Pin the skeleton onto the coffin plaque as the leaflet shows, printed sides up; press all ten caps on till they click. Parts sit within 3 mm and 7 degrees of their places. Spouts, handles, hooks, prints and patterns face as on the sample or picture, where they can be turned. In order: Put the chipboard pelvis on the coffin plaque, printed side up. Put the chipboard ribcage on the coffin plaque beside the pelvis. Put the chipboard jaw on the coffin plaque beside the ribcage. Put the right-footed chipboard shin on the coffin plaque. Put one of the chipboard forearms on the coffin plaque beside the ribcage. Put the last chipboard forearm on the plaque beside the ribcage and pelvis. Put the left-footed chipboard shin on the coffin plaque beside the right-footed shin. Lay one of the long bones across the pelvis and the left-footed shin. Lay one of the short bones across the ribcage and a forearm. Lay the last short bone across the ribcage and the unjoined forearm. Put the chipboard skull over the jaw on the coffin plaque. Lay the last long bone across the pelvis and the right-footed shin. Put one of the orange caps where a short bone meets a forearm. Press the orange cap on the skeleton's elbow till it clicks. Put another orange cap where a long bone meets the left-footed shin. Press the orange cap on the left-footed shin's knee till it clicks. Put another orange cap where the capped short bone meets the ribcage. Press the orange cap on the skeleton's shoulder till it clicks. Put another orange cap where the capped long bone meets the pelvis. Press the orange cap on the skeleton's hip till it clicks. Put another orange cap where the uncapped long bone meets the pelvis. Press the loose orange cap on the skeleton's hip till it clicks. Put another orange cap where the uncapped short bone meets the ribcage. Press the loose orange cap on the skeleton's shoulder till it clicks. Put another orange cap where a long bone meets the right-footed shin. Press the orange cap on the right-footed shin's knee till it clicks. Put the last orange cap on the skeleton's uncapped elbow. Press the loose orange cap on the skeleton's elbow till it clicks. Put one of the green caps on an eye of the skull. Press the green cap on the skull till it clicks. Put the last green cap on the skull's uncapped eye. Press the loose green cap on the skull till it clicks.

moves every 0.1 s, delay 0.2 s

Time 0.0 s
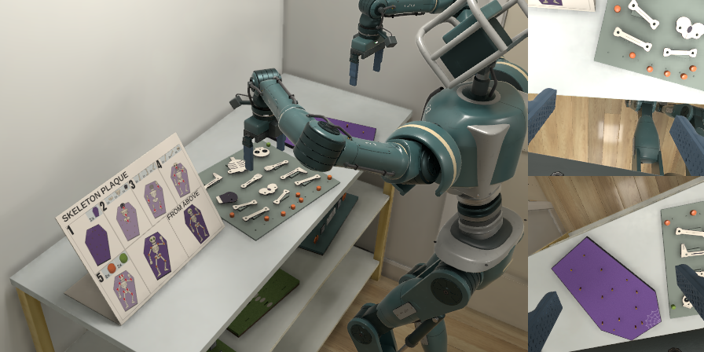C536 R575713665499600500434500425110e643669697 L504728582501600500566500575110e530672512

hold
B501501503
B502505512
B504511524
B506517537
B507522547
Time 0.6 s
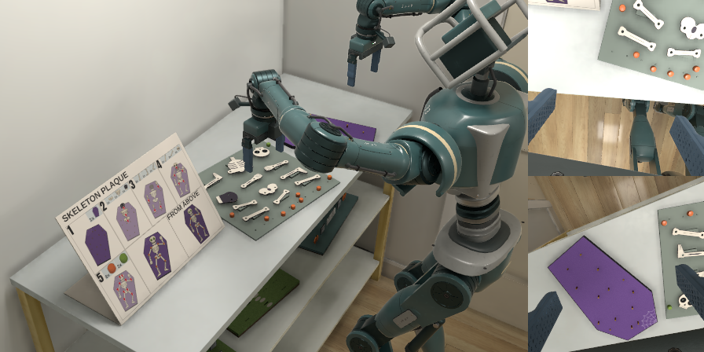C536 R572713663499600500436499423110e641669697 L503728579500600500564500577110e530672510

B508526556
B509529564
B510532570
B510534574
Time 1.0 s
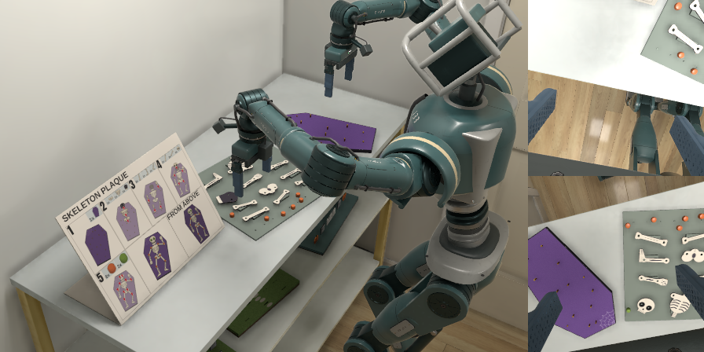C536 R551713647499600500448499414110e617669691 L496728553501600500552500585110e533672491

B511535576
B511535576
B510534574
B509532571
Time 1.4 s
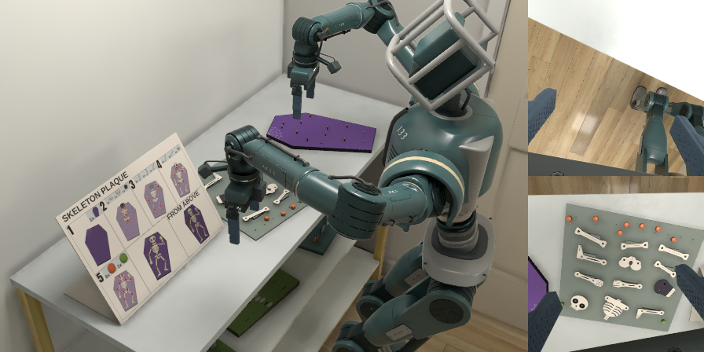C536 R526713616499600500469500405110e581669675 L493728512501600500531500595110e543672461

B509529565
B508526557
B507522548
B506517538
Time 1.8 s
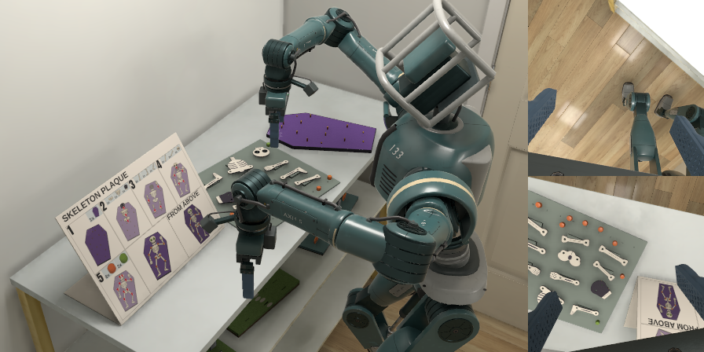C536 R509713584499600500490500401110e549669652 L499728475500600501511499599110e559672436

B505512527
B502506515
hold
hold
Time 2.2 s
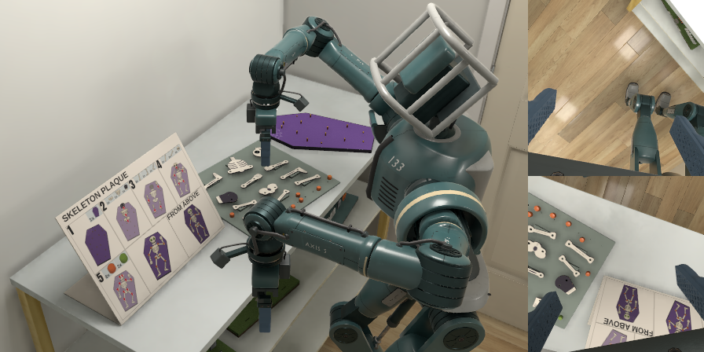C536 R503713567499600500500500400110e534669637 L504728458500600501500499600110e570672423

hold
hold
hold
hold
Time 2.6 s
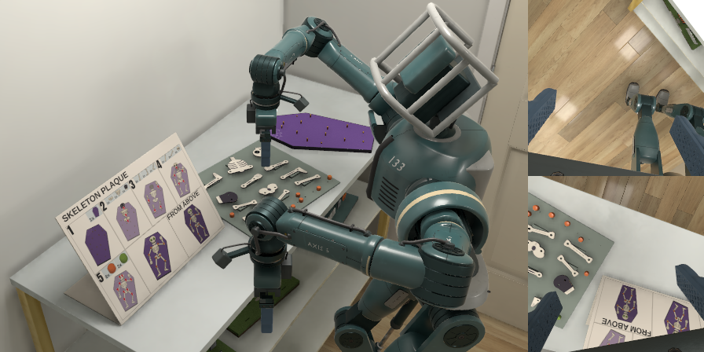C536 R503713567499600500501500400110e534669636 L505728458500600500500500600110e571672422

hold
R500502502500500500460
R500505504500501500460
R500509508500504500460
R501513512500509500460
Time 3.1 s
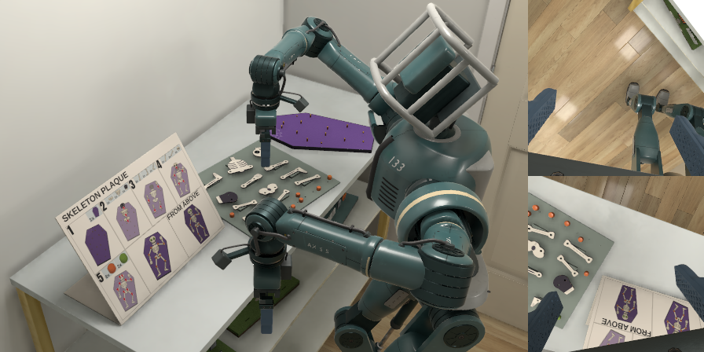C536 R503714568499600500500500400104e534669636 L505728458501600500500500600110e571672422

R501519519500517500460
R501524525500524500464
R502528530500531500500
R502530533500537499500e516509526
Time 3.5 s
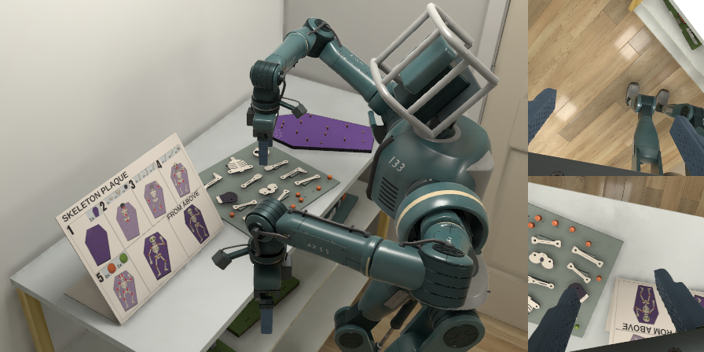C536 R504721574499600499481499402068e535671642 L505728458501600500500500600110e571672422

R502530535500539499500
R502529535501539500500
R502530535501539500500
R502530535500539500500
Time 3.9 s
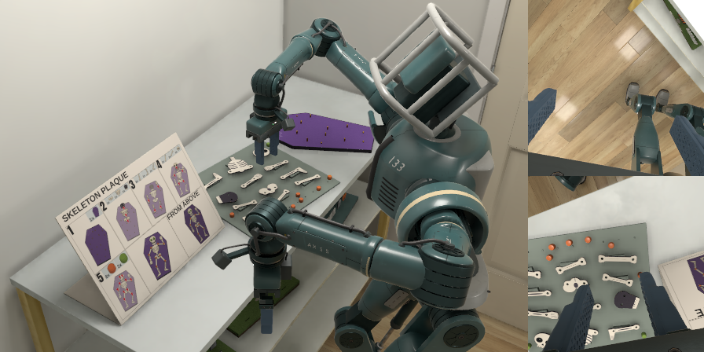C536 R504734589500600499432499426045e542676653 L505728458500600500500500600110e571672422

R502530535500538500500e520514521
R502531534500538500500
R502532532500539500500
R501534531501539500500
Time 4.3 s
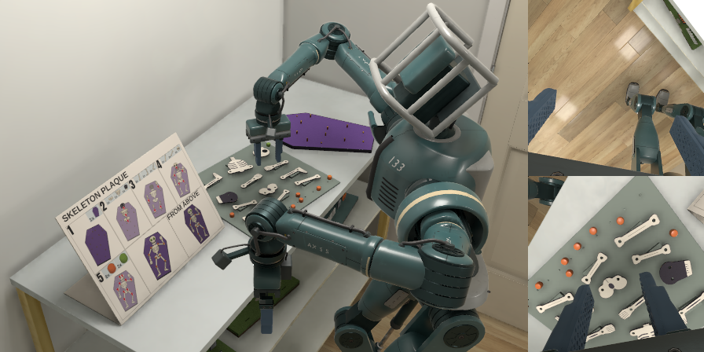C536 R505747604500600499403500476045e550683663 L505728458501600500500500600110e571672422

R501536529501539500500
R501538526500538500500
R501537520500535501500
R501534514501530501500
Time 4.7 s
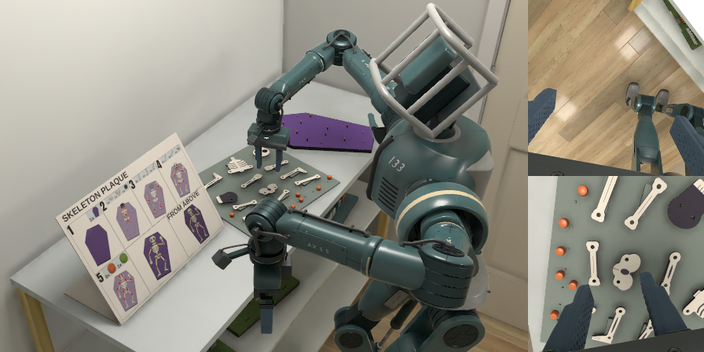C536 R505762617500600499406500535045e557691670 L505728458501600500500500600110e571672422

R501529509501523500500
R500523505500516500500
R500515502500509501500
R500509500500504500500e501508502
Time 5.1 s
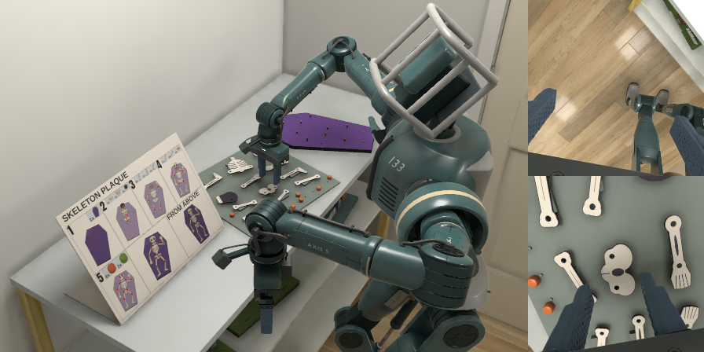C536 R506777623499600500428500570045e559697672 L505728458500600500500500600110e571672422

hold
R500501500
hold
hold
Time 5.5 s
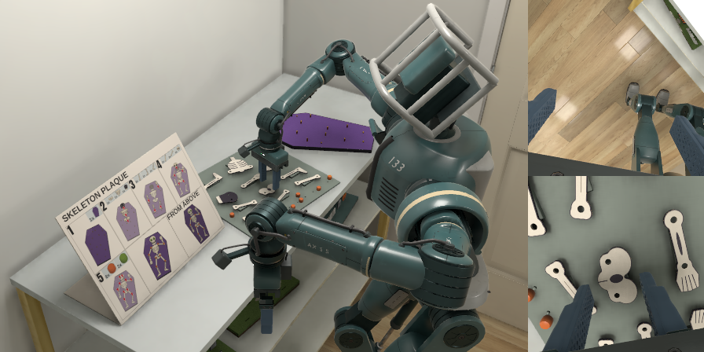C536 R506780623499600499432500574045e558700672 L505728458501600500500500600110e571672422

hold
R500504500
R501508500500501500500
R501510500
R500510500
R500508500
R500505500
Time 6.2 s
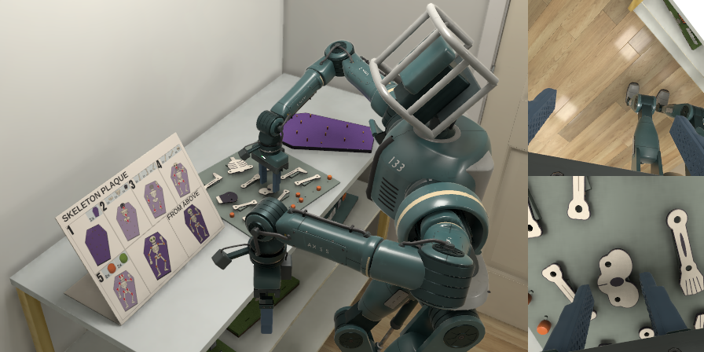C536 R506783623499600499433500574045e558701672 L505728458501600500500500600110e571672422

hold
hold
hold
R500500500500500500488
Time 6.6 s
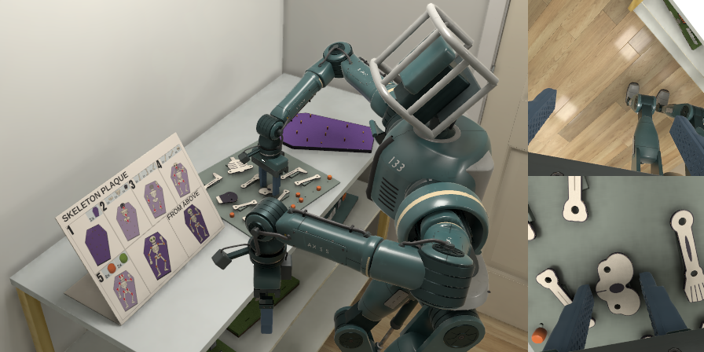C536 R506785623499600499433500574045e557702672 L505728458501600500500500600110e571672422

hold
hold
hold
R500498500
R500495500500500500496
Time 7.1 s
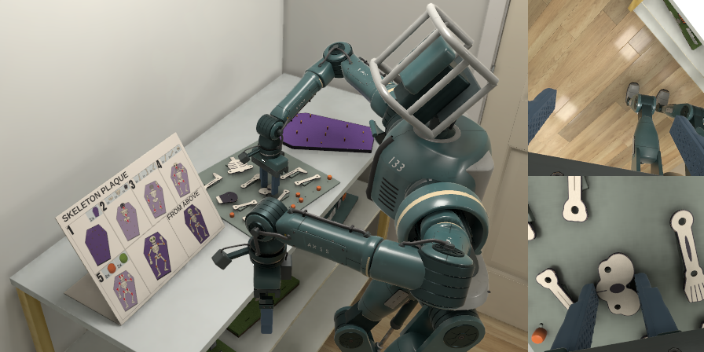C536 R506785623499600499433500574037e557702672 L505728458501600500500500600110e571672422

R502491503500499500500
R505486508500498500500
R511483518500496500500
R518484529500494500500
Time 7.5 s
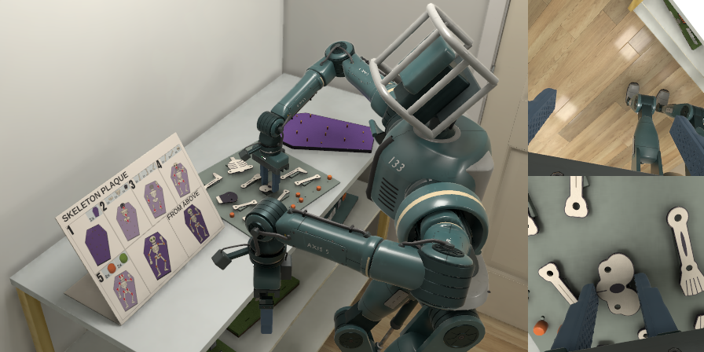C536 R506782624499600500432500573036e558701672 L505728458501600500500500600110e571672422

R524487539500492500500
R528490546500491499500
R531492549500490499500
R531494550500489500500
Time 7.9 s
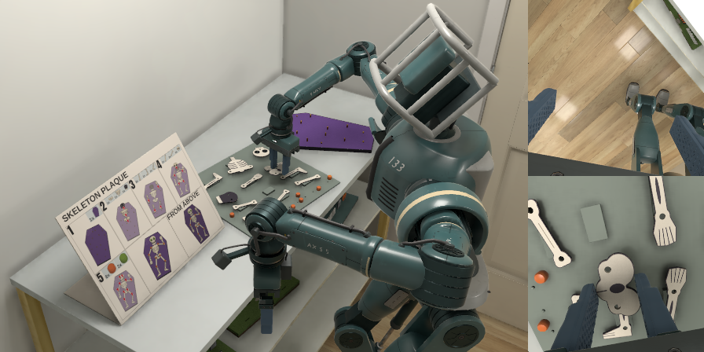C536 R515776638499600499425499566036e574704678 L505728458501600500500500600110e571672422

R531496550501489500500
R531498551501489499500e547521494
R531499551501489499500e542521491
R531500551500489500500e537515490
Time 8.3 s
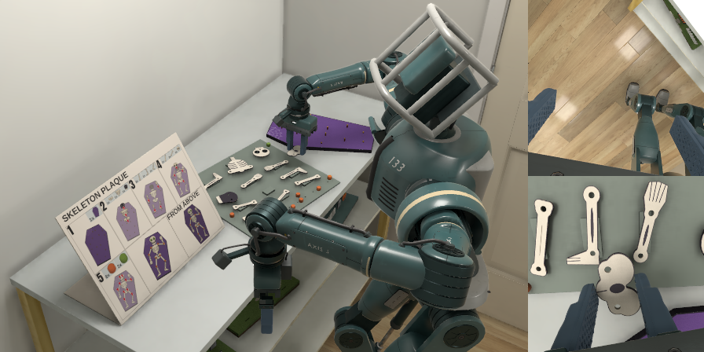C536 R528773661499600500416499553036e599712680 L505728458501600500500500600110e571672422

R531501551500489500500e530510490
R531503551501489500500e525509490
R528504548501489500500e518506492
R526506544501490500500e513503494
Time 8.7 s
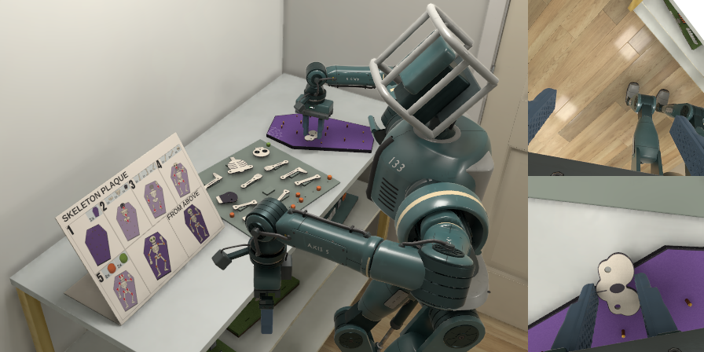C536 R542773683499600500408499539036e616719675 L505728458501600500500500600110e571672422

R522507537501492500500e509501496
R518508529500494500500e505500498
R512508520e502501499
R506508511501498500500
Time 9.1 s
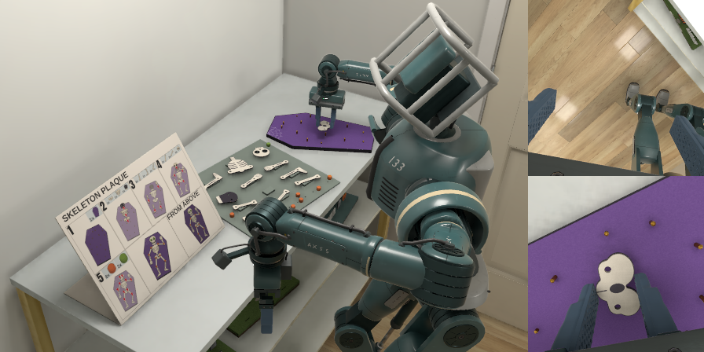C536 R553776701499600500404499526036e623721672 L505728458501600500500500600110e571672422

R503506505
hold
hold
hold
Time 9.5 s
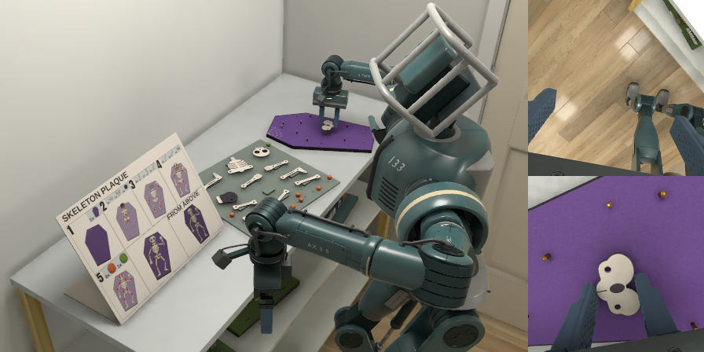C536 R555779706499600501403499524036e624721672 L505728458501600500500500600110e571672422

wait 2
R498501500
R496503501
R495505501
R496507501500499500500
R497507501
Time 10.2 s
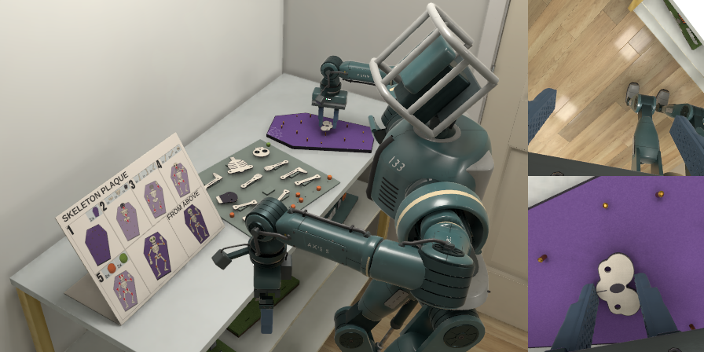C536 R554780706499600501403499524036e623721672 L505728458501600500500500600110e571672422

R499507501
R500507500
R500508500
R500507500
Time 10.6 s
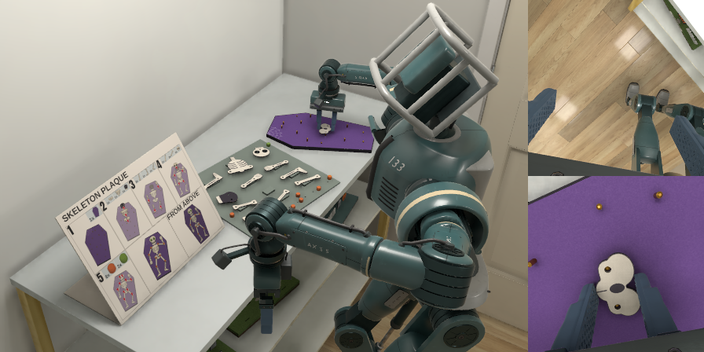C536 R553783707499600501403499523037e621721673 L505728458501600500500500600110e571672422

R500503500
R500501500
hold
hold
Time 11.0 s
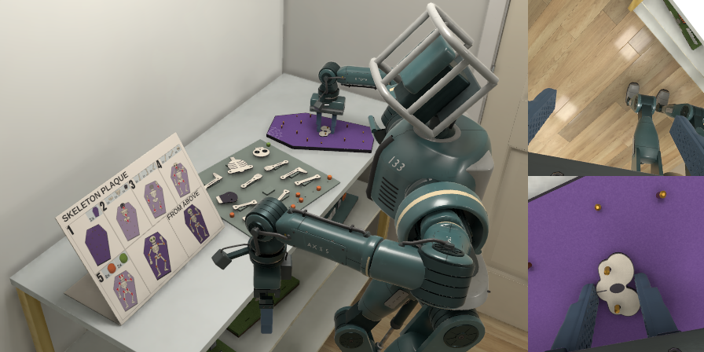C536 R553785707499600501403499523036e621721673 L505728458501600500500500600110e571672422

R500500500500500500533
hold
hold
hold
hold
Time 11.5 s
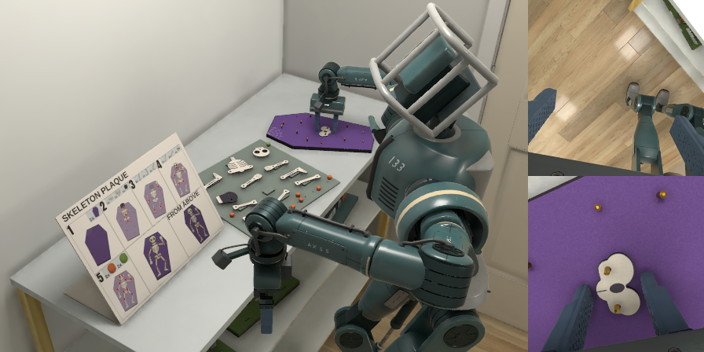C536 R553785707499600501403499523052e621721673 L505728458501600500500500600110e571672422

hold
hold
R500497500
R499492499
R494487496500499500500e497502501
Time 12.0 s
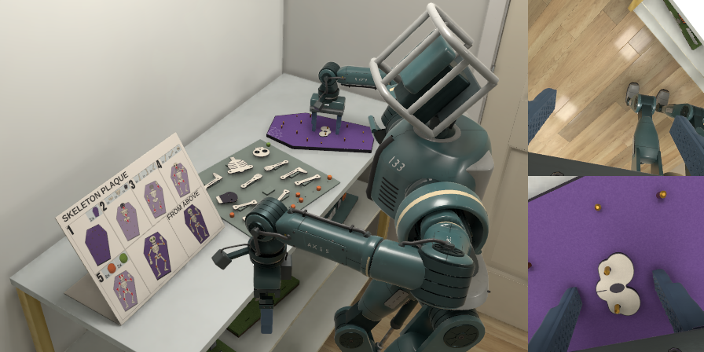C536 R553785707499600501403499523069e621721673 L505728458501600500500500600110e571672422

R487484491500497500500
R475484483500494500500
R464485475500491500500
R455488469500488500500
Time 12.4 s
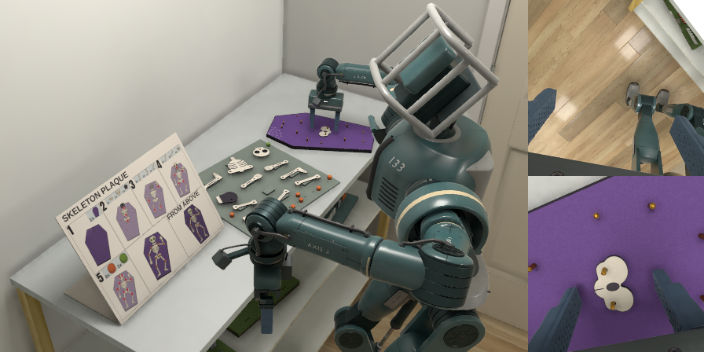C536 R550780705499600501402499521069e620721674 L505728458501600500500500600110e571672422

R450492465500486500500
R448494464500485500500
R448496464500486500500
R447498464499486500500
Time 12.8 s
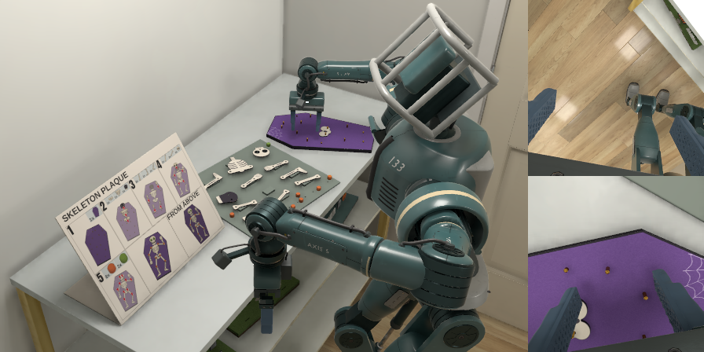C536 R532775691499600501400499504069e607715678 L505728458500600500500500600110e571672422

R447499464499485500500
R448501464500485500500e443480492
R449503464500486500500e442480487
R452504467500488501500
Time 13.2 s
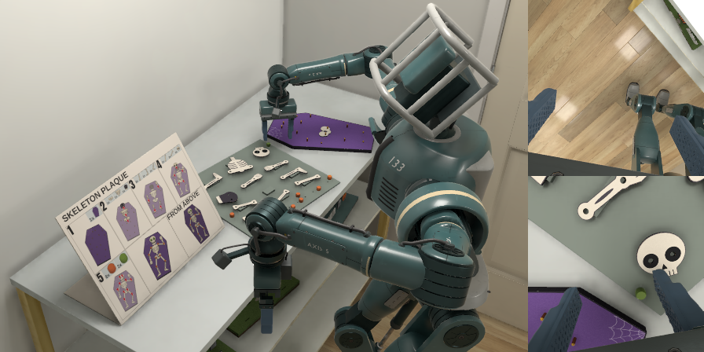C536 R509774675499600500402499481069e584707680 L505728458500600500500500600110e571672422

R457506471500489501500
R466508477500491501500
R475509482500494501500
R484508489499497501500
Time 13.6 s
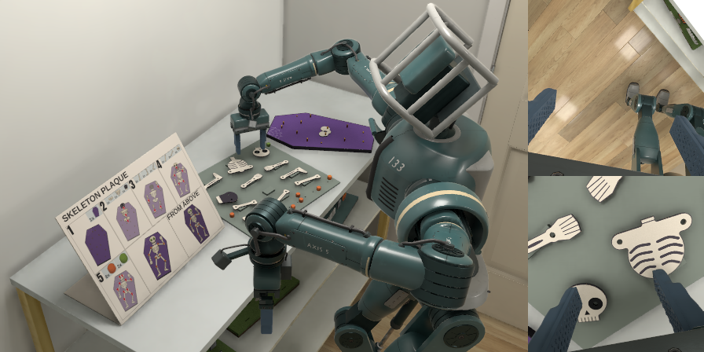C536 R488776660500600500407500463069e560700673 L505728458501600500500500600110e571672422

R492507495500498500500
R498504499500499500500
hold
R500500500
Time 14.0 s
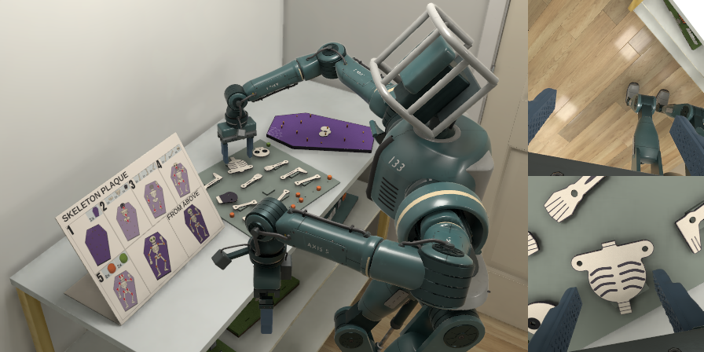C536 R480780655499600500410499457069e551701668 L505728458500600500500500600110e571672422

hold
hold
hold
R500504501
R500509501
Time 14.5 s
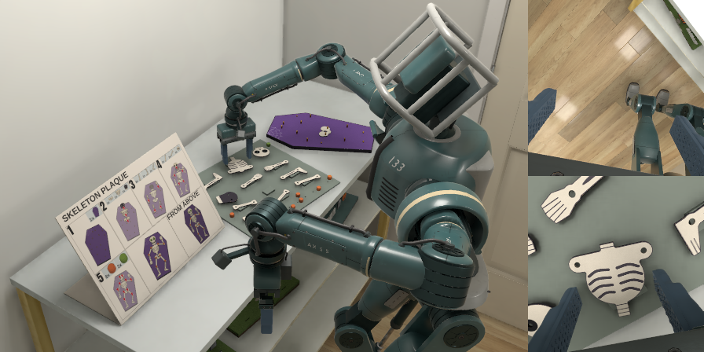C536 R480780654499600500410499457069e551701668 L505728458501600500500500600110e571672422

R500511500
R500510500
R500508500
R501505500
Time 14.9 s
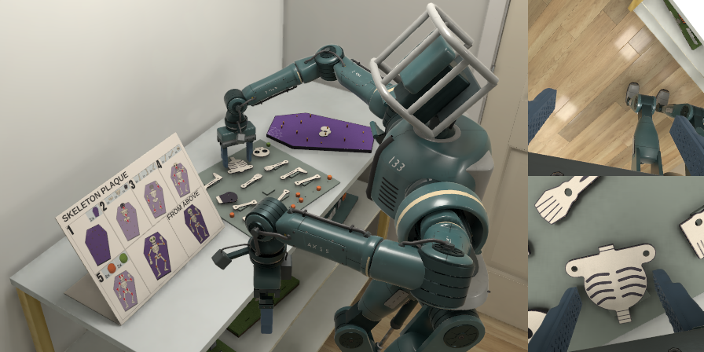C536 R480784655499600500410499457069e550702668 L505728458501600500500500600110e571672422

R500502500
hold
R500500500
hold
R500500500500500500488
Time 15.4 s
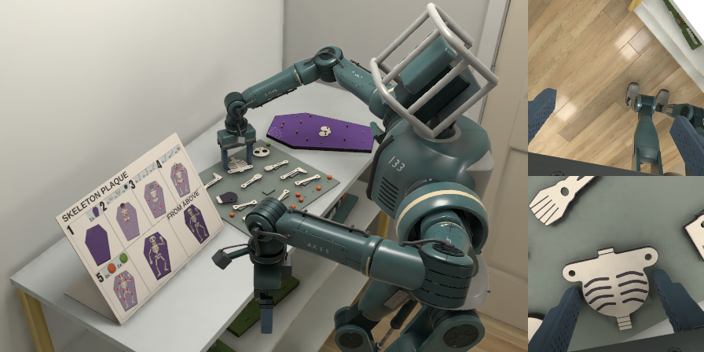C536 R480786655499600500410499457069e550703668 L505728458501600500500500600110e571672422

hold
hold
hold
R500499500
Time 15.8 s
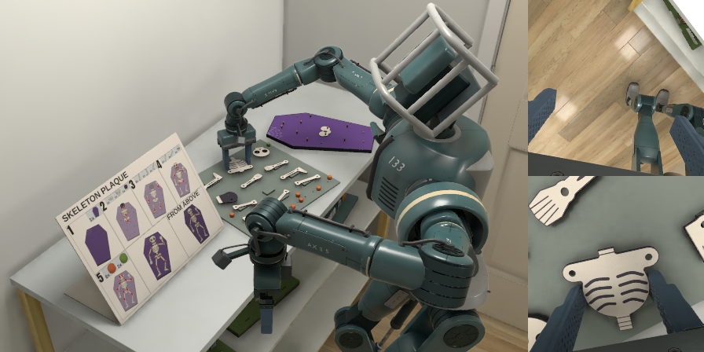C536 R480786655499600500410499457061e550703668 L505728458501600500500500600110e571672422

R500497500
R501494501500501500500
R503490503500504500500
R506486505500509500500
R512485511500516500500
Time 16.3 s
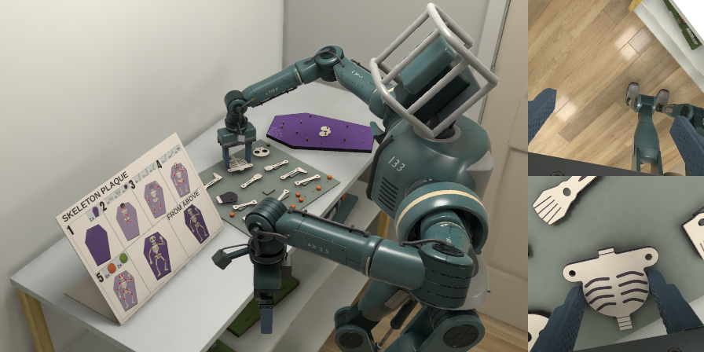C536 R481784655499600500409499458061e550703668 L505728458501600500500500600110e571672422

R519485519500523500500e524493512
R526487525500529500500
R529489528500534499500
R531492530500536499500
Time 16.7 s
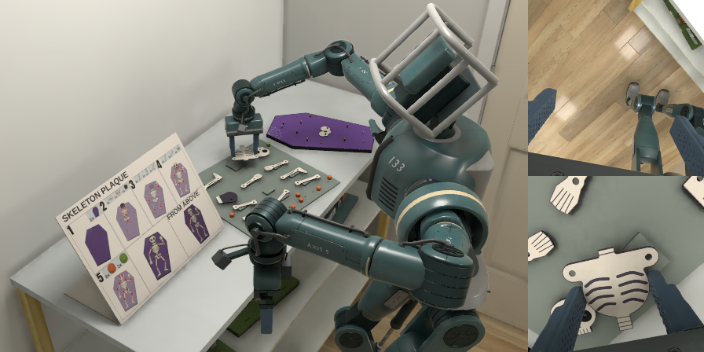C536 R487777661498600500401498485061e557700672 L505728458501600500500500600110e571672422

R531494530500536500500
R532495530500536500500
R532496530500536499500
R531498531500536499500
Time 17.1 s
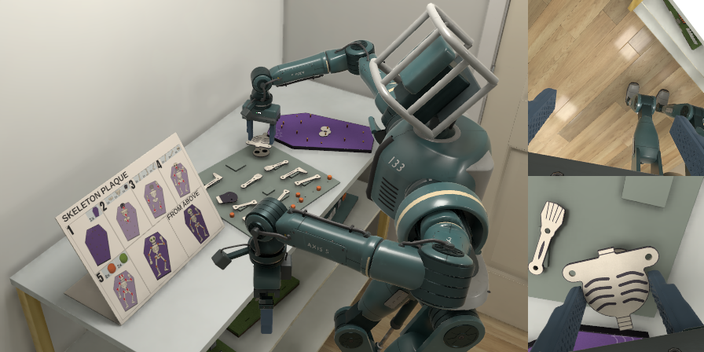C536 R500774675499600500408499538061e573703678 L505728458501600500500500600110e571672422

R531499531500536500500
R532500530501536500500
R532501531501536499500
R531502531500537499500
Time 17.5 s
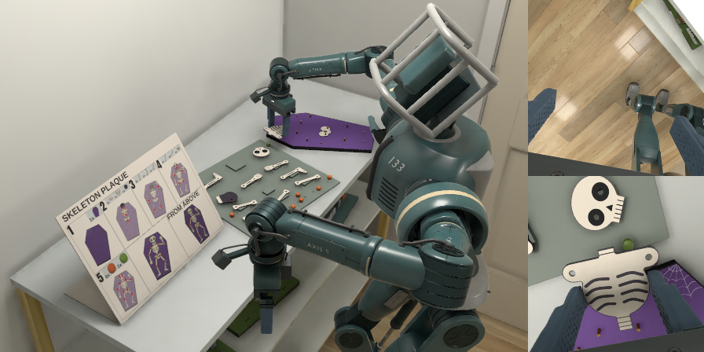C536 R514773688499600500442499581061e588708680 L505728458501600500500500600110e571672422

R531503530500536500500
R529504528501532500500
R525505525501528500500
R520507519500521500500
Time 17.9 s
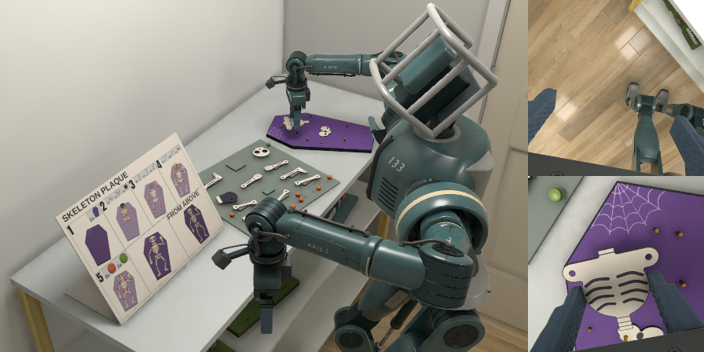C536 R528774702499600500492500600061e599712680 L505728458501600500500500600110e571672422

R515508514500514500500e508507498
R509507509500508500500e504505499
R504505505500504500500
hold
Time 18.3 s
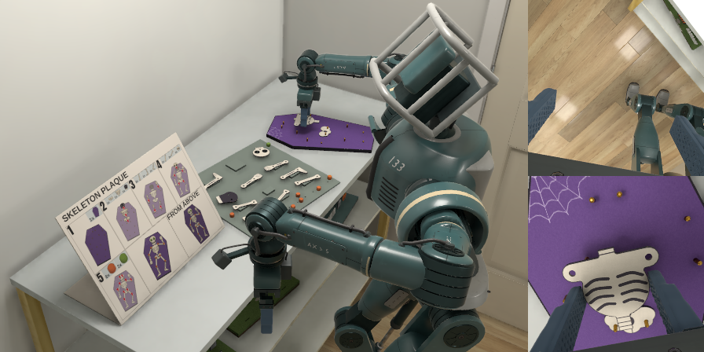C536 R536776710499600500521500598061e605714679 L505728458500600500500500600110e571672422

R500500500501501500500
hold
R500500500500500500500
hold
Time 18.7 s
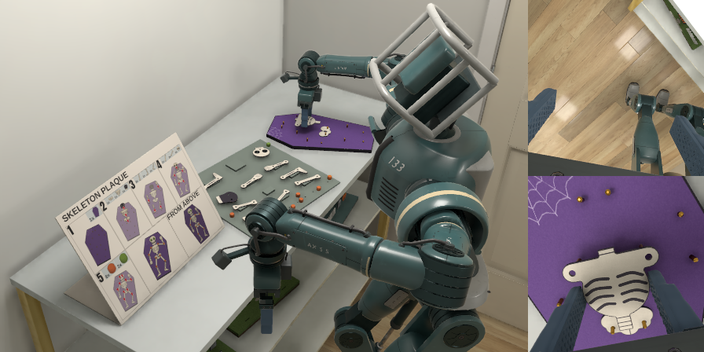C536 R537777711499600501524499597061e605715679 L505728458501600500500500600110e571672422

hold
R499502499
R499505499
R500509500
R501512500
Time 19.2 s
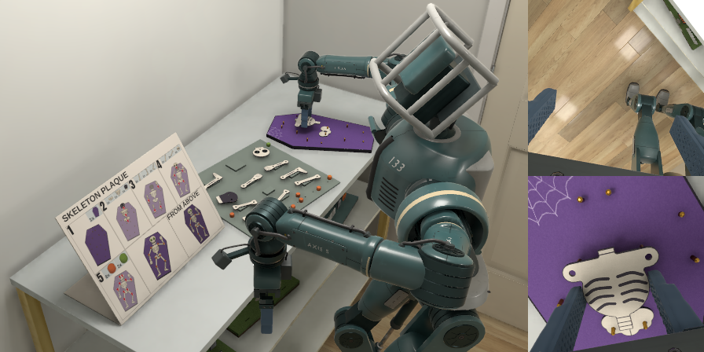C536 R536778710499600501524499597061e605714679 L505728458500600500500500600110e571672422

R500511500
R499508500
R500507500
R501507500
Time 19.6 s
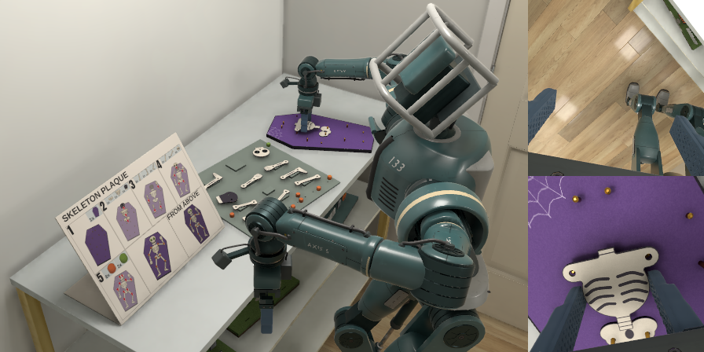C536 R536783710499600501524499597061e605714679 L505728458501600500500500600110e571672422

R500506500
R500504500
hold
hold
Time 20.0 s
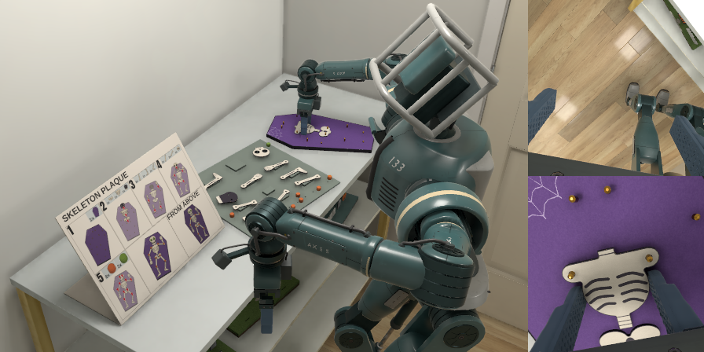C536 R536785710499600501524499597061e604714679 L505728458501600500500500600110e571672422

hold
R500500500500500500510
R500500500500500500506
hold
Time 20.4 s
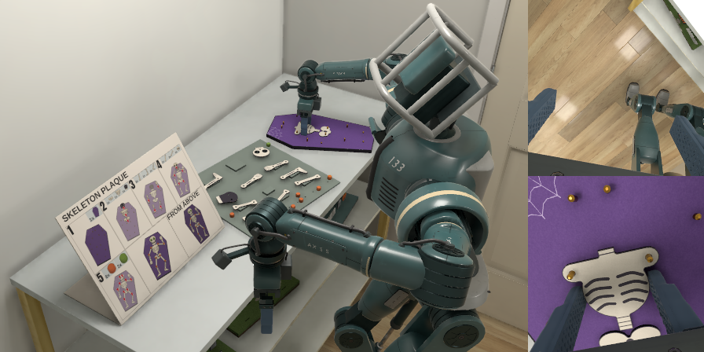C536 R536786710499600501524499597061e604714679 L505728458501600500500500600110e571672422

hold
R500498500
R500495500
R498490497500499500500
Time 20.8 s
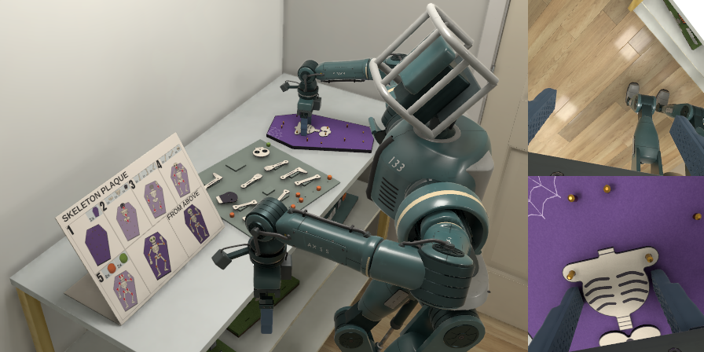C536 R536785710499600501524499597067e604714679 L505728458501600500500500600110e571672422

R494486491500498500500
R488484481500496500500
R481486470500494500500
R475488460500493500500
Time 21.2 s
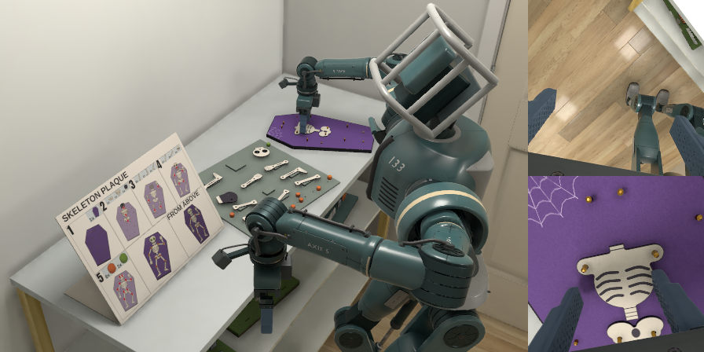C536 R535781708499600501522499598067e604714679 L505728458501600500500500600110e571672422

R470490453500491500500
R468492449499490499500
R467494448499490500500
R467496448500490500500
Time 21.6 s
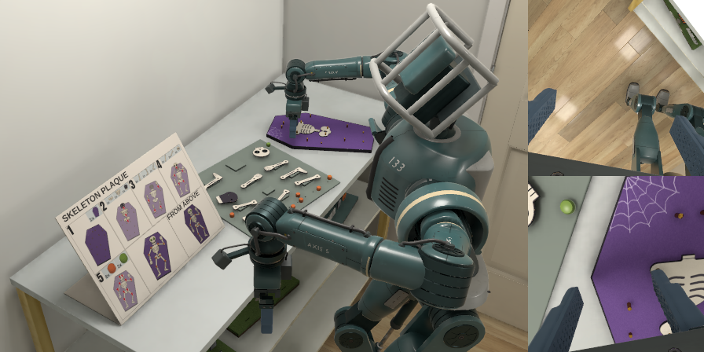C536 R523776689499600501510499600067e600712680 L505728458501600500500500600110e571672422

R468497449500489500500
R467498448499489500500e459486496
R467499448499490500500e455483492 Le500497500
R467500448500490501500e453484488
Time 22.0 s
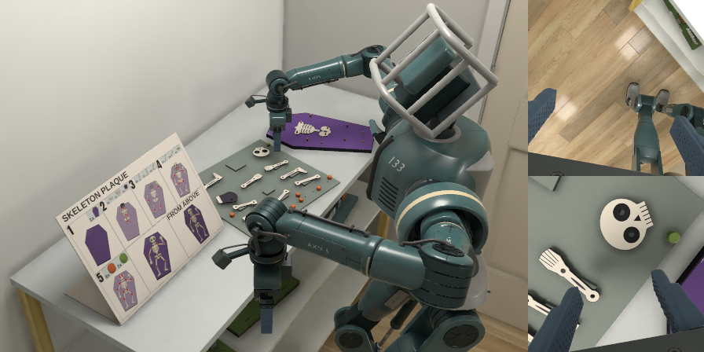C536 R509774666499600501493499600067e585707680 L505728458501600500500500600110e571672422

R467500449500490501500
R468501449500490500500
R467503449499490500500
R469505451499490500500
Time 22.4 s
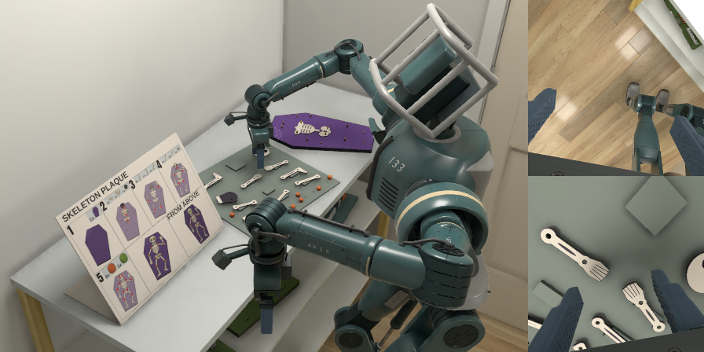C536 R495774643499600500478499598067e564701675 L505728458501600500500500600110e571672422

R471506455500491500500
R476506462500493501500
R481507470500495501500e475500478
R487508480499496501500e483500484
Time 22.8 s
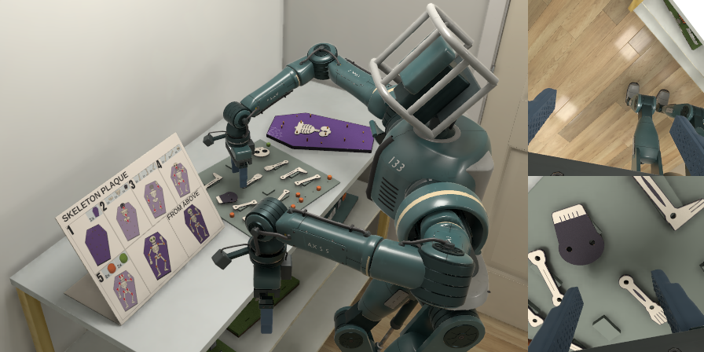C536 R482776622500600500465500594067e544699663 L505728458500600500500500600110e571671422

R493508489
R497506496
R499502499500500500500
R500500500
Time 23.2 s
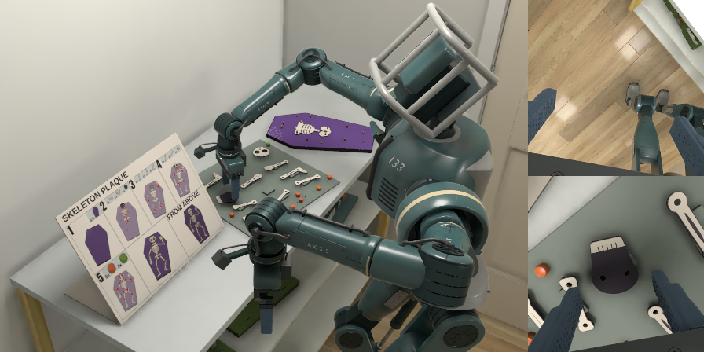C536 R477780614499600499460500592067e536699656 L505728458501600500500500600110e571671422

hold
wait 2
R500504500500500500490
R500508500
R500509500
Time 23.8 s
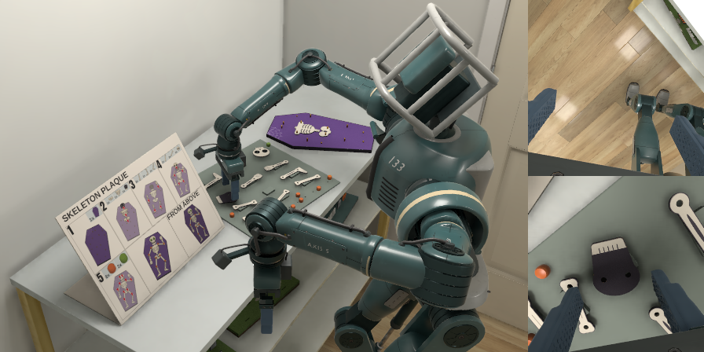C536 R477780614499600499460500592067e536700655 L505728458501600500500500600110e571671422

R500508500
R500507500
R500506501
R500504500
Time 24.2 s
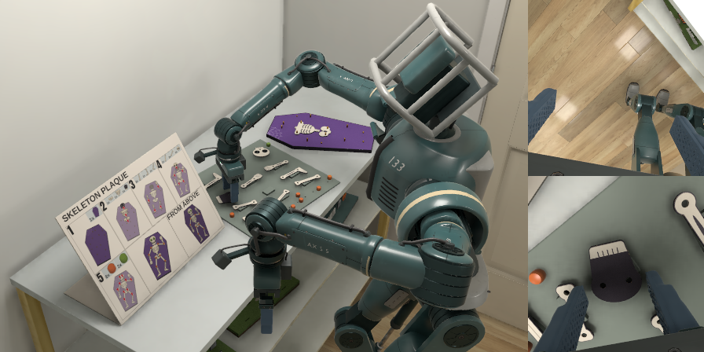C536 R477783614499600499460500592057e535701655 L505728458501600500500500600110e571671422

R500502500
R500501500
hold
hold
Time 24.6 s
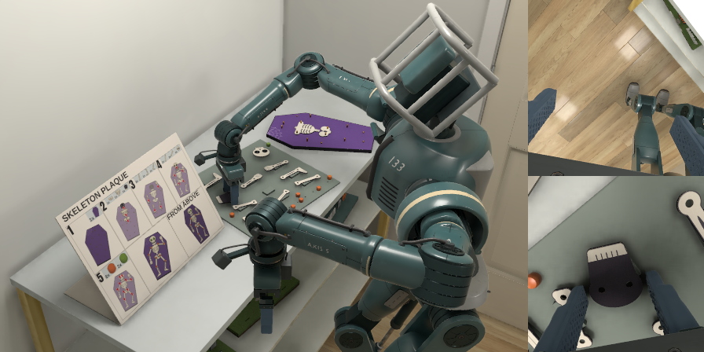C536 R477785614499600499460500592057e535702655 L505728458501600500500500600110e571671422

hold
R500500500500500500489
hold
hold
hold
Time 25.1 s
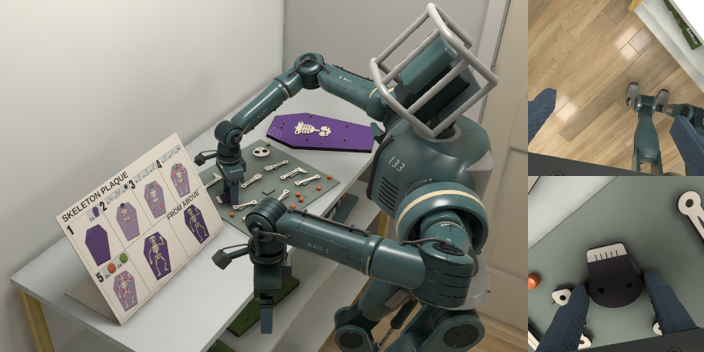C536 R477786614499600499460500592050e535702655 L505728458501600500500500600110e571671422

R500499500
R500496500
R501492501500502500500
R502489504500506500500
R505487511500514500500
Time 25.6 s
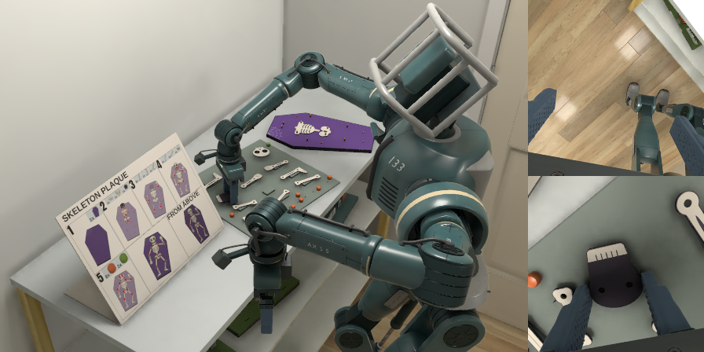C536 R477784614499600499461500592049e535702655 L505728458501600500500500600110e571671422

R508486520500522500500
R512487528501530500500
R514489533501536499500
R515492536500540499500
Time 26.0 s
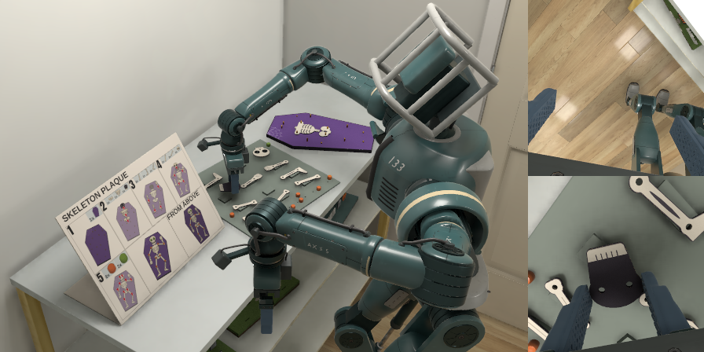C536 R480779621499600500485500599049e539700659 L505728458501600500500500600110e571671422

R515494537500541500500e526497518
R516495537500541500500
R516495537500541500500
R516497537501541499500
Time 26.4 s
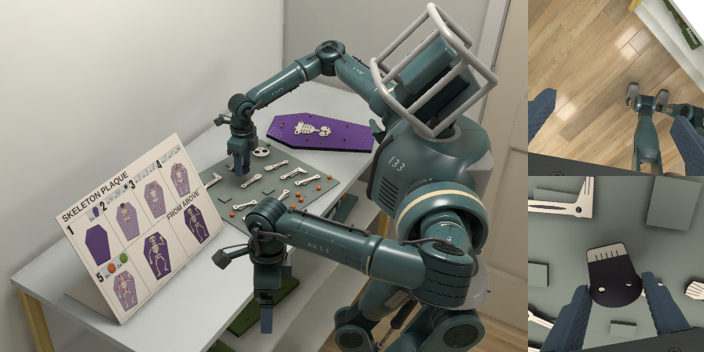C536 R486775636499600500544500590049e550698667 L505728458501600500500500600110e571671422

R516498537501541499500
R515498537500541500500
R515498538500541500500
R516498538500540500500
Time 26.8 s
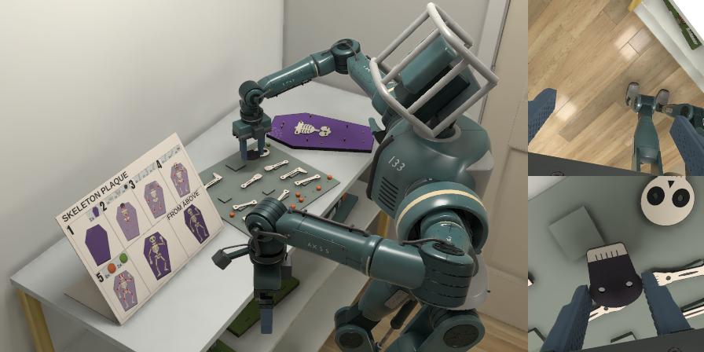C536 R493774653500600500589500547049e562700674 L505728458501600500500500600110e571671422

R516499537500540500500
R515500537500541499500
R515501537501541499500
R516501537501541500500
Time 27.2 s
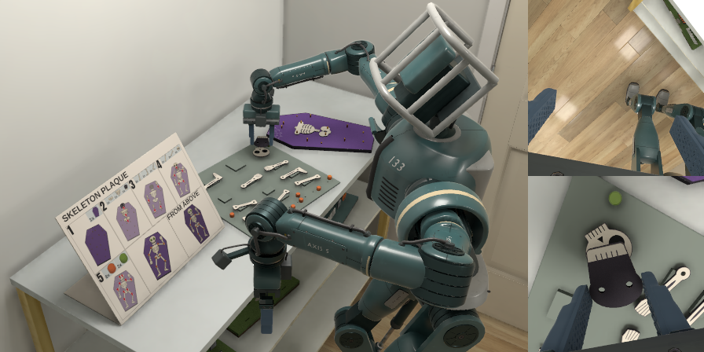C536 R500773670499600499599501486049e573703678 L505728458501600500500500600110e571671422

R516501537500541500500
R515502538500540500500
R515503537501540500500
R515504537501541500500
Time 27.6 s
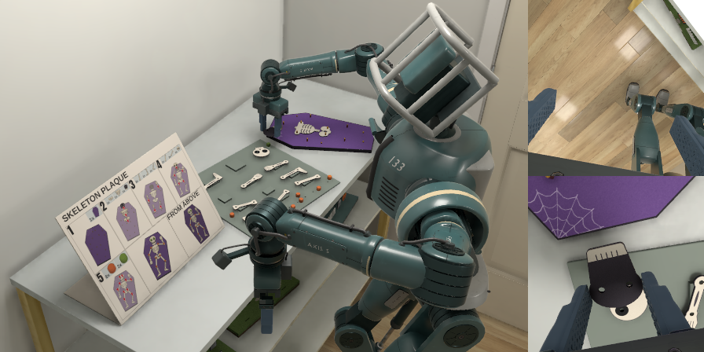C536 R507773686499600499572500431049e580705679 L505728458500600500500500600110e571671422

R515505537500541500500
R515506536500539500500
R514506532501534500500
R511507526501527500500
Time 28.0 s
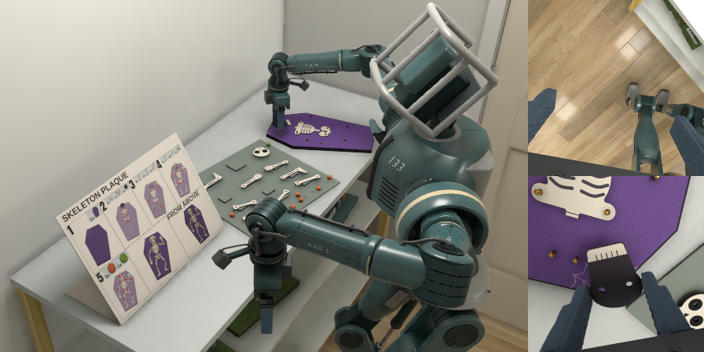C536 R513775703499600499519500402049e584707680 L505728458500600500500500600110e571671422

R508508520501520500500
R505508514500513500500
R503507508500507500500
R501504503500503500500
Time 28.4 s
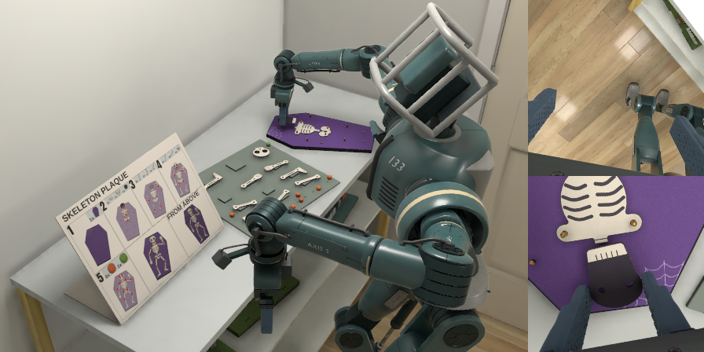C536 R518779714499600501481500402049e584707680 L505728458500600500500500600110e571671422

hold
hold
hold
hold
hold
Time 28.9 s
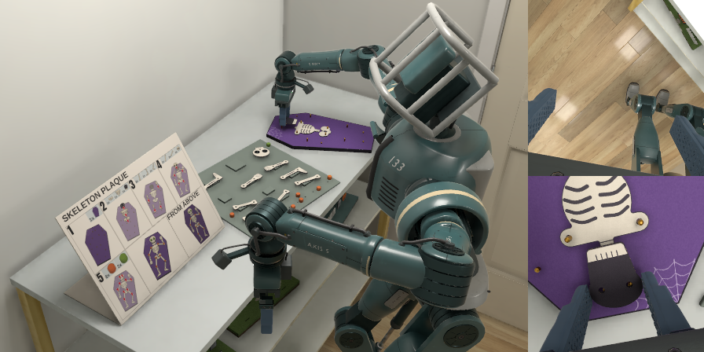C536 R518780715499600500476500403049e583707680 L505728458501600500500500600110e571671422

R498501500
R496503501
R495504501
R495505500
R497506501
R499507500
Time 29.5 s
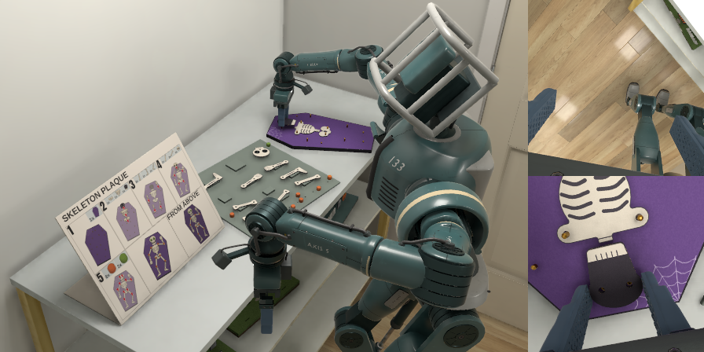C536 R517781715499600500476500403049e581707679 L505728458501600500500500600110e571671422

R500507500
R500507500
R500506500
hold
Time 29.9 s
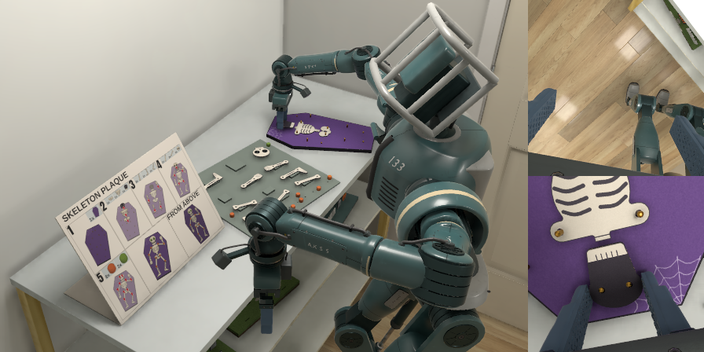C536 R516784715499600500477500403049e579708679 L505728458501600500500500600110e571671422

R501501500
hold
hold
hold
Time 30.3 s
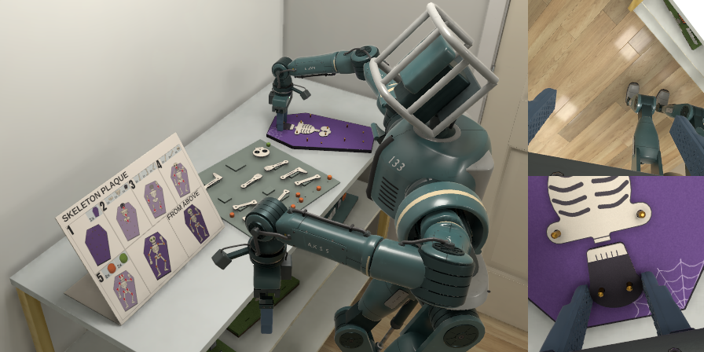C536 R516786715499600500477500403049e579708679 L505728458501600500500500600110e571671422

R500500500500501500506
hold
hold
hold
hold
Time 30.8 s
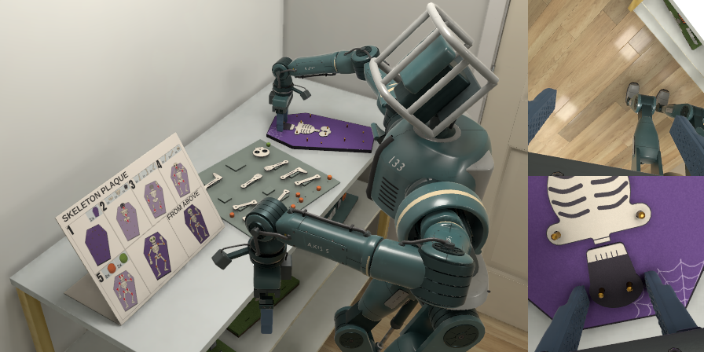C536 R516786715499600500476500403055e579708679 L505728458501600500500500600110e571671422

R500498500
R499494500500497500500
R499490498500493500500
R496488494500487500500
R491487488500479500500
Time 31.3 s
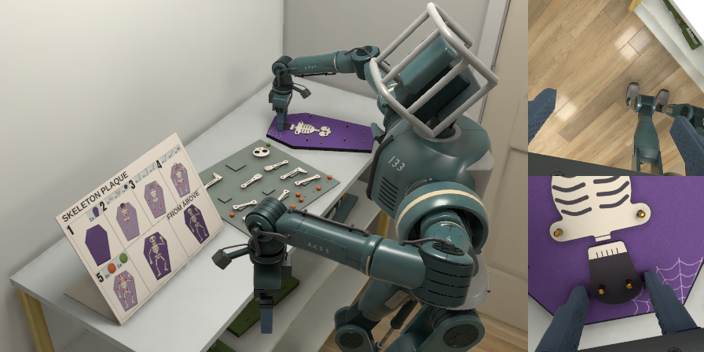C536 R516784715499600500479500402055e579708679 L505728458501600500500500600110e571671422

R487488481500471500500
R485490476500465500500
R483492474500462500500
R482493473499461500500
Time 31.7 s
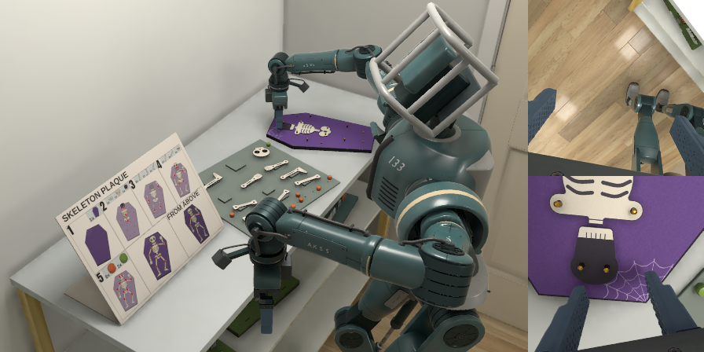C536 R512779709499600500515500401055e580707679 L505728458501600500500500600110e571671422

R483495473499460499500
R483496473500460499500
R482496473500460500500
R482497473499461500500e486495497 Le500500500
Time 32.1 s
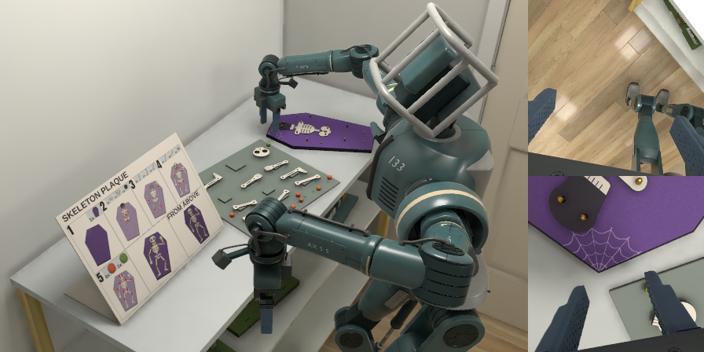C536 R504776697500600500568500427055e577706679 L505728458501600500500500600110e571671422

R482498473499461500500
R482497473500461500500
R483498474500460500500
R482499474500460500500
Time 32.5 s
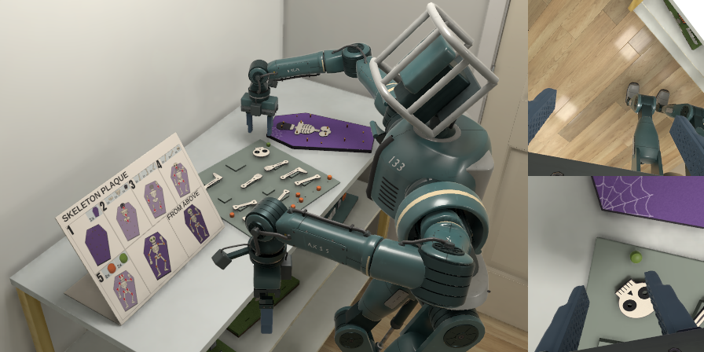C536 R496775685500600500598500478055e571705677 L505728458501600500500500600110e571671422

R482499473499461500500
R482499472499461500500
R482500473500461500500e483497492
R482500474500460501500e481495491
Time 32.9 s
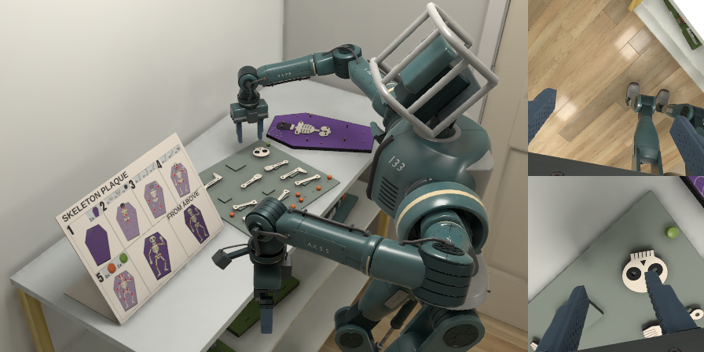C536 R489774673501600500593499537055e563704675 L505728458501600500500500600110e571671422

R482500474499460501500
R482501473500461500500
R482501473500461500500
R482501473500460500500
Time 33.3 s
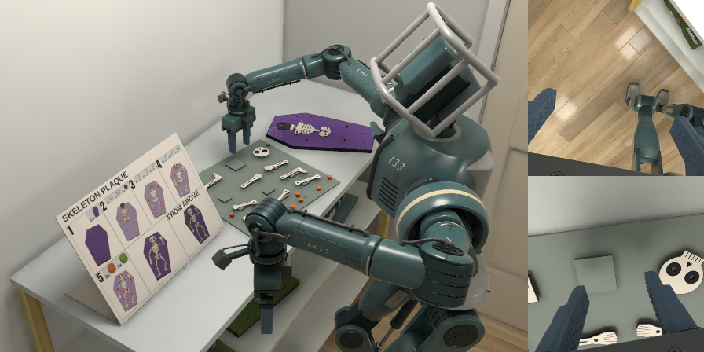C536 R481774661500600500555500584055e555703671 L505728458501600500500500600110e571671422

R482502473499460500500
R482502473499461500500
R482503473500461501500
R482504473500460501500e482500484
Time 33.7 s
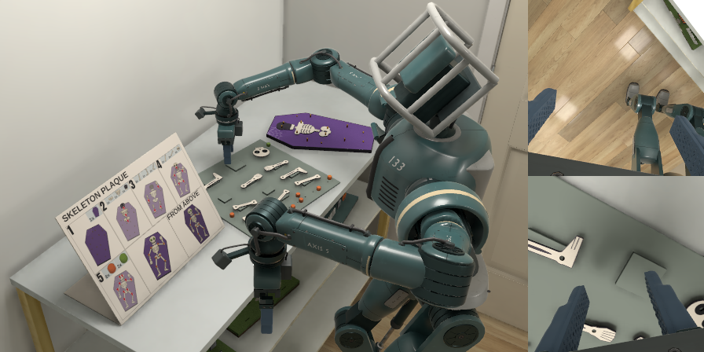C536 R473775648500600500498500600055e546704665 L505728458500600500500500600110e571671422

R483505475499462500500e482501483
R485505477499467500500e484502484
R488507481500473500500
R490507486500480500500
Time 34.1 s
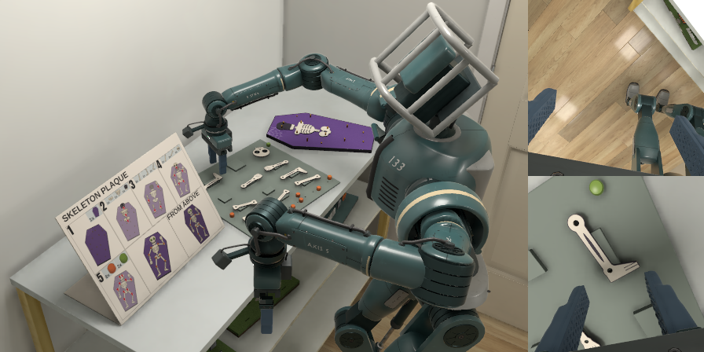C536 R466777637499600500444500583055e538705658 L505728458501600500500500600110e571671422

R493507490500488501500
R497506495500493501500
R499503499
hold
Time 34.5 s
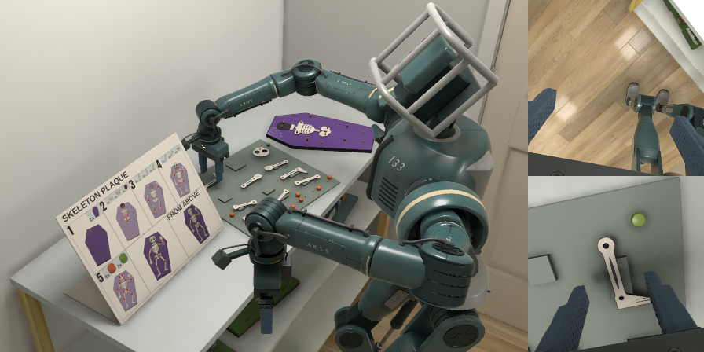C536 R462780631499600500424499565055e533706653 L505728458501600500500500600110e571671422

R500500500
hold
hold
R500500500
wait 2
R500504500500500500465
R500508500
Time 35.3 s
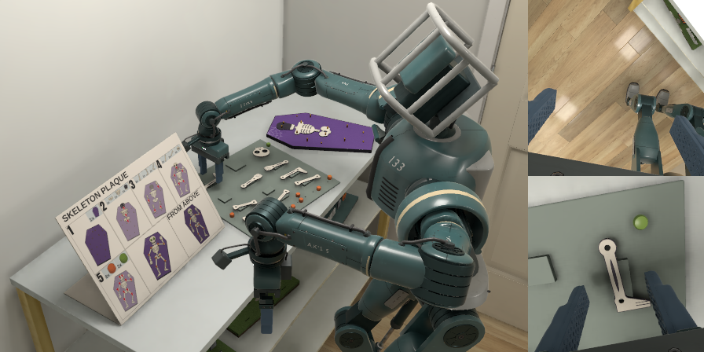C536 R462780631499600500423499564055e533707652 L505728458501600500500500600110e571671422

R500511500
R500511500
R500508500
R500504500
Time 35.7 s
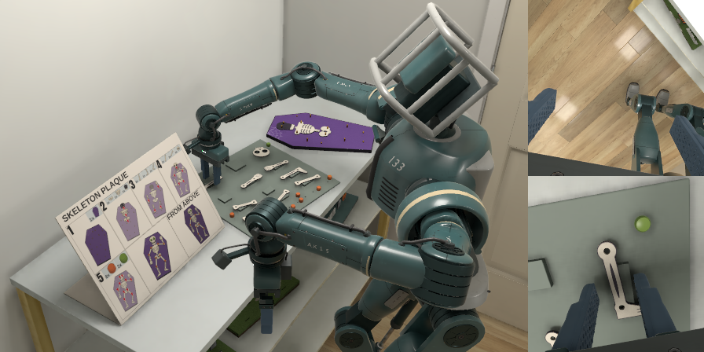C536 R462784631499600500423499564031e532708652 L505728458501600500500500600110e571671422

R500502500
hold
hold
hold
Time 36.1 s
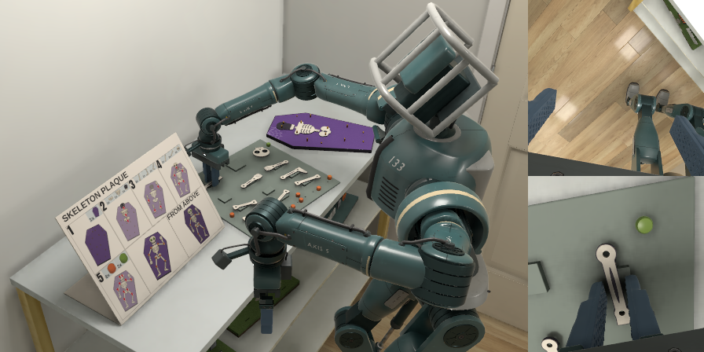C536 R462786631499600500423499564020e532709652 L505728458501600500500500600110e571671422

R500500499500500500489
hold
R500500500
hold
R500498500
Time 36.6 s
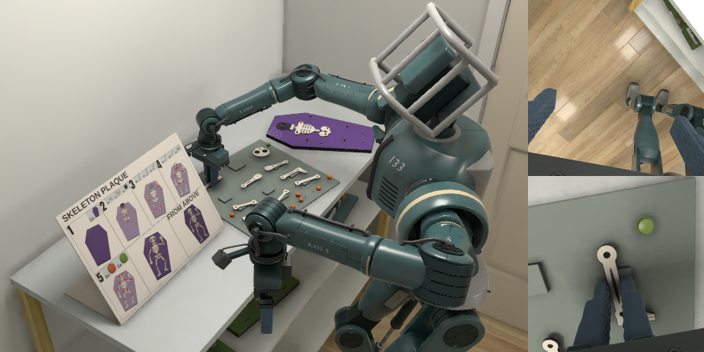C536 R462786631499600500423499564012e532709652 L505728458501600500500500600110e571671422

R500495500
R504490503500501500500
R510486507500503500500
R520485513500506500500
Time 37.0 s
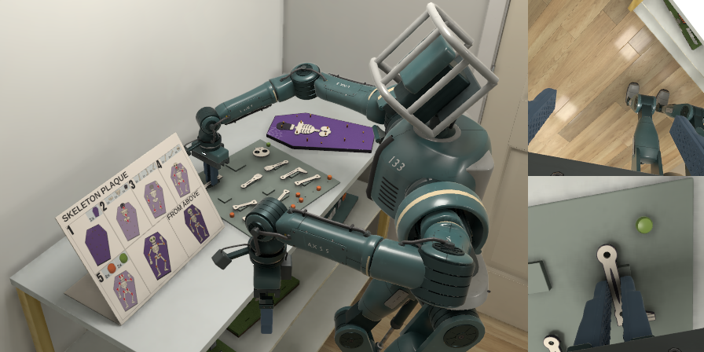C536 R462784631499600500423499564011e532709652 L505728458501600500500500600110e571671422

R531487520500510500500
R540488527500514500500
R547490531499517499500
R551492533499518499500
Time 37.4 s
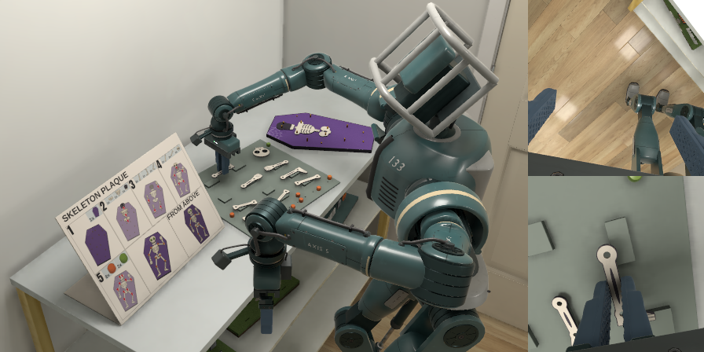C536 R472778638498600500431498572012e541705660 L505728458501600500500500600110e571671422

R552494533500519499500
R552496534500519499500
R552496534500519499500
R552497534500519499500
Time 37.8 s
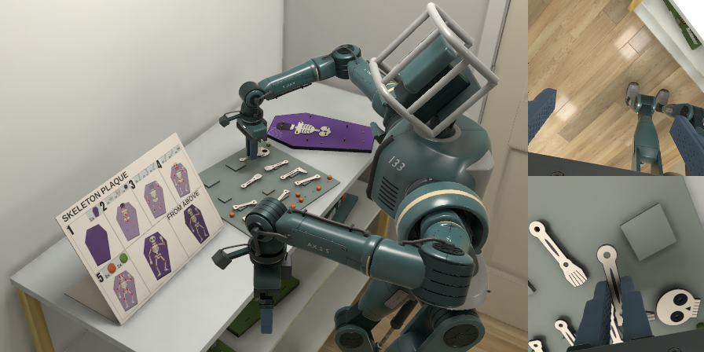C536 R495774653499600500454499589011e563704674 L505728458501600500500500600110e571671422

R551498533500519500500
R551499533500519500500
R552500534500519499500e556513496
R552500534500519499500
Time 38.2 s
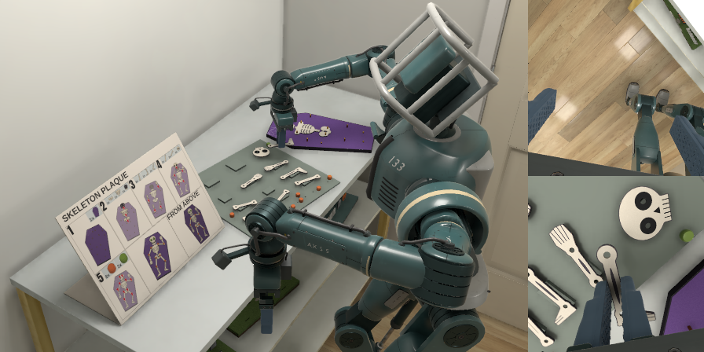C536 R517773668498600500481500598011e589708680 L505728458501600500500500600110e571671422

R551501533500519500500
R552502533500519499500
R552502534500519499500e542507484
R551503534500519499500e540507482
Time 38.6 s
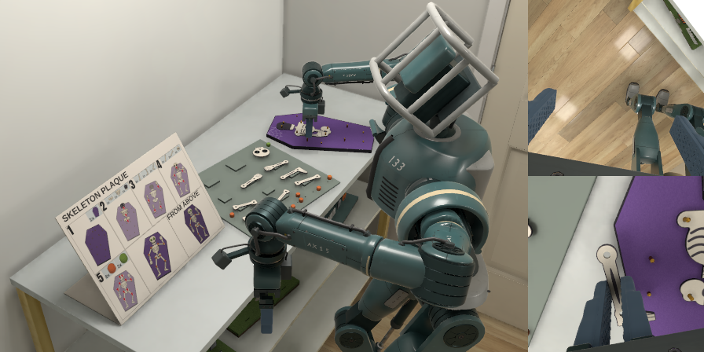C536 R540773683498600500511500599011e613713677 L505728458501600500500500600110e571671422

R551504534500519500500e536505481
R549505532501517500500e530504482
R544506529501515499500e523503485
R537508524500513499500e515504489
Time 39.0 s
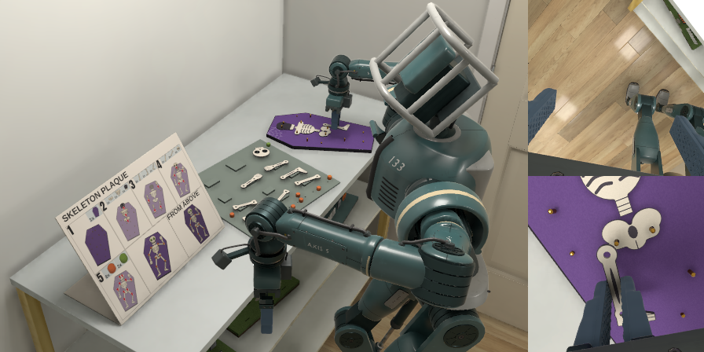C536 R562775698499600500539500592011e631715669 L505728458500600500500500600110e571671422

R529509519500510500500
R520509513500506500500
R512507508
R505505503501501500500
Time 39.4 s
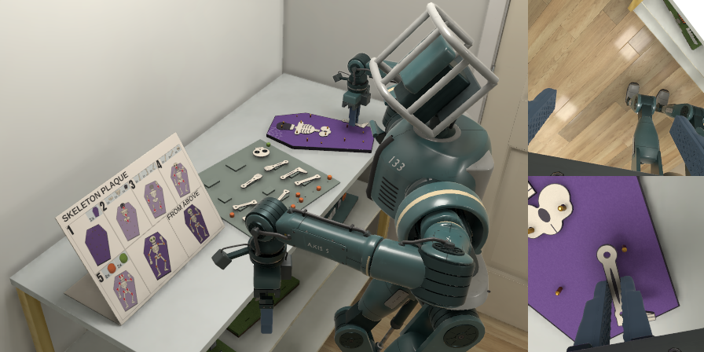C536 R577778708499600501554500584011e639717664 L505728458500600500500500600110e571671422

R501503501
R500501500
hold
hold
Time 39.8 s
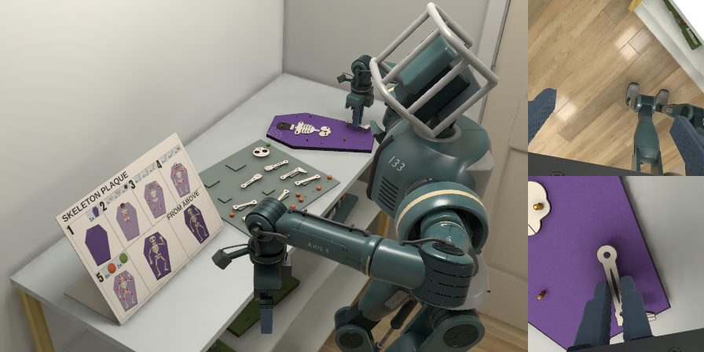C536 R579780710499600501556499583011e640717663 L505728458501600500500500600110e571671422

hold
R500503500
R500505501
R499506501
R499507500
R500508500
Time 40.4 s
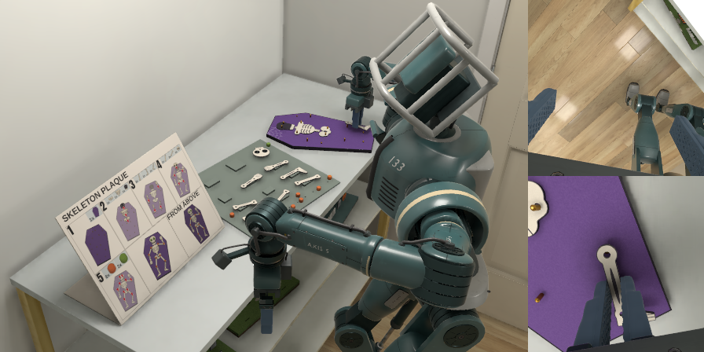C536 R579782710499600501556499583011e640717663 L505728458501600500500500600110e571671422

R500507500
R499505500
R500504500
hold
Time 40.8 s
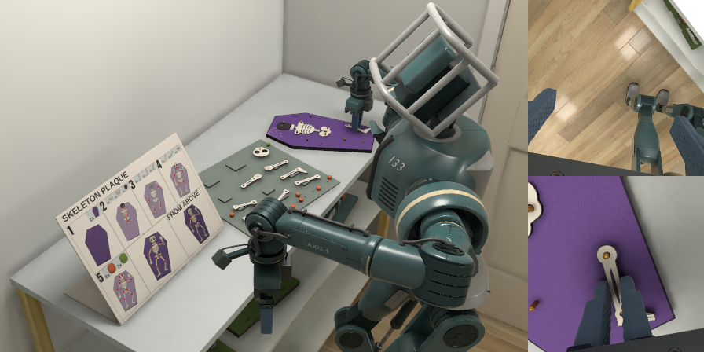C536 R579785710499600501556499583011e639718664 L505728458501600500500500600110e571671422

hold
hold
R500500500500500500509
hold
hold
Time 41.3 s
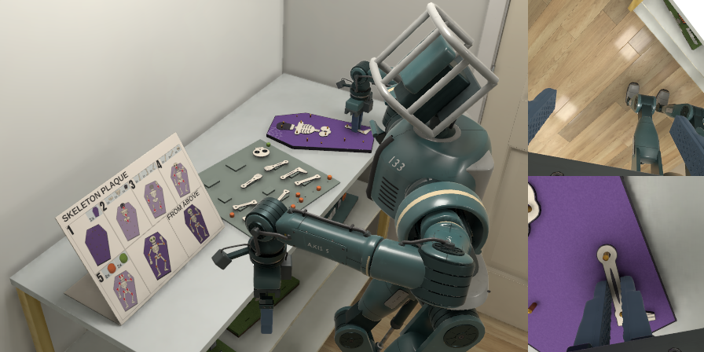C536 R579785710499600501556499583011e639718664 L505728458501600500500500600110e571671422

hold
R500498500
R500494500
R497490497500499500500e500500500
R492485493500496500500e499499501
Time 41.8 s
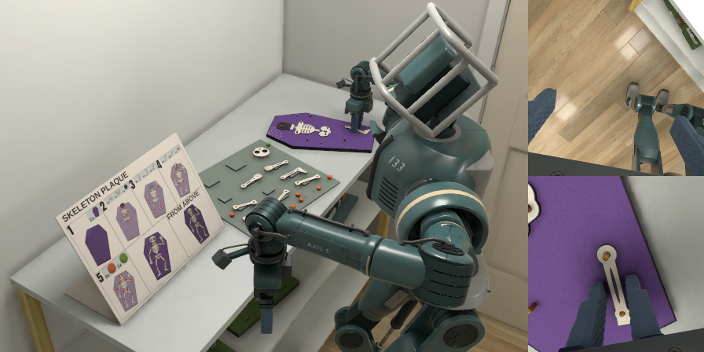C536 R579785710499600501556499583020e639718664 L505728458501600500500500600110e571671422

R483483487500492500500e495498504
R473484479500487500500e491497507
R463487472500482500500e487496510
R456490466500478500500e478495515
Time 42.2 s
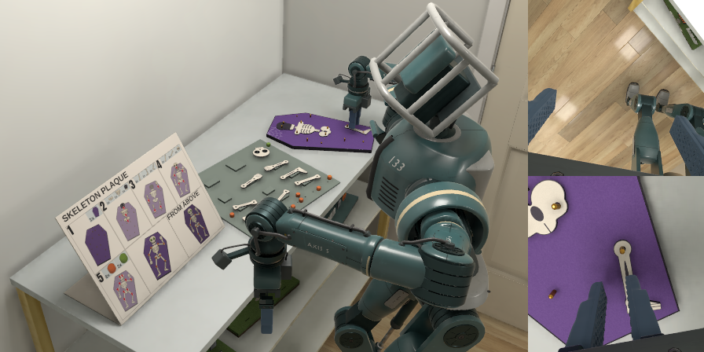C536 R576779707499600501550499586020e639717664 L505728458501600500500500600110e571671422

R453493463499475499500e474496517
R452495462499475500500e468496518
R451497462500475500500e464495518
R451499462500475500500e458492518
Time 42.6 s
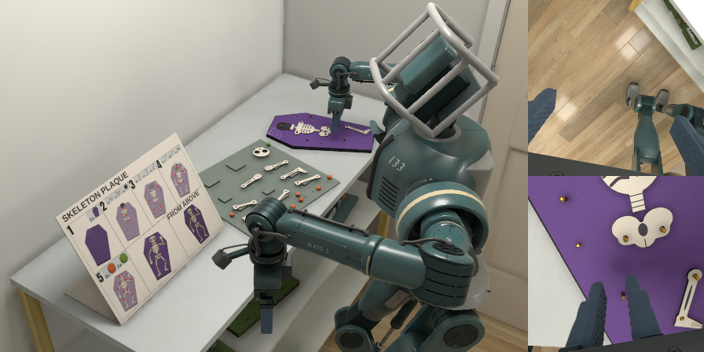C536 R557775692499600501520499598020e630715670 L505728458501600500500500600110e571671422

R451500462500476500500e454493516
R452502462499476500500
R454503464499477501500
R459506468500479501500
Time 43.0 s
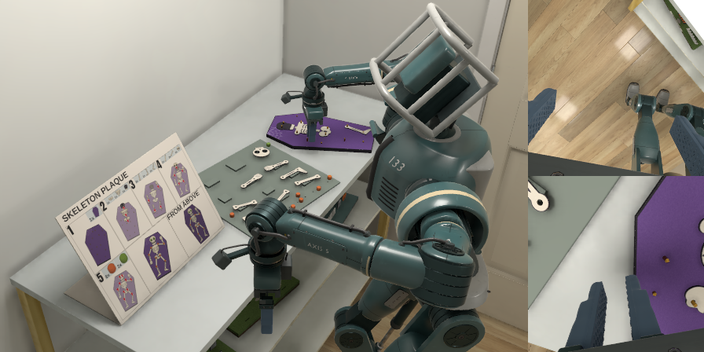C536 R536774675500600501483499598020e612712678 L505728458501600500500500600110e571671422

R465507473500483501500
R472509478500488500500
R481509486500492500500
R490508492
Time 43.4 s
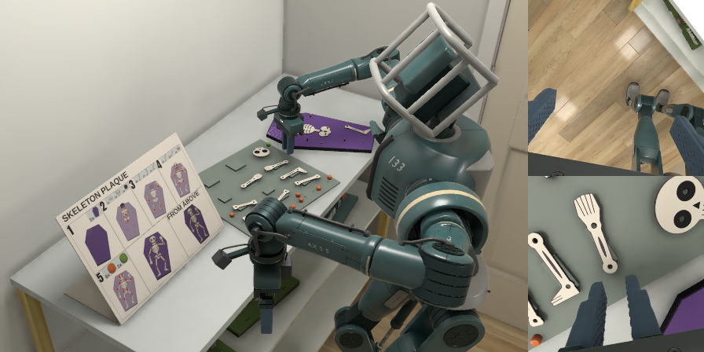C536 R518776661499600501453499588020e590708680 L505728458500600500500500600110e571671422

R496506497499498501500
hold
R500500500500500500500
hold
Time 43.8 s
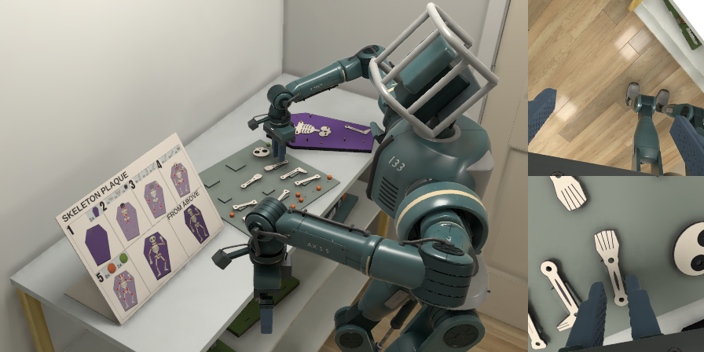C536 R512780656499600500446499584020e583707680 L505728458501600500500500600110e571671422

hold
hold
R500504500
R500509500
R500511500
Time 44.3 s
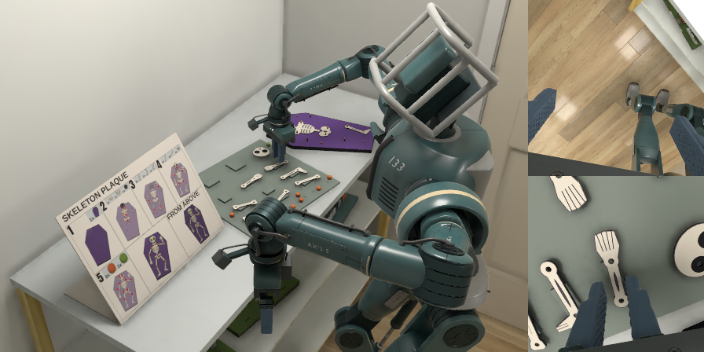C536 R512780656499600500446499584020e583707680 L505728458501600500500500600110e571671422

R500510500
R500508500
R500505500
R500502500
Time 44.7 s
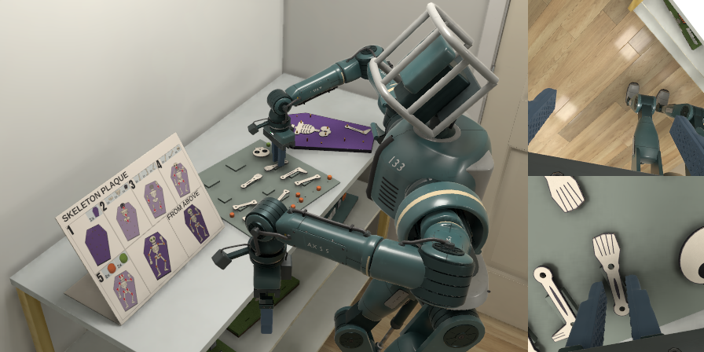C536 R512784656499600500446499584020e582707679 L505728458501600500500500600110e571671422

hold
hold
R500500500500500500489
hold
hold
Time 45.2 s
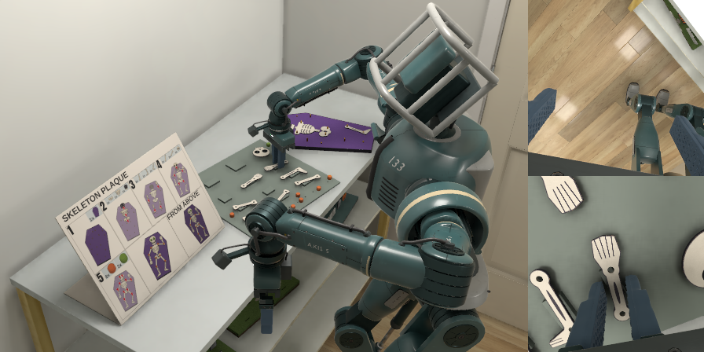C536 R512785656499600500446499584020e581708679 L505728458501600500500500600110e571671422

hold
R500498500
R500495500500500500497
R501491503500501500500
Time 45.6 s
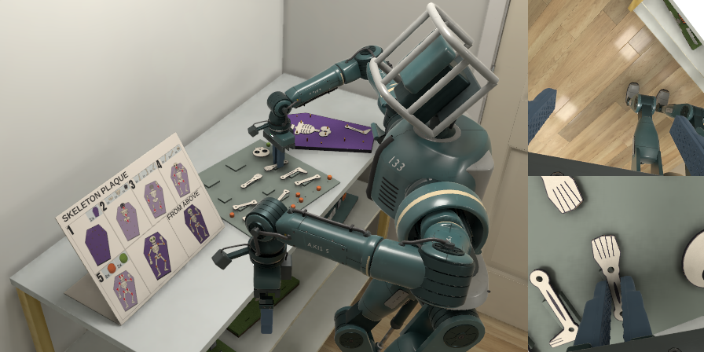C536 R512785656499600500446499584011e581708679 L505728458501600500500500600110e571671422

R503486508500502500500
R506483518500504500500
R509483530500507500500
R512485541500510500500
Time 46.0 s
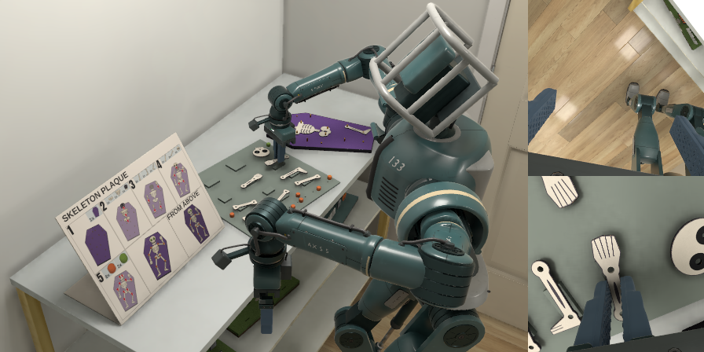C536 R513780658499600500448499585011e583707680 L505728458501600500500500600110e571671422

R515489549500512500500
R516492553500514500500
R516494554500514500500
R516497554500513500500e511504498
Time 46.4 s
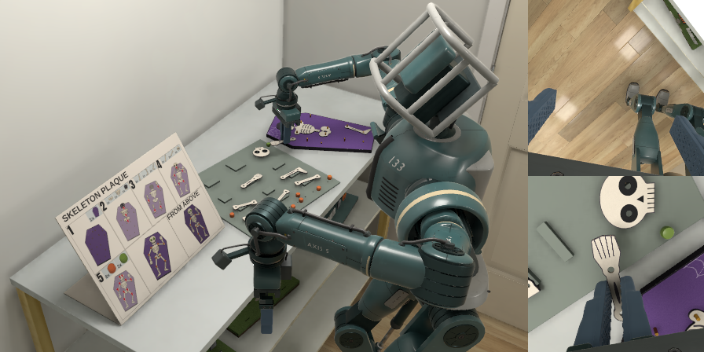C536 R519774678499600500462499593011e593708680 L505728458501600500500500600110e571671422

R516499554500513499500e506505498
R516501555501514499500
R516503555501514500500
R516505552501513500500
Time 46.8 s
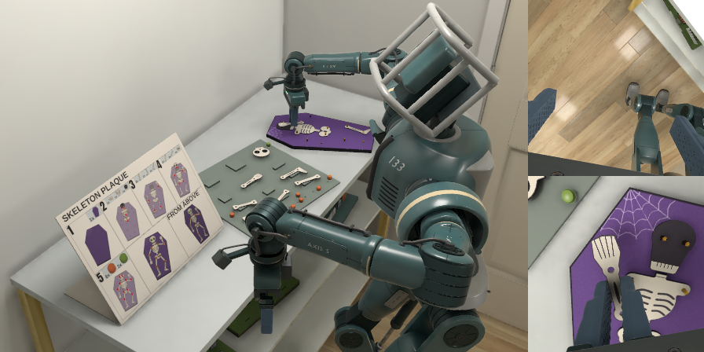C536 R526773702499600500482500598011e598710680 L505728458500600500500500600110e571671422

R514506547501511500500
R511509539501509500500
R508511530501507500500
R505511520501504500500
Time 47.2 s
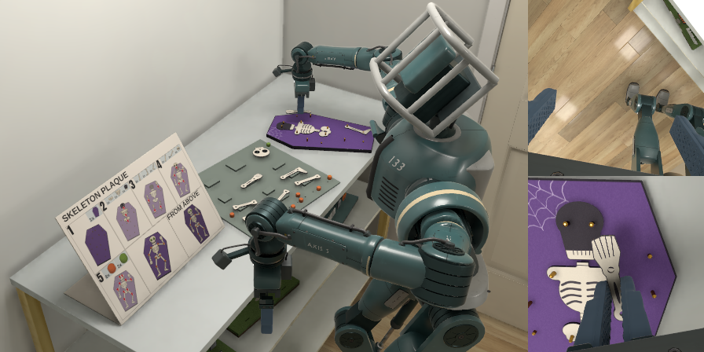C536 R532775724499600500501500600011e594709680 L505728458500600500500500600110e571671422

R503509511
R501505504500501500500
R500502501
hold
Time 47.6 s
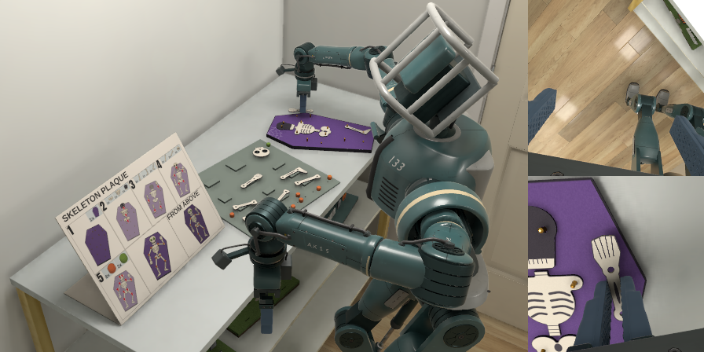C536 R534780731499600501506499600011e588708680 L505728458501600500500500600110e571671422

hold
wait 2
R500503500
R500507500
R500508500
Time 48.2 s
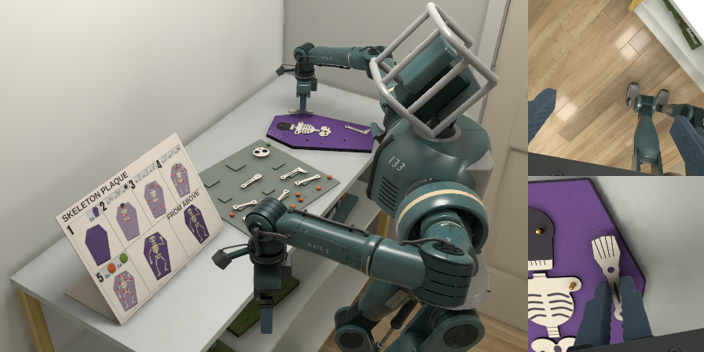C536 R534780731499600500507500600011e588708680 L505728458501600500500500600110e571671422

R500507500
R500507500
R500507500
R501506500
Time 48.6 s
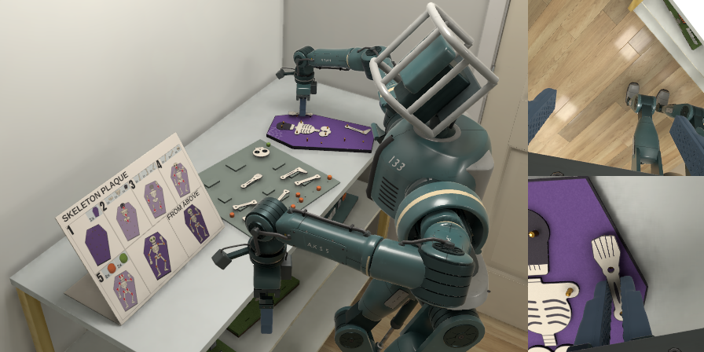C536 R534783731499600500507500600011e586708680 L505728458501600500500500600110e571671422

R500504500
hold
hold
R500500500500500500509
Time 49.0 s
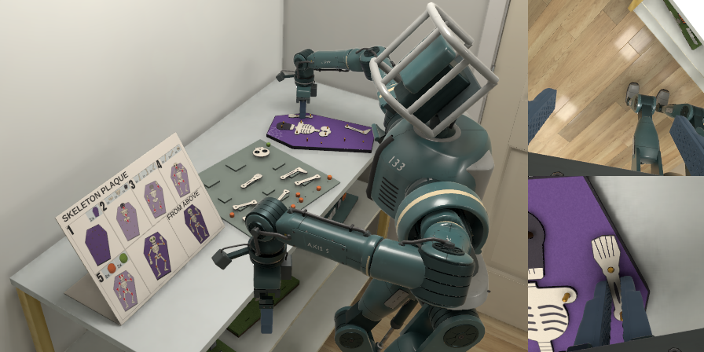C536 R534786731499600500507500600011e585708680 L505728458501600500500500600110e571671422

hold
hold
hold
hold
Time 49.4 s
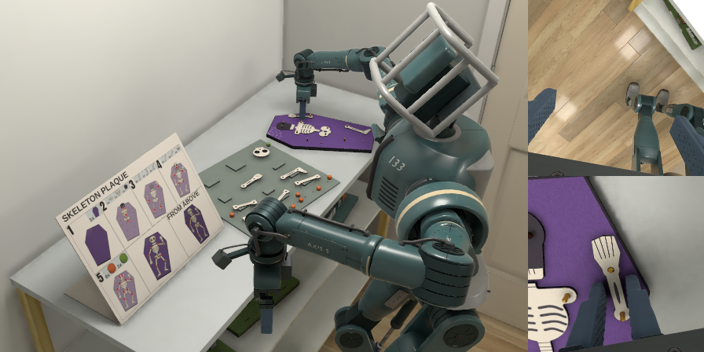C536 R534786731499600500507500600020e585708680 L505728458501600500500500600110e571671422

R500497500
R500493499
R497488494500498500500
R494485487500496500500
R489485475500494500500
R484486464500491500500
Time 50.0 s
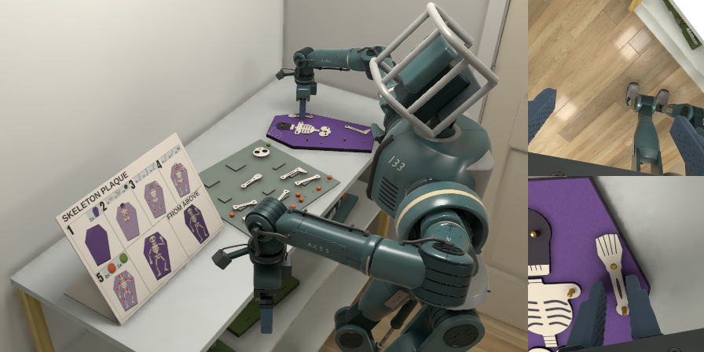C536 R534783730499600500505500600020e587708680 L505728458501600500500500600110e571671422

R479489455500487500500
R477491449500486500500
R477493447500485500500
R476495447499485500500
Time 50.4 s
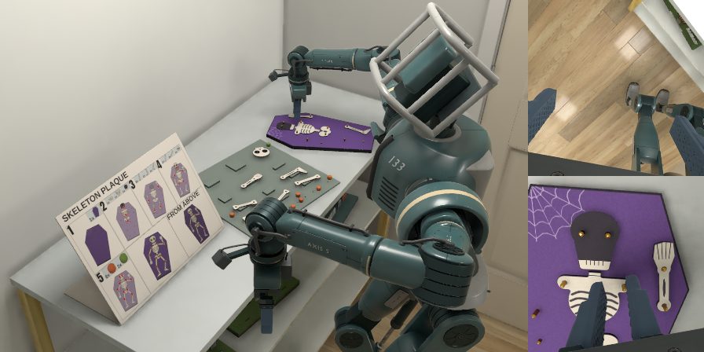C536 R527777716499600501491499600020e593708680 L505728458501600500500500600110e571671422

R475497447499485500500
R475498446499485500500
R476499446499485500500
R476499447500485500500
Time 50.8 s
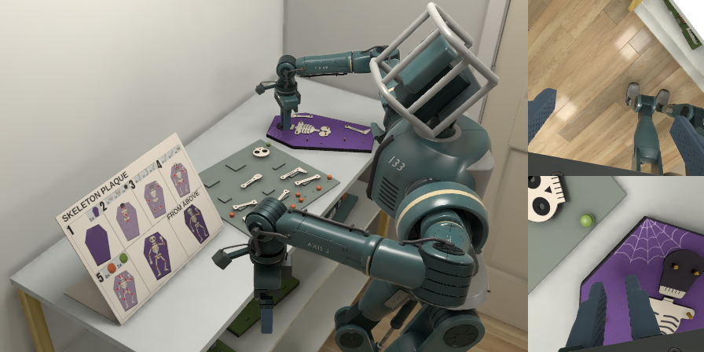C536 R517774692499600501469499595020e591708680 L505728458501600500500500600110e571671422

R476500447500485500500e471494497 Le501500500
R476502447499485500500
R475501448499486500500
R477504448500486500500
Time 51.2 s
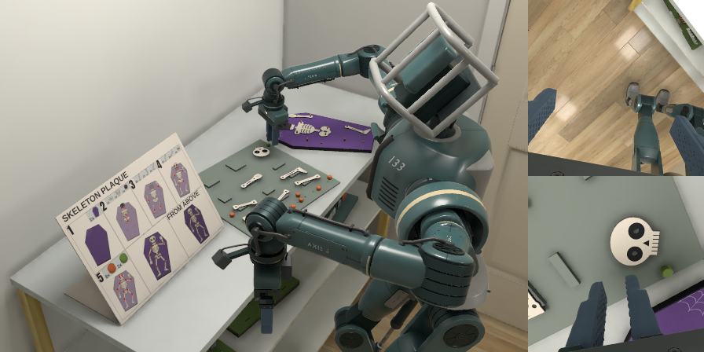C536 R507774668499600501448499586020e581706679 L505728458500600500500500600110e571671422

R478505451500486500500
R480507457499488500500
R484508466499491500500
R488508474500494500500
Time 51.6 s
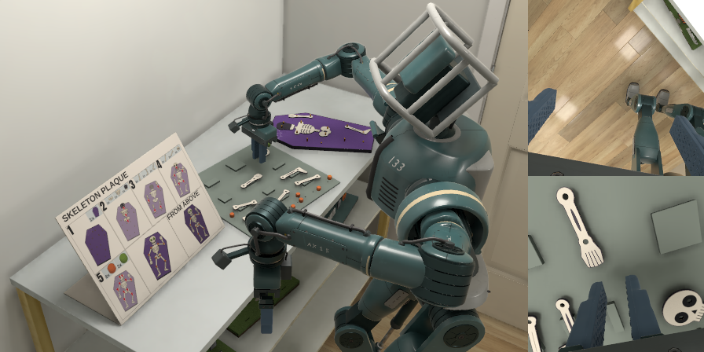C536 R496775645499600500431499572020e564704675 L505728458501600500500500600110e571671422

R492507484500497501500
R496507492
hold
R500501500500499500500
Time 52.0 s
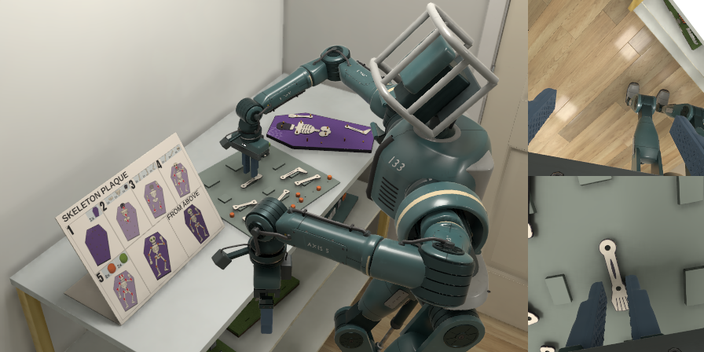C536 R491779633499600500424499565020e554704670 L505728458501600500500500600110e571671422

hold
hold
hold
R500504500
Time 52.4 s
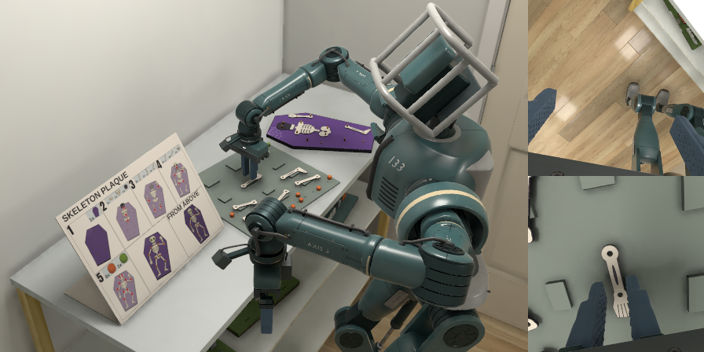C536 R491780633499600500423499564020e554704670 L505728458501600500500500600110e571671422

R500509500
R500511500
R500510500
R500508500
R500505500
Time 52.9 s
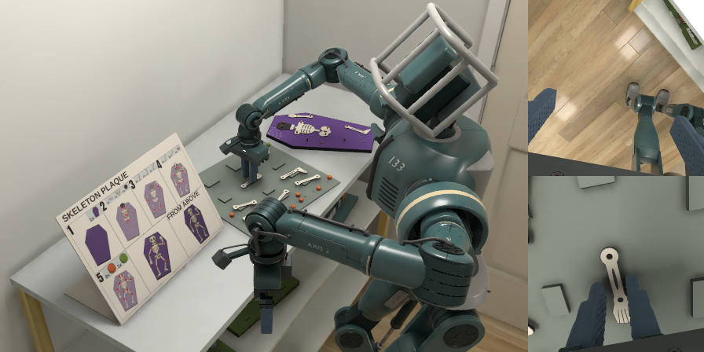C536 R491783633499600500423499564020e553705670 L505728458501600500500500600110e571671422

R500502500
hold
hold
R500500500500500500489
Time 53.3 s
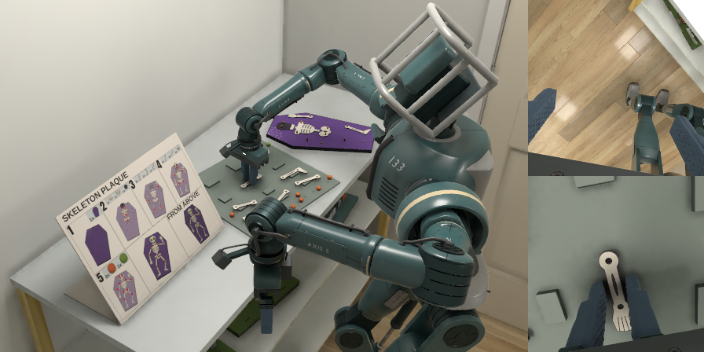C536 R491785633499600500423499564020e553706669 L505728458501600500500500600110e571671422

hold
hold
hold
R500498500
R500495500
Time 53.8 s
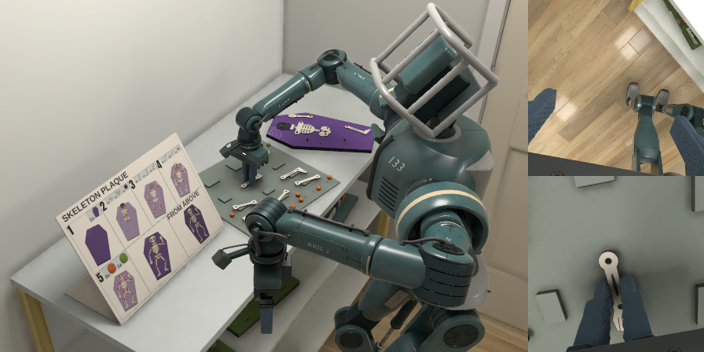C536 R491785633499600500423499564011e553706669 L505728458501600500500500600110e571671422

R503490503500502500500
R508484508500505500500
R515481516500510500500
R525482526500516500500
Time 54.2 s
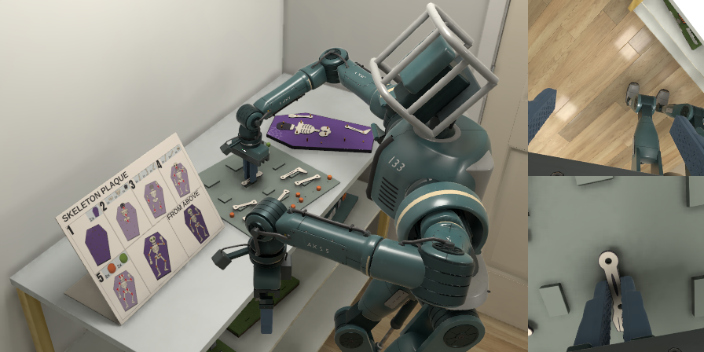C536 R492782634499600500425499566011e554706670 L505728458501600500500500600110e571671422

R534485535500521500500
R541489541500526500500
R544492545500528500500
R545495546500529499500
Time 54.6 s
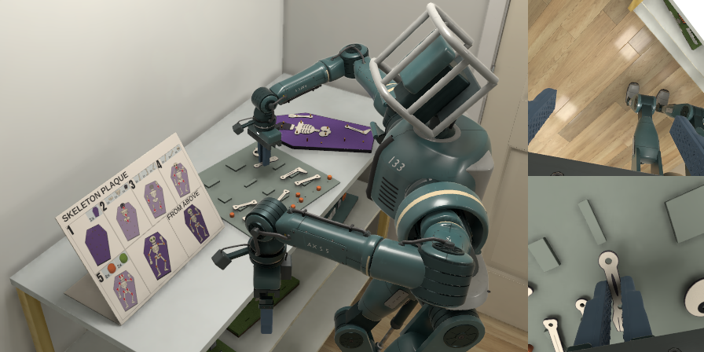C536 R504775646498600500445499584011e569705677 L505728458501600500500500600110e571671422

R545499546500529499500
R545502545500529500500e557512497
R544504543500527500500e550515493
R539506540500524499500
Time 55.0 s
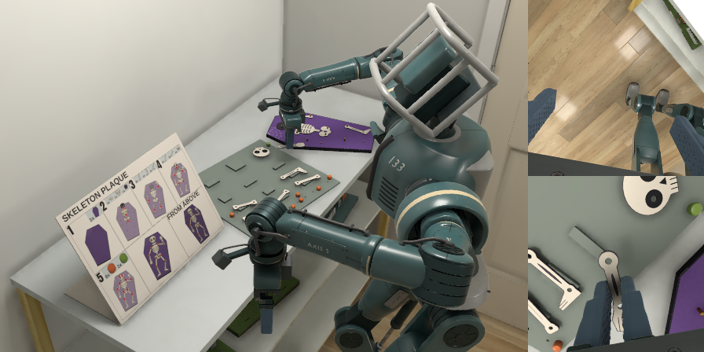C536 R523773667499600500486500599011e595709680 L505728458501600500500500600110e571671422

R532509533500520499500
R525512526501514499500
R517511518501509500500
R509510509500505500500
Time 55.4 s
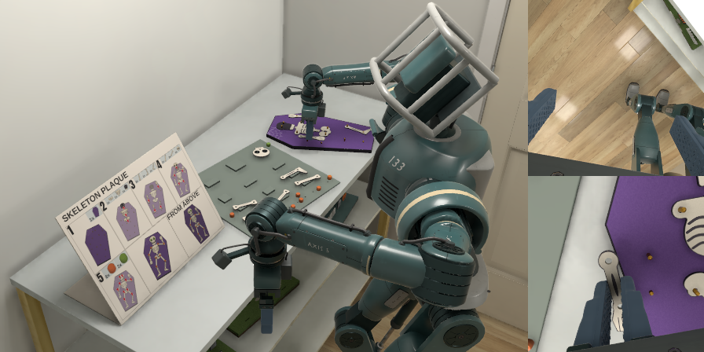C536 R539776683499600500520500598011e613713677 L505728458501600500500500600110e571671422

R504507504
R501503501500501500500
hold
hold
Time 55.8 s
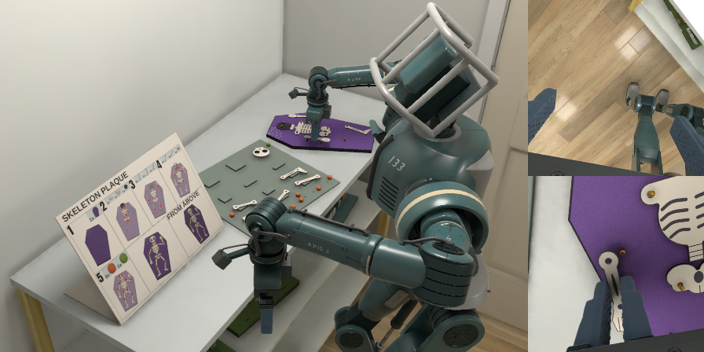C536 R543780687499600500527500596011e617714676 L505728458501600500500500600110e571671422

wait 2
R500500503
R501501506
R502503507
R502505507
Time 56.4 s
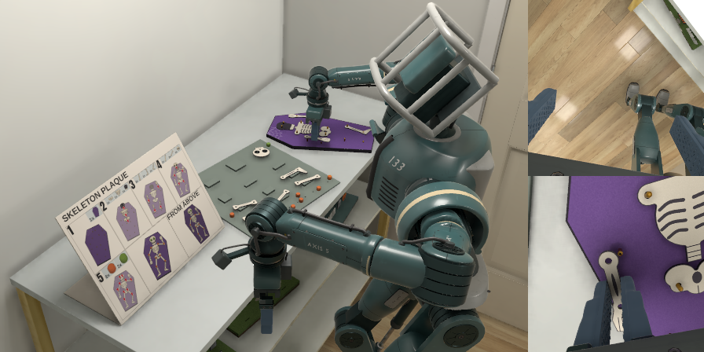C536 R543780688499600501527500596011e617714676 L505728458501600500500500600110e571671422

R502506504
R501507501e499503500
R500508500e499503500
R499507500
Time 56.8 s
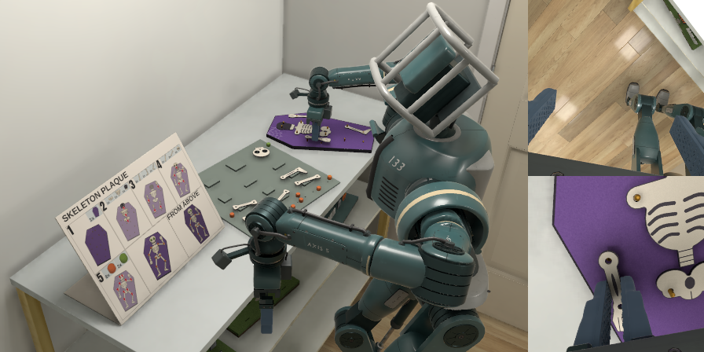C536 R544782690499600500527500596011e617713676 L505728458501600500500500600110e571671422

R500505500
R500503500
R500502500
hold
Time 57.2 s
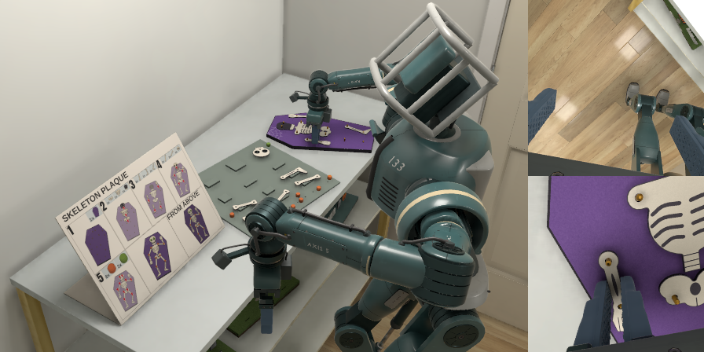C536 R543785690499600500527500596011e617714676 L505728458501600500500500600110e571671422

hold
hold
R500500500500500500509
hold
hold
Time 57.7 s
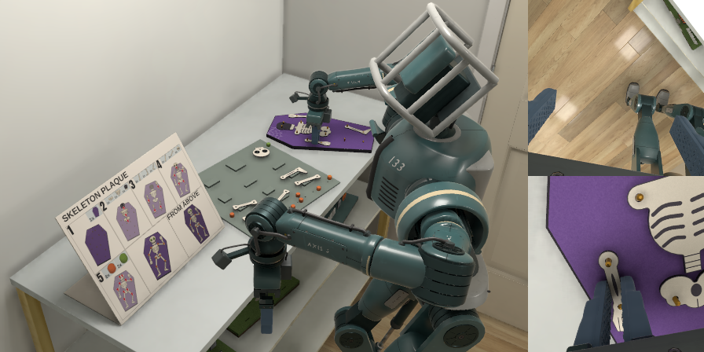C536 R543785690499600501527500596011e617714676 L505728458501600500500500600110e571671422

hold
R500498500
R500495500
R499490498500498500500
R498485494500495500500
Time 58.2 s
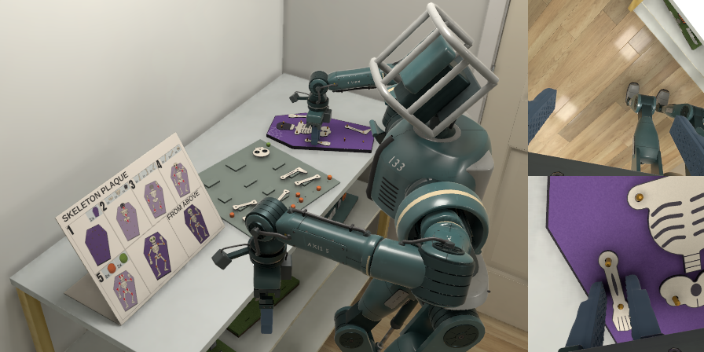C536 R543785690499600501527500596020e617714676 L505728458501600500500500600110e571671422

R494482486500490500500
R487482474500483500500
R482485464500477500500e486500504
R479489456500472499500e480499506
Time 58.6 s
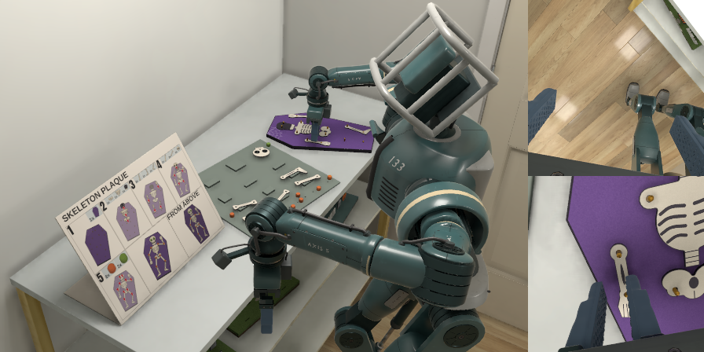C536 R542779687499600501520500598020e617713676 L505728458501600500500500600110e571671422

R476493452500469500500
R476497451500468500500
R477501453499470500500
R479505457499473500500
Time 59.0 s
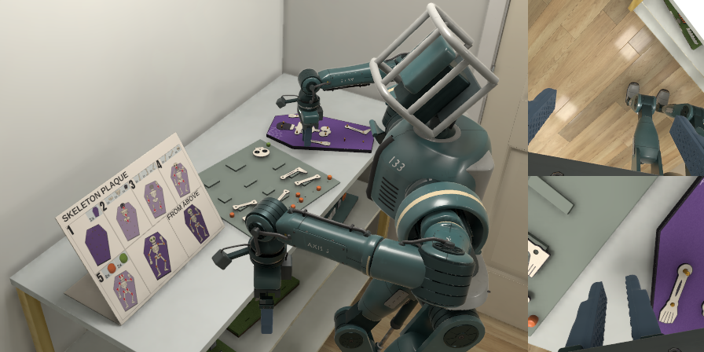C536 R533774669499600501479499598020e609712678 L505728458501600500500500600110e571671422

R483508464500478500500
R487510473500484500500
R492511482499490500500
R496509491499495500500
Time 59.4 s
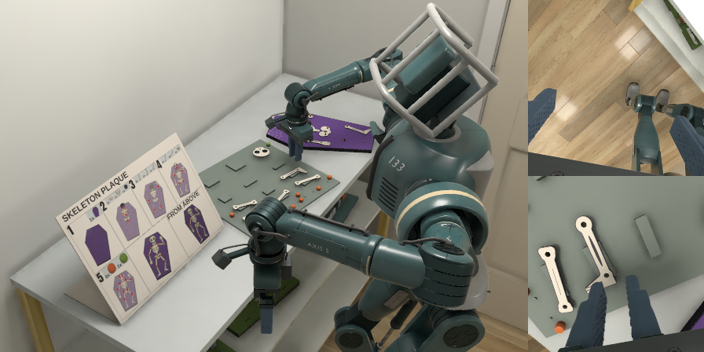C536 R525776650499600501442499581020e593709680 L505728458501600500500500600110e571671422

R498506497500498501500
hold
R500501500500500500500
R500500501
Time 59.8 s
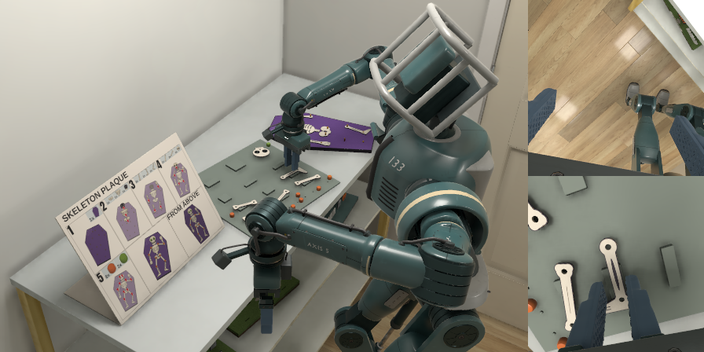C536 R522780644499600500434499575020e587708680 L505728458501600500500500600110e571671422

hold
hold
hold
R500504500
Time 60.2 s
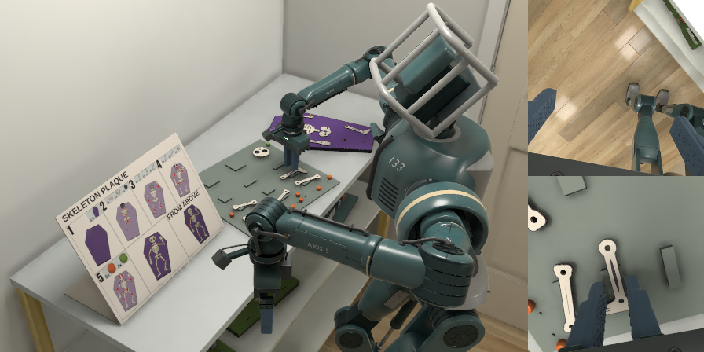C536 R522780645499600500433499575020e587708680 L505728458501600500500500600110e571671422

R500509500
R500511500
R500510499
R501508500
R500505500
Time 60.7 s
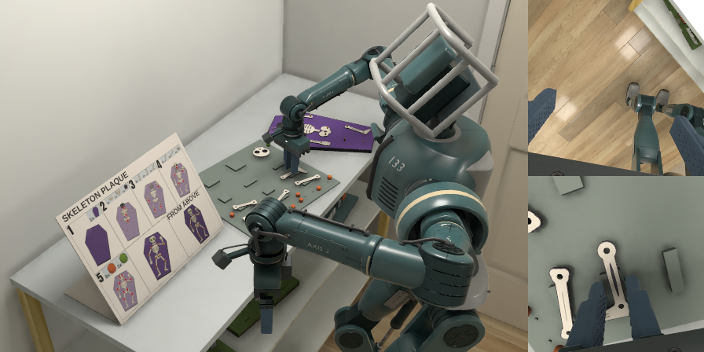C536 R522783645499600500434499575020e586708680 L505728458501600500500500600110e571671422

hold
hold
hold
R500500500500500500489
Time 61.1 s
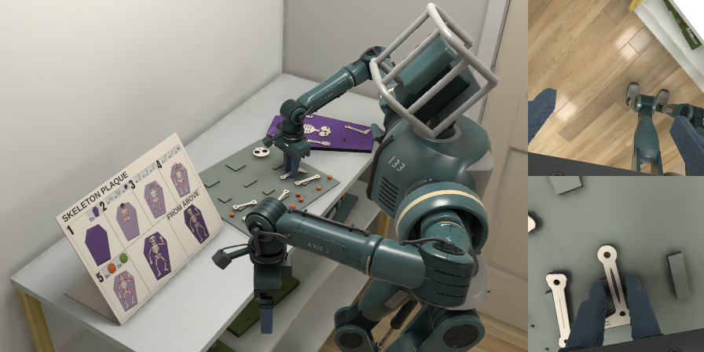C536 R522785644499600500434499575020e586708680 L505728458501600500500500600110e571671422

hold
hold
hold
R500498500
R500495500500500500497
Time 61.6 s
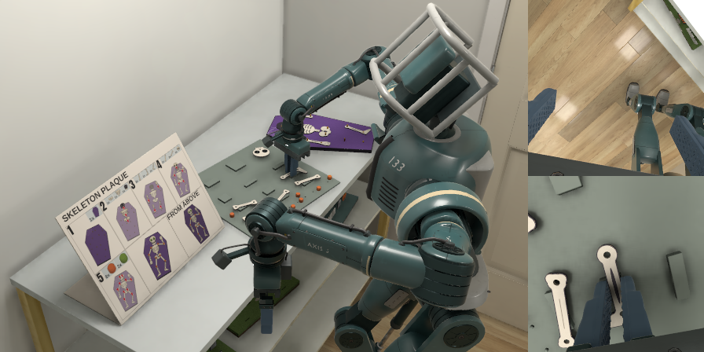C536 R522785644499600500434499575011e586708680 L505728458501600500500500600110e571671422

R503490502500501500500
R507484506500503500500
R516482512500507500500
R526482520500512500500
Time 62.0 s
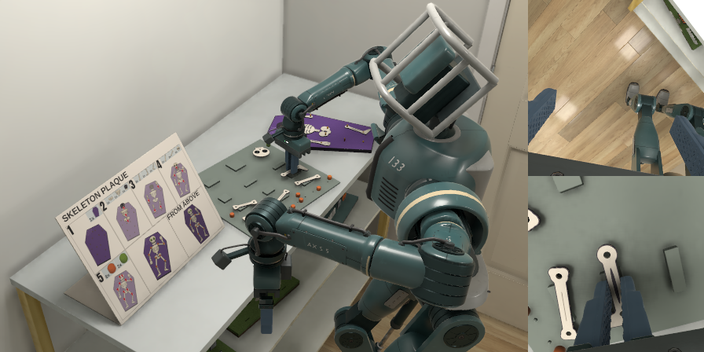C536 R523782645499600500434499576011e587708680 L505728458501600500500500600110e571671422

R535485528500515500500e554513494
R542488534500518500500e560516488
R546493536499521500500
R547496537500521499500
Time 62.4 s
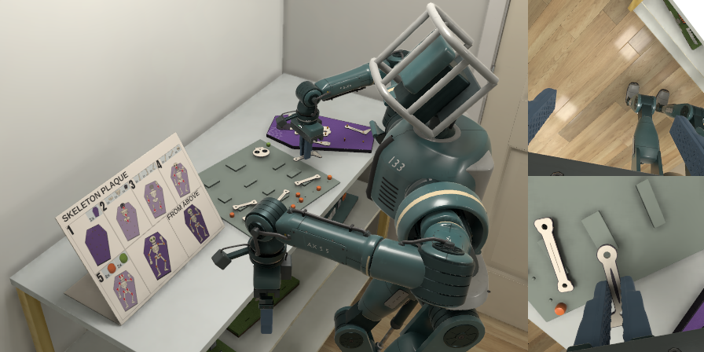C536 R535775655498600500450499587011e604711679 L505728458501600500500500600110e571671422

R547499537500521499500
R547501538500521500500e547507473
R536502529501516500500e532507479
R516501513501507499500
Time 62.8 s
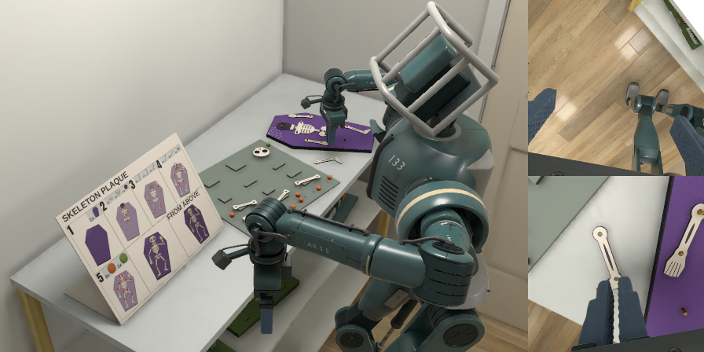C536 R556773672498600500480500598007e630715670 L505728458501600500500500600110e571671422

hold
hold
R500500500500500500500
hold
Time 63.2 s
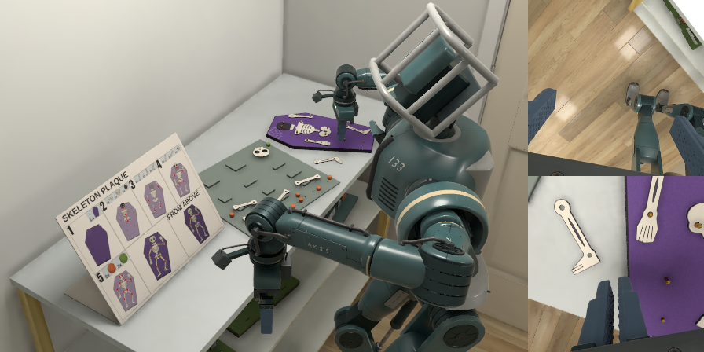C536 R562774678499600501490499600007e638717665 L504728458501600500500500600110e571671422

R500500500500500500513
R498501499
R497502497
R494505494500498500500
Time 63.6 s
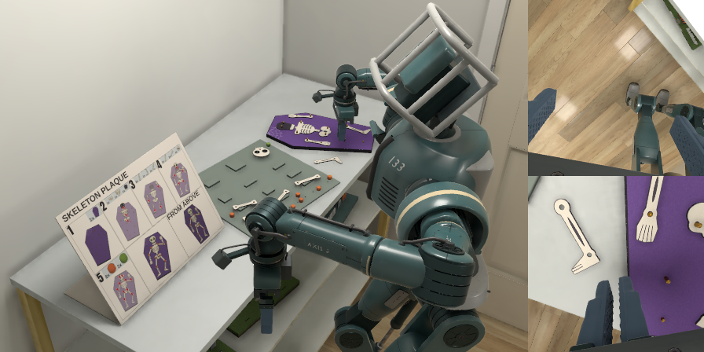C536 R563774678499600501491499600013e638717665 L505728458501600500500500600110e571671422

R490507491500495500500
R485510487500491500500
R480512483500488500500
R481513484500488500500
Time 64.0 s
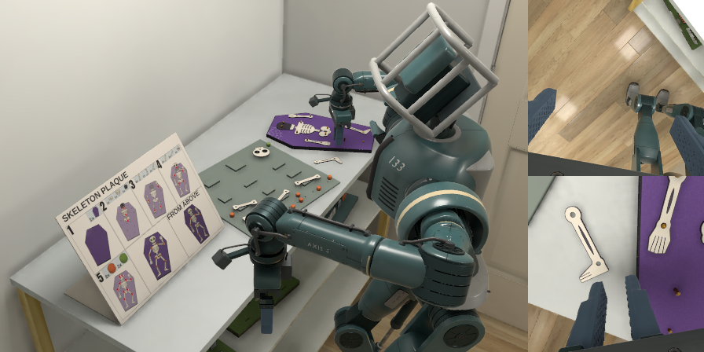C536 R559776675499600501485499599020e635716666 L505728458501600500500500600110e571671422

R486512488500490500500e485502508
R492510493500494500500
R496507496500497501500
R499504499
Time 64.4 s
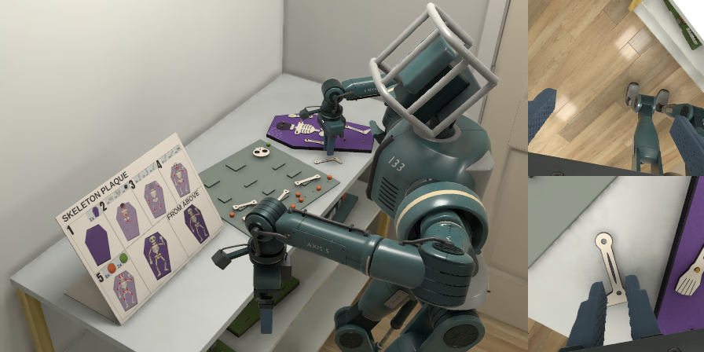C536 R552782668499600501469499595020e628716671 L505728458501600500500500600110e571671422

hold
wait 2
R500500500
hold
hold
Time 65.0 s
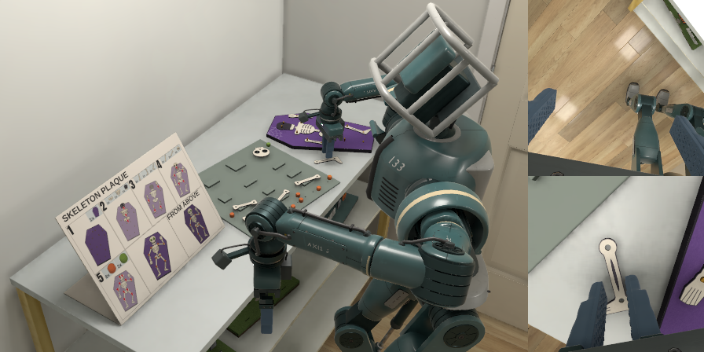C536 R552783668498600501468499595020e627716672 L505728458501600500500500600110e571671422

R500505500
R500509500
R500511500
R500510500
R500508500
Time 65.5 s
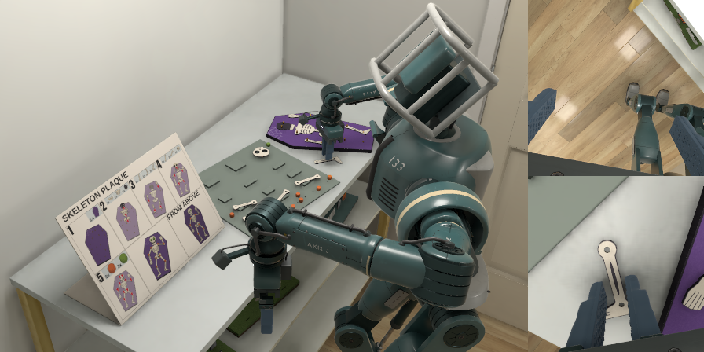C536 R551786668498600501468499595020e626716672 L505728458501600500500500600110e571671422

R500505500
R500502500
hold
hold
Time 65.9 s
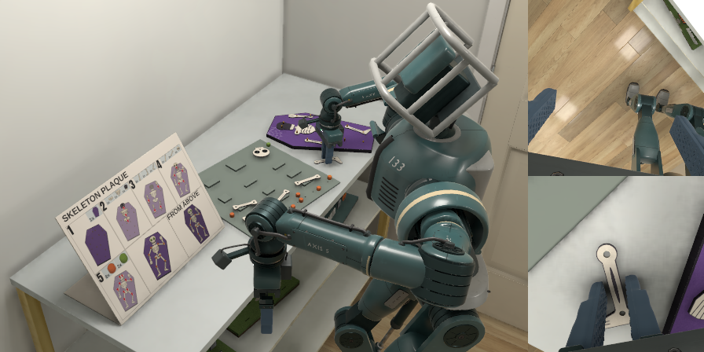C536 R551789668499600501468499595020e625715672 L505728458501600500500500600110e571671422

R500500500500500500489
hold
hold
hold
R500499500
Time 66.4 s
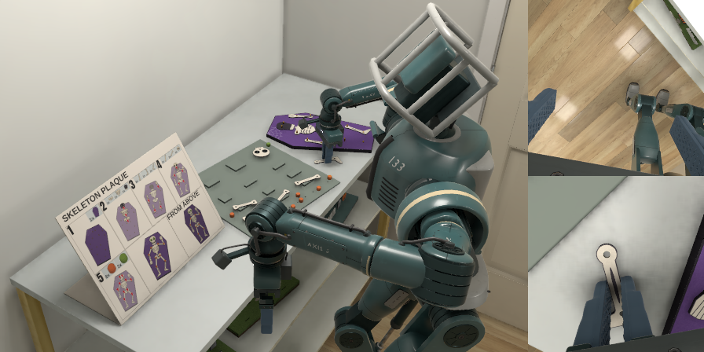C536 R551789668499600501468499595011e625715672 L505728458501600500500500600110e571671422

R500496500
R501490501500501500500
R503484502500503500500
R508479506500506500500e512504493
R516475513500509499500e519505489
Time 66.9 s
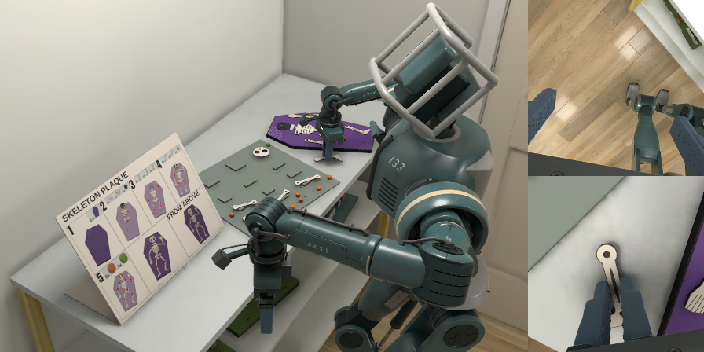C536 R552786668498600501469499595011e626715672 L505728458501600500500500600110e571671422

R525477520500513500500e525504484
R533483527500516500500e530502480
R537491530499516500500e528502479
R535499529500515500500e521501482
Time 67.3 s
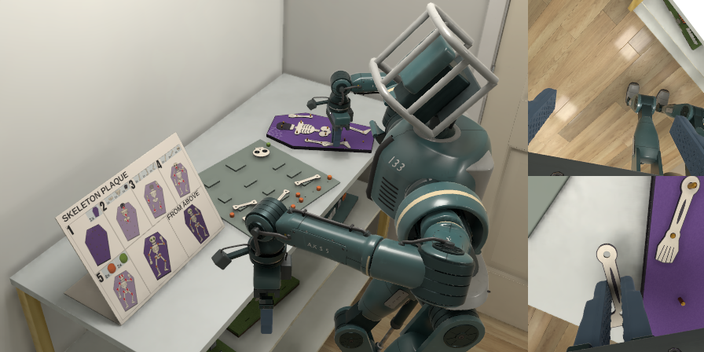C536 R560776675498600501485499599011e634716667 L505728458501600500500500600110e571671422

R528506523500512499500e515501487
R520512517500509499500e510502491
R513513511500506500500
R506511505501503500500
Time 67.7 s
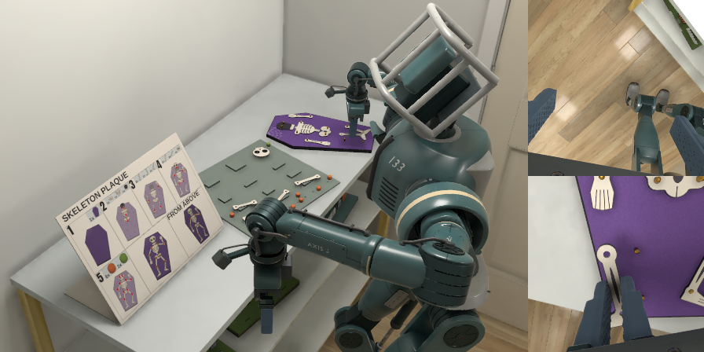C536 R574776687499600500506500600011e644717659 L505728458501600500500500600110e571671422

R502507501
hold
hold
hold
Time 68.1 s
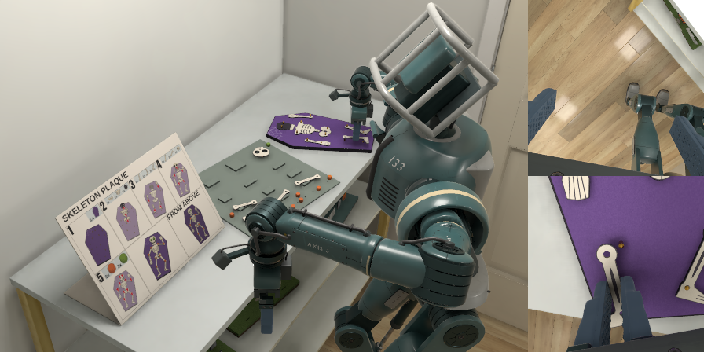C536 R576780689499600501510499600011e646718658 L505728458501600500500500600110e571671422

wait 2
R500501503
R500502507
R500504508
R501505507
R501506504
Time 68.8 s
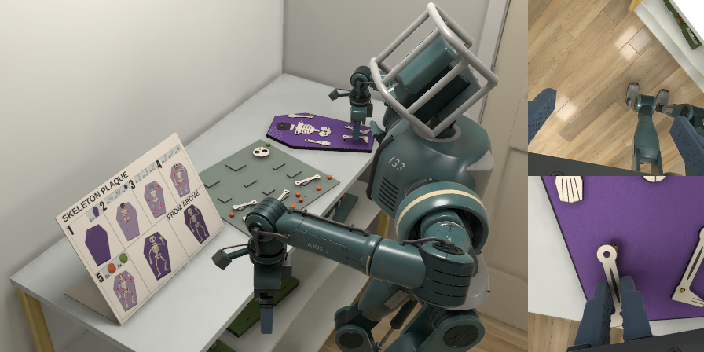C536 R576781691499600501510499600011e645718658 L505728458501600500500500600110e571671422

R500506501
R500507500
R500507500e499504500
R500506500e499504500
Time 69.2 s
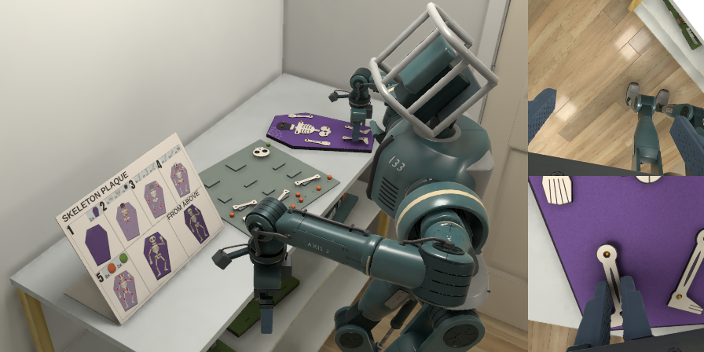C536 R577783692499600501510499600011e645718659 L505728458501600500500500600110e571671422

R500504500e499503500
hold
hold
hold
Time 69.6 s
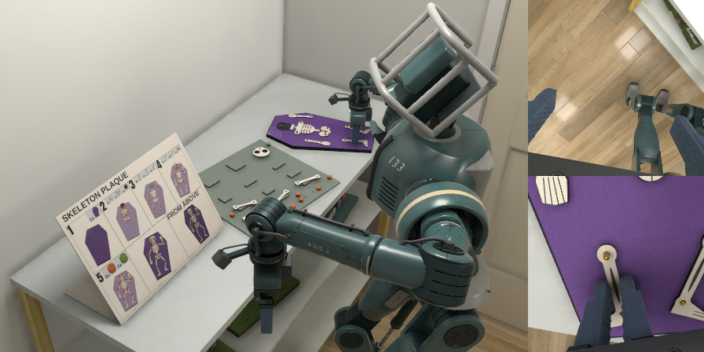C536 R576786692499600501510499600011e644719659 L505728458501600500500500600110e571671422

R500500500500501500509
hold
hold
hold
R500498500
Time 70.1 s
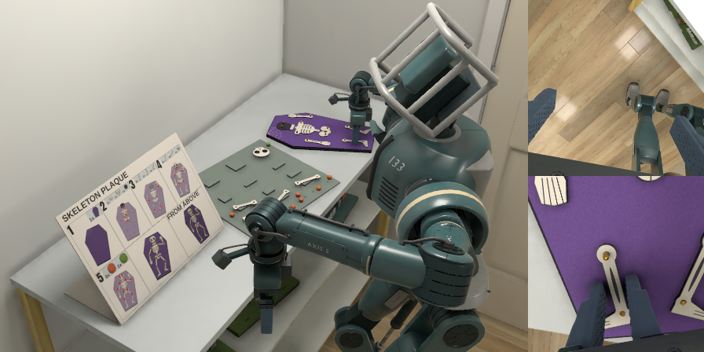C536 R577786692499600501511499599020e644719659 L505728458501600500500500600110e571671422

R500495500
R498490497500499500500
R495484493500497500500
R488482485500494500500
R480483474500491500500e494498506
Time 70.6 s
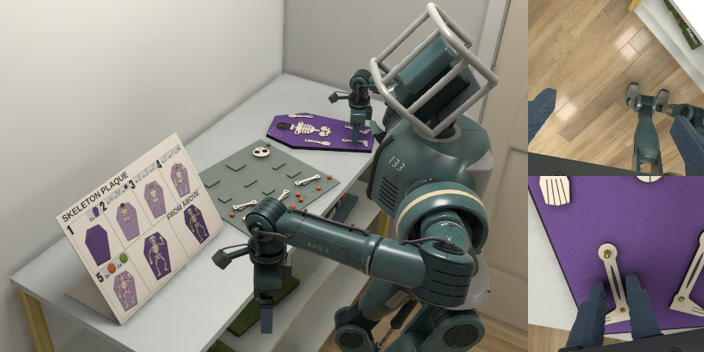C536 R576783692499600501510499599020e644719659 L505728458501600500500500600110e571671422

R472486464499489500500e489501510
R467489458499486500500e482500515
R464493454500484500500e474497520
R463496453500484500500e467497523
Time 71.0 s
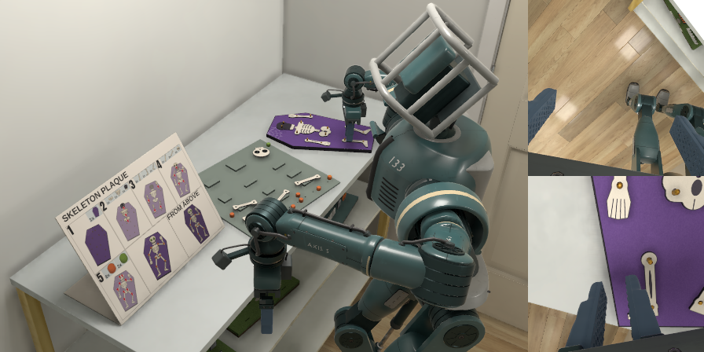C536 R568776681499600501498499600020e642717661 L505728458501600500500500600110e571671422

R463498452500484500500e460495525
R463500452499485500500e452493525
R466503455499486500500e448491522
R469506459500487500500e446490518
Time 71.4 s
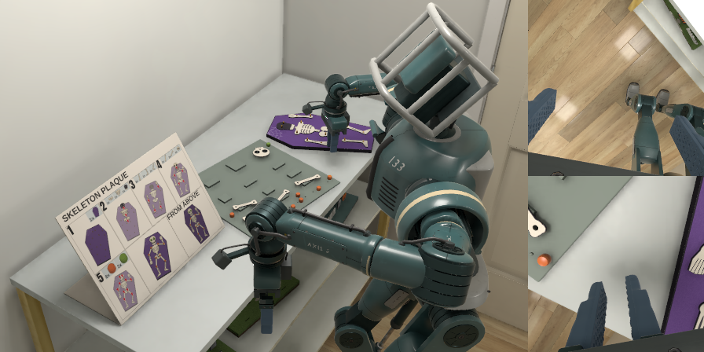C536 R552774660499600501473499596020e627716671 L505728458501600500500500600110e571671422

R474508466500489500500
R478509473499492501500
R486510482499495501500
R493509491500497500500
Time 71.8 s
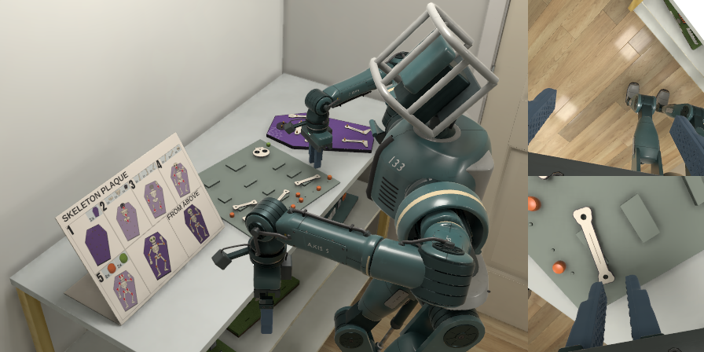C536 R539776642499600501455499589020e604711679 L505728458501600500500500600110e571671422

R497506497
hold
hold
hold
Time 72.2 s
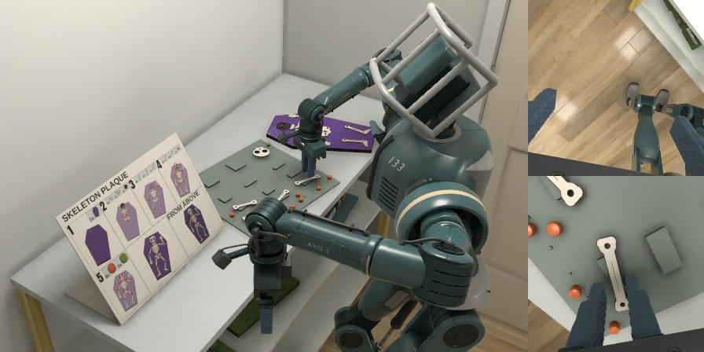C536 R535780636499600500450499587020e595709680 L505728458501600500500500600110e571671422

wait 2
R500504500
R500509500
R500511500
R499510500
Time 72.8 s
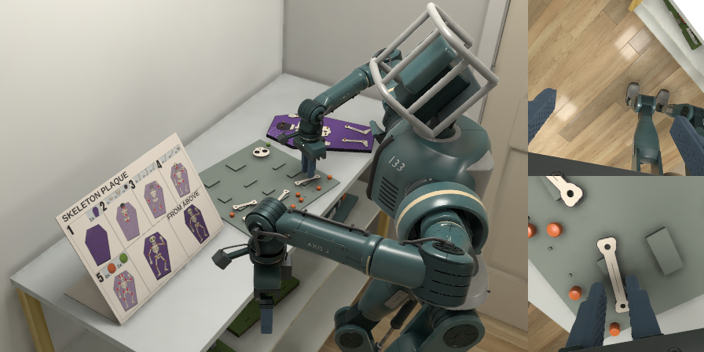C536 R535781636499600500450499587020e595709680 L505728458501600500500500600110e571671422

R500508500
R500505500
hold
hold
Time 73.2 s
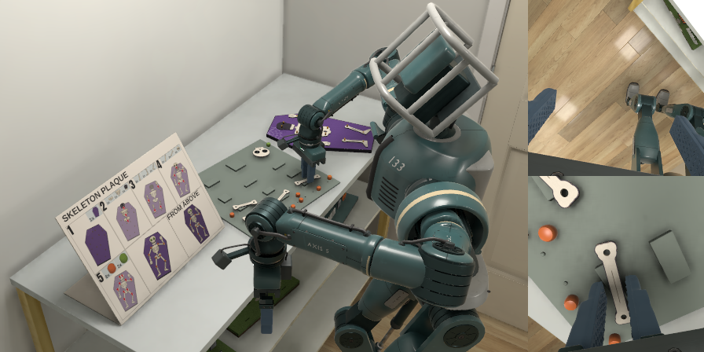C536 R535785636499600500450500587020e593709680 L505728458501600500500500600110e571671422

hold
R500500500499500500489
hold
hold
hold
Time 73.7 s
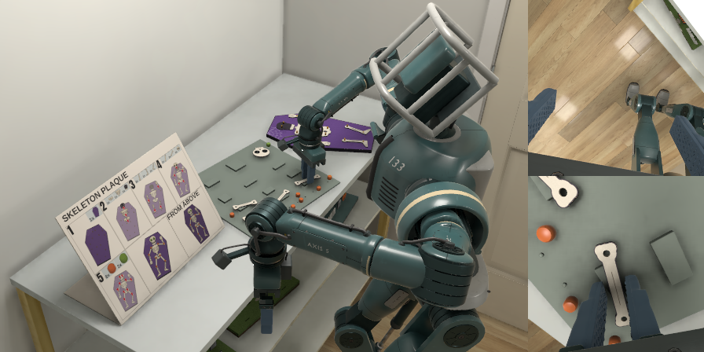C536 R535785636499600500450500587015e593709680 L505728458501600500500500600110e571671422

R500498500
R500495500500500500497
R501491502500501500500
R503485507500504500500
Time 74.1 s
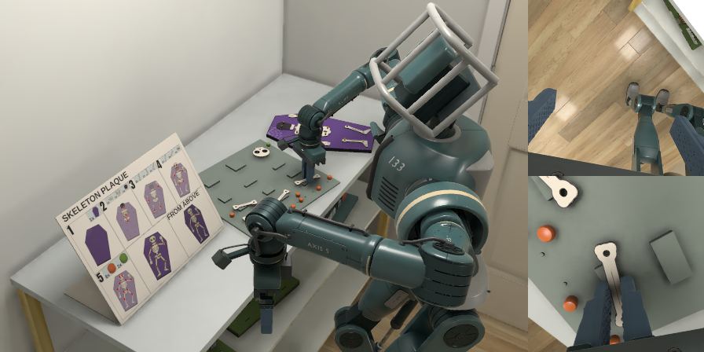C536 R535785636499600499450500587011e593709680 L505728458501600500500500600110e571671422

R507482517500509500500
R513482528500514500500
R518485539500519500500e545512491
R521488547500523500500e546515487
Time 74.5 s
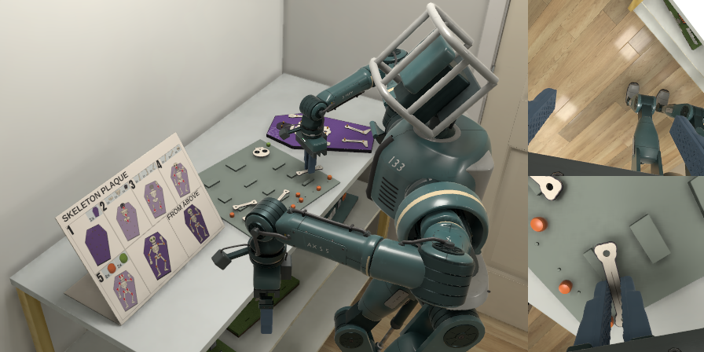C536 R537778642499600499459500591011e600710680 L505728458501600500500500600110e571671422

R522492551500525500500e543511486
R523495552501526499500e535508486
R523498552501526499500e528507487
R522502552501526500500e521504489
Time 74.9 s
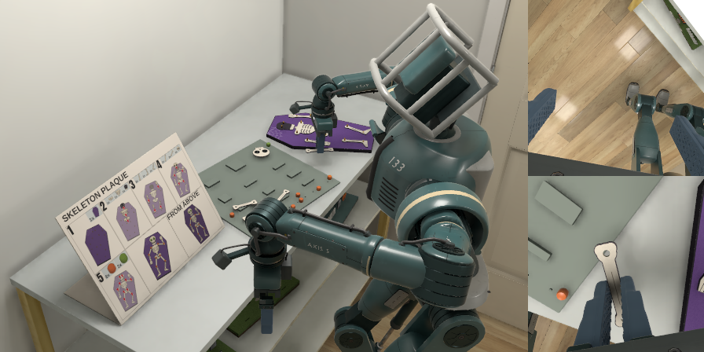C536 R546773663498600499493500600011e620715675 L505728458501600500500500600110e571671422

R522505550500525500500e516504491
R520506546500522500500e510503494
R516509538501517500500e504502497
R512511529501513499500e501502499
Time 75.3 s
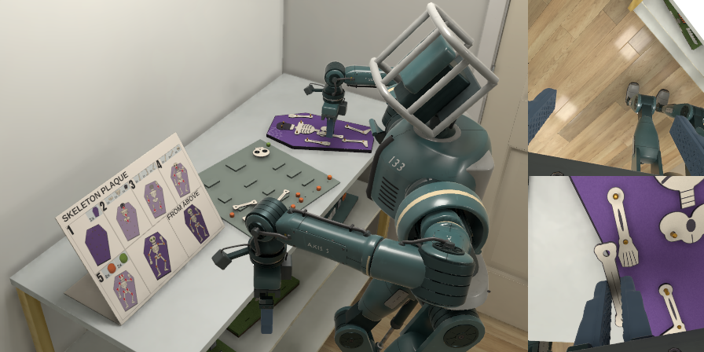C536 R555774685498600500531501595011e630718670 L505728458501600500500500600110e571671422

R508511519501508500500
R504510510501504500500
R502506504
R500503501500501500500
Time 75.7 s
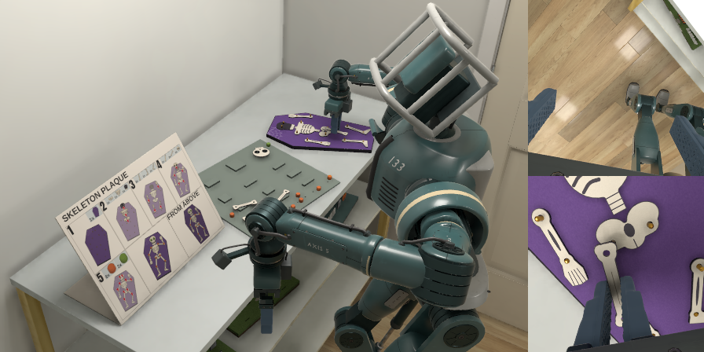C536 R560779697499600501547500588011e631719669 L505728458501600500500500600110e571671422

hold
hold
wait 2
R500503500
R500506500
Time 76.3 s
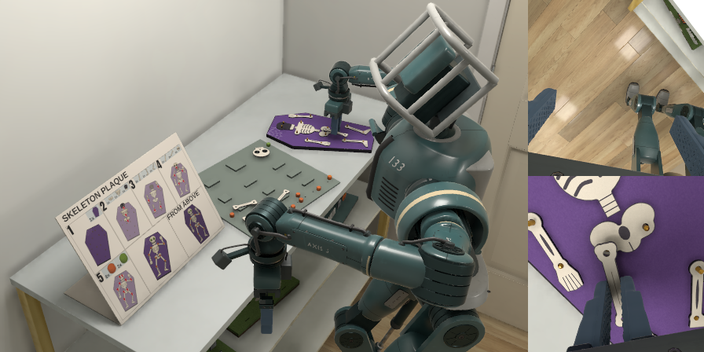C536 R560780697499600501548500588011e631719669 L505728458501600500500500600110e571671422

R500507500
R500507500
R500506500
R500505500
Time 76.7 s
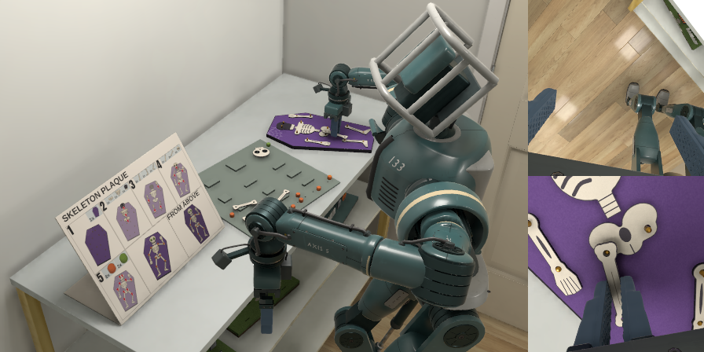C536 R560782697499600501548500588011e631719669 L505728458501600500500500600110e571671422

R501504500
R501503500
R500501500
hold
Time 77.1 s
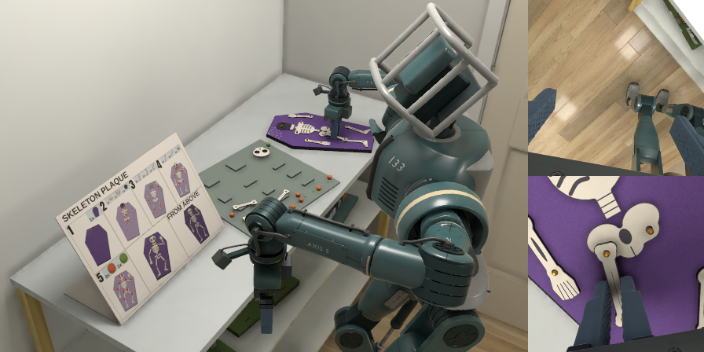C536 R560784697499600501548500588011e631719669 L505728458501600500500500600110e571671422

hold
R500500500
R500500500500500500507
hold
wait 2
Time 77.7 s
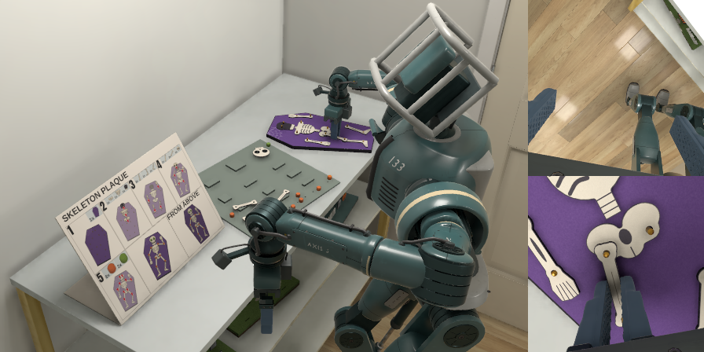C536 R560785697499600501548500588012e631719669 L505728458501600500500500600110e571671422

hold
R500497500
R499493499
R495488494500498500500
R490485487500496500500e496500502
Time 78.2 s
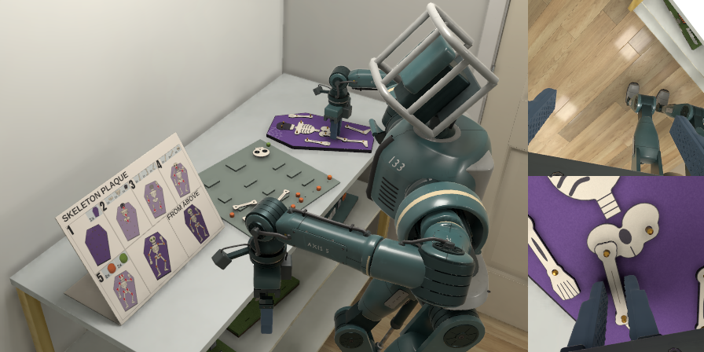C536 R560784697499600501548500588018e631719669 L505728458501600500500500600110e571671422

R481485476500493500500e490501505
R473488467500491500500e486498508
R467490459500488500500e477495512
R463492453500486500500e470495514
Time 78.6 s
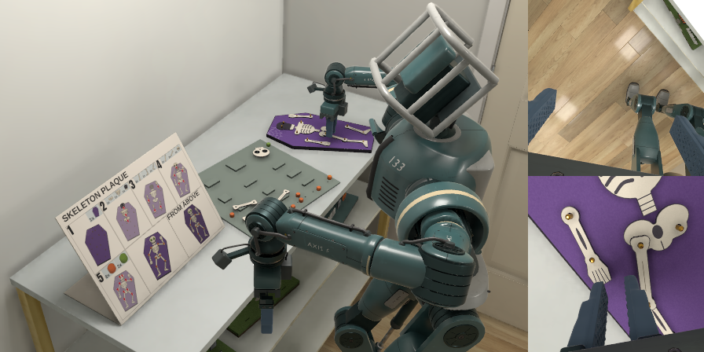C536 R554778689499600501541500591018e629718670 L505728458500600500500500600110e571671422

R462494451500485500500
R461495451500485500500
R461497451499485500500
R461498451499485500500
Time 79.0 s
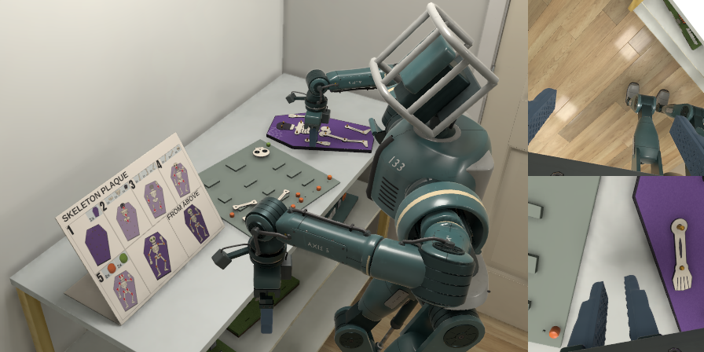C536 R538774669499600501521499598018e616716676 L505728458500600500500500600110e571671422

R461499452500485500500
R461500452500485500500
R461500451499486500500
R461501451499486501500e438484487
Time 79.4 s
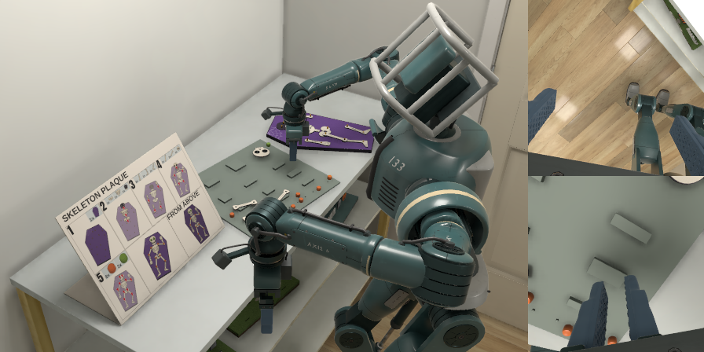C536 R521774647499600501498499600018e592709680 L505728458500600500500500600110e571671422

R461503451500485501500
R461503453500485501500
R465505455499487500500
R469506460499488500500
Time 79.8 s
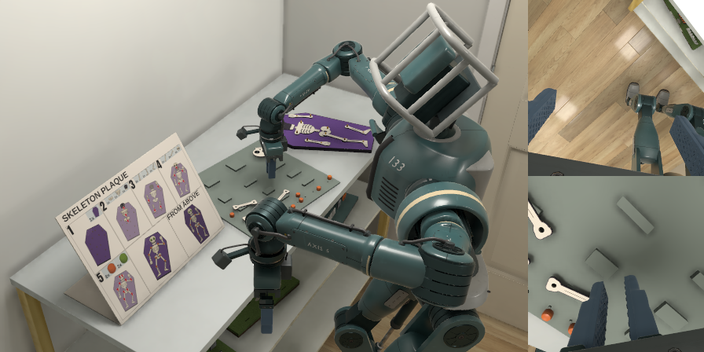C536 R505775625499600500476500597018e564702675 L505728458500600500500500600110e571671422

R474507468500491501500
R480508476500494501500
R488508486
R494506493500498500500
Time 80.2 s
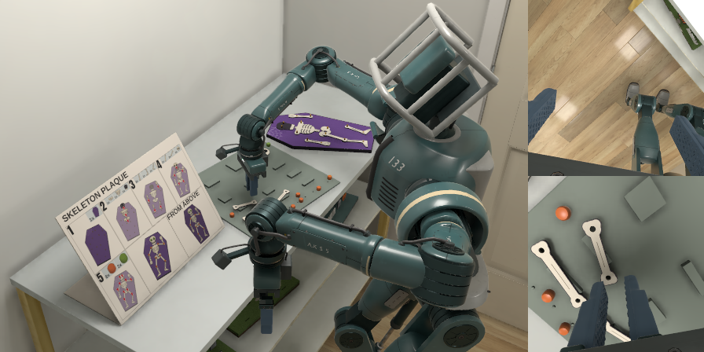C536 R492778608499600500461500592018e543701663 L505728458500600500500500600110e571671422

R498504498
hold
hold
hold
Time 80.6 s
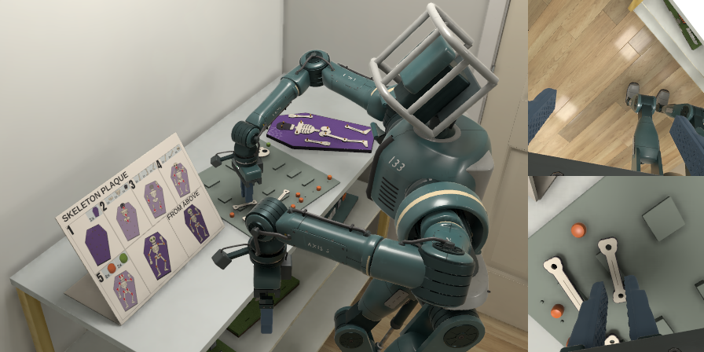C536 R490780605500600500459500591018e539702659 L505728458501600500500500600110e571671422

hold
R500504500e500498500
R500508500e499499499
R500510500
R500510500
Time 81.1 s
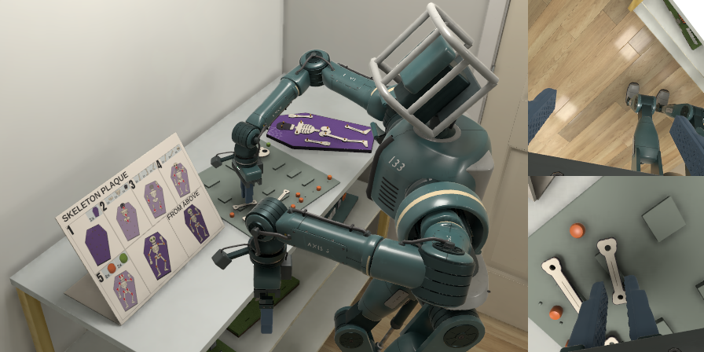C536 R490781606499600500459500591018e539702659 L505728458500600500500500600110e571671422

R500508500
R500505500
R500503500
hold
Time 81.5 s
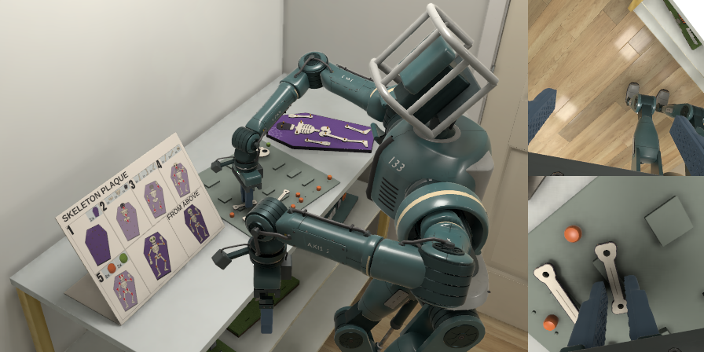C536 R490785606499600500459500591018e538703658 L505728458501600500500500600110e571671422

hold
hold
R501500500499500500490
hold
R500500500
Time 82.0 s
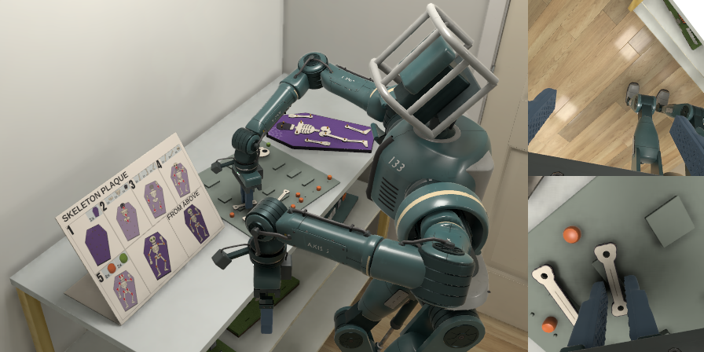C536 R490785606499600500459500591018e538704658 L505728458501600500500500600110e571671422

hold
R500498500
R500495500
R502490504
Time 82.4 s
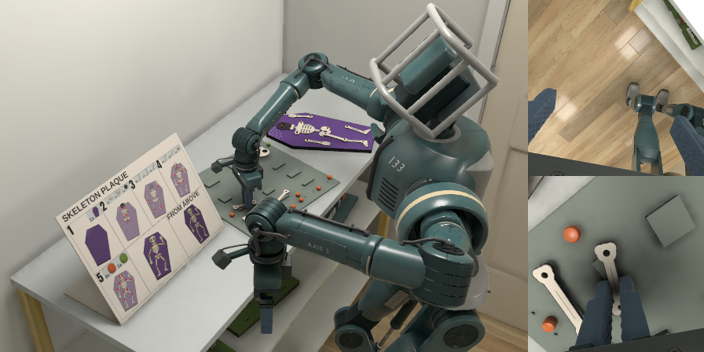C536 R490785606499600499459501591009e538704658 L505728458501600500500500600110e571671422

R505486511500499500500
R509484522500498500500
R514485535500496500500
R518488546501495500500
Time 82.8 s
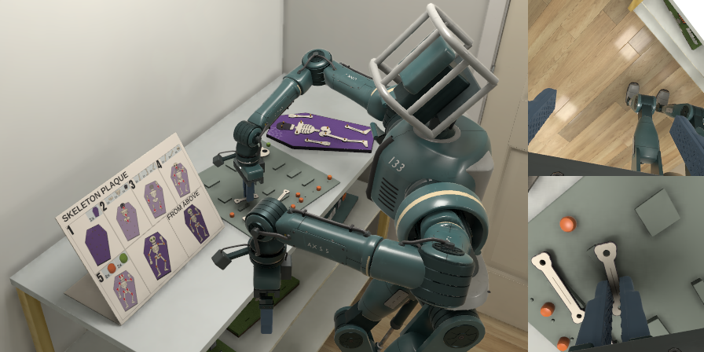C536 R491781609499600499458501591009e541702660 L505728458501600500500500600110e571671422

R522490553500494500500
R524492556500493500500
R524494558500493499500
R524495558500493499500
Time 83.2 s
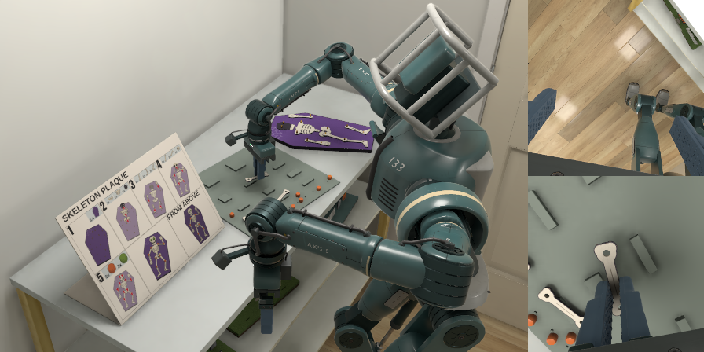C536 R499775630499600499451500587009e557702672 L505728458501600500500500600110e571671422

R524497558501493500500
R524498557501493500500
R524498558500494499500
R524500558500494499500
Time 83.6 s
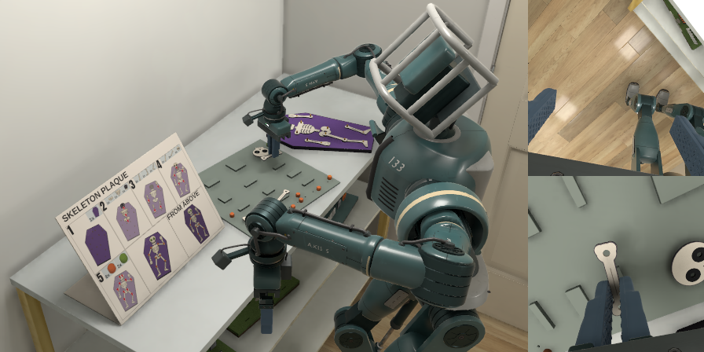C536 R510773656499600500442499581009e579706679 L505728458501600500500500600110e571671422

R524501558500493500500
R524501558501493500500e525508499 Le500499500
R523501558501493500500e518507499
R523503557500493500500e514505498
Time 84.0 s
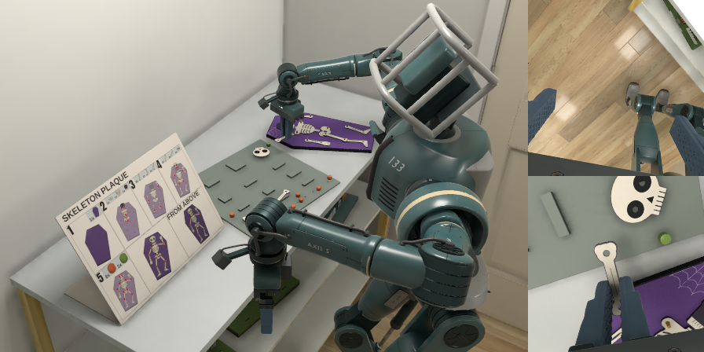C536 R520773682499600499434500575009e594709680 L505728458501600500500500600110e571671422

R524505558501493500500e509503499
R522505555501493500500e501501500
R520506550501494500500e496499501
R516507542501495500500e492498501
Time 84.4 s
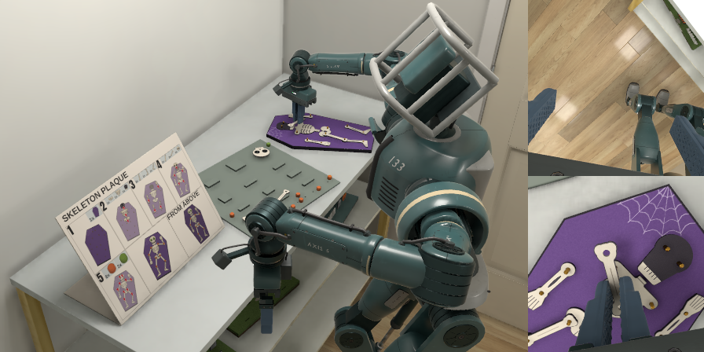C536 R530775707499600500427499568009e601711680 L505728458500600500500500600110e571671422

R513509534501496500500
R508508523
R504508513501499500500
R502506506
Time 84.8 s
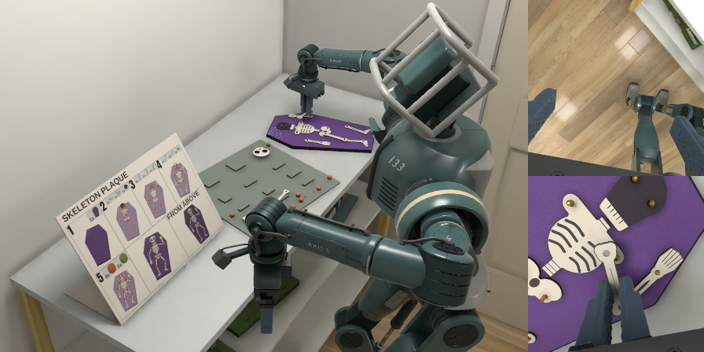C536 R537778725499600500423499563009e598711680 L505728458500600500500500600110e571671422

hold
hold
hold
hold
hold
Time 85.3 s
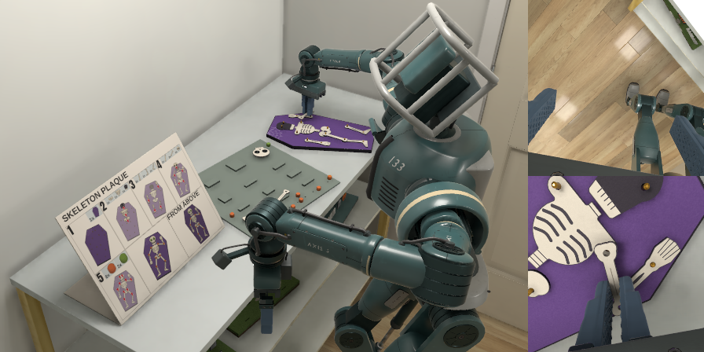C536 R538780727499600501422499563009e596710680 L505728458501600500500500600110e571671422

R500503500
R500507500
R500508500500499500500
R500507500
R500505500
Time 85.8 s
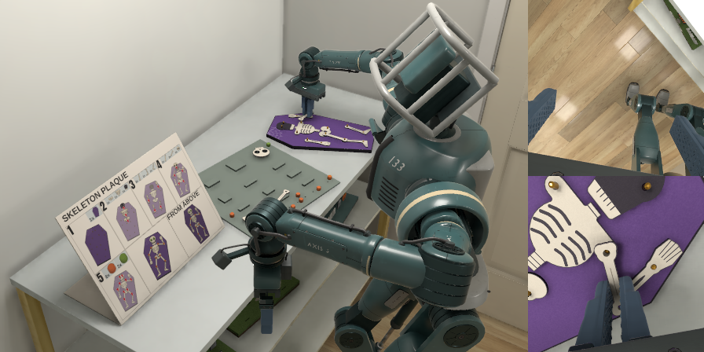C536 R538782727499600501422499563009e596710680 L505728458501600500500500600110e571671422

R500505500
R500505500
R500503500
hold
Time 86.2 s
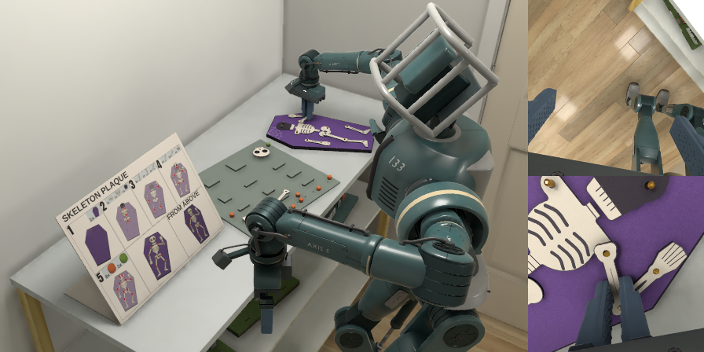C536 R538784727499600501422499562009e595710680 L505728458501600500500500600110e571671422

hold
hold
R500500500500500500509
hold
hold
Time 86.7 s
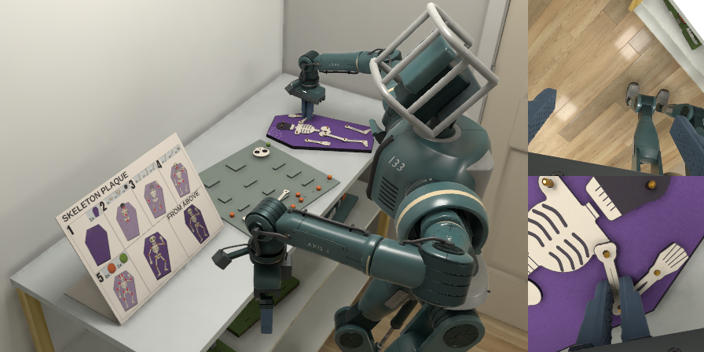C536 R538785727499600501422499562009e595710680 L505728458501600500500500600110e571671422

hold
R500498500
R500495500
R499491496
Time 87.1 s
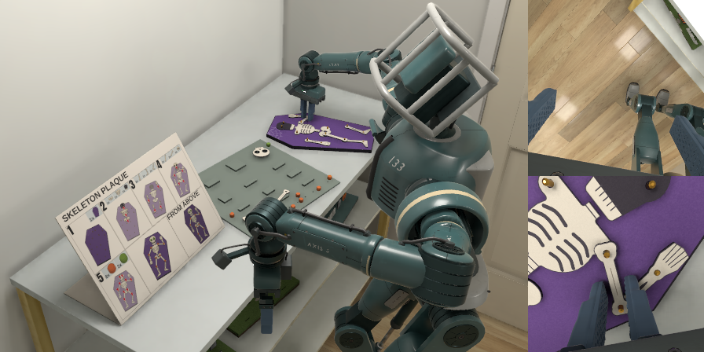C536 R538785727499600501422499562018e595710680 L505728458501600500500500600110e571671422

R497487489499500500500
R495485477499499500500
R493486464
R490489454500498500500e519506497
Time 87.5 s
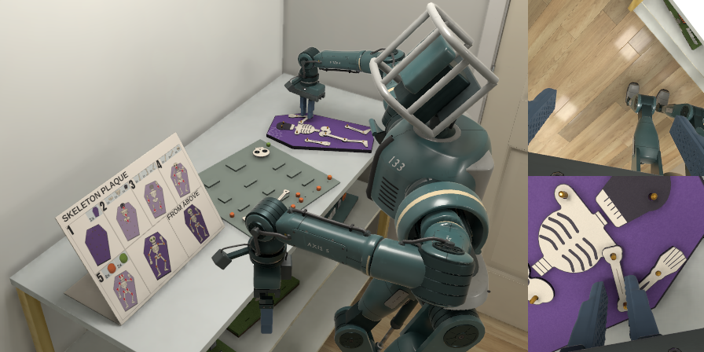C536 R537780723499600500422499562018e597710680 L505728458501600500500500600110e571671422

R488491446e513506498
R487493441500498500500e509505498
R487495439500497499500e504502499
R487496439499497500500
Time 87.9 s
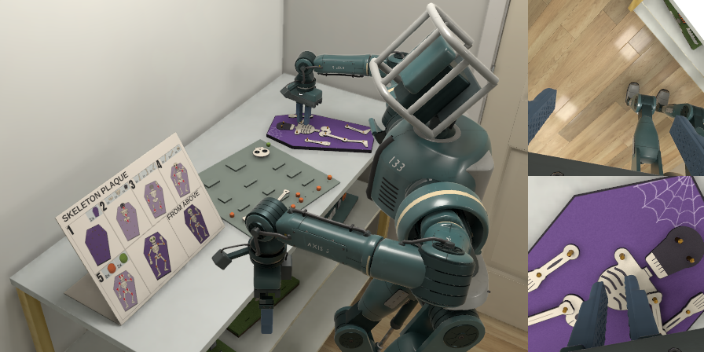C536 R533775702499600501420498560018e605713679 L505728458501600500500500600110e571671423

R486498439499497500500
R486499439499497500500
R487500439
R487500439499498500500
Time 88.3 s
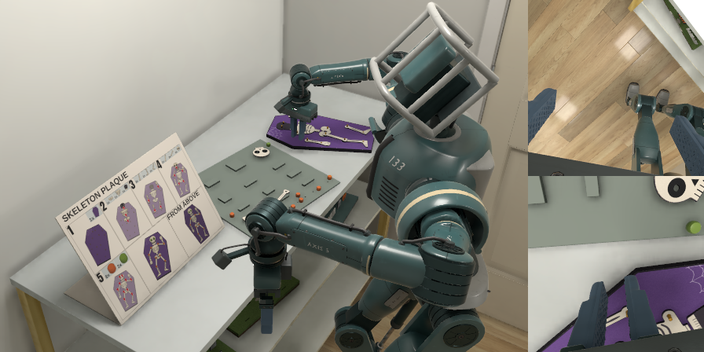C536 R527774675499600501417498556018e604712679 L505728458501600500500500600110e571671422

R486501439499497500500
R486502439499497500500
R486503440499497500500
R487505443
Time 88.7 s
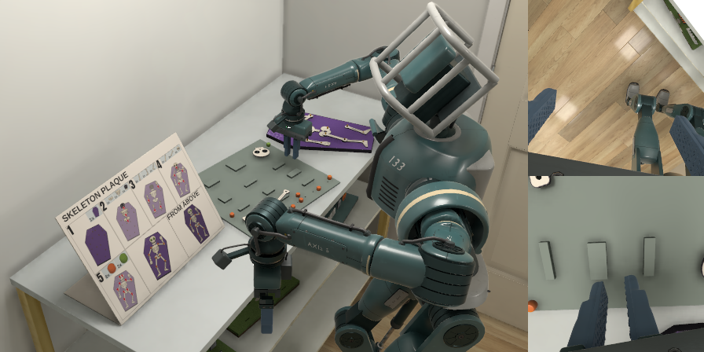C536 R522774648499600500415499553018e592708680 L505728458501600500500500600110e571671422

R488506448500498500500e451490489
R490507456e457490488
R492507465e464492487
R495508476499499500500e476498490
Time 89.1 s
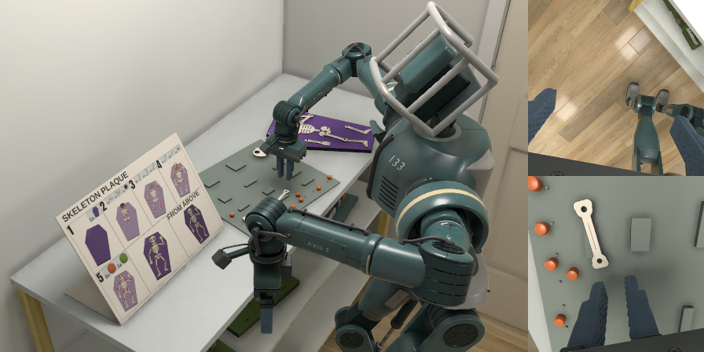C536 R517776624499600500413499550018e571704677 L505728458500600500500500600110e571671422

R497508487
R499506495
hold
R500500500
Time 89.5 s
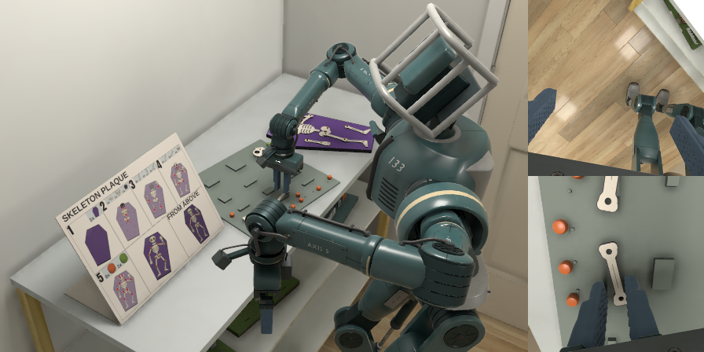C536 R515780615499600499413500549018e559703673 L505728458501600500500500600110e571671422

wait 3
R500504500
R500509500
R500511500
R500510500
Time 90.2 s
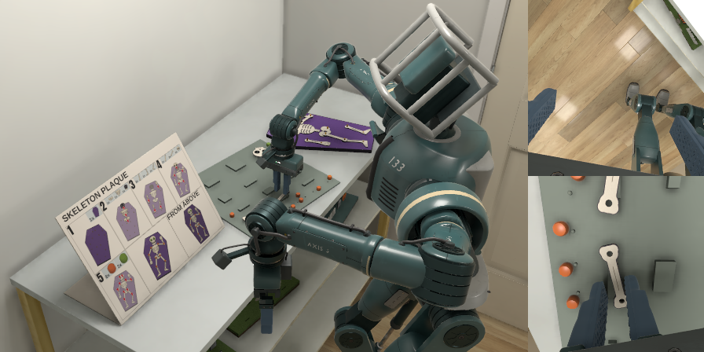C536 R515780615499600499413500549018e559703673 L505728458500600500500500600110e571671423

R500508500
R500505500
R500502500
hold
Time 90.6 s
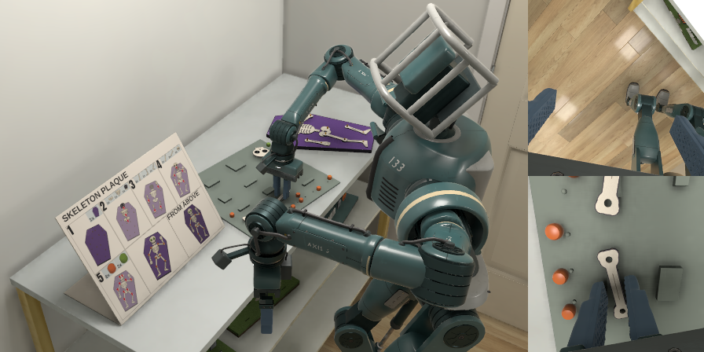C536 R515785615499600499413500549018e558704672 L505728458501600500500500600110e571671423

hold
R500500500500500500490
hold
hold
hold
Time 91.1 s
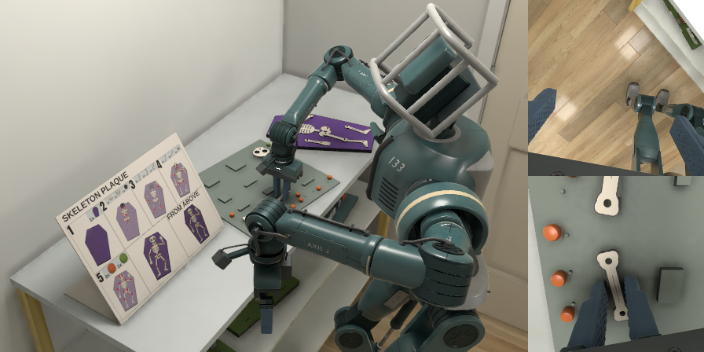C536 R515785615499600499413500549014e558704672 L505728458501600500500500600110e571671423

R500498500
R500495500500500500497
R501490504500499500500
R502485510500496500500
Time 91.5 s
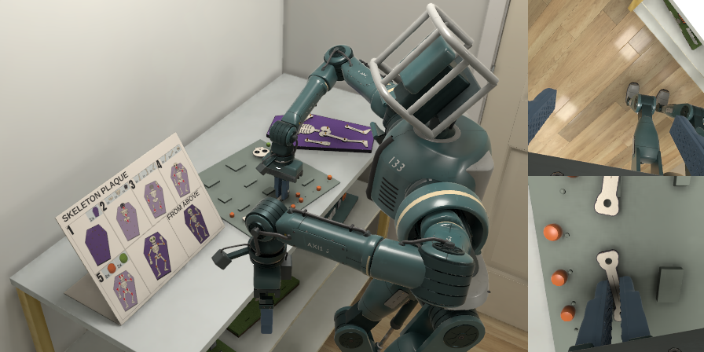C536 R515785615499600499413500549009e558704672 L505728458501600500500500600110e571671423

R504483520500492500500
R508483533500487500500
R511486545500482499500
R513489553500478499500
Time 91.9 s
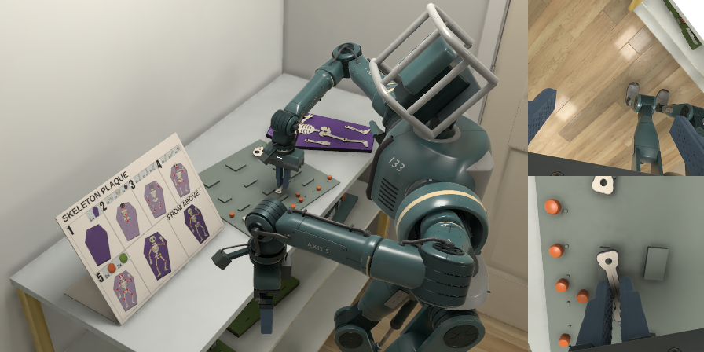C536 R516778621499600499409499541009e564704675 L505728458501600500500500600110e571671423

R513492558500476500500
R513494560500475500500
R514496559501475500500
R514499559501475500500
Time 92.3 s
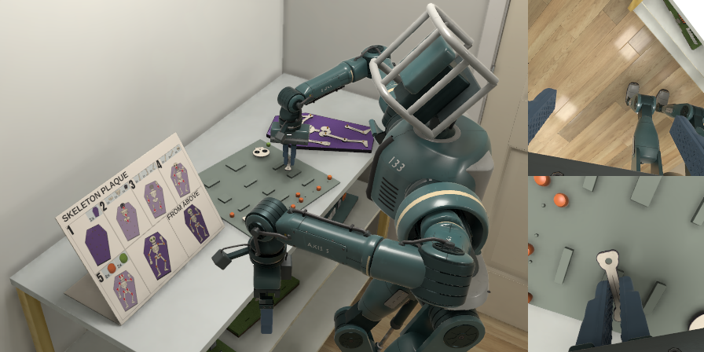C536 R521774645499600499400499510009e586707680 L505728458501600500500500600110e571671422

R513501559501475500500e528509497
R513502559501474500500e521509497
R513504557500476500500e515508497
R512506552500479500500
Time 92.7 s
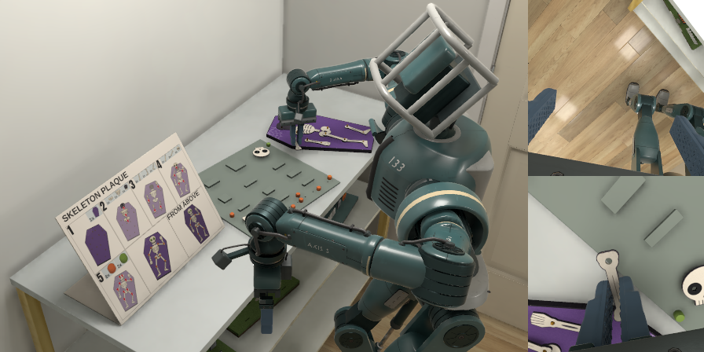C536 R527773671499600500404499473009e601711680 L505728458501600500500500600110e571671422

R509507543501483500500
R507509533501487500500
R504509523501491500500
R502508513501495500500
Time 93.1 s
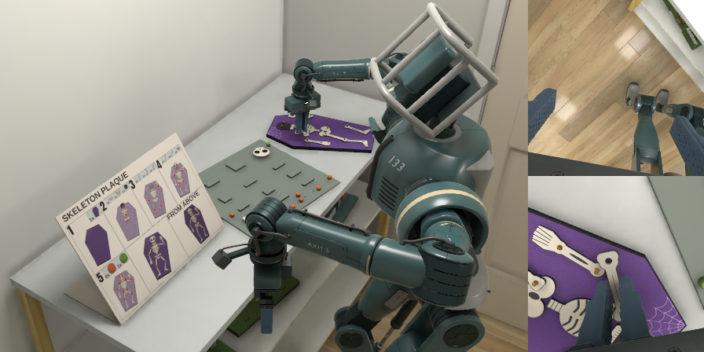C536 R532776693499600500416499446009e606713679 L505728458500600500500500600110e571671422

R501506505
R500503501
hold
hold
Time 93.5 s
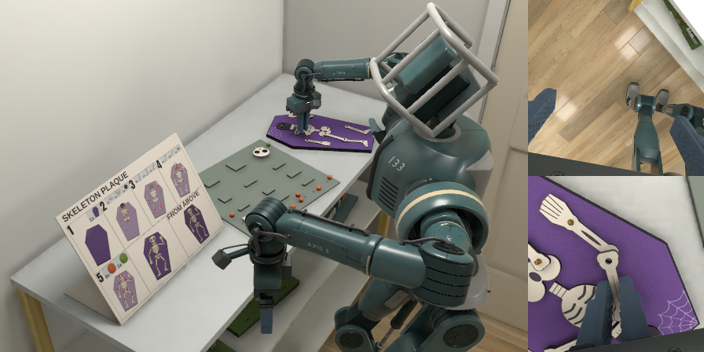C536 R533779698499600500419500441009e606713679 L505728458501600500500500600110e571671422

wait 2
R500505500
R500510500
R500510500
R500508500
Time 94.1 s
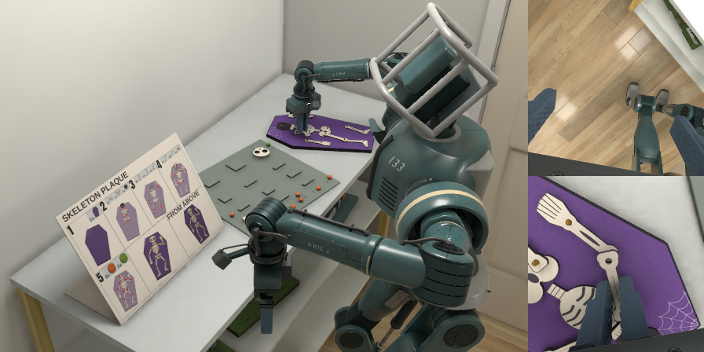C536 R533780698499600501419500441009e605713679 L505728458501600500500500600110e571671422

R500506500
R500504500
R500503500
R501503500
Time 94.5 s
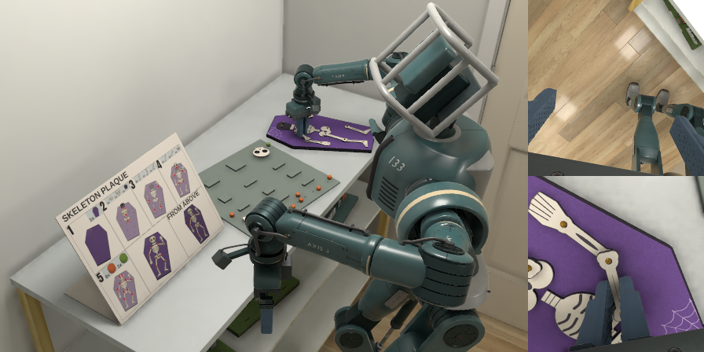C536 R533784698499600501419500441009e605712679 L505728458501600500500500600110e571671422

hold
R500501500
hold
hold
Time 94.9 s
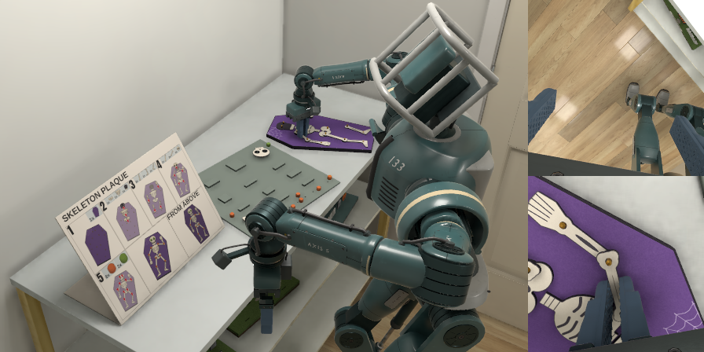C536 R533785698499600501419500441009e604712679 L505728458501600500500500600110e571671422

R500500500500499500540
R500500500500499500540
R500500500500500500540
R500500500500501500540
R500500500500500500536
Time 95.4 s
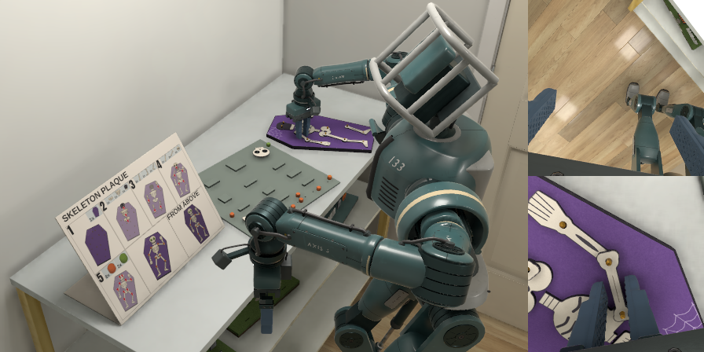C536 R533785698499600501420500440023e604712679 L505728458501600500500500600110e571671422

hold
hold
hold
R500499500
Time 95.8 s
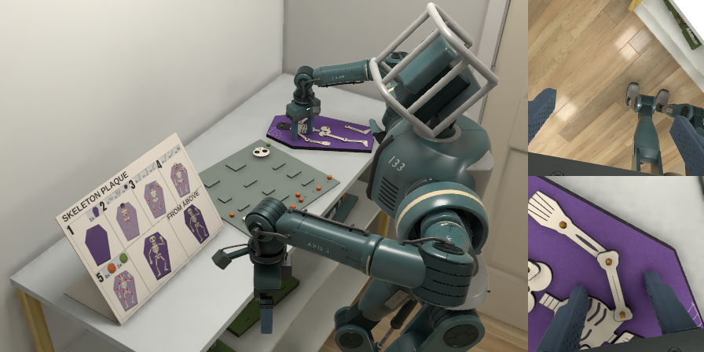C536 R533785698499600501420500441059e604712679 L505728458501600500500500600110e571671422

R500496500
R499493499
R496487497500502500500
R491481493500504500500
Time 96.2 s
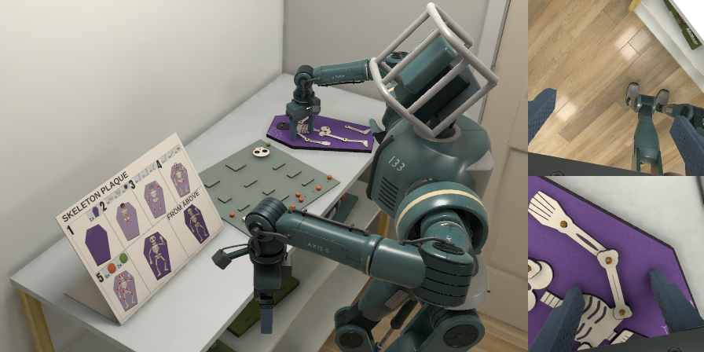C536 R533784698499600501420500440064e604712679 L505728458501600500500500600110e571671422

R480481486500507500500
R468483478500510500500
R458489471500513500500
R454494468500514500500
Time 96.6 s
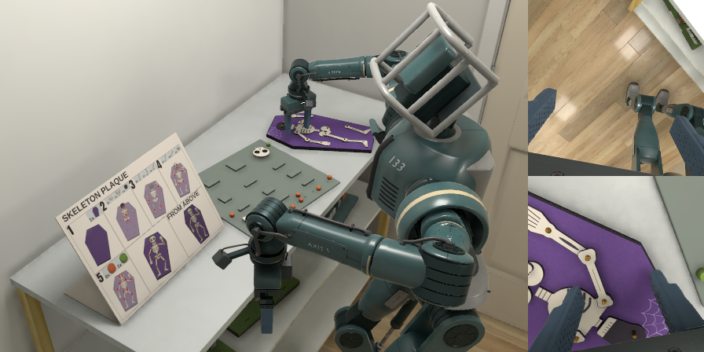C536 R526776693499600501415499447064e602711679 L505728458500600500500500600110e571671422

R456500469500514500500
R460505473500512500500
R469510478499509500500e466492495 Le500500500
R477512484500507501500e473493494
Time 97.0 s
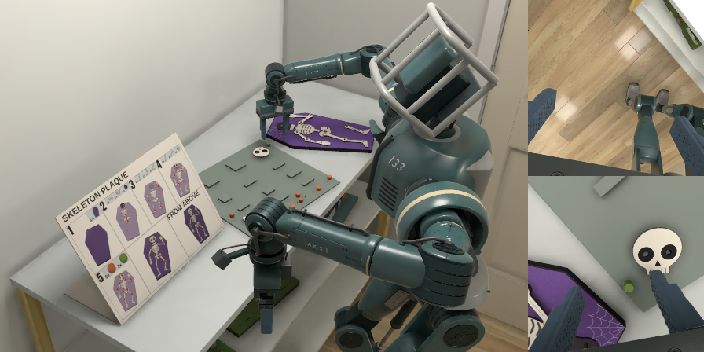C536 R507774679499600501406500466064e584707680 L505728458501600500500500600110e571671422

R487510492500504501500
R495508497
R499505499
hold
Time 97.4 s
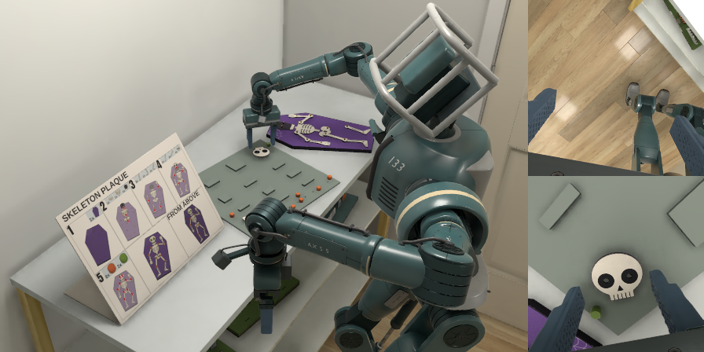C536 R499779673499600500403499474064e572704678 L505728458501600500500500600110e571671422

hold
hold
R500500500500501500500
hold
hold
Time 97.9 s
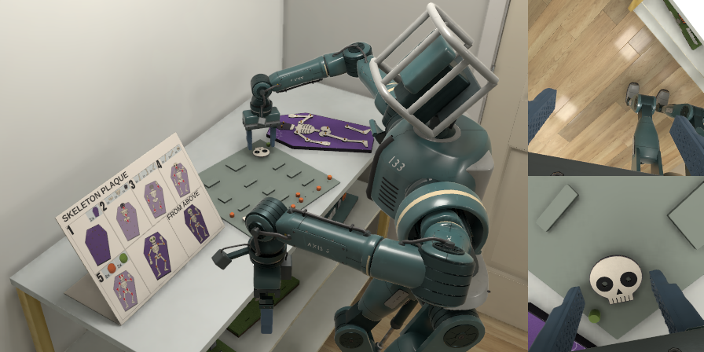C536 R499780673499600500403499474064e572704677 L505728458501600500500500600110e571671422

R500504500
R500509500
R500511500
R500510500
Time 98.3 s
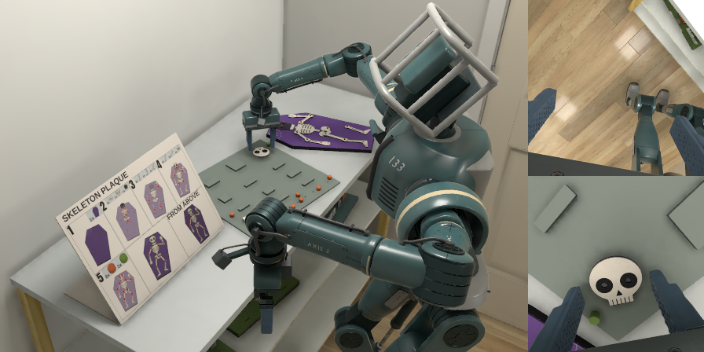C536 R499781673499600500403499475064e572704677 L505728458501600500500500600110e571671422

R500507500
R500505500
hold
hold
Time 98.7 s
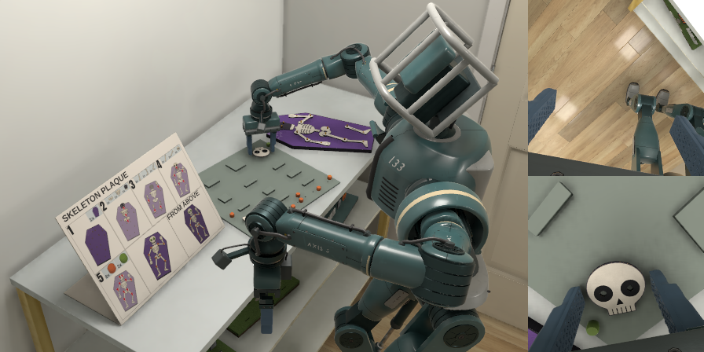C536 R499785673499600500403499475064e570705677 L505728458501600500500500600110e571671422

R500500500
hold
R500500500500500500488
hold
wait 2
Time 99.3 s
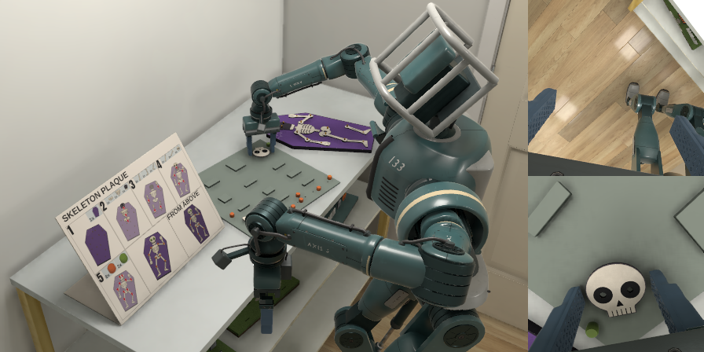C536 R499785673499600500403499475061e570705677 L505728458501600500500500600110e571671422

hold
R500498500
R500496500
R501492501500504500500
R501488502500509500500
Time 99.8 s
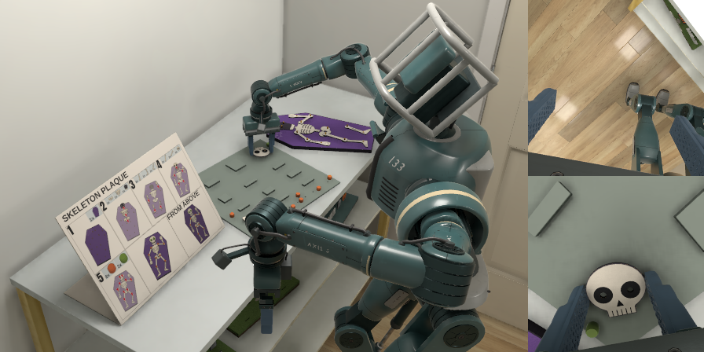C536 R499785673499600500403499475055e570705677 L505728458501600500500500600110e571671422

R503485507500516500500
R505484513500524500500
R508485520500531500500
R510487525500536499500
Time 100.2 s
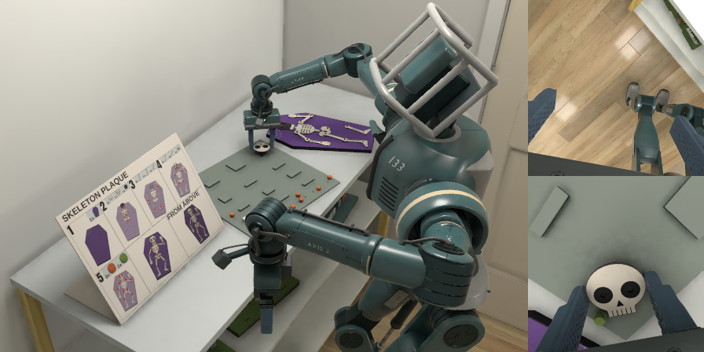C536 R499780675499600500401499488055e573705678 L505728458501600500500500600110e571671422

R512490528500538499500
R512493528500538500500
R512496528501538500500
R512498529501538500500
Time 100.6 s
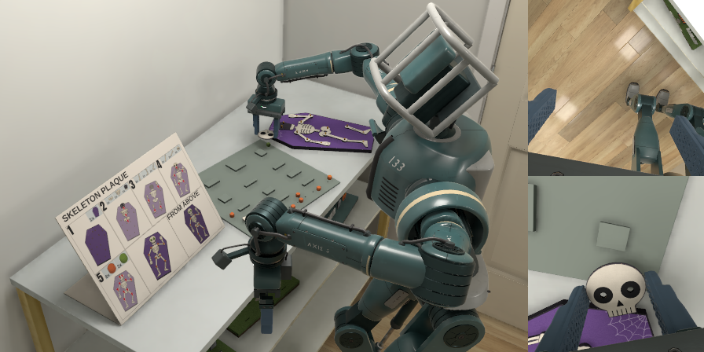C536 R503774685499600500408500539055e578705679 L505728458501600500500500600110e571671422

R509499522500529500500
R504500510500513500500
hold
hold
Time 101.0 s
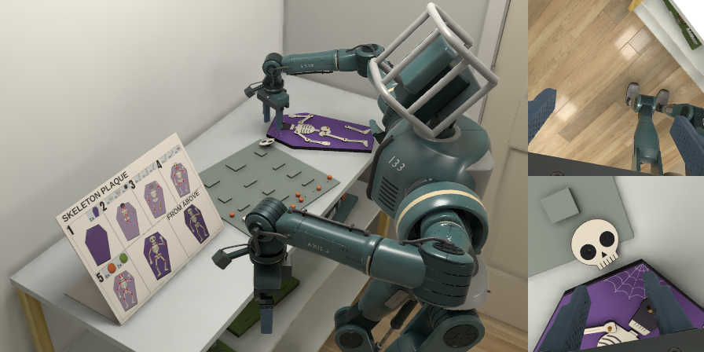C536 R508773697499600500441500580052e581706679 L505728458501600500500500600110e571671422

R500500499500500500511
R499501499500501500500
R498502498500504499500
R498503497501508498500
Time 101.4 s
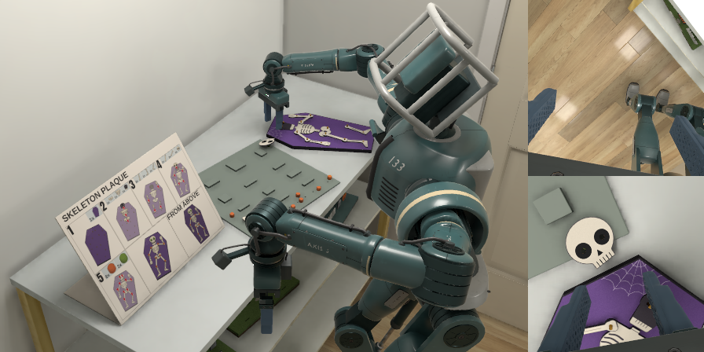C536 R508773697499600500443499582052e581706679 L505728458501600500500500600110e571671422

R497503496502516495500
R496503494503524493500
R496504493503531491500
R496505492502536490500
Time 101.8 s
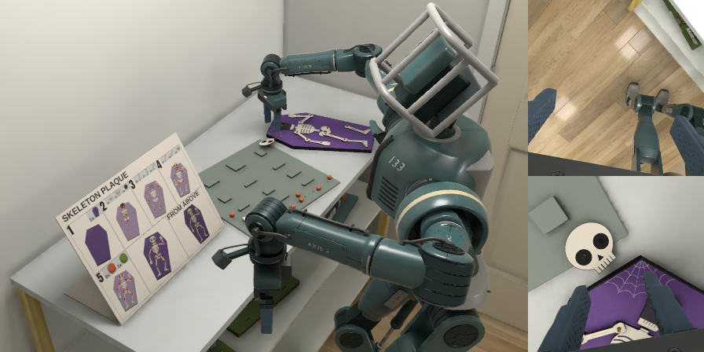C536 R507774696503600501455500589054e578706679 L505728458500600500500500600110e571671422

R495505490500538489500
R495505489499537489500
R495505490498534491500
R496505492498529493500
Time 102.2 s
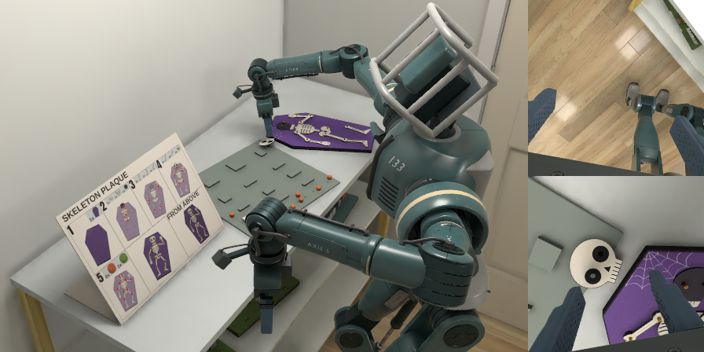C536 R505776692518598498505501600063e567705676 L505728458500600500500500600110e571671422

R497504494498522494500
R498504496498515496500
R499503497498509498500e494499497
R500502499499505499500
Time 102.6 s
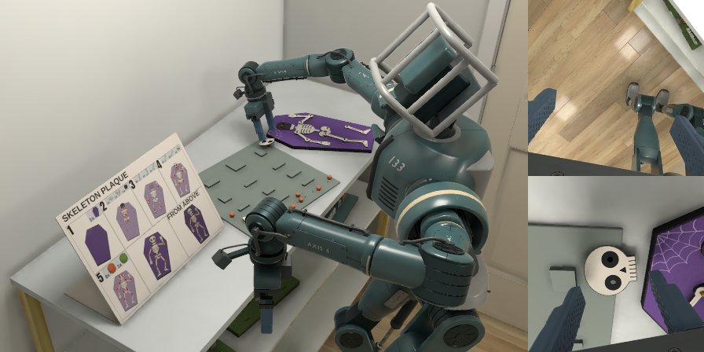C536 R504779688526595485548501588063e558707672 L505728458500600500500500600110e571671422

R499501500
hold
hold
hold
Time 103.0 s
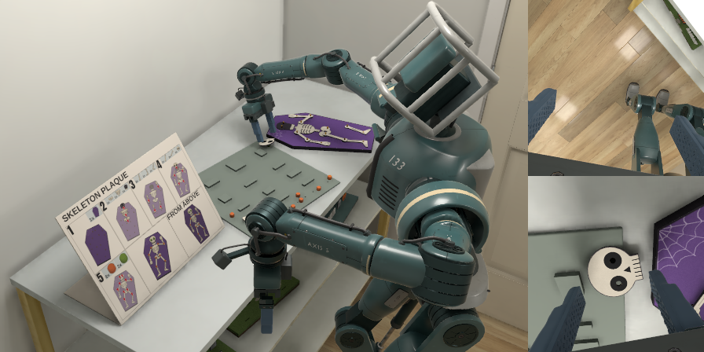C536 R503780688527594480556502583063e556707671 L505728458500600500500500600110e571671422

hold
R500504500
R500509499499500499500
R500511499
R500511500
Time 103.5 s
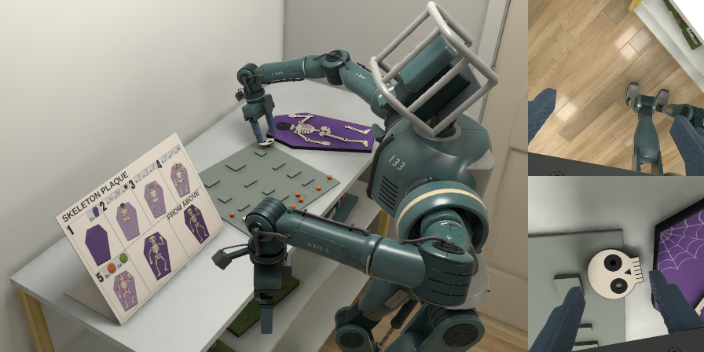C536 R503781688527594480556502583063e556708671 L505728458501600500500500600110e571671422

R500508500
R500505500
hold
hold
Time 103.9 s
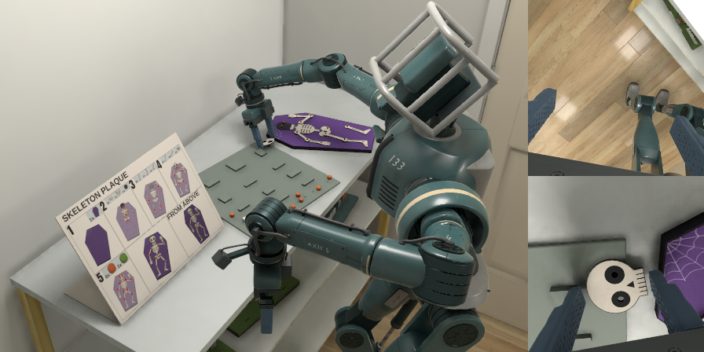C536 R503785687527594479556502583063e554710670 L505728458501600500500500600110e571671422

hold
R501500501500500500488
hold
R500500500
hold
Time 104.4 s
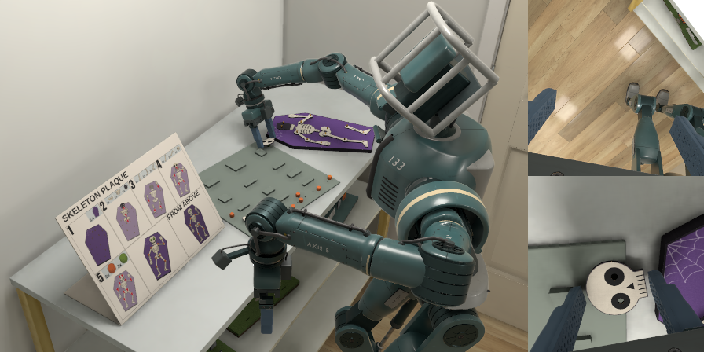C536 R504785688527594479556502583057e554710670 L505728458501600500500500600110e571671422

R500499500
R500497500
R500493500500502500500
R500488501501506501500
R502484505502513503500
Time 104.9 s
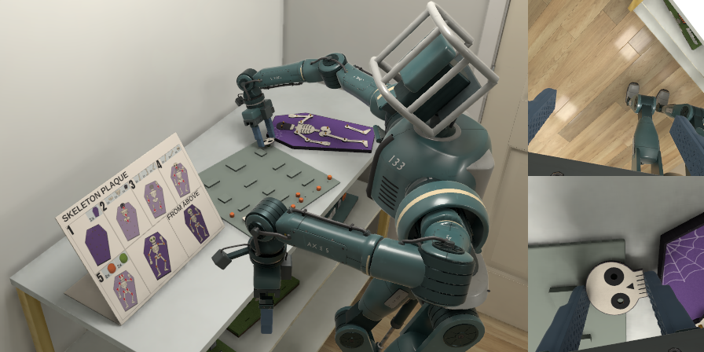C536 R504785688527594480556502583054e554710670 L505728458501600500500500600110e571671422

R504481511504521504500
R508481519506528505500
R512484526509534505500
R515491531510538505500
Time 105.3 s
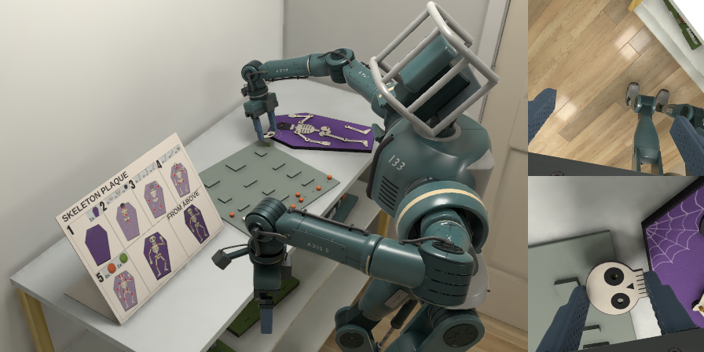C536 R504778690520596478571502571054e561707674 L505728458501600500500500600110e571671422

R516497534511539504500
R516503534511536502500
R515508530510532500500
R512511524508527499500
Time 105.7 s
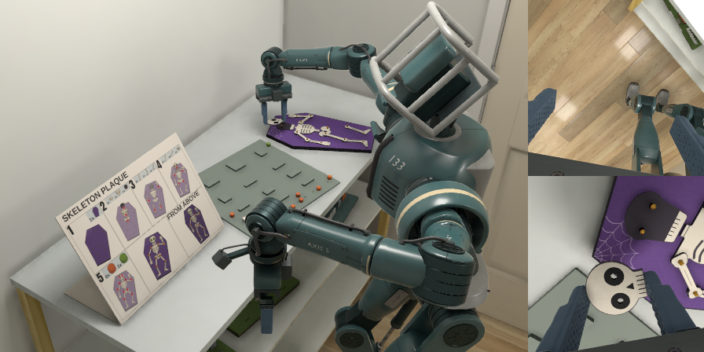C536 R510773703502599487597501523054e576706679 L505728458501600500500500600110e571671422

R509513516506520499500
R505513509504512499500
R502509504502507499500
R501505501
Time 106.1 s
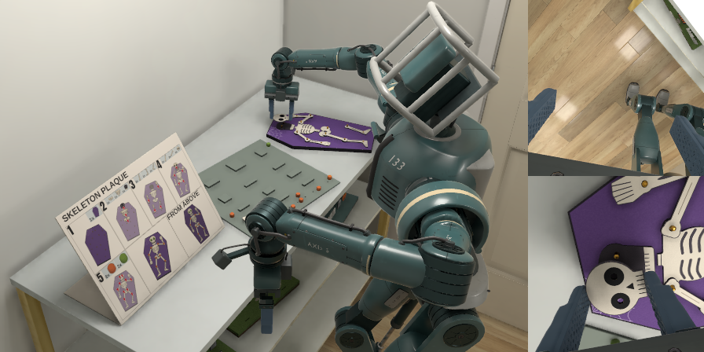C536 R515778714499600499598501483054e581707679 L505728458501600500500500600110e571671422

R500502500
R500500500500500500500
R500500500
hold
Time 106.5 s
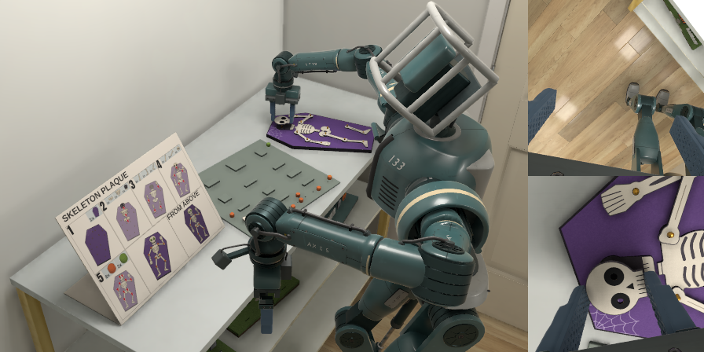C536 R516780715499600500597501476054e580707679 L505728458501600500500500600110e571671422

hold
R500503500
R500507500
R500508500
R500507500
R500505500
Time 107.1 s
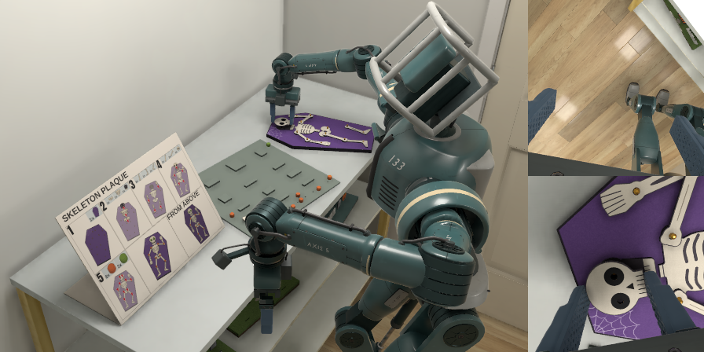C536 R516782715500600500597500476054e580707679 L505728458501600500500500600110e571671422

R500504500
R500504500
R500503500
hold
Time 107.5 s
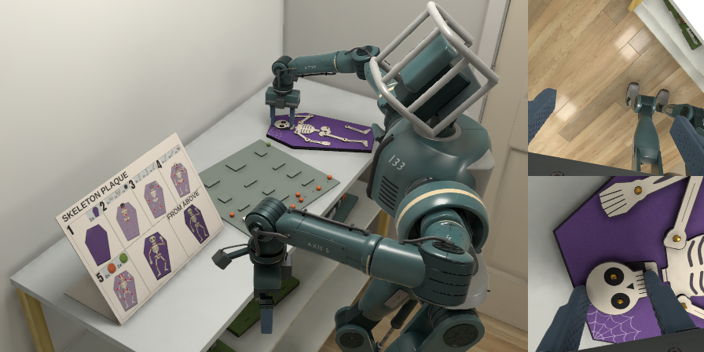C536 R516785715500600500597501476054e579708679 L505728458501600500500500600110e571671422

hold
R500501500500500500510
R500501500500500500506
hold
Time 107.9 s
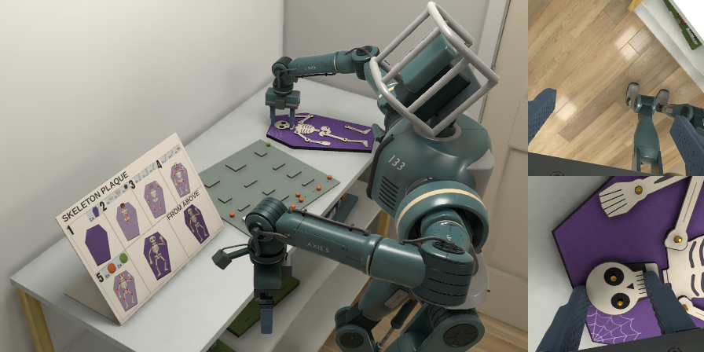C536 R516785715500600500597501476054e579708679 L505728458501600500500500600110e571671422

hold
R501499500
R501496500
R499491497500498501500
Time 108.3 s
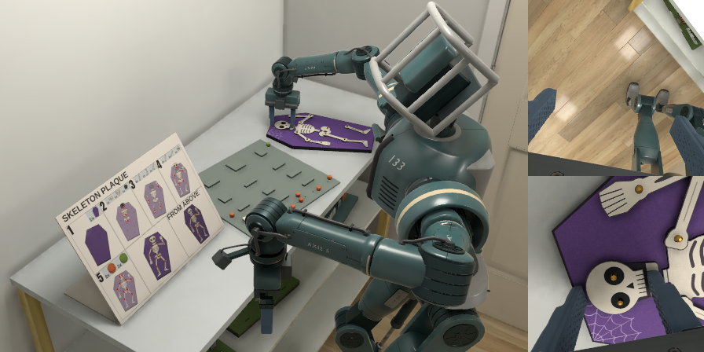C536 R516785715500600500597500477060e579708679 L505728458501600500500500600110e571671422

R497486490500495501500
R496485478500489500500
R494486466500481500500
R492489455500474499500
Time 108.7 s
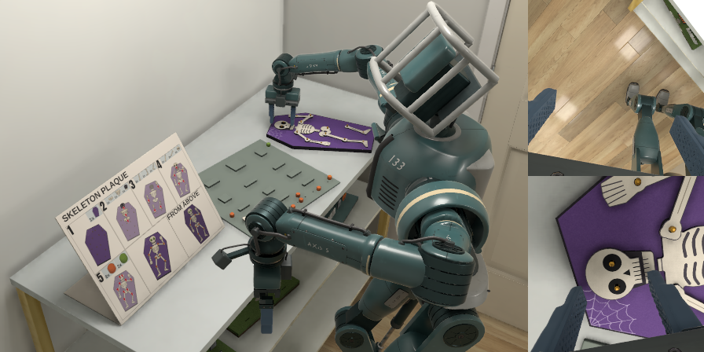C536 R516781712499600500598501482060e581707679 L505728458501600500500500600110e571671422

R491491447500469500500
R490493443499465500500
R490494443499465500500
R490496442500465500500
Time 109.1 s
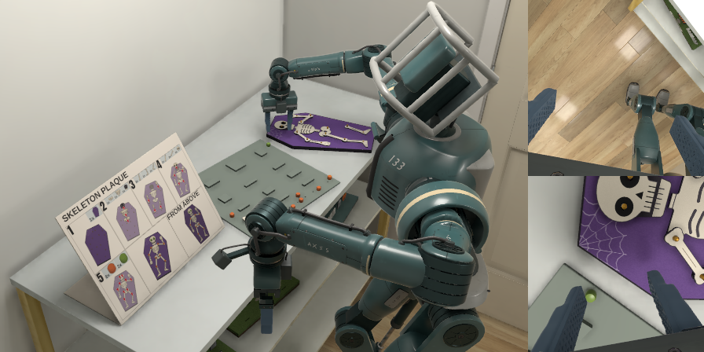C536 R512776691499600501597501523060e586707680 L505728458501600500500500600110e571671422

R490497442500465500500
R490498442499465499500
R490499442499465499500e475494496 Le500500501
R490499442499465500500e472492494
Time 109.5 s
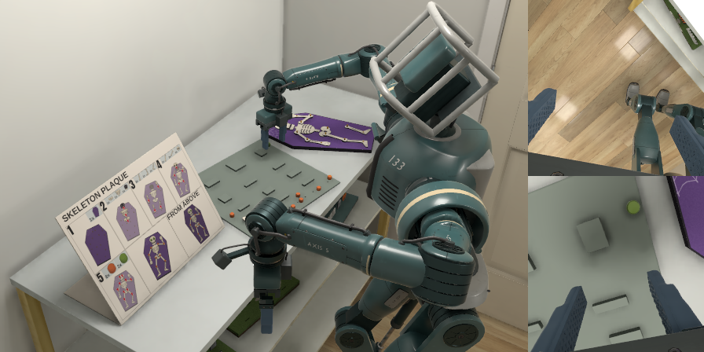C536 R508774665499600501571500570060e583707680 L505728458501600500500500600110e571671422

R489498442500465501500e469491492
R490501442500465500500
R489502442499465500500
R489503442499465500500
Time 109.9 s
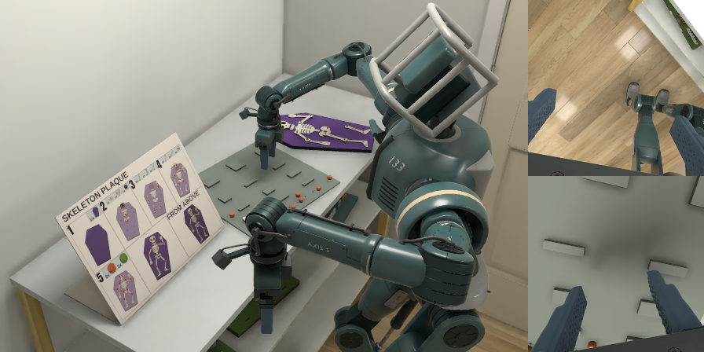C536 R504774640499600501525500597060e571704677 L505728458501600500500500600110e571671423

R490503442500465500500
R490504445500467500500e458495474
R491506450499471500500e463497474
R492507458499477500500e469499475
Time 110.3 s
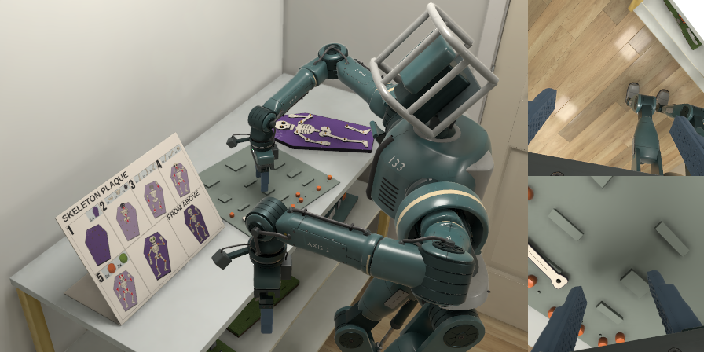C536 R500775614499600500472500596060e552702669 L505728458500600500500500600110e571671423

R494508467499483500500
R496508477500489500500
R497507487500494500500
R499505495
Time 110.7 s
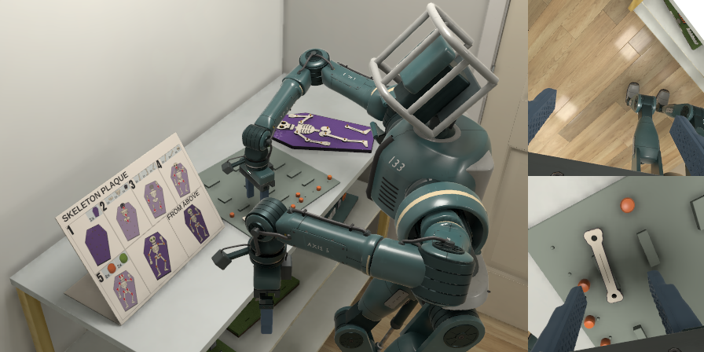C536 R497778597500600500442500582060e538701658 L505728458501600500500500600110e571671423

R500502499
R500500500499500501500
hold
R500500500500500500500
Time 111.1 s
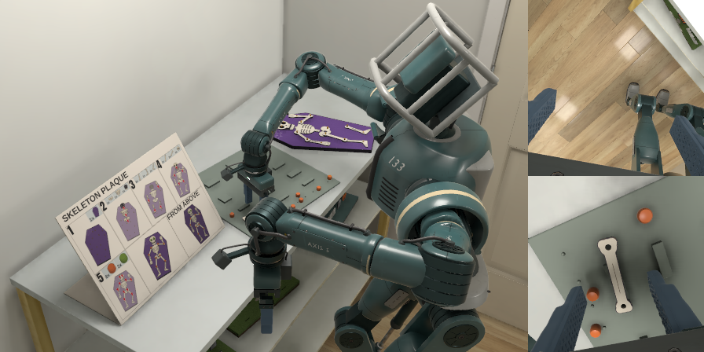C536 R496780594500600499440500580060e535702655 L505728458501600500500500600110e571671423

hold
hold
hold
R500502501500500500460
R500504501
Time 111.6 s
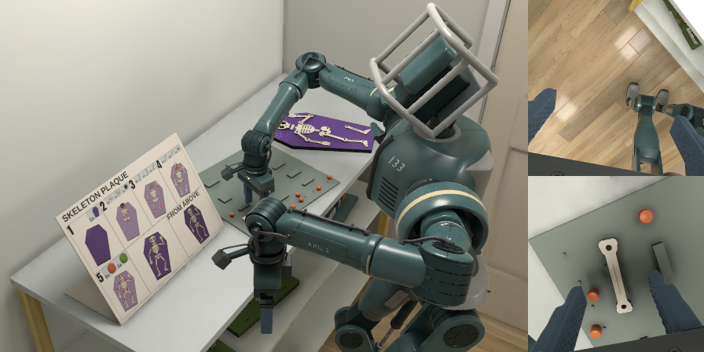C536 R496780594499600499440500580060e536702655 L505728458501600500500500600110e571671423

R500505501
R500505500
R500504499
R500504500
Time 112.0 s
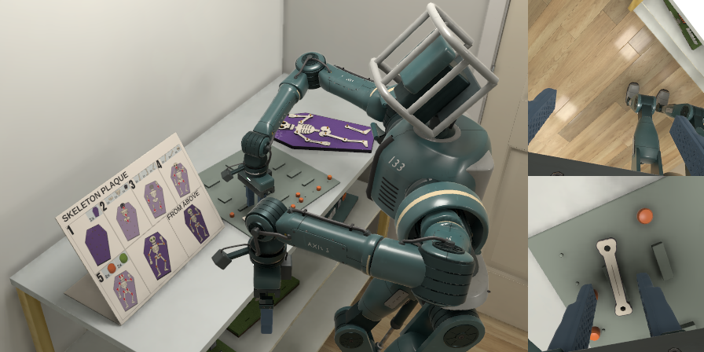C536 R496781595499600499440500580036e536703656 L505728458501600500500500600110e571671423

R500505500
R500505500
R500504500
R500504500
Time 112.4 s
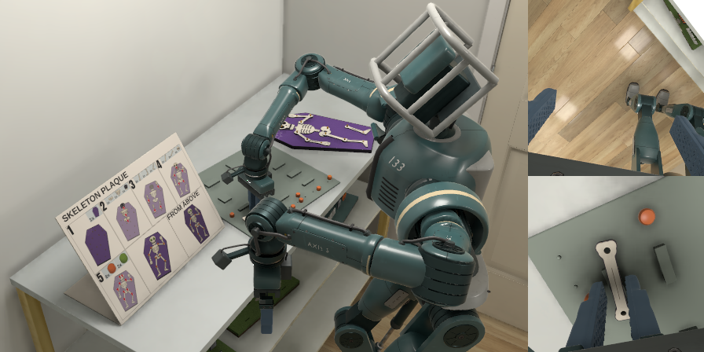C536 R497783595499600499440500580020e535704655 L505728458501600500500500600110e571671423

R500504500
hold
R500501500
hold
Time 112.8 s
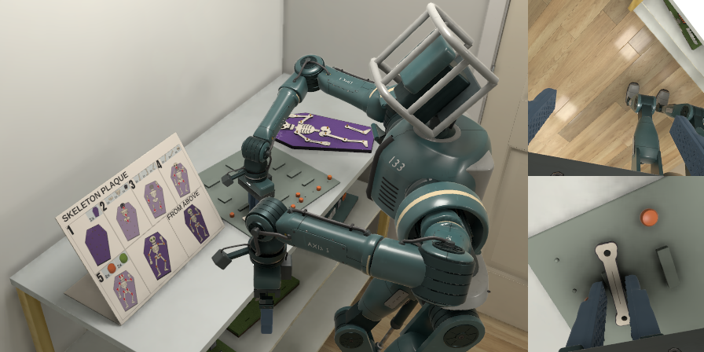C536 R496785594499600499440500580020e535704655 L505728458501600500500500600110e571671423

hold
hold
R500500500500500500489
hold
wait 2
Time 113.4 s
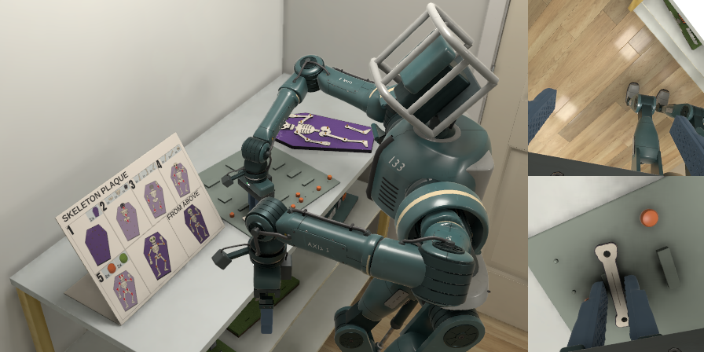C536 R496785594499600499440500580014e535705655 L505728458501600500500500600110e571671423

R500498500
R500495500
R502491504
R506487510500501500500
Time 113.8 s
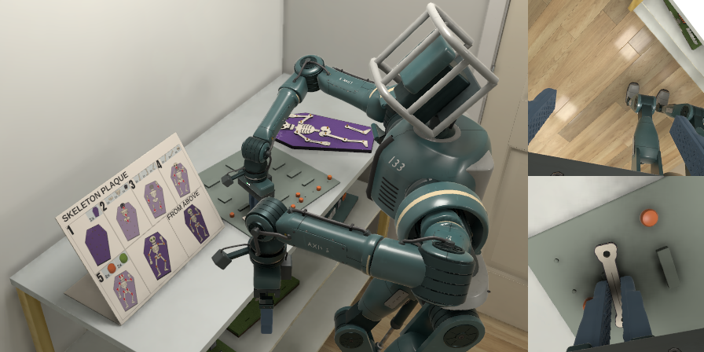C536 R496785594499600499440500580011e535704655 L505728458501600500500500600110e571671423

R511485519500502500500
R518486530500503500500
R523488540500504500500
R527490547500505500500
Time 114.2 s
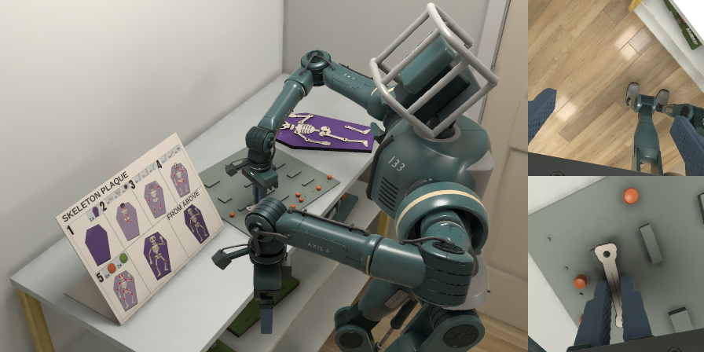C536 R500779601499600499441500581011e540702659 L505728458501600500500500600110e571671423

R529492550500506499500
R531494550500506499500
R530495550501506500500
R530496551501506500500
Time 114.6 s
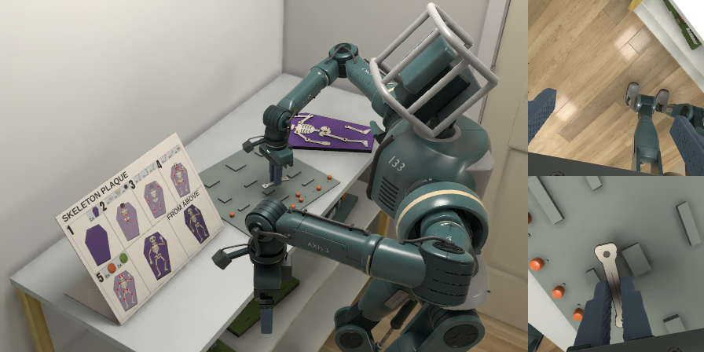C536 R512775622499600499448500585011e561703673 L505728458501600500500500600110e571671423

R530497551500506499500
R530498551500506499500
R530499551501506500500e557515497
R530500551501506500500e552517493
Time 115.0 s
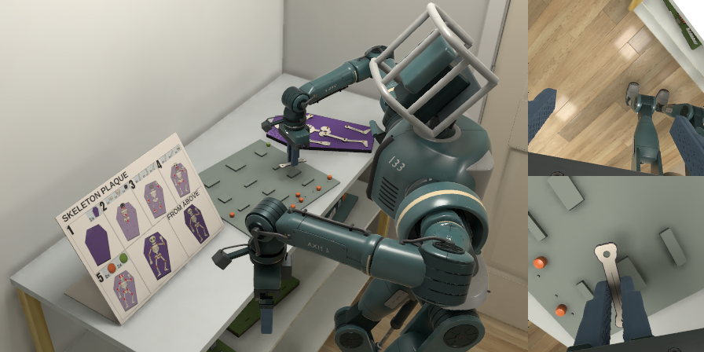C536 R525773644499600499456500590011e588708680 L505728458501600500500500600110e571671423

R530500551500505499500e544516490
R530500551500505499500
R529502551500506500500
R530503552501506500500
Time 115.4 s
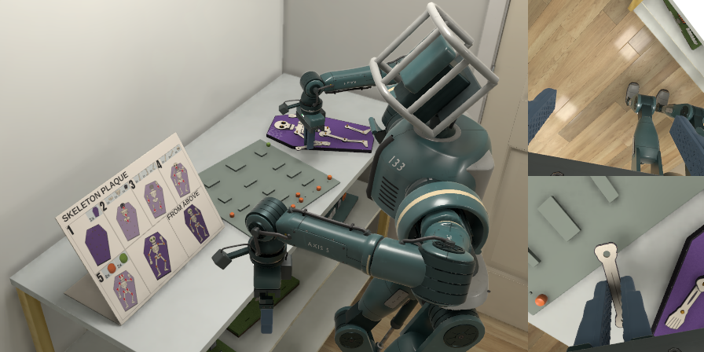C536 R538773667499600500464500593011e611715677 L505728458500600500500500600110e571671423

R529503552501506500500e523506490
R529504551501506500500e516506492
R528505548501506500500e512502494
R526506544501505499500e506500497
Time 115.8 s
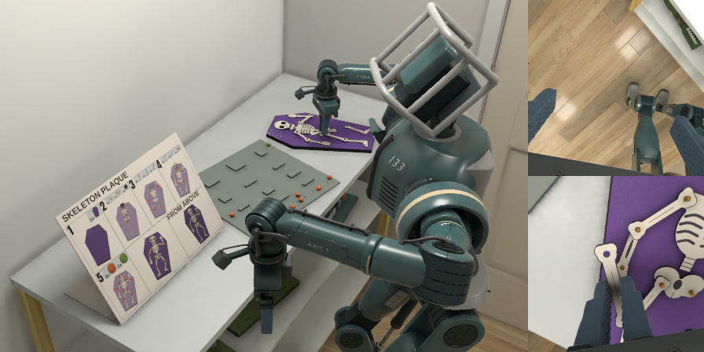C536 R551774690499600500472499596011e624717673 L505728458501600500500500600110e571671423

R521507537500504499500e502500499
R516509529500503500500e500500500
R511509520e500500500
R506507511501501500500e499503500
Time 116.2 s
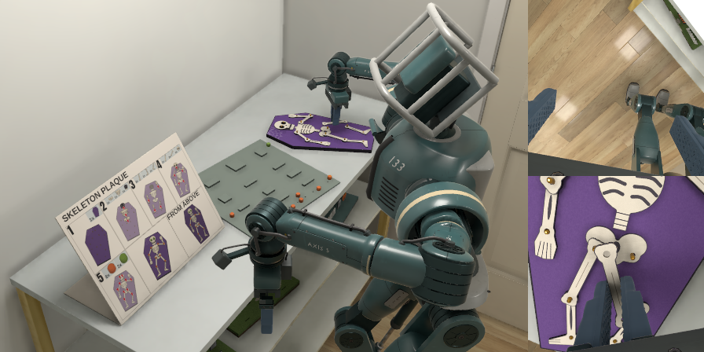C536 R561777708499600500479500598011e627718671 L505728458501600500500500600110e571671423

R503505505e501502499
hold
hold
hold
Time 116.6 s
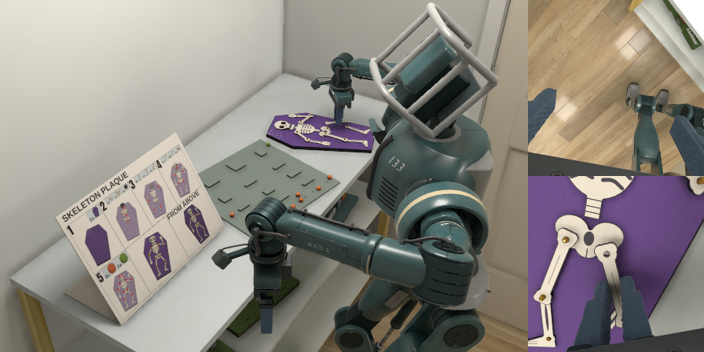C536 R564780713499600501481499598011e627719671 L505728458500600500500500600110e571671423

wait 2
R499503500
R499507500
R500508500
R500506500
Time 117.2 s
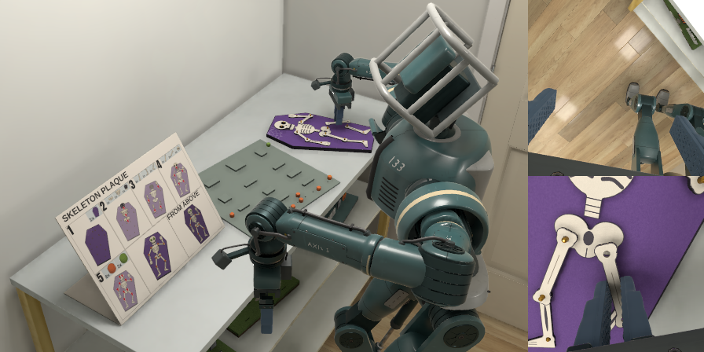C536 R564780713499600501480499598011e627718671 L505728458501600500500500600110e571671423

R500505500
R500505500
R500504500
R500503500
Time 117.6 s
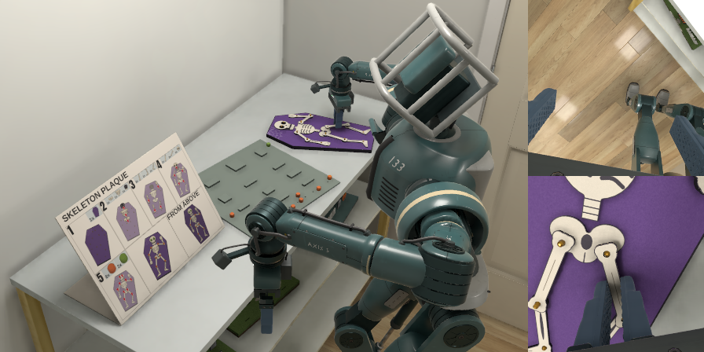C536 R563783713499600501480499598011e627719671 L505728458501600500500500600110e571671423

hold
hold
hold
hold
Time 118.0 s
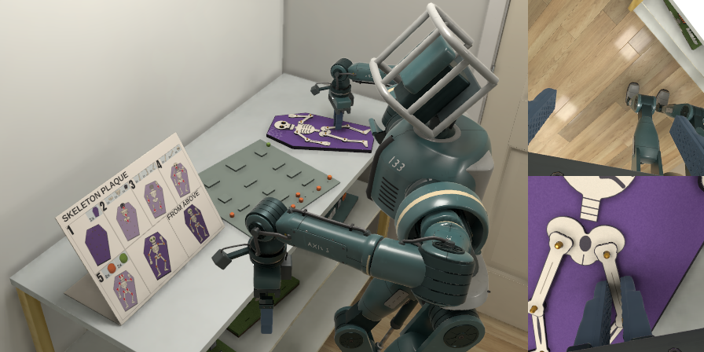C536 R564785713499600501480499598011e627719671 L505728458501600500500500600110e571671423

R500500500500500500511
hold
hold
hold
R500498500
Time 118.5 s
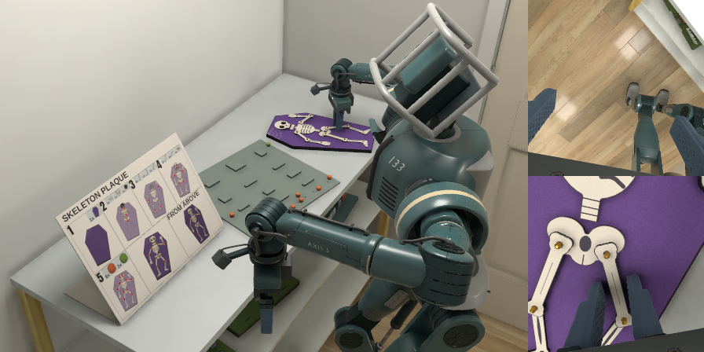C536 R563785713499600501480499598022e627719671 L505728458501600500500500600110e571671423

R500495500
R500490497
R499485490
R496483479e509501495
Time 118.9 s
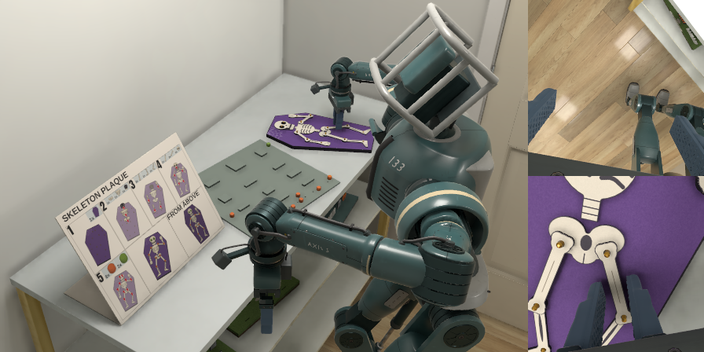C536 R563783713499600501480499598022e627718671 L505728458501600500500500600110e571671423

R494484465e510502494
R492487453e512501493
R490491445e510501494
R490494440e505502496
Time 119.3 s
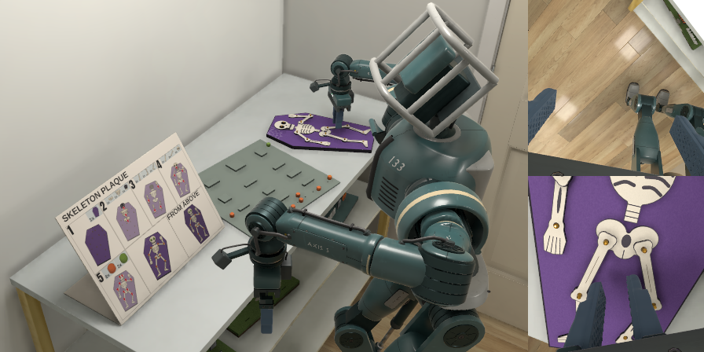C536 R562776701499600501480499598022e630718669 L505728458500600500500500600110e571671423

R489496438e503502498
R489499438e497500502
R489502438e491499506
R489505441e485497510
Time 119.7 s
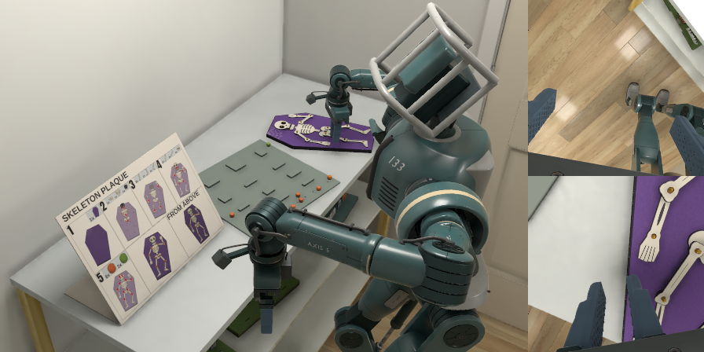C536 R557774675499600502481498598022e633719667 L505728458500600500500500600110e571671423

R489508447e479498512
R491510456
R492512466
R496512477
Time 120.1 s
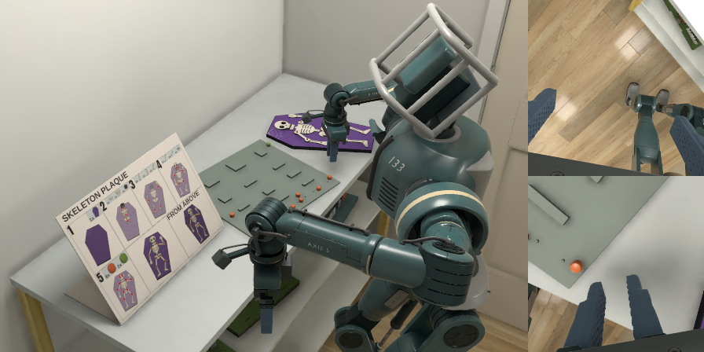C536 R553776650499600501480499598022e627718671 L505728458500600500500500600110e571671423

R500509487
R501505494
R501502498
hold
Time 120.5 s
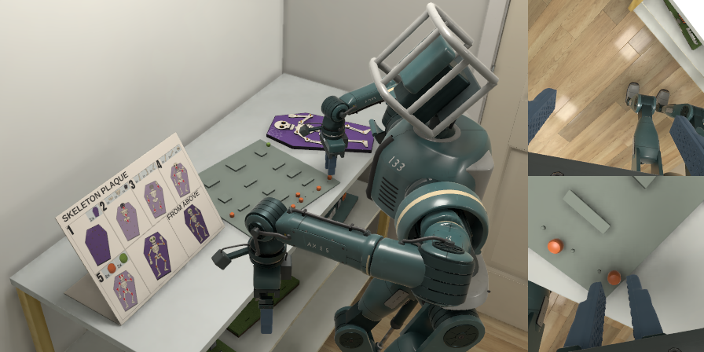C536 R552781641499600500481499598022e619716675 L505728458501600500500500600110e571671423

hold
hold
hold
R499505500
R499509500
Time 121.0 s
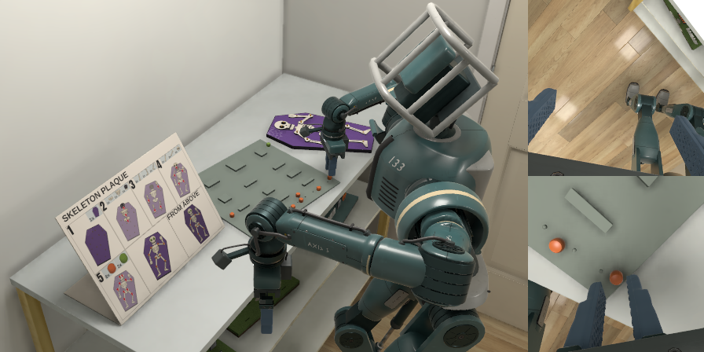C536 R552781641499600500480500598022e619716675 L505728458501600500500500600110e571671423

R500511501
R500510501
R500508500
R500505500
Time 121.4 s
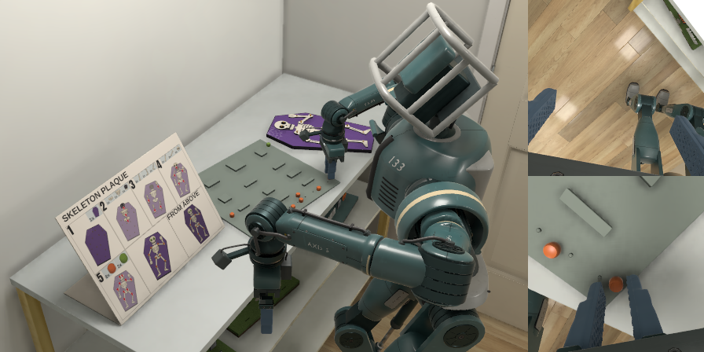C536 R552785641499600500481500598022e618715675 L505728458501600500500500600110e571671423

hold
hold
R500500500500501500478
hold
R500500500500500500500
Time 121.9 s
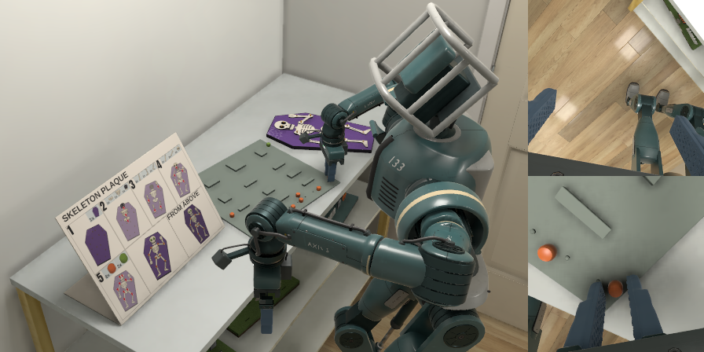C536 R552787641499600500480500598022e617715676 L505728458501600500500500600110e571671423

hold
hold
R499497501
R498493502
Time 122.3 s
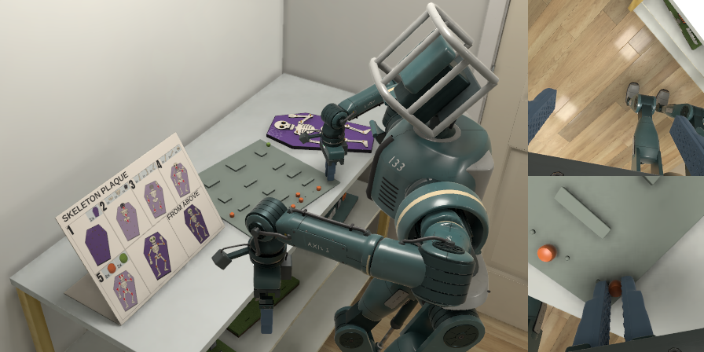C536 R552786641499600500481500598012e617715676 L505728458501600500500500600110e571671423

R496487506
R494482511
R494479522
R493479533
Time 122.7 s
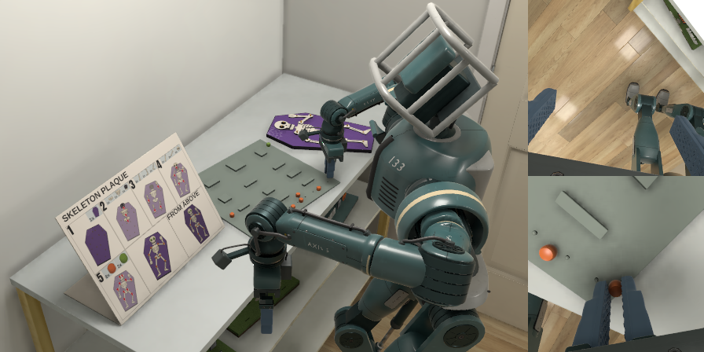C536 R551783643499600500481500598013e618715675 L505728458501600500500500600110e571671423

R490483543e504506497
R486488550
R485494554
R485498555e488497505
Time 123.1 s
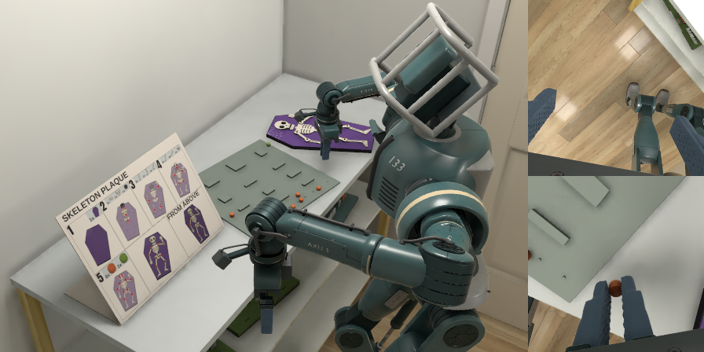C536 R547775656499600500481500598012e621716674 L505728458500600500500500600110e571671423

R485502551e487500505
R487504545
R489507536
R493510526
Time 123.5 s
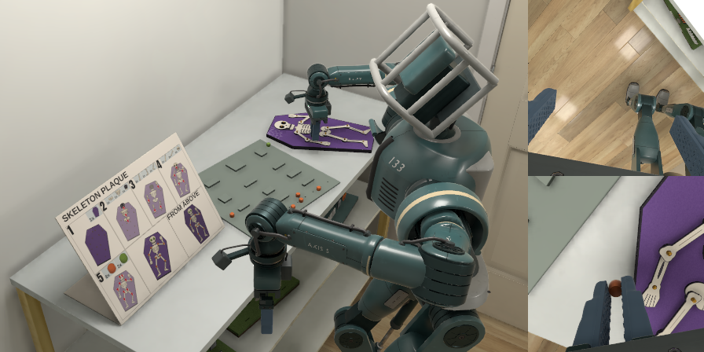C536 R541773679499600500481500598012e617716676 L505728458501600500500500600110e571671423

R496510516
R498508507
R499504502
hold
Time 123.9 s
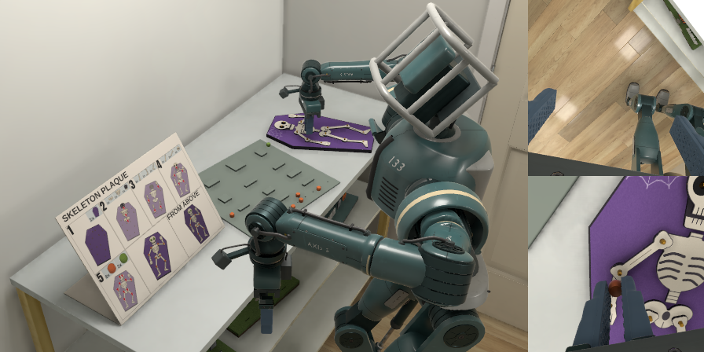C536 R537777692499600500481500598012e611714677 L505728458501600500500500600110e571671423

hold
hold
hold
R500504500
R500507500
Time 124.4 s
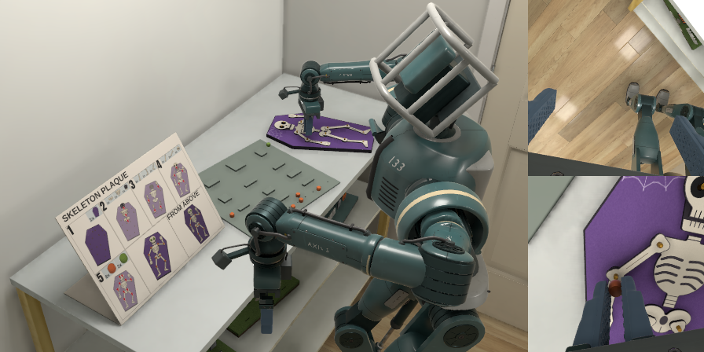C536 R537778692499600501481499598012e611714678 L505728458501600500500500600110e571671423

R500509500
R500508500
R500507500
R500506500
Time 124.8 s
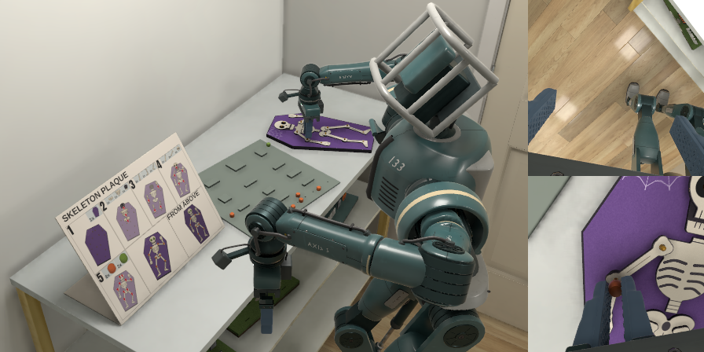C536 R537781692499600501481499598012e611713678 L505728458501600500500500600110e571671423

R500505500
R500503500
hold
hold
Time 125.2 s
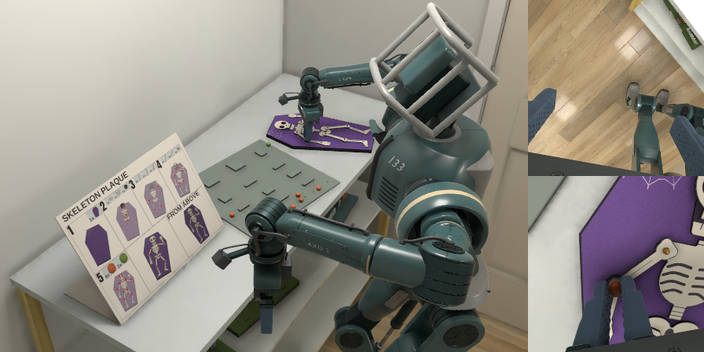C536 R537783692499600501481499598012e610713678 L505728458500600500500500600110e571671423

R500501500500500500510
hold
hold
hold
R501497500
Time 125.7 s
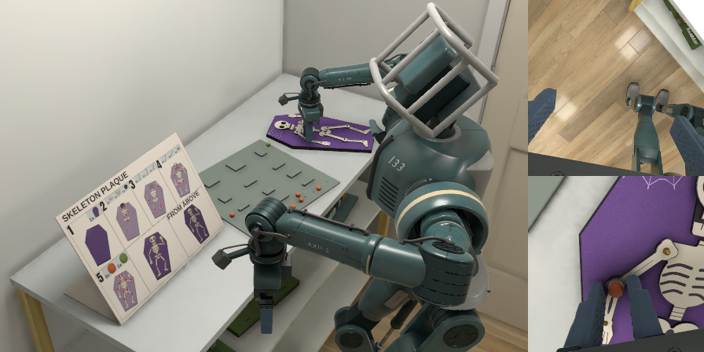C536 R537783692499600501481499598022e610713678 L505728458501600500500500600110e571671423

R500491500
R500490497e503503499
R501493492e503503499
R502499490e503502499
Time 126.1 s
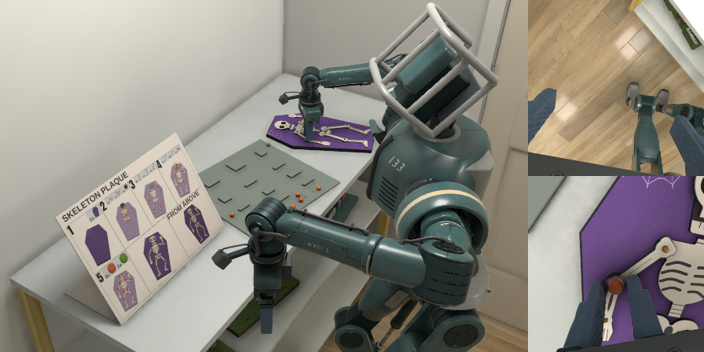C536 R537782692499600501481499598022e611713678 L505728458501600500500500600110e571671423

R502503492e503502499
R501506495
R500508498
R500510500
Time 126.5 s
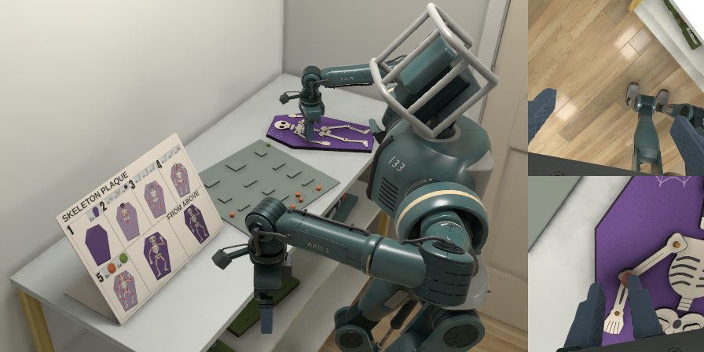C536 R538780689499600501481499598022e612714677 L505728458501600500500500600110e571671423

R500514500
R500516500
hold
hold
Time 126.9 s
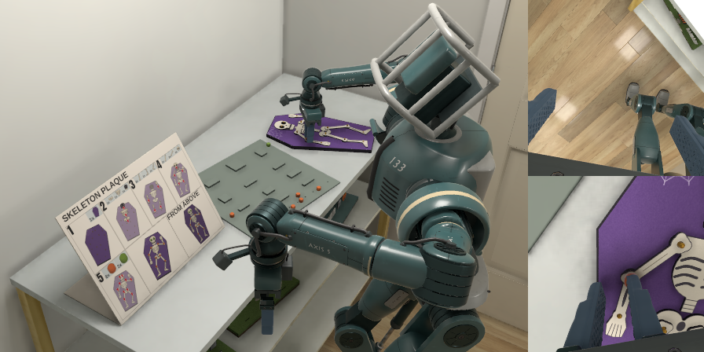C536 R538781688498600502481498598022e612714677 L505728457500600501500499600110e571671423

hold
R500507500
R500501500
R500496500
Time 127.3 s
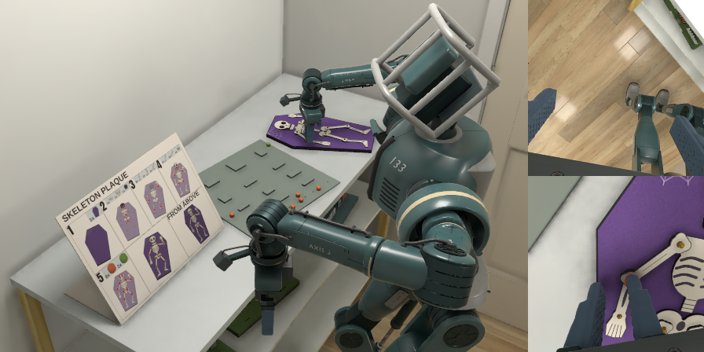C536 R537782688498600503482497598022e612714677 L505729457500600501500499600110e571671423

R500492498
R501488491
R501486482
R502487468e505503498
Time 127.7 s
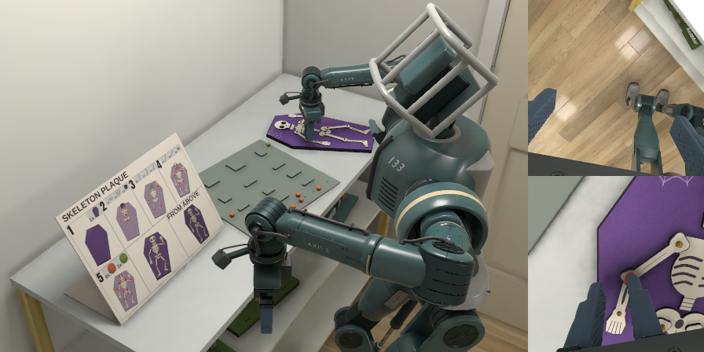C536 R537780688499600501481499598022e612714677 L505728458501600500500500600110e571671423

R503490455e506504498
R504494445e503502499
R505496439e497499501
R504499437e491497504
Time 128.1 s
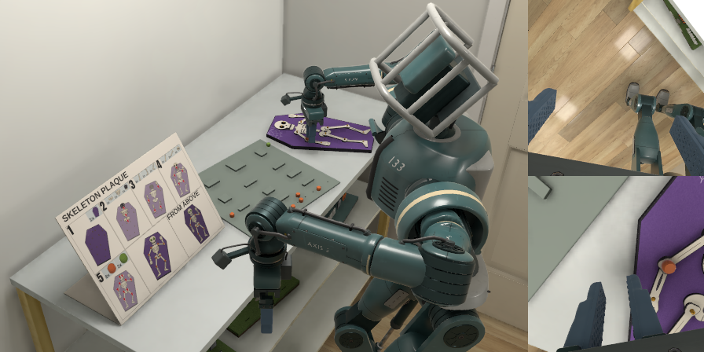C536 R539774675499600501481499598022e615715676 L505728458500600500500500600110e571671423

R504504437e481495506
R501507442e470493507
R499509449
R500512460
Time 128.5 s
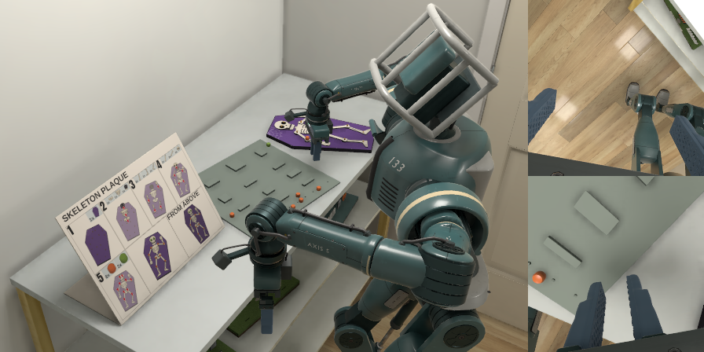C536 R541774647499600501481499598022e610714678 L505728458501600500500500600110e571671423

R503514471
R504511483
R504507492
R503504497
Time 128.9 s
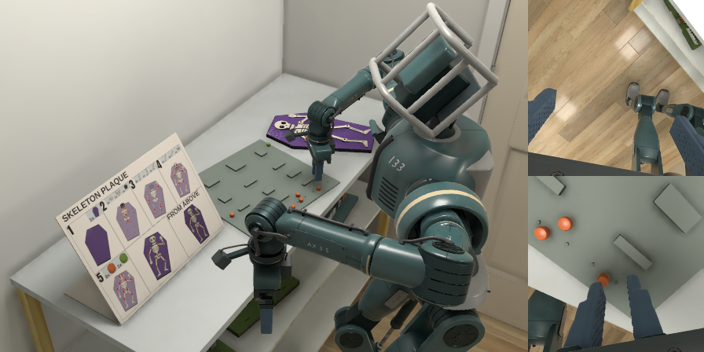C536 R541779629499600500481500598022e596710680 L505728458501600500500500600110e571671423

hold
hold
R500500500
hold
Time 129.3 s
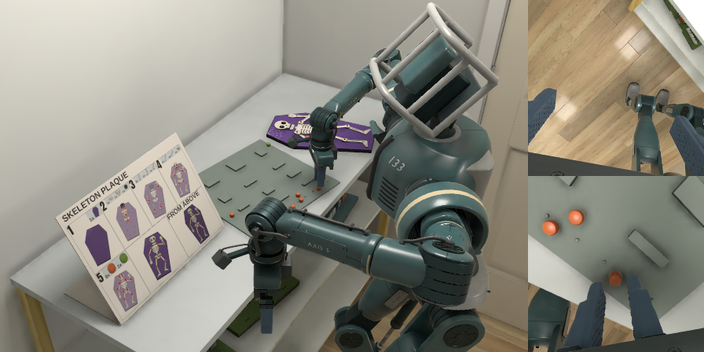C536 R543781627499600500481500598022e594710680 L505728458501600500500500600110e571671423

hold
R500505500
R500509500
R500510500
R500510500
R500508500
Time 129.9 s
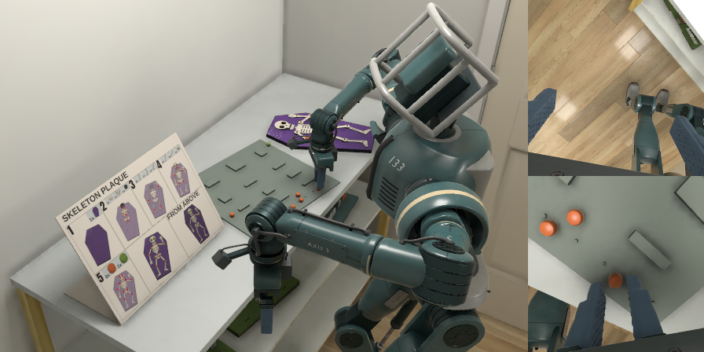C536 R543783627499600500481500598022e594710680 L505728458501600500500500600110e571671423

R499505500
hold
R500501500
hold
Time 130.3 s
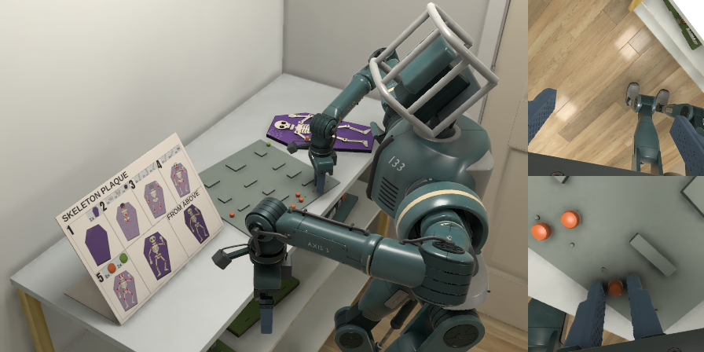C536 R543786627499600500481500598022e592709680 L505728458501600500500500600110e571671423

hold
R500500500500500500478
hold
hold
hold
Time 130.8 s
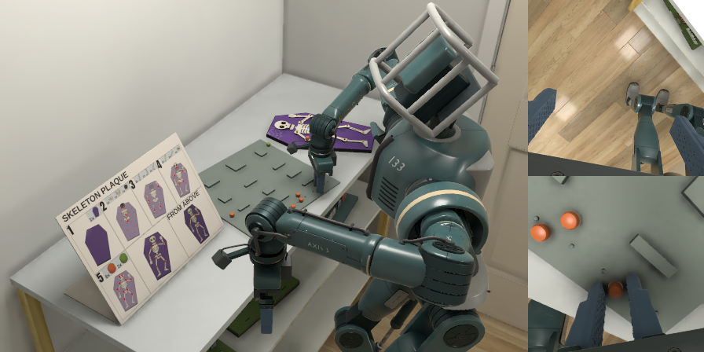C536 R543787627499600500481500598017e592709680 L505728458501600500500500600110e571671423

hold
R499497501
R497493502
R496487507
R496483514
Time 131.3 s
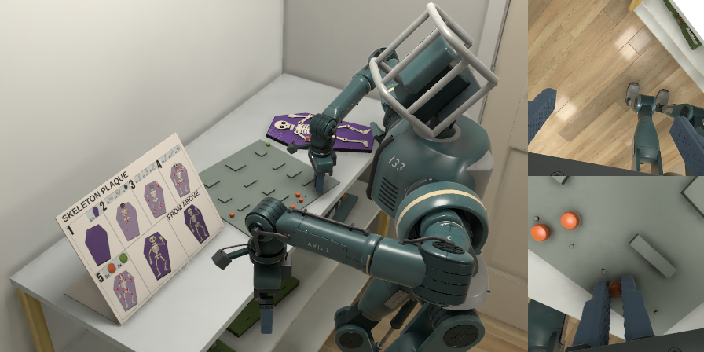C536 R542786627499600500481500598013e592709680 L505728458501600500500500600110e571671423

R502481526
R511482537
R523484544
R532487547
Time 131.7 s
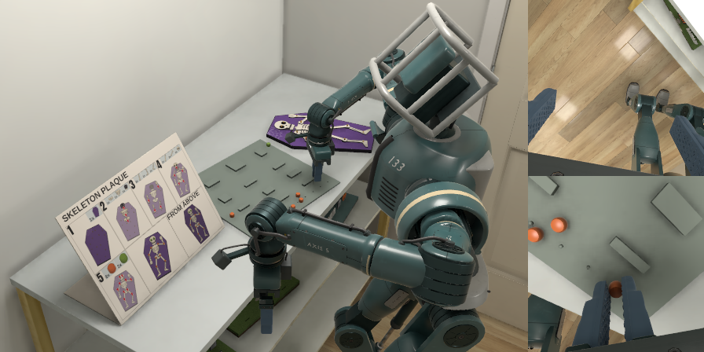C536 R542779634499600500481500598013e601711680 L504728458501600500500500600110e571671423

R532492551
R526495555e541503479
R523498557e530505482
R522501557e521502486
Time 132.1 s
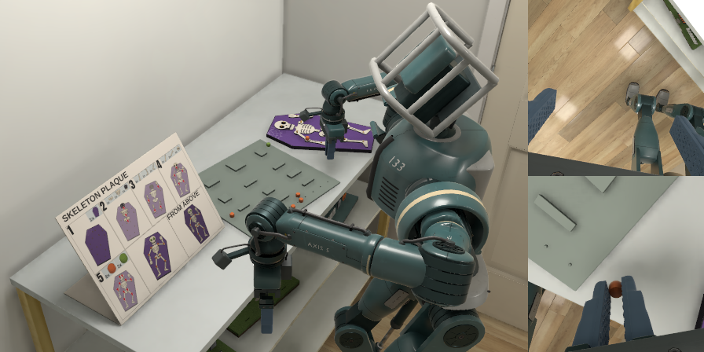C536 R553773655498600500481500598013e627714672 L505728458500600500500500600110e571671423

R521503553e512500491
R518505547e507499495
R514507537e502501498
R511509528
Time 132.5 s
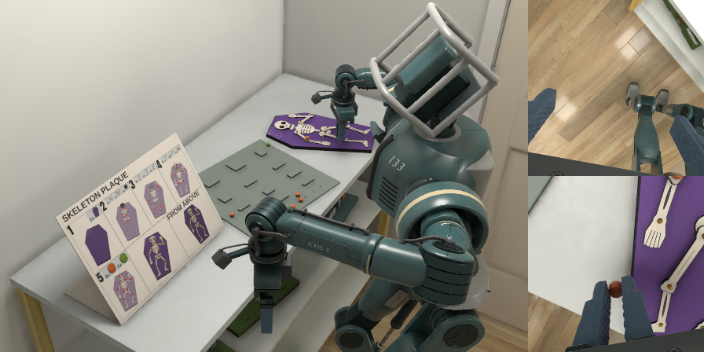C536 R563773679499600500481500598013e638715665 L505728458500600500500500600110e571671423

R506509517
R503507508
R500504503
hold
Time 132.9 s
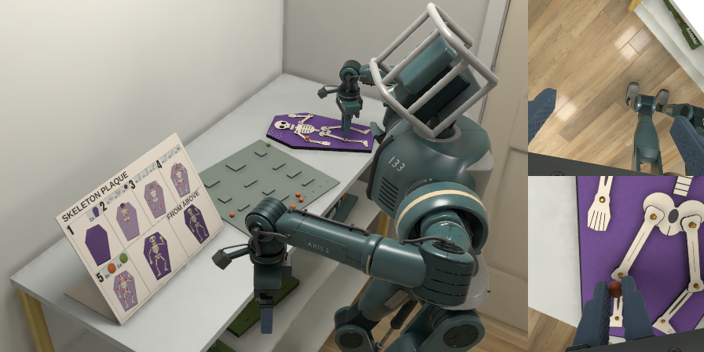C536 R568777692499600500481499598013e638715664 L505728458501600500500500600110e571671423

hold
hold
hold
R500504500
R500507500
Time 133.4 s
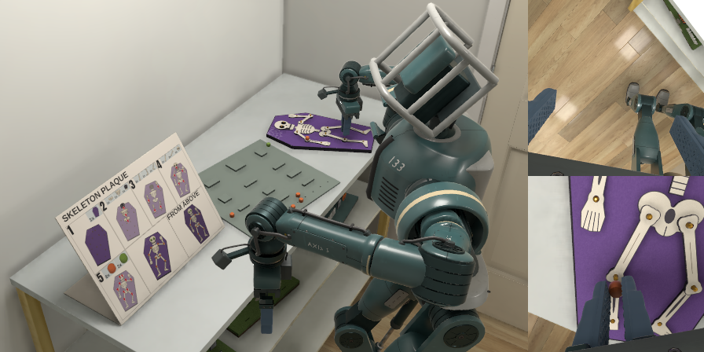C536 R568778693499600501481499598013e638715665 L505728458501600500500500600110e571671423

R500508500
R500508500
R500507500
R500506500
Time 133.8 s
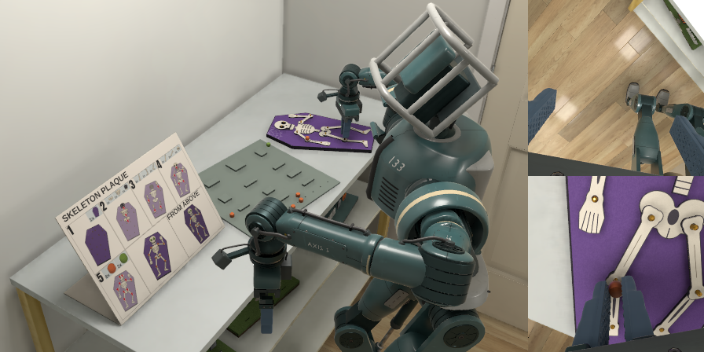C536 R568781693499600501481499598013e638715665 L505728458501600500500500600110e571671423

R500505500
R500503500
hold
R500501500
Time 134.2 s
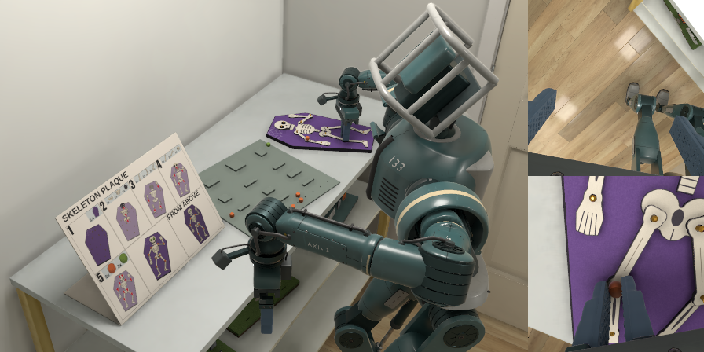C536 R568783693499600501481499598013e638715665 L505728458501600500500500600110e571671423

hold
hold
hold
R500501500500500500510
R500501500500500500509
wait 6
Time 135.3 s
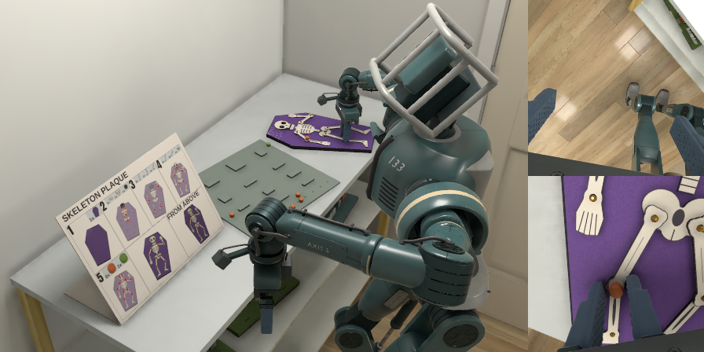C536 R568783693499600501481499598022e638715665 L505728458501600500500500600110e571671423

R500496500
R500491500e501501499
R501490497e502502498
R501494492
R502499490
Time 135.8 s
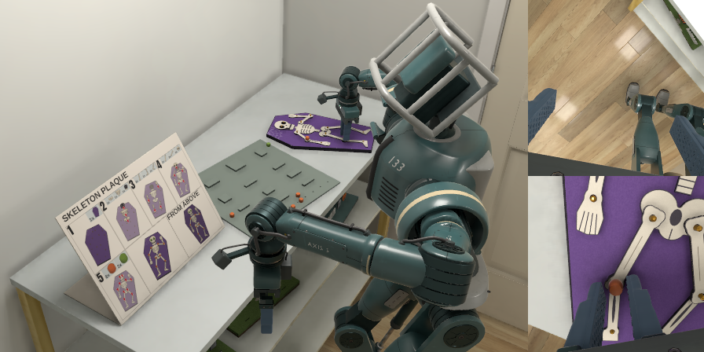C536 R568782693499600501481499598022e638715665 L505728458501600500500500600110e571671423

R502502492
R501505495
R501509498
R500510500
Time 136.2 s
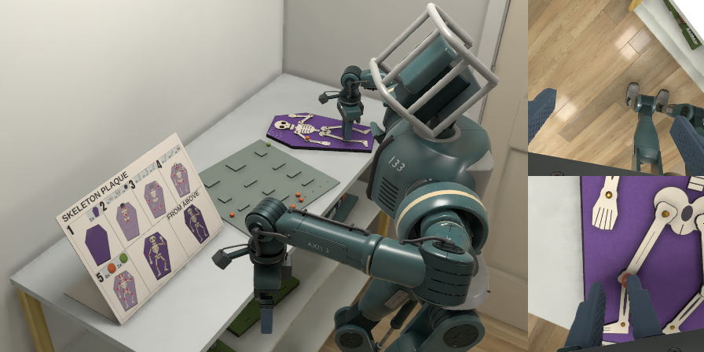C536 R569780689499600501481499598022e640715664 L505728458501600500500500600110e571671423

R501513500
R501514500
R501514500
hold
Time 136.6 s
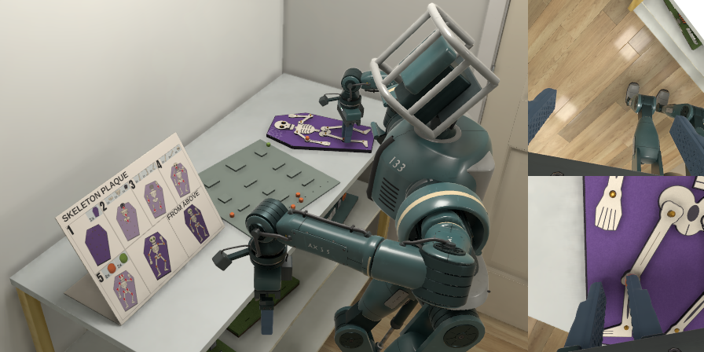C536 R569782689498600502481497598022e640715664 L505728457500600501500499600110e571671423

hold
R501507500e499505500
R501500500
R500497500
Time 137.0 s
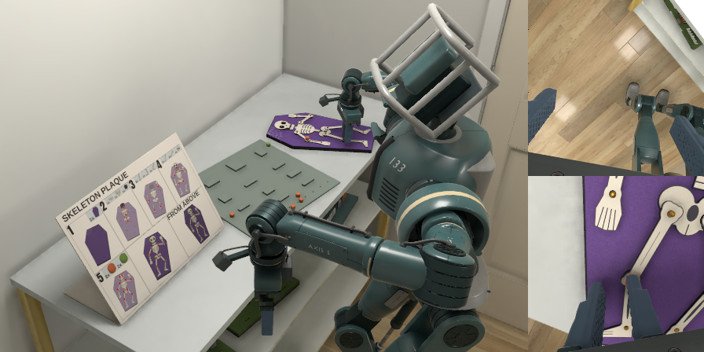C536 R569782689498600503481497598022e640715663 L505729457500600501500499600110e571671423

R500493499499501500500
R496488494499502500500
R492487486499505500500
R484488475500509500500e495501504
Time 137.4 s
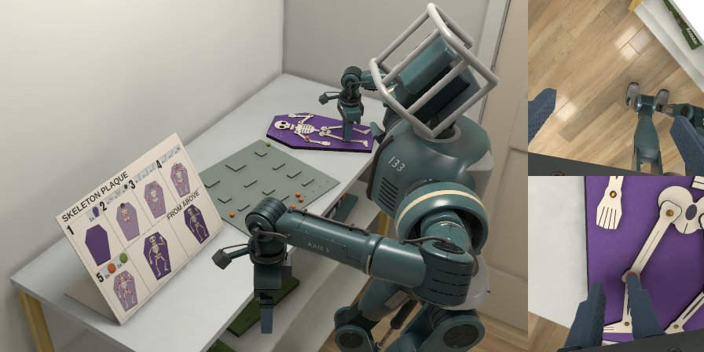C536 R568779688499600501482499598022e640715663 L505728458501600500500500600110e571671423

R479490466500512499500e490502508
R474493458500516500500e482501512
R471496452500519500500e474500516
R470497450500520500500e468499519
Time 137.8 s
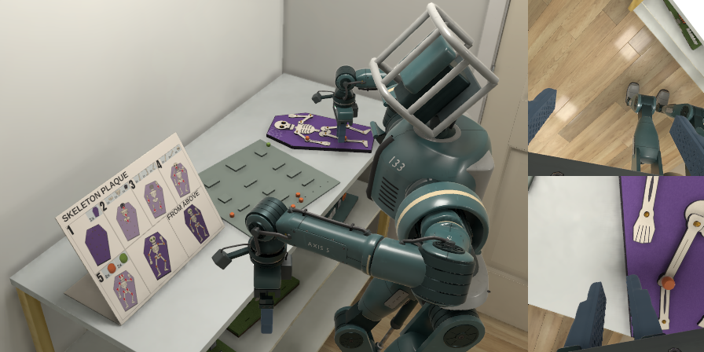C536 R561774676499600501497499600022e637715665 L505728458500600500500500600110e571671423

R470498451499520500500e461497520
R469500451499520500500e452497520
R469502450500520500500
R469503451500520500500
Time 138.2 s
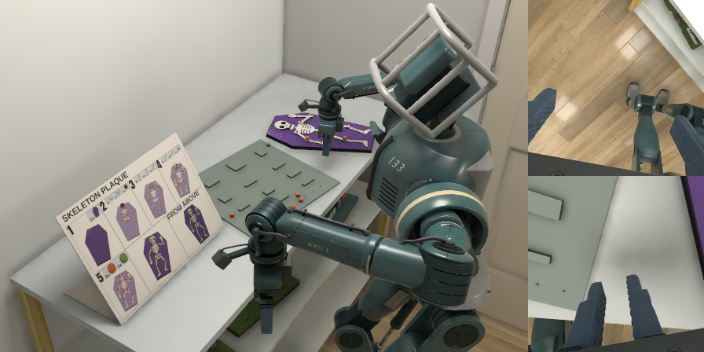C536 R548773654499600500526500597022e624714673 L505728458500600500500500600110e571671423

R470505451499520501500
R473507455499519501500
R476508460500516501500
R480510468500512500500
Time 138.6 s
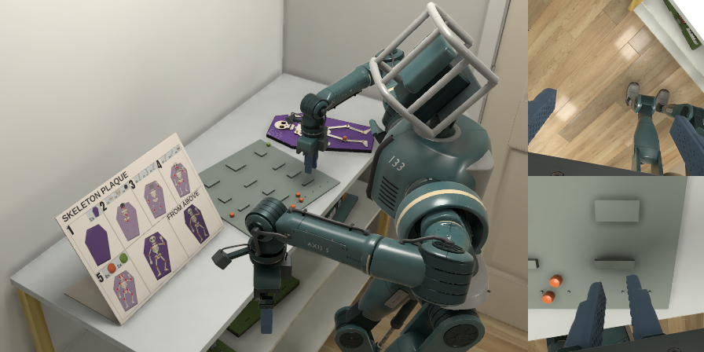C536 R535775632499600500553500585022e596709680 L505728458501600500500500600110e571671423

R485511476499509500500
R491510486499505501500
R496508495500502501500
R499504499
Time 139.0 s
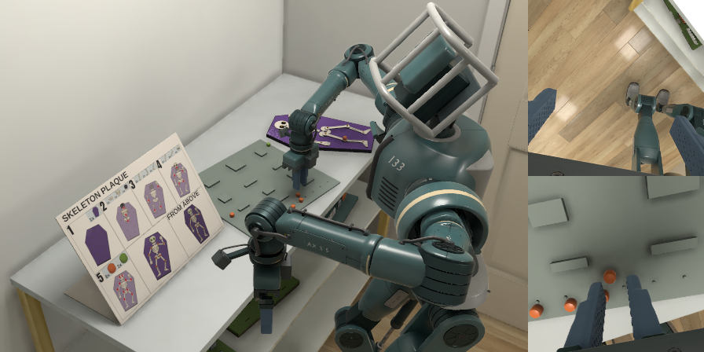C536 R528780619500600500566500575022e573706678 L505728458501600500500500600110e571671423

hold
hold
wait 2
R500504500
R499509500
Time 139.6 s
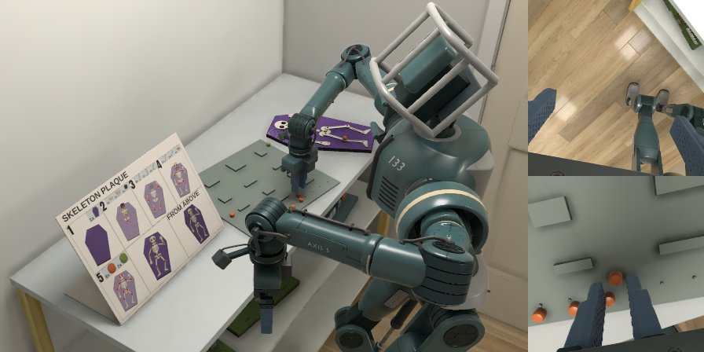C536 R527781619499600500567501575022e571706677 L505728458501600500500500600110e571671423

R499511500
R500510500
R501508500
R500505500
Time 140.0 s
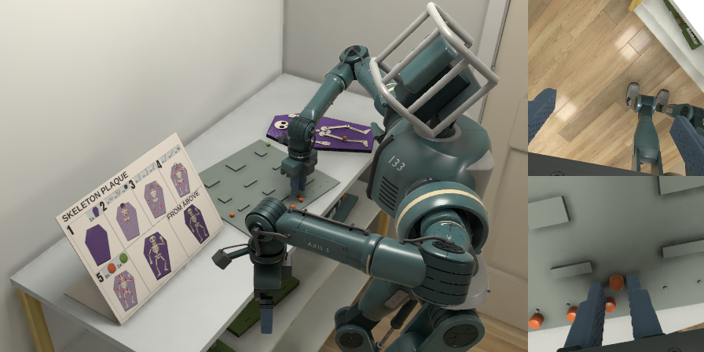C536 R527784618499600500567501575022e570707677 L505728458501600500500500600110e571671423

hold
hold
hold
R500500500500501500478
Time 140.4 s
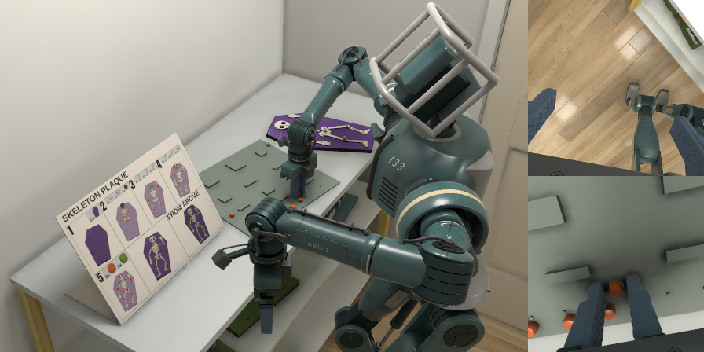C536 R527786618499600500567501575022e569707677 L505728458501600500500500600110e571671423

hold
hold
hold
hold
hold
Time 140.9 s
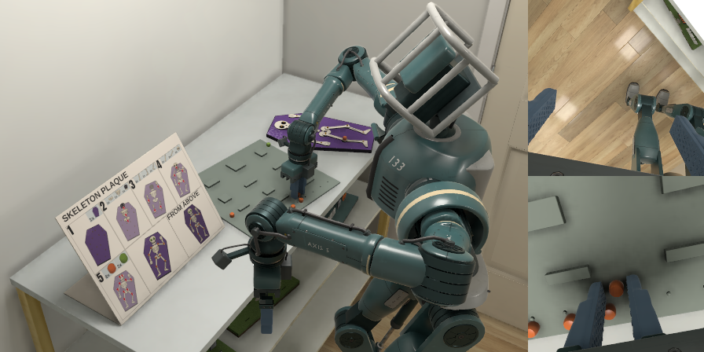C536 R527786618499600500567501574022e569707677 L505728458501600500500500600110e571671423

hold
hold
R500498500
R500495500
R500490504
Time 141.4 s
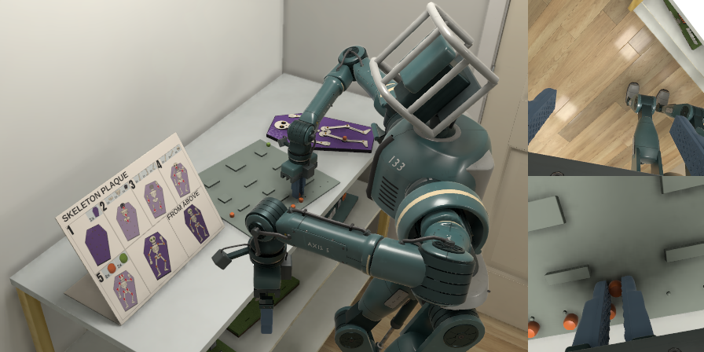C536 R527786618499600500567501574013e569707677 L505728458501600500500500600110e571671423

R500484509
R501482520
R501482534
R501484546
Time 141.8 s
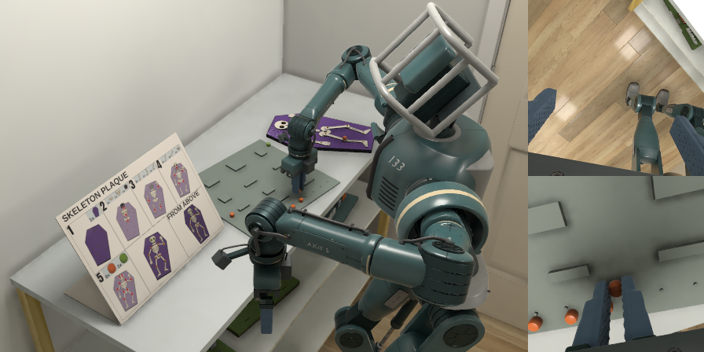C536 R527782620499600500567501574013e572706678 L505728458501600500500500600110e571671423

R502487554500500499500
R502491559e540509500
R502494560e534511498
R501496560
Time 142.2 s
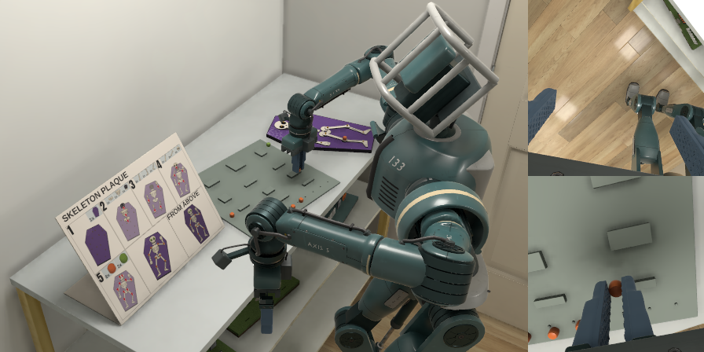C536 R527775639499600500567501574013e590708680 L505728458501600500500500600110e571671423

R501497561
R502499561
R502501561
R501503558e502502499
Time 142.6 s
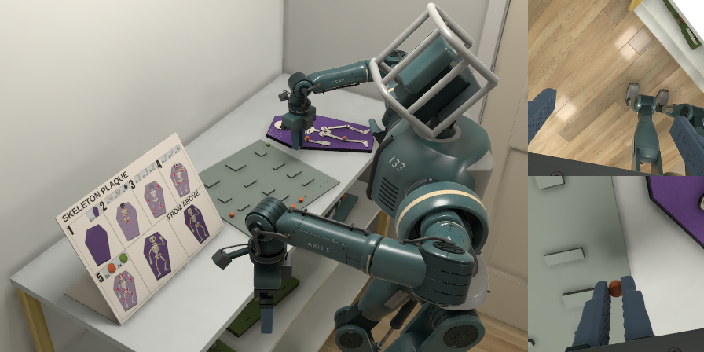C536 R528773666499600500567501574013e602711679 L505728458500600500500500600110e571671423

R500505553e497503500
R500506545
R500508536
R499508524
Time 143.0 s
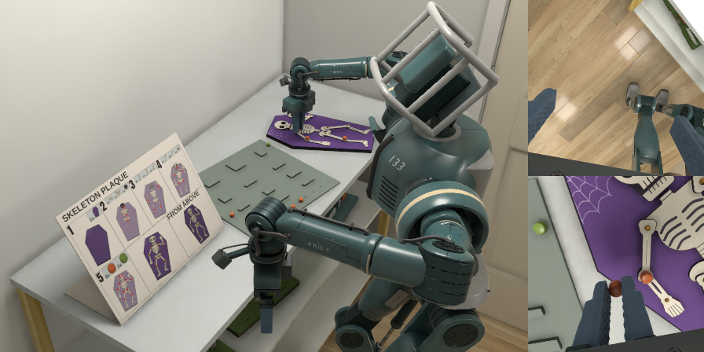C536 R528774691499600500567501574013e603712679 L505728458500600500500500600110e571670423

R499508513
R499505506
R500502502
hold
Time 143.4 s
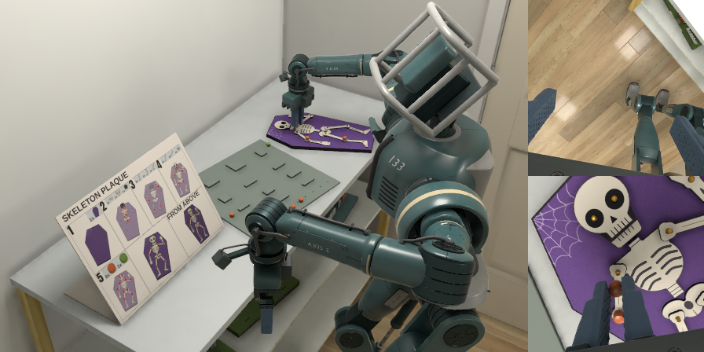C536 R528777703500600501567500574013e600711680 L505728458501600500500500600110e571670423

hold
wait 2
R500504500
R500507500
R500508500
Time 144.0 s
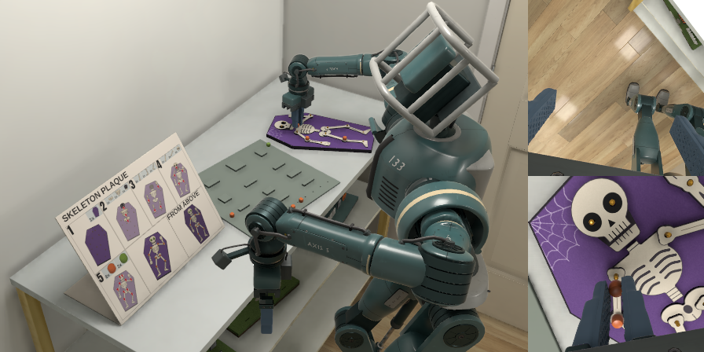C536 R528778703499600501567500574013e600711680 L505728458501600500500500600110e571670423

R500508500
R500507500
R500506500
R500504500
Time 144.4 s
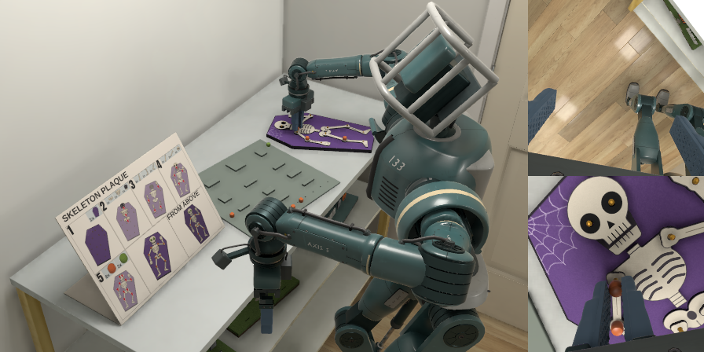C536 R529781703500600501567500574013e599711680 L505728458501600500500500600110e571670423

R500503500
R500502500
hold
hold
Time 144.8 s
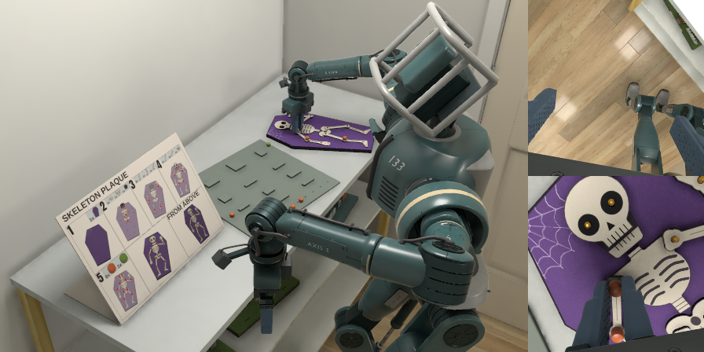C536 R528783703499600501567500574013e599710680 L505728458501600500500500600110e571670423

R500501500500500500510
hold
hold
hold
R500497500
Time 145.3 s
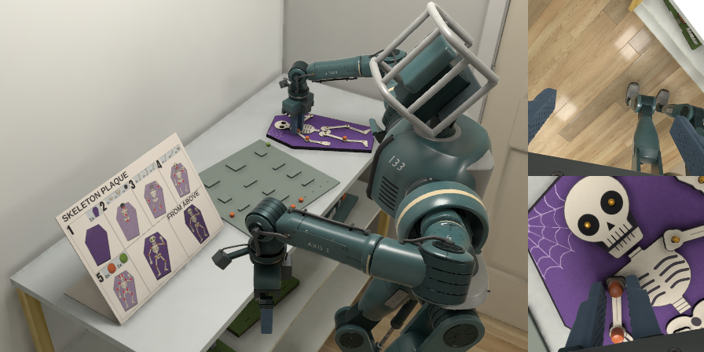C536 R529783703499600501567500574023e599710680 L505728458501600500500500600110e571670423

R500491500
R498489498
R495494494
R493499492
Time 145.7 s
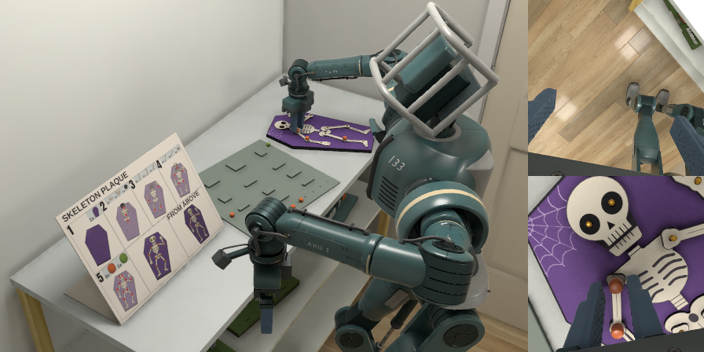C536 R528781703499600501567500574023e599710680 L505728458501600500500500600110e571670423

R494502494
R496506497
R499509499
R500511500
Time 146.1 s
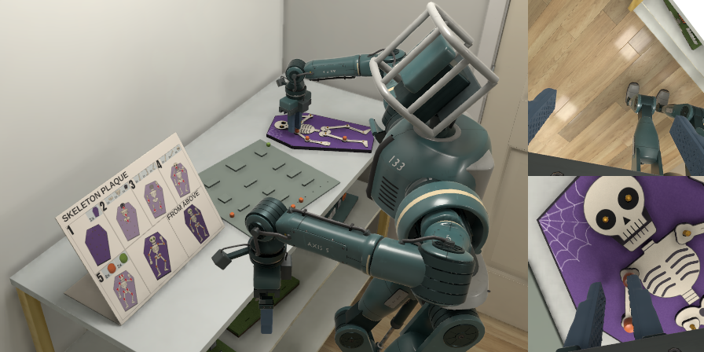C536 R526781701499600501567500574023e598710680 L505728458501600500500500600110e571670423

R501515500
R501516500
hold
hold
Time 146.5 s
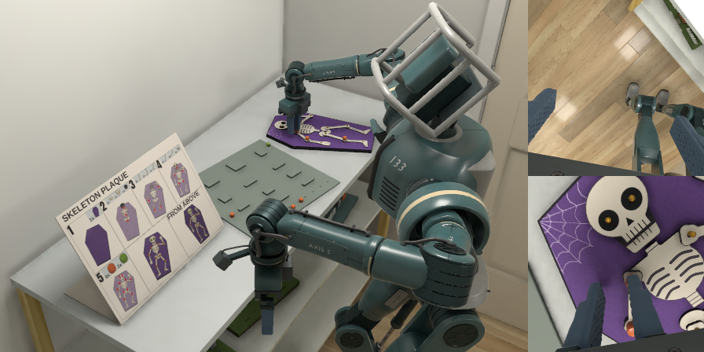C536 R526782700499600502567499574023e596709680 L505728457500600501500499600110e571670423

hold
R501508500
R501501500
R501497500
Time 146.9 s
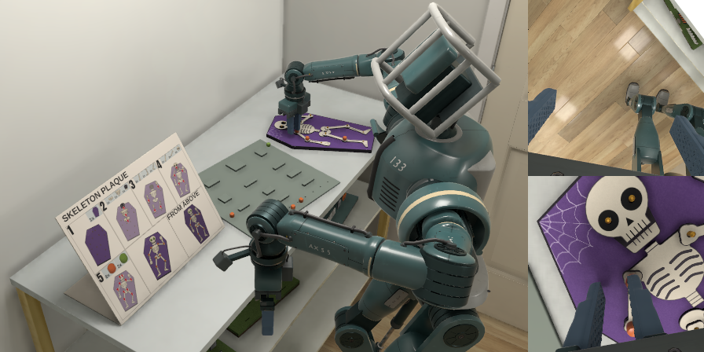C536 R526782700500600503567498574023e596709680 L505729457500600501500499600110e571670423

R500493498
R500488491
R501487482
R501488469e510504499
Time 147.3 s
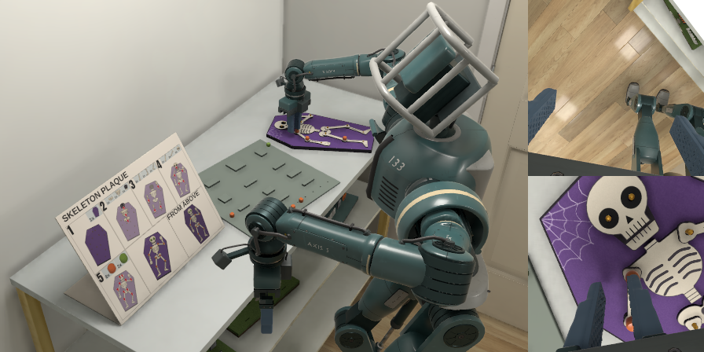C536 R526779700500600501567499574023e597710680 L505728458501600500500500600110e571671423

R501490456e509505499
R501493446e507503499
R502495440e502502499
R502497438
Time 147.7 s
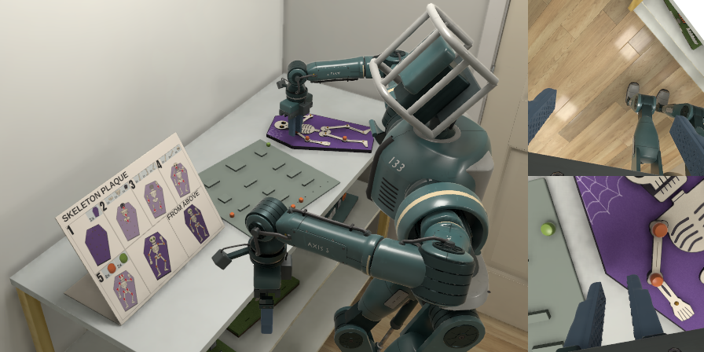C536 R526775684499600501567500574023e601711680 L505728458501600500500500600110e571671423

R502499438499500500500
R502501437
R501502437
R501503437
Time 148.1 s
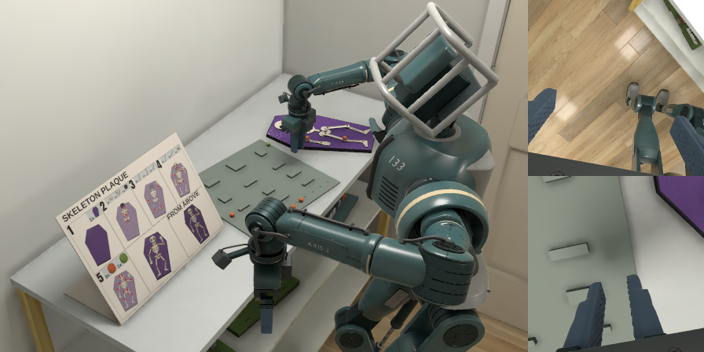C536 R527773657499600501567500574023e600711680 L505728458501600500500500600110e571670423

R502505438
R502507443
R501509450
R501510460
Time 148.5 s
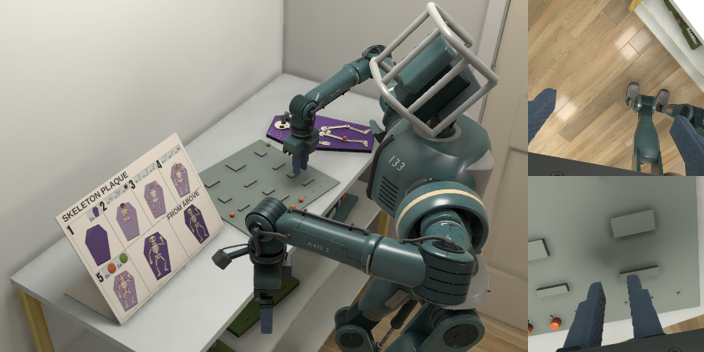C536 R529775630499600500567500574023e586707680 L505728458501600500500500600110e571670423

R500511470e467495490
R500510482
R500508492
R500505497
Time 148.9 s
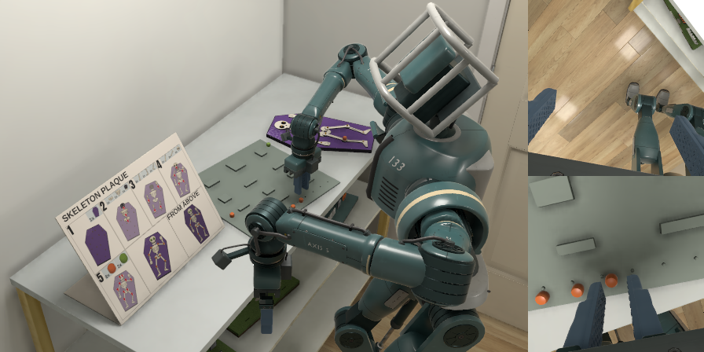C536 R529779613499600500567501574023e568705676 L505728458501600500500500600110e571671423

hold
hold
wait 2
R500504501
R500509501
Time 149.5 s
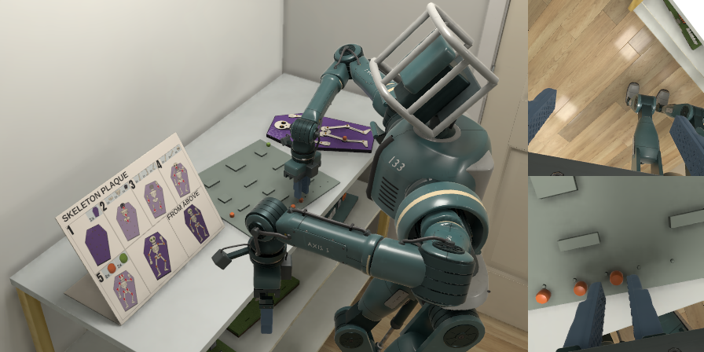C536 R529781612499600499567501574023e565705675 L505728458500600500500500600110e571671423

R500511500
R500510500
R500508500
R500505500
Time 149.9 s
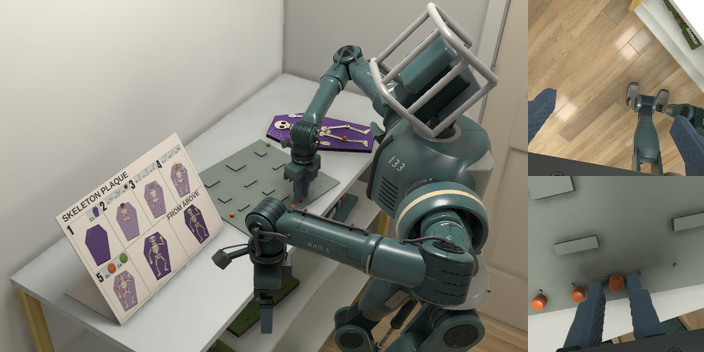C536 R529784612499600499567501574023e565706675 L505728458501600500500500600110e571671423

hold
hold
R500500500
hold
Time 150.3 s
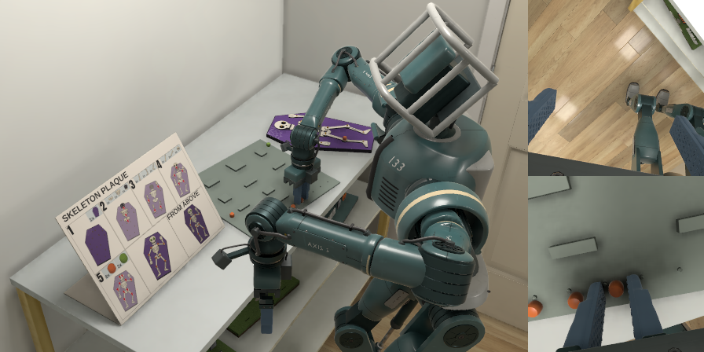C536 R529786612499600499567501574023e564706675 L505728458501600500500500600110e571671423

R500500500500500500477
hold
hold
hold
hold
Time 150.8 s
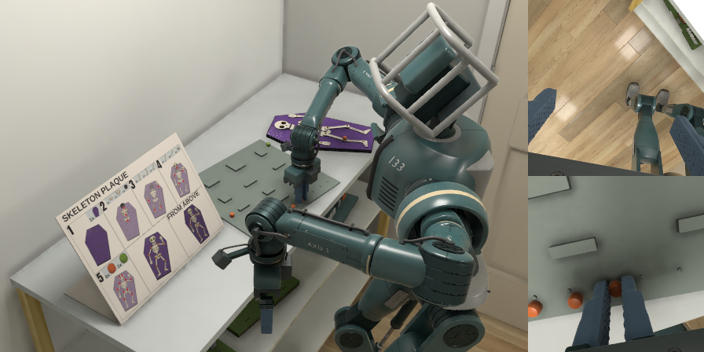C536 R529786612499600499567501574013e564706675 L505728458501600500500500600110e571671423

R500497500
R500493501
R502488505
R504484512
R507482524
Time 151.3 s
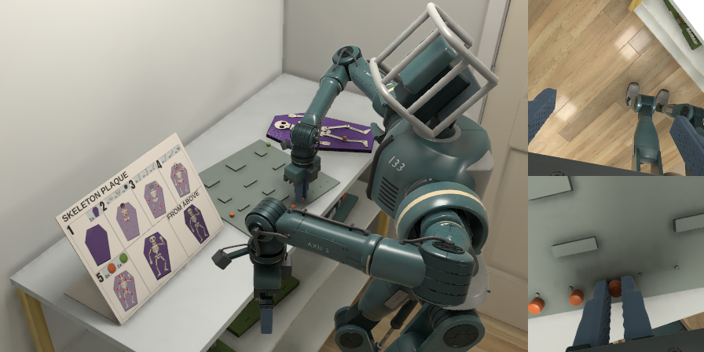C536 R529784613499600499567501574012e565706675 L505728458501600500500500600110e571671423

R510483536
R513486546
R514489551
R515492554e560515497
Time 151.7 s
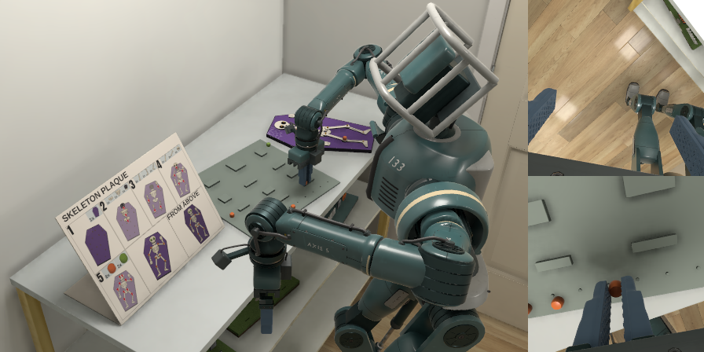C536 R533777625499600499567501574012e580707679 L505728458501600500500500600110e571671423

R515494555e553515493
R516496554e544512490
R516498555e537510489
R515499555
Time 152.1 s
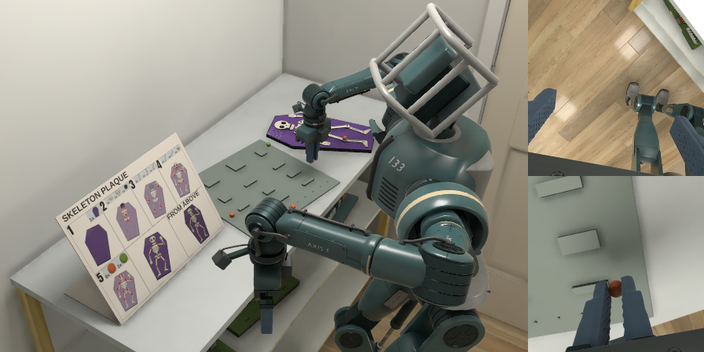C536 R539773649499600499567501574012e607713679 L505728458501600500500500600110e571671423

R515500555
R515501555e518504493
R514502554e511504495
R513504550e507502497
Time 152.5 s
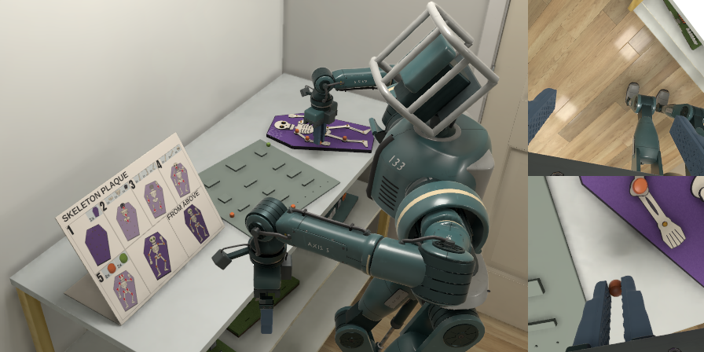C536 R545773674499600500567501574012e621716674 L505728458501600500500500600110e571670423

R512505545e502500499
R509506536
R506507527
R504508517
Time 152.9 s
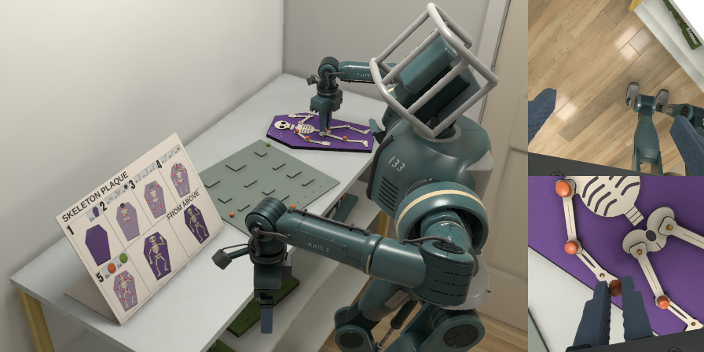C536 R551775695499600500567501574012e624717673 L505728458500600500500500600110e571671423

R502507508
R501504503
hold
hold
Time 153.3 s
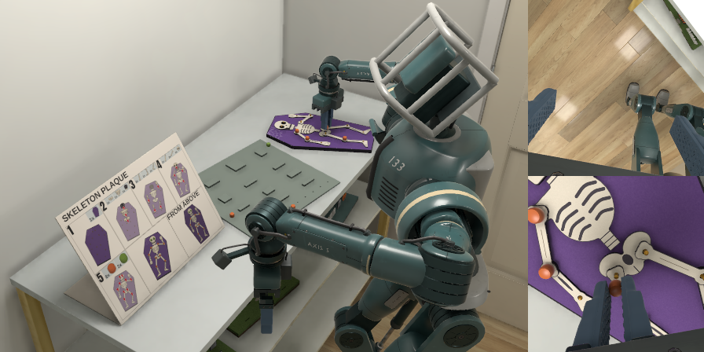C536 R553778701499600501567500574012e623716673 L505728458501600500500500600110e571671423

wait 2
R500503499
R500506499
R500508500
R500508500
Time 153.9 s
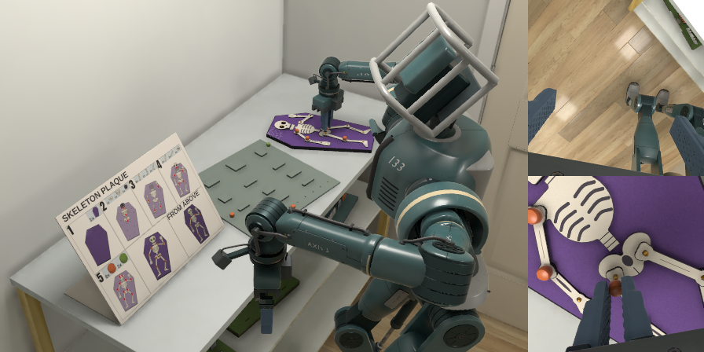C536 R553779701499600501567500574012e623716673 L505728458501600500500500600110e571671423

R500507500
R500506500
R500505500e501504499
hold
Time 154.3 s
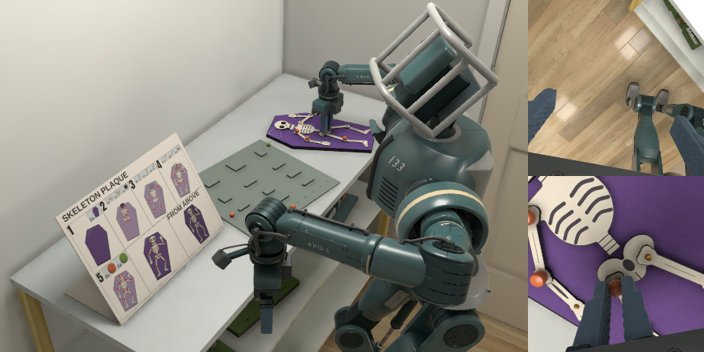C536 R553782701499600501567500574012e623716673 L505728458501600500500500600110e571671423

R500502500
hold
hold
R500500500
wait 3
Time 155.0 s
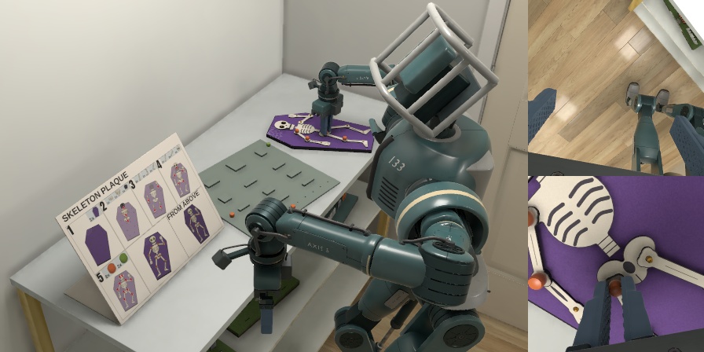C536 R553783701499600501567500574012e623717673 L505728458501600500500500600110e571671423

R500501500500500500510
hold
hold
hold
R500499500
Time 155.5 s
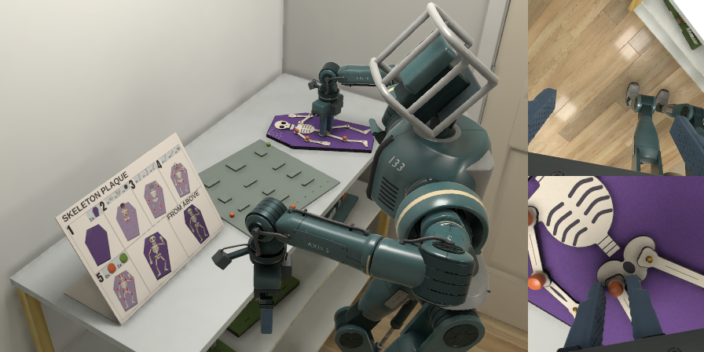C536 R553783701499600501567500574022e623717673 L505728458501600500500500600110e571671423

R500495500
R500491499
R498492496
R494496494
R493500494
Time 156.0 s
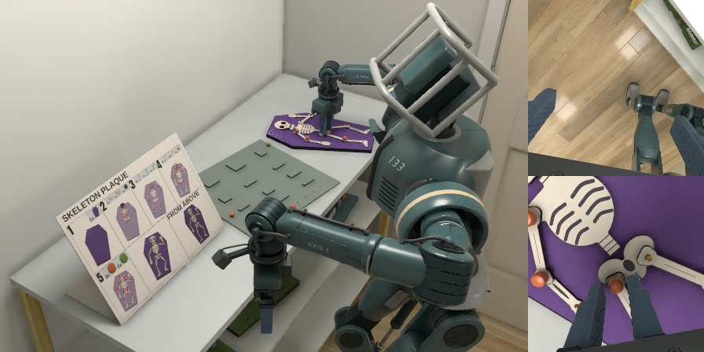C536 R553781701499600501567500574022e623717673 L505728458501600500500500600110e571671423

R494503495
R497507497
R499510499
R501511500
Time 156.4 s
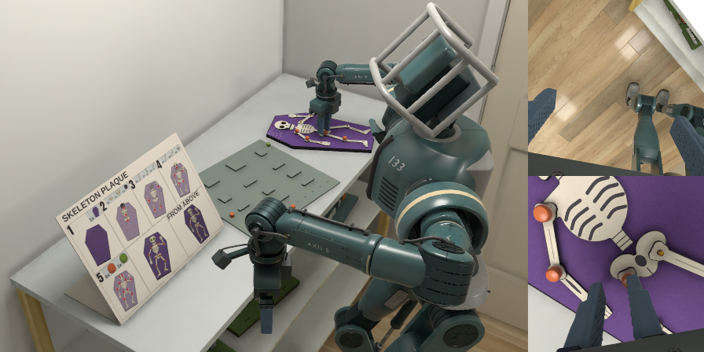C536 R550780699499600501567500574022e622716674 L505728458501600500500500600110e571671423

R501515500
R501515500
hold
hold
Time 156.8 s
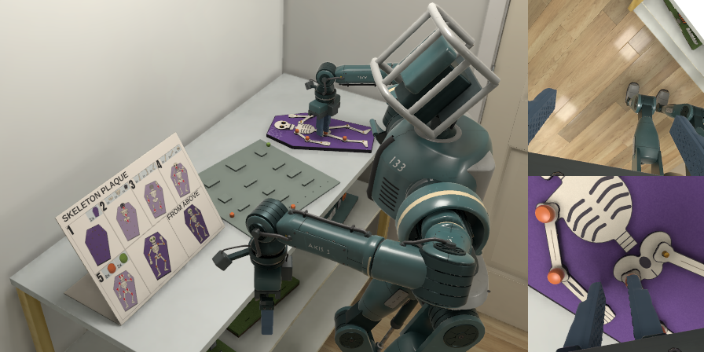C536 R550781698499600502567499574023e621715674 L505728457500600501500499600110e571671423

R501507500e501505499
R501501500e503506498
R501497500e504503498
R500493498
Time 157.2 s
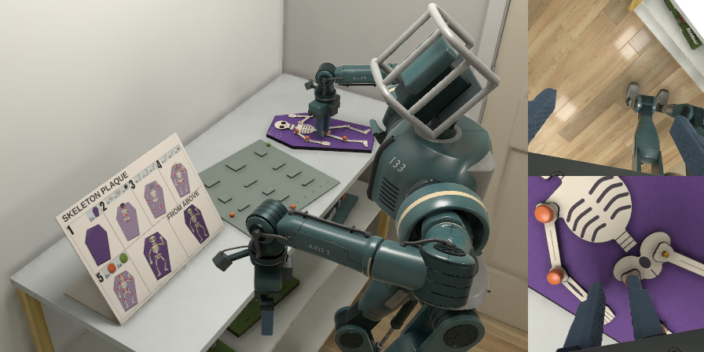C536 R550781698500600502567498574022e621716674 L505729457501600501500499600110e571671423

R497488492
R495487483
R491489471
R488491460e497500501
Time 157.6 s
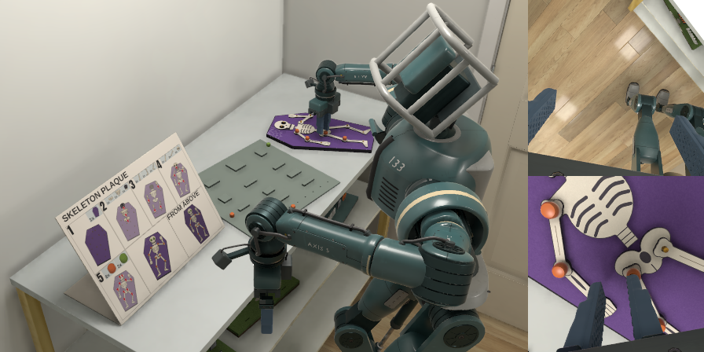C536 R550779697499600501567500574022e622717674 L505728458501600500500500600110e571671423

R485493451e492500503
R483495446e488499505
R483497443e481497507
R483498442e475493509
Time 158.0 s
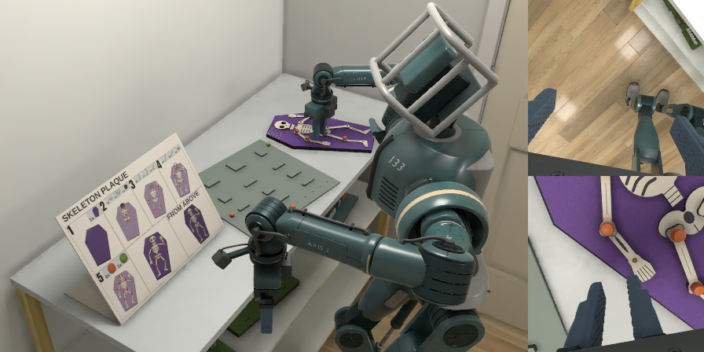C536 R545774680499600501567500574022e620716674 L505728458500600500500500600110e571671423

R483499443e468490510
R483501443e461489510
R482501443e452488508
R483502443
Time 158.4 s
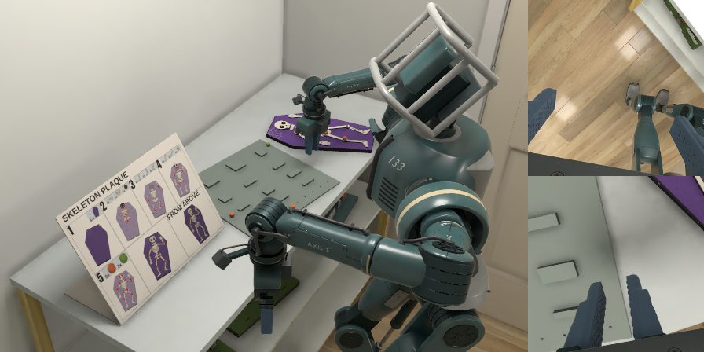C536 R538773655499600501567500574022e610713678 L505728458501600500500500600110e571671423

R483504443499501500500
R483505444
R484506448e435485486
R485507454
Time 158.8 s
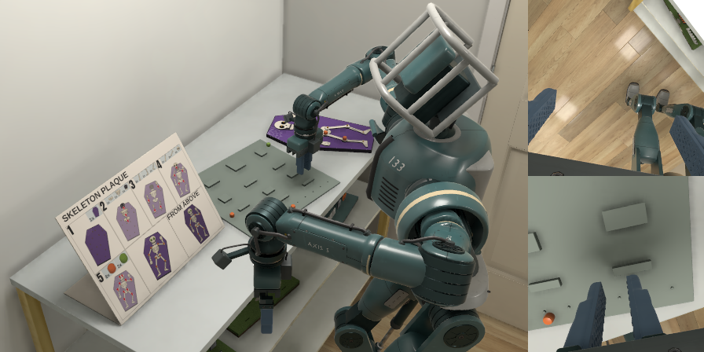C536 R530774629499600500567500574022e585707680 L505728458501600500500500600110e571671423

R487509464
R491511473
R495509483
R497507492
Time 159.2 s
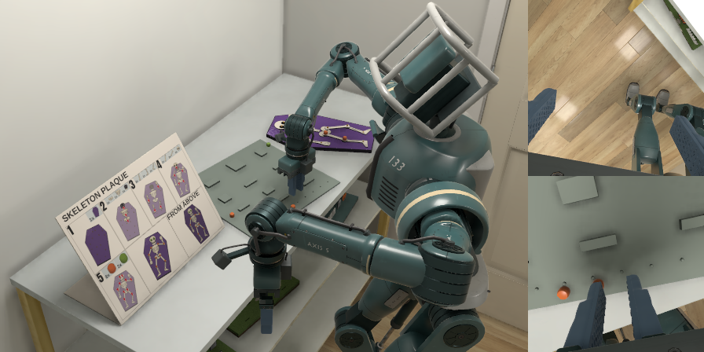C536 R524778609500600500568500574022e560703673 L505728458501600500500500600110e571670423

R499504498
hold
hold
R500500500
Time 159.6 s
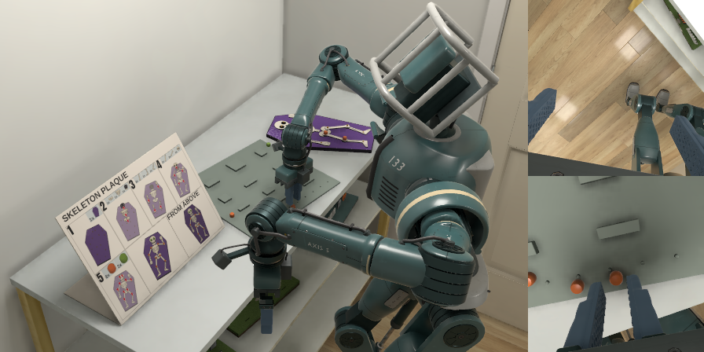C536 R523781604500600499568501574022e554703670 L505728458501600500500500600110e571671423

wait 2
R500504500
R500509500
R500511500
R500510500
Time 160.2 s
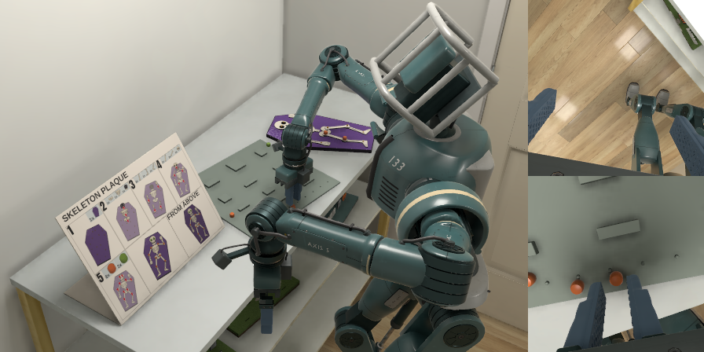C536 R523782604499600499568501574022e554704670 L505728458501600500500500600110e571671423

R500508500
R500505500
R500502500
R500501500
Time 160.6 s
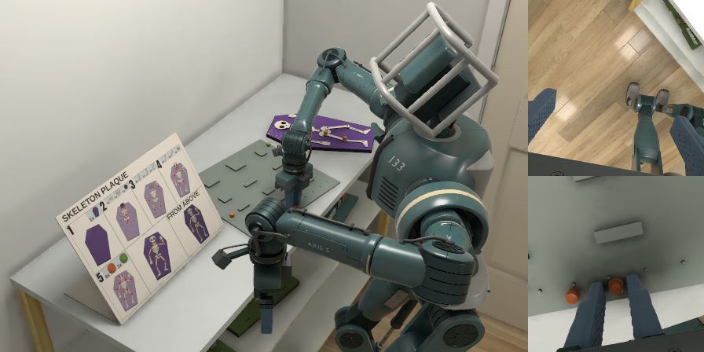C536 R523786604500600499568501574022e553705669 L505728458501600500500500600110e571671423

hold
hold
R500500500500500500478
hold
hold
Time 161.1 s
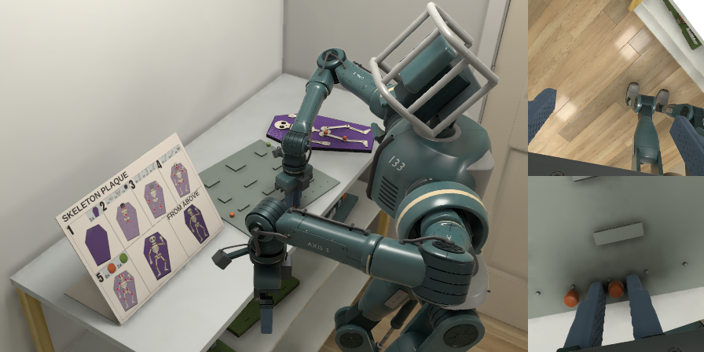C536 R523787604500600499568501574022e553706669 L505728458501600500500500600110e571671423

hold
R500499500
R500496500
R500493501
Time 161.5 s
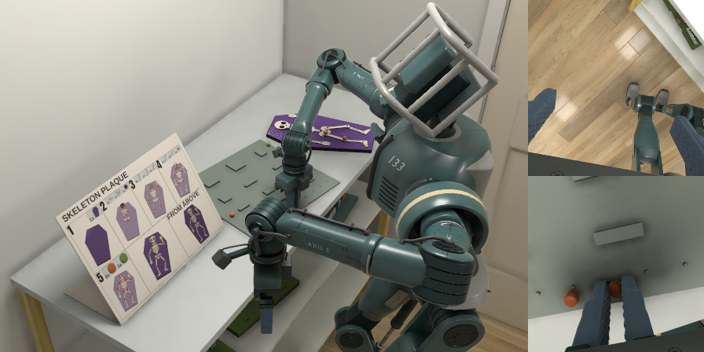C536 R523787604500600499568501574013e553706669 L505728458501600500500500600110e571671423

R502488506
R505484514
R509483527
R512484539
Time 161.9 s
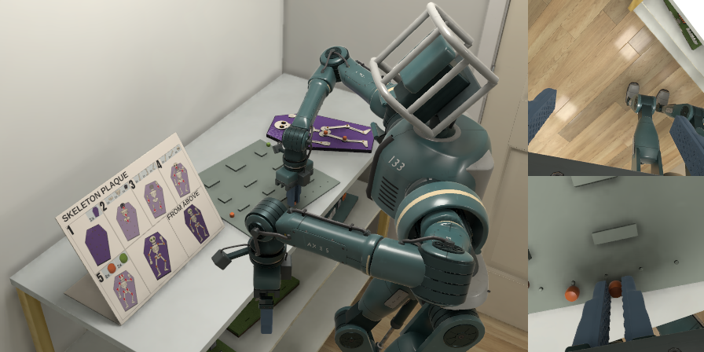C536 R524782606499600499568501574013e555705670 L505728458501600500500500600110e571671423

R515487548
R517490554
R518492557
R519494557e564516499
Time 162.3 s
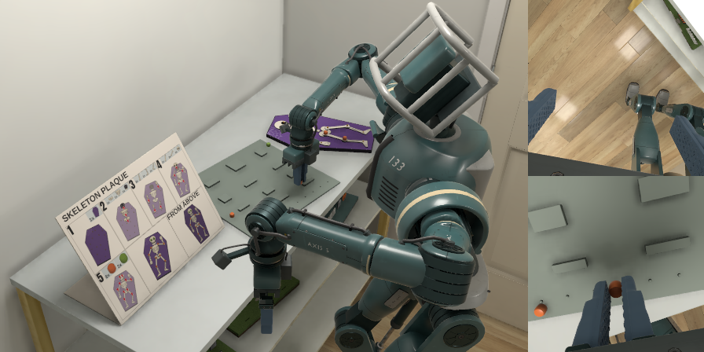C536 R529776624499600499568502574013e576706678 L505728458501600500500500600110e571671423

R519496557e556518494
R518497557e548515491
R518498558e540513489
R518499559e532508490
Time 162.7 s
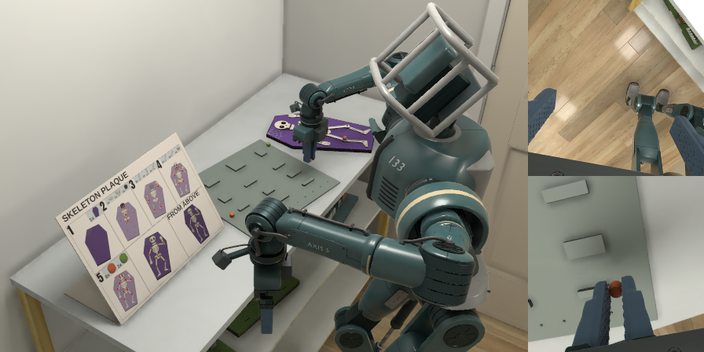C536 R537773650499600499568501573013e604712679 L505728458501600500500500600110e571671423

R517500559e524507491
R517500558e517504493
R517501558e511501495
R518503557e506501497
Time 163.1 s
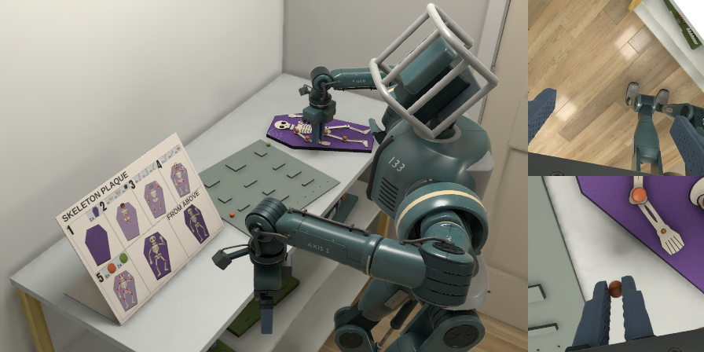C536 R544773675499600499568501573013e620717675 L505728458501600500500500600110e571671423

R516505553e502500499
R513506547e498500501
R510506538e496499502
R507506529e496498502
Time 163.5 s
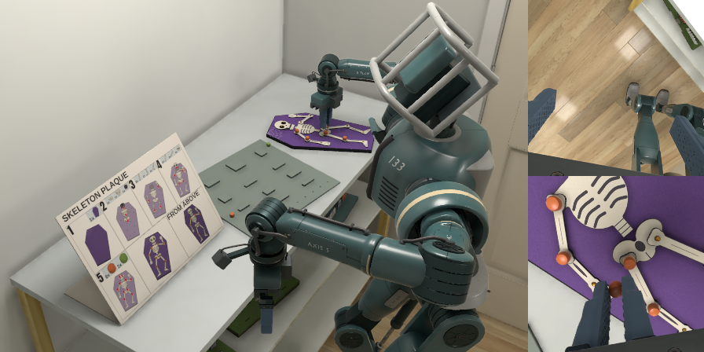C536 R552774699499600500568501573013e623717673 L505728458500600500500500600110e571671423

R505507518e497500501
R502506509501500500500
R500504504
hold
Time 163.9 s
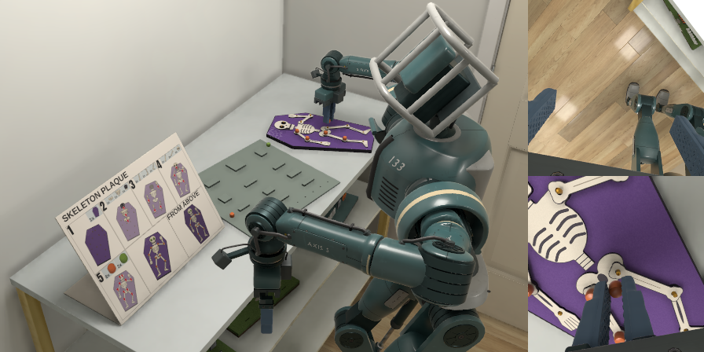C536 R555777710499600500568500573013e622717674 L505728458500600500500500600110e571671423

hold
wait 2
R500503500
R500506500
R500508500
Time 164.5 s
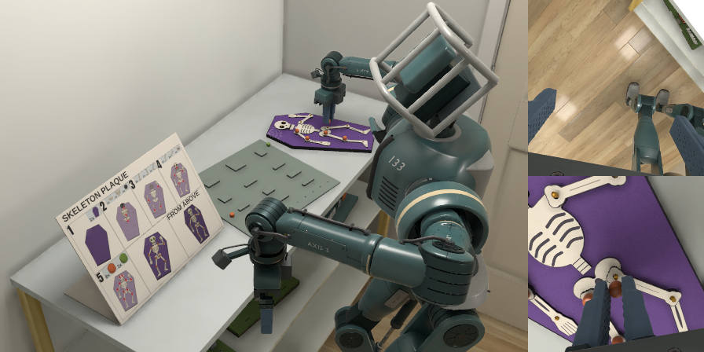C536 R555778711499600501568500574013e621717674 L505728458501600500500500600110e571671423

R499508500
R499507500
R500506500
R500505500
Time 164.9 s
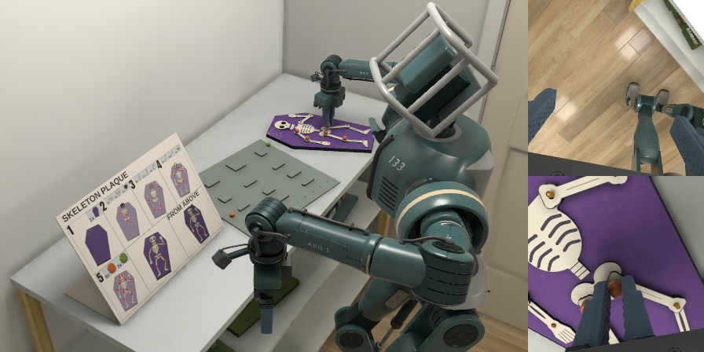C536 R555781711499600501568500574013e621717674 L505728458501600500500500600110e571671423

R500503500
hold
hold
R500501500500500500510
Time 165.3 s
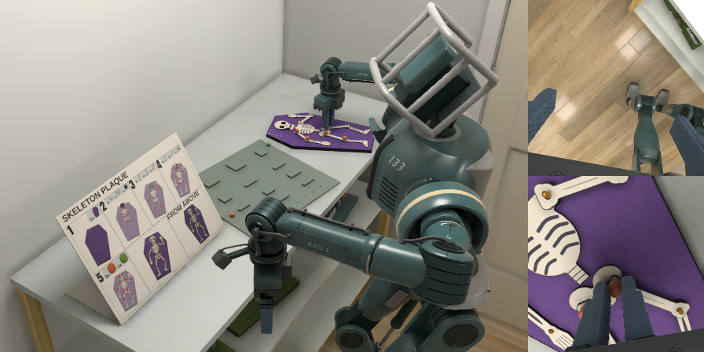C536 R555783711499600501568500574013e621717674 L505728458501600500500500600110e571671423

R500501500500500500509
hold
hold
R500498500
R500493500
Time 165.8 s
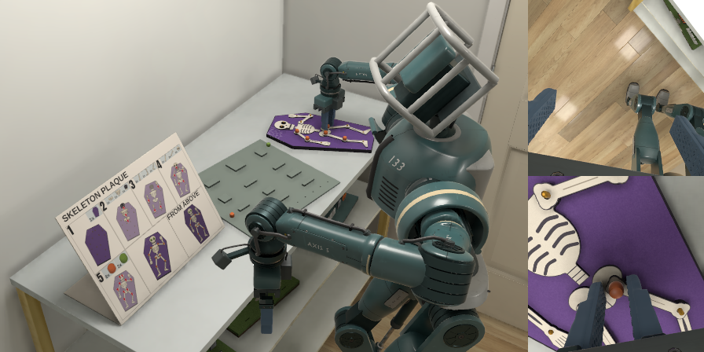C536 R555783711499600501568500574022e621717674 L505728458501600500500500600110e571671423

R501489501
R504491504
R507497507
R507501507
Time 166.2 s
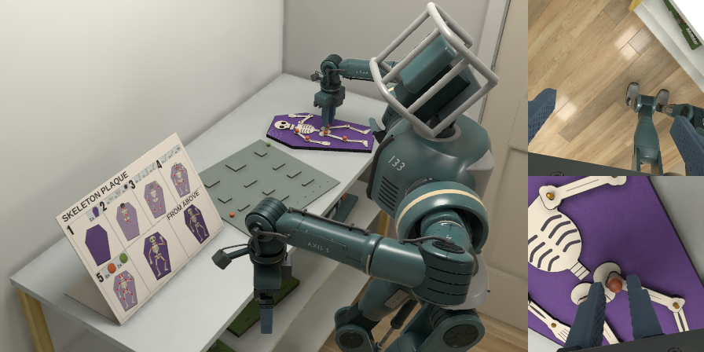C536 R555780711499600501568500574022e621717674 L505728458501600500500500600110e571671423

R505504504
R502508502e499505500
R501510501
R500513501
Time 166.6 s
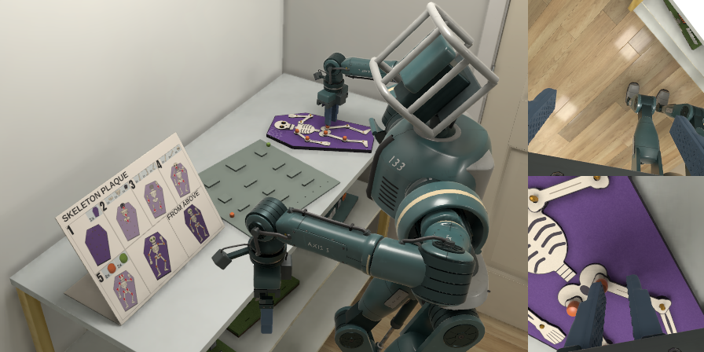C536 R558781714499600501568500574022e622717674 L505728458501600500500500600110e571671423

R500516501
R501517501
hold
hold
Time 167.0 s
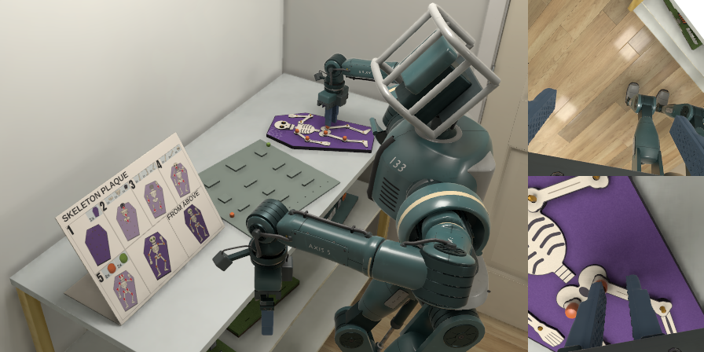C536 R558781714498600501568501574021e622718674 L505728457500600501500499600110e571671423

hold
R500508501
R500501501
R500497501
R499493499
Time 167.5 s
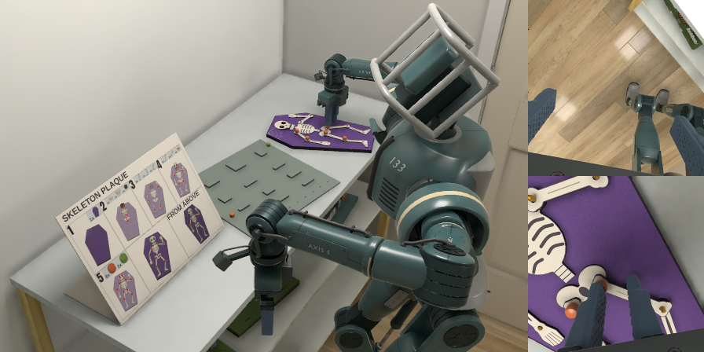C536 R558781714499600500568501574022e622718674 L505729457501600501500499600110e571671423

R497489491
R494488483e504501498
R489490472e503504498
R485492461
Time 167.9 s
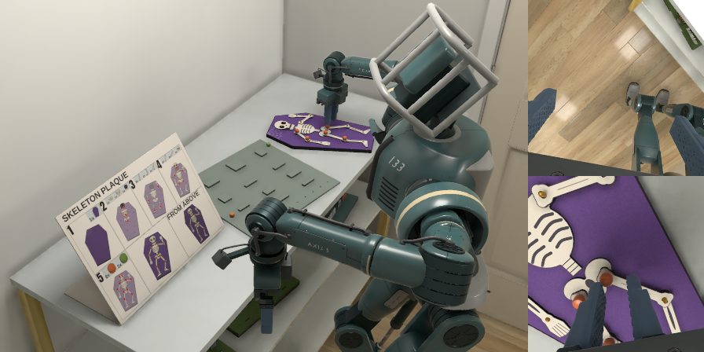C536 R557778711499600501568500574022e622717673 L505728458501600500500500600110e571671423

R482494451
R481495446e498500501
R480496444e493501503
R479497444e486497506
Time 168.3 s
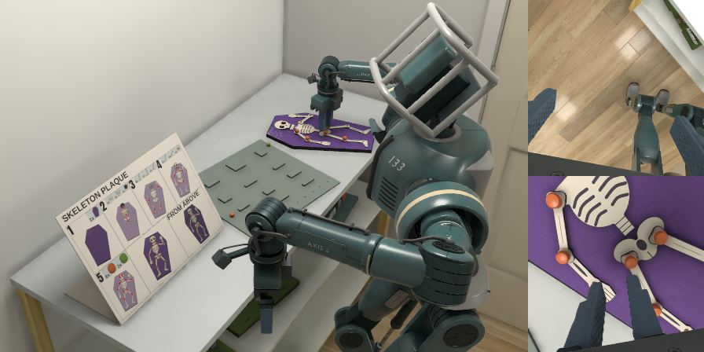C536 R550775693499600501568500574022e624717673 L505728458501600500500500600110e571671423

R479498444e480496508
R479499443e475493510
R479500443e467493510
R479501444
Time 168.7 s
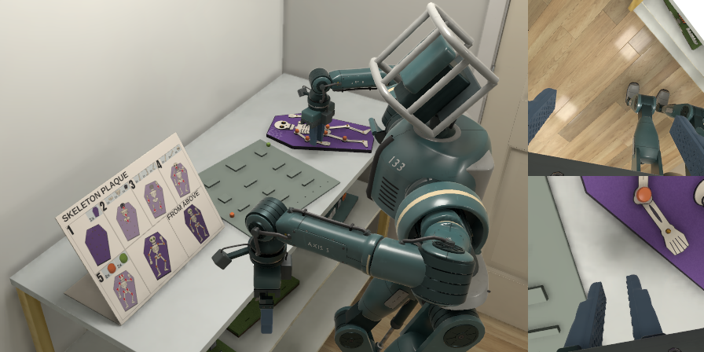C536 R541773668499600501568500574022e618716675 L505728458501600500500500600110e571671423

R478500445
R479502444
R478502444
R479503444
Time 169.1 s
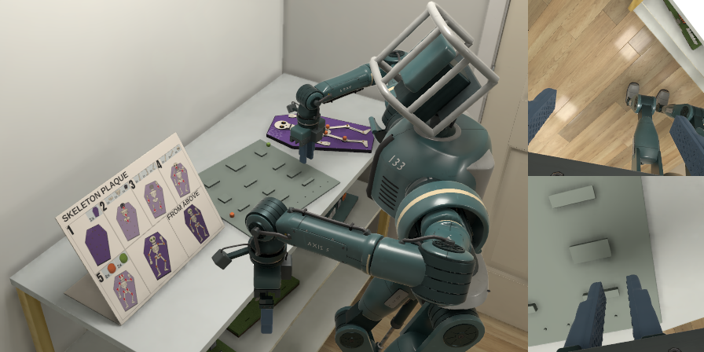C536 R533774643499600501568500574022e601711680 L505728458500600500500500600110e571670423

R479504444
R479505445
R480506449
R482507454e446492473
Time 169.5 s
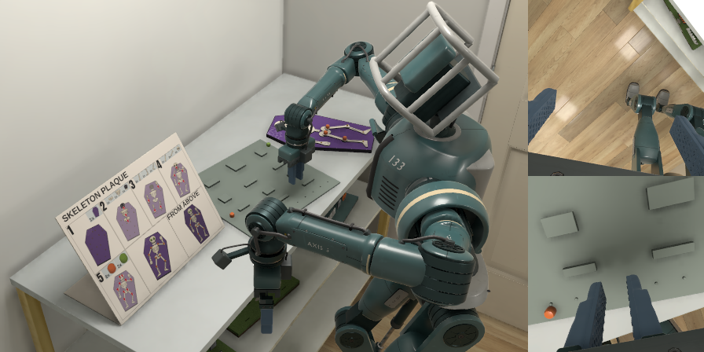C536 R524775618500600500568500574022e573704678 L505728458500600500500500600110e571670423

R485508463e457494474
R489508473
R494508484
R496507492
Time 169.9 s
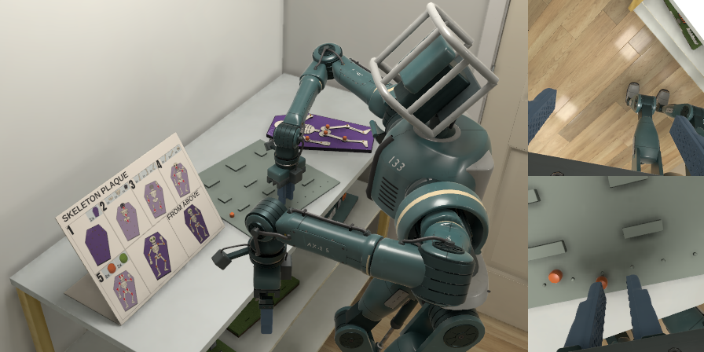C536 R517778599500600500568500574022e548700666 L505728458501600500500500600110e571671423

R498504497
hold
hold
R500500501500501500500
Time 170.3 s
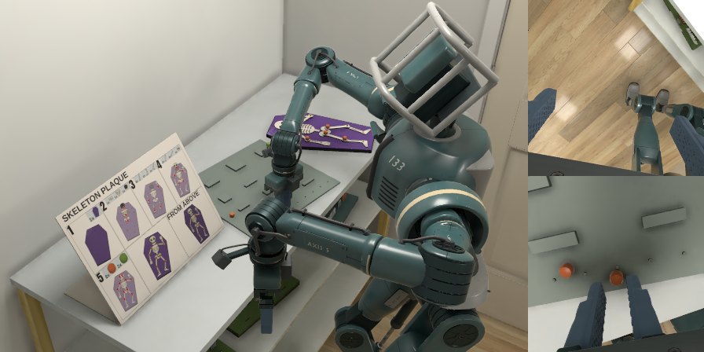C536 R516781596500600499568501574022e543701663 L505728458501600500500500600110e571670423

hold
hold
R500505500
R501509500
R501511500
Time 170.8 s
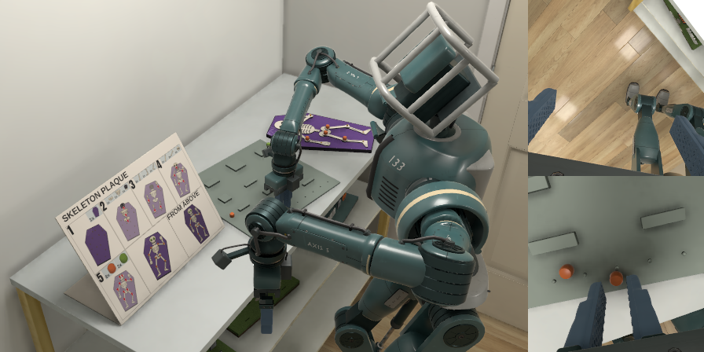C536 R516781596500600499568501573022e543701663 L505728458501600500500500600110e571670423

R500510500
R500508500
R500505500
hold
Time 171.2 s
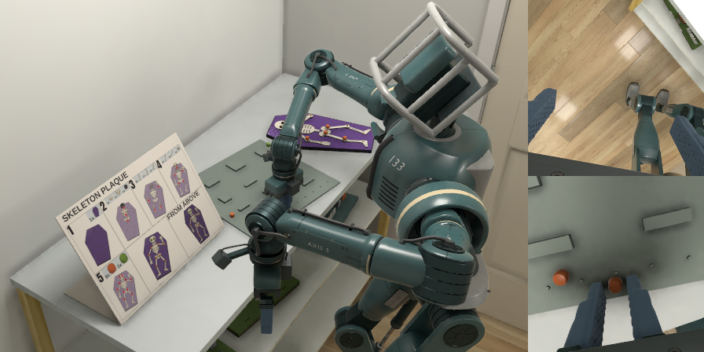C536 R516785596500600499568501573022e543703662 L505728458501600500500500600110e571670423

R500501500
hold
hold
R500500500500500500478
hold
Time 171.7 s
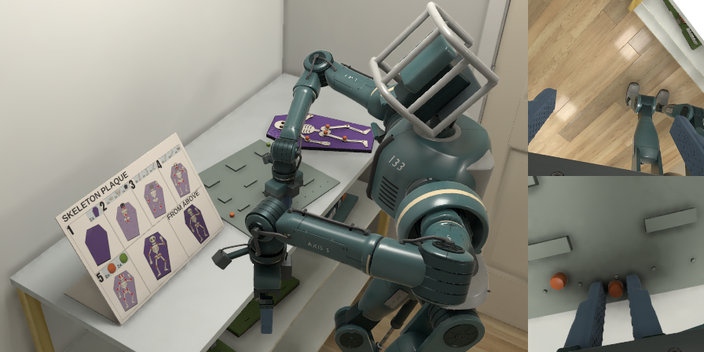C536 R516787596500600499568501573022e542704662 L505728458501600500500500600110e571670423

hold
hold
R500499500
R500496500
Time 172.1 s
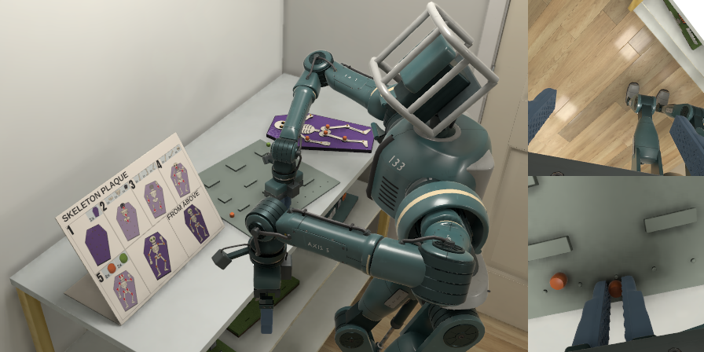C536 R516787596500600499568501573013e542704662 L505728458501600500500500600110e571670423

R500493501
R501488507
R502484515
R504484528
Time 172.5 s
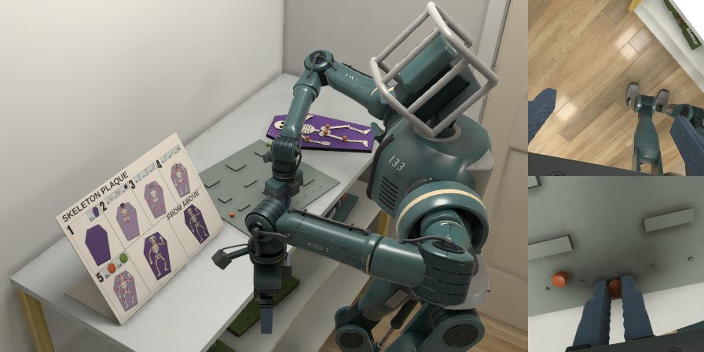C536 R516785596500600499568501573013e543704662 L505728458501600500500500600110e571670423

R506485540
R508487550
R509490557
R509493559
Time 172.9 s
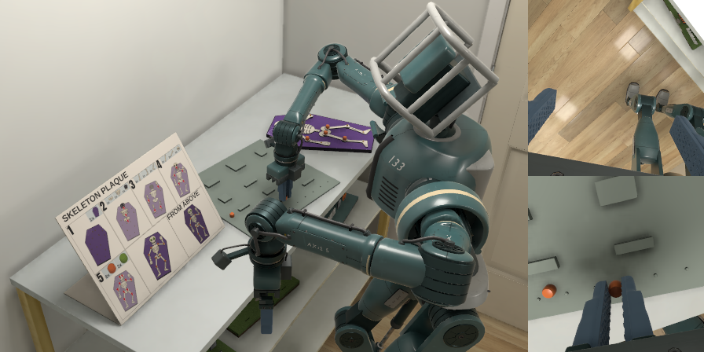C536 R517778608499600499568501573013e555702671 L505728458501600500500500600110e571670423

R509494559
R508495559
R508496559
R509498559e538511500
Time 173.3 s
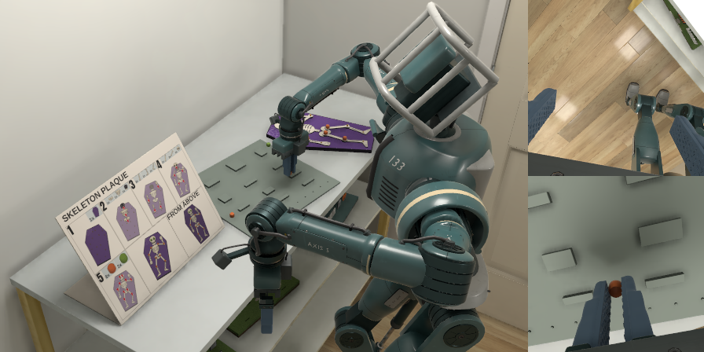C536 R521774634499600499568501573013e580706679 L505728458501600500500500600110e571670423

R509498560e533513498
R509499560
R508500559
R508501559
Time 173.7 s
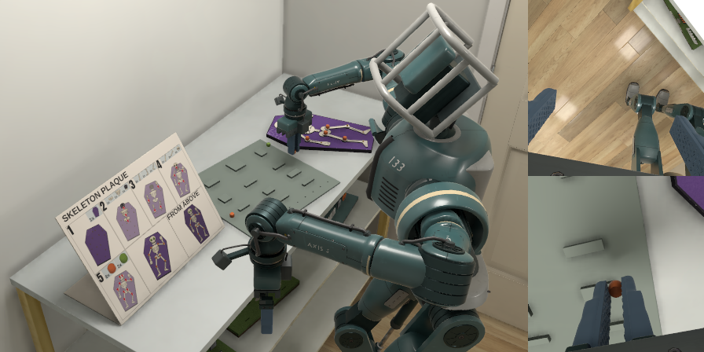C536 R525773660499600500569501573013e598711680 L505728458501600500500500600110e571671423

R508501560
R509502560e500502500
R508503559e497503500
R506504554
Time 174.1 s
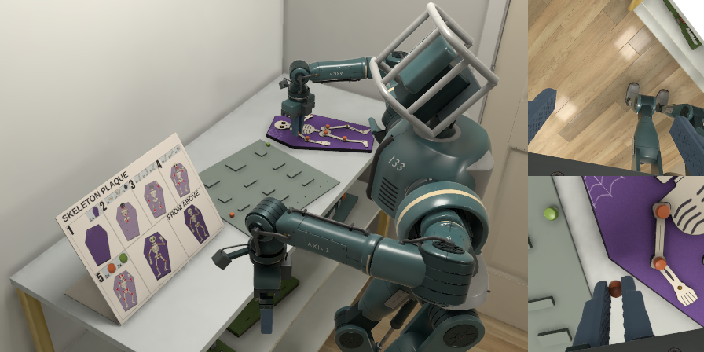C536 R528773687499600500569501573013e604712679 L505728458500600500500500600110e571671423

R505505548
R504506539
R503506530
R501506519
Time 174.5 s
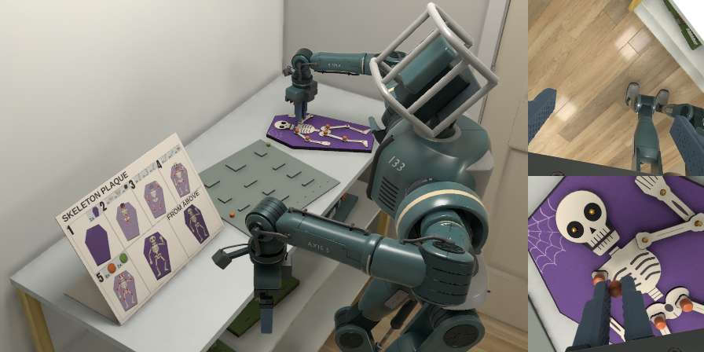C536 R532775710499600500569500573013e601712680 L505728458500600500500500600110e571671423

R500506510
hold
hold
R500500500
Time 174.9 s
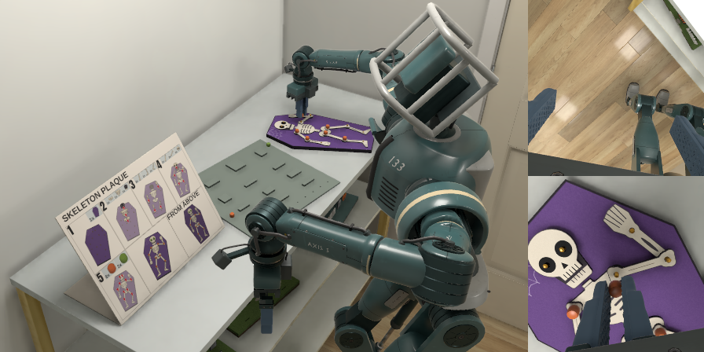C536 R533778720499600501568500573013e596710680 L505728458501600500500500600110e571671423

hold
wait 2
R500503500
R500507499
R499509499
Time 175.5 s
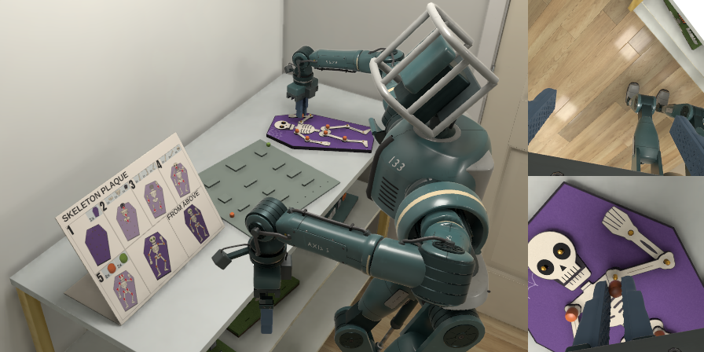C536 R533778720499600501568500573012e596710680 L505728458501600500500500600110e571671423

R500508500
R500507501
R500506500
R500504500
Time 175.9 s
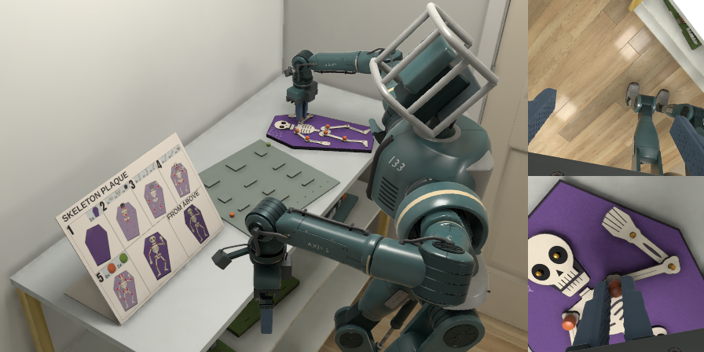C536 R533782720499600501568500573012e595710680 L505728458501600500500500600110e571671423

R500503500
hold
hold
hold
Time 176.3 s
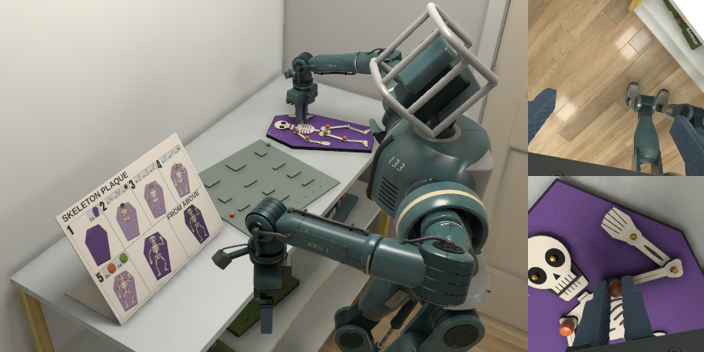C536 R533783720499600501568500573012e595710680 L505728458500600500500500600110e571671423

R500501500500500500510
hold
hold
hold
R500496500
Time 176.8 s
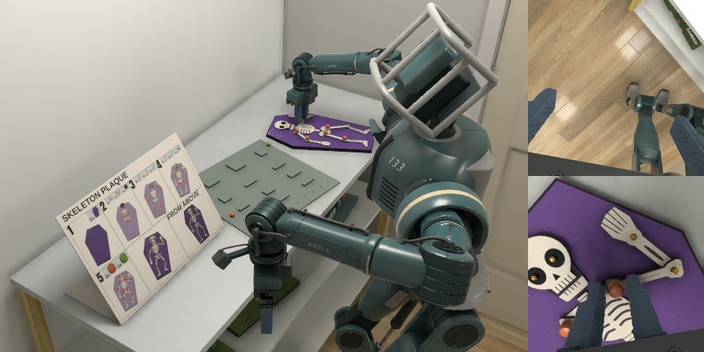C536 R533783720499600501568500573022e595710680 L505728458501600500500500600110e571671423

R500491500
R498490498
R494494494
R493498492
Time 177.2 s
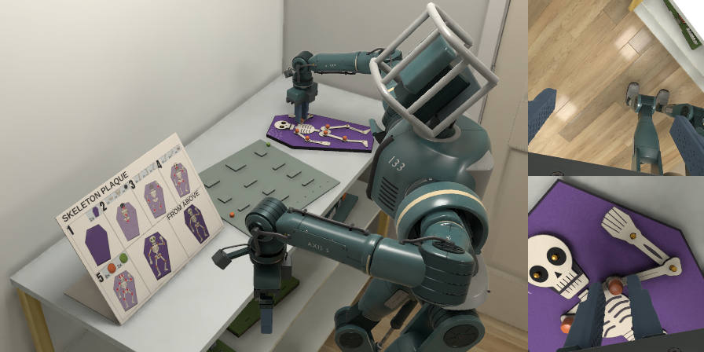C536 R533782720499600501568500573022e595710680 L505728458501600500500500600110e571671423

R494502494
R497506497
R499510499
R500511500
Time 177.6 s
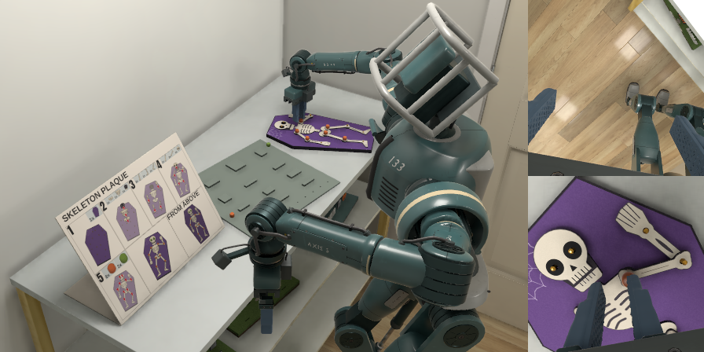C536 R530780717499600501568500573022e595710680 L505728458501600500500500600110e571671423

R501516500
R501517500
R501517500
hold
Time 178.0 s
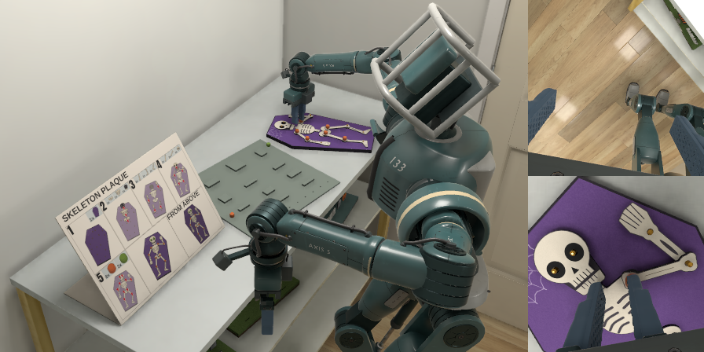C536 R530781717499600502568499573023e594709680 L505728457500600501500499600110e571671423

hold
R501509500
R501501500
R500497500
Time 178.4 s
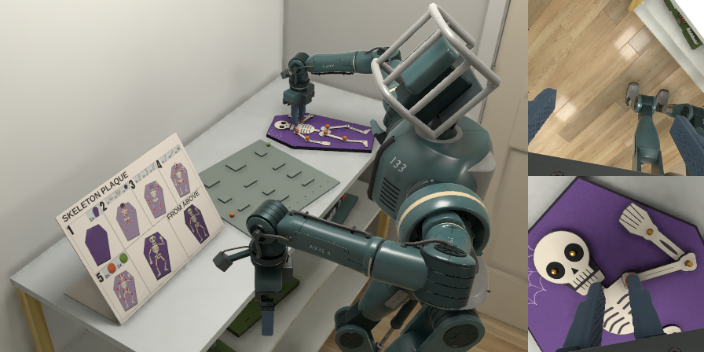C536 R530782717500600503569498573023e593709680 L505729457500600501500499600110e571671423

R499493498
R498489490
R496488481
R493490469e511505498
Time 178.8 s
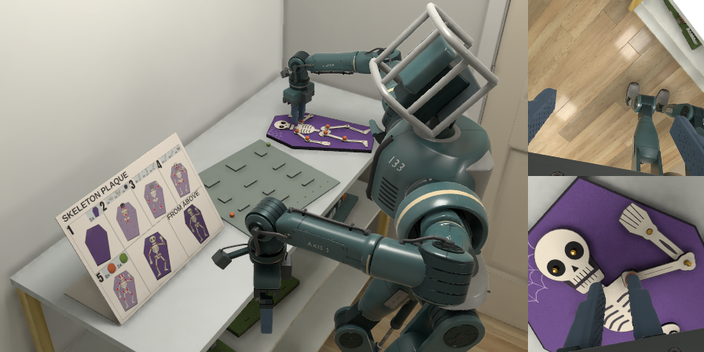C536 R530780717500600501568499573022e594710680 L505728458501600500500500600110e571671423

R491492458e510506499
R489493448e507504499
R488495442
R487497440
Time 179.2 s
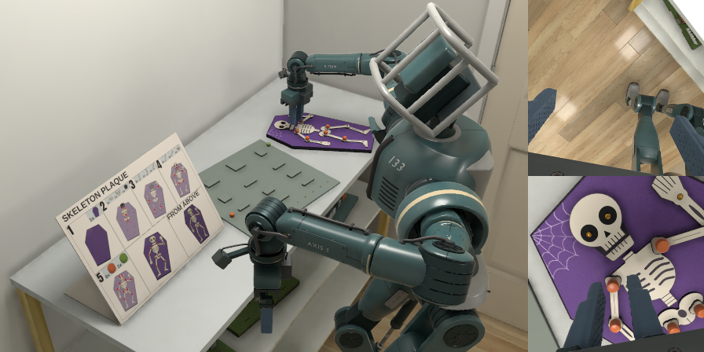C536 R527776704499600501568500573022e599711680 L505728458500600500500500600110e571671423

R487497440
R487498440
R487499439
R486500439
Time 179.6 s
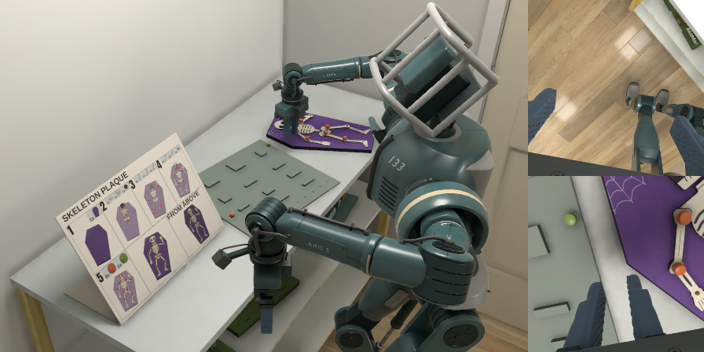C536 R522774678499600501568500573022e597710680 L505728458501600500500500600110e571671423

R487500440
R487501440
R487502440e456488492
R487502440e450485487
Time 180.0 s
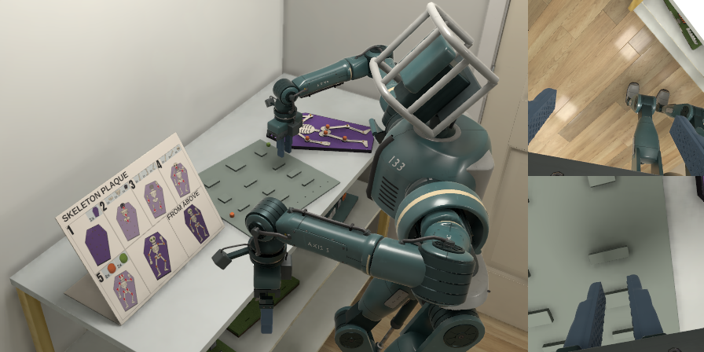C536 R516773651499600501568500573022e585707680 L505728458501600500500500600110e571671423

R486502440
R487504440
R487505441
R488506446
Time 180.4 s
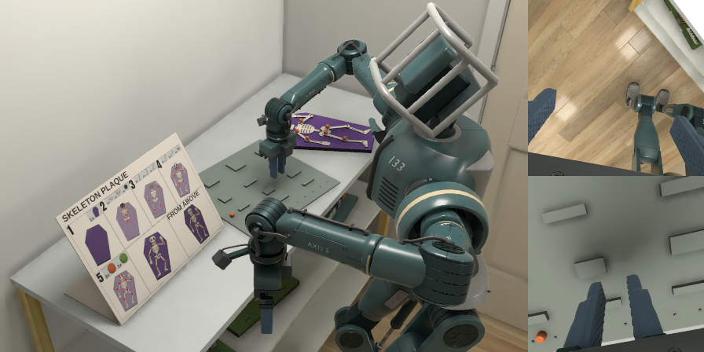C536 R511774624499600501568500573022e564701675 L505728458501600500500500600110e571671423

R489507451e458497469
R491508461e468498474
R494509471e477501479
R496509482
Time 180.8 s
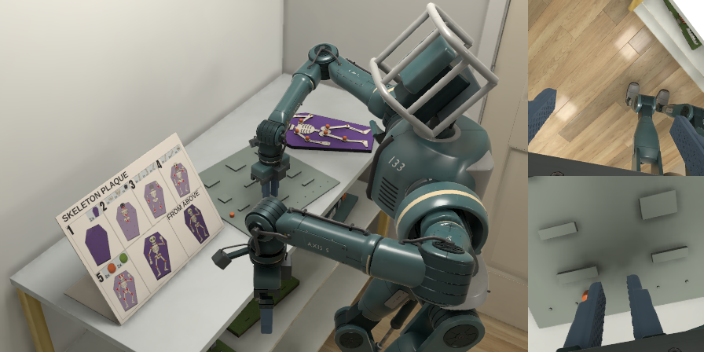C536 R506777600500600500568500573022e543699662 L505728458501600500500500600110e571671423

R498507492
R499504497
hold
hold
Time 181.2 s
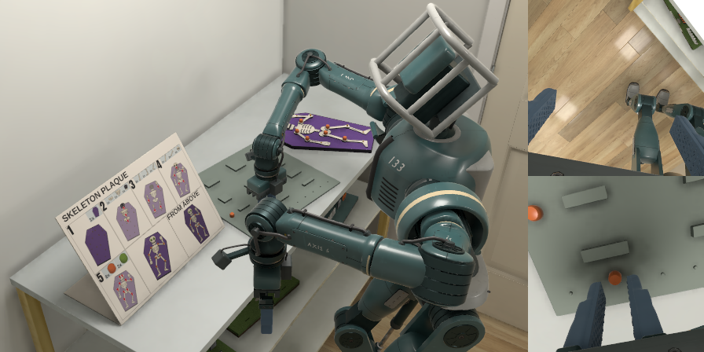C536 R504781591500600500568500573022e535700655 L505728458501600500500500600110e571671423

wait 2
R500504501
R500509501
R500511500
R500510500
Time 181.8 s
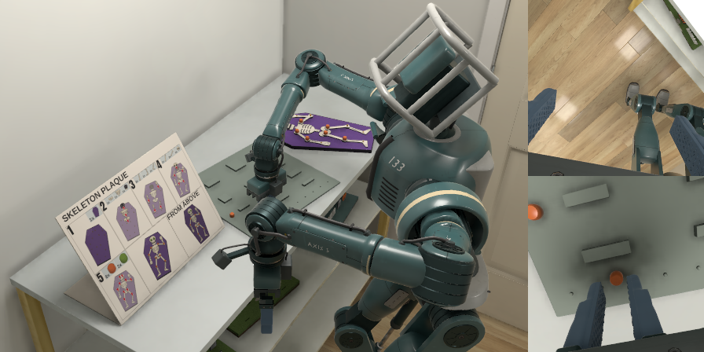C536 R504782591500600499568501573022e535700655 L505728458500600500500500600110e571671423

R500508500
R500505500
hold
hold
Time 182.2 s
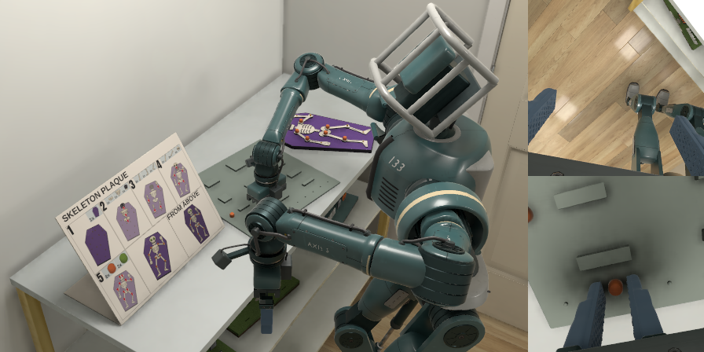C536 R504786591500600499568501573022e535703654 L505728458501600500500500600110e571671423

hold
R500500500500500500478
hold
hold
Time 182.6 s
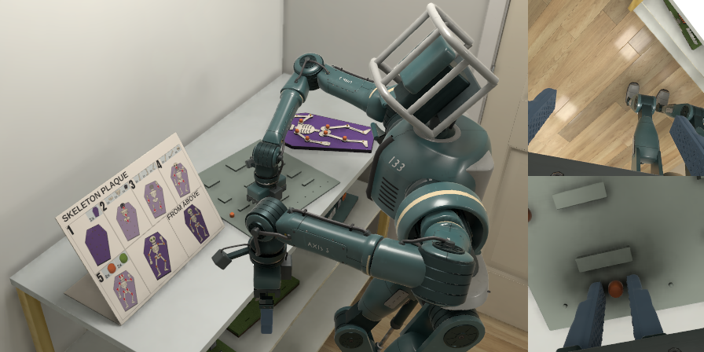C536 R504786591500600499568501573021e535703654 L505728458501600500500500600110e571671423

hold
R500498500
R500495500
R502490503
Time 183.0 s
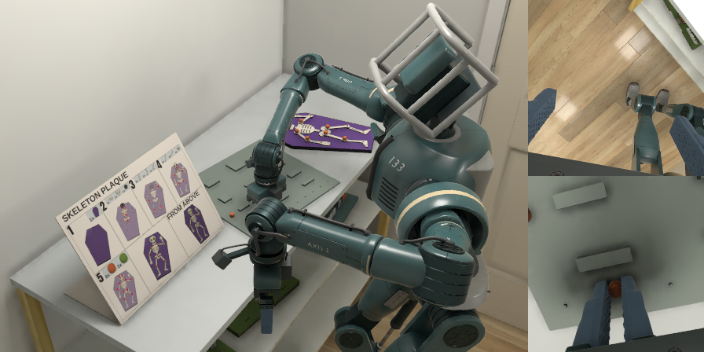C536 R504786591500600499568501573012e535703654 L505728458501600500500500600110e571671423

R506486510
R511484520
R518485531
R524488541
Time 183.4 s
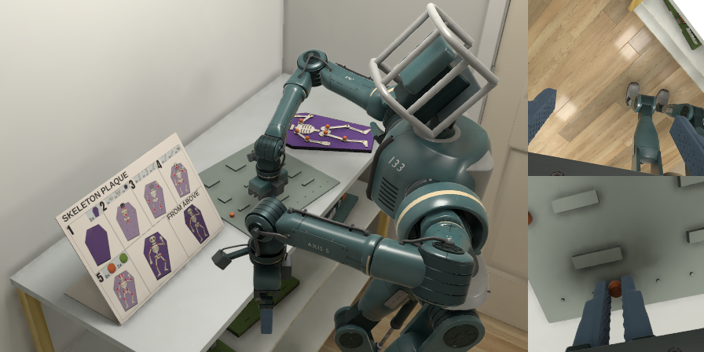C536 R506782594499600499568501573012e537701657 L505728458501600500500500600110e571671423

R528490549e555500536
R529491552
R530493553
R531495553
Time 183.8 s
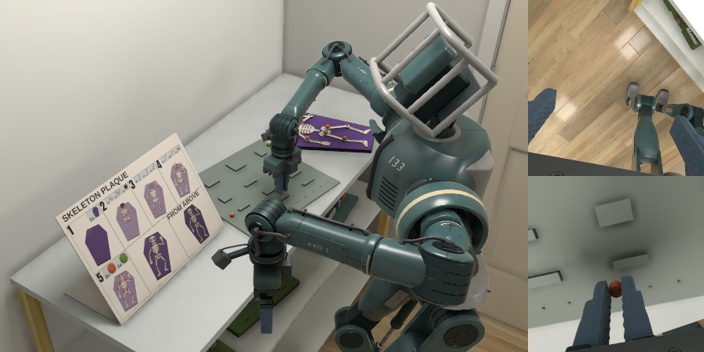C536 R516776613499600499568501573012e556700671 L505728458501600500500500600110e571671423

R531495553
R531496554
R530497554e567524496
R530498554e561523490
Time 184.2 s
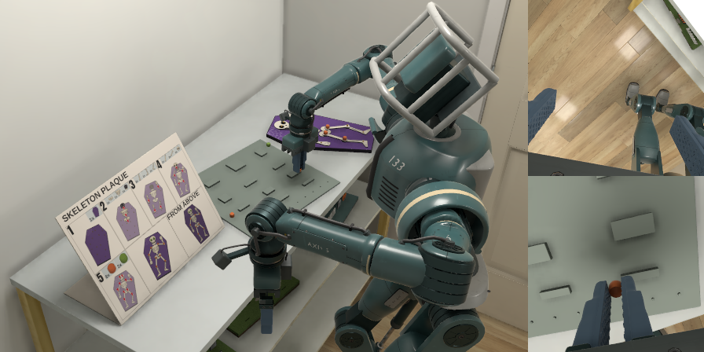C536 R529773636499600499568501573012e587707680 L505728458501600500500500600110e571671423

R530499554e553518486
R531499554e546513484
R530500555e537510484
R530500555e530507485
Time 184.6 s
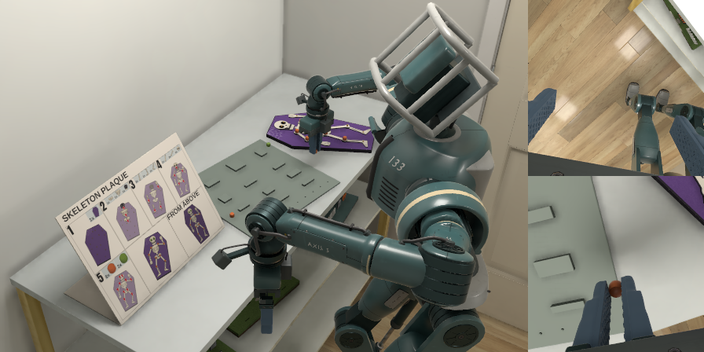C536 R542773660499600500568501573012e614717676 L505728458501600500500500600110e571671423

R530501554e523505487
R530501554e519503489
R530502554e513501492
R528503552e508500495
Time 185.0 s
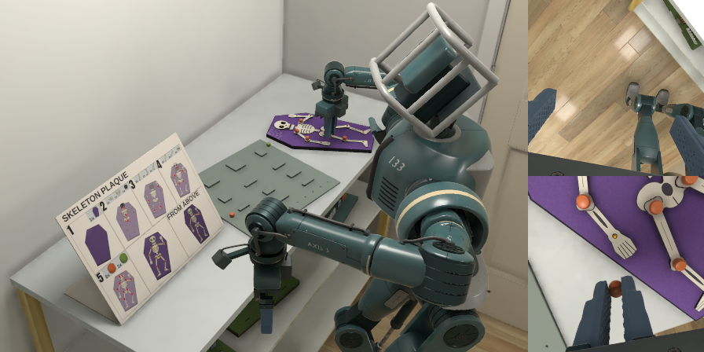C536 R556773684499600500569500573012e629720670 L505728458500600500500500600110e571671423

R525504548e504498498
R521504540e499499501
R517505532
R511505523
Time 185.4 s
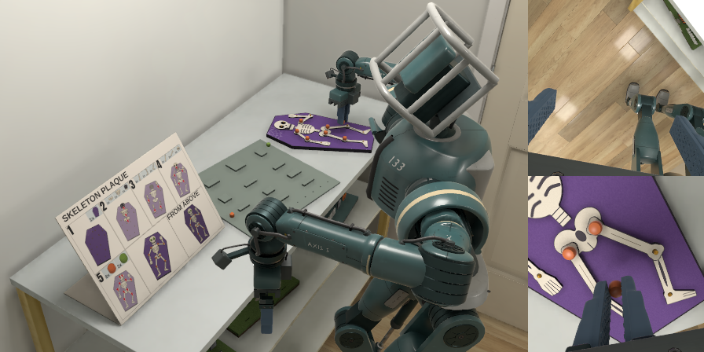C536 R568774706499600500569500573012e633720667 L505728458501600500500500600110e571671423

R506505513
R503504506
hold
hold
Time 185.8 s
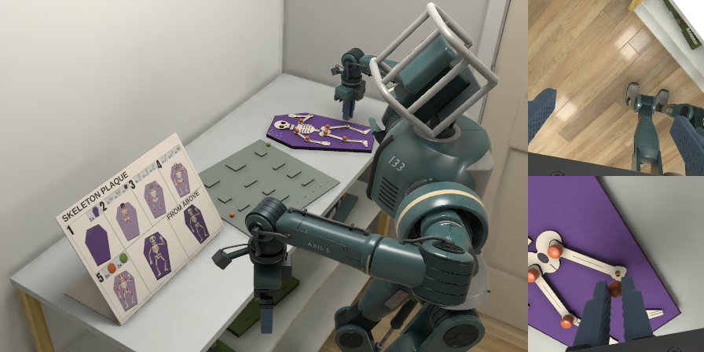C536 R572776714499600501568500573012e632720668 L505728458501600500500500600110e571671423

hold
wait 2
R500505500
R500510500
R500511501
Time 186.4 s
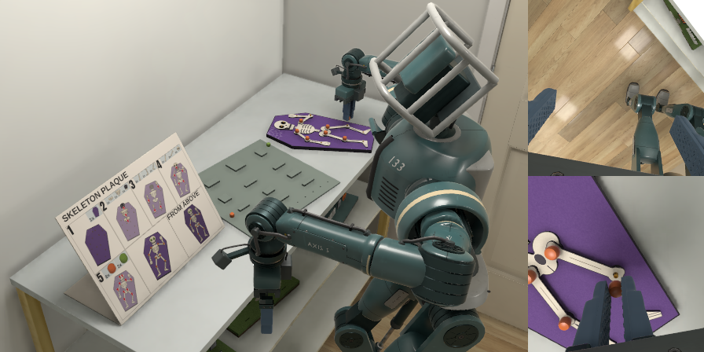C536 R572777715499600501569499573012e632720668 L505728458501600500500500600110e571671423

R500509500
R499507500
R499506500
R500505500e500504499
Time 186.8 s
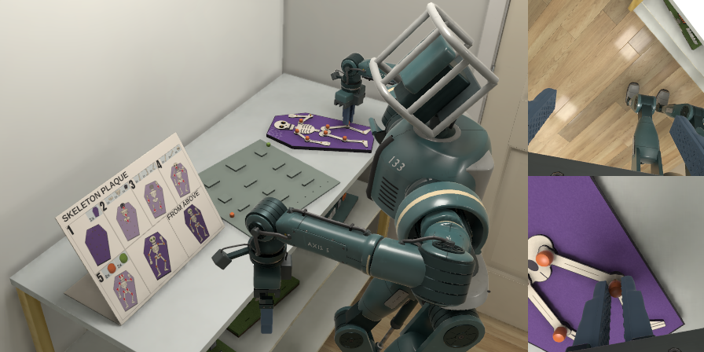C536 R572781715499600501568499573012e632720668 L505728458501600500500500600110e571671423

R500503500
hold
hold
R500501500500500500510
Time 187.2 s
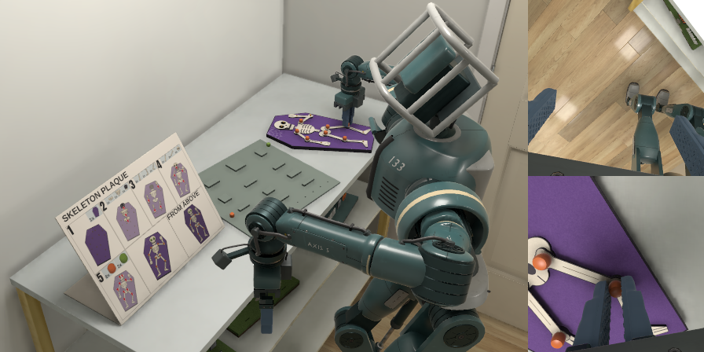C536 R572783715499600501568499573012e632721668 L505728458500600500500500600110e571671423

hold
hold
hold
R500496500
R500491500
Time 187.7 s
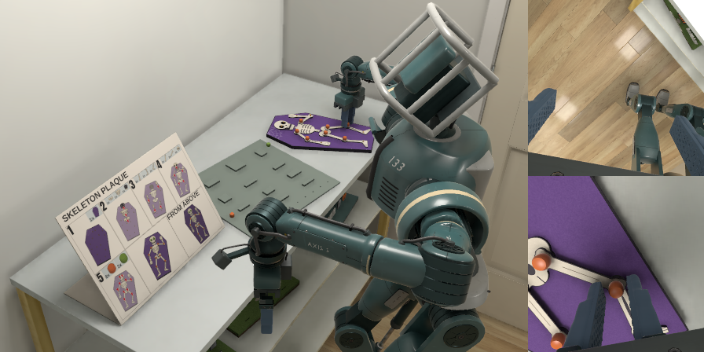C536 R572783715499600501568499573022e632722668 L505728458501600500500500600110e571671423

R498490498
R495494494
R493498493
R494502494
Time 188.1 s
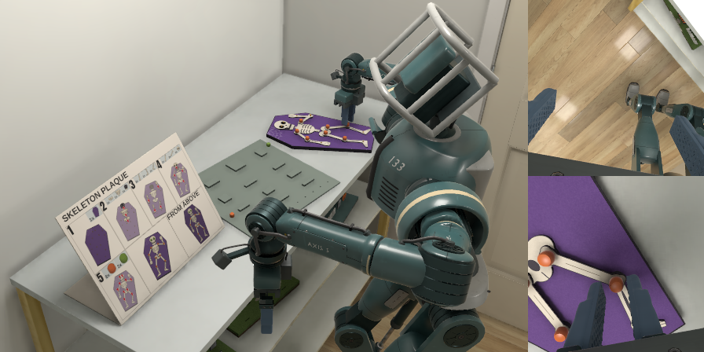C536 R572780714499600501569499573022e632721668 L505728458501600500500500600110e571671423

R496506496
R498509498
R500511500e498506500
R501514500
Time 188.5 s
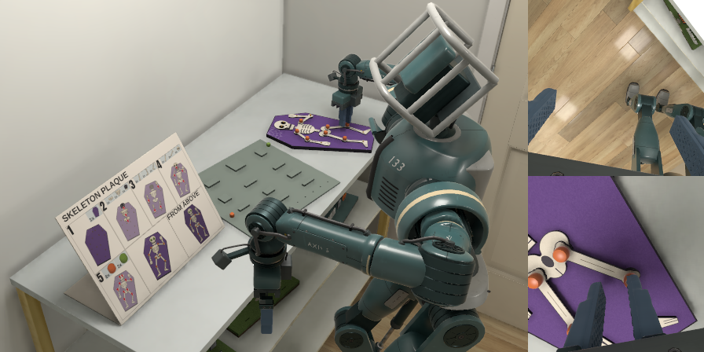C536 R569781712499600501568499573022e632720668 L505728458501600500500500600110e571671423

R501515500
R501515500
hold
hold
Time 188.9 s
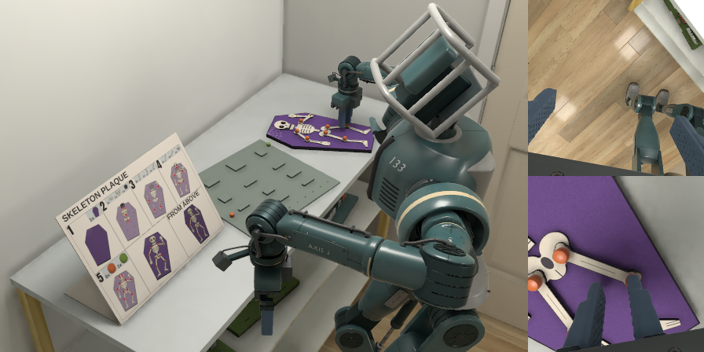C536 R569781712499600503569498573023e632721668 L505729457500600501500499600110e571671423

R501508500
R501500500
R500496500
R499492499
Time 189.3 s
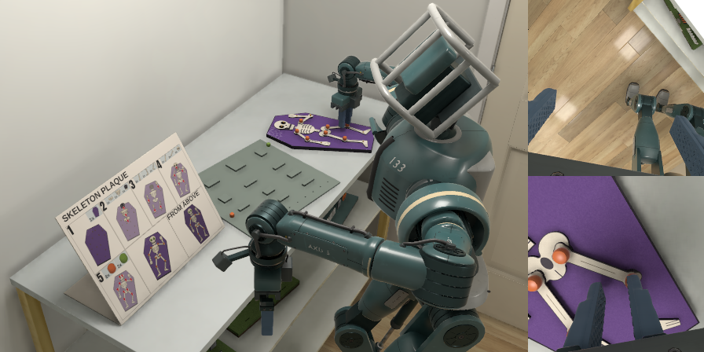C536 R569781712500600503569498573023e632721668 L505729457501600501500499600110e571671423

R494489492
R487489484
R479491474e496501502
R472493464500499500500e492502504
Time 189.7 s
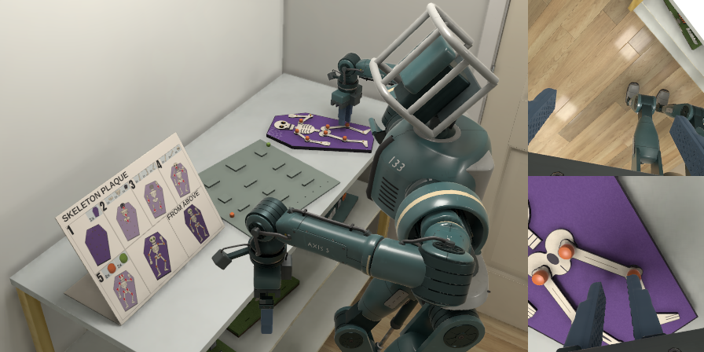C536 R568778710499600502569499573022e632720668 L505728458501600500500500600110e571671423

R466494456500498500500e487500507
R462495452499498500500e483497510
R460496450e475495513
R460497450499499500500e470495514
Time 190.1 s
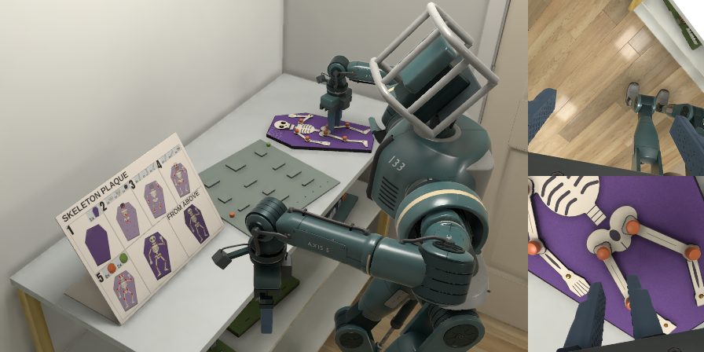C536 R557775695499600502567499574022e629720670 L505728458500600500500500600110e571671423

R461498450500498500500
R461499450500498500500
R461499450
R460500450499499500500
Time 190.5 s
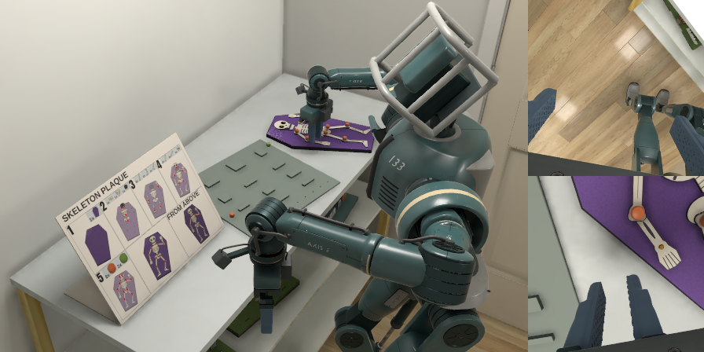C536 R540774673499600501566500575022e615717676 L505728458500600500500500600110e571670423

R460500450499498500500
R460501450500498501500
R460501450500499501500
R460501450499499500500
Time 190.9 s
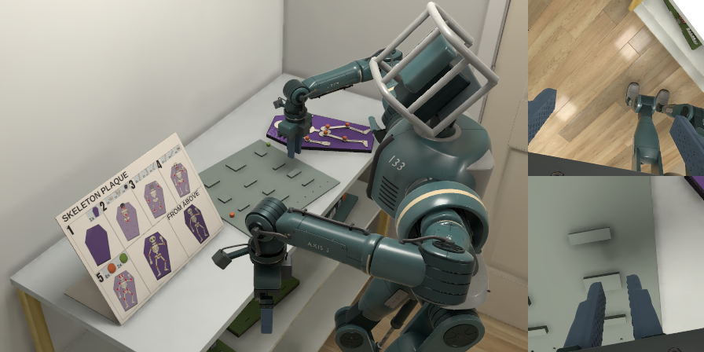C536 R523774650500600500564500577022e591708680 L505728458501600500500500600110e571670423

R459502450499498501500e437483479
R459503450e437485471
R459503451500498501500
R461505450
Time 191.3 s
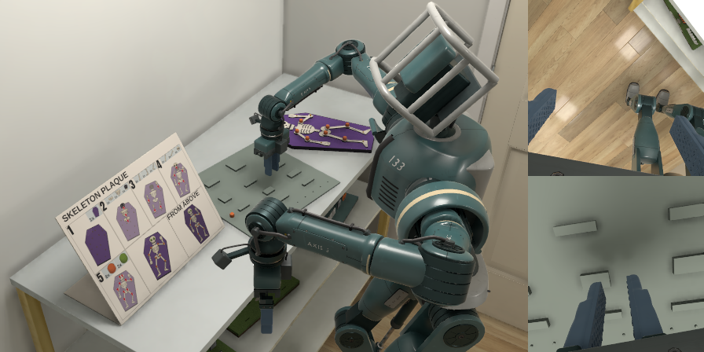C536 R505774628500600500562500579022e562700674 L505728458501600500500500600110e571671423

R464506454
R468507460499499500500
R474508468
R480508476500499501500
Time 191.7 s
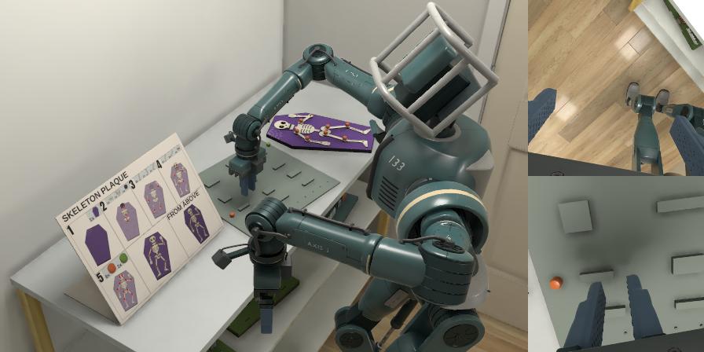C536 R489777606500600500560500580022e539698658 L505728458501600500500500600110e571670423

R487508485500499501500
R494507493
R498504498
hold
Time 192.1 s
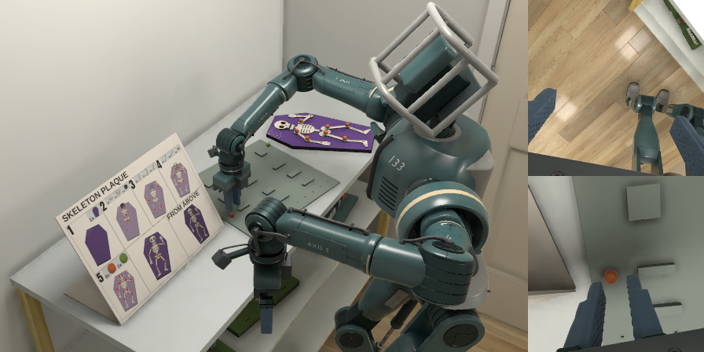C536 R480780595500600500559500581022e529701647 L505728458501600500500500600110e571670423

R500500500
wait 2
R500504500
R500509500e498501497
R500511500
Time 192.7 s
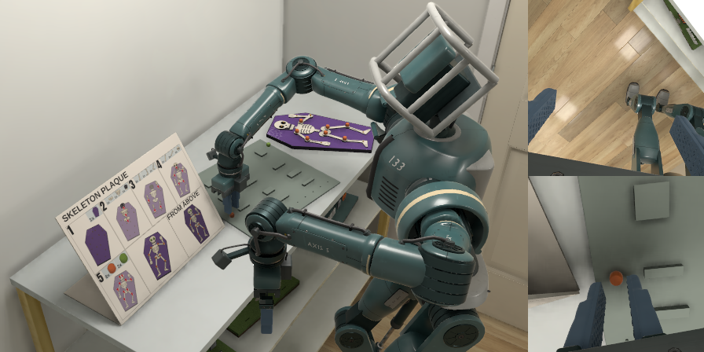C536 R479781594499600499559501581022e529701647 L505728458501600500500500600110e571670423

R500510500
R500508501
R500505501
R500502500
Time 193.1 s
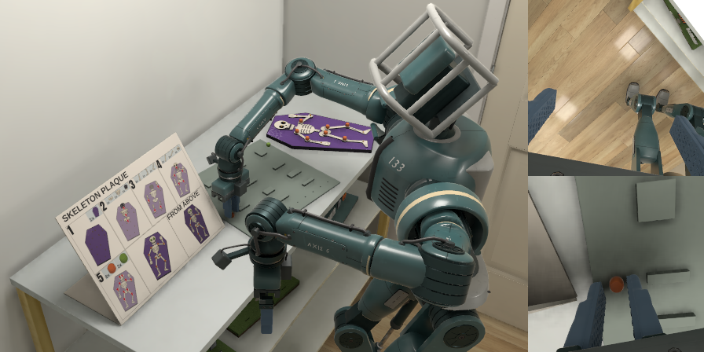C536 R479785594499600499559501581022e528702646 L505728458501600500500500600110e571671423

hold
hold
R500500500500500500478
hold
hold
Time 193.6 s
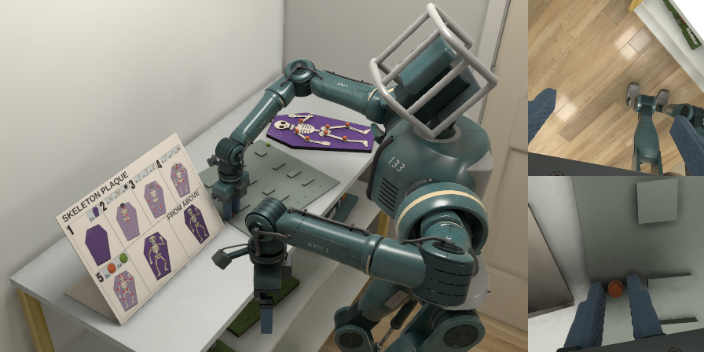C536 R479787594499600499559501581022e528703646 L505728458500600500500500600110e571671423

hold
hold
hold
R500498500
R500495500
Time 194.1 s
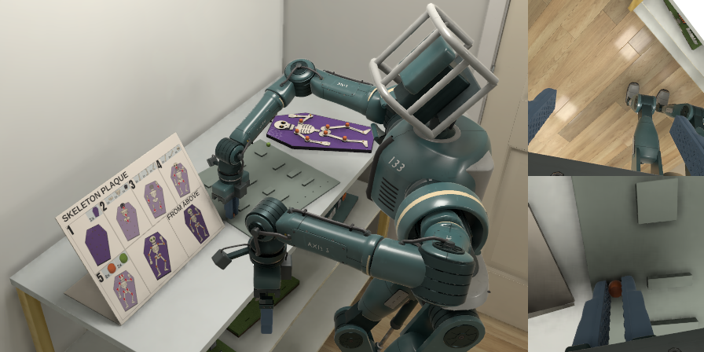C536 R479787594499600499559501581013e528703646 L505728458501600500500500600110e571671423

R501491503
R505487510
R510485520
R515485532
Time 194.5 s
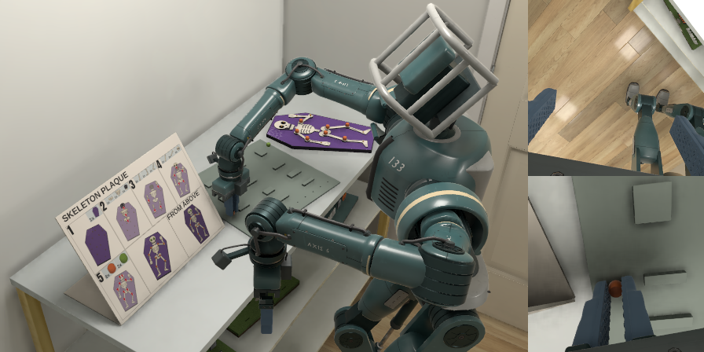C536 R480784595499600500559501581013e528702646 L505728458501600500500500600110e571671423

R519487542
R523489549
R525491553
R526493554e543499530
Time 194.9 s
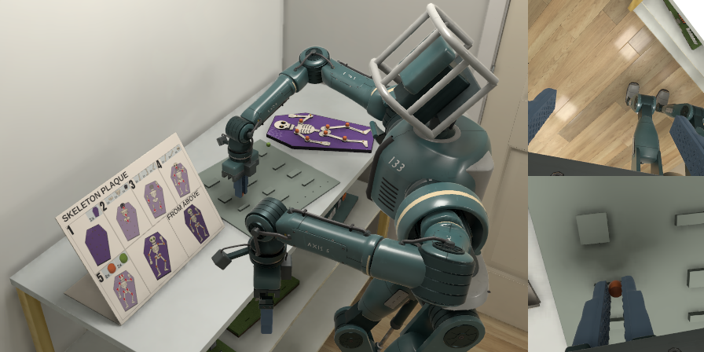C536 R487777611499600499559501581013e538699658 L505728458501600500500500600110e571671423

R525495553
R525496553
R526497554
R525497554
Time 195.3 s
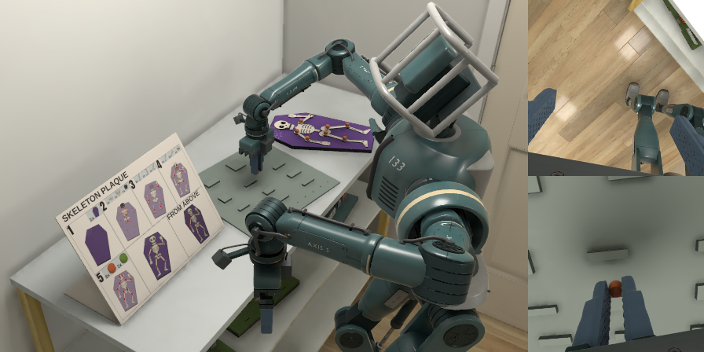C536 R498774635499600500559501581013e558699672 L505728458501600500500500600110e571671423

R525498554
R525498554
R525498554
R525499554
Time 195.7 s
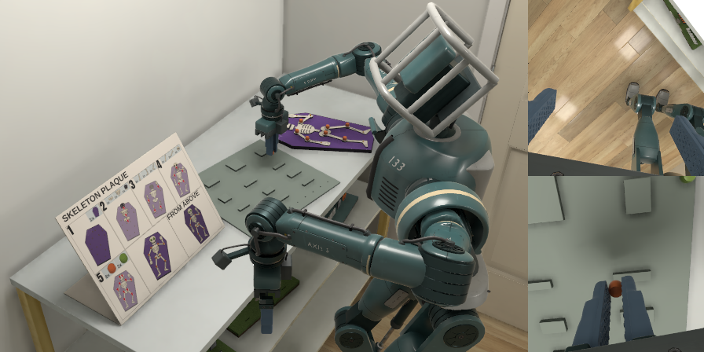C536 R509773659499600500559501581013e578705679 L505728458501600500500500600110e571671423

R525500553
R525501553e524511498
R525501554
R525501554
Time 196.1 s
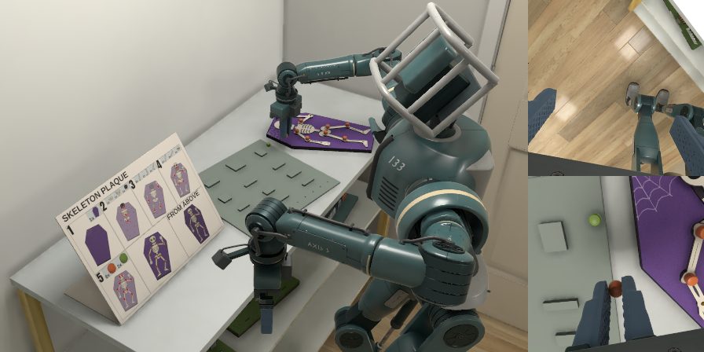C536 R519773683499600500559500581013e594709680 L505728458501600500500500600110e571671423

R525502554
R524503554
R523504551
R521505547e496501500
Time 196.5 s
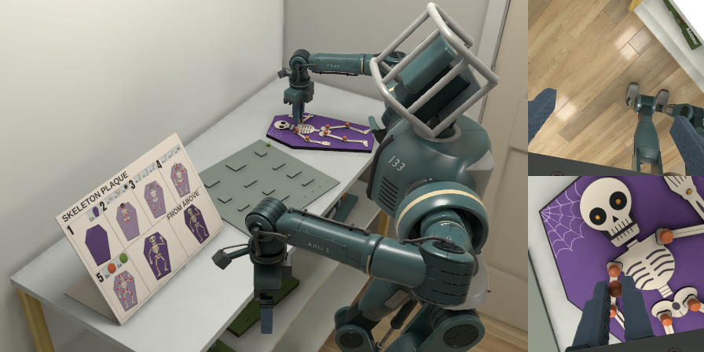C536 R530773707499600500559500581013e601712680 L505728458500600500500500600110e571671423

R518505540
R513505531
R509506522
R505506513
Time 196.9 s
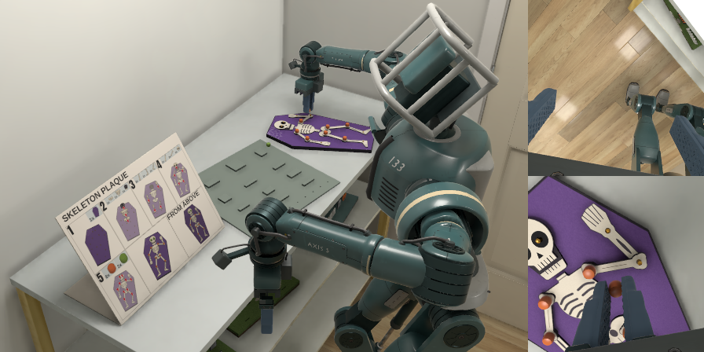C536 R539776726499600500559500581013e599712680 L505728458501600500500500600110e571671423

R502504506
hold
R500500500
hold
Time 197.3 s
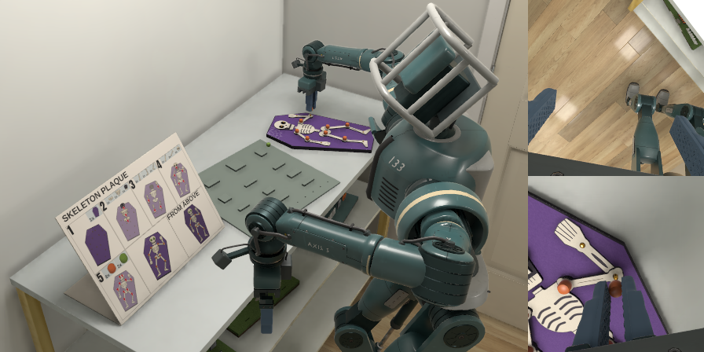C536 R541778731499600501559499581013e596711680 L505728458500600500500500600110e571671423

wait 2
R500504500
R500507500
R500508500
R500508500
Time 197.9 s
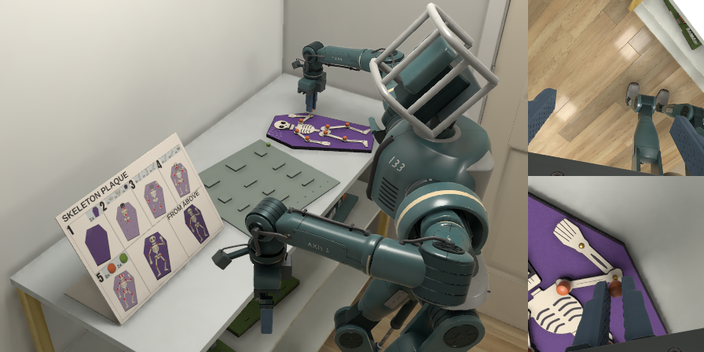C536 R541779731500600501559499581013e596711680 L505728458501600500500500600110e571671423

R500508500
R500506500
R500504500
R500503500
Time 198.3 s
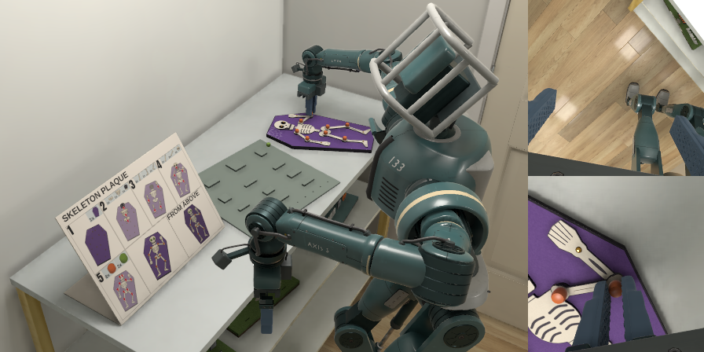C536 R541782731500600501559499581013e595711680 L505728458501600500500500600110e571671423

hold
hold
R500501500500500500510
R500501500500500500509
hold
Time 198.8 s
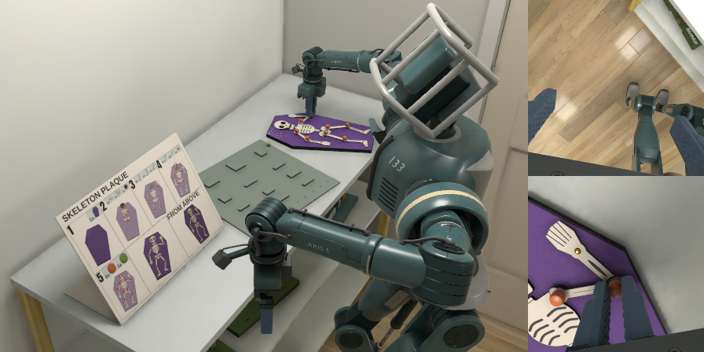C536 R541783731499600501559500581013e595710680 L505728458500600500500500600110e571671423

hold
R500497500
R500491500
R498490497
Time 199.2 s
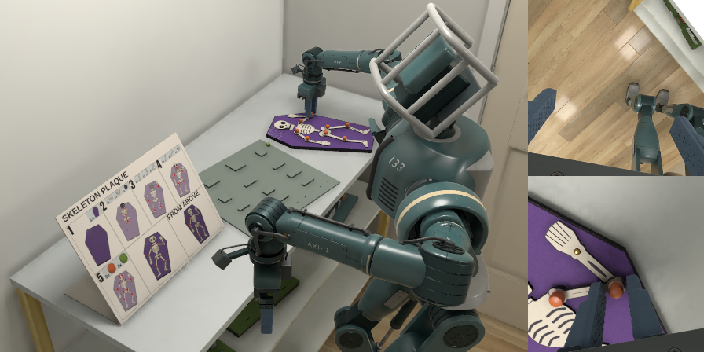C536 R541783731499600501559500581022e595710680 L505728458501600500500500600110e571671423

R495494493
R494498492
R495502494
R497506496
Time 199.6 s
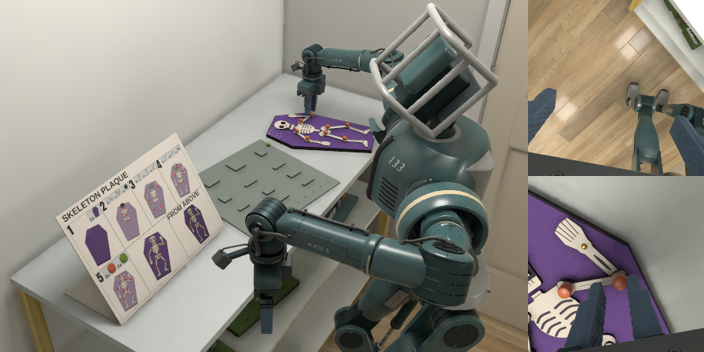C536 R540780730499600501559500581022e596711680 L505728458501600500500500600110e571671423

R499510498
R500512500
R501516501
R501517501
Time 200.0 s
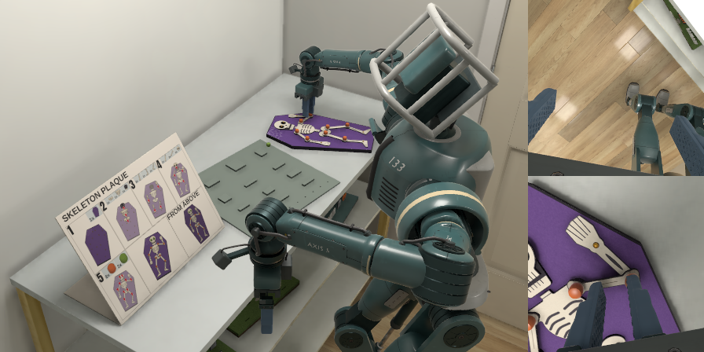C536 R539781728499600502559499581022e596710680 L505728457500600500500500600110e571671423

hold
R501517501
hold
hold
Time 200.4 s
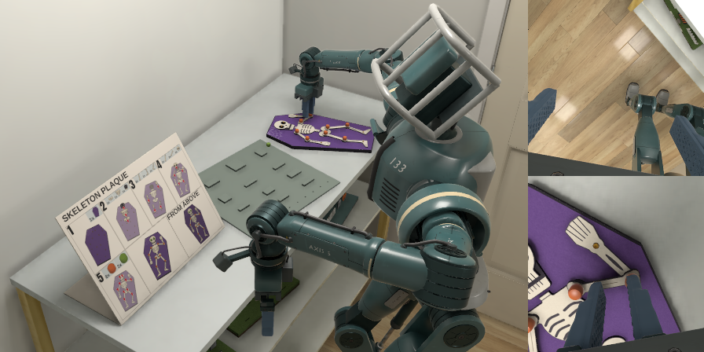C536 R539782728500600503559498580022e595710680 L505729457500600501500499600110e571671423

R501509500
R501501500
R500497500
R499493499
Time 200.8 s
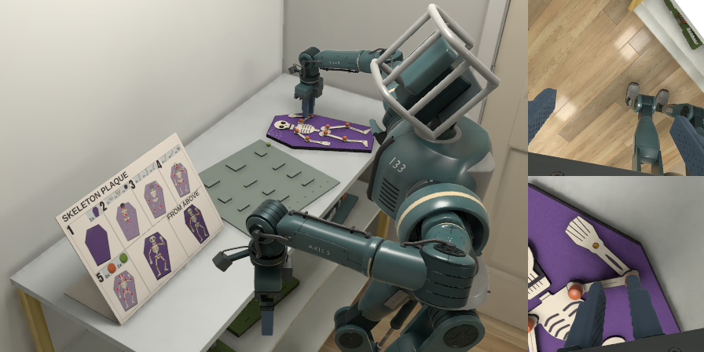C536 R539781728500600502559498580022e595710680 L505729457501600501500499600110e571671423

R496488495499501501500
R491486489500503501500
R482487479500506500500
R475490470500508500500
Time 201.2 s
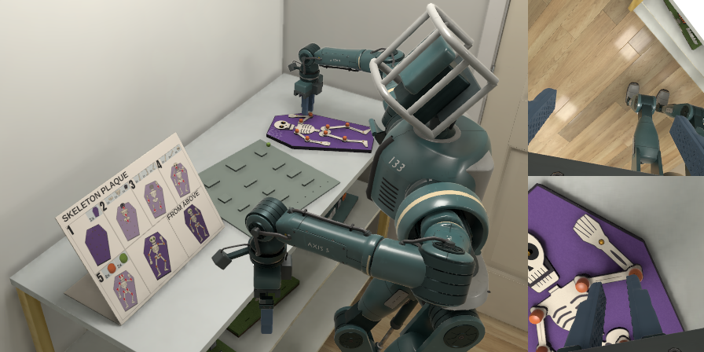C536 R538778726499600501560500580022e596711680 L505728458501600500500500600110e571671423

R468493463500510500500
R464496459499512500500
R463499457499512500500
R464503457500512500500
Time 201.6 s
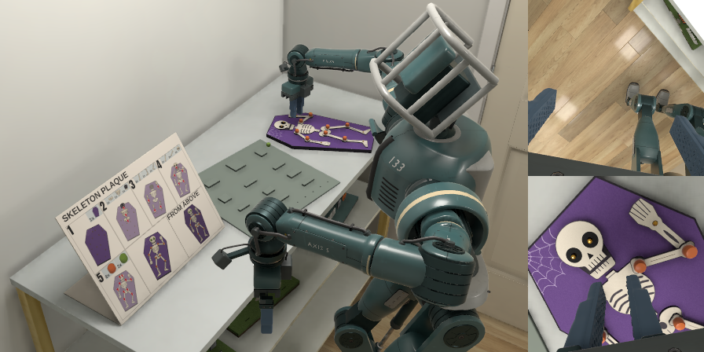C536 R526774712499600501570500571022e595710680 L505728458500600500500500600110e571671423

R466506460500512500500
R470509465500510500500
R477511473499507500500
R484512481499505500500e483496497
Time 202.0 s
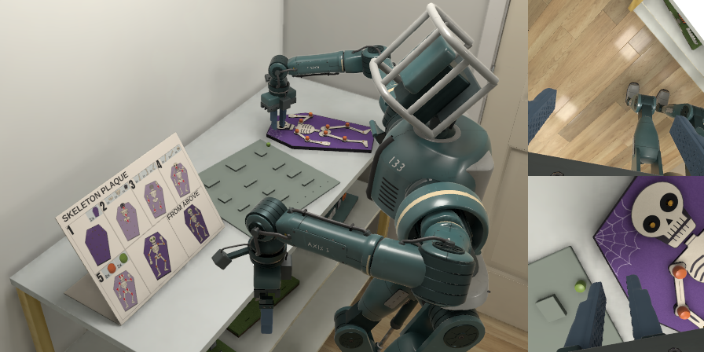C536 R511775694499600501582500558022e586707680 L505728458501600500500500600110e571671423

R491511489500503501500e489497498
R496509495500502501500e494499499
R499505499500501500500e497500500
hold
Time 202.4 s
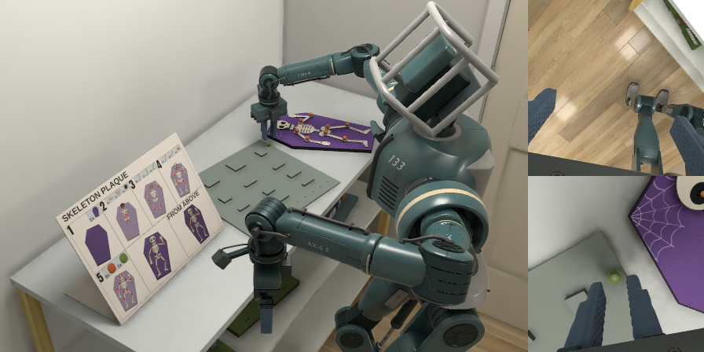C536 R505780686499600500585501552022e578706679 L505728458500600500500500600110e571670423

hold
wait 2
R500505500
R500509500
R500511500
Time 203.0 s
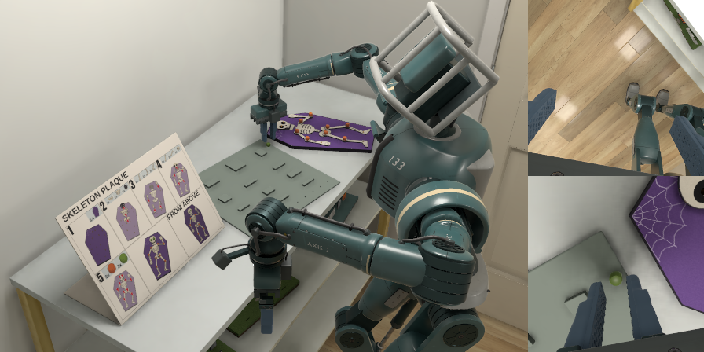C536 R504781686499600500586501551022e577706679 L505728458501600500500500600110e571670422

R500510500
R500508500
R500505500
R500503500
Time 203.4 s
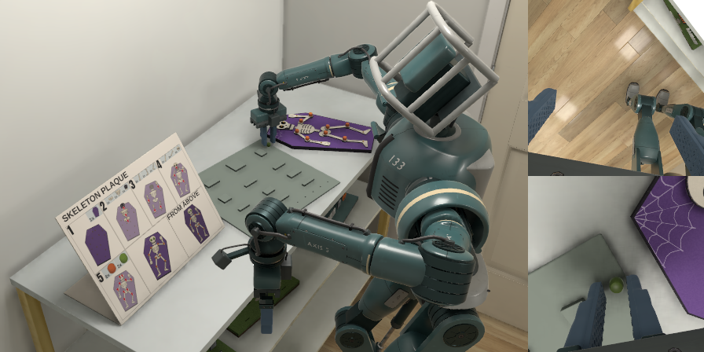C536 R504785686499600500586501551022e576706678 L505728458501600500500500600110e571670423

hold
hold
hold
R500500500500500500478
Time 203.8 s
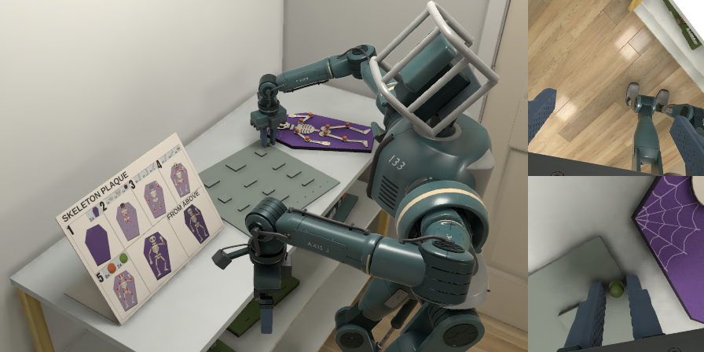C536 R504787686499600500586501551022e576707678 L505728458501600500500500600110e571670423

hold
hold
hold
hold
hold
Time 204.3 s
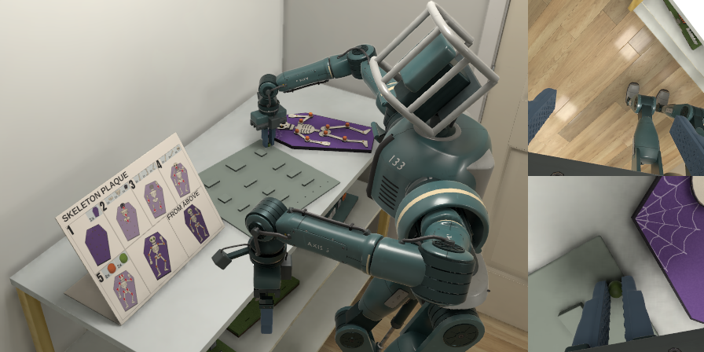C536 R504787686499600500586501551013e576707678 L505728458501600500500500600110e571670423

R500498500
R500495500
R501489502
R503481505
R507477513
R511476526
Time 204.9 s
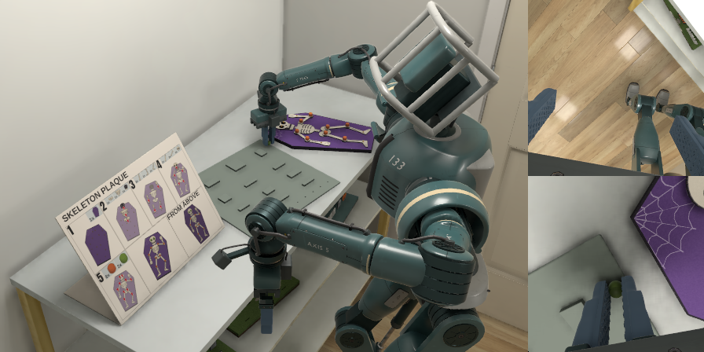C536 R504784687499600500586501551013e577706679 L505728458501600500500500600110e571670423

R516481537
R519490542
R518499539
R514507531
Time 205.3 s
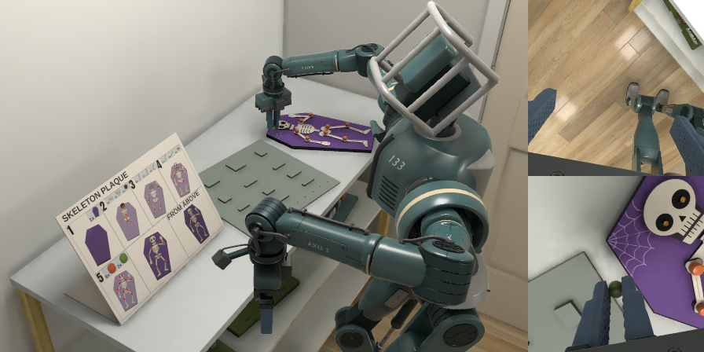C536 R509774697499600500586501552013e582706680 L505728458501600500500500600110e571670423

R509511520
R505511510
R502507504
hold
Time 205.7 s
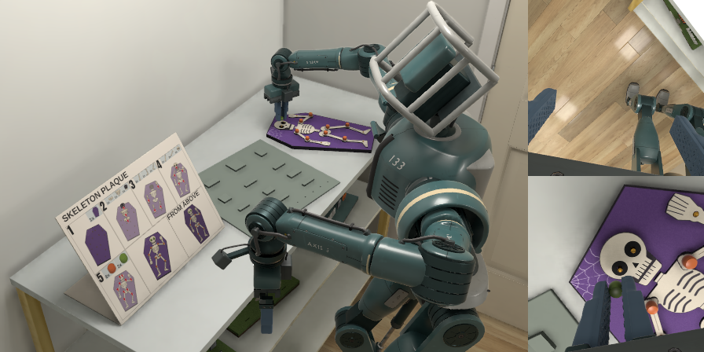C536 R515776711499600500586501551013e583706680 L505728458501600500500500600110e571670423

hold
hold
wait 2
R499504500
R499507500
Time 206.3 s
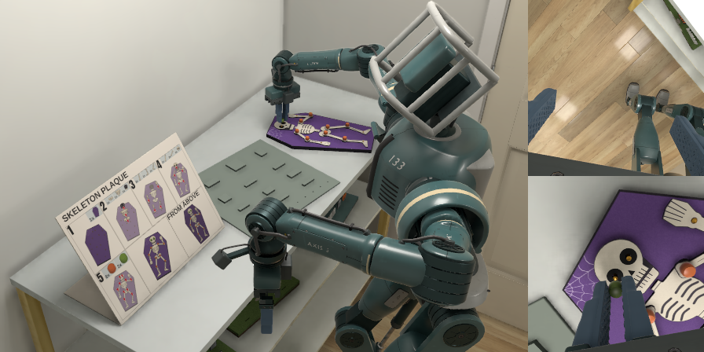C536 R516778712499600501586500551013e583707680 L505728458501600500500500600110e571670423

R500508500
R500508500
R500507500
R500506500
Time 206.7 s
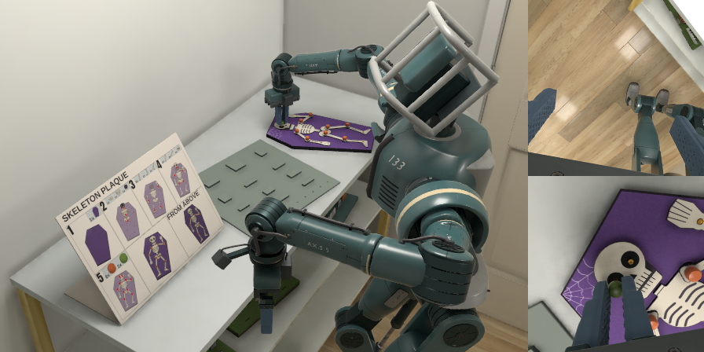C536 R516781712499600501586500551013e582707679 L505728458501600500500500600110e571670423

R500505500
R500504500
hold
hold
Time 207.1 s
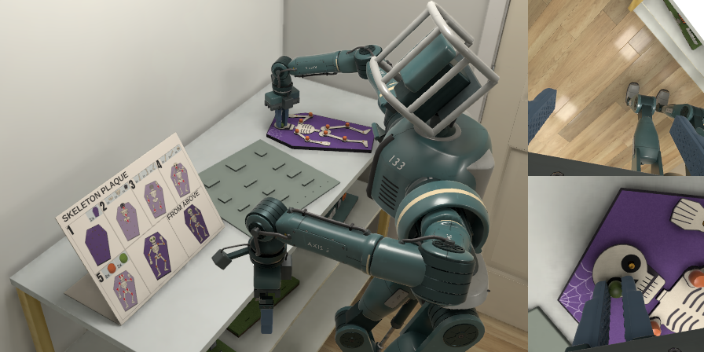C536 R515783712499600501586500551013e581707679 L505728458500600500500500600110e571670423

R500500500
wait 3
R500500500500500500510
R500500500500500500509
hold
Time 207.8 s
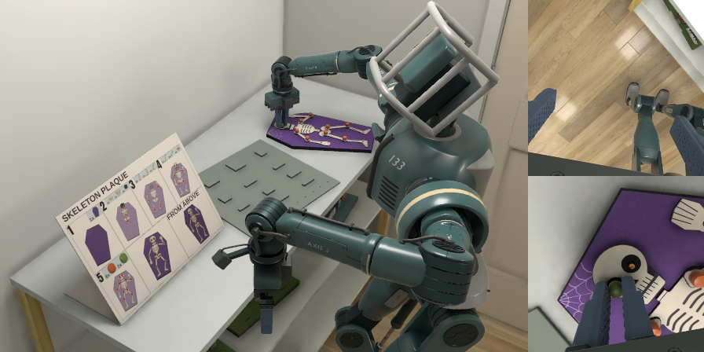C536 R515783712499600501586500551014e581707679 L505728458501600500500500600110e571670423

hold
R500498500
R500493500
R498490499
R494493496
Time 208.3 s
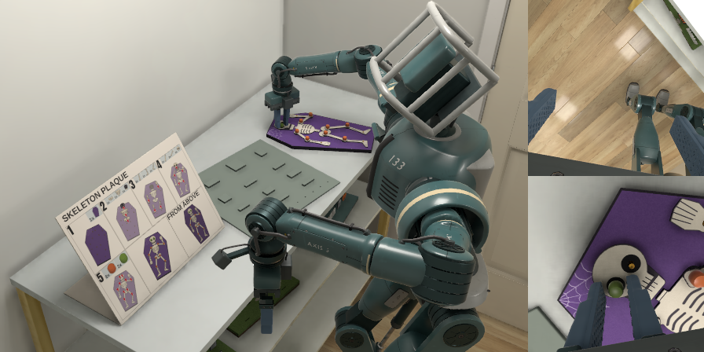C536 R515783712499600501586500551022e581707679 L505728458501600500500500600110e571670423

R491498495
R493502495
R496505497
R498509499
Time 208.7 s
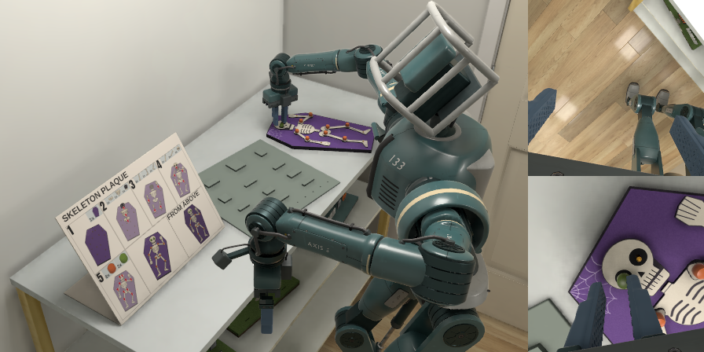C536 R513780710499600501586500552022e580707679 L505728458501600500500500600110e571670423

R499511500
R499516500
R500519501
hold
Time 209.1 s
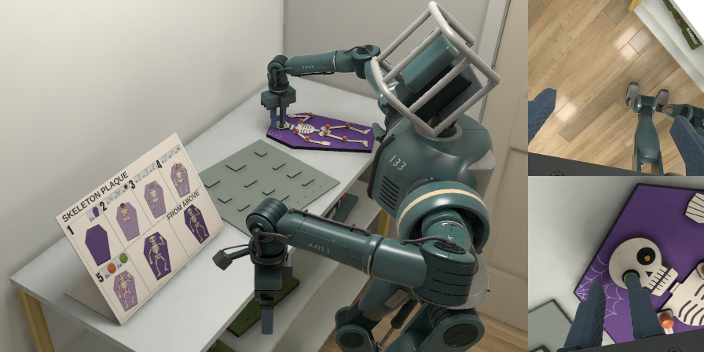C536 R512781710499600501586500551022e578707679 L505728457500600501500499600110e571670423

hold
hold
R500509500
R500502500
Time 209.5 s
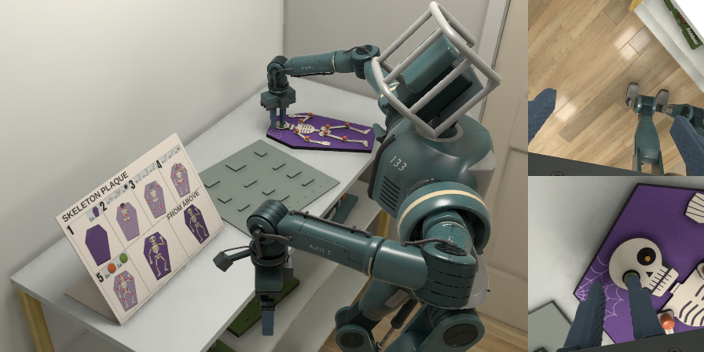C536 R512782710500600502586499551022e578707679 L505729457500600501500499600110e571670422

R499497500
R498493499
R494489493
R488488485500502501500
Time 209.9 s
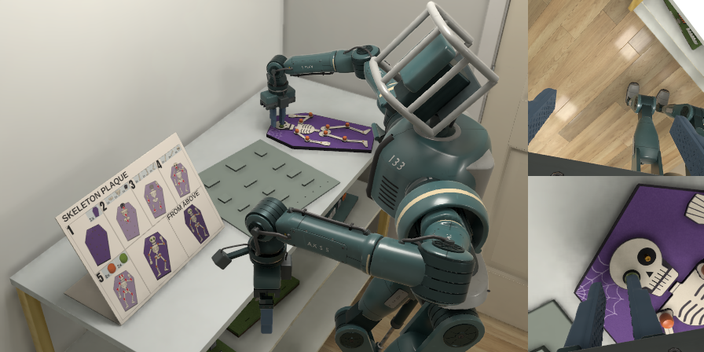C536 R512781710500600501586500551022e579707679 L505728458501600500500500600110e571670423

R479489474500504500500
R472491465500504500500
R464493457500505500500
R461495452500507500500
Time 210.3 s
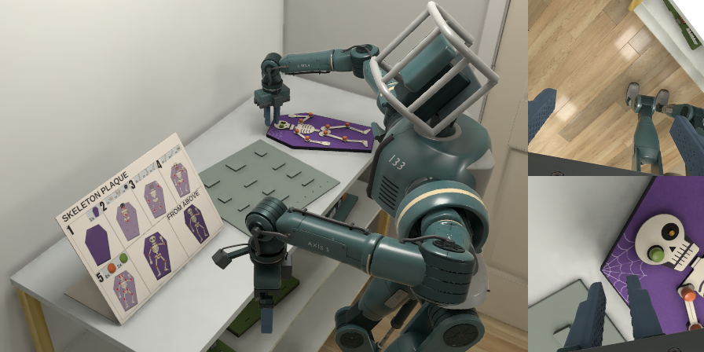C536 R505776701499600501588500548022e577706679 L505728458500600500500500600110e571670423

R460497450500508500500e465494489 Le500500500
R460498450499508500500
R459498450499507500500
R459500450500507500500
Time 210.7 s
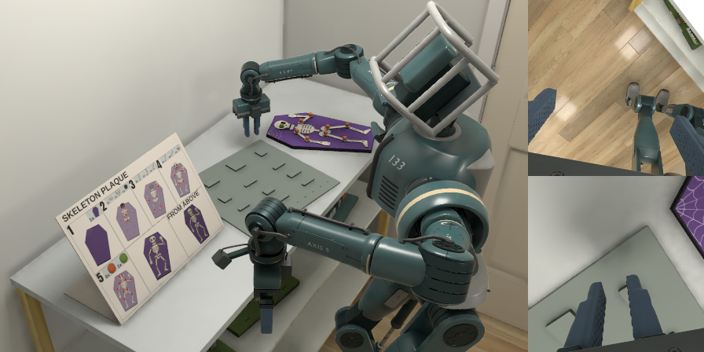C536 R489774680499600501592500539022e565705675 L505728458501600500500500600110e571670423

R459502450500507500500
R460503450500507500500
R460503450500507501500
R460505451500507501500
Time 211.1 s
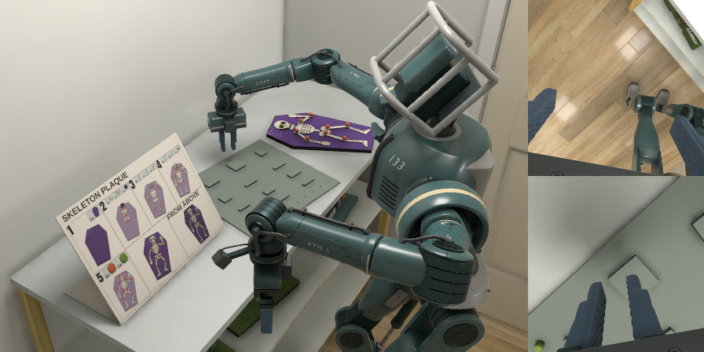C536 R471774658500600500596500529022e547704666 L505728458500600500500500600110e571670423

R463507455500507500500
R468508460500506500500
R474509468500504501500
R480510476500502501500
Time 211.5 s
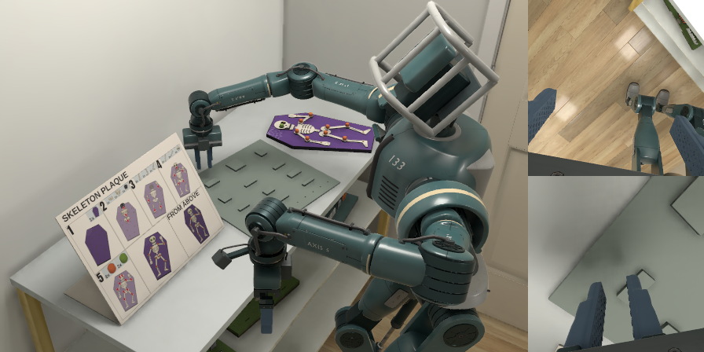C536 R454777637500600500598500518022e530707648 L505728458501600500500500600110e571670423

R488510486
R494508493500501500500
hold
hold
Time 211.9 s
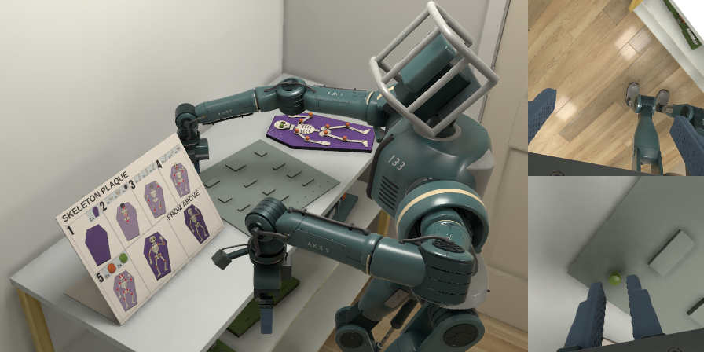C536 R447781627500600500599500515022e521711634 L505728458501600500500500600110e571670423

hold
hold
hold
R500504500
R500509500
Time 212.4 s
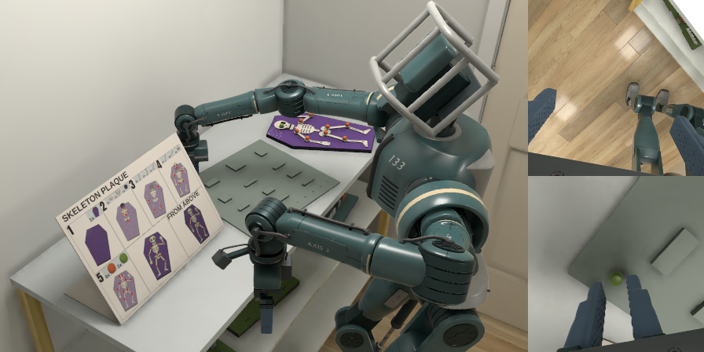C536 R447781627500600500599500514022e521712632 L505728458501600500500500600110e571670423

R500511500
R500510500
R500508499
R500505500
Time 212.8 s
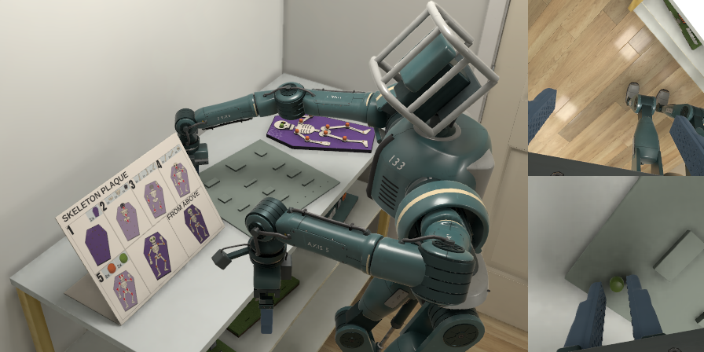C536 R447785627500600500599501514022e521714632 L505728458501600500500500600110e571670423

R500502500
hold
hold
R500500500500500500478
hold
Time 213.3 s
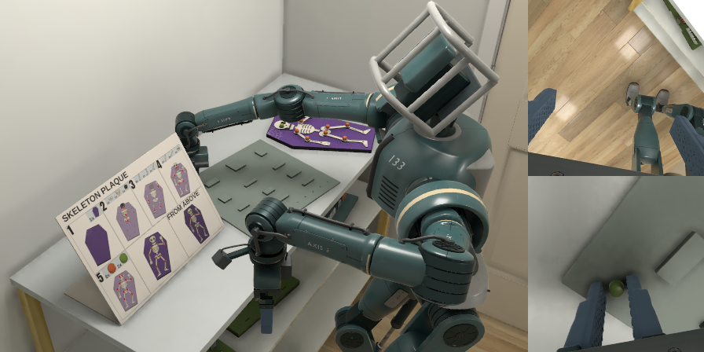C536 R447787627500600500599500514022e521715631 L505728458501600500500500600110e571670423

hold
hold
hold
hold
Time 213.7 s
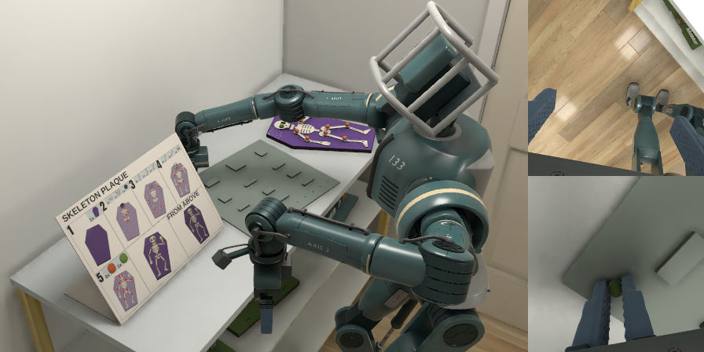C536 R447787627500600500599500514013e521715631 L505728458501600500500500600110e571670423

R500498500
R500495500
R502490503
R507485509
R515483518
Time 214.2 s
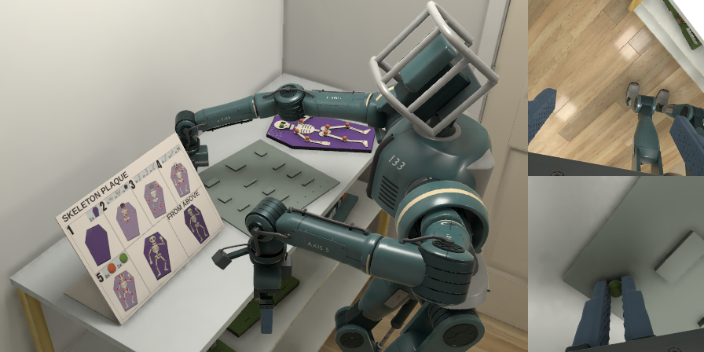C536 R447785627500600500599501514013e521715631 L505728458501600500500500600110e571670423

R523484528e521482540
R529486538
R535488544
R538491548
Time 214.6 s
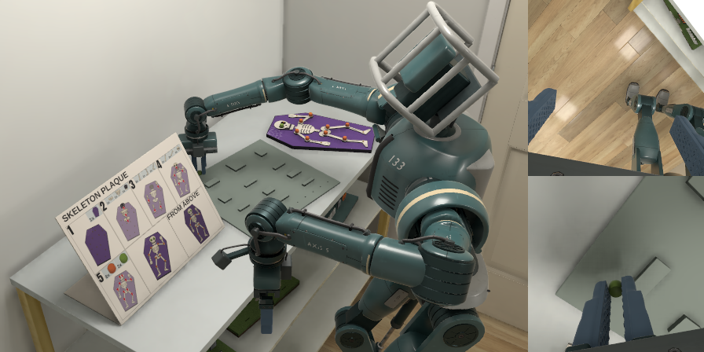C536 R454778637499600500599501514013e527708644 L505728458501600500500500600110e571670423

R539493549
R538494549
R538496548
R538497548
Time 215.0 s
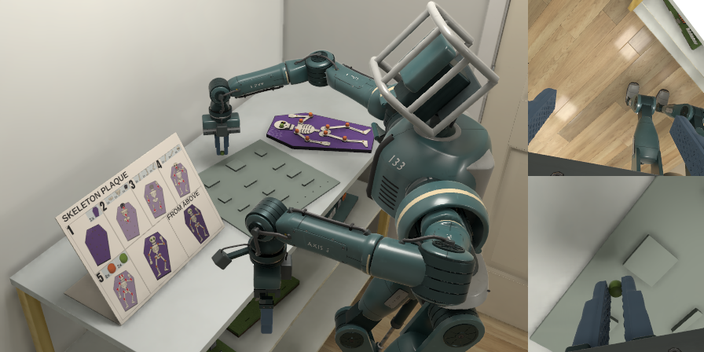C536 R471774658499600500599501514013e543704662 L505728458501600500500500600110e571670423

R539498549
R539499549
R538500549
R538500548
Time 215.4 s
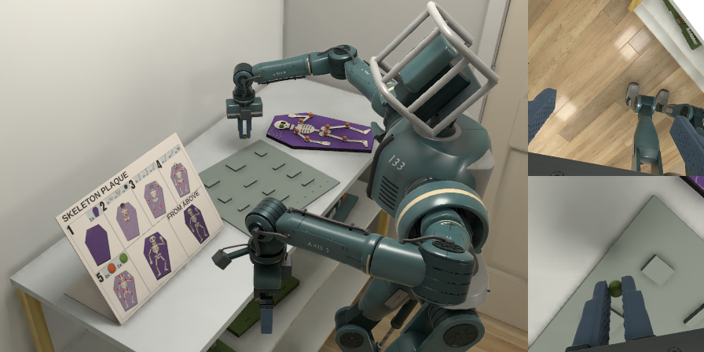C536 R488773680499600500599501514013e560704673 L505728458501600500500500600110e571670423

R539502548
R537503547
R533504543
R528505536
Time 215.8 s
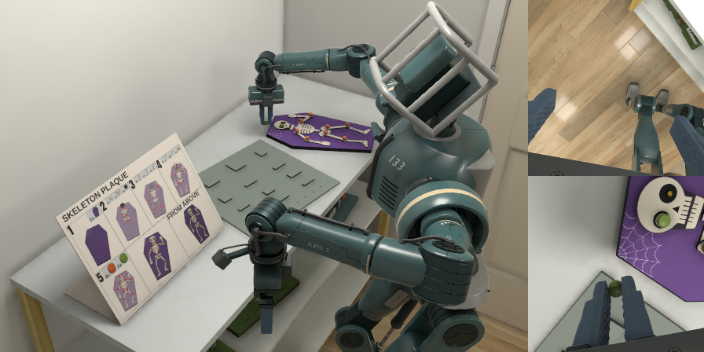C536 R504773701499600500599501514013e574706678 L505728458501600500500500600110e571670423

R522506528
R515506520
R508506511
R504504505
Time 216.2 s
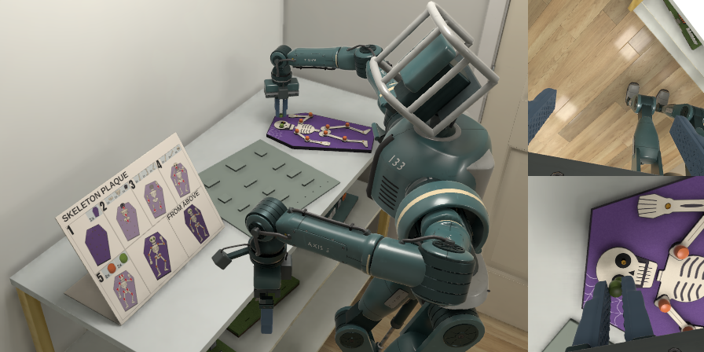C536 R516776716499600500599500514013e580707679 L505728458500600500500500600110e571670423

hold
hold
R500500500
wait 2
R500506500
R500511500
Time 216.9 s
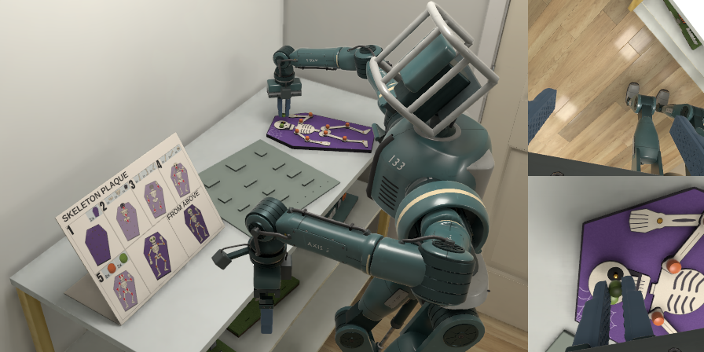C536 R517777718500600500599500514013e580707679 L505728458501600500500500600110e571670423

R500511500
R500509499
R500507499
R500506500
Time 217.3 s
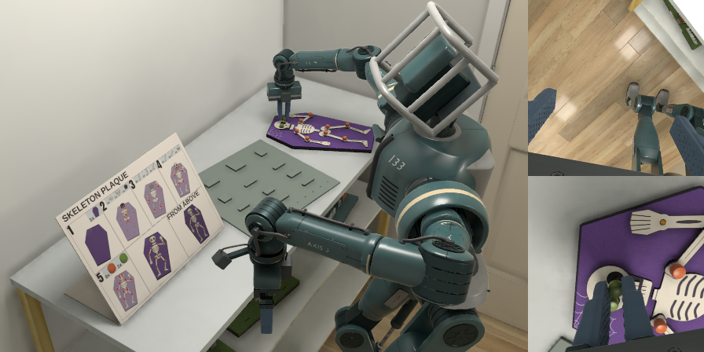C536 R517781718500600500599500514013e580708679 L505728458501600500500500600110e571670423

R500504501
R500503500
hold
hold
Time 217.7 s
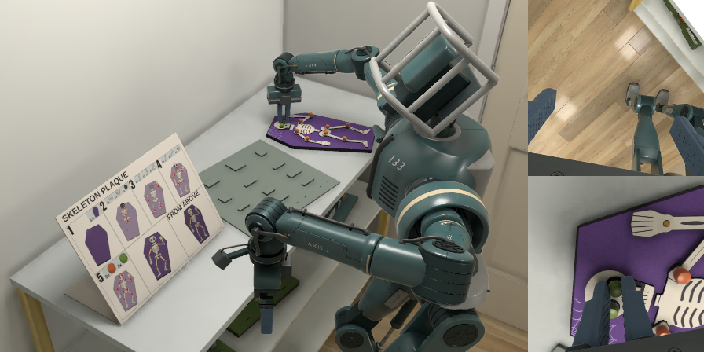C536 R517783718500600500599500514013e579708679 L505728458501600500500500600110e571670423

R500501500500500500510
R500501500500500500509
hold
hold
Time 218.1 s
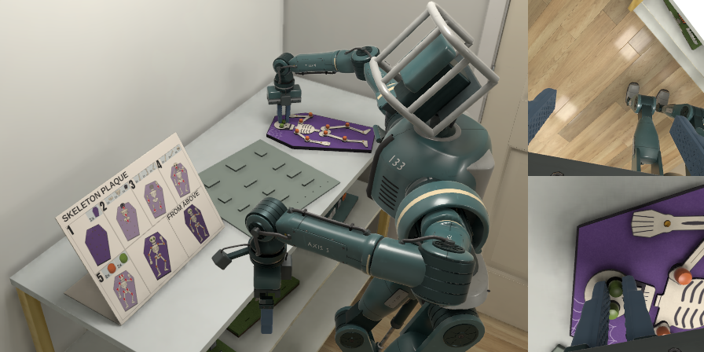C536 R517783718500600501599500514019e579708679 L505728458501600500500500600110e571670423

R500497500
R500491500
R503490500
R508494501
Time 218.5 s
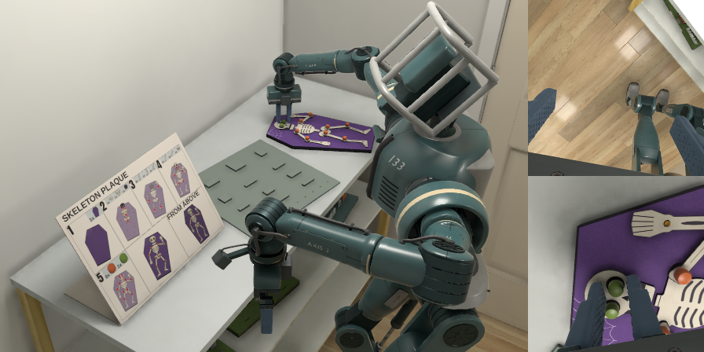C536 R517783718500600501599500514022e579708679 L505728458501600500500500600110e571670423

R510499501
R508502501
R504506501
R502510500
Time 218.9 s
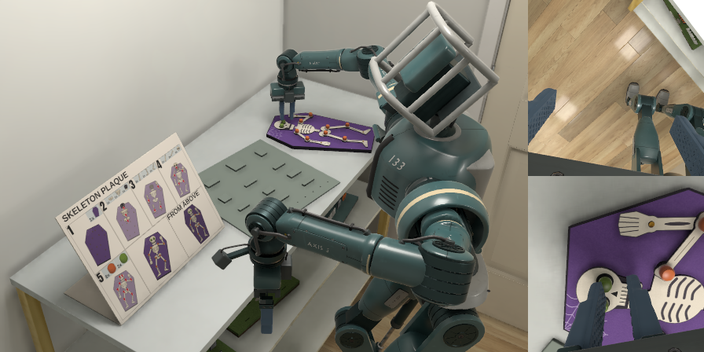C536 R520780718499600501599500514022e583707680 L505728458501600500500500600110e571670423

R501512500
R501517501
R501518500
R502518500
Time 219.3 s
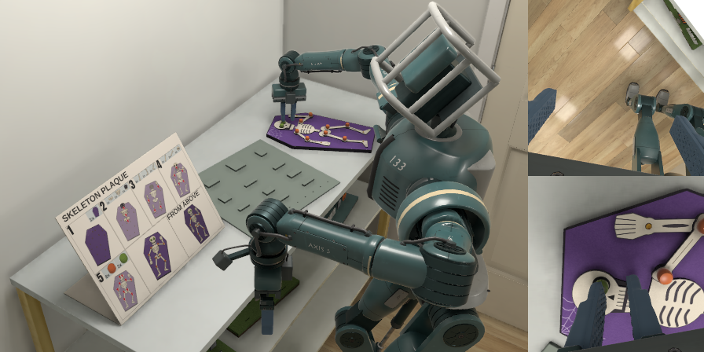C536 R521782719498600501599502514021e583708680 L505728457500600501500499600110e571670423

hold
hold
R501510500
R501502500
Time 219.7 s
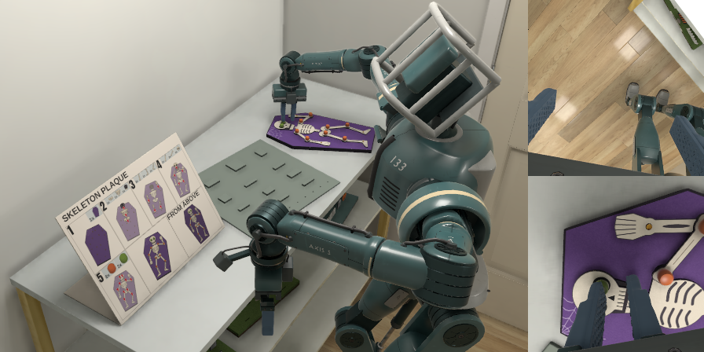C536 R521782719497600501599503514021e584708680 L505729457500600501500499600110e571670423

R501497500
R501494500
R500494499500500500500
hold
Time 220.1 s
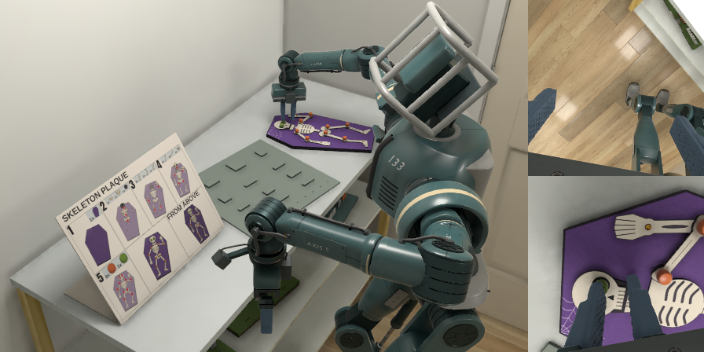C536 R521781719499600500599501514022e584708680 L505728458501600500500500600110e571670423

hold
hold
R500497500500500500540
R501493500500500500540
R501486499500500500540
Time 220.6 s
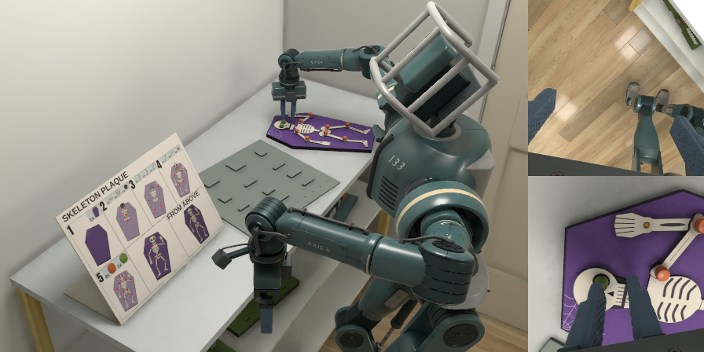C536 R521780719499600500599501514022e584707680 L505728458500600500500500600110e571670423

R501479498500500500540
R503470494500500500540
R507464488500500500540
R512461479500500500540
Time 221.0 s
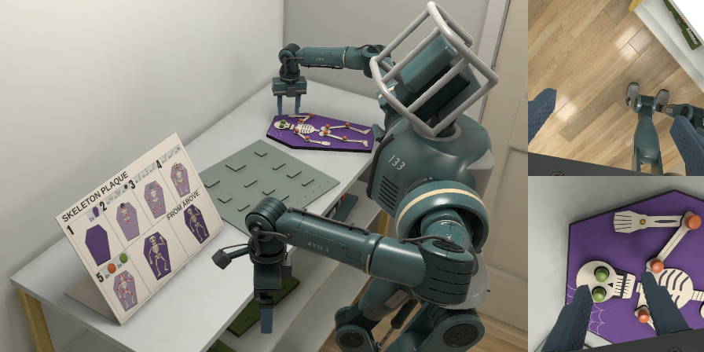C536 R521774718499600501599501514052e586707680 L505728458501600500500500600110e571670423

R517463471499500500540
R522469464
R525477459e532506496
R525486459500500499500e530507495
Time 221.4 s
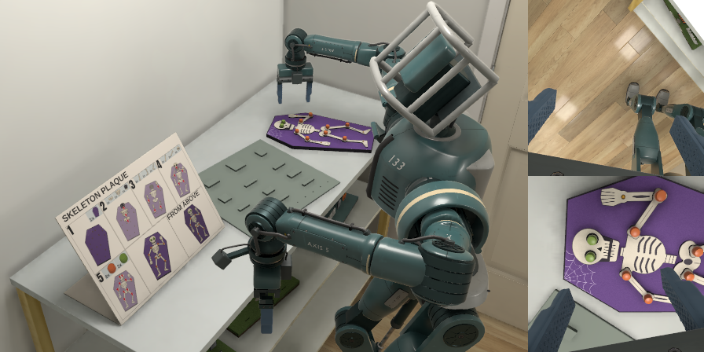C536 R526757710498600501599501514088e597707680 L505728458501600500500500600110e571670423

R522492462e527508494
R518496468
R515499475
R510501483
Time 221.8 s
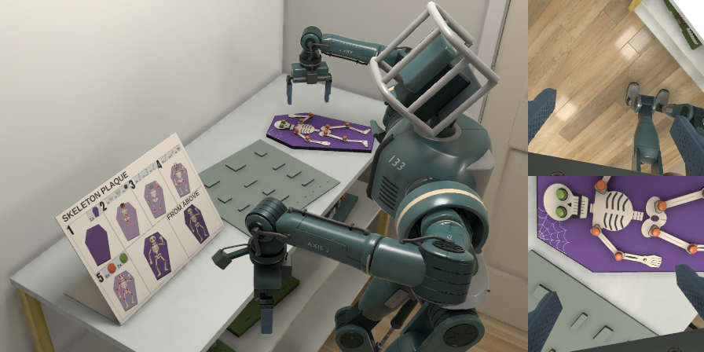C536 R537750693499600502599501514110e611710678 L505728458501600500500500600110e571670423

R506501490
hold
R500500499
hold
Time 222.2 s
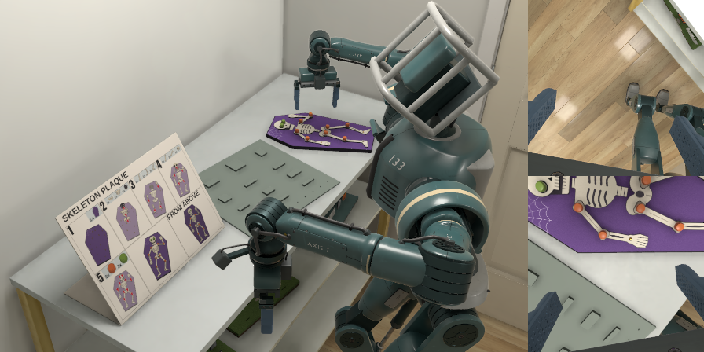C536 R542749685499600501599501514110e616711676 L505728458501600500500500600110e571670423

hold
hold
hold
hold
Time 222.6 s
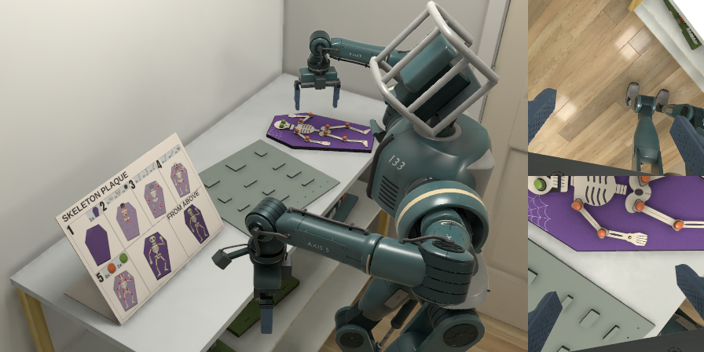C536 R542749685499600501599501514110e616711676 L505728458501600500500500600110e571670423

hold
hold
hold
hold
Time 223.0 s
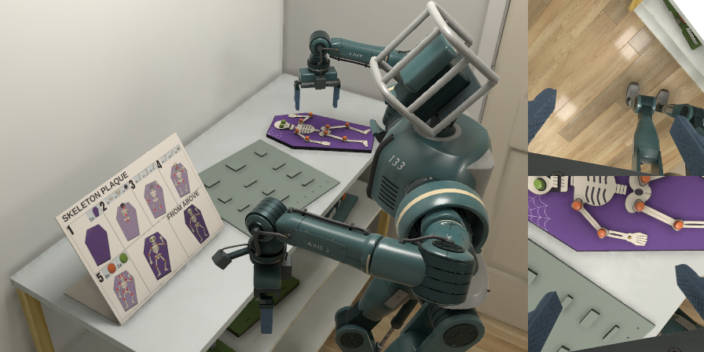C536 R542749685499600501599501514110e616711676 L505728458501600500500500600110e571670423

hold
hold
hold
hold
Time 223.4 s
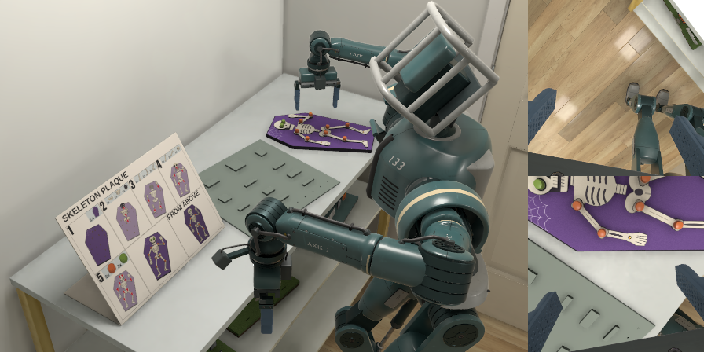C536 R542749685499600501599501514110e616711676 L505728458501600500500500600110e571670423

done
